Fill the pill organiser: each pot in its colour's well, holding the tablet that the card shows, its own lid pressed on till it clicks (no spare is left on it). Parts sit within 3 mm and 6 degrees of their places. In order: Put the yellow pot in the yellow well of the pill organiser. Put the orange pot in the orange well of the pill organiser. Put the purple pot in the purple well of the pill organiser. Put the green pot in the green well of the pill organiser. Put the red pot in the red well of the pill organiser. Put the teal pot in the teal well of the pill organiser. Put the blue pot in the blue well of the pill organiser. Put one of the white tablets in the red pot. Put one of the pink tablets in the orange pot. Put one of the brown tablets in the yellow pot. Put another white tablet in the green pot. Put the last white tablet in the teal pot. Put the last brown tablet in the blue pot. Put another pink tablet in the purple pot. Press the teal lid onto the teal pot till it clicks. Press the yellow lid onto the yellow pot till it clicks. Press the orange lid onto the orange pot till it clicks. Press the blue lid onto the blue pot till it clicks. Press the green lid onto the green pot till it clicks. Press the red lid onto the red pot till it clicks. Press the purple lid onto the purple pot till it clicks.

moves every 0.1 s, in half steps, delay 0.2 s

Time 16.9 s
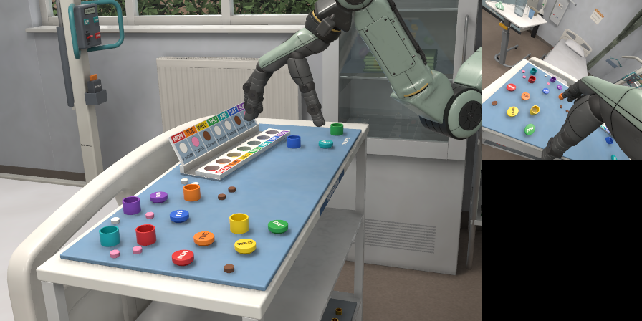C519 R518570517500600500412500548115t519487648i527625649m505626650r484626645e600575531

hold
B500500502
B501500509
B501500518
B502500526
R501500497 B502500533
R501500497 B503500541
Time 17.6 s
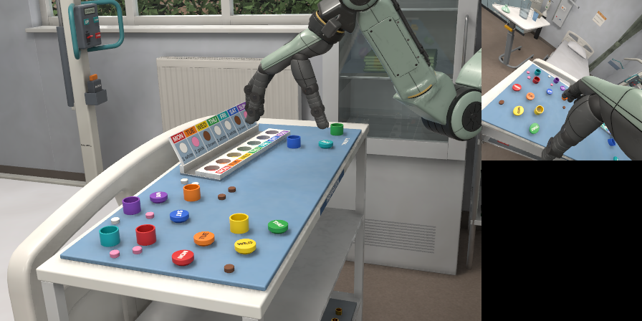C519 R519570511500600500410500544115t519487648i527625649m505626650r484626645e601575528

B503500547
B504500552
B504500557
R501500497 B504500560
B504500563
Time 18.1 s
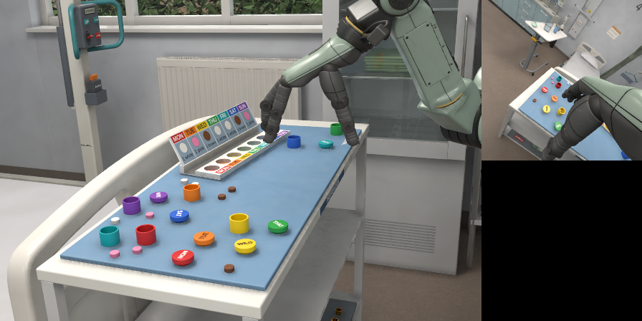C519 R528570481500600500404500528115t519487648i527625649m505626650r484626645e605575514

B505500564
B505500564
B504500563
B504500562
B504500558
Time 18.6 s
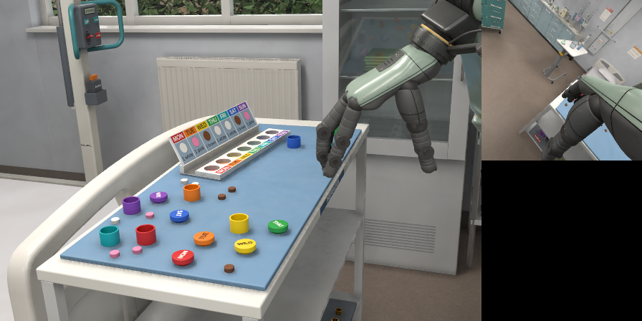C519 R548570444500600500400500504115t519487648i527625649m505626650r484626645e615575495

B504500553
B503500548
B503500543
R499498503 B503500536
B502500528
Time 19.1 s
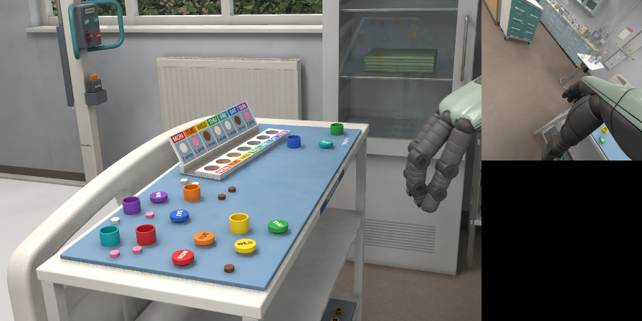C519 R573570417500600500402500483115t519487648i527625649m505626650r484626645e628575480

B501500520
R499500503 B501500511
R497500503 B502500504
B509500500
B521500499
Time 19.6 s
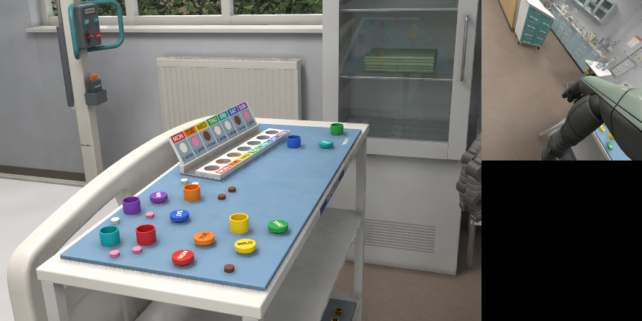C519 R584569408500600500403500475115t519487648i527625649m505626650r484626645e635575475

B533500500
B543500501
B549500501
B552500501
B552500500
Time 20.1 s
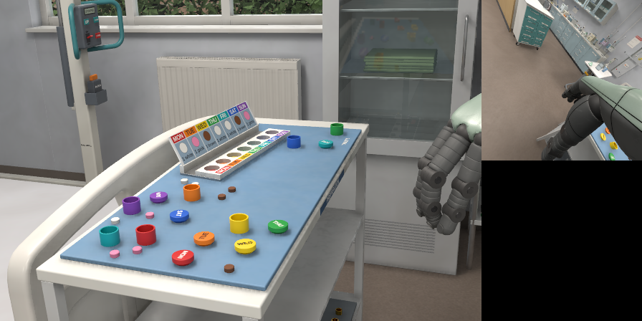C519 R567570404500600500403500475115t519487648i527625649m505626650r484626645e621575471

B548500500
B540500500
B530500500
B518500500
hold
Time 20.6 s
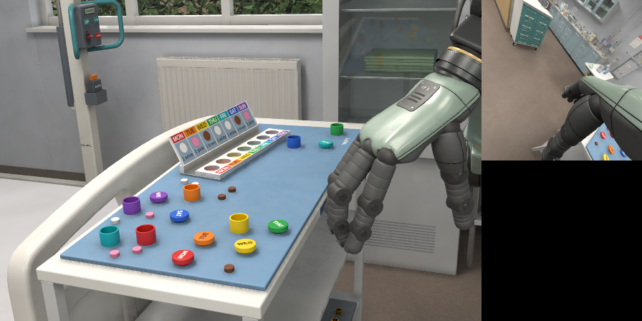C519 R541570397500600500403500475115t519487648i527625649m505626650r484626645e595575464

hold
hold
hold
hold
R497498499
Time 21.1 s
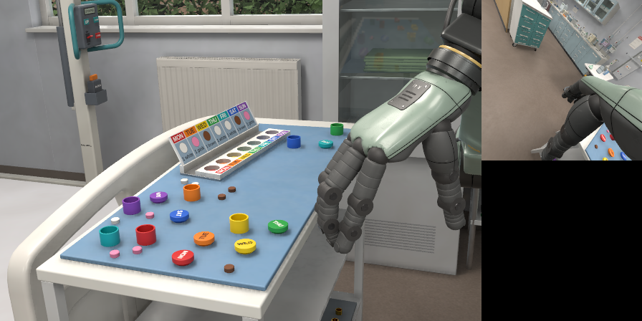C519 R540569397500600500403500474115t519487648i527625649m505626650r484626645e591575463

R503486501e500486500
R503468501e500470500
R500458500e500460500
R498460501e500458500
R500466500e501464502
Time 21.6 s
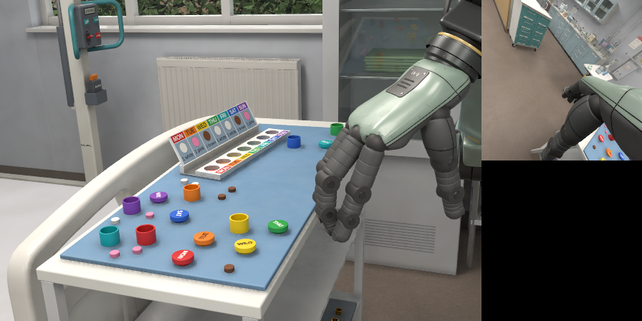C519 R540565397500600500403500475115t519487648i527625649m505626650r484626645e590571463

R502482499e501480502
hold
hold
hold
hold
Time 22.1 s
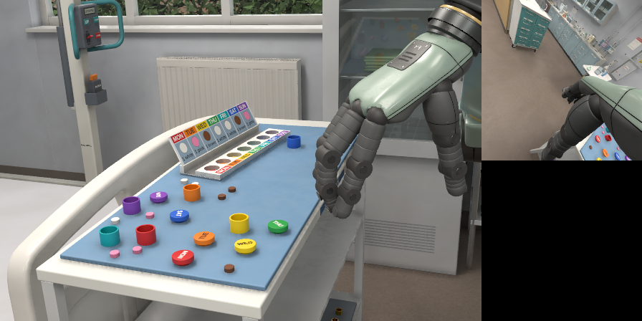C519 R540559397500600500403500475115t519487648i527625649m505626650r484626645e591564463

hold
hold
Ri501500500m501500500r500488501
Ri502500500m502500500r500451492
Ri503500500m502500500r501431465
Rm502500500r503443438
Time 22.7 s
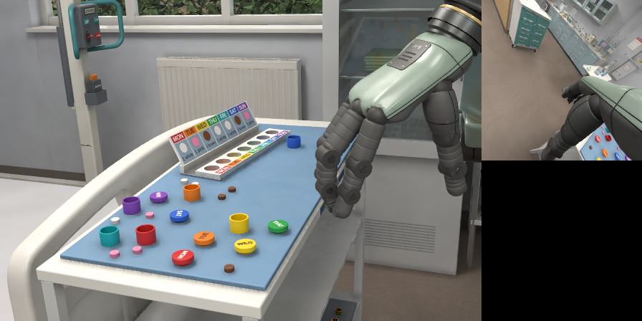C519 R540559397500600500403500475115t519487648i528625649m506626650r484616646e591564463

Rr501475447
hold
Rr501500492
Ri500499500
R495502509t500504501i500494501m500496500
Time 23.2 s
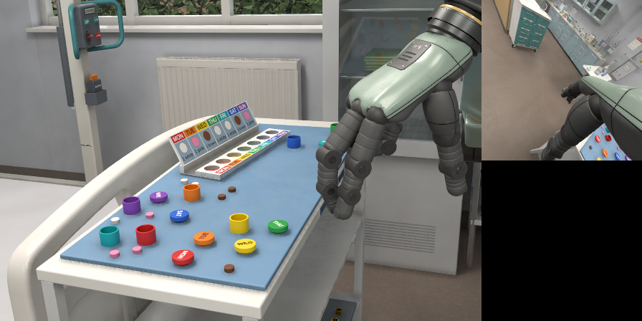C519 R540559397500600500403500475115t519487647i530625649m508626650r486548581e591564463

R485508522t500507501i500491501m500493500
R470518541t500509501i500489500m500490500
R456526565t500510500i500490500m500490500
R449530579500502500500t500510500i500490500m500490500
R450534580t500510500i500490500m500490500
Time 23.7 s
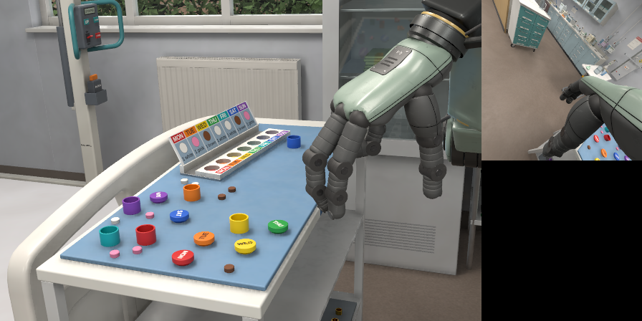C519 R535562403500600500403500475100t520496649i530612650m508617650r487548580e589567466

R452534581t500510500i500490500m500489500
R453534583502502499500t500511500i500490500m500489500
R456534584t500511500i500490500m500489500
R456534584500502500500t500510500i500495500m500489500
R458534585500504500500t500503500i500496500m500495500
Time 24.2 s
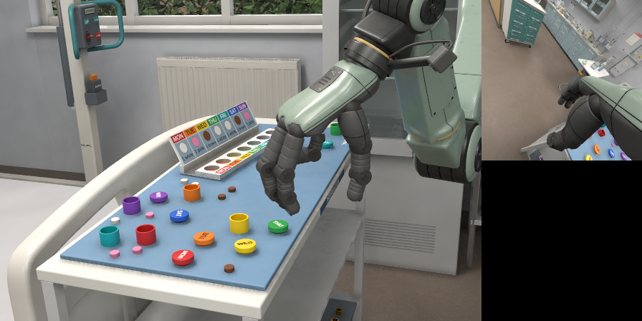C519 R521571426500600500403500476066t520513649i530596650m508599650r487548580e583578482

R462534588t500502500m500497500
R466534589t500503500
R466534589500502500500i500498500m500497500
R466534589500504500500t500511499i500493499m500493499r500501497
R469534590t500501500i500499500m500499500r500501500
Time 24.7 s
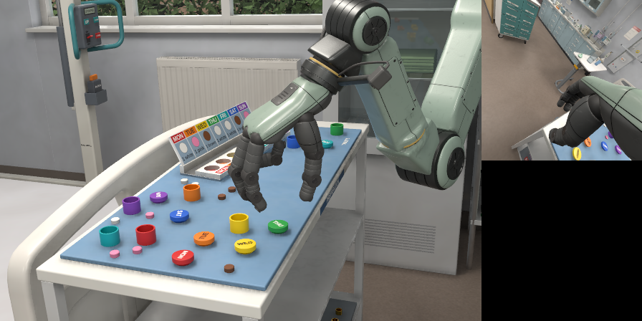C519 R511581451500600500403500477052t520520649i530591650m508591650r487548580e581587499

R473534590503502501500i500502500m500502500r500500501
R476534591
R477534593500502500500
R479534594500504500500
R481534593
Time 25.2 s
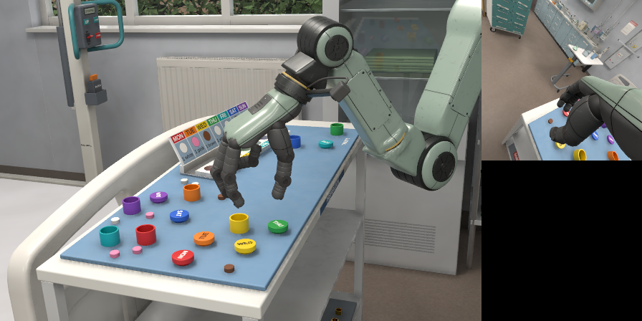C519 R503590476500600500402500480049t520522649i530590650m508590650r487549580e583594515

R483534592
R486536593500502500500
R489540592
R492544584503502501500
R494550572503502501500
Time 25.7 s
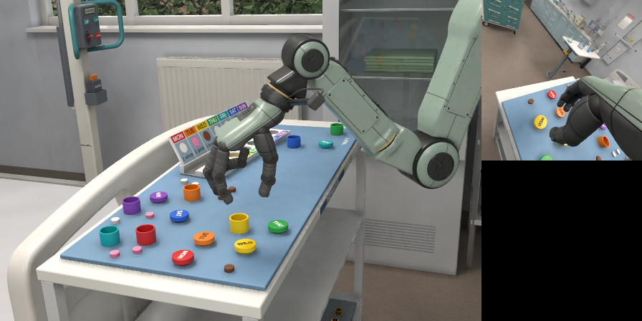C519 R498600503501600499402500482049t520522649i530590650m508590650r487548580e589599529

R495546550
R498534525
R499520509
R501508502
hold
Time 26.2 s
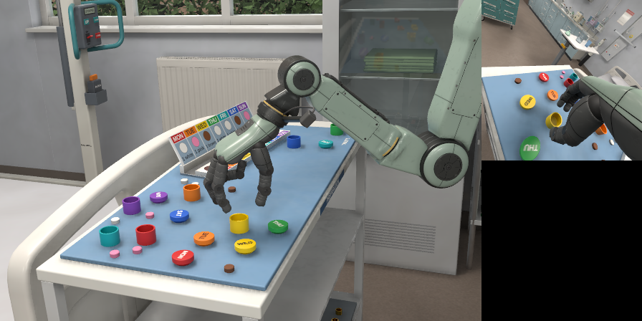C519 R497612517500600500402500482049t520522649i530590650m508590650r487548580e596602536

hold
R499502498
R497514497
R495526498
R497528499
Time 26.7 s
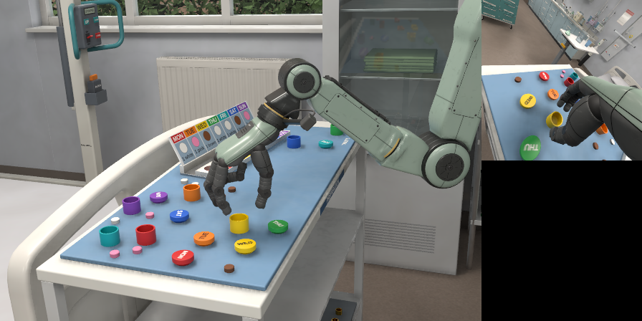C519 R497612517500600500402500483049t520522649i530590650m508590650r487548580e597602536

R500524500498500501500t500502500i500498500m500499500
R500516500t500506500i500495500m500495500
R500508500t500509500i500492500m500492500
Rt500511500i500490500m500490500
Rt500511500i500489500m500489500
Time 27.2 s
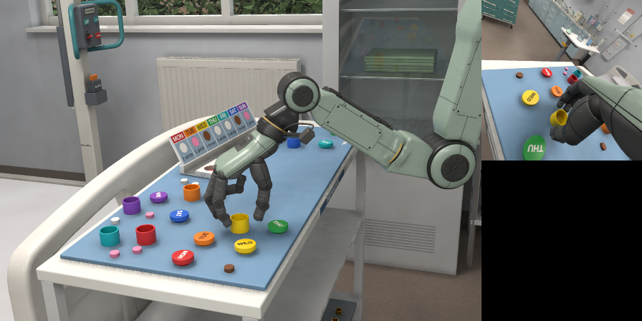C519 R496619517500600500402500482042t520526649i530586650m508587650r487548580e600602536

Rt500498500i500489500m500501500
R500502500t500504498i500500499m500498498
Rt501511497i500500499m500495498r500500497
Rt501514497r500500496
R500498500i499498499
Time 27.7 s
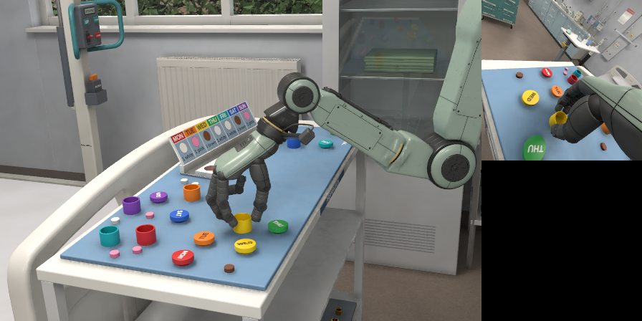C519 R496619517500600500402500482031t520530649i531577650m508582650r487548580e600602536

R499492507i499496499m500493498r500500497
R499482518500502500500t500510498r500500497
R499474544502506499500r500500497
R497470569502508499500r500501497
R495470585502514499500r500501497
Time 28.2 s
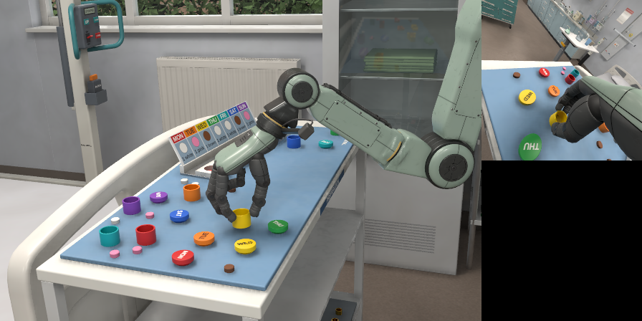C519 R496617520500600500401500484029t520532649i530578650m508582650r487549574e599602536

R496474593504518498500t500511498r500501497
R496478597504520500500t500513497m500492497r500501497
R495482600504522500500t501514497i499495499m499491497
R495486600506524498500t501515496i499494498r500501498
R495488600506524498500r500501499
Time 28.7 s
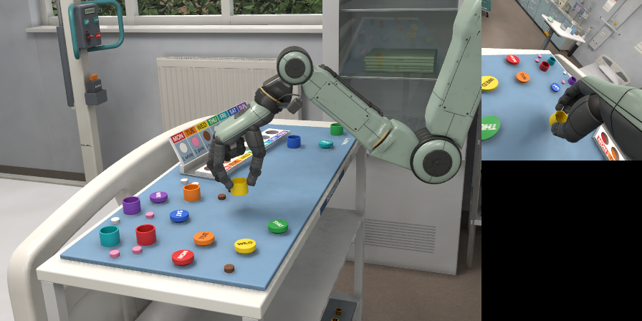C519 R495609545500600502400500499029t520532649i530578650m508582650r487550569e595601541

R495492600506524499500m500491497
R497494599506526499500
R498498601506526499500
R496500602506524499500
R495502600506524498500
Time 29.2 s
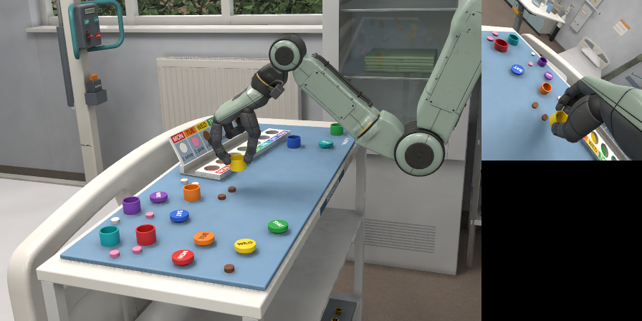C519 R494607574503600505403501523029t520532649i530577649m508582650r487551568e590599548

R495504600506524498500
R495506600506522499500
R496510597504520500500
R496516593504518500500
R496518582504516500500
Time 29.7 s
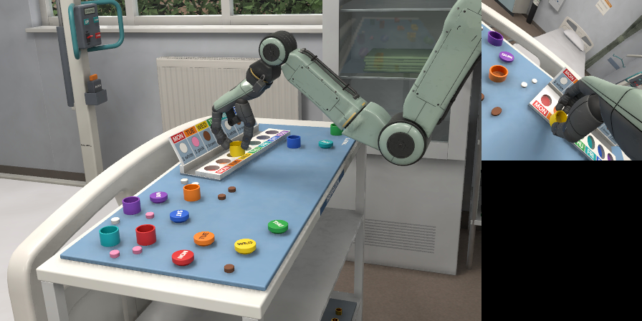C519 R493608602506600508410501544029t520532649i530577649m508582650r487551568e585596556

R498520555504510500500
R497518529
R498510510
Rt499510497i500497499m500492497
hold
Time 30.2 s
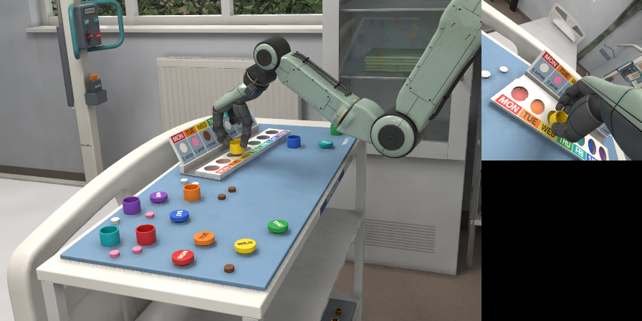C519 R493613619507599510415501553029t520532649i530577649m508582650r487551568e583594562

Rt500510498
Ri500498500m500493498
R500490500
R497482499
R491488499
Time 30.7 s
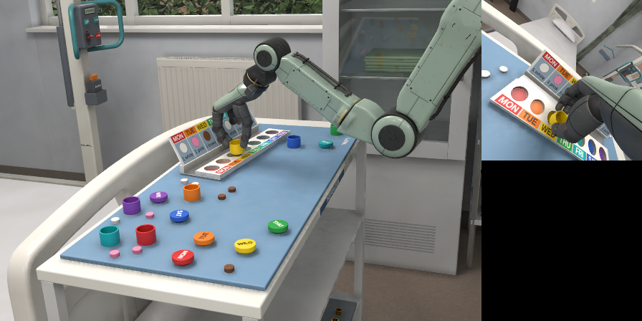C519 R492613619507599510415500553029t520532649i531578650m508582650r487551568e583594562

R487500501
R490512502
R496518500
R499512498
hold
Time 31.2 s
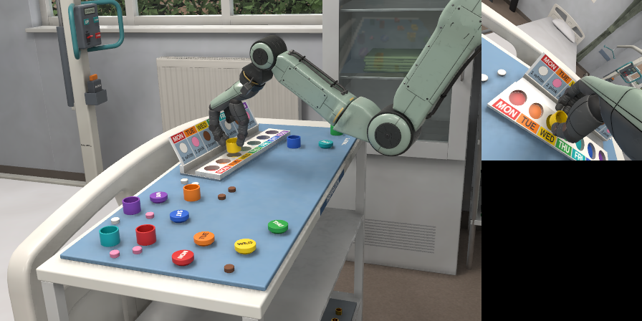C519 R490613619507599510415500553029t520532649i531578650m508582650r487551568e581593563

R500500500
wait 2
R500504500
R500508500
R500508500
R499508498
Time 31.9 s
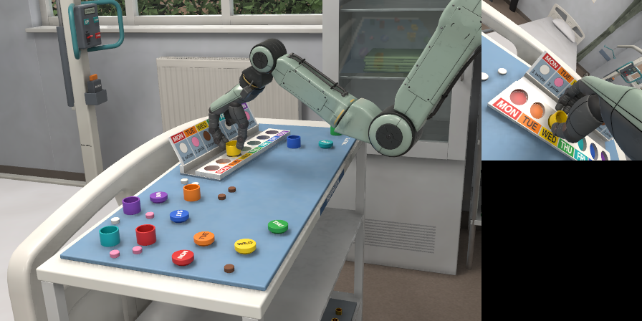C519 R490614619507599510415500553029t520532649i531578650m508582650r487551568e582594562

R500508500497500503500
R501508502493500505500
R502508506488500507500
R503510507482500510500t500511497i499497499m500492497
R505506507488500507500
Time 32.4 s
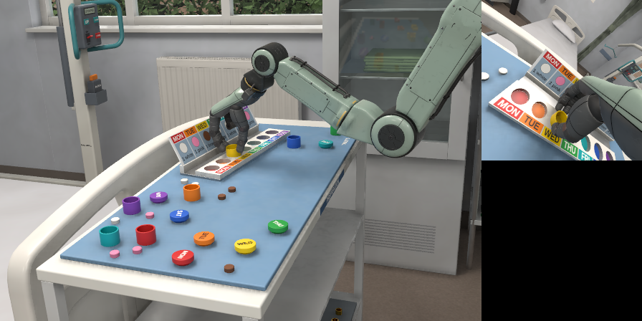C519 R490616619504600507415500553029t520532649i531578650m508582650r487551568e583594562

hold
hold
hold
R497502499t500506499i500499500m500496499
R498504501t500500501i501500500m500499500
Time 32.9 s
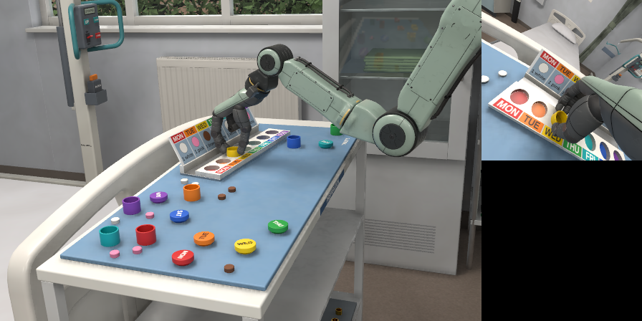C519 R490618619500600500415500553029t520532648i530577650m508582650r487551568e584594564

Rt500499500i500501500m500501500
hold
Rt500500499i499502500m500502500
R500500500t500499500i500502500
R500496500t500496500i500505500m500505500r500500501
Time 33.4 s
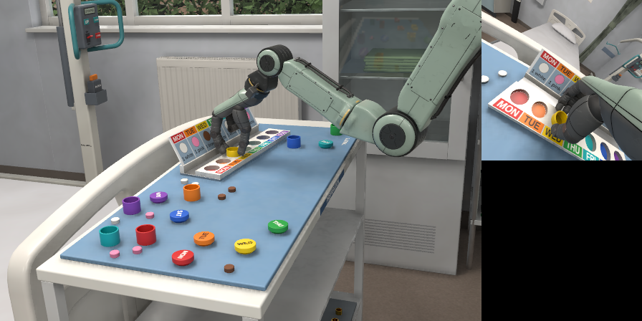C519 R490618619500600500415500553033t520529649i530578650m508583650r487551568e584594564

R499492498t500491500i500510500m500507500r500498506
R496484486t500494500i500509500m500505500r500499506
R490476472r500499507
R478476444r500499506
R468480416500498500500r500499505
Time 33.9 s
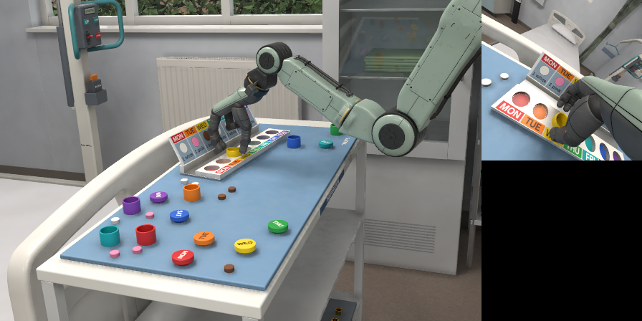C519 R490615617500600500415500553049t520522649i530589650m508590650r487550573e584594564

R464486402500496500500r500499503
R462492401500496500500
R462494401500496500500
R463494403500496500500
R463494403498496501500
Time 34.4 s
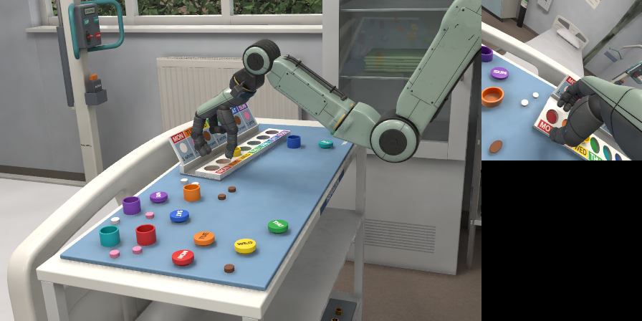C519 R481611596500600500414500551049t520522649i530590650m508590650r487548579e580594556

R462496401498496501500
R466500406499496498500
R471504417
R478510444498498501500
R487514471
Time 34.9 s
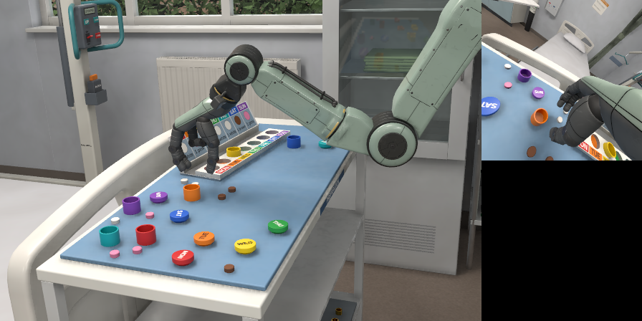C519 R470610566500600500412500548049t520522649i530590650m508590650r487548580e575593546

R495510489
hold
hold
R502514499
R502528499
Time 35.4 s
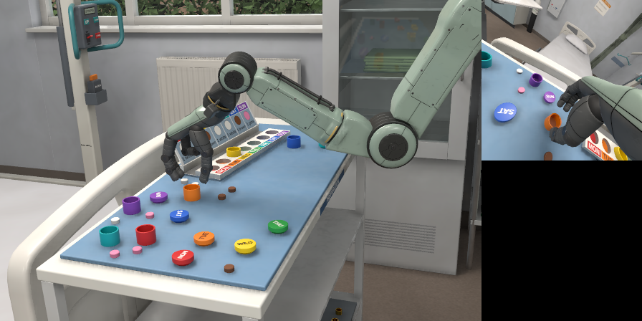C519 R468613560500600500412500547049t520522649i530590650m508590650r487548580e574593543

R500530500
R501524502t500502500i500499500m500498500
R501516502t500505500i500496500m500494500
R500508500t500508500i500492500m500491500
Rt500510500i500490500m500490500
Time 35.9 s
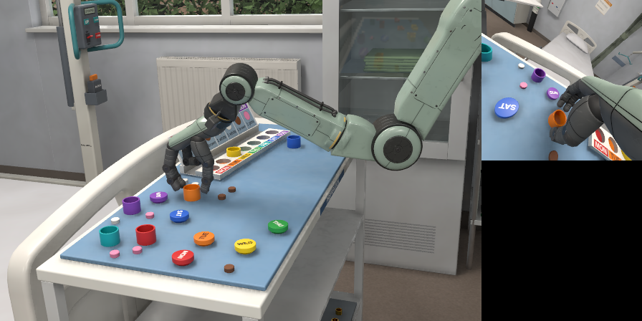C519 R468619560500600500412500547047t520523649i530589650m508589650r487548580e576594543

Rt500511500i500490500m500490500
Rt500498500i500490500m500500499
Rt500503499i500500499m500497498
Rt500510498i499499499m500495498r500500498
Rt501514497m500494499r500500496
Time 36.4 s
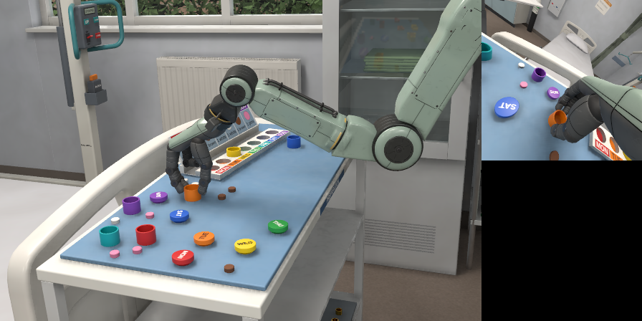C519 R468619560500600500412500547033t520527649i531577650m508580650r487548580e576594543

R500498500i500497499m500494498
R501490502t501512497i500495499m500492498r500500496
R502478506r500500497
R508464523502500499500r500500497
R514460544504500498500t500513497i499495499m499492497r500501497
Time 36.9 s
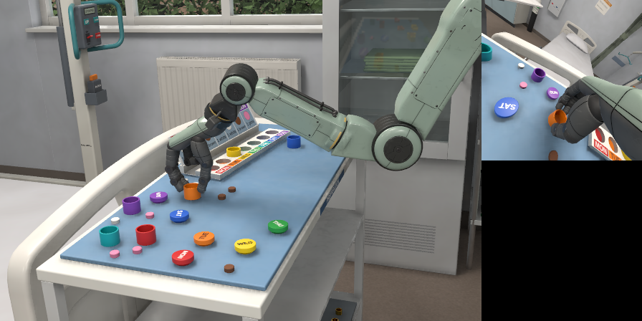C519 R468618561500600500412500547031t520531649i531580650m509580650r487548574e576594543

R523470569504500498500r500501497
R529486583505498496500r500501497
R531494591507498495500t500514497i499494498m500492497r500501497
R531498591507498497500t500515497m500491497
R532498591507500497500t500516496r500502499
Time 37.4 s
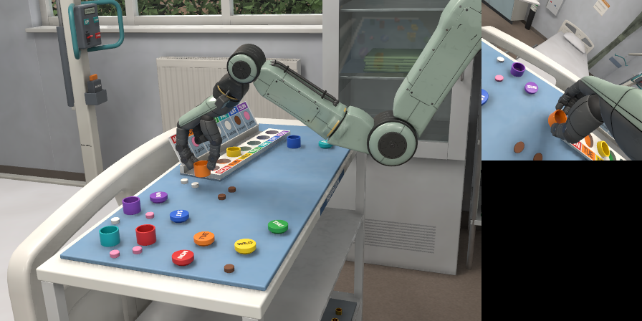C519 R474611578502600503411500546030t521530649i531579650m508580650r487550570e576593548

R532498589507500497500r499502499
R529502583507500497500
R525508574506500498500
R517512549
R508514525502500499500
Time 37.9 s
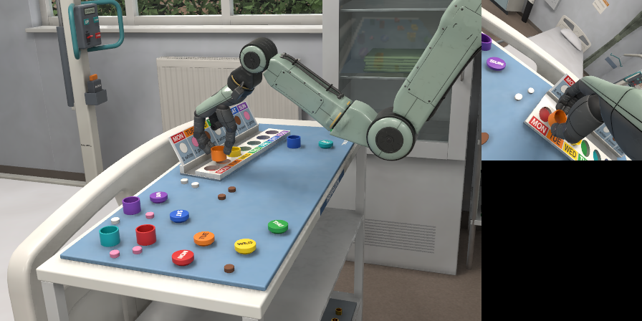C519 R483611602505599510411500545030t521531649i530579649m508580650r486552567e579593557

R503510507
hold
R500500500
hold
hold
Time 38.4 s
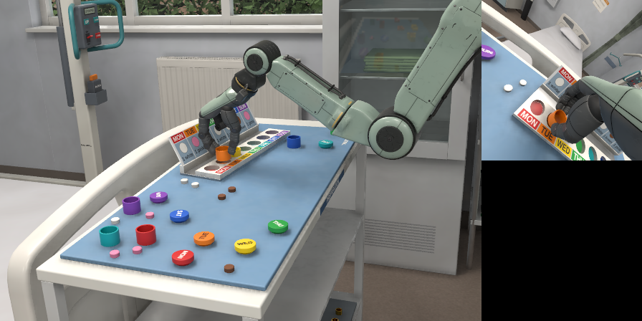C519 R484613608505599510411500545030t521531649i530579649m508580650r486552567e580594559

R498504501
R497508503
R498508501
R497508499
R499508498498500501500
R503508501493500503500
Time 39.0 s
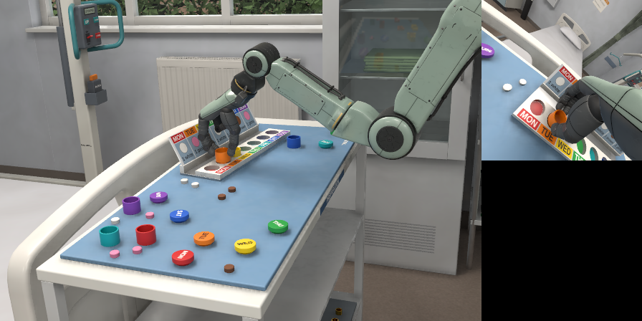C519 R484615608505599510411500545030t521531649i530579649m508580650r486552567e580594559

R504510505488500507500
R504510509484500509500
R503506507487500506500
hold
Rt499516496m500490496
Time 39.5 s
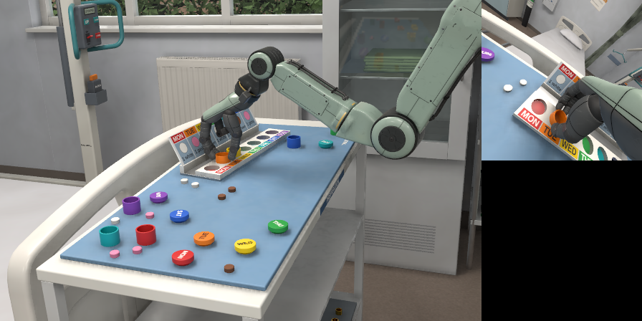C519 R484618609500600501411500545030t520531649i530579649m508580650r486552567e582594560

hold
Rt499512497i500495499m500493497
R500502500t500504499i500499499m500497499
R500504500t501500500i500501500m499500500
Rt501500500m500501500
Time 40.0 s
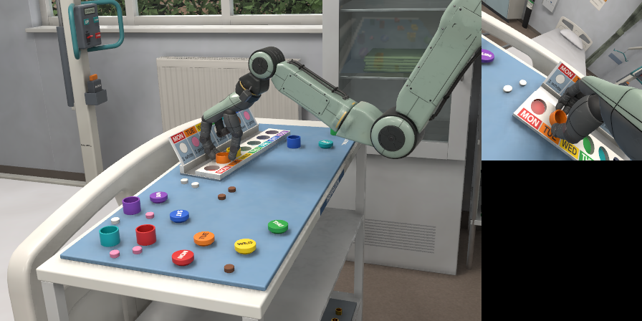C519 R484618609500600500411500545030t520530649i531579649m508580650r486552567e582594561

Rt500499500i500501500m500501500
Ri500501500m500501500
Rt500497500i500503500m500503500
R500496500t500494500i500507500m500508500r500498503
R499490498t499493500i500508501m500508500r501497507
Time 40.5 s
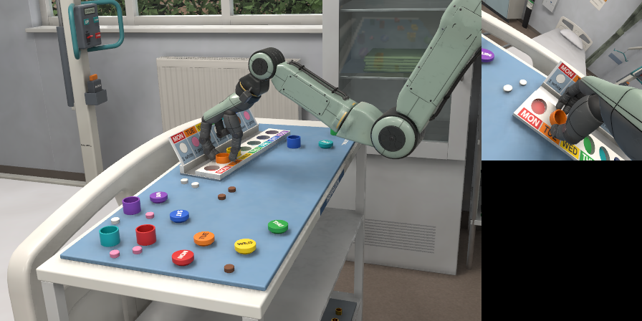C519 R484618609500600500411500545035t520528649i531581649m508582650r486552567e582594561

R492482492t499496500r501497508
R485476480i500503500r500499507
R468470457r500500505
R453466437
R444470426500498500500r500500502
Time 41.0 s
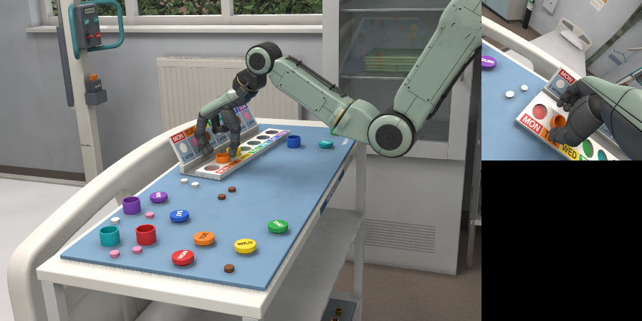C519 R483614607500600500411500545050t520522649i531590650m508590650r487548576e581593561

R441478423
R440482421
R442488420
R440492421
R440494421
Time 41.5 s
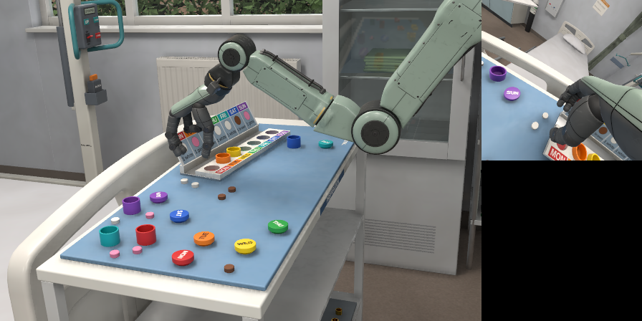C519 R466607585500600500411500545050t520521649i531590650m508590650r486549579e570589555

R440498421
R440502421
R442506420
R443510422501498502500
R447518427
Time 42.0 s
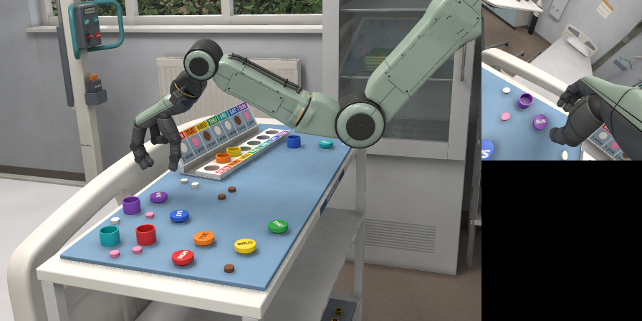C519 R449607562501600500411501545050t520521649i531590650m508590650r486549580e558582546

R453522437
R469520459
R483518481
R495512493
hold
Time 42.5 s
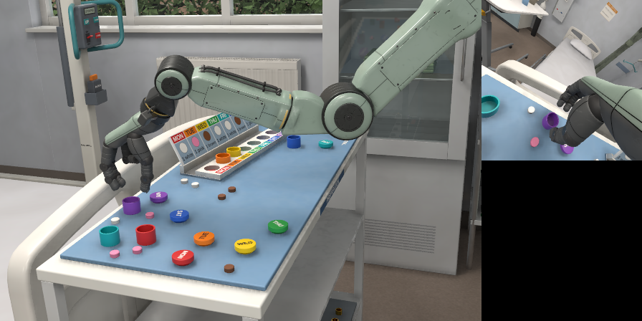C519 R437612546501600500410500544050t520521649i531590650m508590650r486549580e549575538

hold
hold
R499514503
R499528503
R500530500
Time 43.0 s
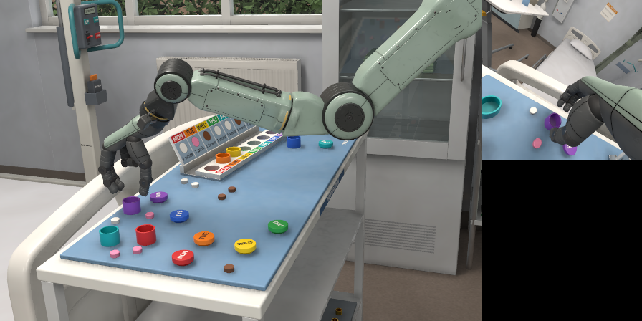C519 R436613546500600500410500544050t520521649i531590650m508590650r486549580e549575538

R500524500t500502500i500499500m500497499
R502516499t500506500i500495500m500494499
R502508499t500509500i500492500m500491500
R500502500t500510500i500490500m500490500
Rt500511500i500489500m500489500
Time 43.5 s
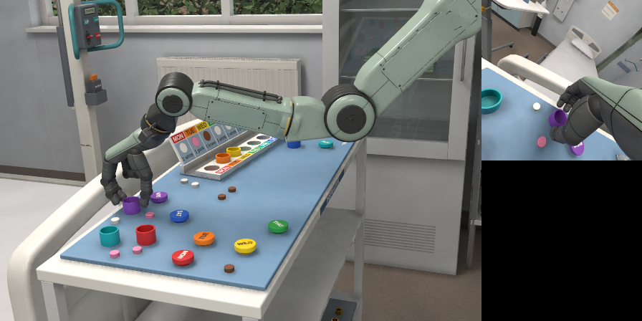C519 R436619546500600500410500544042t520525649i531587650m508586649r486549580e550576538

Rt500498500i500489500m500500499
Rt500503499i499500500m500498499
Rt501511497i499500499m500496498r500500498
Rt501515497i499499499m500495499r500500496
R500498500t501512497i499497498
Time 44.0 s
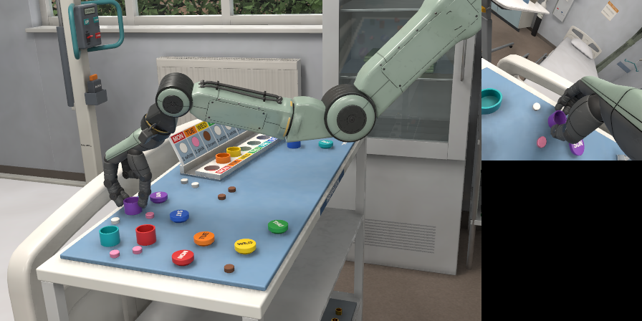C519 R436620546500600500410500544032t519528649i531579651m508580650r486549579e550576538

R502490504t501512497i499495498m500493498r500500497
R506478508r500500497
R519466529i499494499r500500497
R534460549500502500500t500512498r500501497
R546466567501504497500t500513497m499492497r500501497
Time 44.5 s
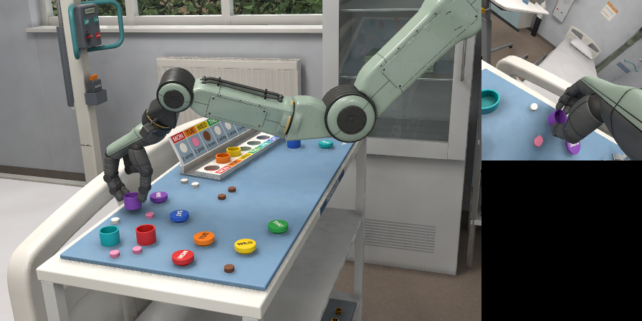C519 R437617547500600500410500544030t520531648i531580650m508580650r486549574e551576538

R554474579501504497500t501515497i499493499m499491497r500501497
R555482583501504497500t501516496i499493498r500501497
R555488583501504497500
R558490584503504497500r500501498
R558492584503504497500r500501499
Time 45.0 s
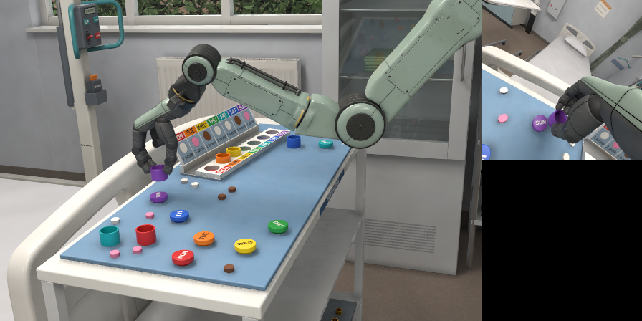C519 R451608568500600501412500547030t520531649i530579650m508580650r486550569e558582546

R556494585503506497500
R555496583503506497500
R555496583504506498500
R558496584504506498500
R558498584503506497500
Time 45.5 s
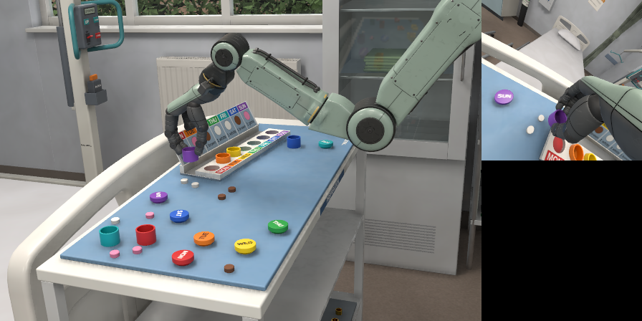C519 R467606591502600503414500551030t520531649i530579650m508580650r486551568e567587555

R557498582
R557500582503504497500
R555502583504506498500
R555502583504506498500
R557502582503506497500
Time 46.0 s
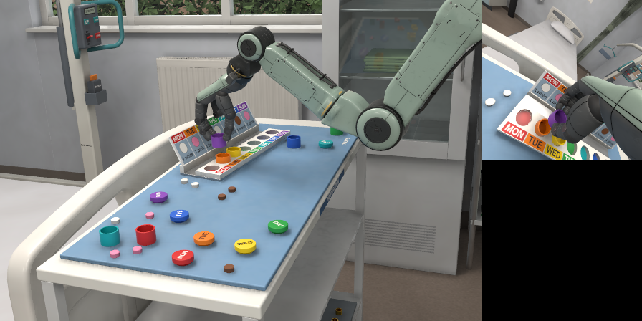C519 R483606615504600506417500555030t520531649i530579650m508580650r486551568e575590563

R557504582503506497500
R556506585504506498500
R555508583
R557508582502504499500
R557508582504506498500t500516497m500491497
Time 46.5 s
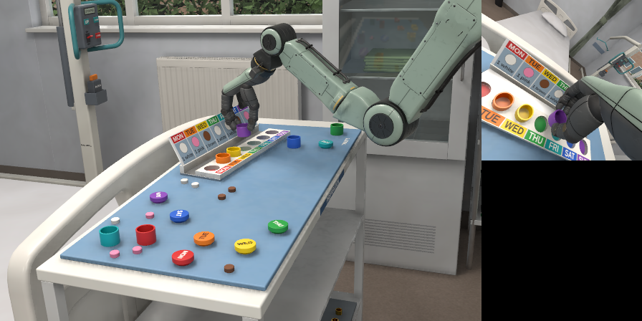C519 R499607639506600508420500559030t520531649i530579650m508580650r486551568e581590571

R554510581
R552514576502504499500
R546516567502504499500
R531518548
R517516525
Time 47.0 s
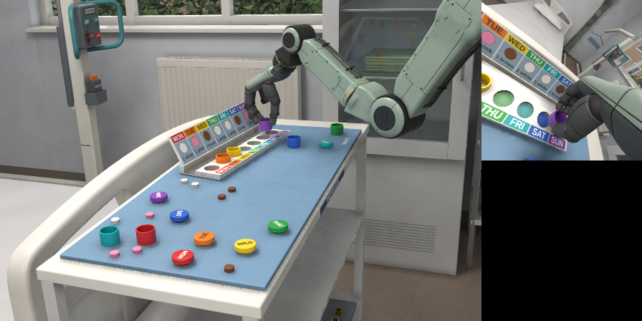C519 R515611661507599509422500562030t519531649i530579650m508580650r486551568e587589580

R508508508
R502502499
R500500500
hold
hold
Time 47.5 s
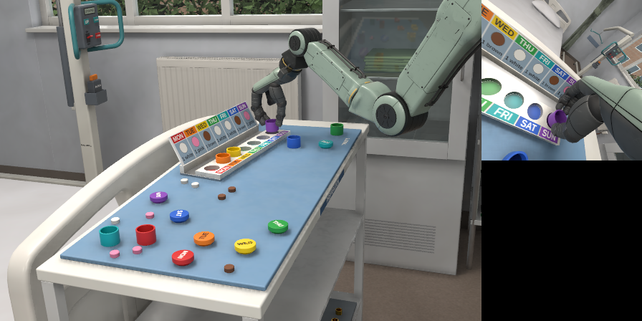C519 R518613666507599509422500563030t519531649i530579650m508580650r486551568e589589582

R498504501
R497506503
R496508502
R497508499
R501508497498500501500
R502508499495500504500
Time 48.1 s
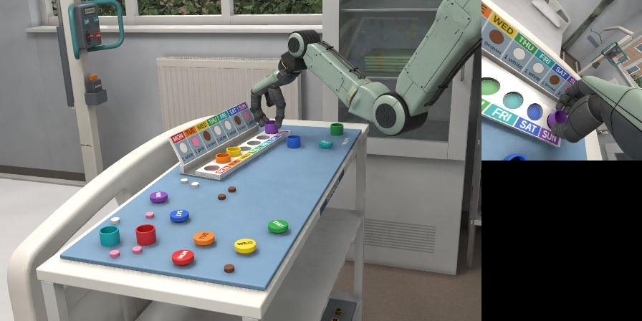C519 R518615667507599509422500563030t519531649i530579650m508580650r486551568e589589583

R504512505489500509500
R506510508485500511500
R505506507489500509500
hold
hold
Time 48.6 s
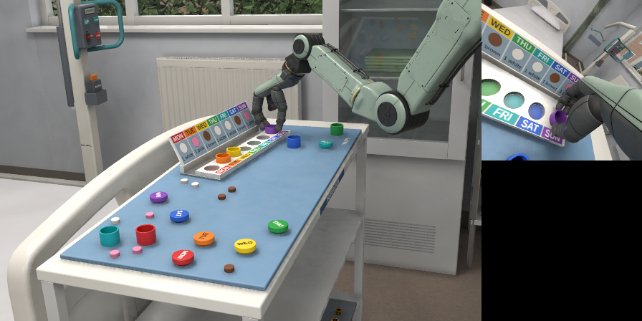C519 R518618667501600501422500563030t519531649i530579650m508580650r486551568e590588584

hold
R500500500t500512497i500495499m500493497
R500502500t500504499i500498500m500498499
Rt500499500i500501500m500501500
hold
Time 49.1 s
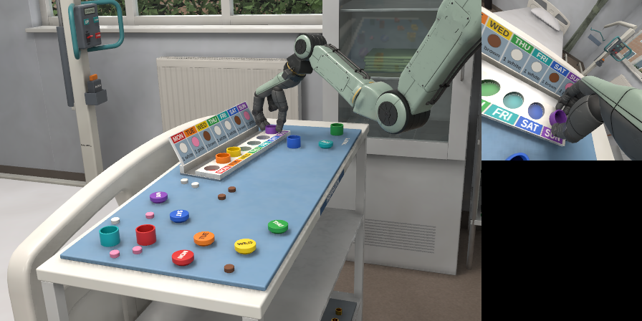C519 R518618667500600500422500563030t519530649i531579650m508580650r486551568e591588585

Ri500501500m500501500
Rt500499500i500501500m500501500
R500496500t500497500i500503500m500503500
R502492499t500493500i500507500m500506500r500499503
R509480501t500493500i500509500m500508500r500498507
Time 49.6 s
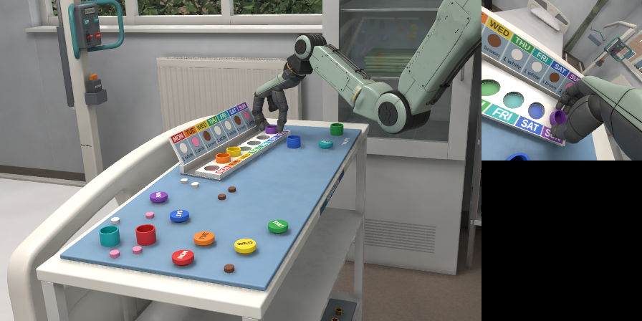C519 R518618667500600500422500563035t519528649i531581650m508582650r486551568e591588585

R524468501t500496500i500506500r500497508
R554460503r500499507
R582458504r500499505
R597468504r500500503
R603480506
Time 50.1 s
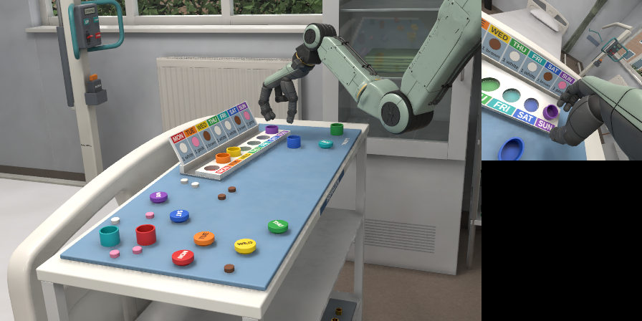C519 R527610668499600500422499563050t519522649i531590650m508590650r486549577e593589585

R605492507r500500501
R605504505
R598516506
R587526504
R558528503
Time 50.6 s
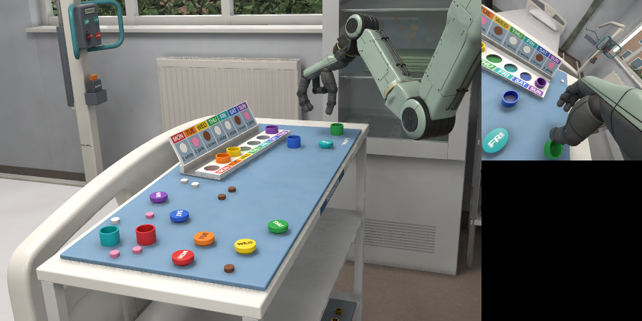C519 R553607669499600501422499563050t519521649i531590650m508591650r486548580e605593584

R529524501
R509514501
hold
hold
hold
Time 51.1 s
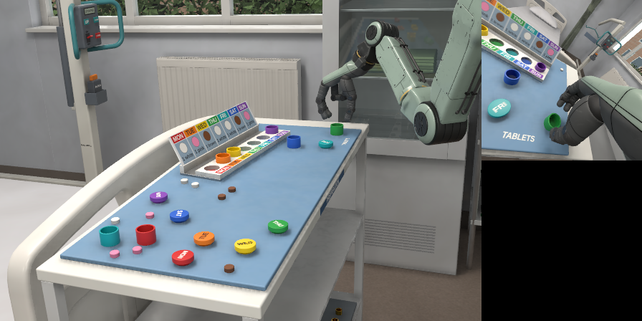C519 R566613670499600500422500563050t519521649i531590650m508591650r486548580e612595581

R501514497
R501528497
R499530498
R500524500t500503500i500498500m500498500
R500516500t500507500i500495500m500494500
R500508500t500510500i500492500m500491500
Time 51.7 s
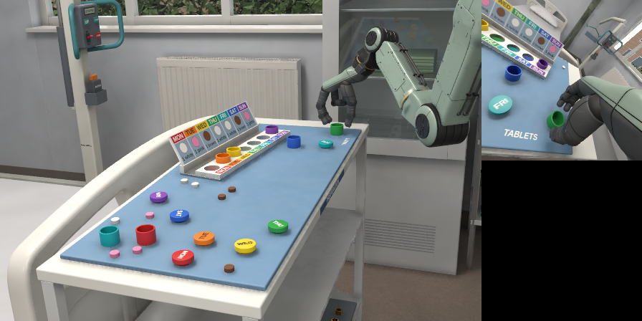C519 R566617669500600500422500563050t519521649i531590650m508591650r486548580e612596579

Rt500511500i500490500m500490500
Rt500511500i500490500m500490500
Rt500500499i500492500m500500499
Rt501507498i499499499m500497498r500500499
Rt502514496i499498498m500495497r500500497
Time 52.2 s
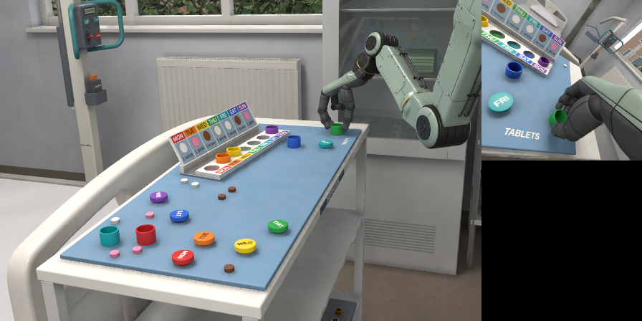C519 R566620669500600500422500563031t519531650i531580650m508581651r486548580e612597578

Rr500500496
R500498500i499496499r500500496
R494490496t500511497i499494499r500500497
R485480491m500494498r500500497
R465470480502500499500t500512497r500501497
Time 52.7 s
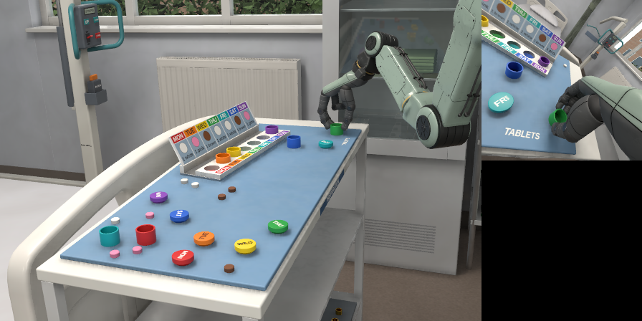C519 R566620669500600500422500563030t520532649i531581650m508581650r486548576e612597578

R443464468501498497500r500501497
R425466458501496497500t501513497m500493498r500501497
R417470453504496498500t501515497i499493498m500492498r500501497
R413478450504496498500t501516496r500501497
R411482449503496497500r500501498
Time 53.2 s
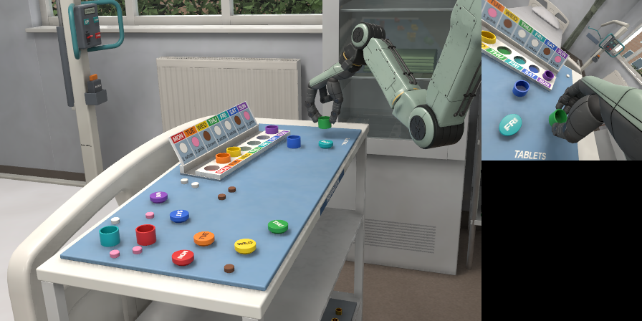C519 R554612663501600501421500562030t519532648i531581650m508581650r486549571e607596577

R411486449503496497500r500502499
R411492449506494498500m500492497
R411498449506494498500
R411500449504496498500
R411504449504496498500
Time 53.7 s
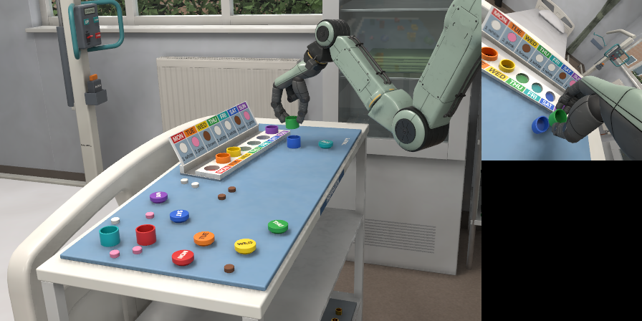C519 R530607649504600505419500558030t519532649i531580650m508581650r486552568e597596573

R413510450504496498500
R419516454504496498500
R428520459503496501500
R451520473
R477518486500498500500
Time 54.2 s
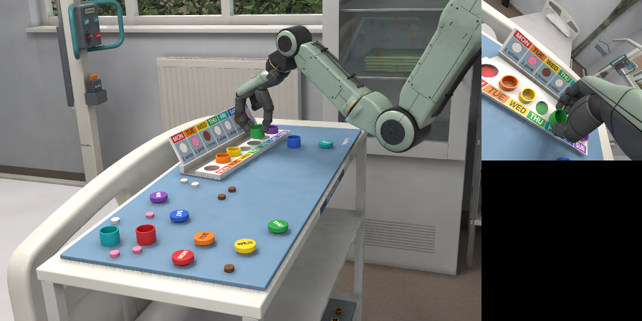C519 R505609635507599509417501555030t519532649i531580650m508581650r486552568e586594569

R491512495
R500504500501500502500
hold
R500498500
hold
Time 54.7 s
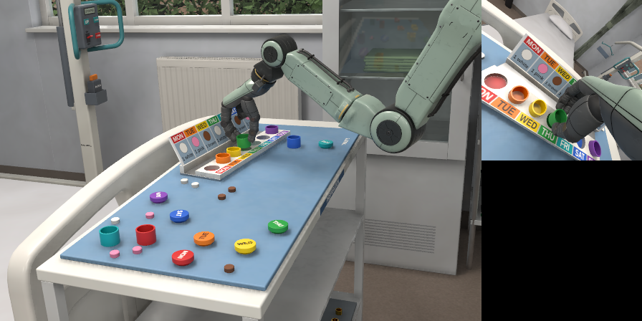C519 R498613631507599510416501554030t519532649i531580650m508581650r486552568e584593567

R500500500
R500502500
R500506500
R500508500
R499508498
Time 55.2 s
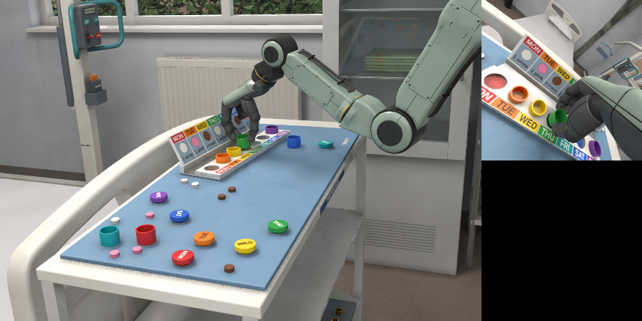C519 R498613631506599510416500554030t519532649i531580650m508581650r486552568e584593567

R499508498498500501500
R502508499496500502500
R503508503492500506500
R505510507485500511500
R505510507485500511500
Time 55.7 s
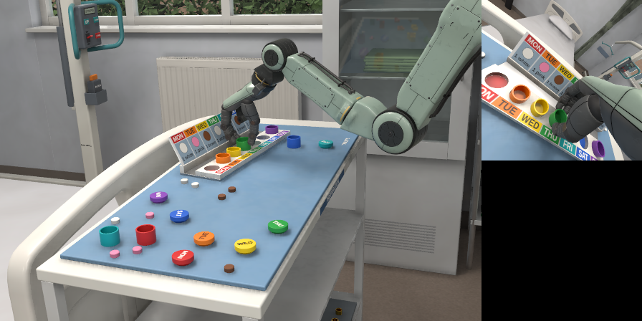C519 R498616631506599509416500554030t519532649i531580650m508581650r486552568e585594567

hold
hold
hold
R500502500t501508498i500496499m500496498
Rt501500500i500499500m500499500
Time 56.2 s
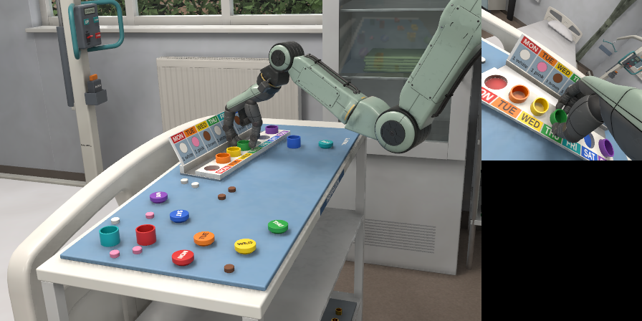C519 R498618632500600500416500554030t519532649i531580650m508581650r486552568e587594568

Rt500499500i500501500m500501500
R500500500
Rt499500500i500501500m500501500
Rt500499500i500501500m500501500
R500496500t500495500i500505500m500505500r500500501
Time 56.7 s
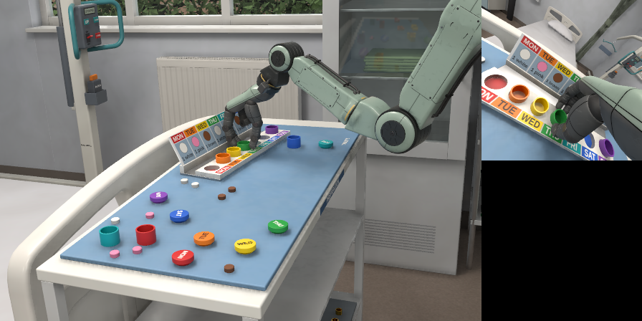C519 R498618632500600500416500554033t520530649i531582650m508583650r486552568e587594568

R500490500t500491500i500508500m500508500r500498505
R497478493t500493500m500506500r500499506
R491470480t500497500r500499506
R481468451499502498500r500499506
R469472422499504498500r500498505
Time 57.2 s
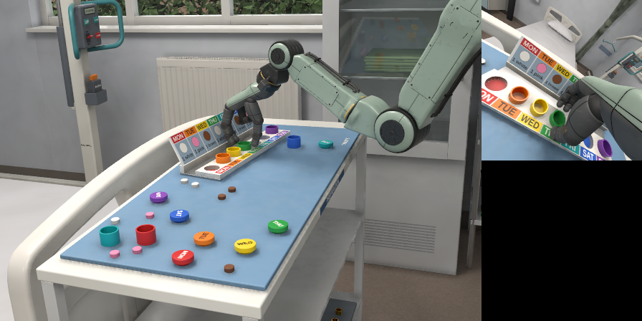C519 R498616631500600500416500554048t519522649i531589650m508590650r486551572e586594568

R462480407500504500500r500498504
R463490403500504500500r500499502
R463496403500504500500
R463500403500504500500
R461500404500506500500
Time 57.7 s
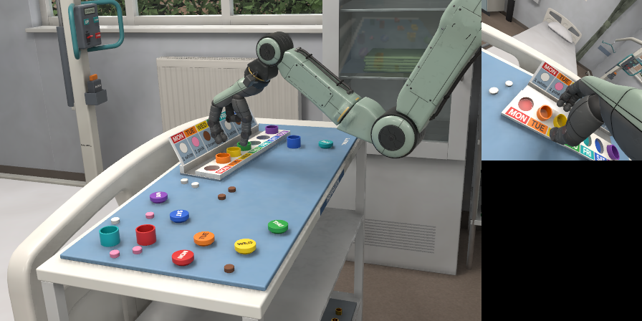C519 R490609610500600500418500557049t519522649i531590650m508590650r487548580e583594561

R460500402498506501500
R460500402498506501500
R463500403499506498500
R463500403499506498500
R461500404498506501500
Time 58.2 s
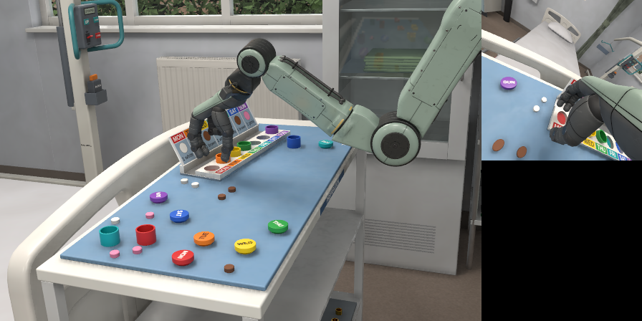C519 R480609586500600500421500561049t519522649i531590650m508590650r486548580e578594550

R461500404498506501500
R463500403500506500500
R463502403500504500500
R461500404500504500500
R461500404498506501500
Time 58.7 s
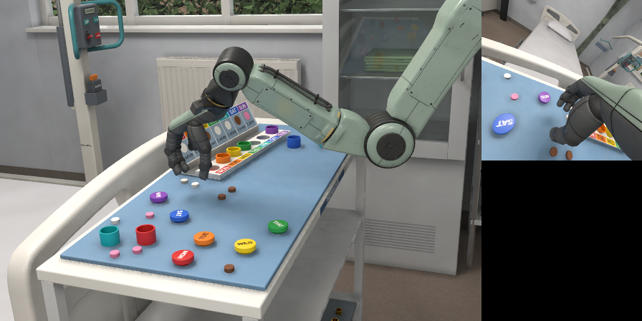C519 R468609556500600500426500567049t519522649i531590650m508590650r486548580e570591539

R463500403498506501500
R463502403500504500500
R461502404500504500500
R463506409499504503500
R470508419499504503500
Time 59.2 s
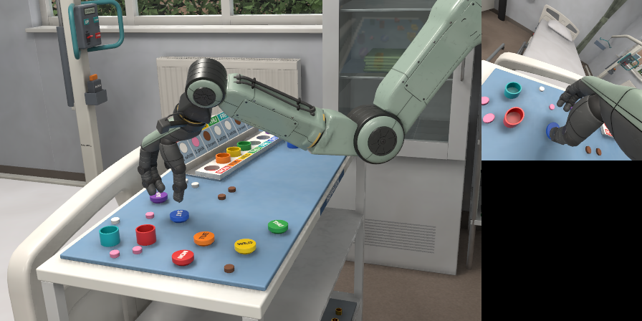C519 R457610528501600500429500570049t519522649i531590650m508590650r486548580e560583526

R478512444
R488512468
R495508489
R499502498
hold
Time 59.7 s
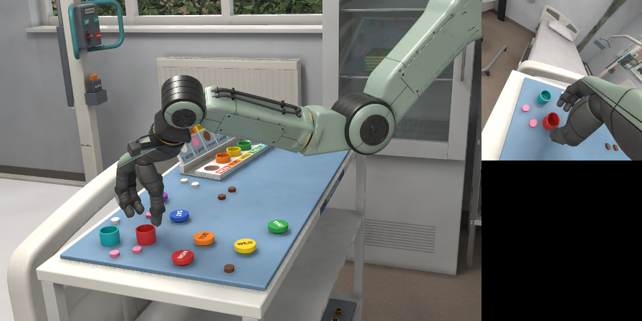C519 R450612510500600500431500573049t519522649i531590650m508590650r486548580e553575516

hold
R501514502
R499528503
R498530501
R500524500t500502500i499498500m500498500
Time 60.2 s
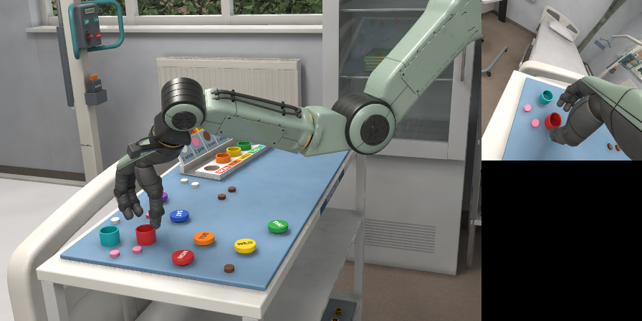C519 R449614509500600500431500572049t519522649i531590650m508590650r486548580e554575516

R502516499t500506500i499495500m500494500
R500508500t500509500i500492500m500491500
Rt500511500i500490500m500490500
Rt500511500i500489500m500490500
Rt500499500m500500499
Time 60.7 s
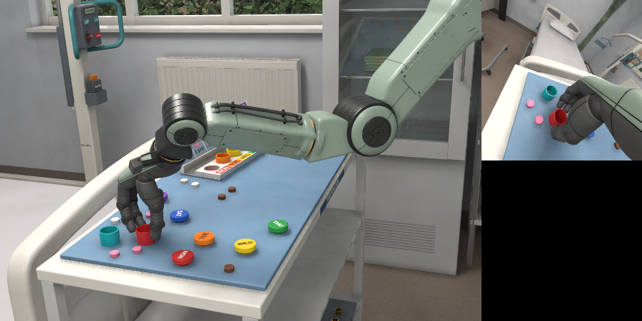C519 R449620510500600500431500572038t519528649i531585650m508585650r486548580e554576517

Rt501506498i500499499m500497498r500500499
Rt501513496i499498498m500495497r500500497
Rr500500496
R500498500i499496499r500500496
R503490507i499495499r500500497
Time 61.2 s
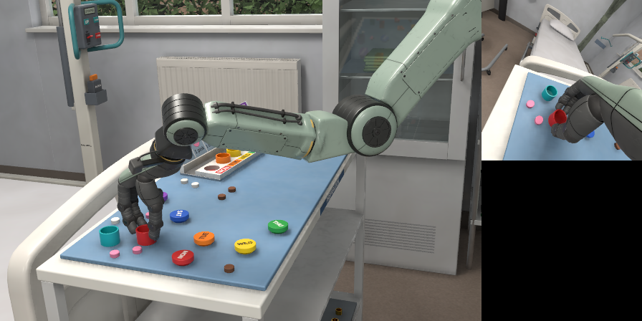C519 R449620510500600500431500572031t519531649i531580650m508581650r486548578e554576517

R505480517r500500497
R513472540501498497500r500501497
R521468565501494497500m500494498r500501497
R527470582502492499500t501512497i499494498m500493498r500501497
R529472592504490498500t501514497i499493498r500501497
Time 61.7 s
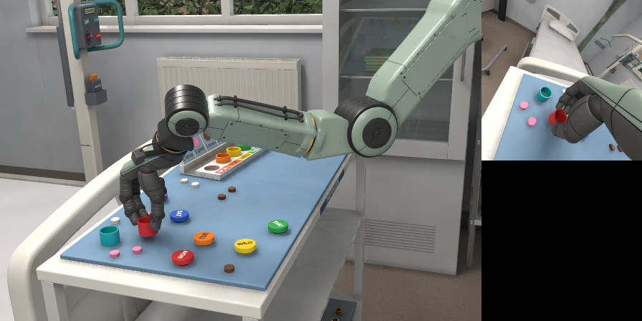C519 R450617512500600500431500572031t520532648i531581650m508581650r487548573e555578519

R529478594503488497500m499492498r500501497
R532482595503488497500r500501498
R532488595505488496500r500502499
R531490598505488496500
R531494598505486496500
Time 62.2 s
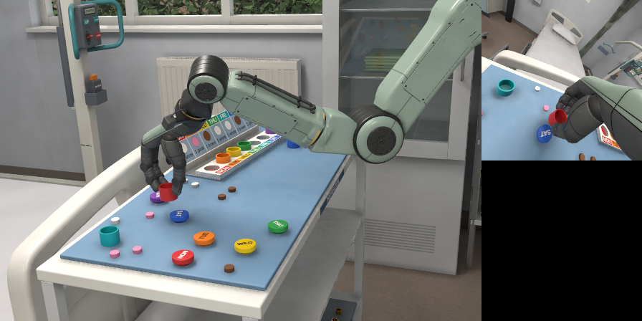C519 R459609539502600502423500564030t520531649i530580650m508581650r486551568e563585531

R530498596506486498500
R530500596504488498500
R533504597503488497500
R531506598505488496500
R529510594506488498500
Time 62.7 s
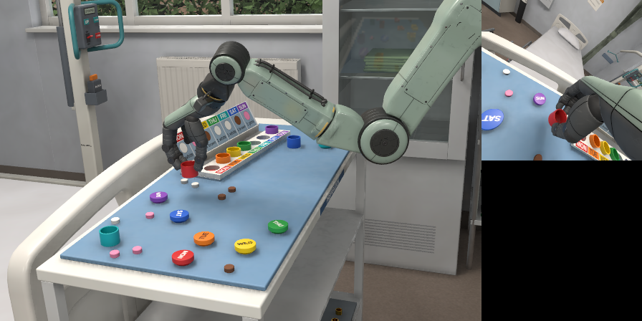C519 R468607567504600507416500554030t520531649i530580650m507581650r486552568e569590544

R529516588504490498500
R527518578502492499500
R518520553502496499500
R510520528t500515496
R503512512502500499500
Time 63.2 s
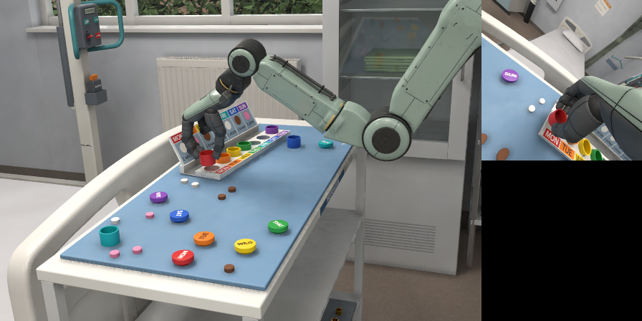C519 R476610590505599510411500545030t520531649i530580650m507581650r486552568e575592554

hold
hold
hold
R500504500
R500508500
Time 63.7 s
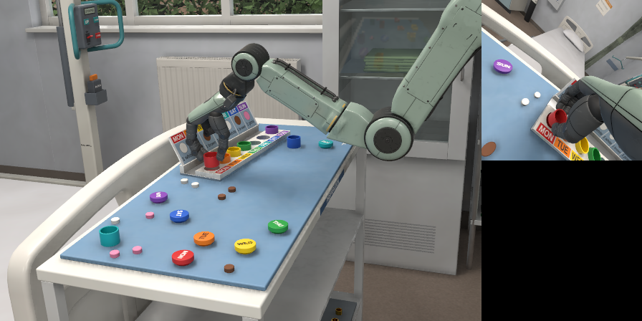C519 R478613596506599511410500544030t519532648i530580650m507581650r486552568e577593555

R499508498
R499508498
R499508498496500502500
R500508500493500503500
R502510506486500508500
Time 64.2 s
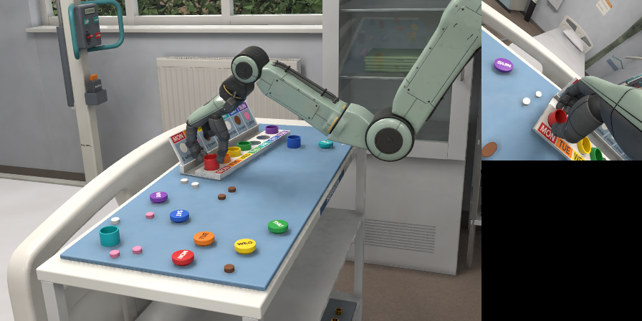C519 R477615596506599511410500544030t519532648i530580650m507581650r486552568e577593555

R506512508482500510500
R504508505487500506500
R501502502
hold
hold
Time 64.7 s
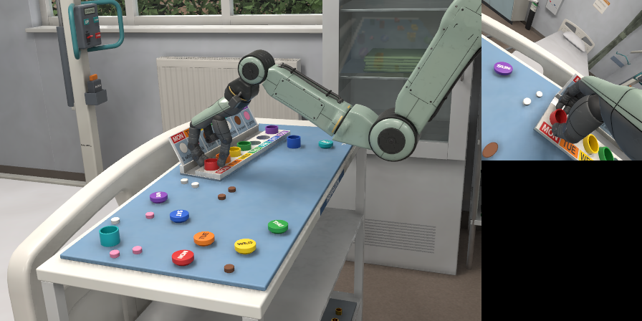C519 R478618597500600500410500544030t519532648i530580649m507581650r486552568e580594557

R500502500t500511498i500495499m500494498
Rt500504499i500498499m500498499
R500502500t500499500i500501500m500501500
hold
Ri500501500m500501500
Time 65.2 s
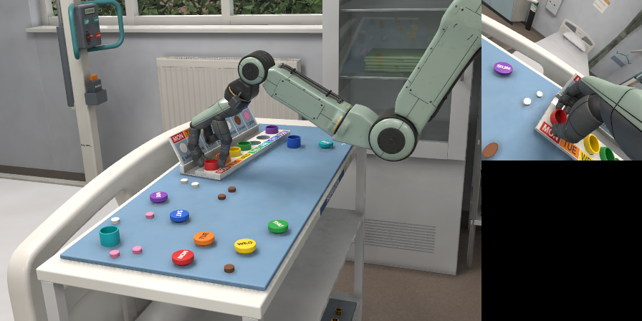C519 R478618597500600500410500544031t519531648i531580649m507581650r486552568e580594557

Rt500499500i500501500m500501500
R500496500t500497500i500503500m500503500
R499492498t500493500i500507500m500507500r500498503
R494484487t501493500i500507500m500507500r500497507
R486480471r500497508
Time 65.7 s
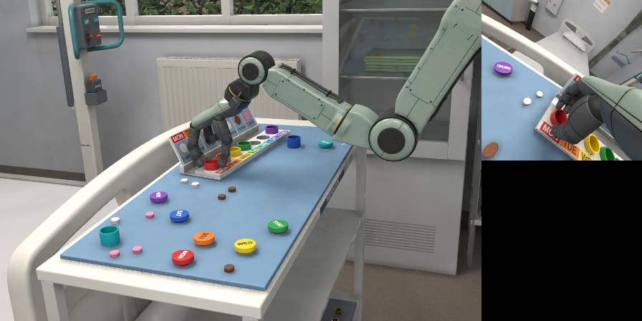C519 R478618597500600500410500544036t519529649i531583650m507584650r486552568e580594557

R472480445r500499507
R459482420500498500500r500500505
R451486410r500500503
R450490408
R452494408500498500500m501500499
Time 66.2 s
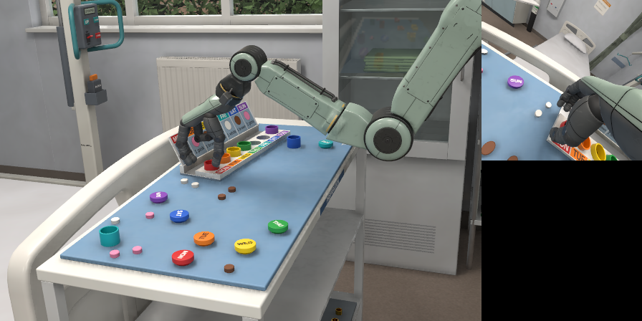C519 R472613585500600500410500543049t519522648i531590650m507591650r487549578e575592553

R452494408
R452494408500498500500
R452494408
R452496408
R452498408498498501500
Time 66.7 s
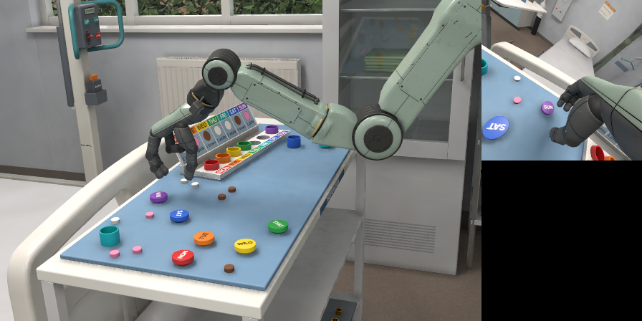C519 R458611559501600500409500542050t519522648i531590650m508591649r487549579e566588544

R452496408498496501500
R452496408
R452498408
R454498409501498502500
R456500412
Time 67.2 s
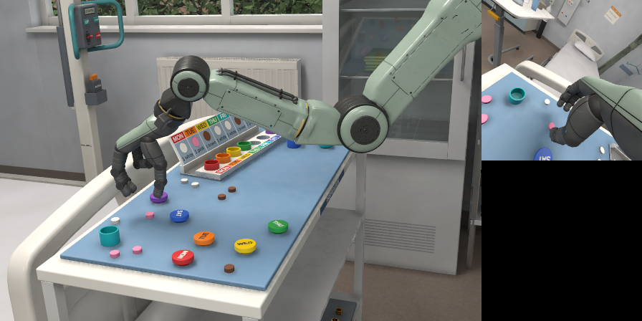C519 R444610533501600500409501541050t519522648i531590650m508591649r487549579e554579533

R459504424
R471510447
R486514471
R495510489
hold
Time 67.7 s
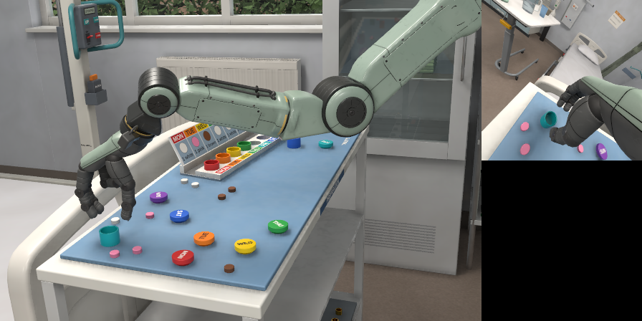C519 R433611512501600500408501540050t519522648i531590650m508591649r487549579e545567522

hold
hold
R498514501
R499528503
R499530503
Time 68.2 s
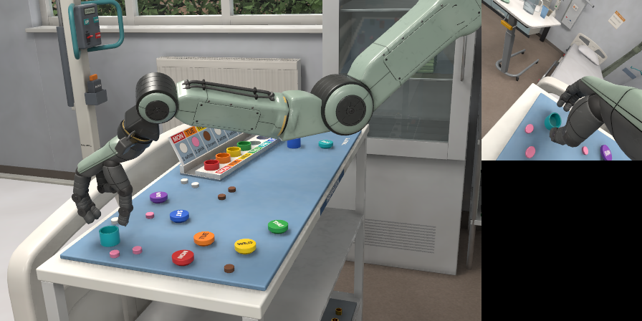C519 R432613510500600500408500540050t519522648i531590650m508591649r487549579e544567521

R500524500t500502500i500499500m500499500
R500516500t500505500i500496500m500496500
Rt500508500i500492500m500492500
R500502500t500510500i500490500m500490500
Rt500510500i500490500m500489500
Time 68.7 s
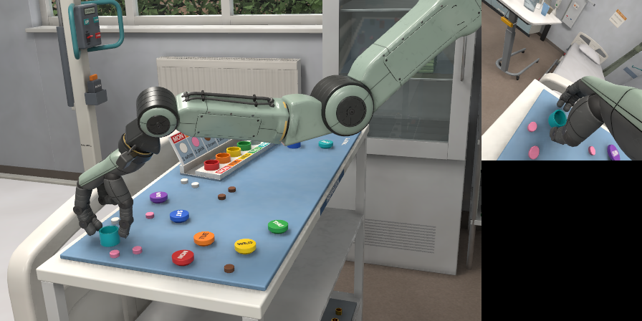C519 R432619510500600500408500540046t520524649i531588650m508589649r487549579e545567521

Rt500503500i500490500m500497500
Rt500502499i499500500m500499499
Rt501509497i499499498m499497498r500500498
Rt501514496i499498498m499495498r500500496
R501498502t501510498m500496499
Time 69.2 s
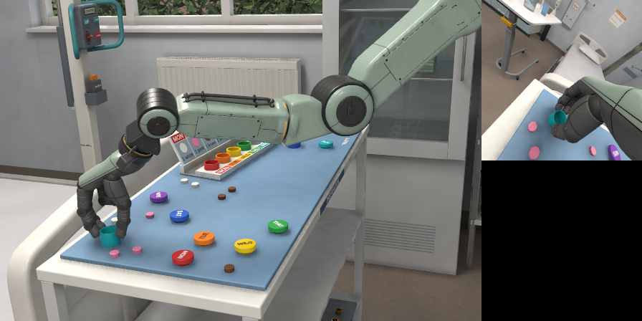C519 R431619510500600500408500540032t519529649i531578651m509581650r487549579e545567521

R502488506t500510498i499495499m500495498r500500497
R507476512m500494498r500500497
R519462533r500500497
R531456556t501511498r500501497
R541460576502502499500t501512497i500494499m500494498r500501497
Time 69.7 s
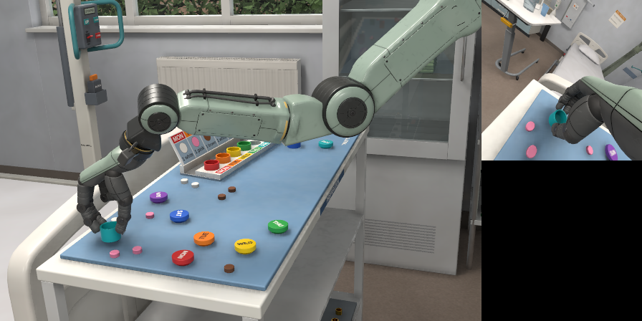C519 R432617511500600500408500540031t520531648i530580649m508581649r487549574e546568522

R547468589501504497500t501514497m500493498r500501497
R548476592501504497500i499493499r500501497
R551480593503504497500
R552484595503504497500r500501498
R552486595503504497500
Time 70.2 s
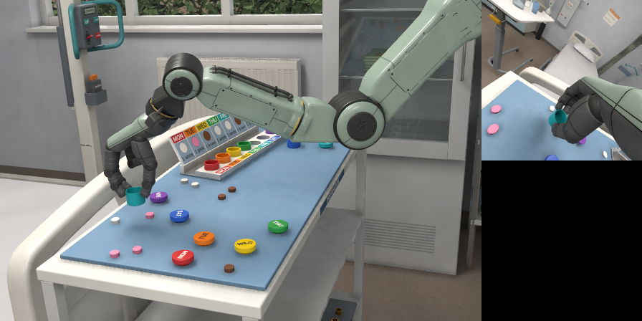C519 R444607532500600501409500542030t520532648i531580650m508581650r487550569e554578531

R552490595503504497500
R552492595503504497500
R551492593504504498500
R551494593504506498500
R551496593503506497500
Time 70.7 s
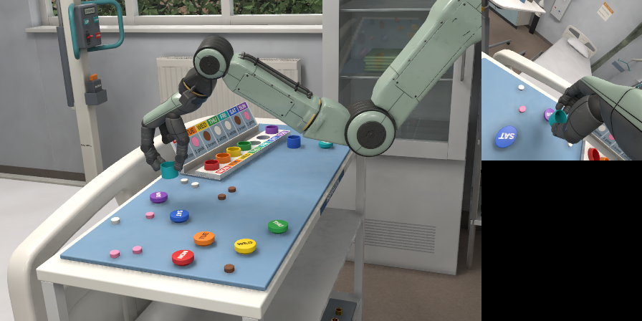C519 R458603558502600503411500545030t520532648i531579650m508581650r486551567e562586542

R552496595503504497500
R549496594504504498500
R551500593503504497500
R551500593503504497500
R550500592504504498500
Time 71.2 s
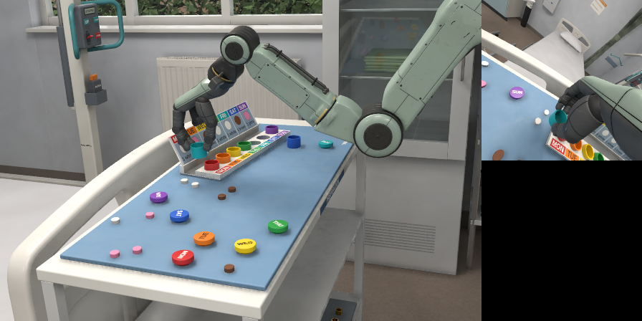C519 R473602585503600505413500549030t520532648i531579650m508581650r486551567e570590552

R551504593504504498500
R551504593504504498500
R551504593504504498500
R550508592504504498500
R550512592504504498500
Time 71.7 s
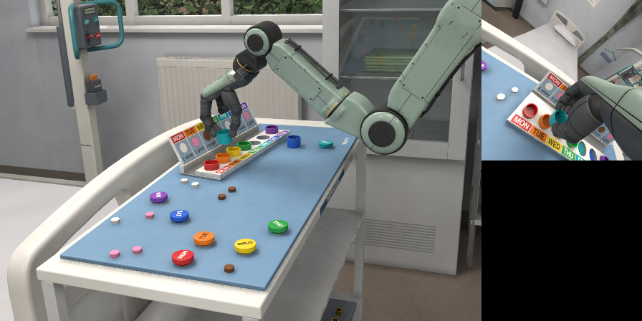C519 R487603611505600508415500552030t520532648i531579650m508581650r486551567e577591562

R550516592504504498500
R546526582502504499500
R539534570
R524536546502502499500
R511530519
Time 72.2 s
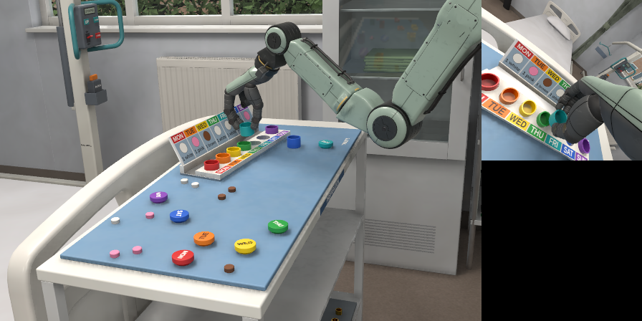C519 R501607636506599509416500555030t520532648i531579650m508581650r486551567e583592571

R503516503
hold
R500500500
hold
hold
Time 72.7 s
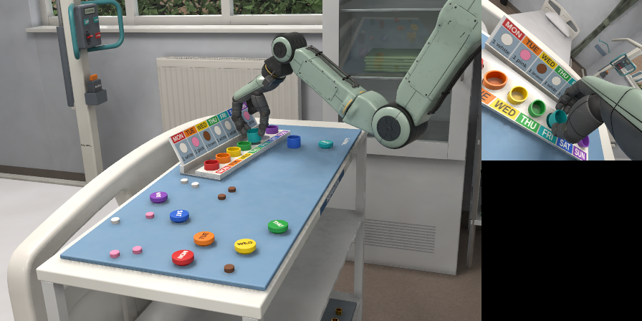C519 R505613643507599510417500556030t520532648i531579650m508581650r486551567e586592572

R499504498
R497508497
R497510497
R498508496t500513497i499493498r500501500
R499506498498500501500
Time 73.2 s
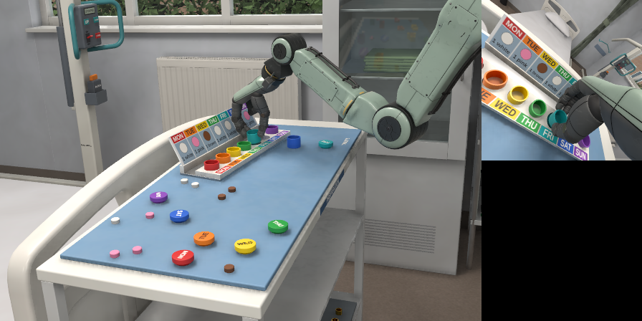C519 R504614643507599510417500556030t520532648i531579650m508581650r486551567e586593571

R501506502493500505500
R503508507487500510500
R506510508485500511500
R504506505490500507500
hold
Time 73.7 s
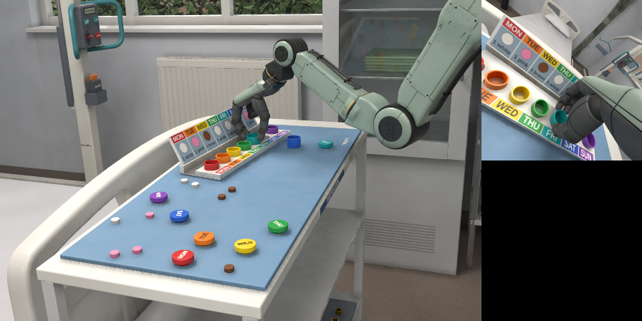C519 R504617643503600505417500556030t519531648i531579650m508581650r486552567e587593572

hold
R500502500t501510498i499495498m500494498
R500504500t500503499i500498499m500498499
Rt500499500i500501500m500501500
hold
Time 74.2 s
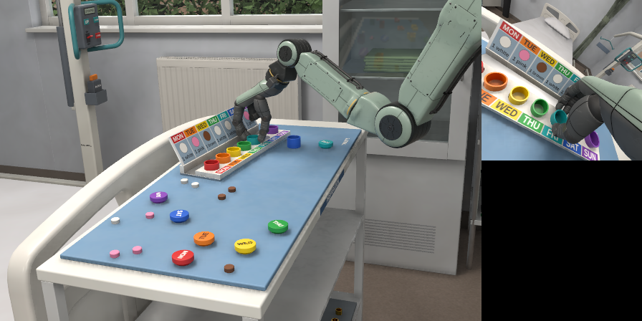C519 R504618643500600500417500556030t519531648i531579650m508581650r486552567e588593573

Ri500501500m500501500
Rt500499500i500501500m500501500
R500496500t500497500i500503500m500503500
R500490500t500493500i500508500m500507500r500498504
R503476501i500508500r500497507
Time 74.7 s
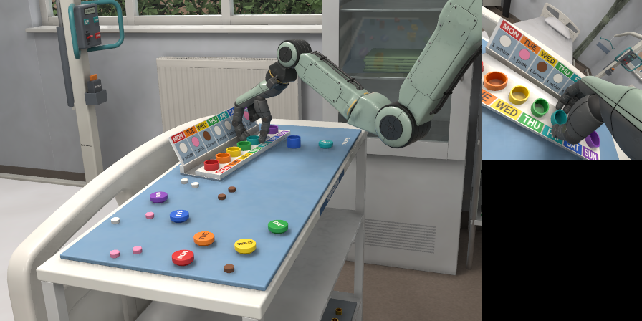C519 R505618643500600500417500556034t519529648i531581650m508583650r486552567e588593573

R507466501500502500500t501496500i500506500r500497508
R520464500500514500500r500499507
R533470501500528500500r500500505
R539484500500534500500r500500503
R538494501499536498500
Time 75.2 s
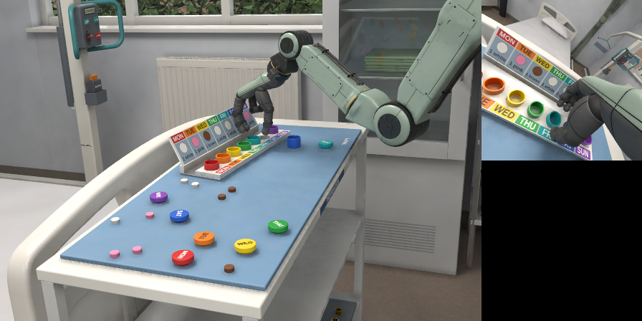C519 R507611643500600500420500560049t519523648i531590650m508590650r487549576e588592574

R536500502499536498500r500500501
R536502502500536500500
R536502502500536500500
R536500502499536498500
R536500502499536498500
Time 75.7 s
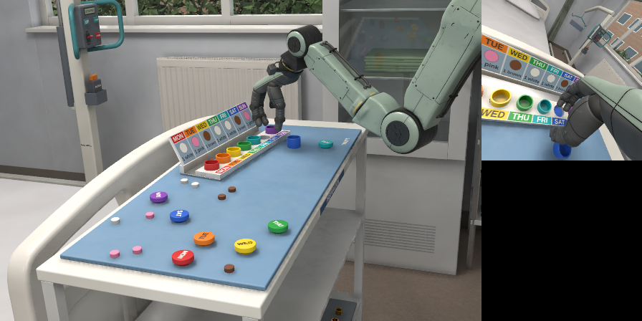C519 R516609644500600500442500581049t519522648i531590650m508590650r487549579e591595569

R536500502501536497500
R538504501501536497500
R538506501500534500500
R531514502500526500500
R520518502499518498500
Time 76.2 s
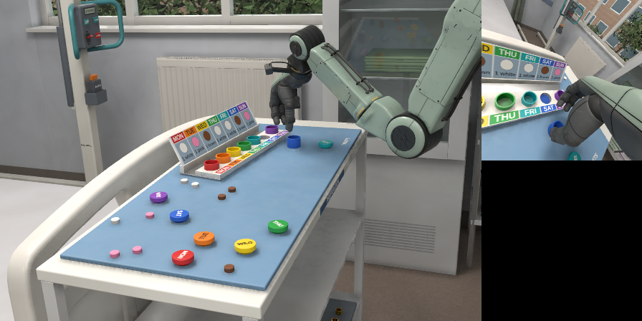C519 R528610644500600500477500597049t519522648i531590650m508590650r487549579e593597566

R509514501499510498500
hold
hold
hold
R500514500
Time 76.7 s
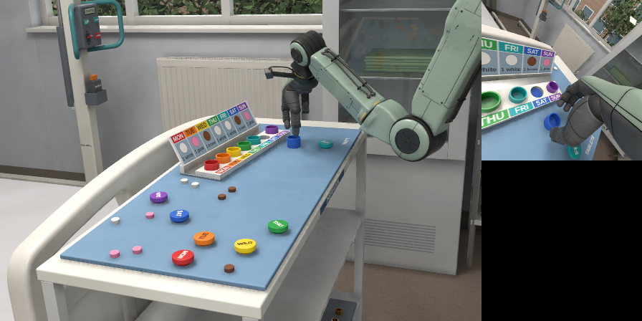C519 R532613645500600500493500600049t519522648i531590650m508590650r487549579e594598564

R500528500
R500530500
R500524500t500501500i500499500m500499500
R500514500t500505500i500495500m500495500
R500508500t500508500i500492500m500492500
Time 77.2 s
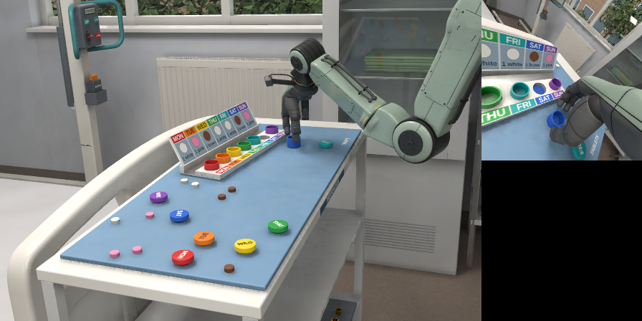C519 R532618645500600500492500600049t519522648i531590650m508590650r487549579e596598563

Rt500510500i500490500m500490500
Rt500510500i500490500m500489500
Rt500498500i500489500m500499500
Rt500502499i499500500m500499499
Rt501510498i499500499m500497498r500500497
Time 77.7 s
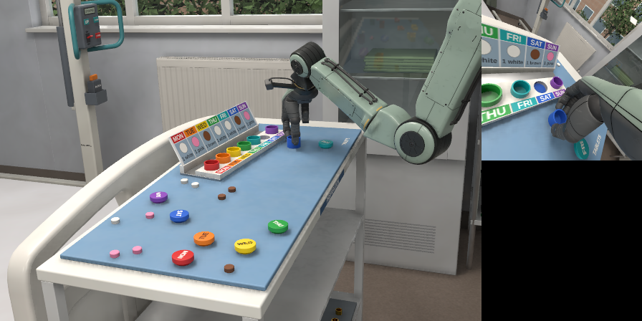C519 R532620645500600500492500600032t520530649i531580650m508581651r487549579e597599562

Rt502514497i499500498m500496498
R500498500t501510498r500500496
R500488500i499496499m500495498r500500497
R498476501i499495499r500500497
R489466505502490499500t500509498r500500497
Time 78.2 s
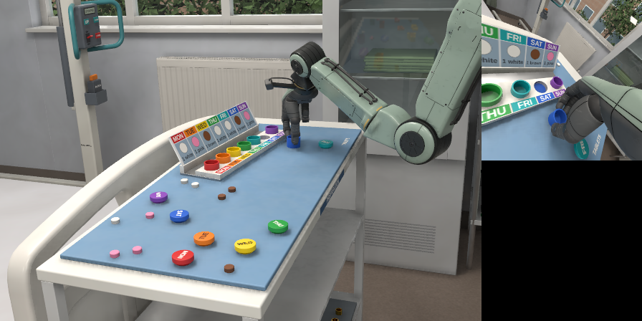C519 R532619645500600500492500600031t520531648i531581650m508581650r487549576e597599562

R480460509503478497500r500501497
R474470511502472495500t500510498m500494498r500501497
R471486513500468496500r500501497
R469494513501466497500t500511497i499495499r500501497
R471498513503466497500t500513497i499494499m500493498
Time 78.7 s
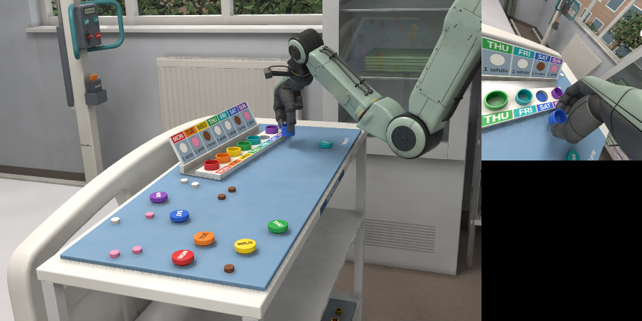C519 R528611647503600501475499597031t520531648i531581650m508581649r487550571e593597566

R471498514503466497500r500501498
R471498513503466497500r500501499
R471500513503466497500
R471498513503466497500
R469500513503466497500
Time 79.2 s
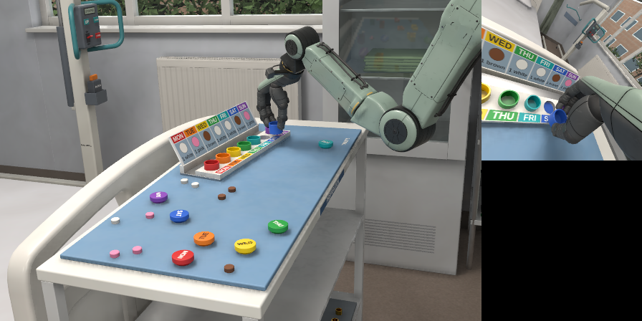C519 R520611651506600505445499583031t520531648i530580650m508581650r486551567e590594571

R469504513503468497500
R476510510501476497500
R485516506502482499500
R494512502
R500504500
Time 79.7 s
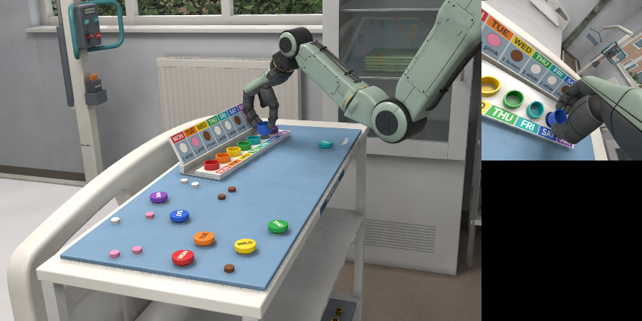C519 R512612654508599509425501566031t520531648i530580650m508581650r486551567e587591576

hold
hold
R500504500
R500508500
R499510498
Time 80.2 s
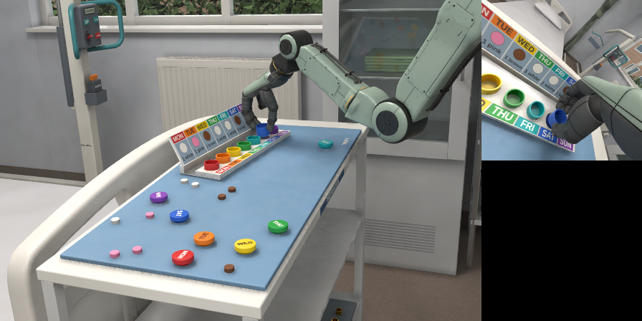C519 R511613655508599510422500563031t520531648i530580650m508581650r486551567e587591576

R498508496
R499506498496500502500
R501506502493500505500
R504510505489500509500
R508512508486500513500
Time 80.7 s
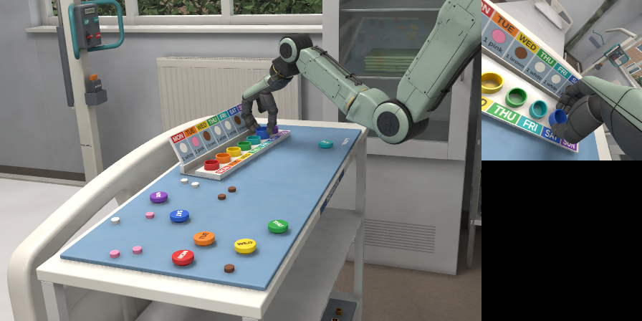C519 R511616654507599508422500563031t520531648i530580650m508581650r486551567e588591576

R505506507489500509500
hold
hold
hold
R499502498t500506499i500497499m500496499
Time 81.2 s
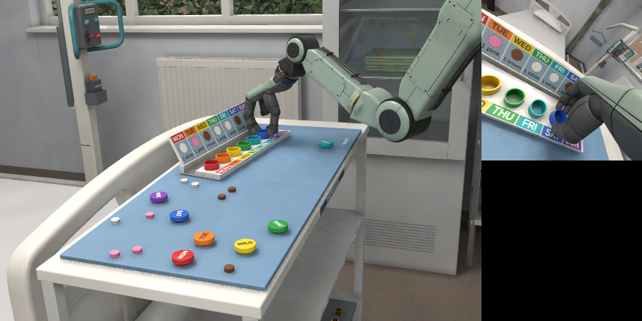C519 R512617655500600500422500563031t520531648i530580650m508581650r486551567e590591578

R500504500t499500500i500499500m500499500
Rt500499500i500501500m500501500
hold
Rt501500500i500502500m500501500
Rt500499500m500501500
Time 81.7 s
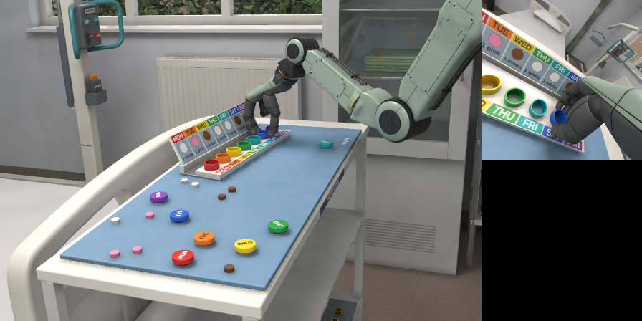C519 R512618655500600500422500563034t519529648i531581650m508582650r486551567e590591578

R500496500t500495500i500505500m500506500r500500501
R498490496t500493500i500508500m500508500r500498506
R493480488m500506500r500497508
R486474473500498500500r500498508
R470470445500490500500r500499506
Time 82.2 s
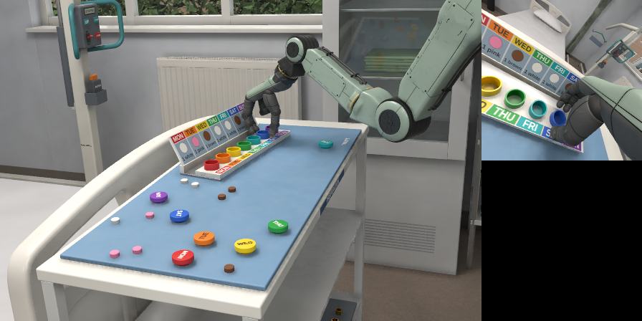C519 R511617655500600500422500563047t519524648i531589650m508589650r487550571e589591578

R456472423501484502500
R449476411501478502500r500500502
R447482407501474502500
R447486407501472502500
R447490407499472503500
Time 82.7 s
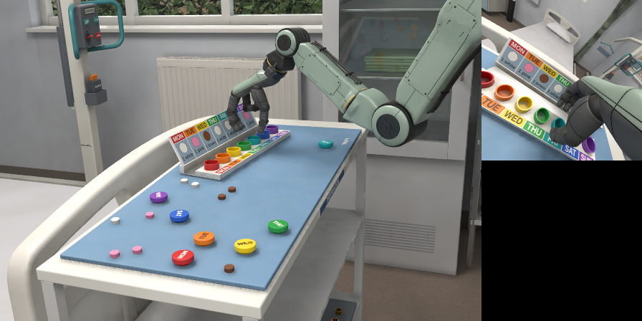C519 R501609636499600501414498551050t520522648i531590650m508591650r487548579e586592573

R447492407499474503500
R447492407500474504500
R451492410500476504500
R455494419499480503500
R467496443499488503500
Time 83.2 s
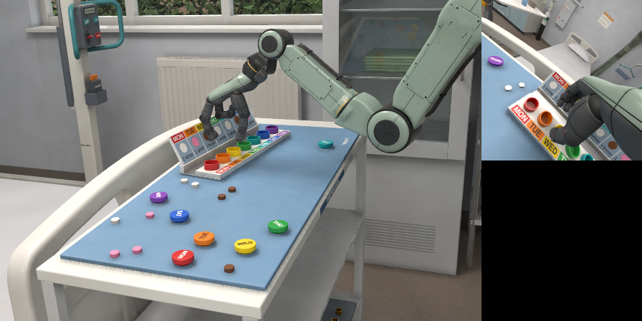C519 R486606610496600501404496527050t520522648i531590650m508591650r487548579e582593566

R481498465498494501500
R491498484
hold
hold
hold
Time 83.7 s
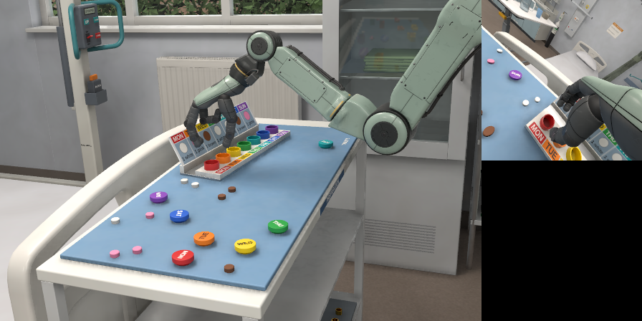C519 R479605598495600501402495519050t520522648i531590650m508591650r487548579e578592562

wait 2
Rt500496501i499505501m499495498
Rt500486502i496516502m498479485
Rt500475501i494525501m499465462
Rt500472498i493523498m500471452
Rt500480497i493517496m502487461
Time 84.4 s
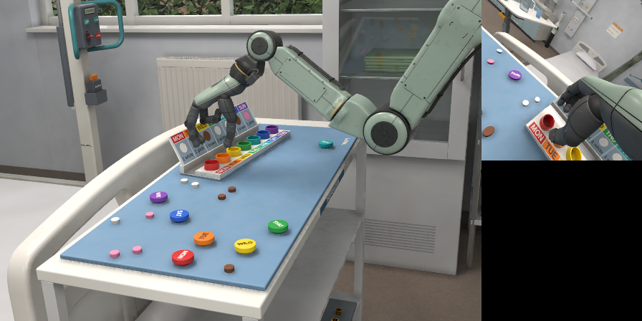C519 R479605599495600500402495519055t519516650i529598652m507581645r487548579e578592562

Ri495509497m501497484
Rm500499493
Rm500500496
R499500498t500501501i499493502
R498502494t500505501i500490501
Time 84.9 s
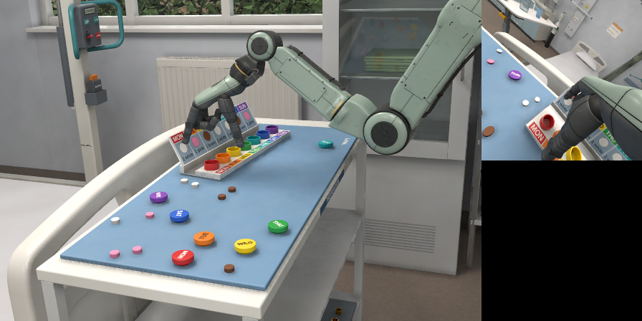C519 R479605599495600500402495519083t519487648i520625648m508552593r487548579e578592562

R496504491t500508501i500488501
R496504491t500511501i500490500
R494502492500498500500t500510501i500491500
R493502490t500507499i500490499
R493504490t500505499i500490493
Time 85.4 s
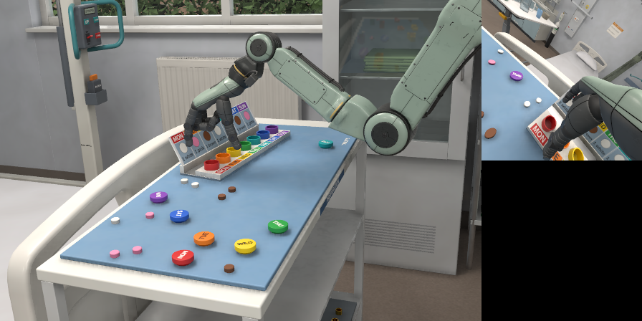C519 R478606597495600500402495519068t519495650i519611650m508553590r487548579e578592561

R493506488t500507499i501490487
R492504486501498502500t500508499i502491484
R490506482501496502500t500509494i502491488
R489508479500496500500t501511486i502491494
R488508477500496500500t502511481i501491498
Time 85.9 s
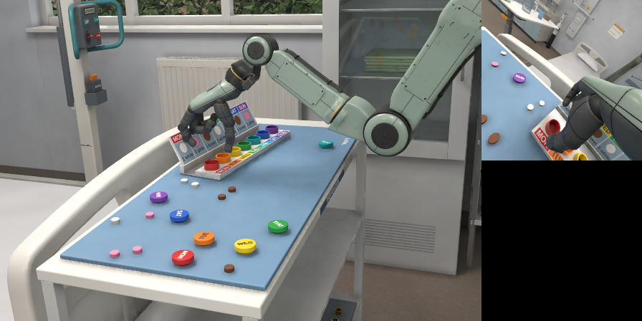C519 R476607594495600500402495518045t520508649i521592636m508553590r487548579e578592560

R488506477501494502500t502509487i501490500
R488508477t501509494i501495500
R486508478500496500500t500510498i500495500
R489510479500494500500t500508499i500497500
R489510481t500506500
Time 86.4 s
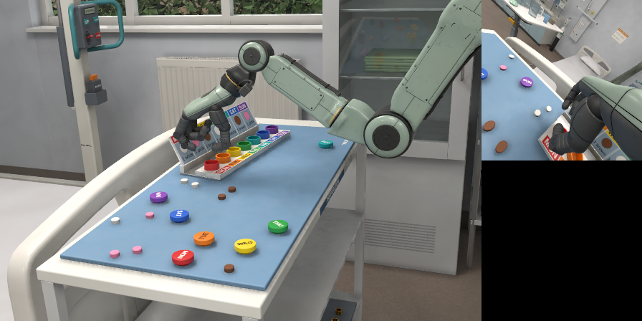C519 R473609588494600501401494514022t522525629i523578631m508553590r487548579e577593558

R491512484501496502500t500501500
R493512488t500502500
R494514487500496500500t500503500
R493514488t500500499i500498499m500500499
R493512488500496500500t501503498i501496498m500500497r500500498
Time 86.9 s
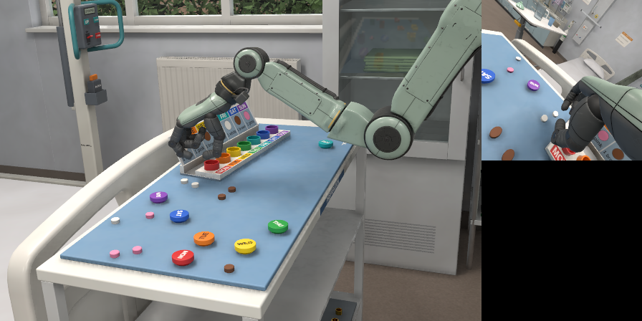C519 R470613583494600501401493510011t522534629i523576631m508553590r487548579e577593556

R493512488t501500500i500500499m499500500r500500501
R496512491t500502500i500499500m500499500r501500500
R498510496499498503500t500500501i500502501m500500502r500500501
R499508498i500502501
R499508498500498500500
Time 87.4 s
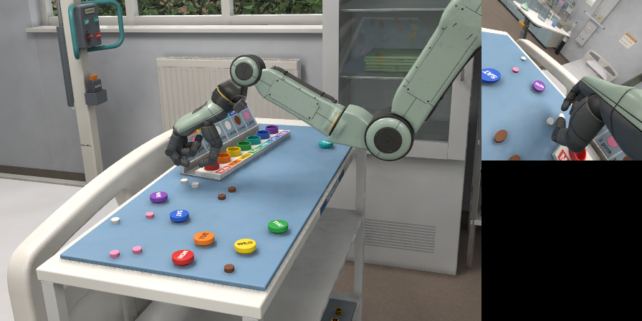C519 R468616580494600501400494507008t523537628i524574630m508552589r487548579e577593555

R499508498
R500508500
R500510500
R500508500
R500506500
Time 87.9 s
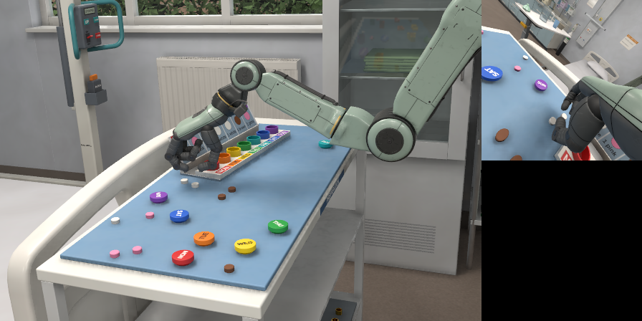C519 R468619579493600500400493505008t523537629i524576630m508552590r487548579e578593555

hold
hold
hold
R502514499
R502528499
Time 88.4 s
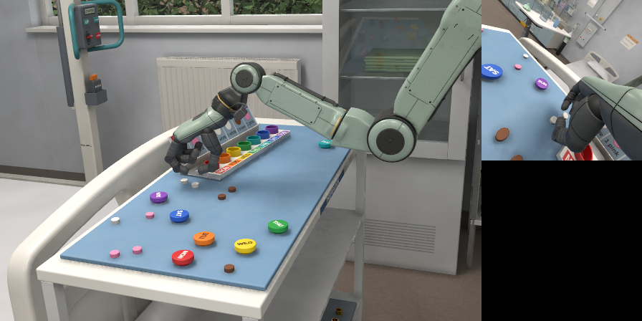C519 R468620579493600500400493505008t523537629i524576630m508552590r487548579e578594555

R500530500
R500524500t500501500i500498500
R500514500t500505500i500495500
R500506500
Rt500503500i501495500
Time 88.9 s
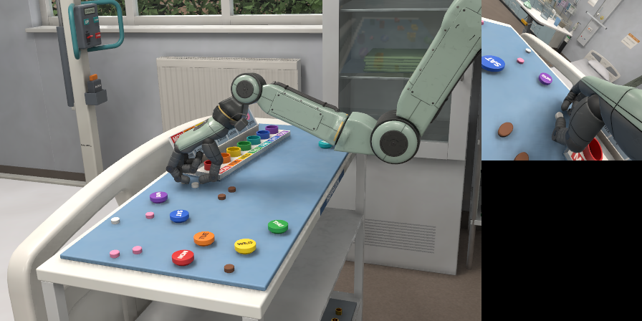C519 R468626579493600500400493505008t523537629i524576631m508552590r487548579e580594554

Rt500502500i501495500
Rt500497500i500499500
Rt500500498i500498498m500500498r500500499
Rt500501498i500498498m500499496r500500496
Rt500504499i500496499
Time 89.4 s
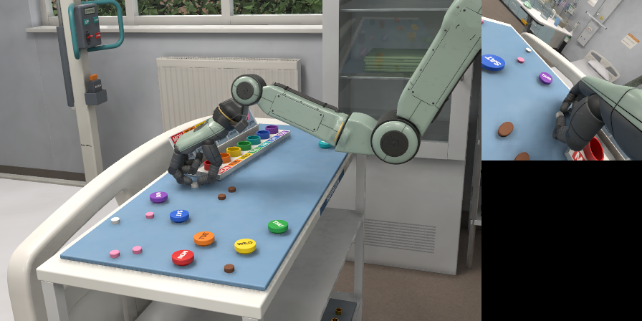C519 R468627579493600500400493505002t523540629i524570631m508552590r487548579e580595554

Rt500503500i500498500m500500496r500500496
R501490502m500500496r500501497
R504480505
R509466516508506499500m500501498
R514458527514516496500
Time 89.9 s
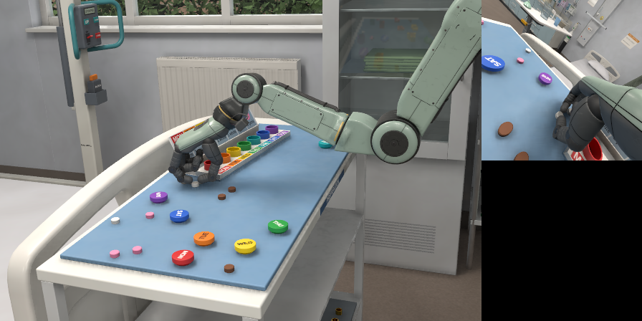C519 R468625579493600500400493505001t522540629i524569631m508552583r487549574e580595554

R516462528519522494500
R516472528524524494500
R515480530525526493500
R516486532527528491500t500503499i500496499
R518488536527528493500i501496498m500500499r500500499
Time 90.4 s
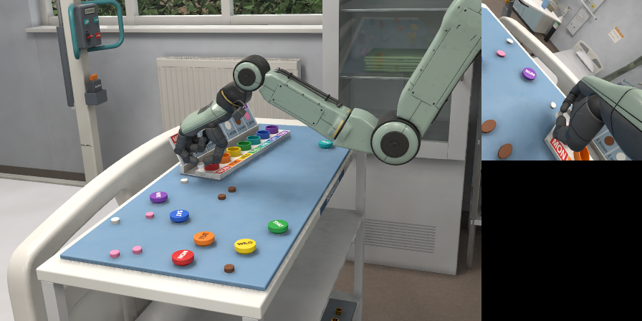C519 R472616588498598517403495522002t522540629i524569631m508553582r487549573e579595553

R519492535525526493500t501504499m500500498r500501498
R516504526519520494500i501496498r500501498
R507514517514514496500t501505498
R503512507t500504498m500500499r500500499
R501504502i500497498m500500501r500499500
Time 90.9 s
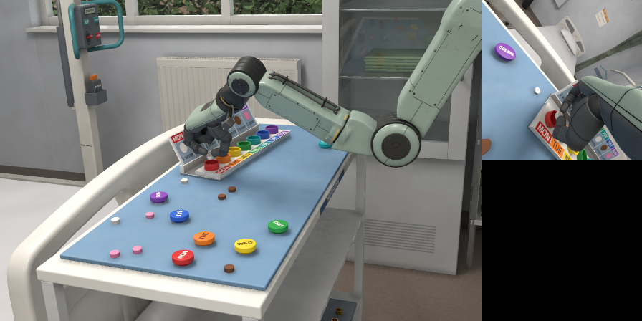C519 R477614596510593535409494541002t522540629i525569631m508553580r487550571e578594549

Rr500499501
hold
Rm500500501r500500501
R499506498
R500512496
R501514497
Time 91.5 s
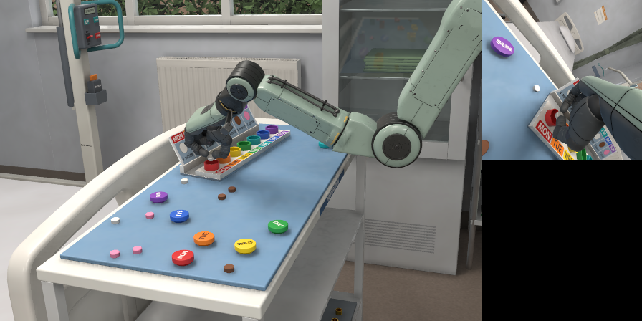C519 R478616598511592538410493544002t522540629i524569631m508553581r487549572e578595549

R500514500
R500510500
R500506500t500503499i500498499r500500501
Rt500501500i500499500r500500501
Rt500499500i500500499r500500499
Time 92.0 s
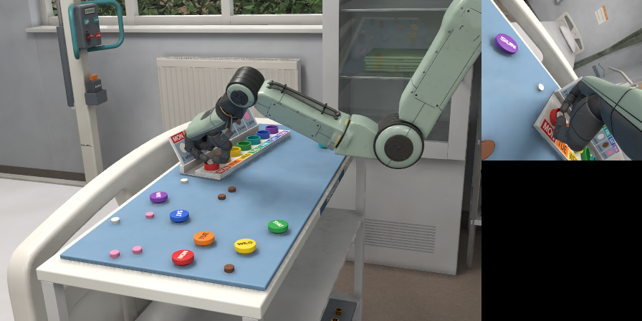C519 R478619597511592538410493544002t522541629i524569631m508553581r487550572e579595548

R500504500i500501499r500500499
Rt501498501i500501500
Rt501497501i500502501
Rt501495501i500503500
Rt501493501i499505500
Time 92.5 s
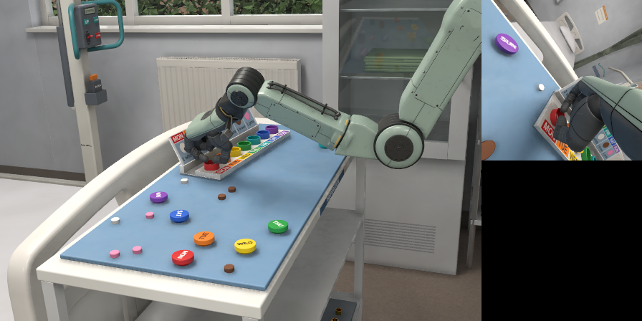C519 R478619597511592538410493544002t521540628i524570630m508553581r487550572e579595548

Rt501493501i499505500
Rt501494501
R499502498
R494494485t500502501m500500508r500499508
R485486470500498500500t500501500i500498499r500499507
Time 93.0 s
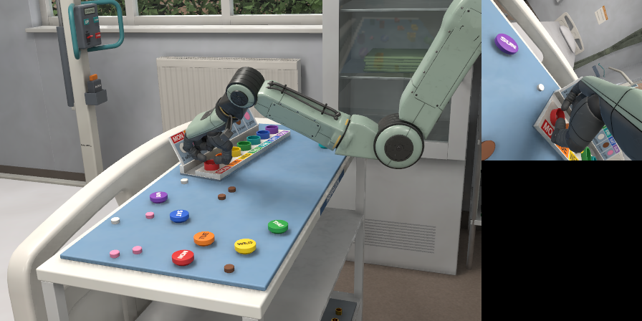C519 R477619597511592538410493544011t522534628i523576631m508553581r487550572e579595548

R469484444494488501500t500503499i501496499m500500502r500500502
R458490422487476501500t500502499m500500496r500500496
R456494417483470501500t500502500i500501500m500500502r500500502
R460498422481468502500i499503501m500500503
R462498427481466502500
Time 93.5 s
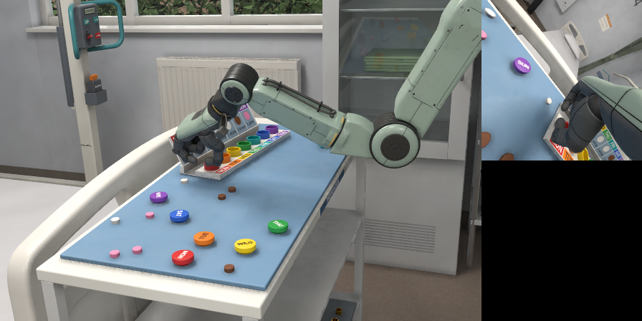C519 R472617587509593535408494538009t522535628i524574630m508553587r487549577e576594546

R464500431481466502500m500500501
R462500431479468502500
R462500431479468502500
R461500430482466503500
R460502428482468503500
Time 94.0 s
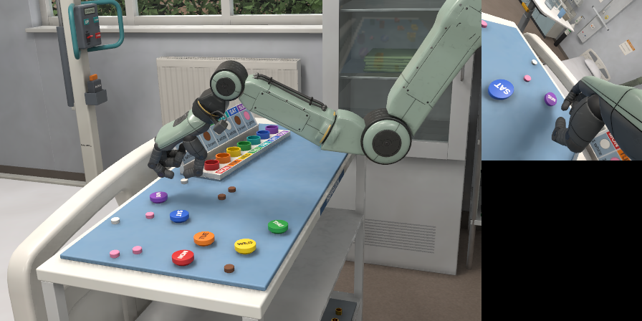C519 R460617564499598519400497506009t523537628i523576631m508552589r487549580e571591546

R459504424481470502500
R460508428481472502500
R471514447488482503500
R484516472494490502500
R495510489496496502500
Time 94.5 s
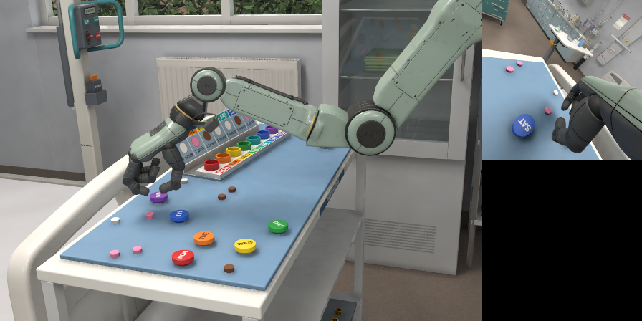C519 R448618543494600501403495477009t523537628i523576631m508552589r487549580e562585545

hold
R500500500
hold
R500502500
R500514500
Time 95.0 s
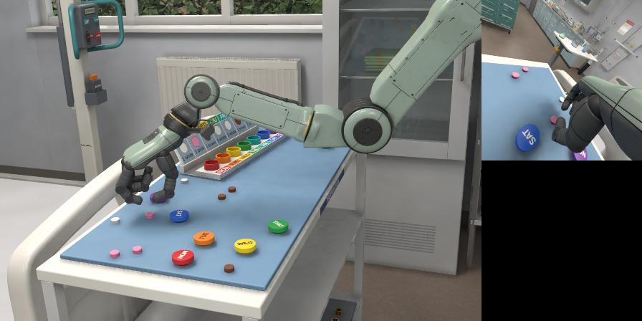C519 R446620539493600498404493473009t523537628i523576631m508552589r487549580e561584545

R500526500
R500528500
R500526500t499501500i500498500
R500518500t500505500i501495500
R500508500t500504500i501495500
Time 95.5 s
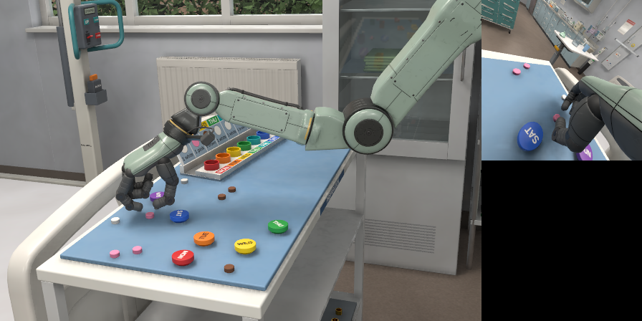C519 R446625539493600498404493473009t523537628i523576631m508552589r487549580e562585545

Ri500495500
Rt500502500i500495500
Rt500499500i500499500
Rt500500499i500498498m500500499r500500499
Rt500501498i500497497m500500496r500500496
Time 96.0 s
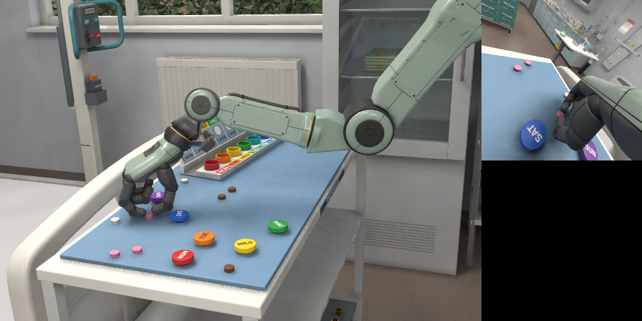C519 R446627539493600498404493473002t522541629i524570631m508552589r487549580e562585545

hold
Rt501504499i501496499m500500496r500500496
R503492503m500500496r500500497
R507484510m500500496r500500497
R513474525502502499500m500500496r500501497
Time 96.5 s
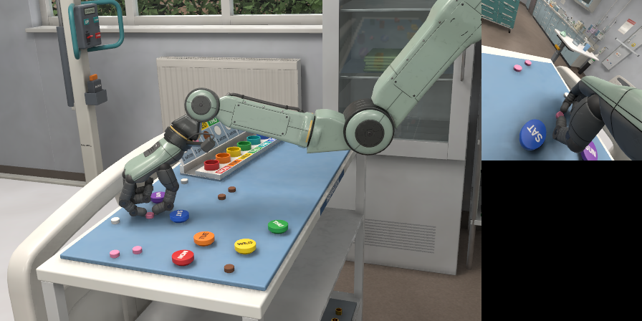C519 R446627539493600498404493473002t522539628i524569630m508552585r487549576e562585545

R521466539504508498500r500501497
R531462556506514499500
R538460569511520500500
R541464576514526498500
R543470580515528496500
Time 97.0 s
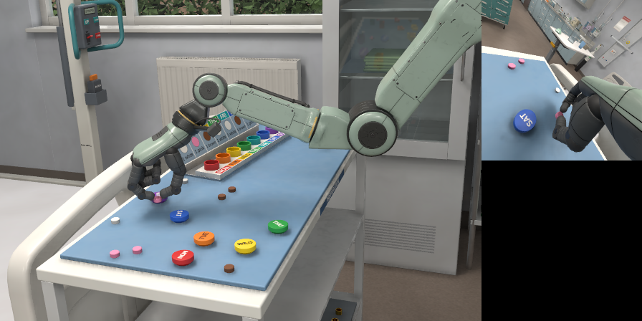C519 R451619548493600502403494478002t522540629i525569631m508553580r487550571e565587547

R543478580515528496500
R541484580516530497500
R541488580518530497500
R544492581518530497500
R544496581518532497500
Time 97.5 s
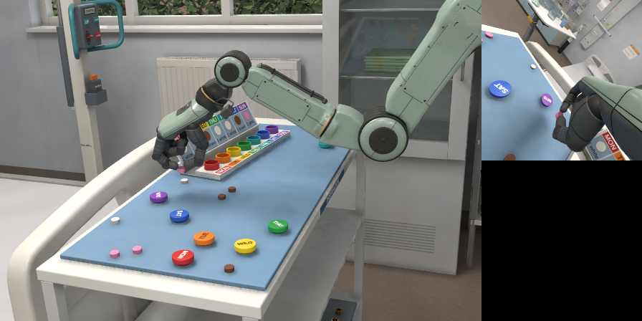C519 R463612570497599516400496504002t522540629i525569631m508552580r487550571e572591549

R544502581518530497500
R543504584516528497500
R543508584516528497500
R540514578514524498500
R536518569513518499500
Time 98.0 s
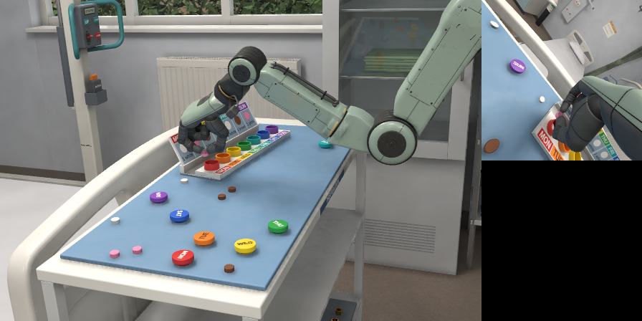C519 R476611594506595531405496532002t522540629i525569631m508552580r487550571e577594551

R525520548508512499500
R513520525504506498500
R504512509
hold
hold
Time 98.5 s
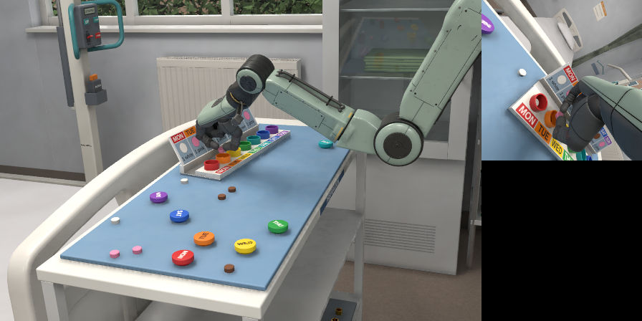C519 R484616610512592537411494545002t522540629i525569631m508552580r487550571e581595553

R500504496
R500510496
R499514498
R499514498
R500510500
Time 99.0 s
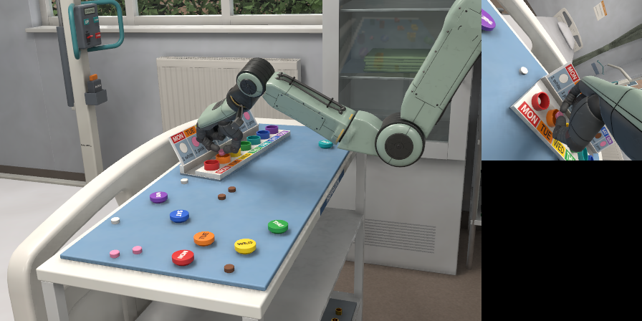C519 R484617609512592537411494545002t522540629i525569631m508552580r487550571e582596552

R500506500t500503499i500498499m500501499
Rt500501500i500499500m500500499
Rt500499500i500501500m500499500
Rm500499501
Rt501498500
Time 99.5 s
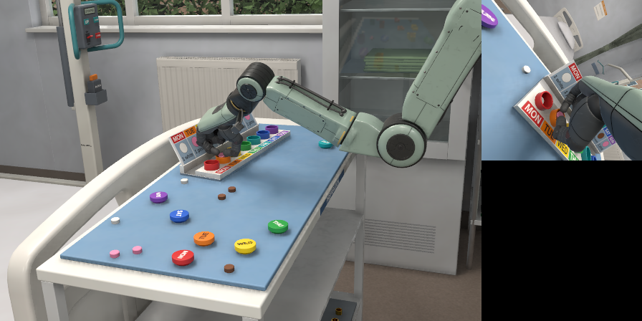C519 R484619609512592537411493545002t522540629i525569631m508553579r487550571e583596552

Ri500502500
Rt501495500i500504500
Rt500494501i499506500
Rt500494501
Rt500495502i499504501
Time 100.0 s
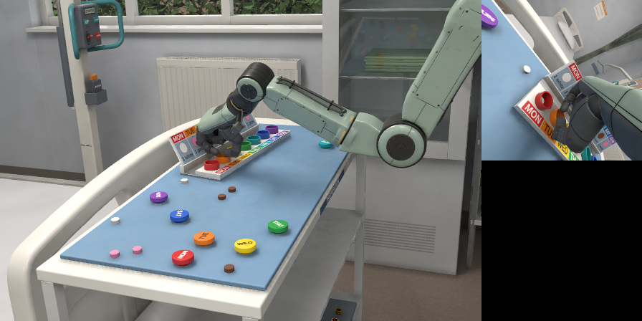C519 R484619609512592537411493545005t523538628i525571630m508552580r487550571e583596552

R499500498t500499501i499503500m500500510r500499509
R501494487i499500500
R501484471t500503499i500496499m500501505r500500505
R501484441493500505500i501496499m500500497r500500497
R502492414484498509500t500501500i500501500m500500501r500500501
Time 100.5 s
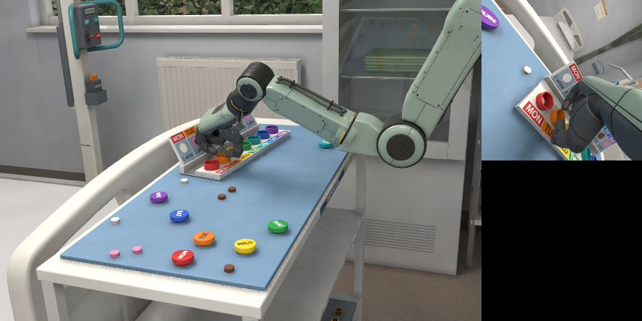C519 R484619608512592537411494545012t522533629i523577630m508552588r487549578e583596552

R504496403478496509500t500502501i500502501
R503498401474494511500
R504502403474494511500r500500501
R502502403472496512500
R504504407474496511500
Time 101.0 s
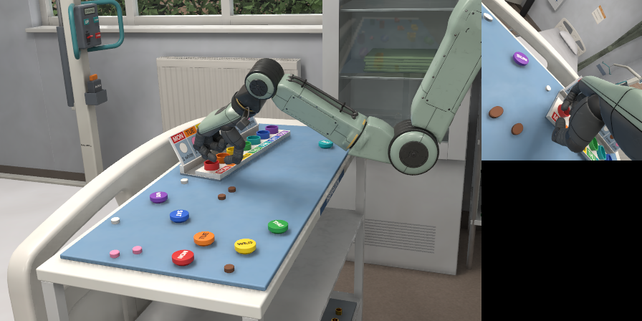C519 R484616588505596526411493544009t522536629i524575631m508552589r487549579e587599546

R503508416480496509500
R502514443487498506500
R501516471493498503500
R500512489
hold
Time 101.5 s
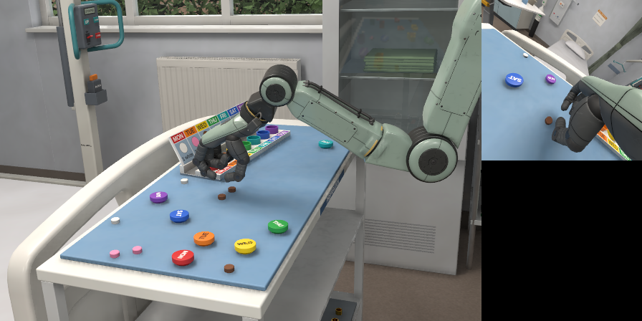C519 R485618561494600505410493542008t522537629i524576631m508552590r487549580e594601542

hold
hold
R500514500
R501528502
R501530502
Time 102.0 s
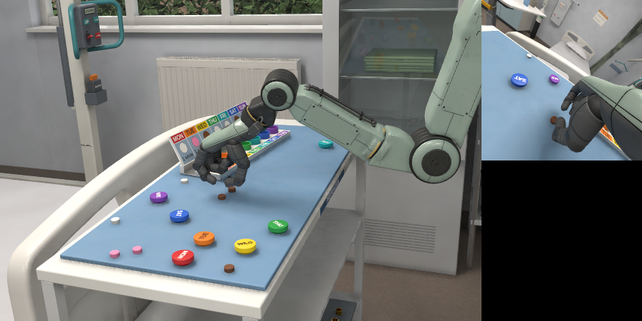C519 R485620559494600503409493542008t522537629i524576631m508552590r487549580e595601541

R500524500t500501500i500498500
R500516500t500504500i500495500
R500510500i500495500
Ri501495500
Rt500503500i501495500
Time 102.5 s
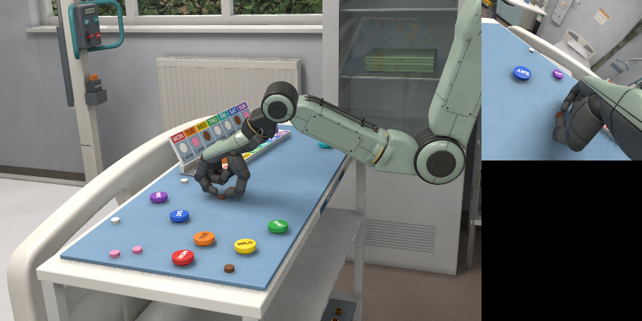C519 R485627560494600503409493541004t522539629i524572631m508552590r487549580e597602541

Rt500499499i500498499m500500499r500500499
Rt500501498i500497498m500500497r500500497
Rm500499496r500500496
Rt501504499i501497499m500500496r500500496
R500498500m500500496r500500497
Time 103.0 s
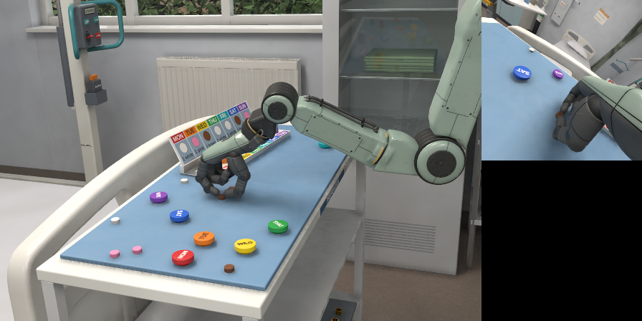C519 R485627560494600503409493542002t522540629i524569631m508552588r487549578e598602541

R502492504m500500496r500500497
R500484511t500503499i500497499m500500497r500501497
R501476528502502499500m500501498
R505472548504502498500r500501500
R508470569508504494500m500501500
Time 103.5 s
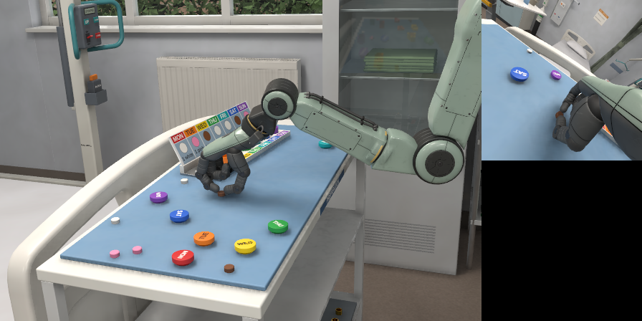C519 R485625562494600503409493542002t522540629i524569631m508552581r487549572e597602542

R508470584514506492500
R506474591518508490500
R507482593519508489500
R510486594519508489500
R510488594519510489500
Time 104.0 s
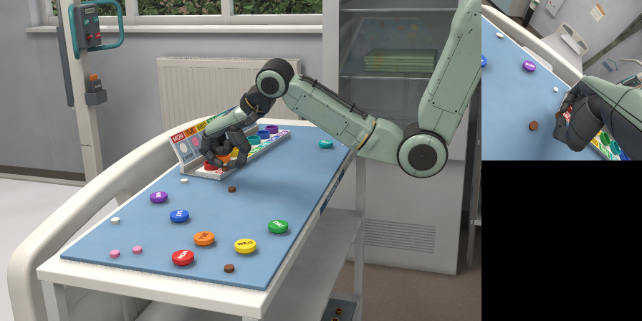C519 R487617584501599515411494546002t522540629i524569631m508553581r487550573e591600546

R508490595519510489500t501504498i501496498r500500499
R507492593520508491500m500500499
R507496588518506492500r500500498
R505498578515504494500m500500498
R506508554509504496500
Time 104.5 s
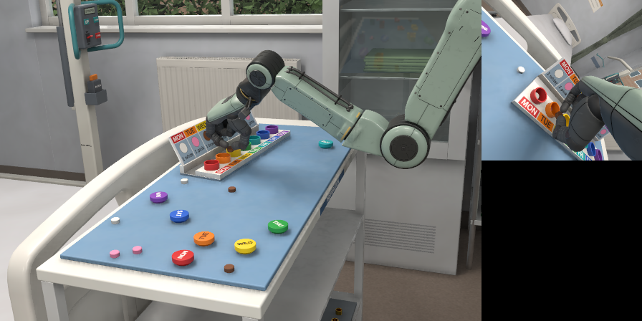C519 R490614611512594531415494552002t523540629i525569631m508553581r487550572e585597552

R503514527
R501510508
R501502502502500499500t500503499i500497499m500500501
Rr500500501
Rm500500502r500500502
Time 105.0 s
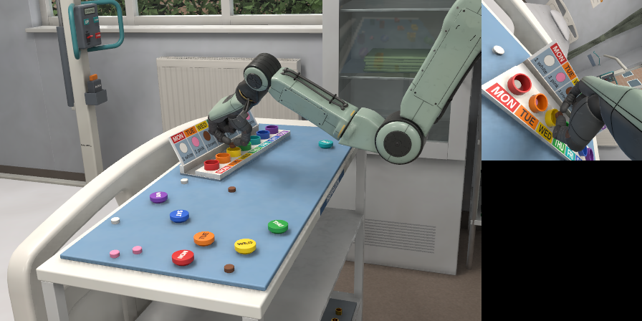C519 R491616621515592536416493553002t523540629i525569631m508553579r487550571e583596556

R499500498
R498504496
R498510496
R499514498
R499514498
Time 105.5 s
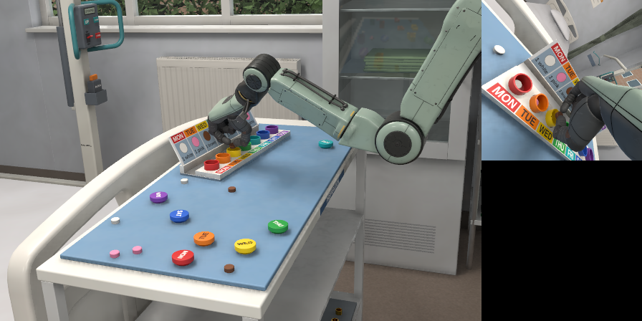C519 R491617621516592536416493553002t522540629i524569631m508553581r487550572e583596556

R500510500
R500506500t500502499m500500501
Rt500501500i500499500
Rt500499500i500501500m500500499
Rm500500499
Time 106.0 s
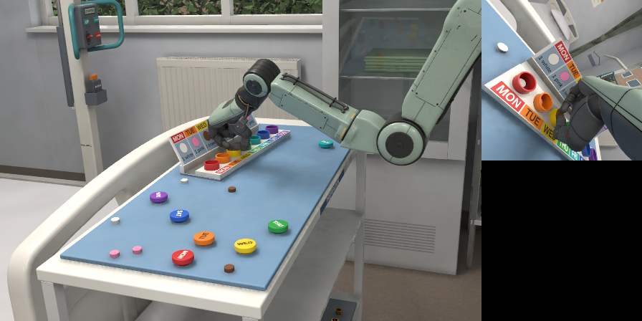C519 R491619621516592536416493553002t522540629i524569632m508553582r487550572e584596555

Rt500498500i500502500
hold
Rt500495500i499504500
Rt501494501i499508500m500500503r500499502
Rt501494501i499508500m500500506r500499504
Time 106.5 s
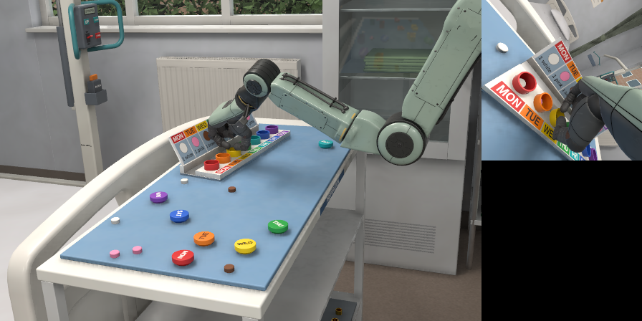C519 R491619621516592536416493553004t522539628i524570631m508553581r487550572e584596555

Ri499506500m500500506r500499505
R499502498t500499501i500501500m499500506r500499505
R500494485t500501500i500498499m499500503
R497486468t500503499i501495498m500500499r500500499
R492484440494508507500m500500496r500500496
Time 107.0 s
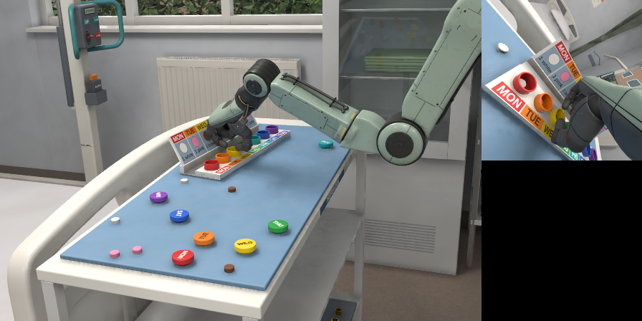C519 R491619620516592536416494553012t522534629i523578631m508553589r487548579e584596555

R483490416486516513500
R468496411483520516500t500500501i500501501m500500503r500500503
R454500418479522518500t500500501i500500501m500500503r500500503
R440502430479522518500t500499501i500501501m500500503r500500503
R428500444479522518500t500500501
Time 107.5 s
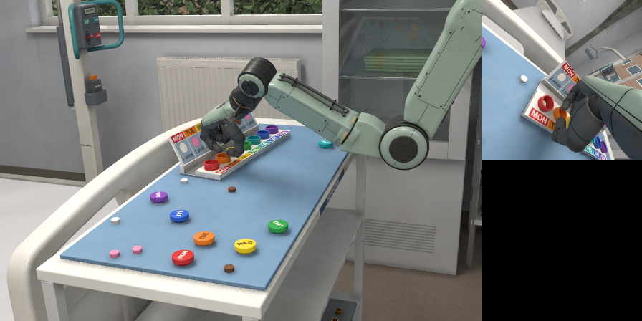C519 R485616600509596525424491564008t522537628i524575630m508552588r487548578e583596550

R421502458481520517500
R422508470483516516500
R445514482490510511500t500500499
R471516493494504507500
R488510498497502503500
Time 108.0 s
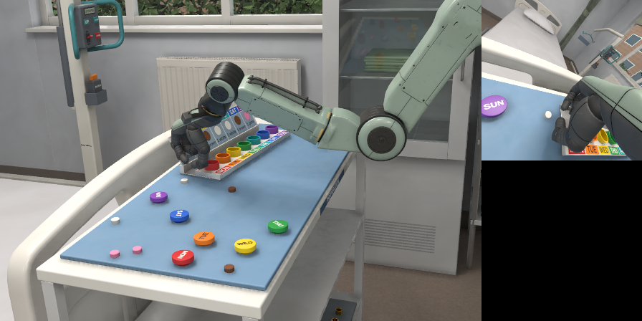C519 R465618587498600507438493578008t522537629i524575630m508552589r487548579e570590548

hold
hold
R500514500
R501528502
R501530502
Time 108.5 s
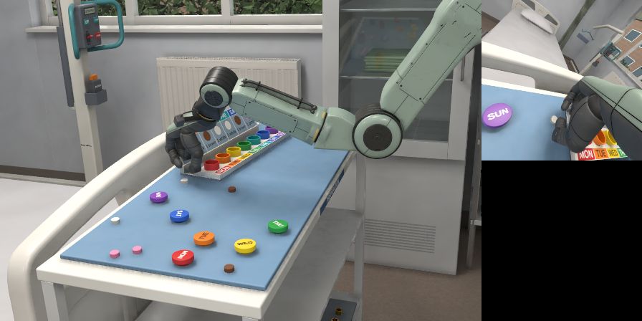C519 R462620586496600505440493579008t522537628i524575630m508552589r487548579e568589548

R500524500t500501500i500499500
R500516500t500504500i500496500
R500508500
Rt500503500i500495500
Rt500502500i500495500
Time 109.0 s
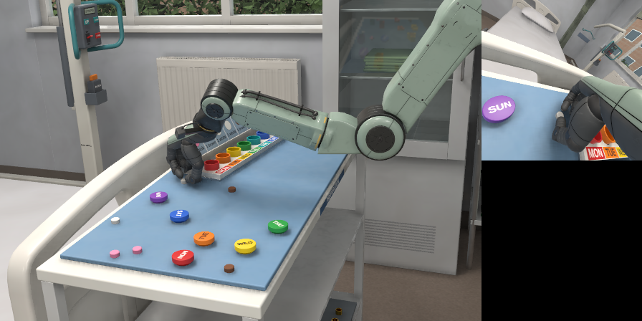C519 R462627586496600505440493579005t522539628i524573630m508552589r487548579e569590548

Rt500502500i501495500
Rt500499499i500499499
Rt500502498i500498498m500500497r500501497
Rm500500496r500500496
R500498500t500503500i500498500m500500496
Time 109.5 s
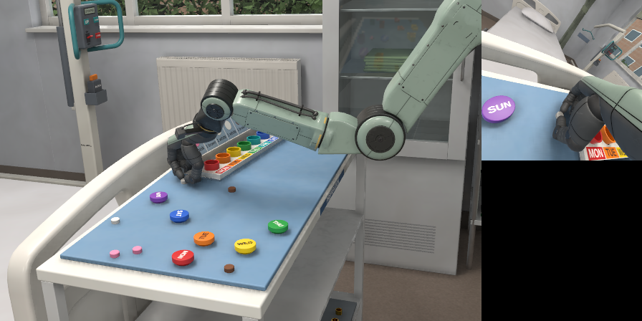C519 R462627586496600505440493579002t522540628i524569630m508552589r487548579e569590548

R500490500m500500496r500500497
R501478502
R505458507502498499500m500500498r500501498
R513444514505494496500
R528446534508492492500
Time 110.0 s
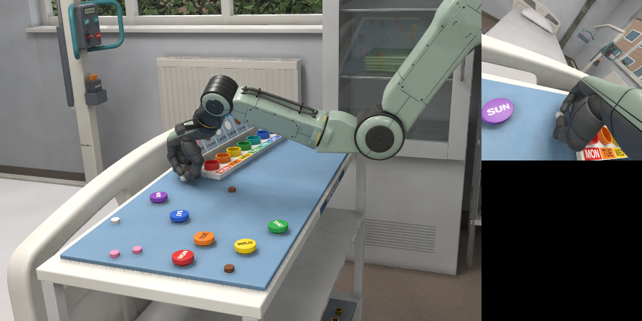C519 R462624587496600506439493579002t522541629i524569631m508553583r487549574e569589548

R543458555510490489500
R554480570513486486500
R560494579515484485500
R561500581515484485500
R562502578515484485500t501503499i501497499
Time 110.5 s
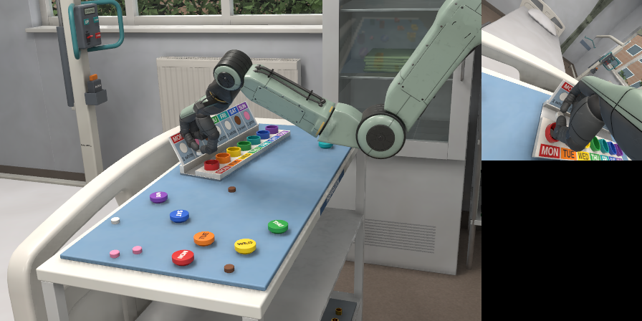C519 R472613599503599514432492573002t522541629i524569631m508553582r487549573e571590552

R562500578516484487500i501496498m500500499
R562502578516484487500t501504498r500501499
R558504575514486487500m500500498r500501498
R553508567511490491500
R537514545508494492500m500501498r500500498
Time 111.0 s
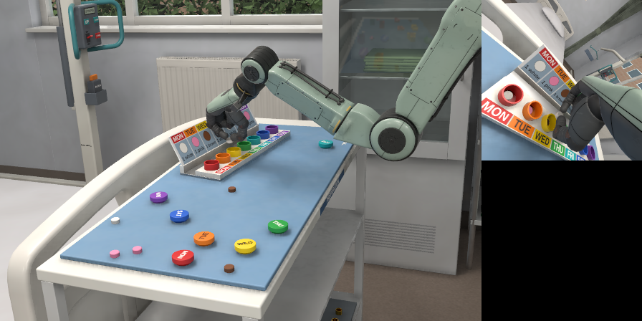C519 R491613624513594531419492558002t522540629i525569631m508553582r487550573e581594558

R518516523
R506510508502500499500
Rt500503499
R500500500502500499500i500497499m500499501r500500501
Rm500499502r500500502
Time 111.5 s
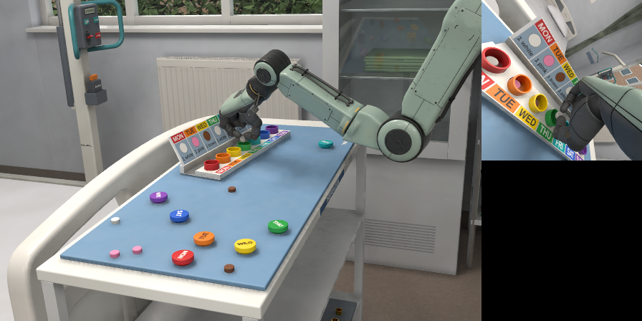C519 R498616633516592536416493555002t522540629i525569631m508554579r487550570e586596560

hold
R499508498
R498514496
R500514496
R499512498
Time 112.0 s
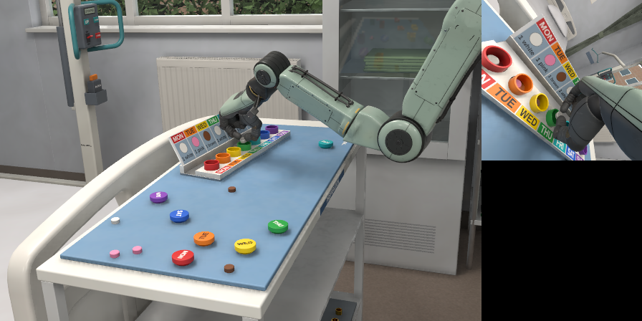C519 R498617633516592536416493555002t522540629i524569631m508552581r487550572e586596559

R500508500
R500504500m500500501
Rt500501500i500499500
R500504500t500499500i500501500m500500499
Rm500500499
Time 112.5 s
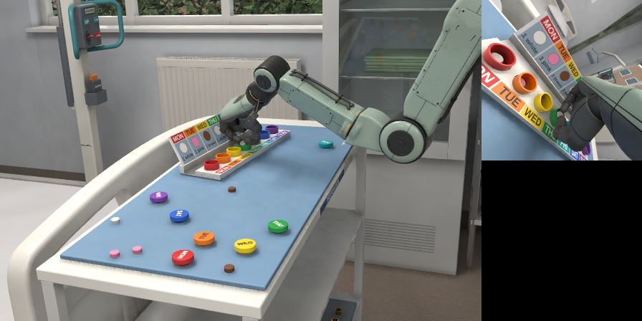C519 R498619632516592537416493555001t522541629i524569632m508552582r487550572e587596559

Rt501498500
Ri500502500
Rt500495501i499505500
Rt500493501i499508500m500500503r500499502
Ri499507500m500500506r500499505
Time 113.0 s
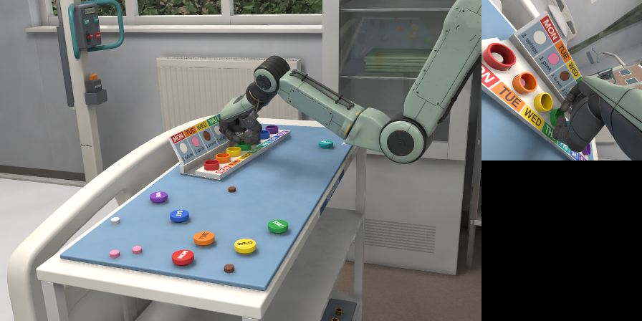C519 R498619632516592537416493555003t522540628i524570631m508552581r487550572e587596559

Rt501495501i500505500m500500506r500499505
R503502501t501499501i500501500m500500506r500499505
R514496507t501500500i500498499m500500503
R529488516498500501500t500503499i500495498m500500499r500500499
R550486535497500503500t500503499m500500496r500500496
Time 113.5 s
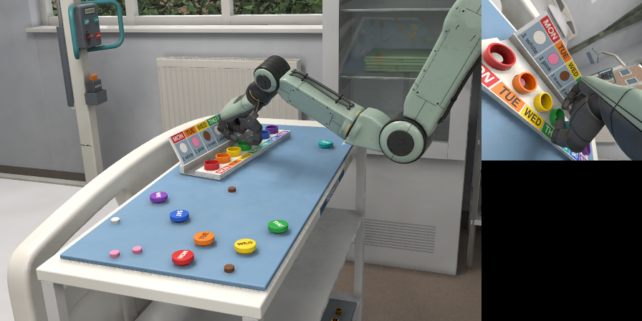C519 R498619633516592536416493554012t522535629i523578631m508552589r487548579e587596559

R570490552493502505500
R577494567490502507500t500501501i500501501m500500503r500500503
R572498576488502507500t500499500i500500501m500500503r500500503
R560498583487504510500t500499500i500502501m500501503r500500503
R547498589487504510500
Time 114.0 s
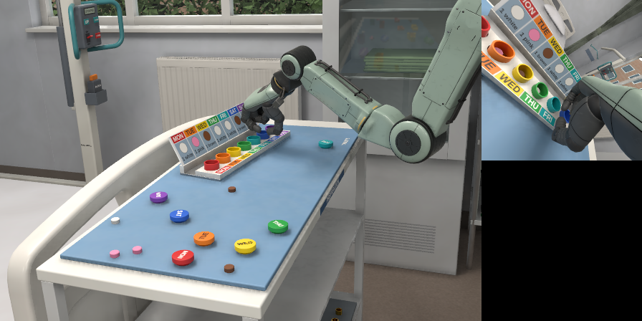C519 R515617646512594530417493556007t523537628i524575630m508552588r487548578e594598562

R532500595486504508500t500500501m500500501
R516500602487504510500
R496498602487504510500
R481498597489502509500
R470500587491502508500
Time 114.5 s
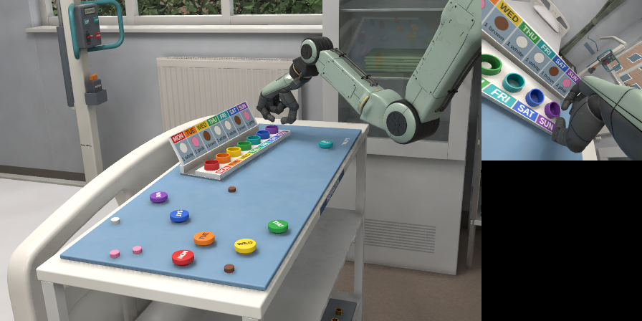C519 R524617672504599517420493560009t522536629i524576630m508552590r487548579e594593578

R463500575492504508500
R459502566494502507500
R459504557494502507500
R460506550496502506500
R467510536498502505500
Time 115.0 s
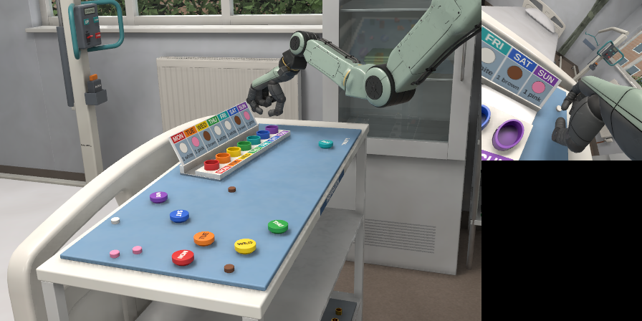C519 R515617693497600506422494562009t522537629i524576630m508552590r487548579e586577600

R476514521
R487510510
hold
hold
hold
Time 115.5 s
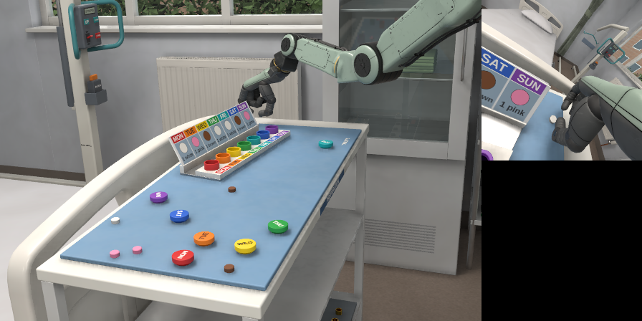C519 R508620701495600504422493563009t522537629i524576630m508552590r487548579e581565609

R497516499
R497530499
R499530498
R499524498t500502499i500499500
R499516498t500505499i500495500
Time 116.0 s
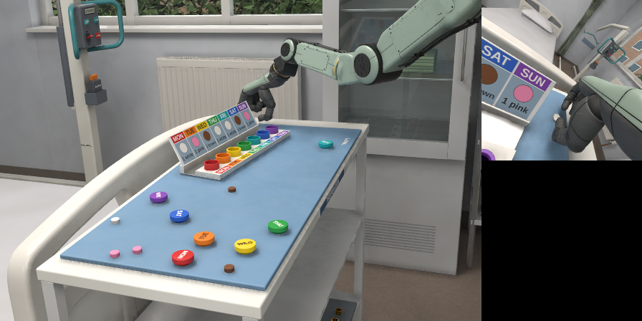C519 R508623701495600504422493563009t522537629i524576630m508552590r487548579e581565609

R500506500t500504500
Ri501495500
Ri501495500
Rt500502500i501495500
Rt500499499i500499499
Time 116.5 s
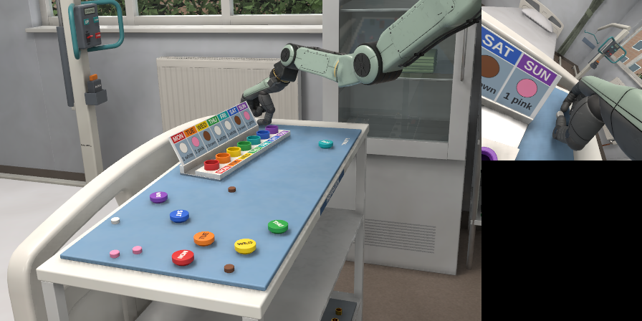C519 R508627701495600505422493563002t523541629i524571630m508552590r487548579e581565609

Rt500502498i500498498m500500497r500501497
Rm500499496r500500496
Rt500504499i500497499m500500496
R500492500m500500496r500500497
R501480497m500500496r500500497
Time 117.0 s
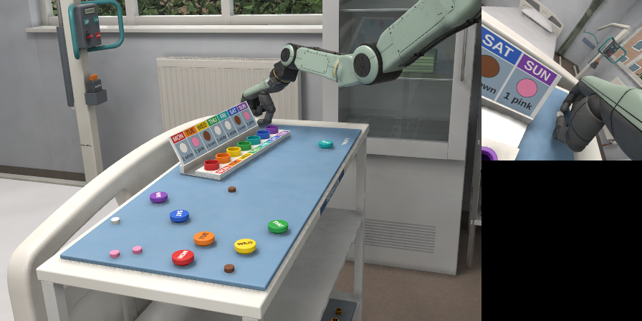C519 R508627701495600505422493563002t522540628i524569630m508552586r487549576e581565609

R504460494502500499500m500500496r500500497
R505446487503500497500m500500497r500501497
R510442474505500496500
R517446462507500495500i501496498m500501498r500501498
R520452455508500492500
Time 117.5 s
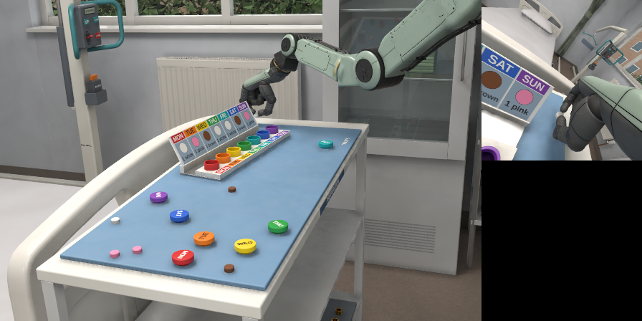C519 R509617699496600507422493563002t522540629i524570631m508552581r487549572e582568607

R519462444508500492500
R521472432509500490500
R515478419510500489500
R508484407512500488500
R498492399512500488500
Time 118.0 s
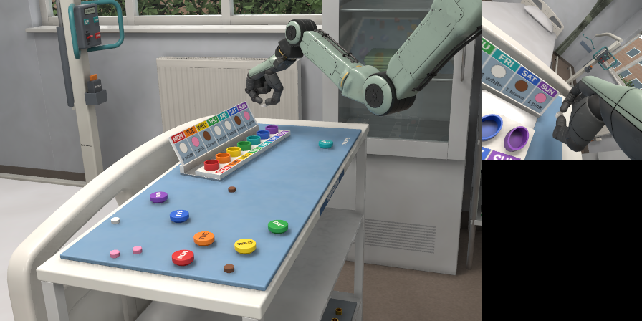C519 R515606683503599516422492562002t522540629i525569631m508553579r487550570e585580594

R486498397513500486500
R473508401513500486500
R462516405512500488500
R460530417510500489500
R463544433509500490500
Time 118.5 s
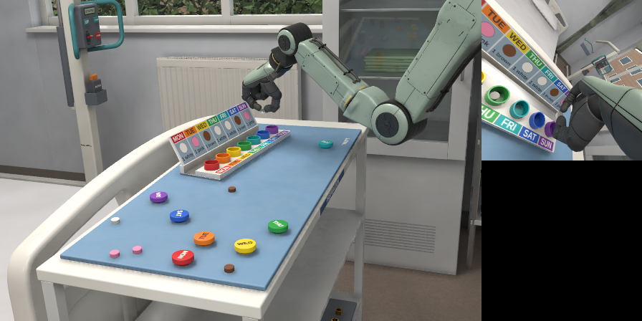C519 R512605657513595529421492561002t522540629i525569631m508553579r487550570e586591575

R473546457506500493500
R486538482
R496522495500500500500
R500508500
hold
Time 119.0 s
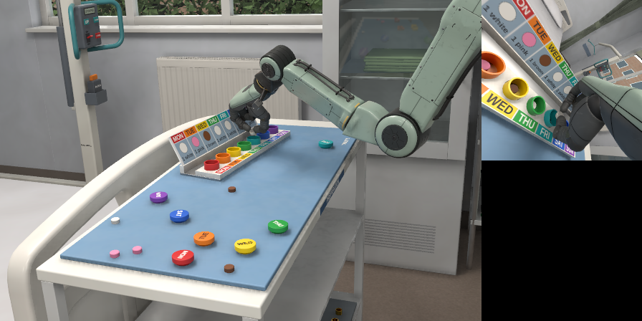C519 R505615644519592535421493561002t522540629i525569631m508553579r487550570e586595564

hold
hold
R499506498
R498512496
R498514496
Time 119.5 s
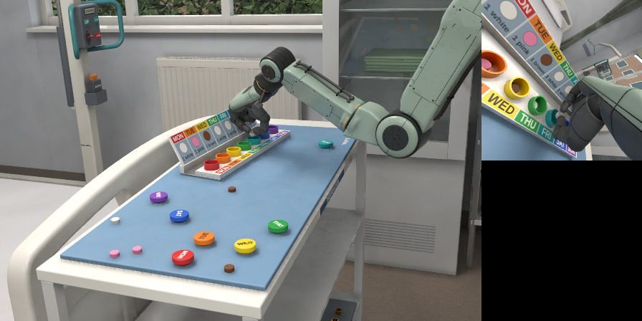C519 R505616644519592535421493561002t522540629i525569631m508553579r487550570e586595564

R499514498
R499510498
R500504500t501503499i500497499r500501500
R500504500t501501500i500499500r500501500
Rt500499500i500501500r500499500
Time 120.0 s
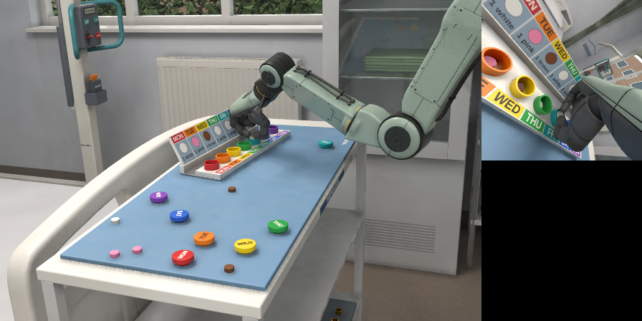C519 R504619644519592535421493561002t522540629i525570631m508553579r487550570e587596563

Rr500499500
Rt500498501i500501500
Ri500502500
Rt501495501i500504500
Rt501493501i500506500
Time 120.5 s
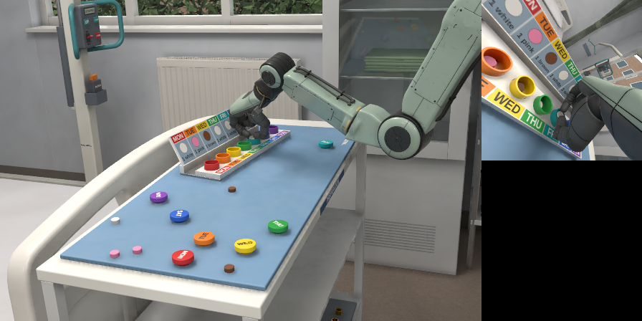C519 R504619644519592535421493561003t522540628i524570631m508553579r487550570e587596563

Rt501493501i499505500
Rt501494501
R501502497t500498501i499502500m500499511r500499510
R498492486i500499500m500499510r500499509
R494480470t500503499i500496499m500500505r500500504
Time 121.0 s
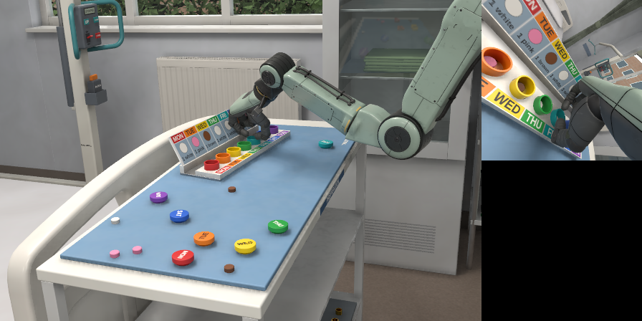C519 R504619644519592535421493561011t522534628i524576630m508553579r487550570e587596563

R487472440497500503500m500500497r500501497
R484472413492500506500t500503499i500497499
R483478400489498509500t500501501i500502501m500500503r500499503
R484486398485498511500m500500503
R482492397482498510500m500500503
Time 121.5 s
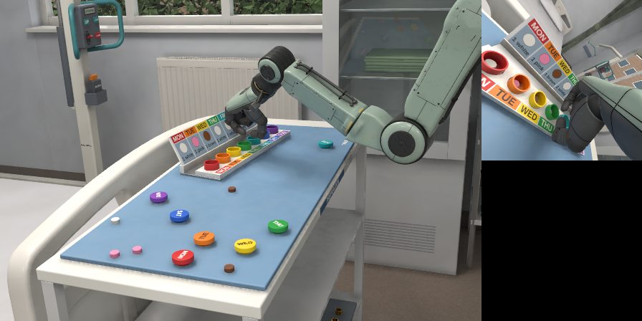C519 R501613628515594531421493561007t522537628i524573629m508552585r487549575e587597559

R482496397482498510500m500501501
R482500397483498512500
R482506397483498512500
R482510397483498512500
R483514399485498511500
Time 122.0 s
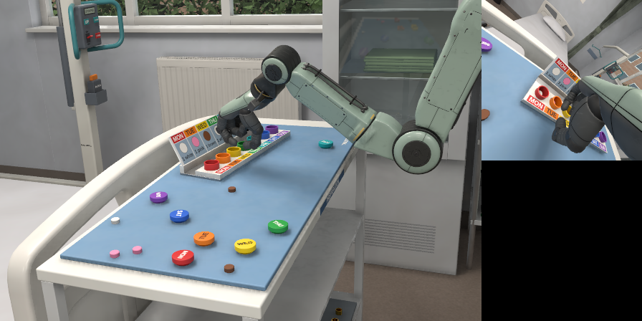C519 R496612599504598518421493561008t522537629i524575631m508553589r487548580e591599550

R483520405487498510500
R483526416488498507500
R491528443491500504500
R494522472494500502500
R497512488
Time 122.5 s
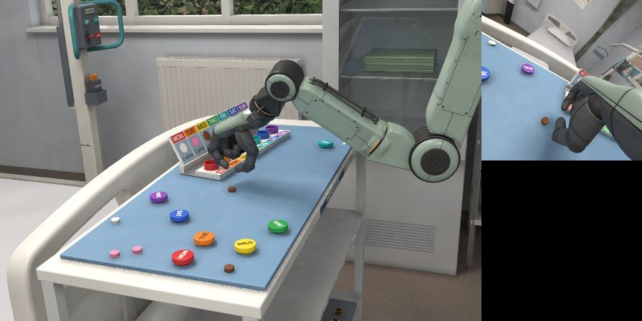C519 R491618572496600506421493560008t522537629i524575631m508553589r487548580e596601543

hold
hold
hold
R501514502
R501528502
R501530502
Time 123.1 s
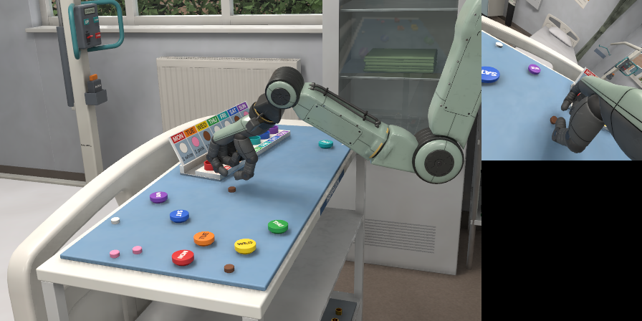C519 R490620570495600504421493560008t522537629i524575631m508553589r487548580e597602542

R500524500t500502500i500498500
R500516500t500505500i500495500
R500510500
Ri500495500
Rt500502500i501495500
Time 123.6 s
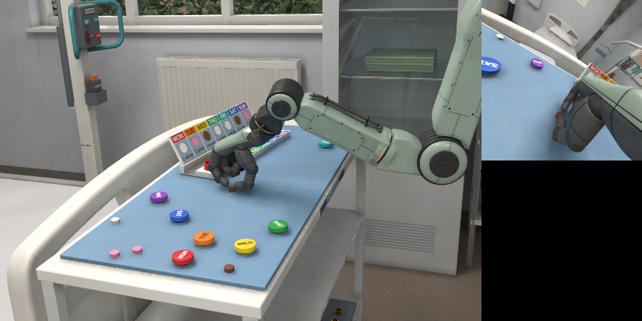C519 R491627570495600504421493560005t522539629i524573631m508553589r487548580e600602542

Rt500499499i500499499
Rt501501498i501498498m500500497r500501497
Rm500500496r500500496
Rt500504499i500497499m500500496
R500498500m500500496r500500497
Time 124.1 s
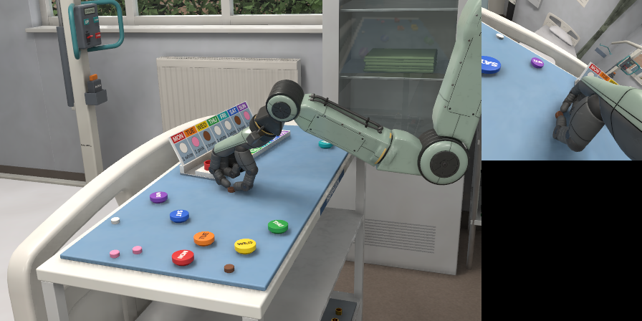C519 R490627570495600504421493560002t522540629i524570631m508553589r487548579e600602542

R502492504m500500496r500500497
R504482514m500500496r500500497
R507472532502500499500m500500497r500501497
R511466550504500498500m500500498
R517462569507502495500
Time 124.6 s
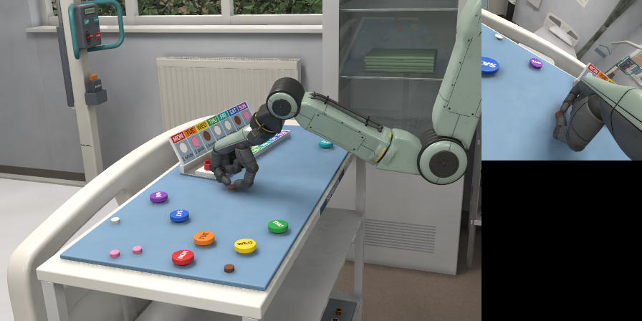C519 R491625571495600504421493560002t522541629i524570631m508553581r487548573e600602542

R519462585508502492500r500501499
R521466593509502492500
R523470595511502491500
R523478595513502490500
R522484597513502490500
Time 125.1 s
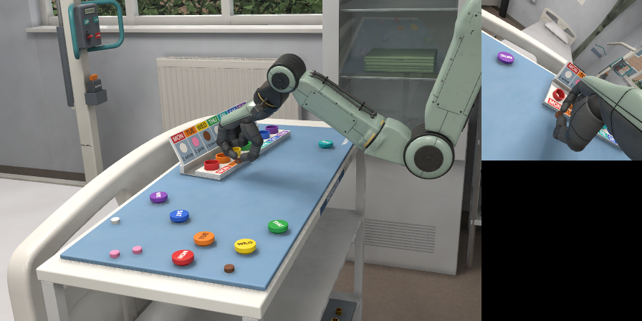C519 R496615592500599510421493561002t522541629i524570631m508553579r487550571e595601548

R522488597513502490500
R523492599515502489500
R523496599516502491500
R523498599514502492500
R525504598511502491500
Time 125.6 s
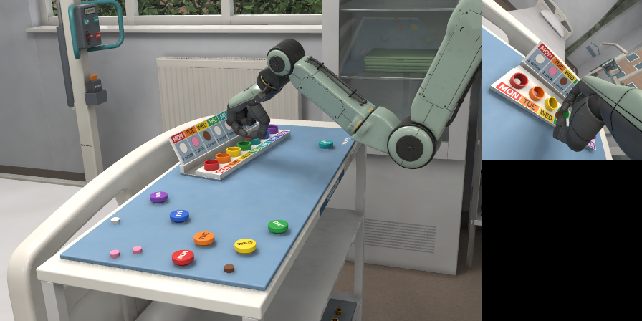C519 R503611620510597522421494561002t522541629i524570631m508553579r487550570e590598556

R522508597512502493500
R522514591512502493500
R520516581510502493500
R513520555
R506518530504500500500
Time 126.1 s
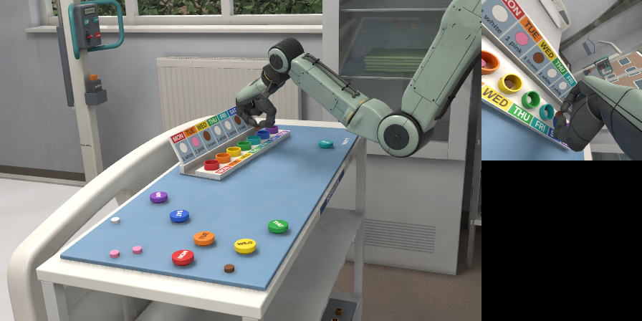C519 R510612648518593532422494562002t522541629i524570631m508553579r487550570e587595566

R502512510
R500504500
hold
hold
R499504498
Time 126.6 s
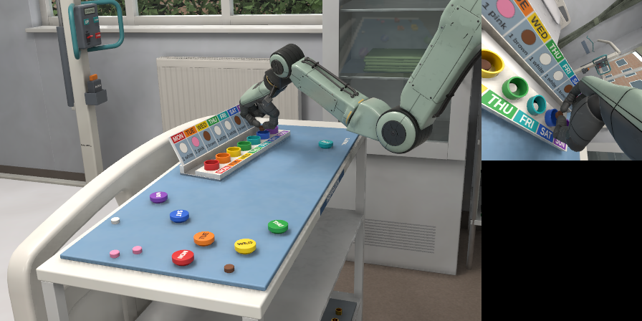C519 R512616656519592534422493562002t522541629i524570631m508553579r487550570e588594568

R500510496
R500514496
R499514498
R500510500
R500506500t501502499
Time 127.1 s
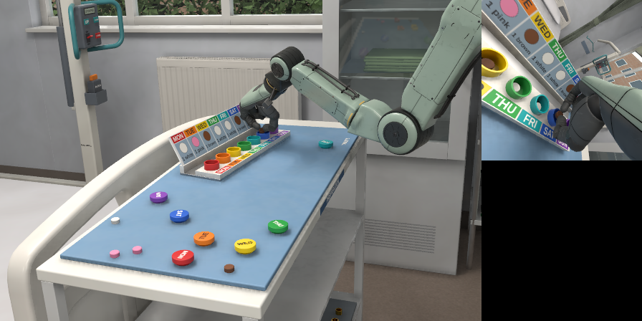C519 R512617656519592535422493562002t522541629i524570631m508553579r487550570e588595568

Rt500501500i500499500
Rt500499500i500501500
hold
Rt500498500i500501500
Ri499502500
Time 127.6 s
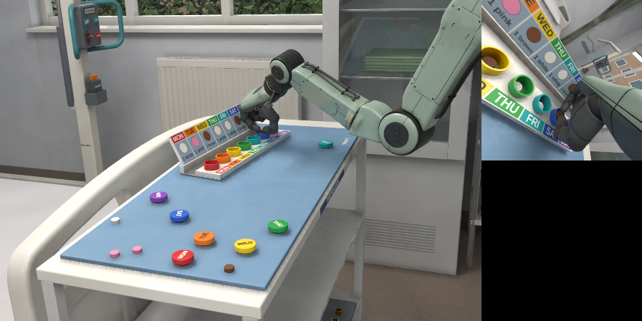C519 R512619656519592535422493562002t522541628i524570631m508553579r487550570e589595567

Rt500495501i499504500
Rt500494501i499505500
Rt501494501i500505500
Ri499504500
R499500498t501497501
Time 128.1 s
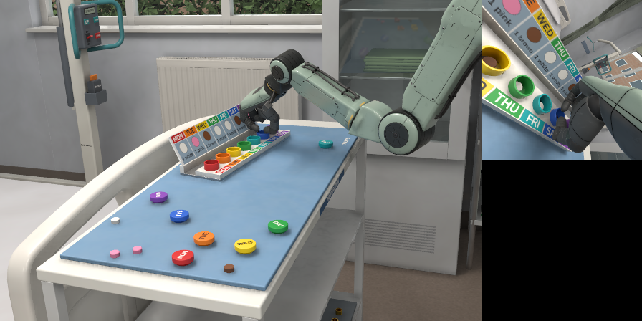C519 R512619656519592535422493562007t521537628i524574630m508553579r487550570e589595567

R494494487t501501501i500500501m499500510r500498509
R487486469t500501500i500498499m499500509
R475480441498498501500t500503499i501496499m500500503r500500503
R466480417496496502500t500503499m500500496r500500497
R462484407494496502500t500500501i500501500m500500502r500500502
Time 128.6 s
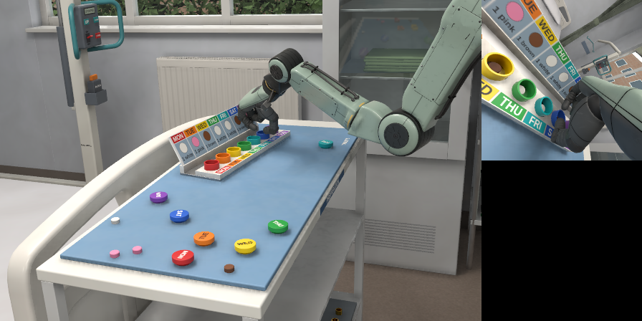C519 R510618652519592535422493562011t522535629i523577631m508552587r487548578e588595566

R460488406494496502500t500501500i500499500m500500503r500500502
R460490406494496502500t500500501i500501501m500500504r500500503
R462492405493496503500i500501501m500500502
R461494404491494504500
R461494404493494503500
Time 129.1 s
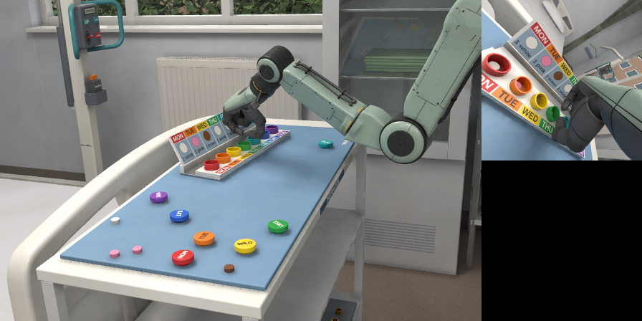C519 R500614627516594532420493559007t522537629i524575630m508552588r487548579e586597558

R462494405493494503500
R460496406492494506500
R460498406492494506500
R462498405491494504500
R461498404491494504500
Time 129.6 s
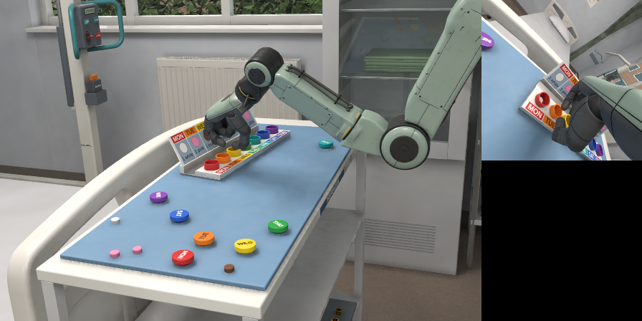C519 R488612600510596526417494555008t522537629i524576631m508552590r487548579e584597550

R459500404491494504500
R460500406491494504500
R462500405492494506500
R462502405492494506500
R462502405492492506500
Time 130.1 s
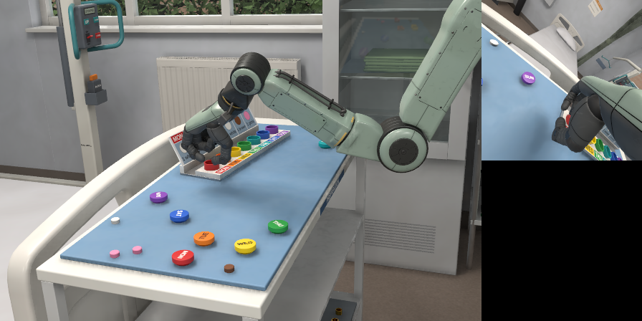C519 R477612573505598519414495551008t522537629i524576631m508552590r487548579e579595543

R460502406491492504500
R460504406493494503500
R462504405493494505500
R462506405492494506500
R462506405492494506500
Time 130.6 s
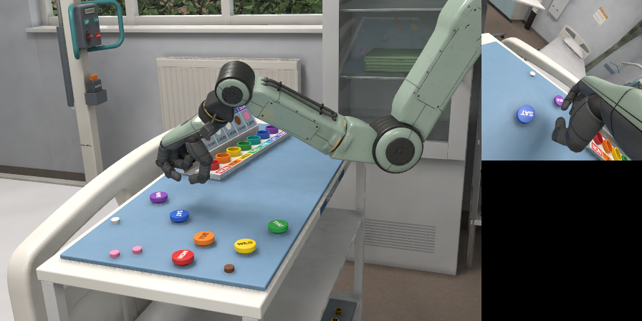C519 R465613546500599513412494546008t522537629i524576631m508552590r487548579e573592535

R462508405493494503500
R462510405493496505500
R462512407493496505500
R465516413495496504500
R467516423495496504500
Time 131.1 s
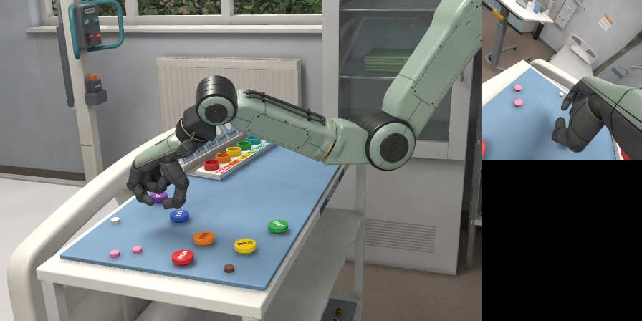C519 R454615519496600506410494542008t522537629i524576631m508552590r487548579e565587525

R476518445
R487516471
R495508489
R499502498
hold
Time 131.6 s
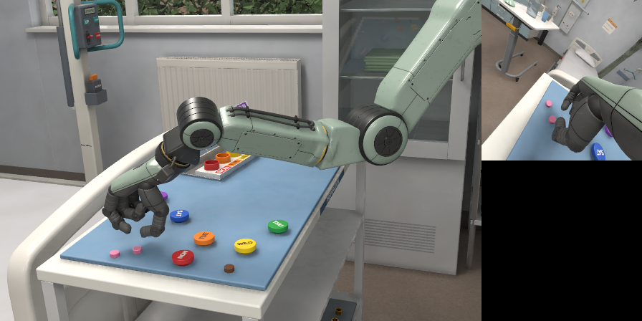C519 R447620501494600504409493540008t522537629i524576631m508552590r487548579e560581518

hold
R499514503
R499528503
R501530502
R500524500t500501500i500498500
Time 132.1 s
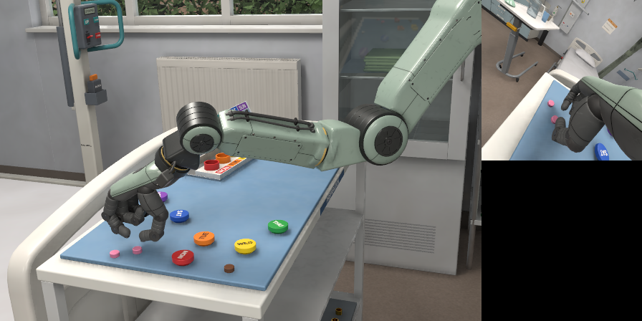C519 R446621500493600503409493540008t522537629i524576631m508552590r487548579e560581518

R500516500t500504500i500495500
R502508499i500495500
Rt500504500i501495500
R500500500i501495500
Rt500498499i500499499
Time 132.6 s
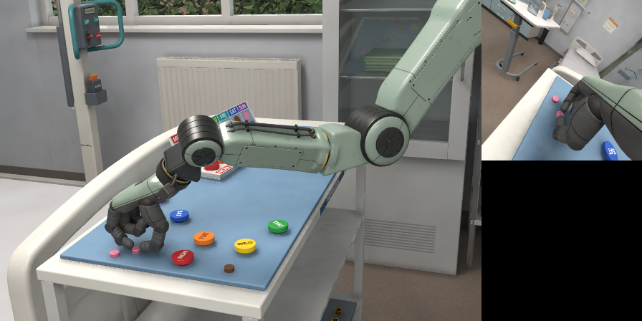C519 R446627500493600503409493540003t522540629i524571631m508552590r487548579e561582518

Rt500500498i500498498m500500499r500500499
Rt500502498i500498498m500500496r500500496
Rt500503499i500496499
R500498500m500500496r500500496
R502490504m500500496r500500497
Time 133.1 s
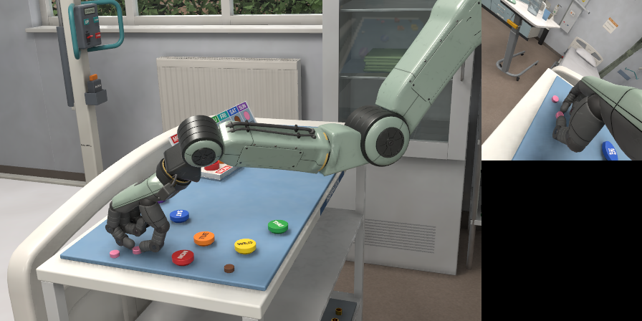C519 R446627501493600503409493540002t522540628i524569630m508552587r487548577e561582518

R504482509m500500496r500500497
R511474526t501504498m500500496r500501497
R520468546501502497500
R529470568503502497500
R536476585503502497500m500501499r500501499
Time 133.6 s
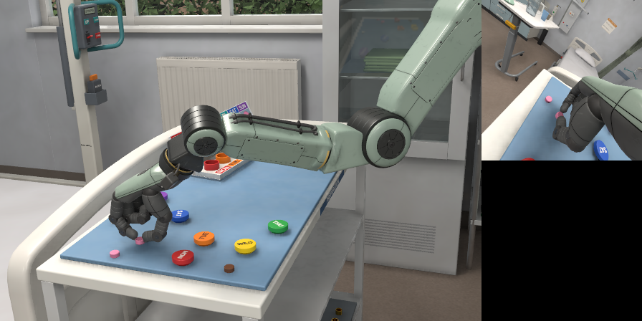C519 R448622505493600503409493540002t522540629i524569631m508552581r487549572e562583519

R539484592505504496500
R538488595505506496500
R538492595506506498500
R541494596507504497500
R541494596507504495500
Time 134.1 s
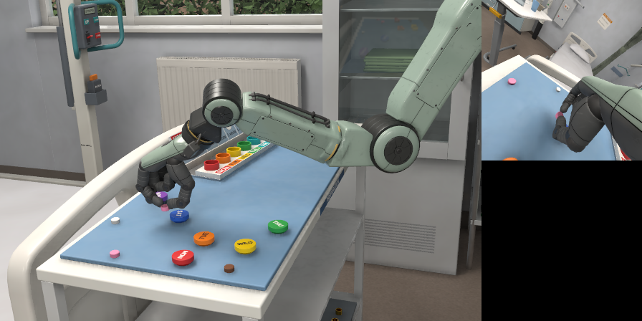C519 R459617529496600507410494544003t522540629i524569631m508553579r487550570e569589529

R540494594507506495500
R539496592508506494500
R539496592508506494500
R540496594507506495500
R538498595507506495500
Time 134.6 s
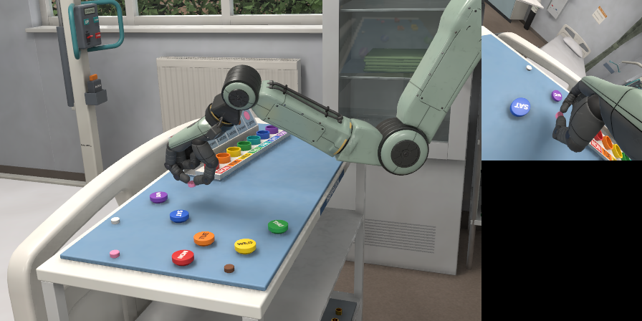C519 R470615556500599513412494547003t522540629i524569631m508553579r487550570e577594538

R538498595508506494500
R540496594509506496500
R540498594507506497500
R540498594507506495500
R539498592508506494500
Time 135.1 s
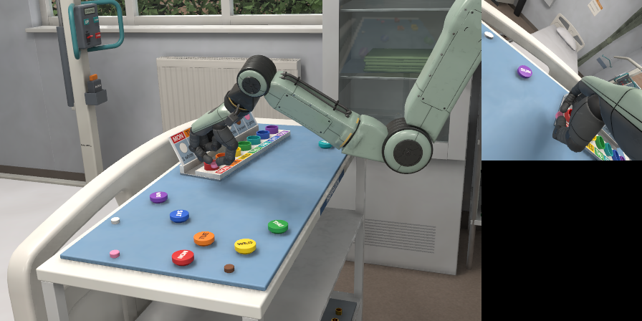C519 R482615583505598519415494552003t522540629i524569631m508553579r487550570e583597545

R540498594509506496500
R538498595509506496500
R540498594507506495500
R540498594507506497500
R540498594507506497500
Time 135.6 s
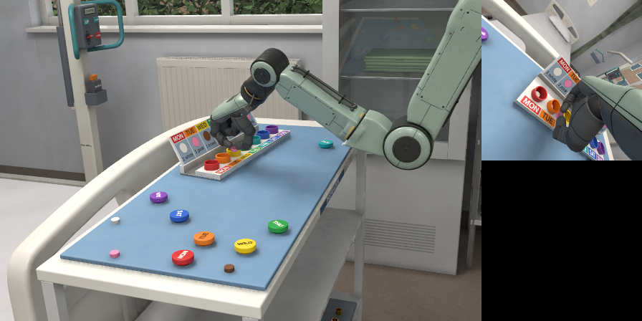C519 R493614609511596525417495556003t522540629i524569631m508553579r487550570e586597552

R539498592507506495500
R538498593507506497500
R540498594507504497500
R540500594507504497500
R540500594507504497500
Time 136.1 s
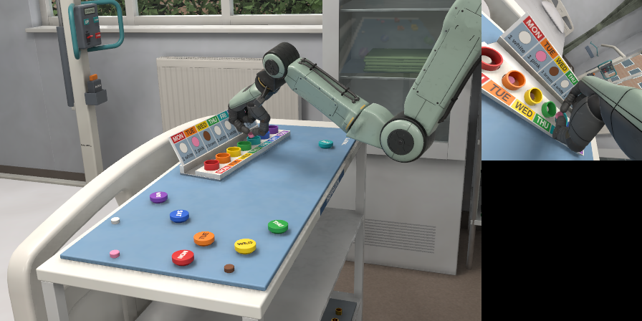C519 R505614636515594530420494560003t522540629i524569631m508553579r487550570e588596561

R539500592506504498500
R537504586506504498500
R534506579506504498500
R524510555
R513512531
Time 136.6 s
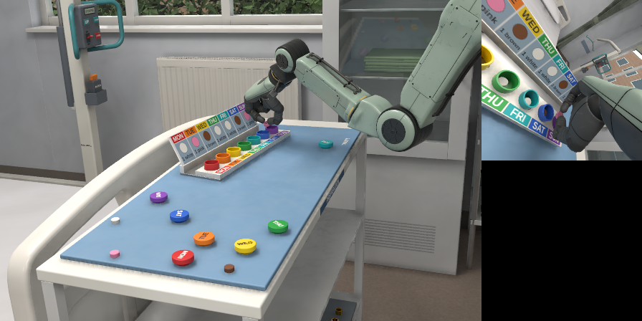C519 R516614662519592533422493563003t522540629i524569631m508553579r487550570e588594570

R506506513t500503499i501496498
hold
hold
hold
hold
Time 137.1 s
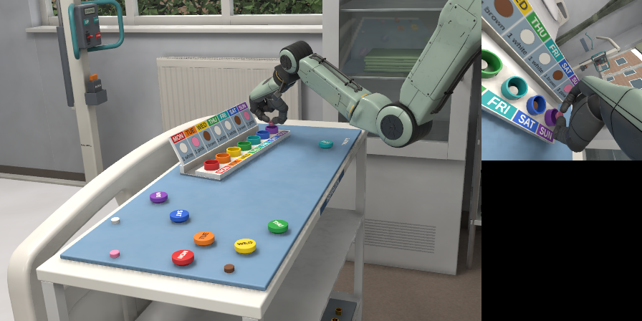C519 R519616668520592534423493563003t522540629i525569631m508553579r487550570e589593574

R498504496
R498510494
R498514496
R499514498
R500512500
R500508500t500503499i500498498
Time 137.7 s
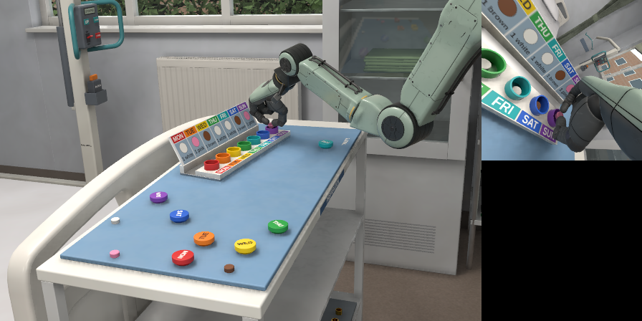C519 R518618667520592534423493563003t522539629i525569631m508553579r487550570e590593573

Rt500501500i500499500
Rt500499500i501500500
Ri500501500
Rt501498500
Rt501497500i500502500
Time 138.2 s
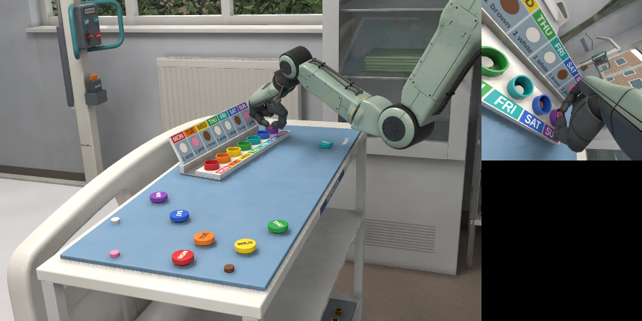C519 R518619667519592534423493563002t521540628i525569631m508553579r487550570e590593573

Rt501495501i500504500
Rt500494501i499506500
Rt500494502i499506501
Rt500495502
R499500498t500498501i499503500m500499510r500498509
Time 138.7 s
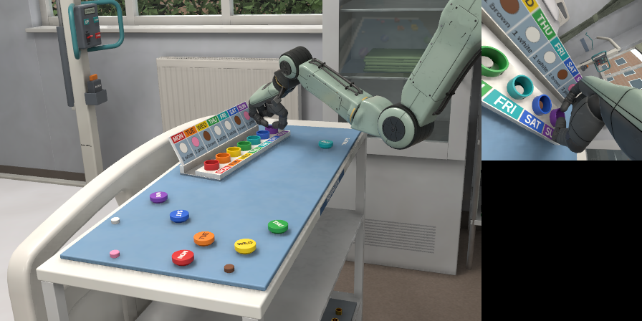C519 R518619667519592534423493563008t522536628i525573630m508553579r487550570e590593573

R497490493i500500499
R492476482t501503499i500497499m500500506r500499505
R482466453498498501500i501496499m500500497r500501497
R472464429493496503500r500500496
R464472415489494505500t500501501i500502501m500500503r500500503
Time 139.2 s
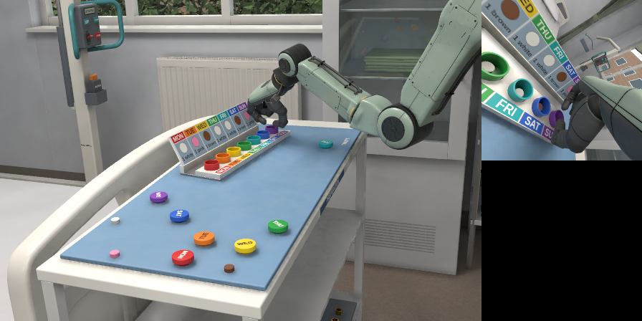C519 R517617666520592534423493563012t522533629i524576630m508552588r487548579e589593572

R462480412486492504500t500501501
R464486411485490504500i499502501
R462488412483490507500
R462490412482490508500
R463490409481490506500
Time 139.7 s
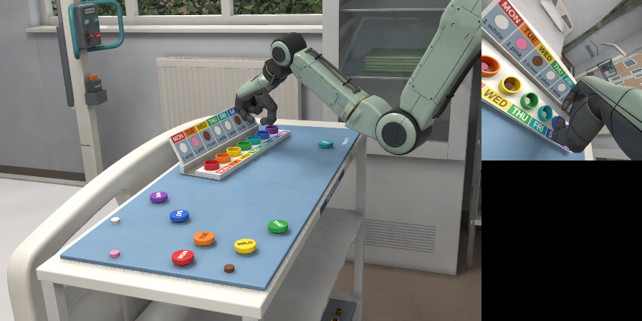C519 R509610645515595528419495559009t522536629i524576631m508552589r487548580e587595566

R463492409481490506500
R461494410483490507500
R461496410483490507500
R462496412483490505500
R464496417485492504500
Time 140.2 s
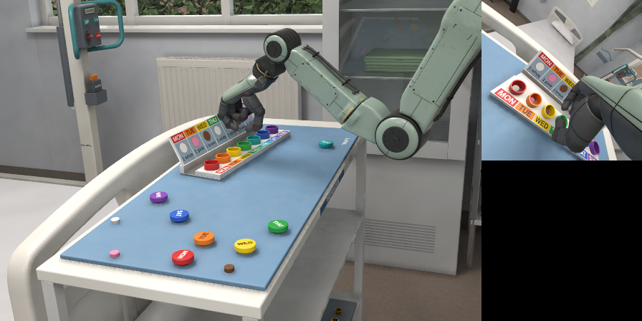C519 R498607619506599513414498552009t522537629i523576631m508552590r487549580e585595561

R468496426489494505500
R477496447493496503500
R486496467
R494498485
hold
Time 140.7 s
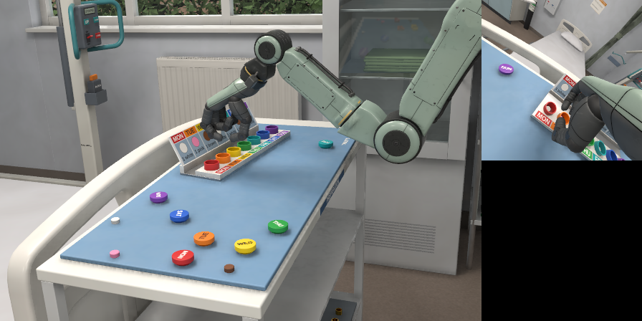C519 R488606595501600501411500545009t522537629i523576631m508552590r487549580e583595556

hold
hold
Rt504502501i500504502m500500501
Rt529516502i497524510m499501517r500499508
Rt550537494i502562506m497537554r498508537
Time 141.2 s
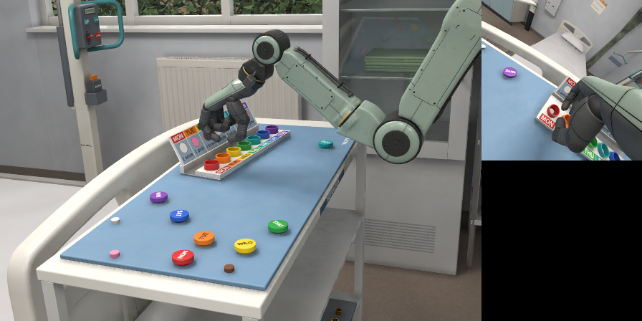C519 R487606593500600500411500545009t522537629i523576631m508552590r487549580e582595556

Rt550555477i507578489m497599550r494556562
Rt525562463i509563476m499619512r490617530
Rt497551465i510532479m501583480r493605499
Rt486531478i506512489r498557478
Rt492512490i502499501m500506495r501513490
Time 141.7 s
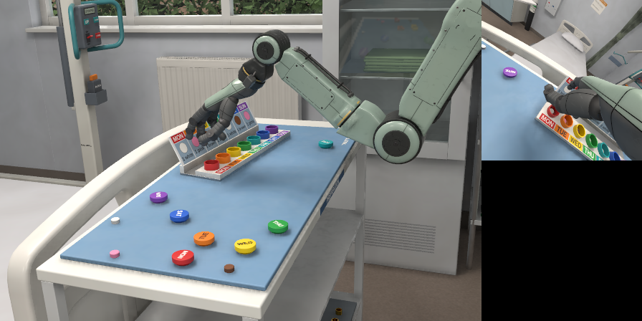C519 R487606593500600500411500545041t584593610i528660627m505646648r480610646e582595556

Rt497493506i493473523m499474516r501493505
Rt493474516i489434536m499418518r503448520
Rt480457516i491405526m502387477r506398497
Rt465448502i496423508m503414445r507401453
Rt468458493i500459497m504464449r506445443
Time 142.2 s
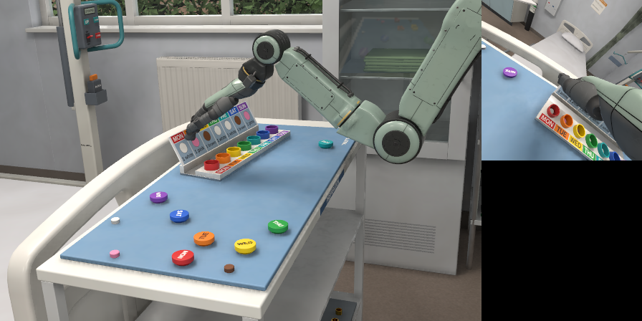C519 R487606593500600500411500545008t569612599i526640642m505638649r479647636e582595556

Rr502486465
Rt489489496i500497499m500499493
Rt495496498i501495499m500500497r500500493
R496498502i501496499
R489496505t499499499i501495499
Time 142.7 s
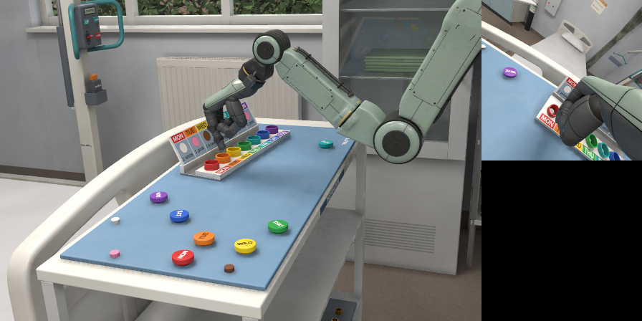C519 R487606593500600500411500545000t530555598i522564650m508552591r486548585e582595556

R478506509
R465526515
R465534515
R480532509
R493528503
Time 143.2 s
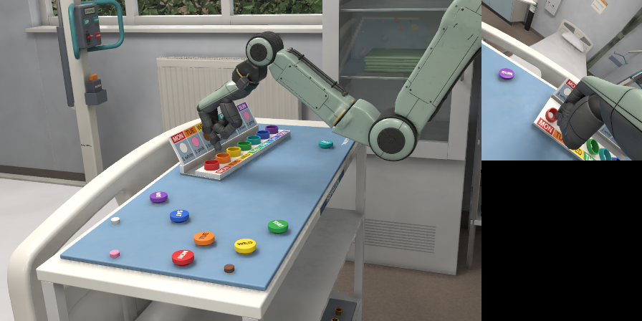C519 R483607595501600500411500545000t528553597i523558649m508552590r486548580e579594557

R500532500
R500530500
R500524500
R501514502
R500504504
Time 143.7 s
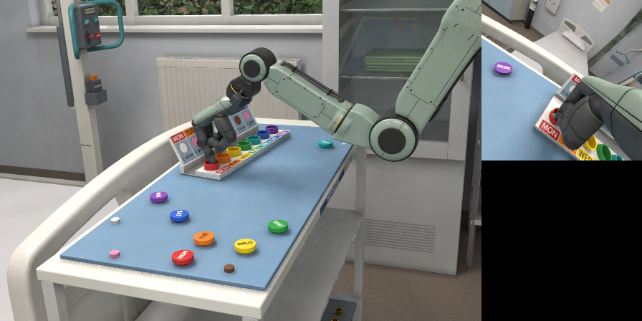C519 R479617597501600500411501545000t528553597i523558649m508552590r486548580e580594557

R502502506i499500500
hold
R499498503i500501500
R498490501
R500478500
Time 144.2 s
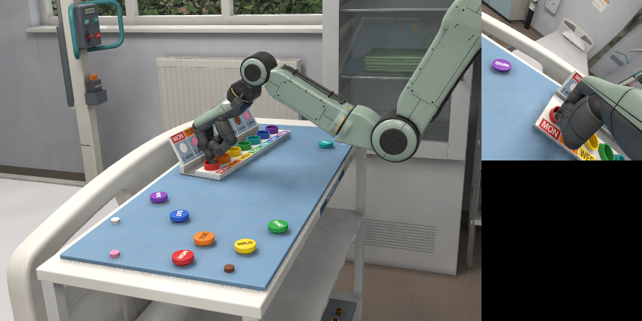C519 R479619598500600500411500545000t528553596i523557649m508552590r486548580e581594557

R500470500i500502501
R507472510
R518480531i500501500
R527492547500502500500
R528504551
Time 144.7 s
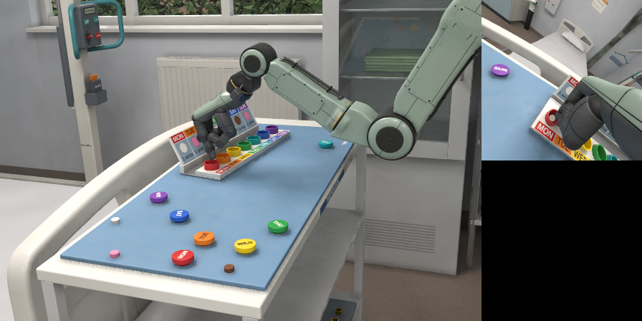C519 R480613599500600500411500545000t527553596i523558649m508552590r486548580e579593558

R523516538500502500500i499502501
R513528514
R504530498
R500522496500500500500i500501500
R500514500
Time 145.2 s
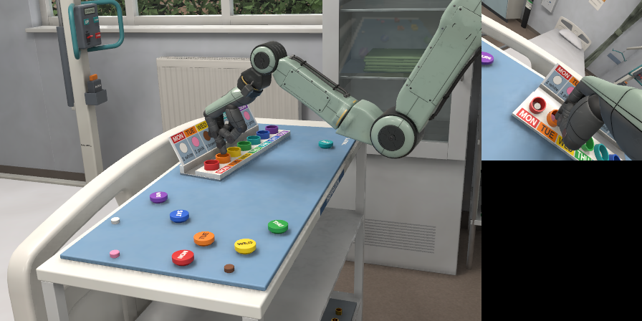C519 R486616609500600500411500546000t527553597i523557649m508552590r486548580e583594561

R501506506
R501500508
hold
R499496503i499503501
R501488502
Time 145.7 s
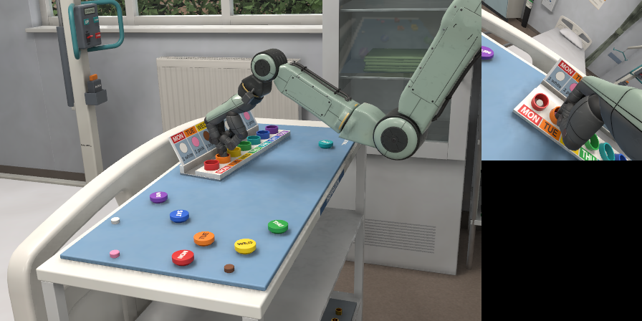C519 R486619609500600500411500546000t527552597i523556649m508552590r486548580e584595561

R500478500i500501500
R500470500
R507472510
R518480531500502500500i500502501
R528492545
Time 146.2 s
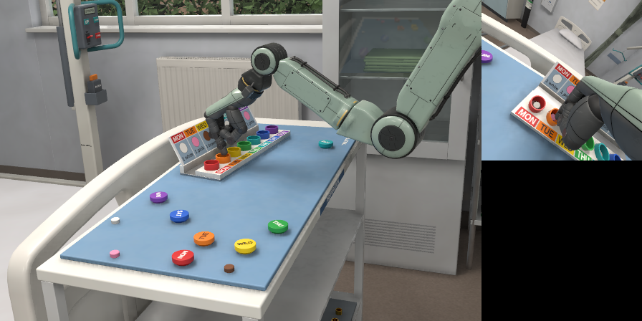C519 R486615610500600500411500546000t527553597i523557649m508552590r486548580e582594561

R532504549500502500500i500501500
R525518537
R509528516
R501530502i499502501
R499524498
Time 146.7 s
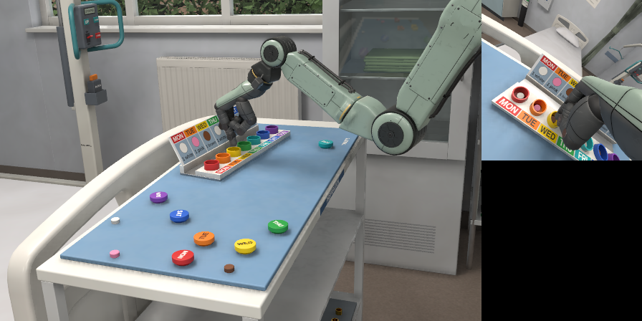C519 R492614620500600500412500547000t527553597i524557649m508552590r486548580e585594565

R500514500
R502504504i500501500
R502502504
hold
R500496500
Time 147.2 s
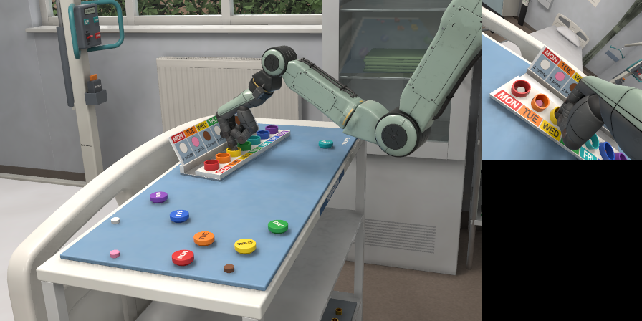C519 R493619621500600500412500547000t527553596i523557649m508552590r486548580e586595565

R500488500i499503501
R500478500
R500470500i500501500
R507470512
R519478533
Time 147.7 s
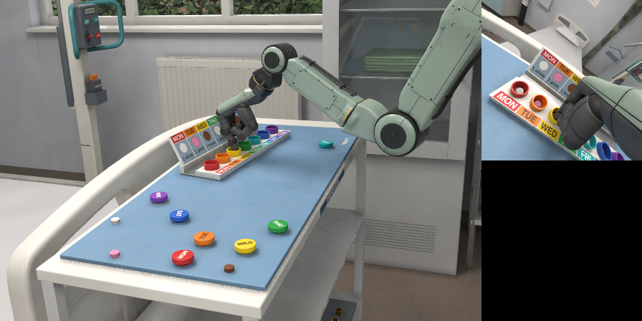C519 R493617621500600500412500547000t527553597i523557649m508552590r486548580e585594565

R529490548i500502501
R532500554
R524504540i500501500
R512502517
hold
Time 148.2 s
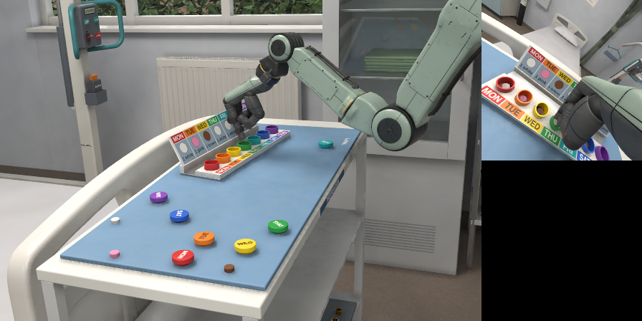C519 R498612630500600500412500547000t527553597i523558649m508552590r486548580e586593570

Ri499502501
hold
R500502500500504500500
R499502498500508500500i500501500
R498502494500510500500
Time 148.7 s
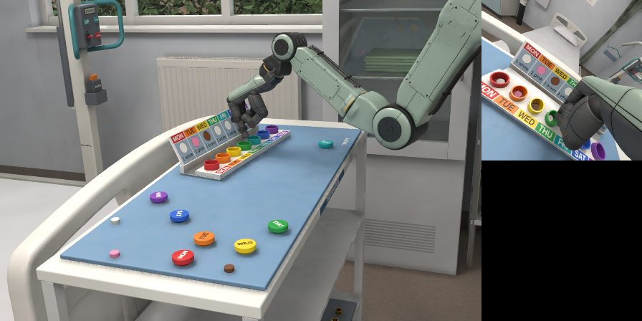C519 R500612633500600500412500547000t527553597i523557649m508552590r486548580e586593571

R497504493500512500500
R499512494500508500500
R501524497
R502530499
R500524500
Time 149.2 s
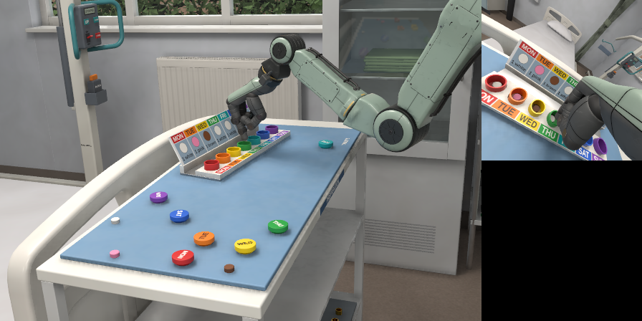C519 R499614631500600500416500555000t527552597i523557649m508552590r486548580e587594569

R501514502
R502504504
R502500506
hold
R499496503i499503501
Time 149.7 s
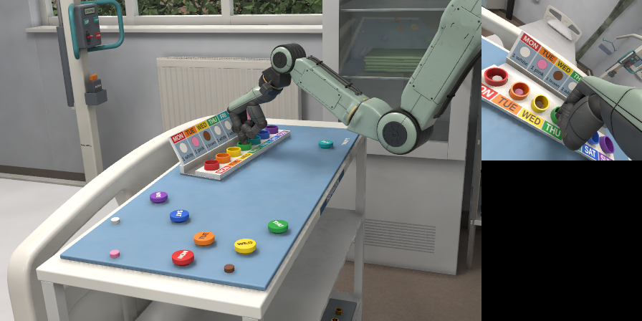C519 R500619632500600500416500555000t527552597i523556648m508552590r486548580e588595568

R500488500
R500480500i500501501
R500472500
R507470512500502500500
R521478533i500499500
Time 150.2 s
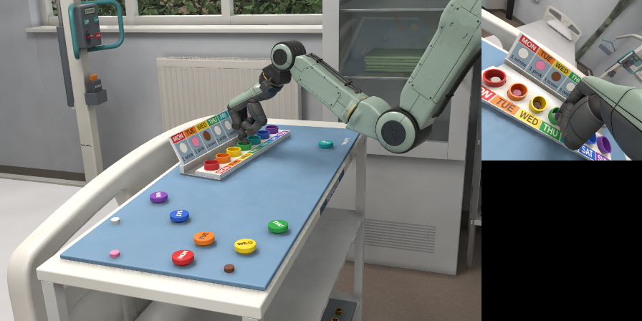C519 R500617632500600500416500555000t527553596i523558649m508552590r486548580e587594569

R529492548500502500500i500498500
R531504552i500499500
R526516539
R514528518i500501500
R505532502
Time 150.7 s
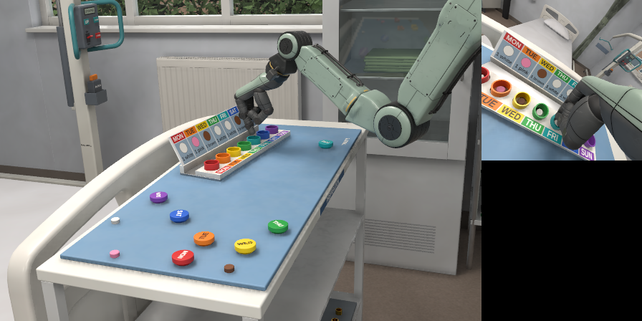C519 R505613642500600500417500556000t528553596i523557649m508552590r486548580e588592574

R501524497
R499512498
R496506500
R494502501
Ri499502501
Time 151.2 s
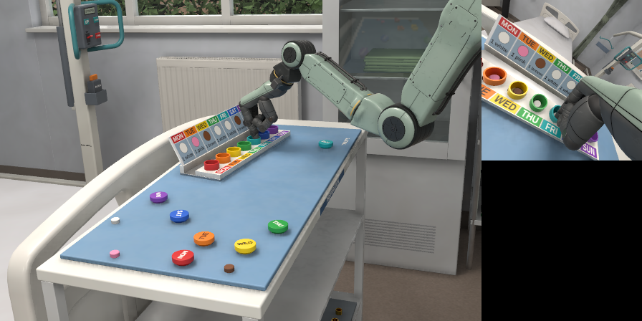C519 R507619644500600500417500556000t527552597i523557649m508552590r486548580e590593573

R497496499i499503501
R499490498
R500480500i500501500
R500470500i500499500
R508470514
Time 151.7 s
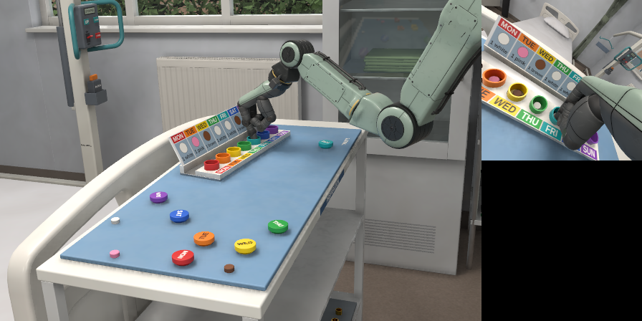C519 R506618644500600500417500556000t528553596i523559649m508552590r486548580e589593573

R524476540
R538486564
R547492580
R547500580
R541506570
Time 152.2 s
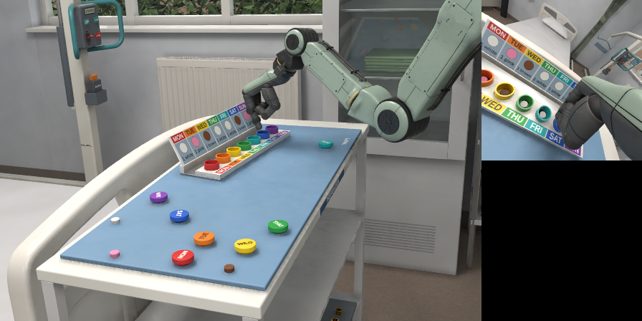C519 R511611652500600500417500556000t528553596i523558649m508552590r486548580e589590579

R529508546
R513502520502502499500
hold
hold
hold
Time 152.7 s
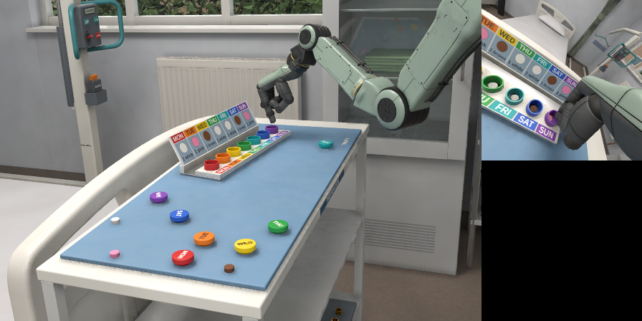C519 R520612668500600500417500556000t528553596i523558649m508552590r486548580e591587587

hold
R499502498500504500500
R497502497500510500500
R497502497500512500500
R498506496500512500500
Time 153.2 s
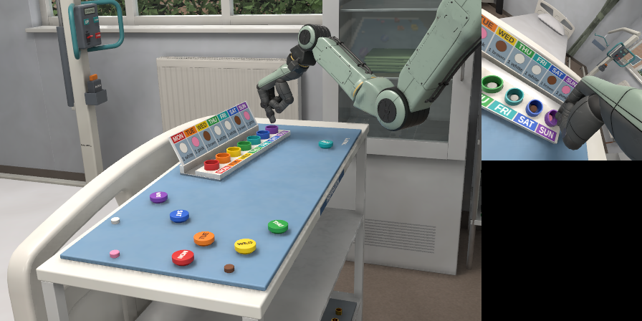C519 R520612667500600500418500558000t528553596i523558649m508552590r486548580e591587587

R500518496
R500528496
R500526496
R499518498
R502510504
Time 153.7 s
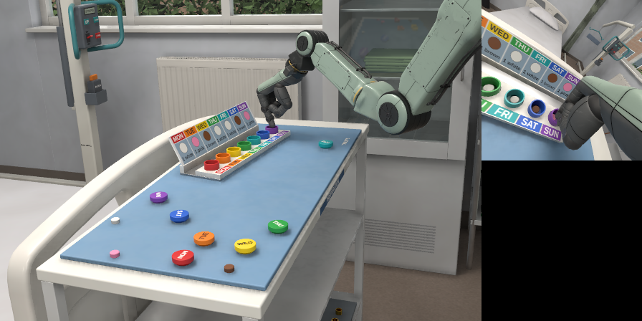C519 R520616666500600500423500564000t528553596i523558649m508552590r486548580e591589584

R502504510
R502502510i500499500
R502500506
R501494502i500501500
R500484500
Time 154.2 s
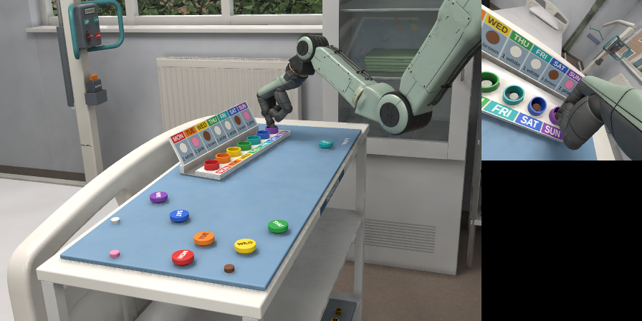C519 R520619668500600500423500564000t528553596i523557649m508552590r486548580e592589584

R500474500
R500468500
R500472500
R503478501
R512482502
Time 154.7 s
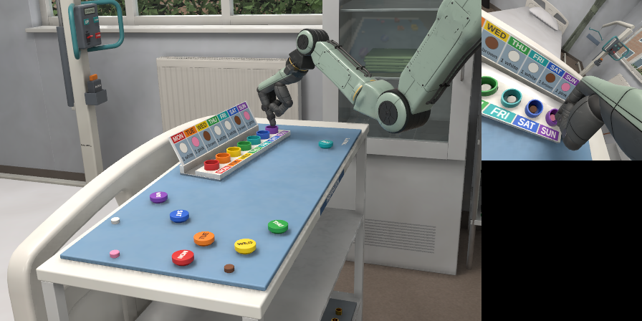C519 R520614668500600500423500564000t527552597i523557649m508552590r486548580e591588586

R520486500
R522492499
R518496501
R509500501
hold
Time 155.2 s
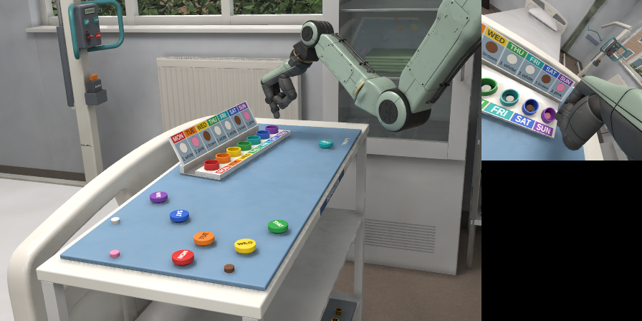C519 R524609668500600500423500564000t527552597i523557649m508552590r486548580e592588586

hold
hold
Ri499503501
Rt500501508i499512504m500500505
Rt498493532i499528506m499505525
Rt494466549i502548503m498530549
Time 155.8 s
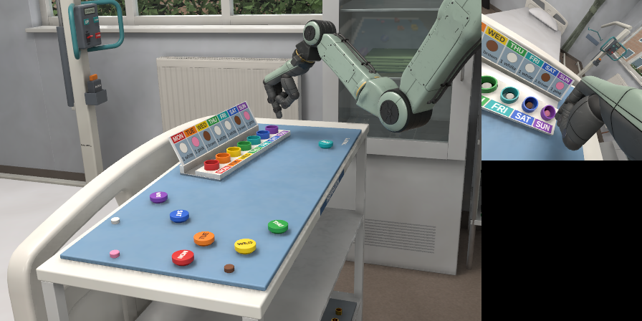C519 R525609668500600500423500564000t527552597i523557649m508552590r486548580e593588586

Rt493438539i507553497m499556549
Rm501564530
Rt498469500i506518496m503542509
Rt499489497i503506498m502519500
Rm501506500
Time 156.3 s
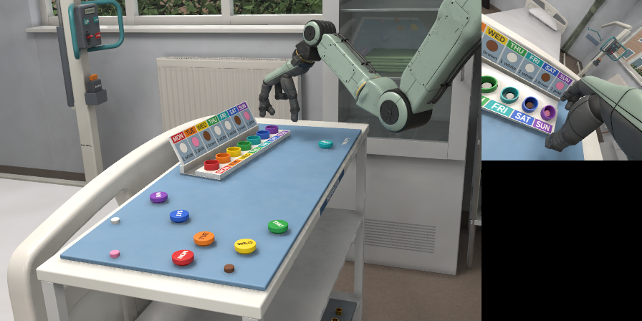C519 R525609668500600500423500564096t520498650i528619651m507606649r486548580e593588586

Ri500500501m500503500
Rt500499500i500498501
hold
Ri500500501
Ri500502500
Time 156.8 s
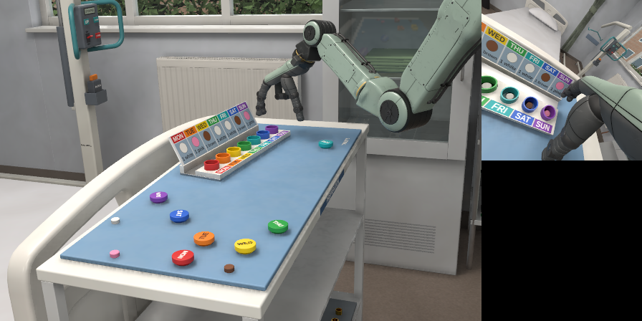C519 R525609668500600500423500564115t519487647i531624649m508626650r486548580e593588586

R503496497t500503501i500495500m500496500
R506492493t500507501i500491500m500493500
R512488488t500509501i500490500m500490500
R517488484t500510500i500491500m500490500
R525492478t500510500i500490500m500490500
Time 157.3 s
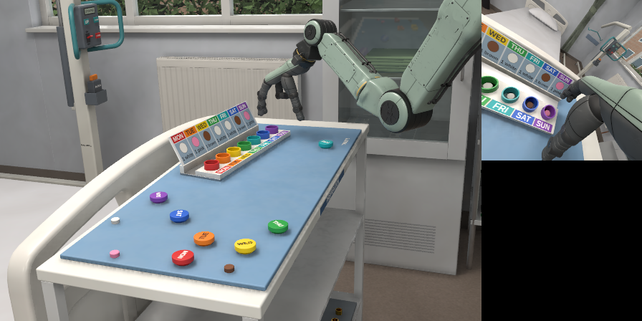C519 R525608667500600500423500564111t519490648i531618650m508622650r486548580e593588586

R532496469t500510500i500489500m500490500
R539498464t500510500i500489500m500489500
R540500461t500511500i500490500m500489500
R542500460t500511500i500495500m500489500
R542500460t500510500i500495500m500490500
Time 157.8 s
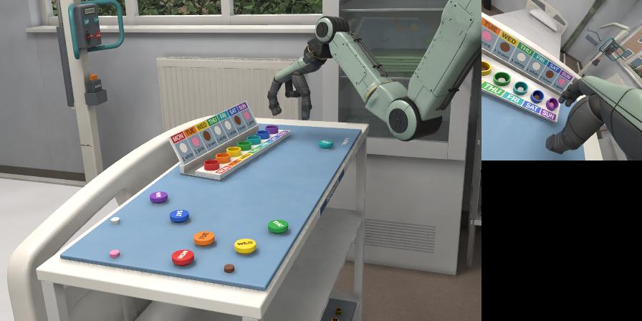C519 R533606660500600501423499564077t519507649i531601650m508605650r486548580e598593581

R542502460499502498500t500503500i500495500m500495500
R542502460t500502500m500497500
R540504461t500503500
R537508465i500499500m500497500r500500499
R533514471t500501500m500499500
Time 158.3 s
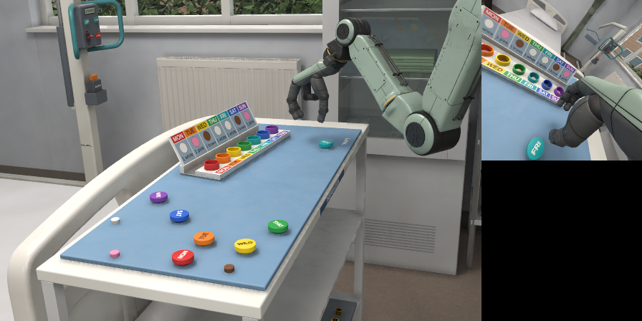C519 R545607649500600501424499565055t520518649i531591650m508592650r486548580e605598571

R527520476t500501500
R520522481
R512520488
R508518494
R504518498
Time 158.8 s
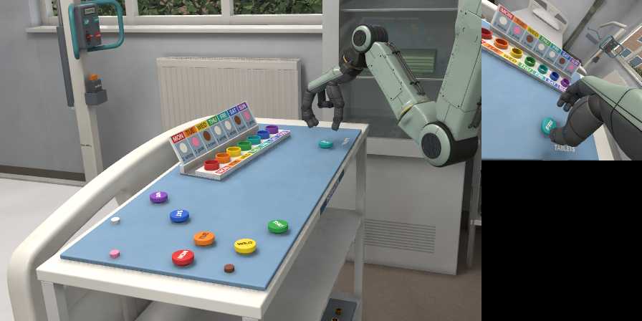C519 R553611641500600501424500565051t520521649i531591650m508591650r486548579e611602561

R502514499
R499506498
hold
hold
hold
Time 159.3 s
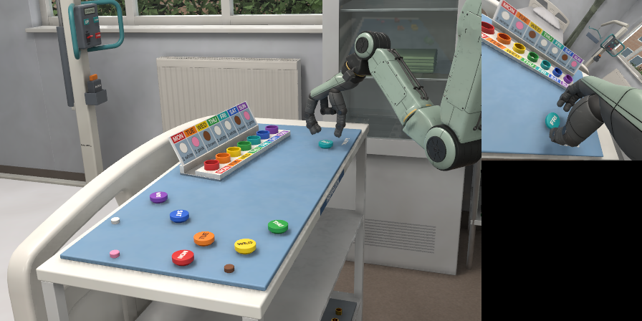C519 R554615640500600500424500565051t520521649i531591650m508591650r486548579e612602559

R500516500
R500532500
R500536500
R500530500t500502500i500498500m500498500
R502520499t500505500i500495500m500495500
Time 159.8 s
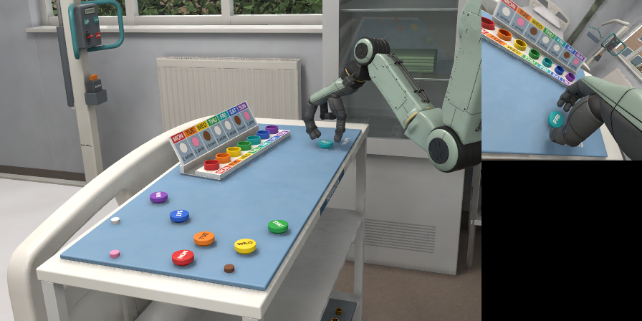C519 R554619640500600500424500565051t519521649i531591650m508591650r486548579e613603557

R502510499t500505500i500495500m500495500
Rt500505500i500495500m500495500
Rt500504500i500495500m500495500
Rt500504500i500495500m500495500
Rt500505500i500495500m500495500
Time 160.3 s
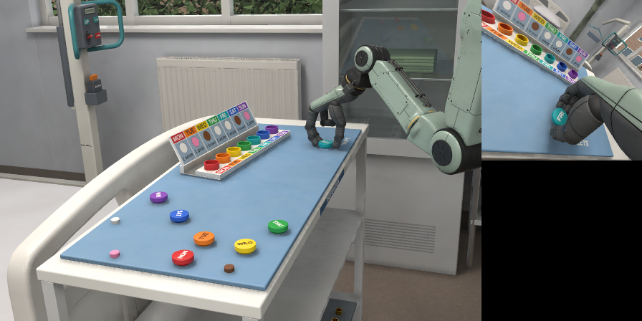C519 R555623640500600500424500565040t520526649i531585650m508585650r486548579e614603555

Rt500501500i500499500m500499500
Rt501514496i499494498m500494497r500500499
R498498501t502528491i498487496m499488495r500500496
R496490500t504538486i498482494m499483493
R487482501t503536487r500500496
R468474501i498481494m500482493r500500497
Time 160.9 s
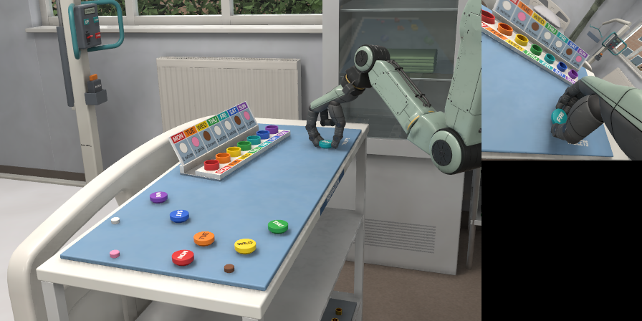C519 R554623640500600500424500565031t520531648i531581650m508581649r486548578e614603555

R446468501r500500497
R425468504498498501500r500501497
R414472507
R409478506501498502500t504535487r500501497
R407484505501496502500
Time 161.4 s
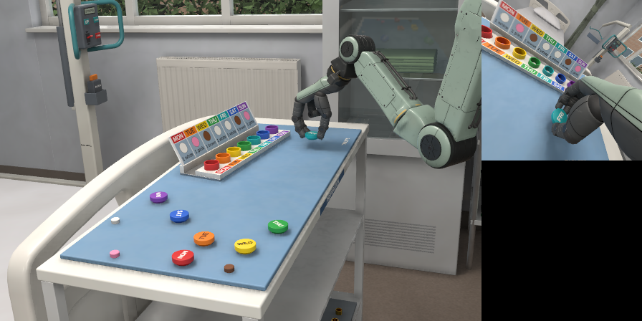C519 R543616641500600500423500564030t520532648i532580650m508581649r486549572e608601562

R406486503r500501497
R408488505501498502500
R415494506501498502500
R428500505r500501499
R451508503503498501500
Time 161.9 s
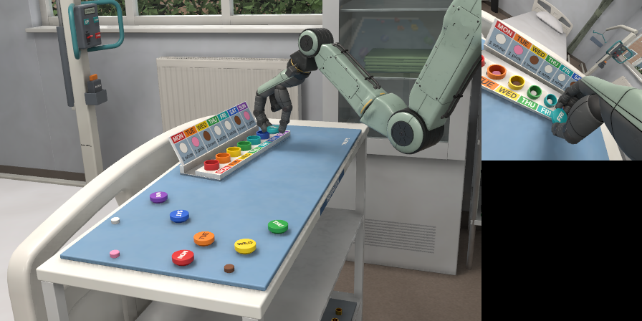C519 R517611642500600499422501562030t520532648i532580650m508581649r486550568e593595571

R477512501
R493510499501500502500
hold
hold
hold
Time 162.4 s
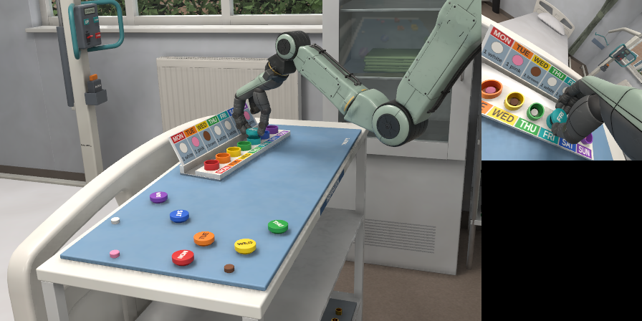C519 R505613643500600500421500561030t520532648i532580650m508581649r486551567e587592574

R500504500
R500510500
R500512500
R502512499
R502516499
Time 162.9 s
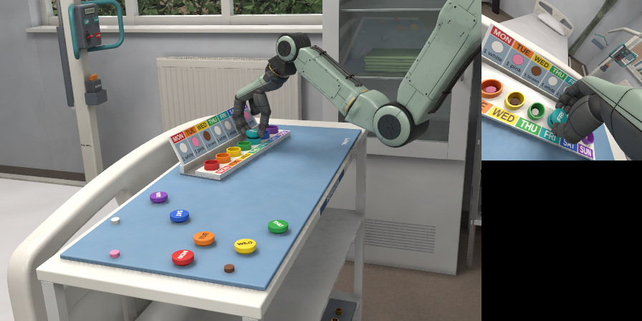C519 R505614643500600500421500561030t520532648i532580650m508581649r486551567e587592573

R500522500
R499530498
R499538498
R499538498
hold
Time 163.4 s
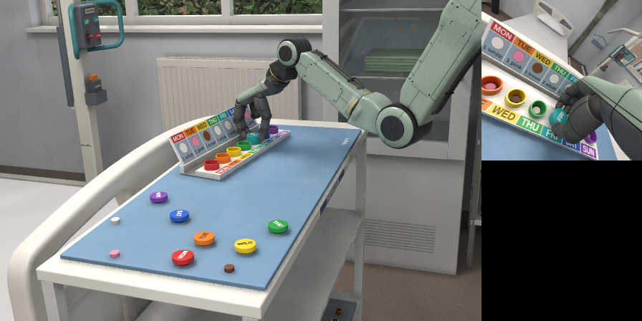C519 R505616643499600501421499561030t520531648i532580649m508580649r486551567e588593572

hold
R499528498t502519495i498491498m500491497
R499518498t500501500i500500501m500499500
R499512498t500499500i500501500m500501500
R501504497
R501500497i500501499m500501500
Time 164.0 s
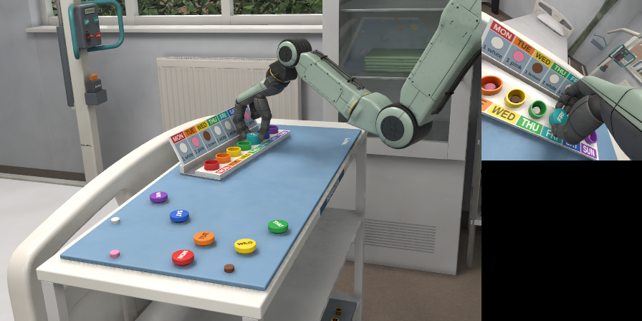C519 R505617643499600501421499561032t519530648i531580650m508581649r486551567e588593573

R502498499t501500500
R500494500t500496500i500504500m500504500r500500501
R499488498t500491500i499510500m500509500r500498506
R498478490t500493500m500509500r500497508
R499468477i499504501m500504501r500498508
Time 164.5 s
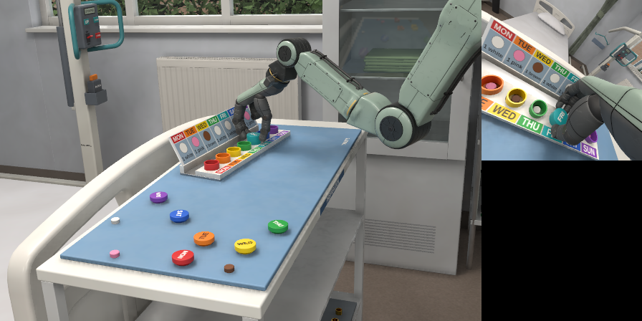C519 R505617643500600500421500561037t520527648i532583649m508584649r486551567e588593573

R498468444500496500500t500500501r500499506
R497474412500494500500r500500504
R495484398500494500500
R494492394499492498500r500500501
R495498391497490499500r500500501
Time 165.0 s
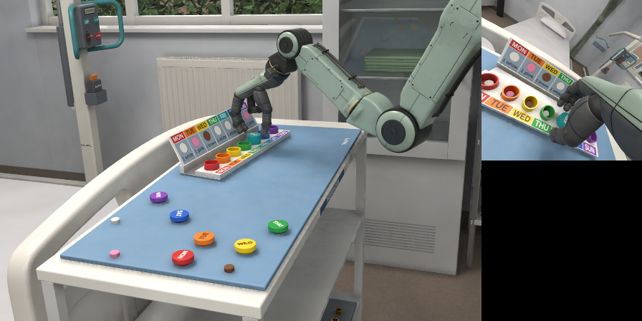C519 R504609631499600501420499560051t519521649i531591650m508591650r486548578e588595568

R495502393497490499500
R495502393497490499500
R495502391499490498500
R493502392500490500500
R494504394498490501500
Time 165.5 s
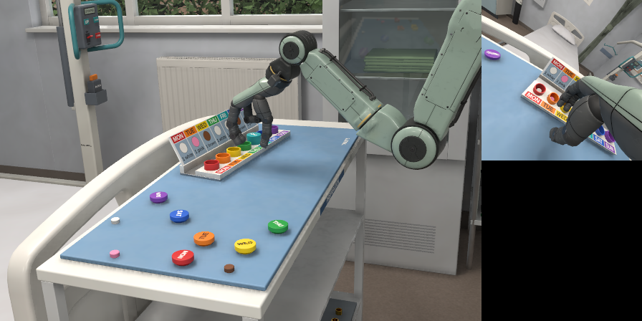C519 R503608601500600500415500553051t519521649i531591650m508591650r486548580e593599555

R495504393497490499500
R495502393497488499500
R494500394498488501500
R494504394498490501500
R494504394499490498500
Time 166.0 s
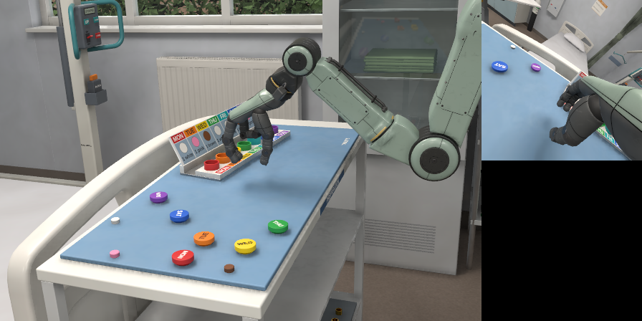C519 R501609571500600501410500544051t519521649i531591650m508591650r486548580e598602545

R496502395499488498500
R495502393498488501500
R494504394498490501500
R494506394497490499500
R494506394497490499500
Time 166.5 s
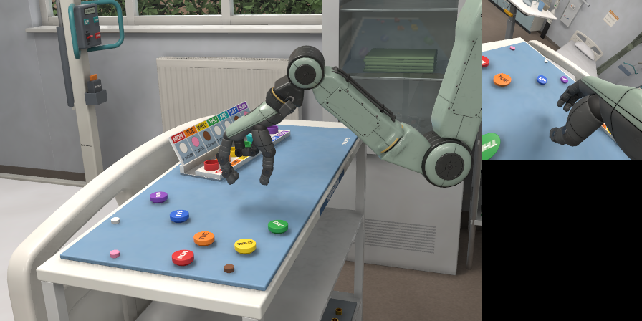C519 R500609541500600501406500534051t519521649i531591650m508591650r486548580e599602538

R494506394498492501500
R494506396498492501500
R497510401498492501500
R496512410498494501500
R497516436
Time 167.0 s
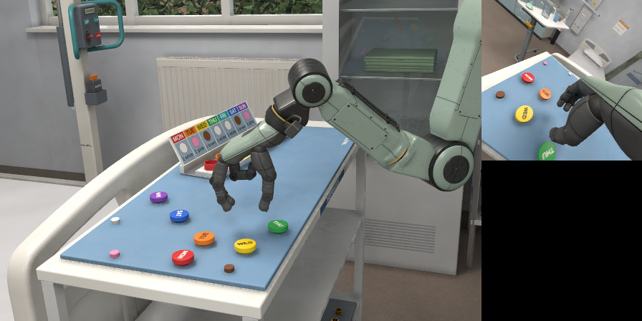C519 R498611514500600501404500527051t519521649i531591650m508591650r486548580e596601530

R498516464
R499508487
R499500498500498500500
hold
hold
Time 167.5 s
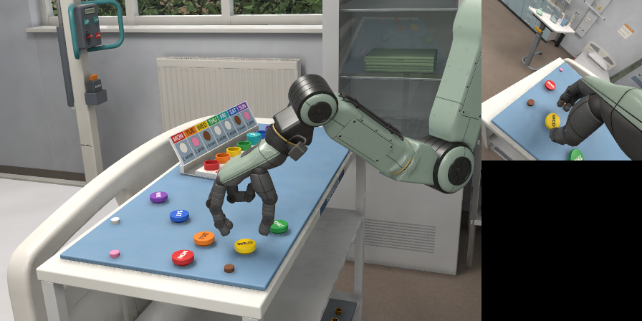C519 R497615496500600500403500524051t519521649i531591650m508591650r486548580e595600526

R501518502
R501534502
R500536500
R500528500t500502500i500497500m500498500
R500520500t500506500i500494500m500495500
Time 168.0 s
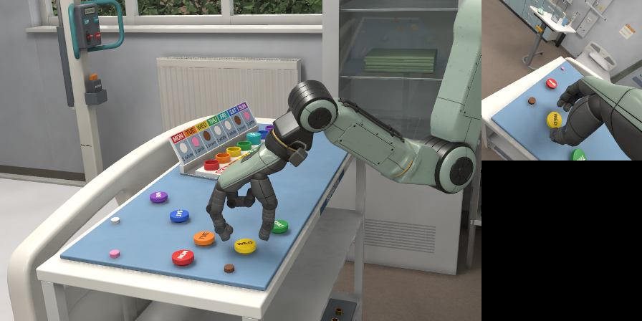C519 R497618496500600500403500523051t519521649i531591650m508591650r486548580e596601526

R500510500i500494500m500495500
Rt500505500i500494500m500494500
Rt500505500i500494500m500494500
Rt500505500i500494500m500494500
Rt500501500i500498500m500494500
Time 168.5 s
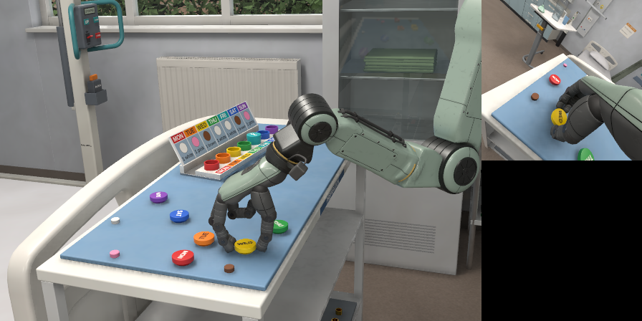C519 R497623496500600500403500523039t519527649i531584650m508585650r486548580e598601527

Rt501508498i500495498m500497498
Rt502523494i499488497m500491496r500500497
R501498502t503530491i498486496m499489495r500500496
R501492508
R499482518t503529491i498485495m499487495r500500497
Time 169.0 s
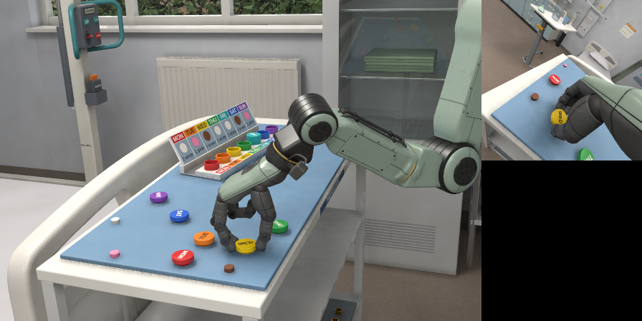C519 R497623496500600500403500523032t519530649i531580650m508580650r486548579e598601527

R497474543500502500500i498484495r500500497
R496470567500504500500t503530491m500486495r500500497
R497470584499504498500t503531490i497484495r500501497
R495470594499506498500t503534488i497482494m500484494r500501497
R494474598500508500500t504538486i497480494m499483493r500501497
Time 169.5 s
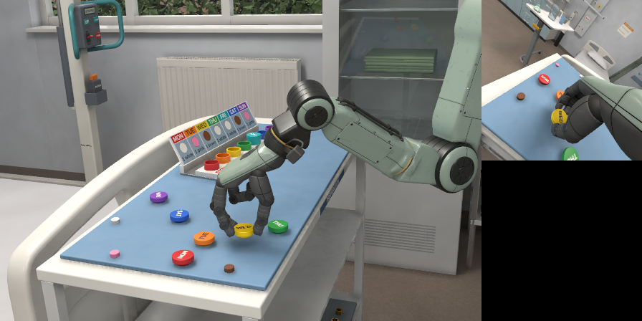C519 R497618503500600500403500524030t519531649i531579650m507580649r486548574e598601529

R496478597500508500500r500501497
R497482599502508499500
R495484600503508501500r500501498
R493486601503510501500
R493488601502510499500
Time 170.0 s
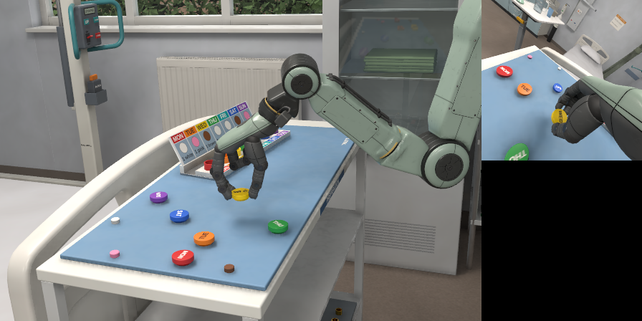C519 R496611533500600499405501531030t519531649i531579650m507580649r486550569e596602536

R495492600500510500500
R495494600500510500500
R495496600502508499500
R495496600503508501500
R496498602503510501500
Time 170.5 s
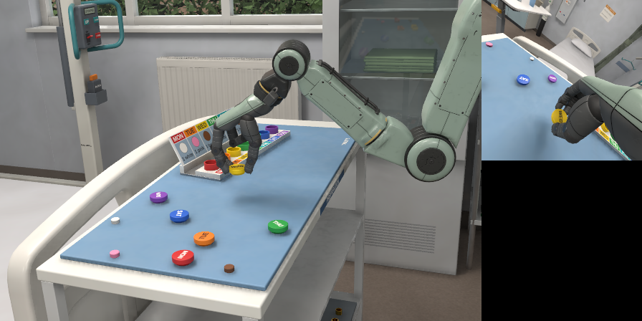C519 R494608561500600499408501539030t519531649i531579650m507580649r486551567e593600543

R496500602502510499500
R495502600500508500500
R495504600501508502500
R495506600503508501500
R495508600503508501500
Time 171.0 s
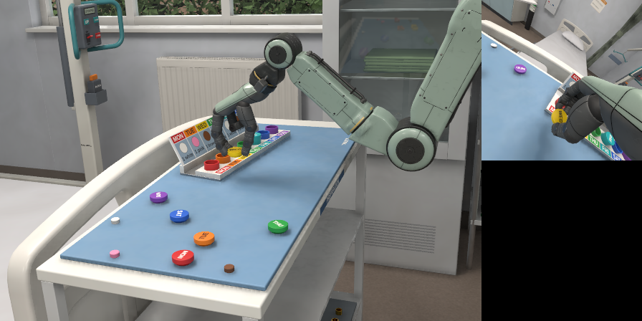C519 R493608590501600499412501547030t519531649i531579650m507580649r486551567e588598553

R495512594503506501500
R496516582500506500500
R498518555
R497514529503502501500
R499508509
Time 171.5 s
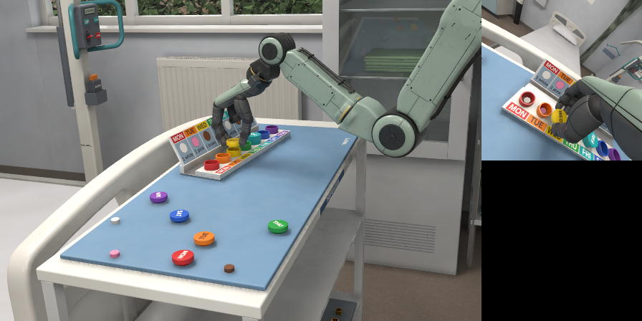C519 R492611616501600499415501552030t519531649i531579650m507580649r486551567e583594564

R500502500
hold
hold
R499506498
R498510496i497479493m500483493r500501500
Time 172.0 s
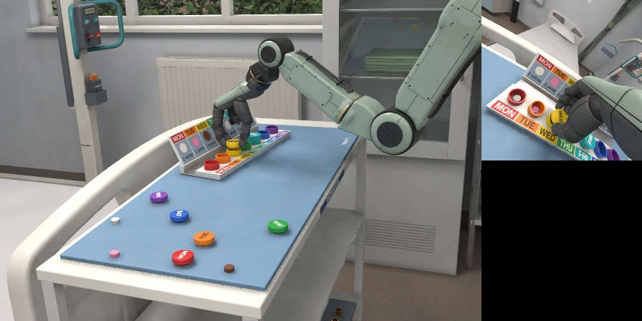C519 R491613620500600500415500553030t519531649i531579650m507580649r486551567e583593565

R499510498
R500512500
R500518500
R500524500
R502532499
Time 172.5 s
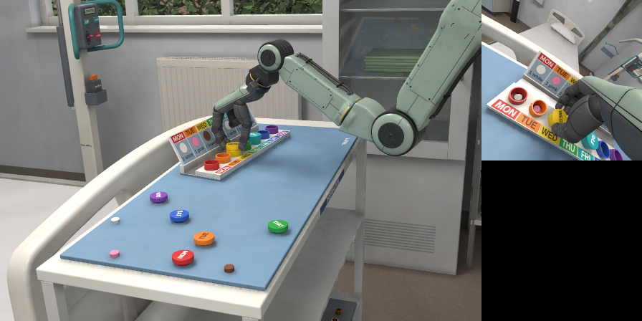C519 R491615620500600500415500553030t519531649i532579650m507580649r486552567e584594564

R500540500
R500540500
hold
hold
R500528500t502520495i498490498m500491498
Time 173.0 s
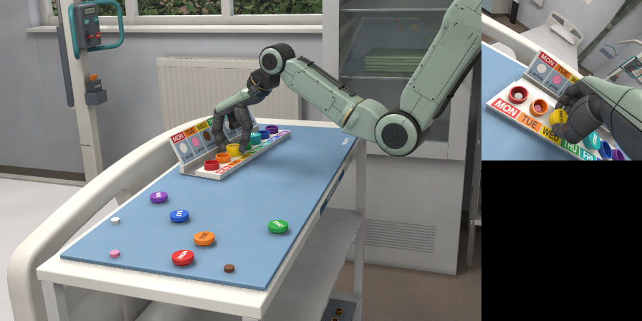C519 R491617620498600501415498553029t519531648i532579650m507579649r486552567e585594564

R502518499t500501500i500500501m500500501
R500512500t500499500i500501500m500501500
R502504499
R502498499i500500499m500500499
R502496499t500500499i500501500m500501500
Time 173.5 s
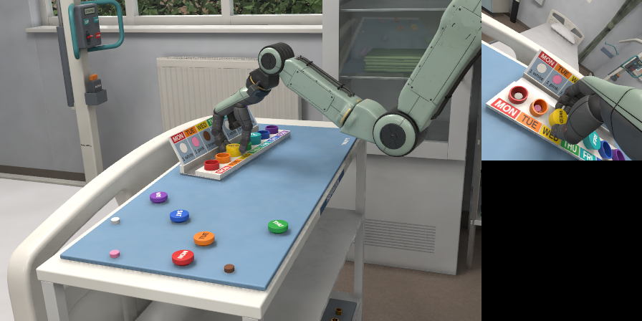C519 R491617620500600500415500553033t519528649i532580651m507581649r486552567e584594564

R499494498t500496500i500505500m500505500r500500501
R499490498t501493500i499510500m500510500r500498505
R499480494t501493500i499510499m500510500r500497508
R497470484t500497500i499505500m501505501r500497508
R495466452500498500500m501500500r500499506
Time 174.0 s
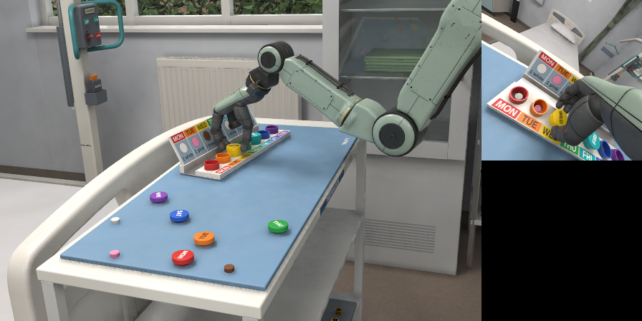C519 R491616620500600500415500553043t519524648i532586650m507587649r486551569e584594564

R492472421500496500500m500499500r500500504
R489484404500496500500m500499500
R488492401500496500500
R487498399499494498500r500500501
R487502399497494499500
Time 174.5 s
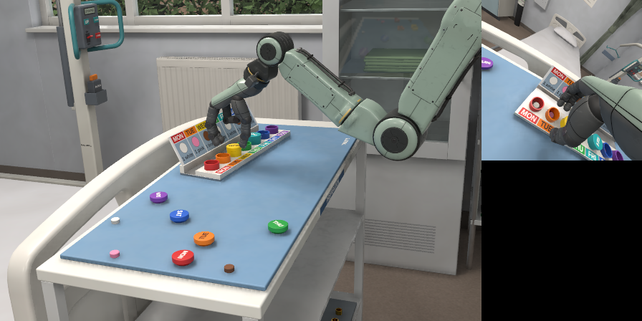C519 R489608604500600501414499551051t519521648i531591650m508591649r486548579e584595559

R490502400498494501500
R490502400500492500500
R489502398499492498500
R489504398497494499500
R487504399498494501500
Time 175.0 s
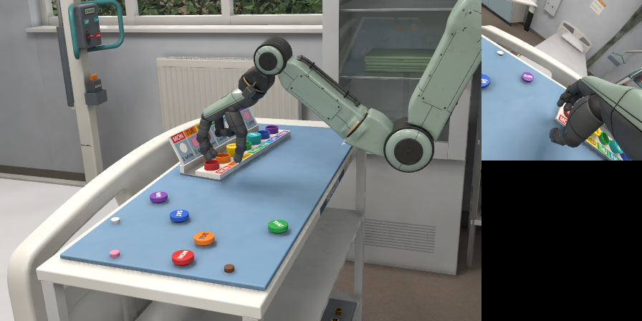C519 R486608576500600501411499546051t519521648i531591650m508591650r486548580e585598548

R488502401500492500500
R490502400500492500500
R489504398498492501500
R488506401497494499500
R488506401497494499500
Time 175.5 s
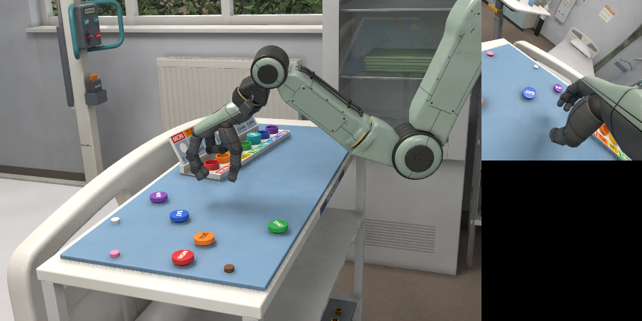C519 R483609550500600501409500541051t519521648i531591650m508591650r486548580e585598539

R488506401498494501500
R488508401500494500500
R490510406
R491514419498496501500
R493516444
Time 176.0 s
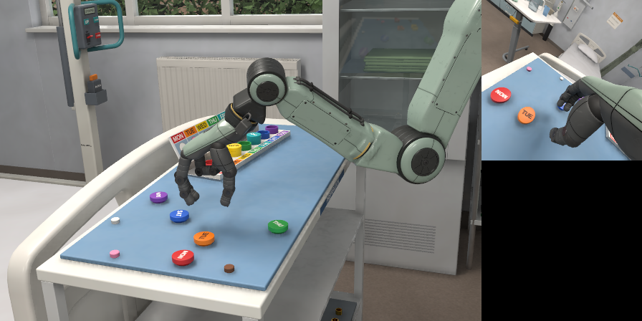C519 R479611519500600501406500535051t519521648i531591650m508591650r486548580e582596529

R497516468
hold
R499502498
hold
hold
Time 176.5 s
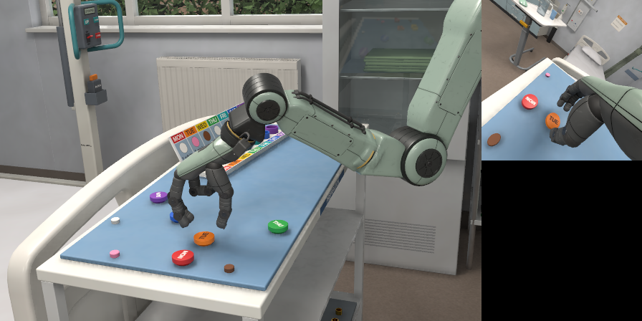C519 R478615505500600500406500533051t519521648i531591650m508591650r486548580e581595525

R501518502
R501534502
R501536502
R500528500t500501500i500498500m500499500
R500518500t500505500i500495500m500495500
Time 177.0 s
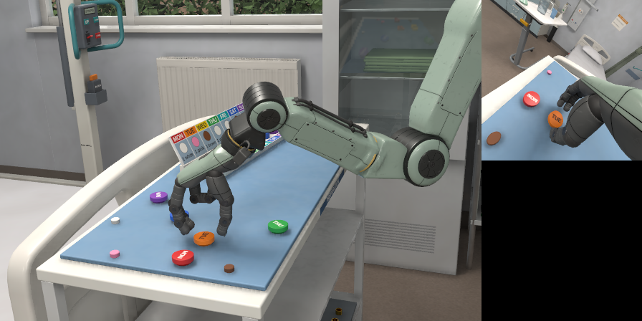C519 R478619506500600500406500533051t519521648i531591650m508591650r486548580e582596525

R500510500i500495500
Rt500504500i500495500m500495500
Rt500503500i500495500m500495500
Rt500503500i500495500m500495500
Rt500504500i500495500m500495500
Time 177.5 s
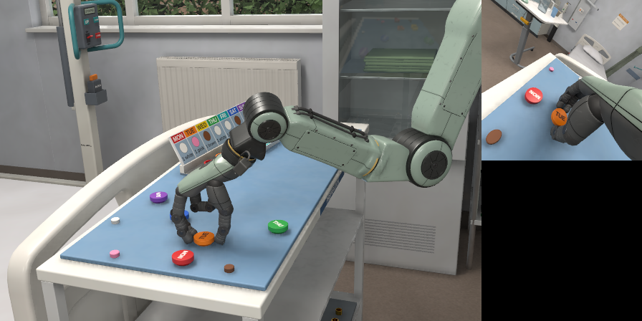C519 R478623506500600500406500533040t519526648i531585650m508585650r486548580e584597526

Rt500504500i500494500m500495500
Rt501505499i500497499m500498499
R500498500t502520495i499491497m500492497r500500497
R501490506t503533489i498485495m499486494r500500496
R502480519t504536487i497482494m499484493
R504472544t504536488i497481494m499482493r500500497
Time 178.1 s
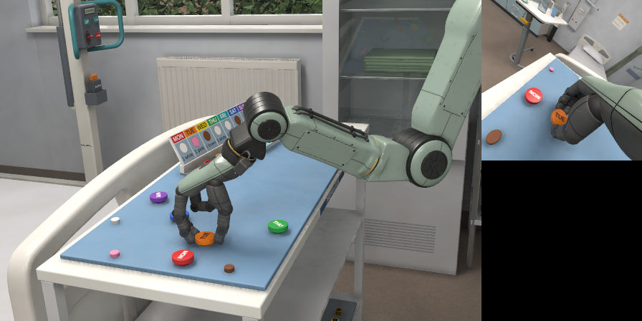C519 R478623506500600500406500533033t519528649i531580650m508580650r486548580e584597526

R503466568i497480494r500500497
R504464585500502500500r500500497
R506466595500504500500t504536487r500501497
R506472600502504499500r500501497
R506476600502504499500
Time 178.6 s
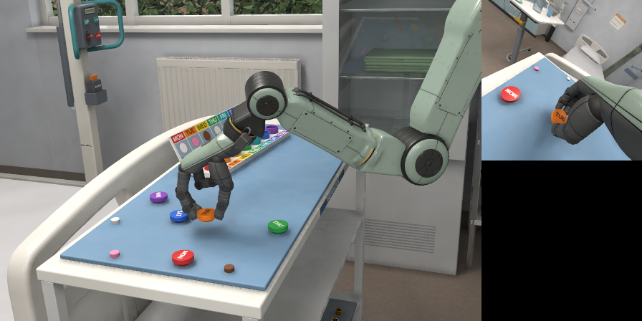C519 R479615520500600499406500534030t519530648i531579650m508579649r486549573e584597530

R506482600500506500500r500501497
R505486602500506500500
R506488604502504499500
R506490604502504499500r500502499
R507494602502506499500
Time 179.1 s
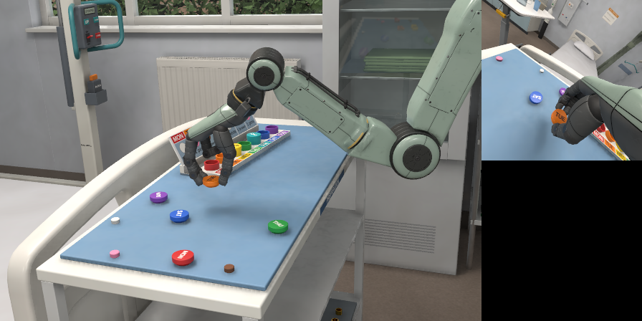C519 R480609548500600499408500538030t519531648i531579650m508579649r486550569e583597540

R507498602
R507500602500504500500
R507502603500506500500
R506504604
R505508602503504501500
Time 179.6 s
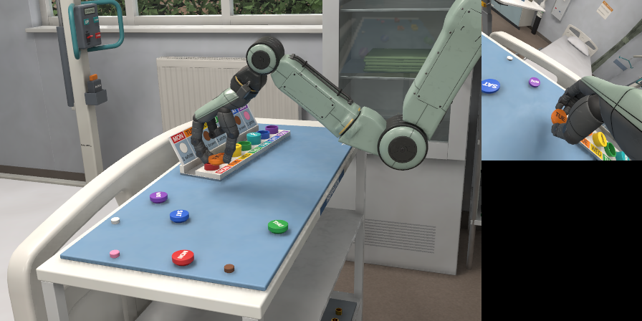C519 R482608577500600499409501542030t519531648i531579650m508579649r486552568e582596550

R506514595
R505516583
R505518557500502500500
R503518532
R500510511
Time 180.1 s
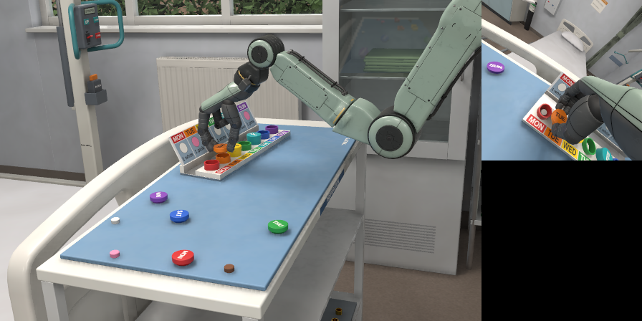C519 R484611605500600500410500544030t519531648i531579650m508579649r486552568e580593561

hold
R499500498503502501500
R500500500
R502500499500500500500
hold
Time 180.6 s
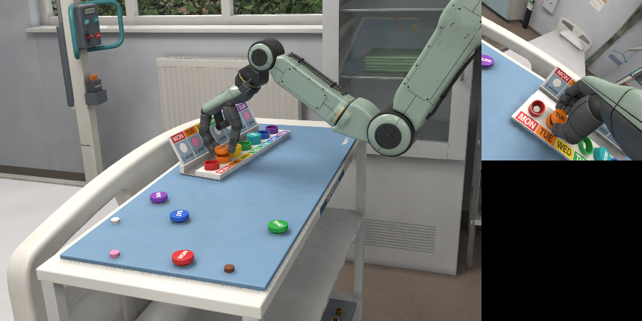C519 R484613609500600500411500545030t519531648i531579650m508579649r486552568e581593562

R500500500
R497504499
R497510499
R499512498
R500512500
R500516500
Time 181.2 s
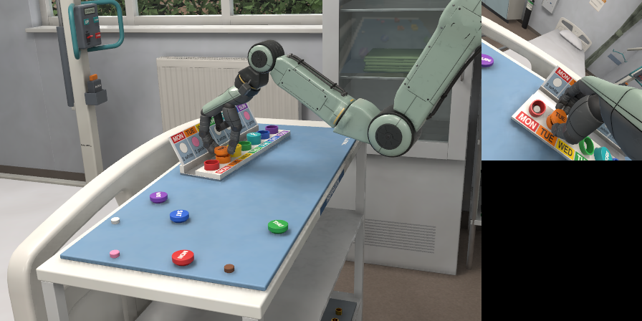C519 R484614609500600500411500545030t519531648i531579650m508579649r486552568e581593562

R502524499
R502532499
R500540500
R500542500
hold
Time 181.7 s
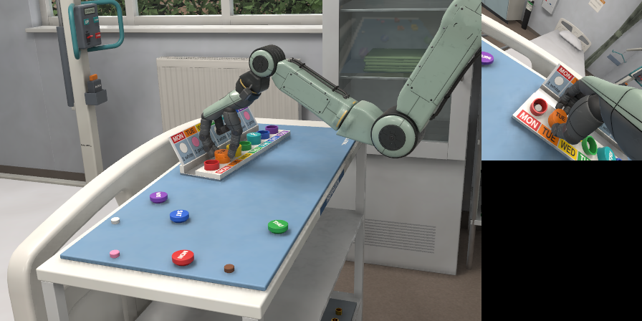C519 R484616609499600501411498545030t519530648i531579650m508579649r486552568e582594561

hold
R500528500t502519495i499491497m500492497
R500518500t500501500i500500501m500500501
R500510500t500499500i500501500m500501500
R502504499
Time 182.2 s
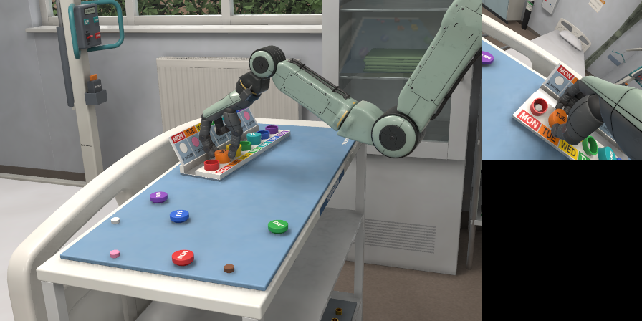C519 R484616609499600500411499545031t519529648i531579649m508579649r486552568e582594561

R502500499i500501500m500501500
R502498499t500500499m500501500
R502494499t500496500i499505500m500505500r500500501
R499490498t500492500i499510499m500510500r500498505
R498480494i500510500r500499506
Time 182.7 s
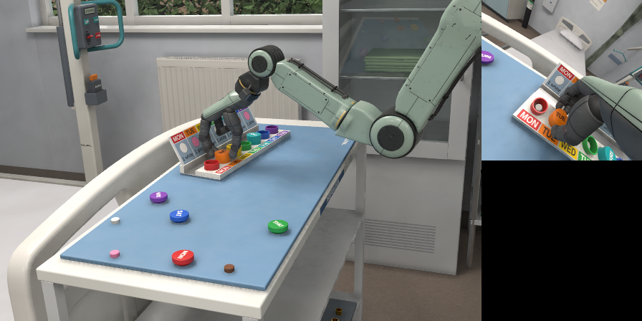C519 R484616609500600500411500545036t519527648i531581650m508582649r486552568e582594561

R496470486t501498501i500505500m500505501r500499506
R489466459r500499506
R481470430r500498505
R476482413r500498504
R474494404
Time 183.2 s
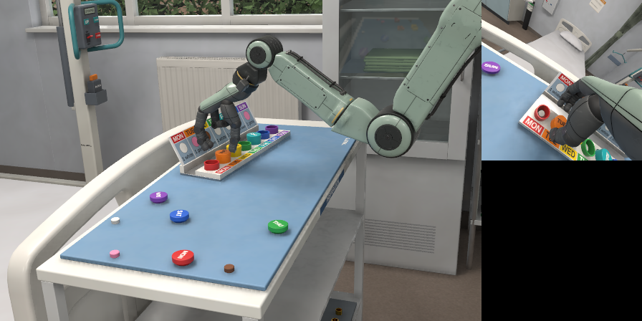C519 R482610602500600500411500545051t520521649i530591650m508591650r486550577e580593560

R475502402
R475504402500498500500
R473504403
R473504403
R473504403
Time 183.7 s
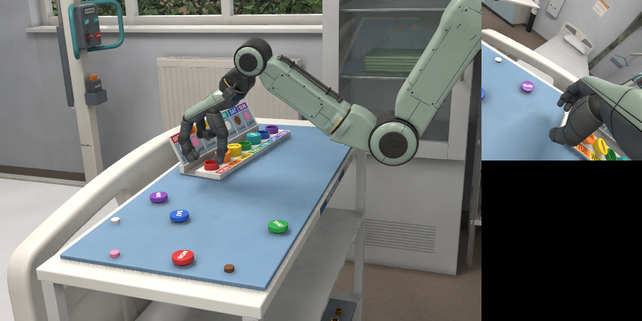C519 R475608575500600501411500545051t520521649i530591650m508591650r486548580e577594550

R474506404498498501500
R474506404
R474508404
R477512410
R479516422
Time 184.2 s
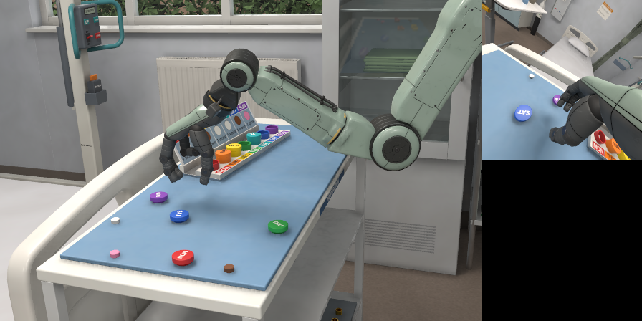C519 R468610548500600500410500544051t520521649i530591650m508591650r486548580e574593540

R486518447
R493518473
R498510490
hold
hold
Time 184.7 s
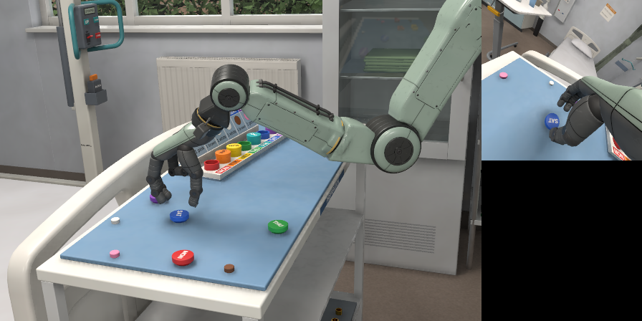C519 R463615533500600500410500544051t520521649i530591650m508591650r486548580e571591533

hold
R500518500
R500534500
R501536502
R501528502t500502500i500499500m501498500
R500520500t500506500i500495500m501495500
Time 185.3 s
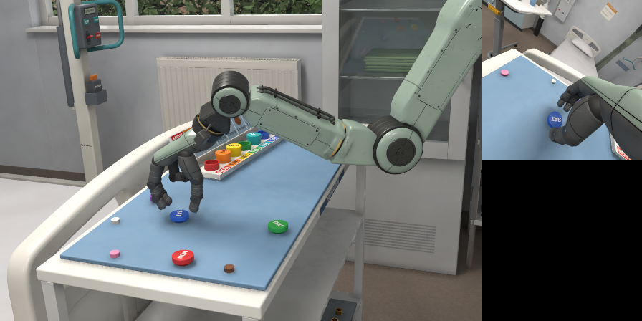C519 R463618532500600500410500544051t520521649i530591650m508591650r486548580e573592533

R500510500m500495500
Rt500505500i500495500m500495500
R500500500t500505500i500495500m500495500
Rt499505500i500495500m500495500
Rt499505500i500495500m500495500
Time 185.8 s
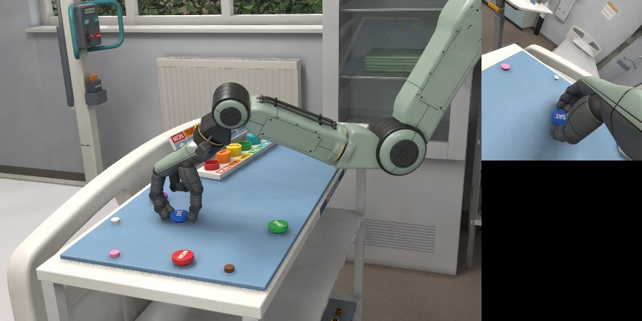C519 R463623533500600500410500544040t520527649i530586650m508586650r486548580e574593533

Rt500502499i501500500m500499499
Rt501515496i499494498m500493497r500500498
R500498500t503529491i498487497m499487495r500500496
R502488504t504538486i498482495m499482493
R504476509t504536487r500500496
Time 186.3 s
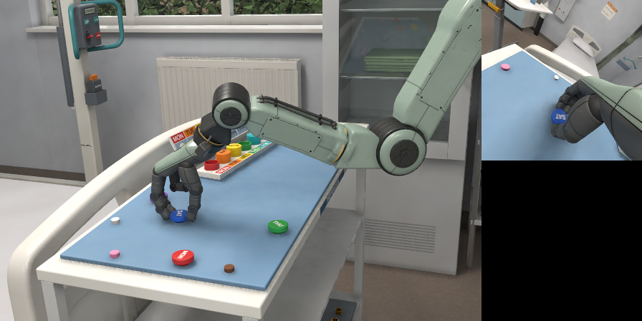C519 R463623533500600500410500544033t520530649i531582650m508582650r486548579e574593533

R511466530t504536487i498481494m499481493r500500497
R521460554r500500497
R530464574499502498500r500501497
R533472588499504498500
R536478593500506500500r500501497
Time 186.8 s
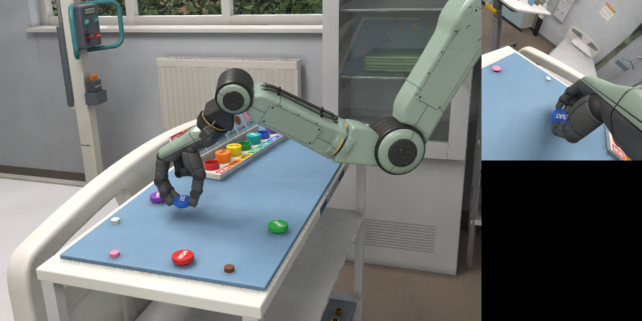C519 R466616539499600500410499544030t520532648i531581650m508581650r486548573e574593535

R538484593502506499500
R538488593502504499500r500501497
R536490593500504500500
R536492593499506498500
R537492595501506497500r500502499
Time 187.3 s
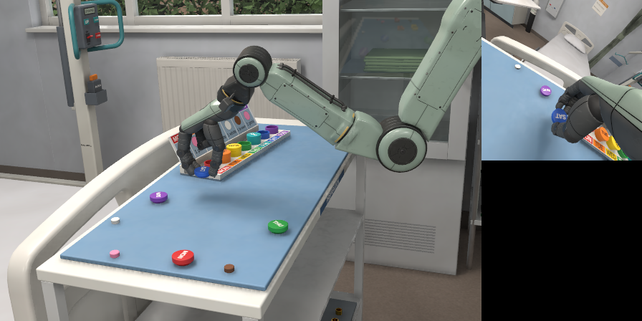C519 R476610565499600500412500548030t520532649i531581650m507581650r486550569e579595544

R537492595502506499500
R538494593500506500500
R538494593500506500500
R536494593502506499500
R536494593502506499500
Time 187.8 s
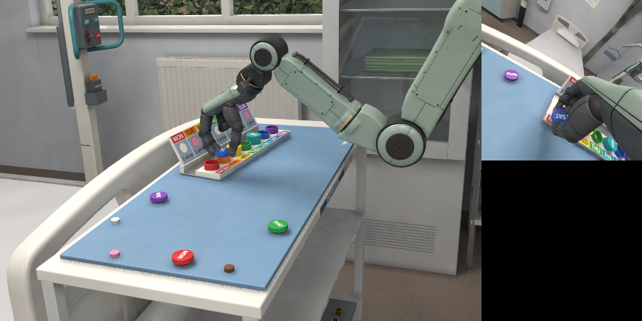C519 R487608591500600499415500552030t520532649i531581650m507581650r486552567e583596554

R536496593502506499500
R536496593502506499500
R538496593500506500500
R538496595500506500500
R536498593502506499500
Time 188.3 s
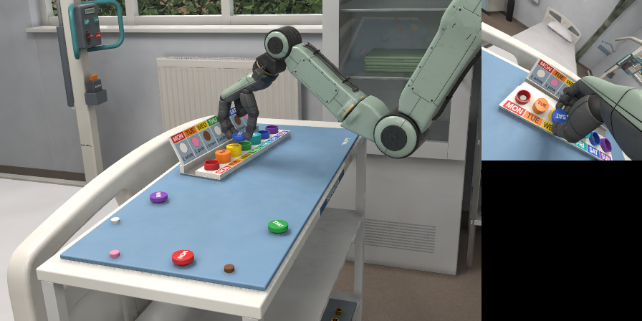C519 R497607618500600500418500557030t520532649i531581650m507581650r486552567e585594564

R536500593
R538504593503504501500
R534516583501504502500
R528526571500504500500
R517528545
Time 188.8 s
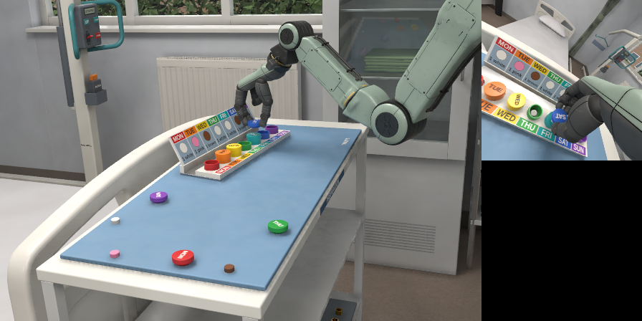C519 R507607644500600500421500561030t520532649i531581650m507581650r486552567e587591576

R508524518
R501514502
R499504498
hold
hold
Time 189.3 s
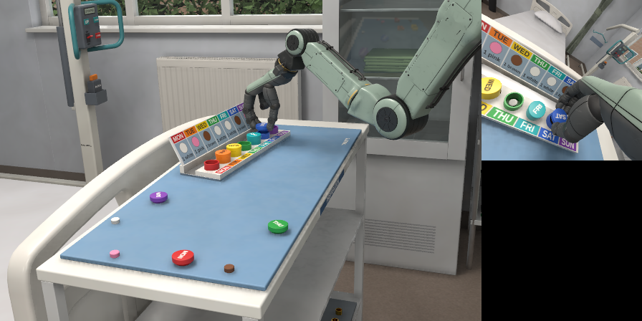C519 R512613655500600499422500562030t520532649i531581650m507581650r486552567e588590580

R501506497
R501510497
R501510497
R499512498
R500518500
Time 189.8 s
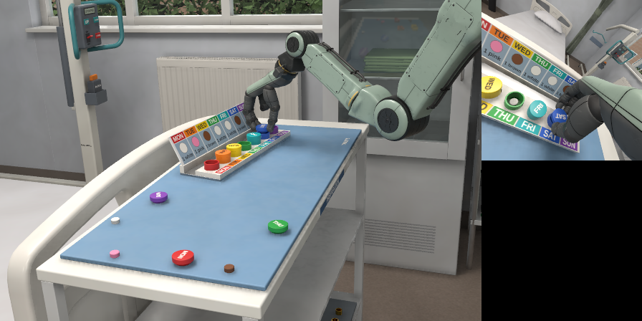C519 R512614655500600500422500562030t520532649i531581650m507581650r486552567e589591579

R500524500
R501532497
R501540497
R500540500
hold
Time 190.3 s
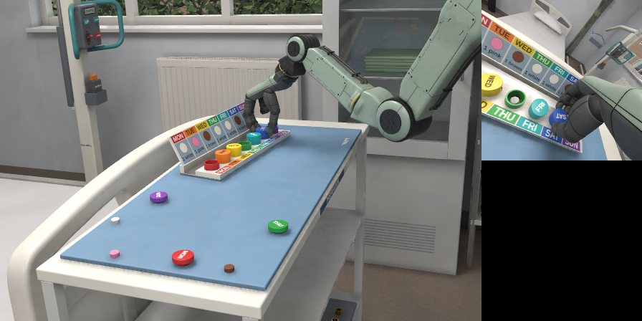C519 R512616655499600501422499562030t520532649i531580649m507580649r486552567e590591578

hold
R499528498t502529491i498488497m500487496
R501518497t501510498i499496499m500495499
R500512500t500499500i501500500m500499500
R500506500i501500500m500500499
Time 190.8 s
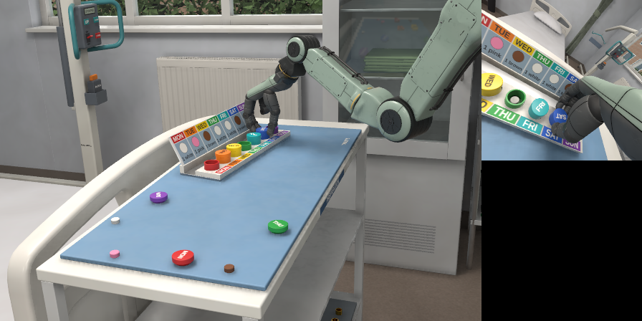C519 R512616655499600501422499562030t520531649i531580649m507581649r486552567e589591578

R501502497i500501500m500501500
Rt500501500i499501500m500501500
R502498499t500498500i499503500m500503500
R501492497t500493500i500507500m500507500r500498504
R499480492t500491499i500511500m500511500r500497507
R498470481t500494500i500507501m501506501r500497508
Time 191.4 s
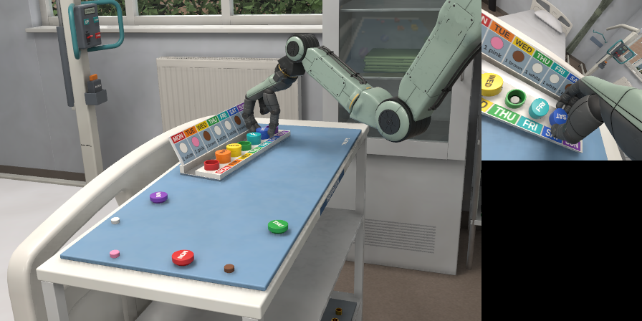C519 R512616655500600500422500562036t520529649i531583649m507583649r486552567e589591578

R500468450500498500500t500498500i500502500r500499507
R502472419500494500500r500500505
R504482403500492500500m500499500r500500503
R502492399500490500500
R501498397499488498500r500500501
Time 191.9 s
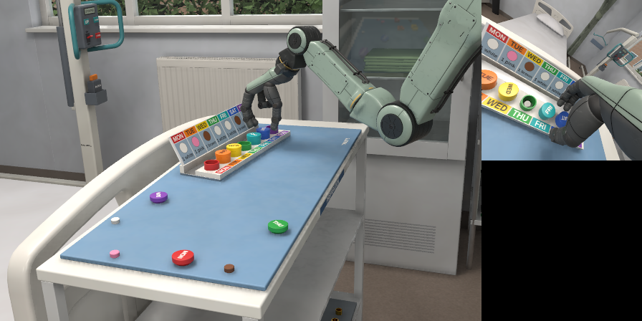C519 R512609644500600500420500560052t520521649i531591650m508592650r486549578e590593574

R501500397497488499500
R501502397497488499500
R501504397497488499500
R501502397498486501500
R501502395499486498500
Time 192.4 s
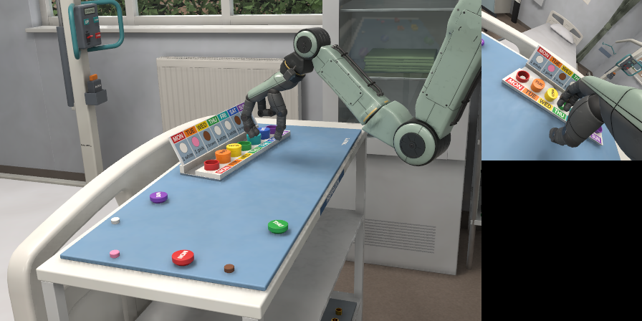C519 R512608615500600501414500552051t520521649i531591650m508591650r486549579e596599559

R501504397499486498500
R501504397498486501500
R501502397498486501500
R501502397497486499500
R500504400497486499500
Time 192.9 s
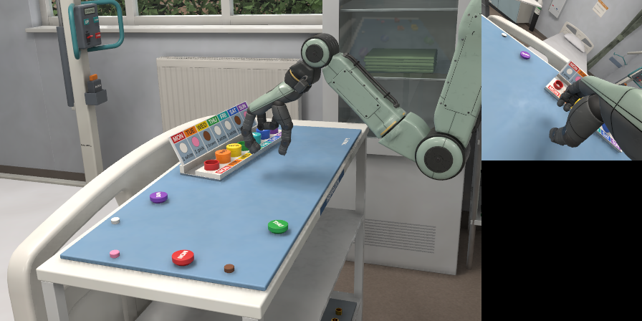C519 R513609586500600501409499540051t520521649i531591650m508591650r486549579e604603548

R500504400497488499500
R501504397497488499500
R501504397498486501500
R502504399498488501500
R500504400498488501500
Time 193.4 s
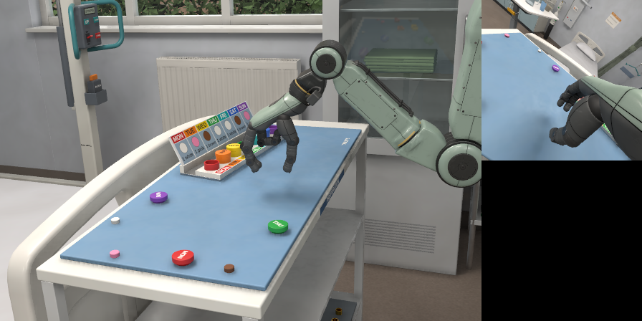C519 R513609558500600501404500529051t520521649i531591650m508591650r486549579e610604541

R500508398498488501500
R500510400497490499500
R501512406497492499500
R501514417500492500500
R501516441
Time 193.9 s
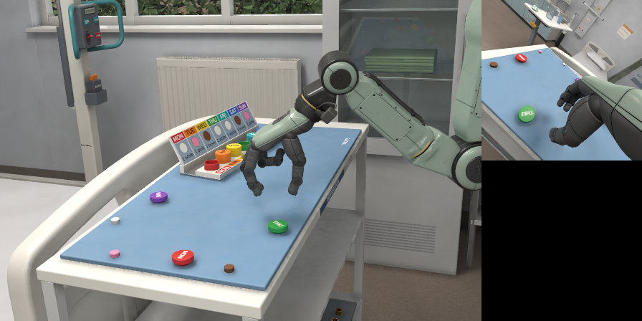C519 R513611529500600501402500518051t520521649i531591650m508591650r486549579e613604537

R501514467497498499500
R502508488
hold
hold
hold
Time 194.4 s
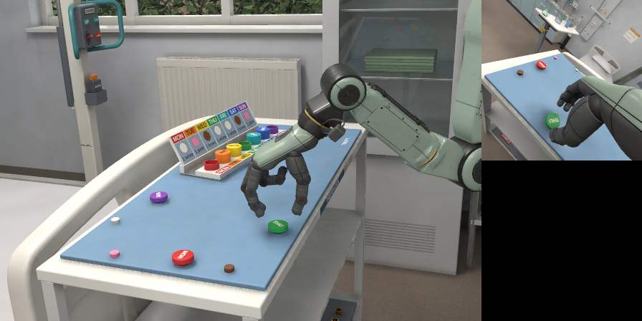C519 R514615515501600500401500515051t520521649i531591650m508591650r486549579e613604536

R499516498
R497534499
R500536500
R501528502t500501500i500499500m500498500
R500518500t500505500i500496500m500495500
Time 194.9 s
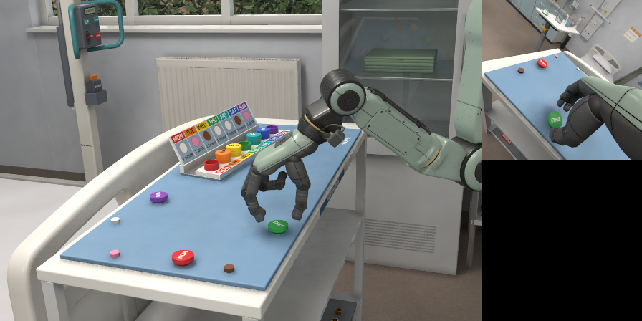C519 R514618515501600500401501515051t520521649i531591650m508591650r486549579e615605537

R500510500m500495500
R500504500t500504500i500496500m500495500
Rt500504500i500496500m500495500
Ri500496500m500495500
Rt500504500i500496500m500495500
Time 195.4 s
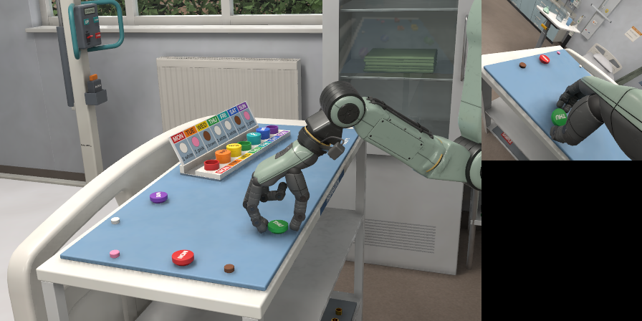C519 R514623515501600500401500514042t520525649i531587650m508585650r486549579e617605537

Rt499504500i500496500m500494500
Rt499499500i500496500m500500499
R500498500i500496500m500500499
R501490508t500502499i499501500m500498499
R502482521t501517497i499496499m500491498r500500499
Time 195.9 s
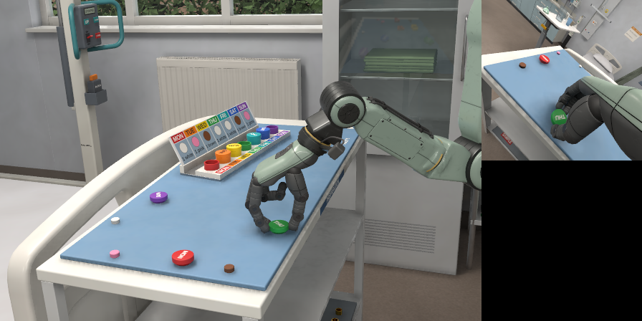C519 R514623515500600500401500515034t520528649i531581650m508581651r486549579e617605537

R507474547500502500500t503528493i498490497m499487496r500500496
R512466573500504500500t502528492i499488497m499486495
R511466591500508500500t502528491i498487496m499484493r500500496
R510470598500510500500t502531490i498485496m500482493r500500497
R507474602502510499500t503534488i498483495m500481492r500500497
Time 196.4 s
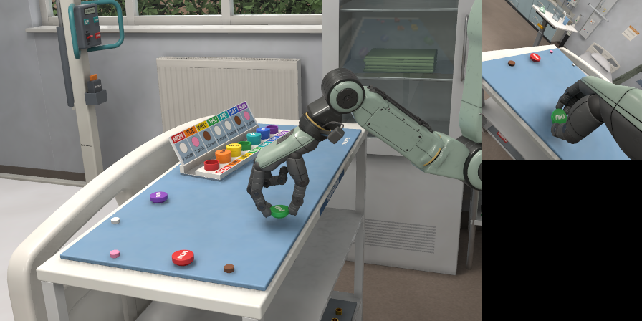C519 R515617525500600500401500516031t520531648i531580650m508580650r486549576e618605538

R504478605502512499500t503536487i498482495m499480492r500501497
R499482605502514499500i497483495r500501497
R497484606502514499500r500501497
R493488605502512499500
R489490605503514501500r500501498
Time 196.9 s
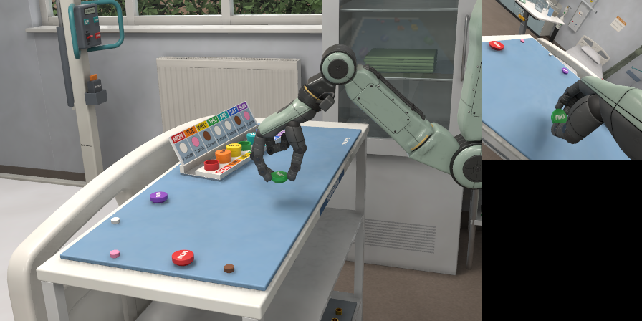C519 R517610554500600499404500526030t520531648i531580650m507579650r486550571e615605540

R487492606503514501500
R484494605502514499500
R480498605502514499500
R477500603502514499500
R473502603503512501500
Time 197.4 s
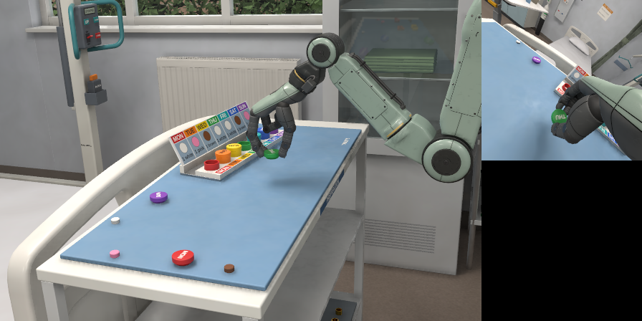C519 R514608581500600499407500537030t520531648i530580650m507579650r486551568e604603547

R469502600503512501500
R466506599503512501500
R462508599503512501500t502535487r500501499
R461512593503510501500
R465516580503508501500
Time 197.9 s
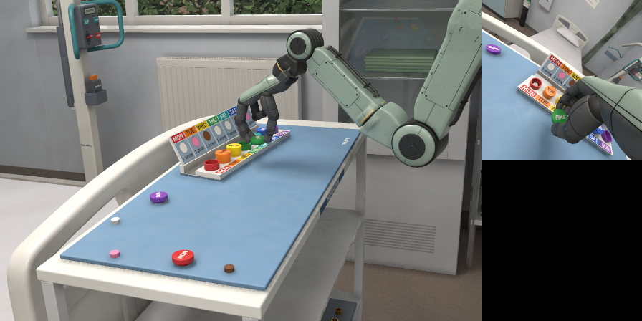C519 R506608612500600499413500549030t520531648i530580650m507579650r486551568e593598560

R474518555
R484518529
R491512510501502502500
hold
hold
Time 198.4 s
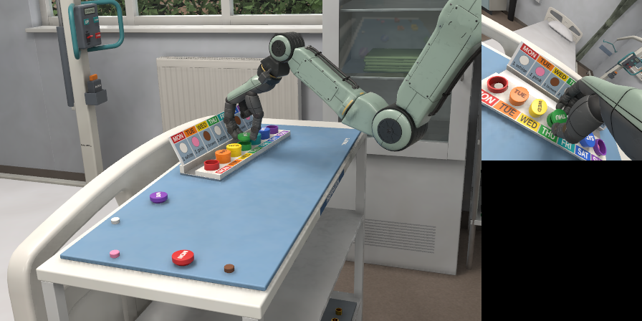C519 R499613631500600500416501554030t520531648i530580650m507580650r486552567e586593570

hold
R499504498
R499510498
R499512498
R499512498t501535487m500480491
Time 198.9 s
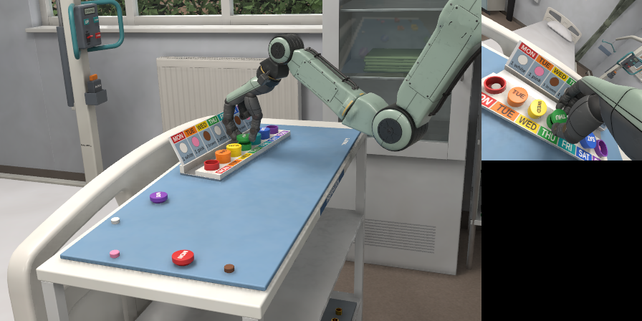C519 R498613632500600500416500555030t520531648i530580650m507580650r486552567e586593569

R500516500
R500524500
R502532499
R502540499
R502540499498500496500t505537487m500482493
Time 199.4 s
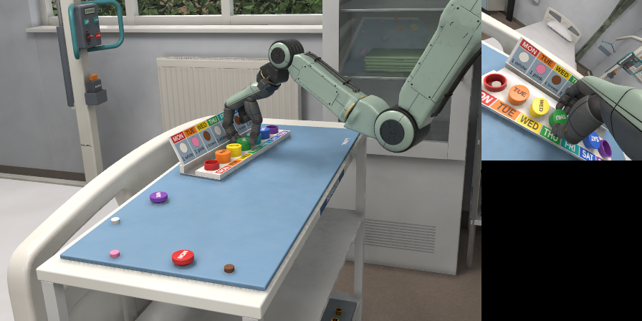C519 R498616632499600500416499555030t518530648i530579649m508579649r486552567e587594569

hold
hold
R501528497t502519495i499492498m500491497
R501518497t499500500i499500500m499500500
R501512497t500499500i500501500
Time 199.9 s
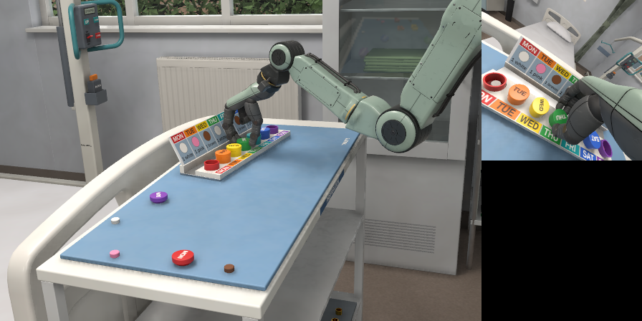C519 R498616632498600501416498555030t519530648i530579649m508579649r486552567e587594568

R501504497m500501500
R502500499t500500499
R502498499t500499500i500501500
R501496497t500496500i500505500m500504500r500500501
R499490498t501493500i500510500m500510500r500498505
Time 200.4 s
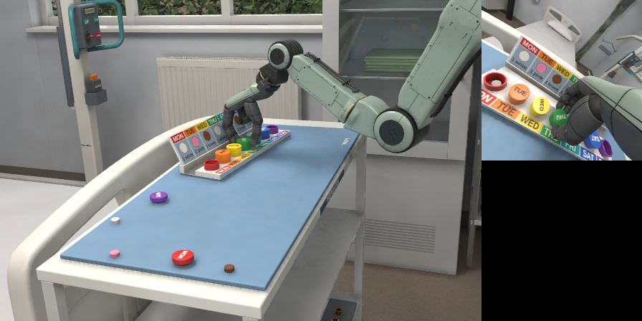C519 R498617632500600500416500555035t518527648i531581650m508581649r486552567e586594569

R499478492t501495500i500509500m500510500r500499506
R495468478i500505500m500505500r500499506
R489468444500498500500i500501500r500499506
R483474414500494500500r500498505
R481484399500494500500r500499504
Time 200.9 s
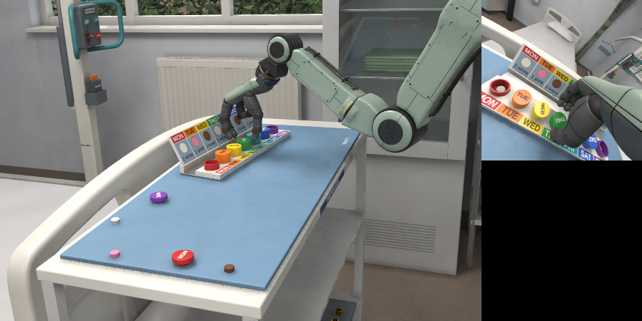C519 R497611628500600500416500555051t519521648i531591650m508591649r486550574e585593568

R479492396499494498500r500499502
R479498396499494498500
R479500396500492500500
R479502396498492501500
R479502396497492499500
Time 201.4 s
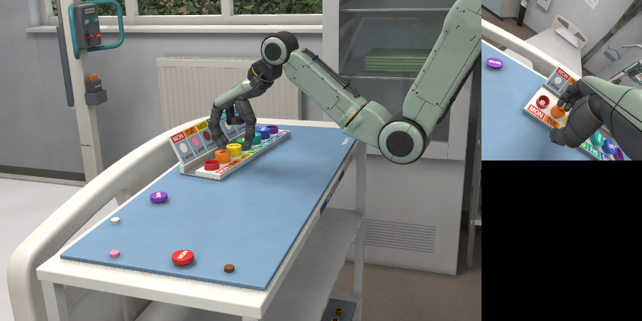C519 R492608599500600501413500550051t519521648i531591650m508591649r486548579e585596558

R479502396499492498500
R479502396500492500500
R479502396498490501500
R479502396498490501500
R479502396498492501500
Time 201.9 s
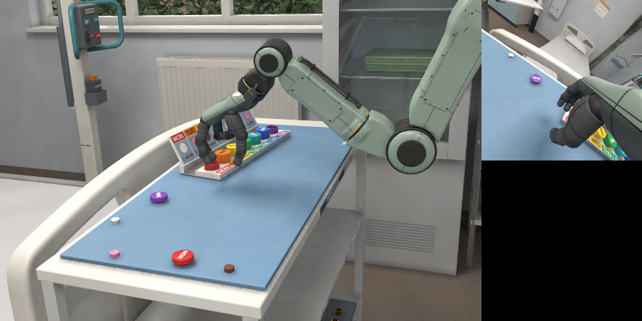C519 R486608570500600501410500543051t519521648i531591650m508591649r486548579e586598547

R479502396498492501500
R479504396499492498500
R480504398500492500500
R479502396498492501500
R479504396498492501500
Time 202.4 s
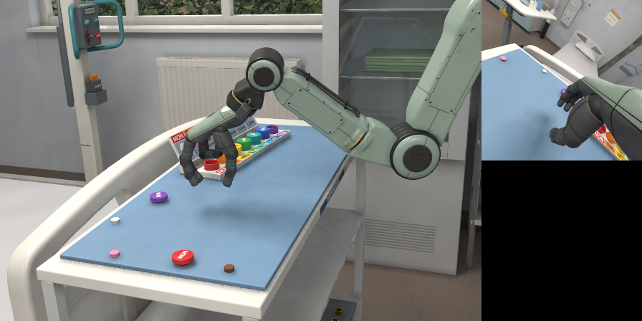C519 R480609540501600501406500535051t519521648i531591650m508591649r486548579e583597538

R480504398498492501500
R479504396498492501500
R479506396500492500500
R480508398500492500500
R482510403498494501500
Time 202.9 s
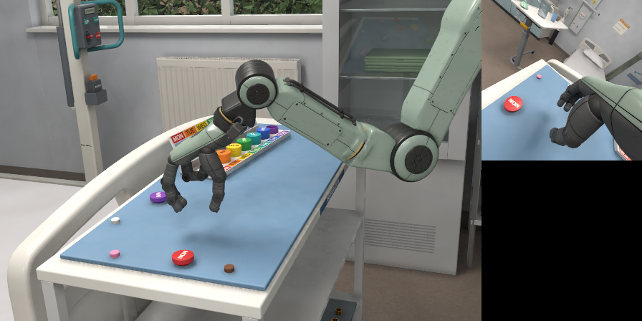C519 R474610511500600501404500528051t519521648i531591650m508591649r486548579e578594528

R484512411498496501500
R487514438
R492516466498498501500
R499510487
R501502497
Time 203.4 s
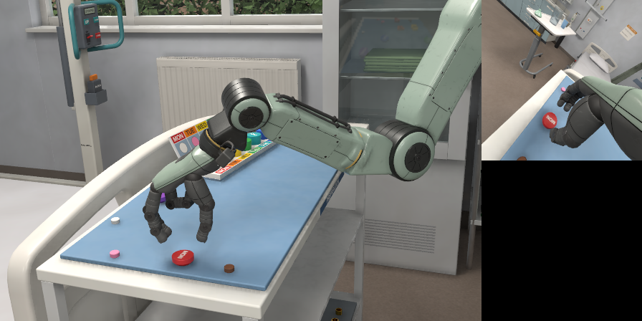C519 R469614489500600501403500524051t519521648i531591650m508591649r486548579e572589517

hold
hold
R499516503
R499532503
R501536502
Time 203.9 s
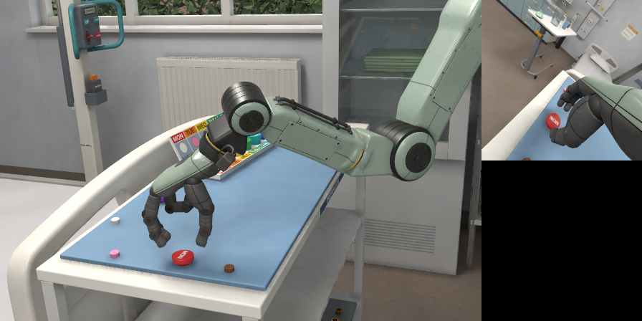C519 R469615488500600500403500524051t519521648i531591650m508591649r486548579e573589517

R500530500t500501500i500499500m500499500
R500518500t500504500i500496500m500496500
R502508499
R500504500t500504500i500496500m500496500
Ri500496500m500496500
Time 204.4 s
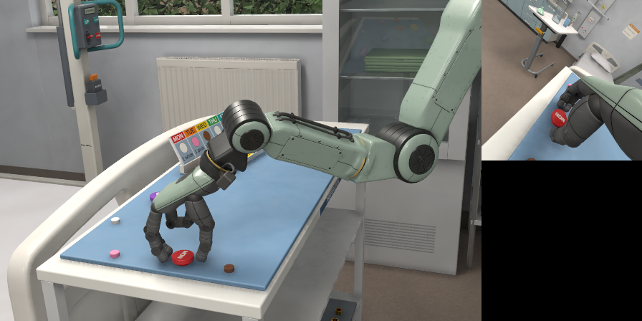C519 R469623488500600500403500524047t519523648i531588650m508589649r486548579e575591518

Rt500503500i500496500m501496500
Ri500496500m501496500
Rt500503500i500496500m500496500
Ri500496500m500496500
Rt500498500i500496500m500495500
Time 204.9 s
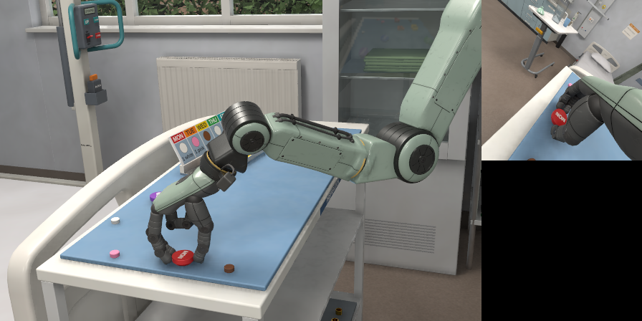C519 R469623488500600500403500524036t519527648i531582650m509582649r486548579e575591518

Rt500505499i500498499m500498499
Rt502521496i499493498m499493497r500501497
Rt503535490i498487496m499487495r500500496
Rt504536488i498484495m499484493
Rt503536488i498481495m499482493r500500497
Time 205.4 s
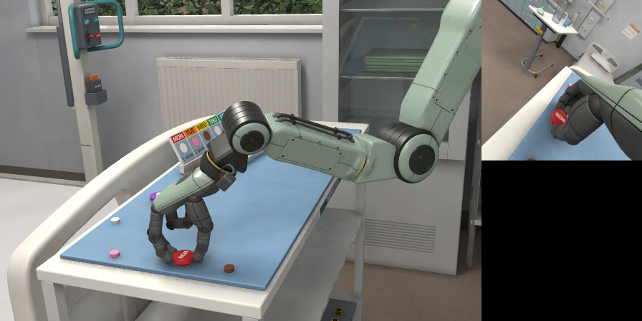C519 R469623488500600500403500524031t520530648i531580649m508580649r486549578e575591518

Rr500500497
R501498502i497481494r500500497
R501490508m500482493r500501497
R502480521t504536487r500501497
R505470548500502500500
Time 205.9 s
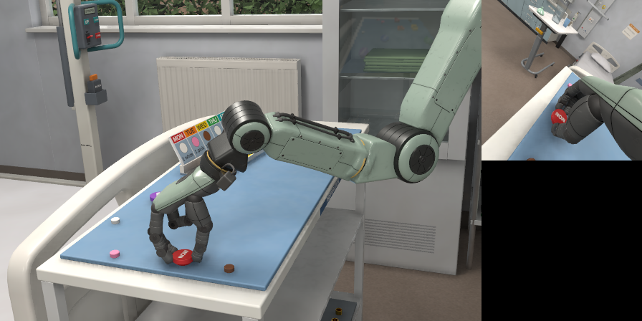C519 R469622488500600500403500524030t520531648i531579650m507579649r486549572e575591518

R506464574r500501497
R507464593500504500500
R507468602500506500500
R507474603502506499500t503536487r500502499
R508478605502506499500
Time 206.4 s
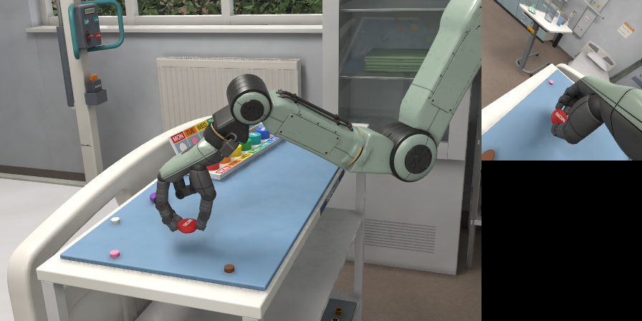C519 R471614506500600500404500526030t520531648i531579650m507579650r486550568e576593524

R509482607500508500500
R509486607499508498500
R507488608501508497500
R506492606502508499500
R506494606501508502500
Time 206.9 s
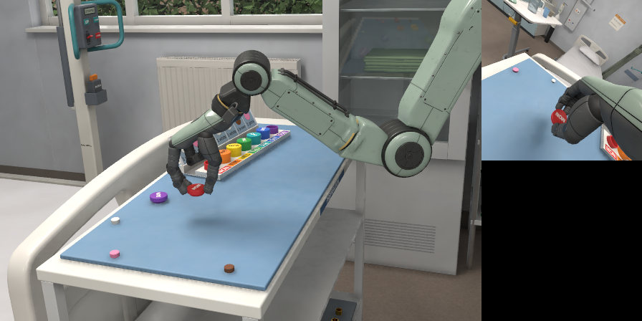C519 R473608536500600499405500533030t519531648i531579650m507579650r486552567e577594535

R509498607500506500500
R510500609502506499500
R507502608502508499500
R507504608502508499500
R508508605501506502500
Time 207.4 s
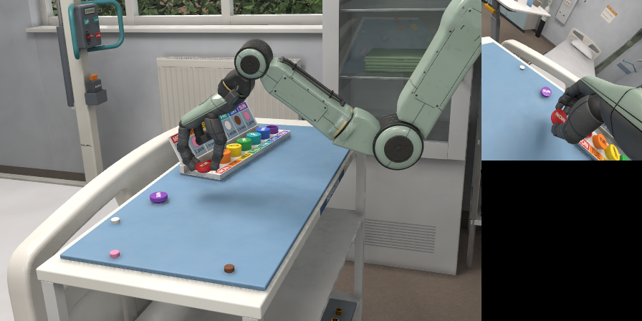C519 R476608567500600500408500539030t519531648i531579650m507579650r486552567e578595546

R508514601501504502500
R508516590502504499500
R505518563502504499500
R502518534
R501510513
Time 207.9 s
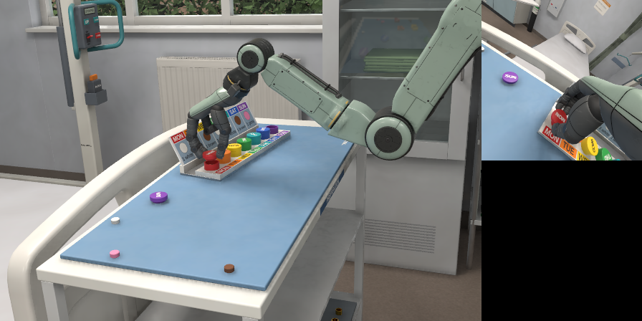C519 R478611594500600500410501543030t519531648i531579650m507579650r486552567e578593556

hold
hold
hold
R499506498
R497510497
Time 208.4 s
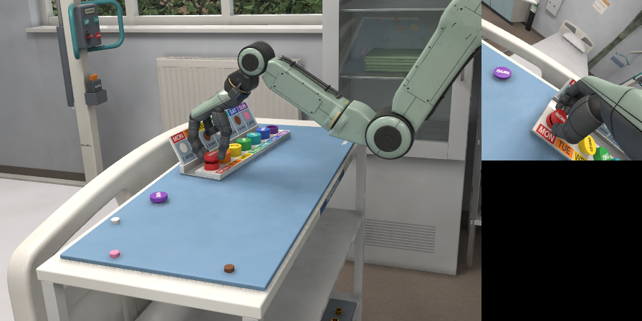C519 R478613597500600500410500544030t519531648i531579650m507579650r486552567e578593558

R497510499
R500510500
R500518500
R500524500
R502532499
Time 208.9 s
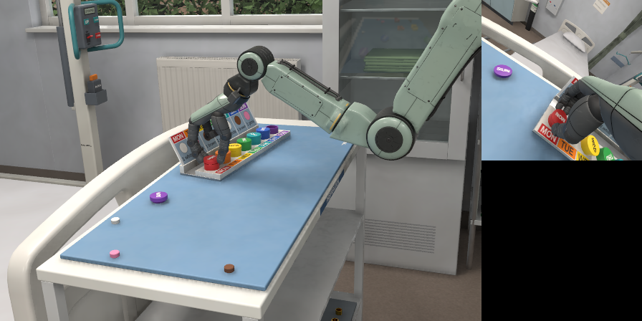C519 R477616597500600500410500544030t519531648i531579650m507579650r486552567e579593557

R502542499
R502542499
hold
hold
R502528499t502519495i499491498m500491497
R502518499t500501500i500500501m500500501
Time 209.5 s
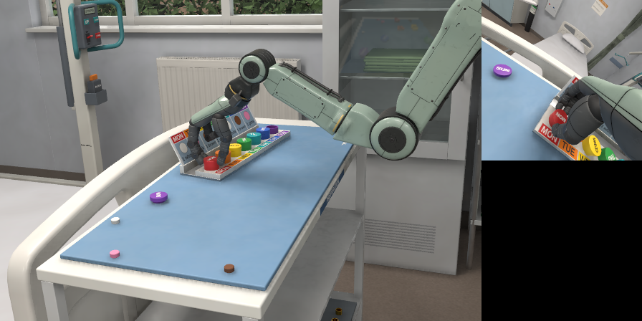C519 R477616597498600501410498544030t519530648i531578649m507579649r486552567e579594557

R501512497t500499500i500501500m500501500
R501504497
R502500499t500501500i500501500
R502498499t500500499i500501500m500501500
R502496499t500496500i500505500m500505500r500500501
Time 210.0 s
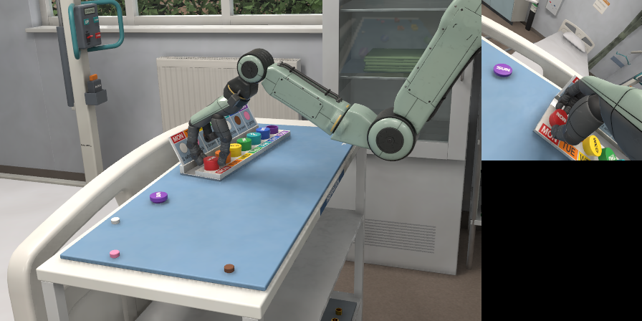C519 R477617597500600500410500544034t519527648i531580650m507581649r486552567e579594557

R499492498t501493500i499510500m500510500r500498505
R492484491m501509500r500499506
R484480478t501497500i500505500m501505500r500499506
R468482455r500499506
R450488434500498500500r500498505
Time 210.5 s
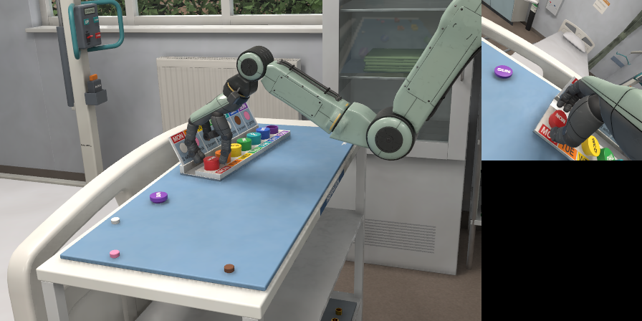C519 R477615596500600500410500544047t519522648i530588650m507588649r486551571e578593557

R441496423500496500500r500498504
R440498421500496500500
R442498420500496500500
R443498422501496502500
R446502425499496503500
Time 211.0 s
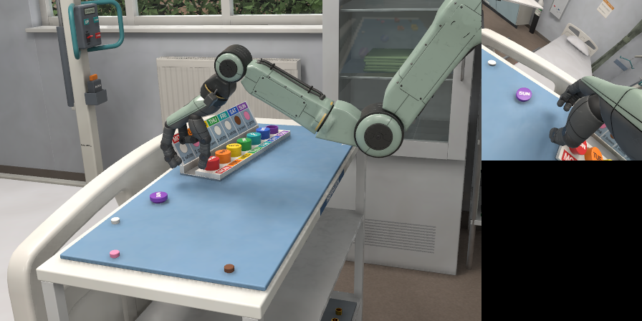C519 R464612578501600500409501542052t520521648i531591650m508591649r486548579e569589552

R453506435
R468512457500498500500
R484516478
R495510493
hold
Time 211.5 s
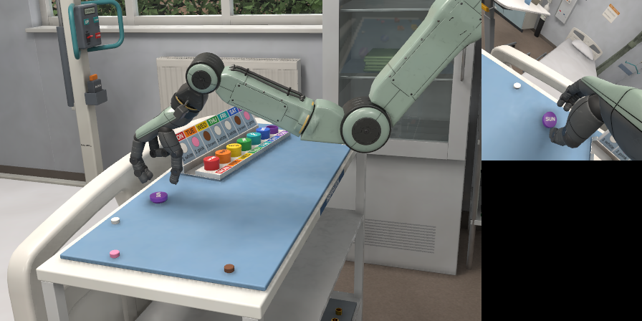C519 R450613560501600500408501539052t520521648i531591650m508591649r486548579e560584545

hold
hold
R500516500
R500532500
R500536500
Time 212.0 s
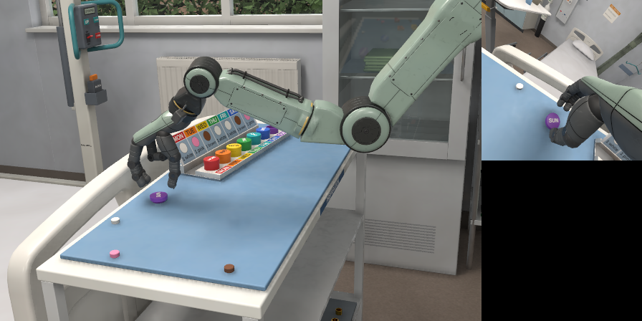C519 R449615559500600500408500539052t520521648i531591650m508591649r486548579e560584544

R500530500t500501500i500498500m500499500
R500520500t500505500i500495500m500496500
R500510500i500495500
Ri500495500m500496500
Rt500503500i500495500m500496500
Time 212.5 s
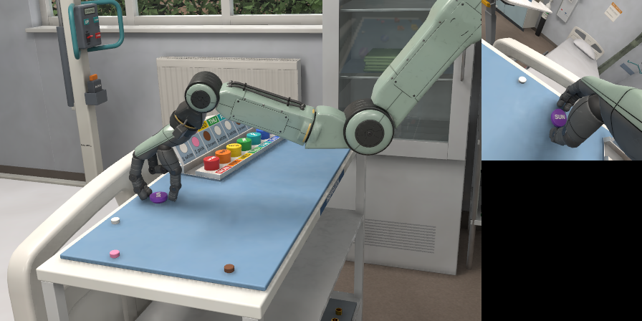C519 R449623559500600500408500539048t520522648i531589650m508590649r486548579e562585544

Ri500495500m500496500
Rt500503500i500495500m500496500
Rt500503500i500495500m500496500
Rt500499500i500498500m500496500
R500498500i500500499m500496500
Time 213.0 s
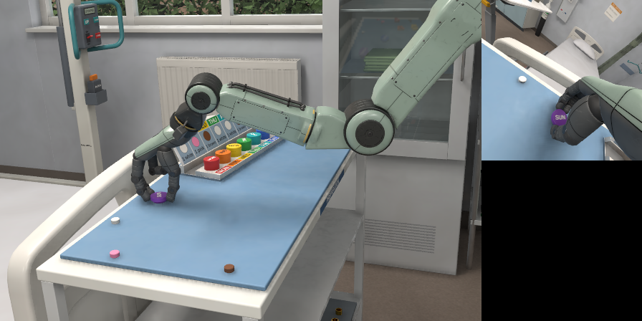C519 R449623559500600500408500539036t520527648i531581650m508583649r486548579e562585544

R503486503t500507499i499496499m500498499
R507472510t501523495i499489497m499493497r500501497
R520460531500502500500t502529493i498486497m499490496r500500496
R534450553t503526493
R546452572500504500500t503527492i498484495m500487495r500500497
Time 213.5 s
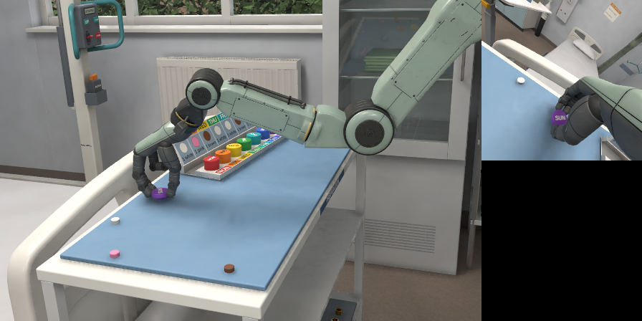C519 R450620560500600500408500539032t519528648i531578650m508580649r486548579e562585545

R553460582500506500500t504531490i498482494m500486494r500500497
R557470587500506500500t504534489i497481494m500484494r500500497
R558476590499506498500t504536487i497480493r500501497
R557478591499508498500r500501497
R557482591499508498500t505536487r500501497
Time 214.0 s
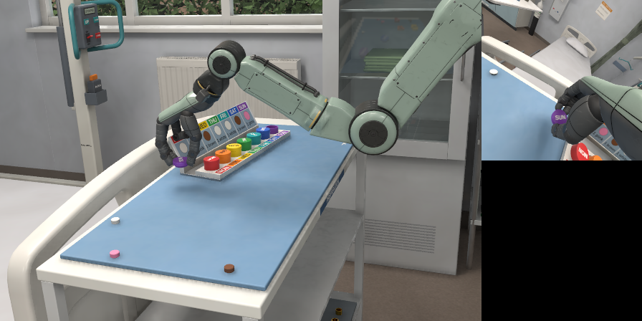C519 R463608580499600500410499543030t519530648i531578650m508580649r486548573e568588552

R558488590499508498500
R558488590502508499500m499483493r500501498
R558490590502508499500
R557492591500508500500
R559496592500508500500i496480493r500501499
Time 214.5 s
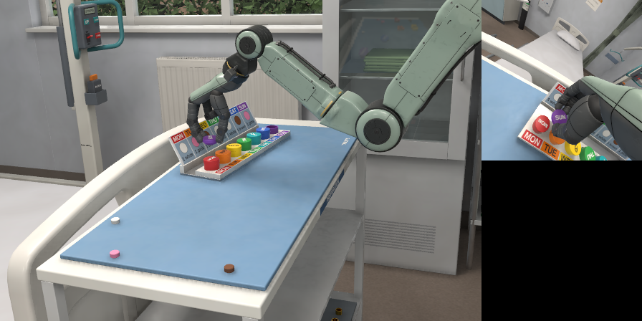C519 R479604605500600500413500549030t519530648i532578650m509580649r486550569e574590562

R558498590502508499500
R558500590501508497500
R558500590499508498500
R558502590500508500500
R557506591502508499500
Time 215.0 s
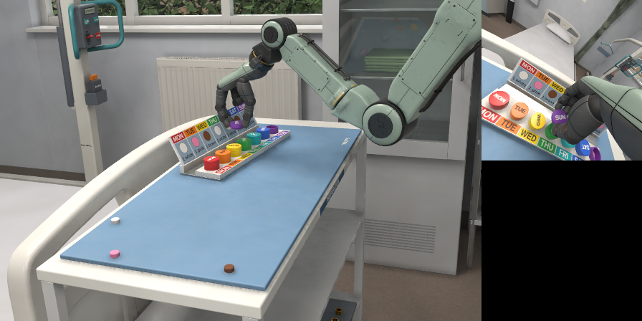C519 R496602631500600500417500556030t519530648i532578650m509580649r486551567e581590572

R557510591502506499500t507535487
R558514588502506499500
R554524579500506500500
R545534570500506500500
R528538545
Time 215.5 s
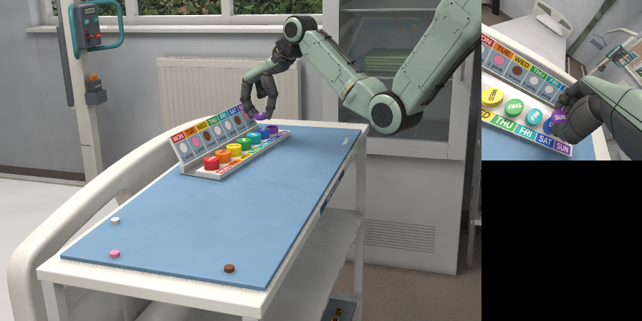C519 R512605656500600500421500561030t520530648i532578650m509580649r486551567e586588583

R512532519
R503518503
hold
hold
hold
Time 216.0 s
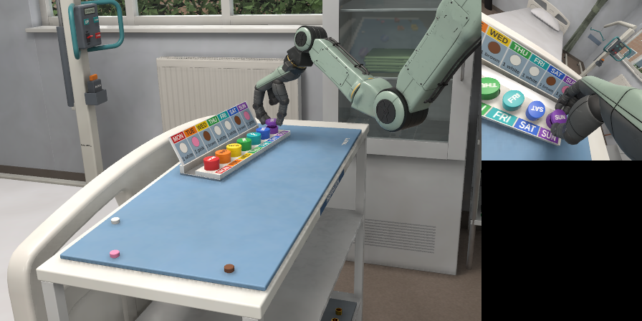C519 R519613667500600499422501563030t521530648i532578650m509579649r486551567e590587586

R496500502
R496502502
R497504499
R499506498
R500508500
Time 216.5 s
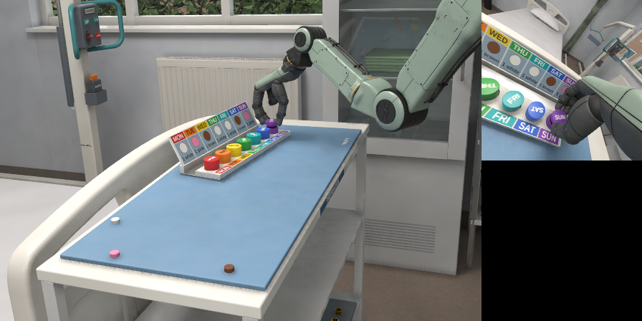C519 R518613667500600500422500563030t521530648i532578650m509579649r486551567e590587586

R500512500
R500518500
R500522500
R502532499
R500540500500500500500t504536488i496479493m499485495
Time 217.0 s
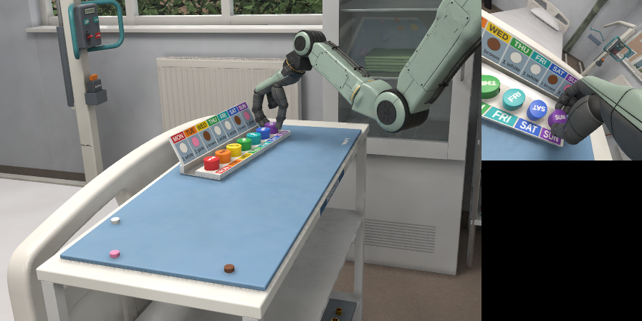C519 R518616667500600500422500563030t521530648i532578650m508579649r486551567e590588585

R499540498499500498500t503536488i496481494m499484494
hold
hold
R502528499t502528492i498486496m499488496
R502518499t501510498i499495499m500496499
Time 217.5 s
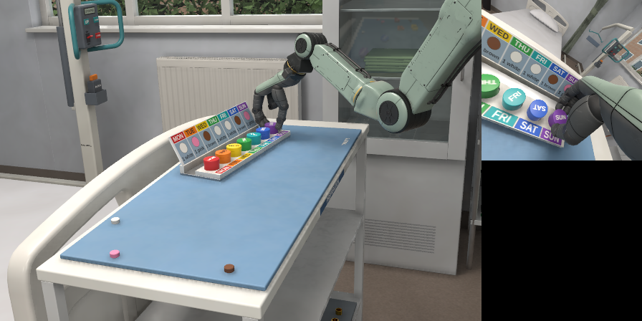C519 R518616667499600501422498563030t520529648i531577650m508579649r486551567e591588585

R500510500t500499500i500499500m501500500
R502504499i500501500m501500500
R502502499t501500500m500501500
Ri500501500
R502498499t500498500i500503500m500503500
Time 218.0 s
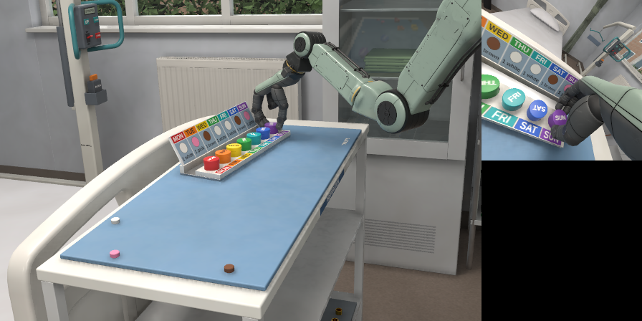C519 R518616667500600500422500563034t520527648i531579650m508580649r486551567e590588585

R502492499t500494500i500509500m500508500r500499503
R500480500t499492500i499512499m500511500r500499506
R499466498t500496501i500508500m500507501r500499506
R504444494i500503500r500499507
R507424491t500501500r500499506
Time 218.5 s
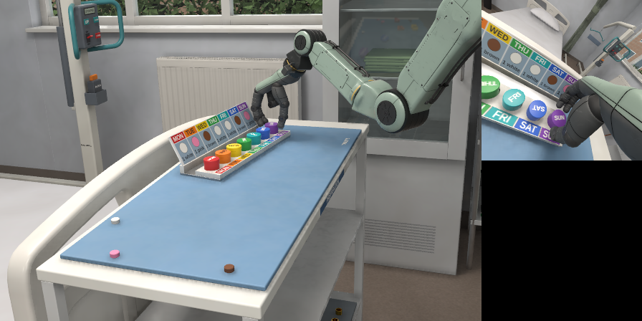C519 R518615667500600500422500563044t520523648i531586650m508586649r486551569e590588586

R513414484r500499505
R518414477
R526426469
R529442466
R523462473
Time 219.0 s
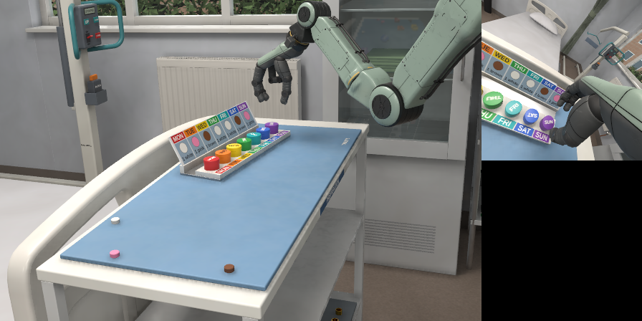C519 R521594663500600501422499563051t520521648i531591650m508591650r486549579e588585589

R514480483
R506492493
R501498497
hold
hold
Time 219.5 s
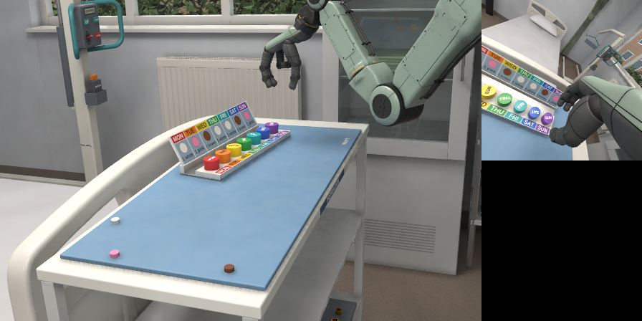C519 R526584657500600500422499563052t520521648i531591650m508591650r486549580e588585589

hold
hold
hold
hold
hold
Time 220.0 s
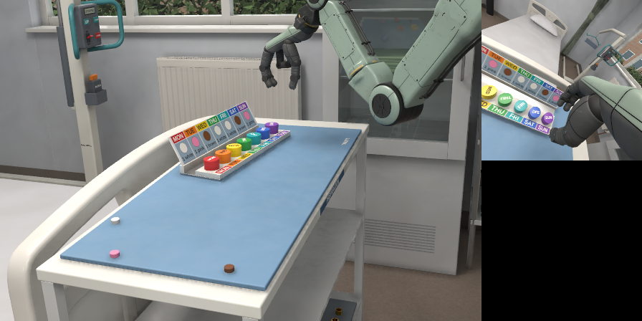C519 R526584657500600500422500563052t520521648i531591650m508591650r486549580e588585589

hold
hold
hold
hold
hold
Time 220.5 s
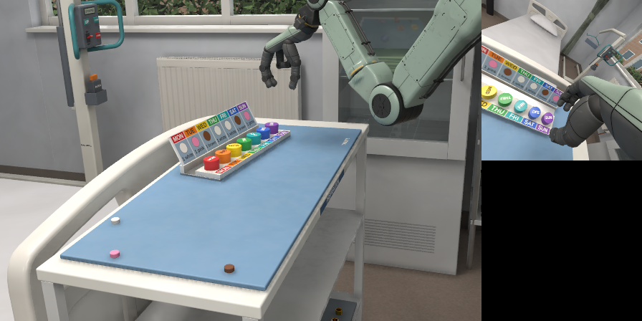C519 R526584657500600500422500563052t520521648i531591650m508591650r486549580e588585589

done
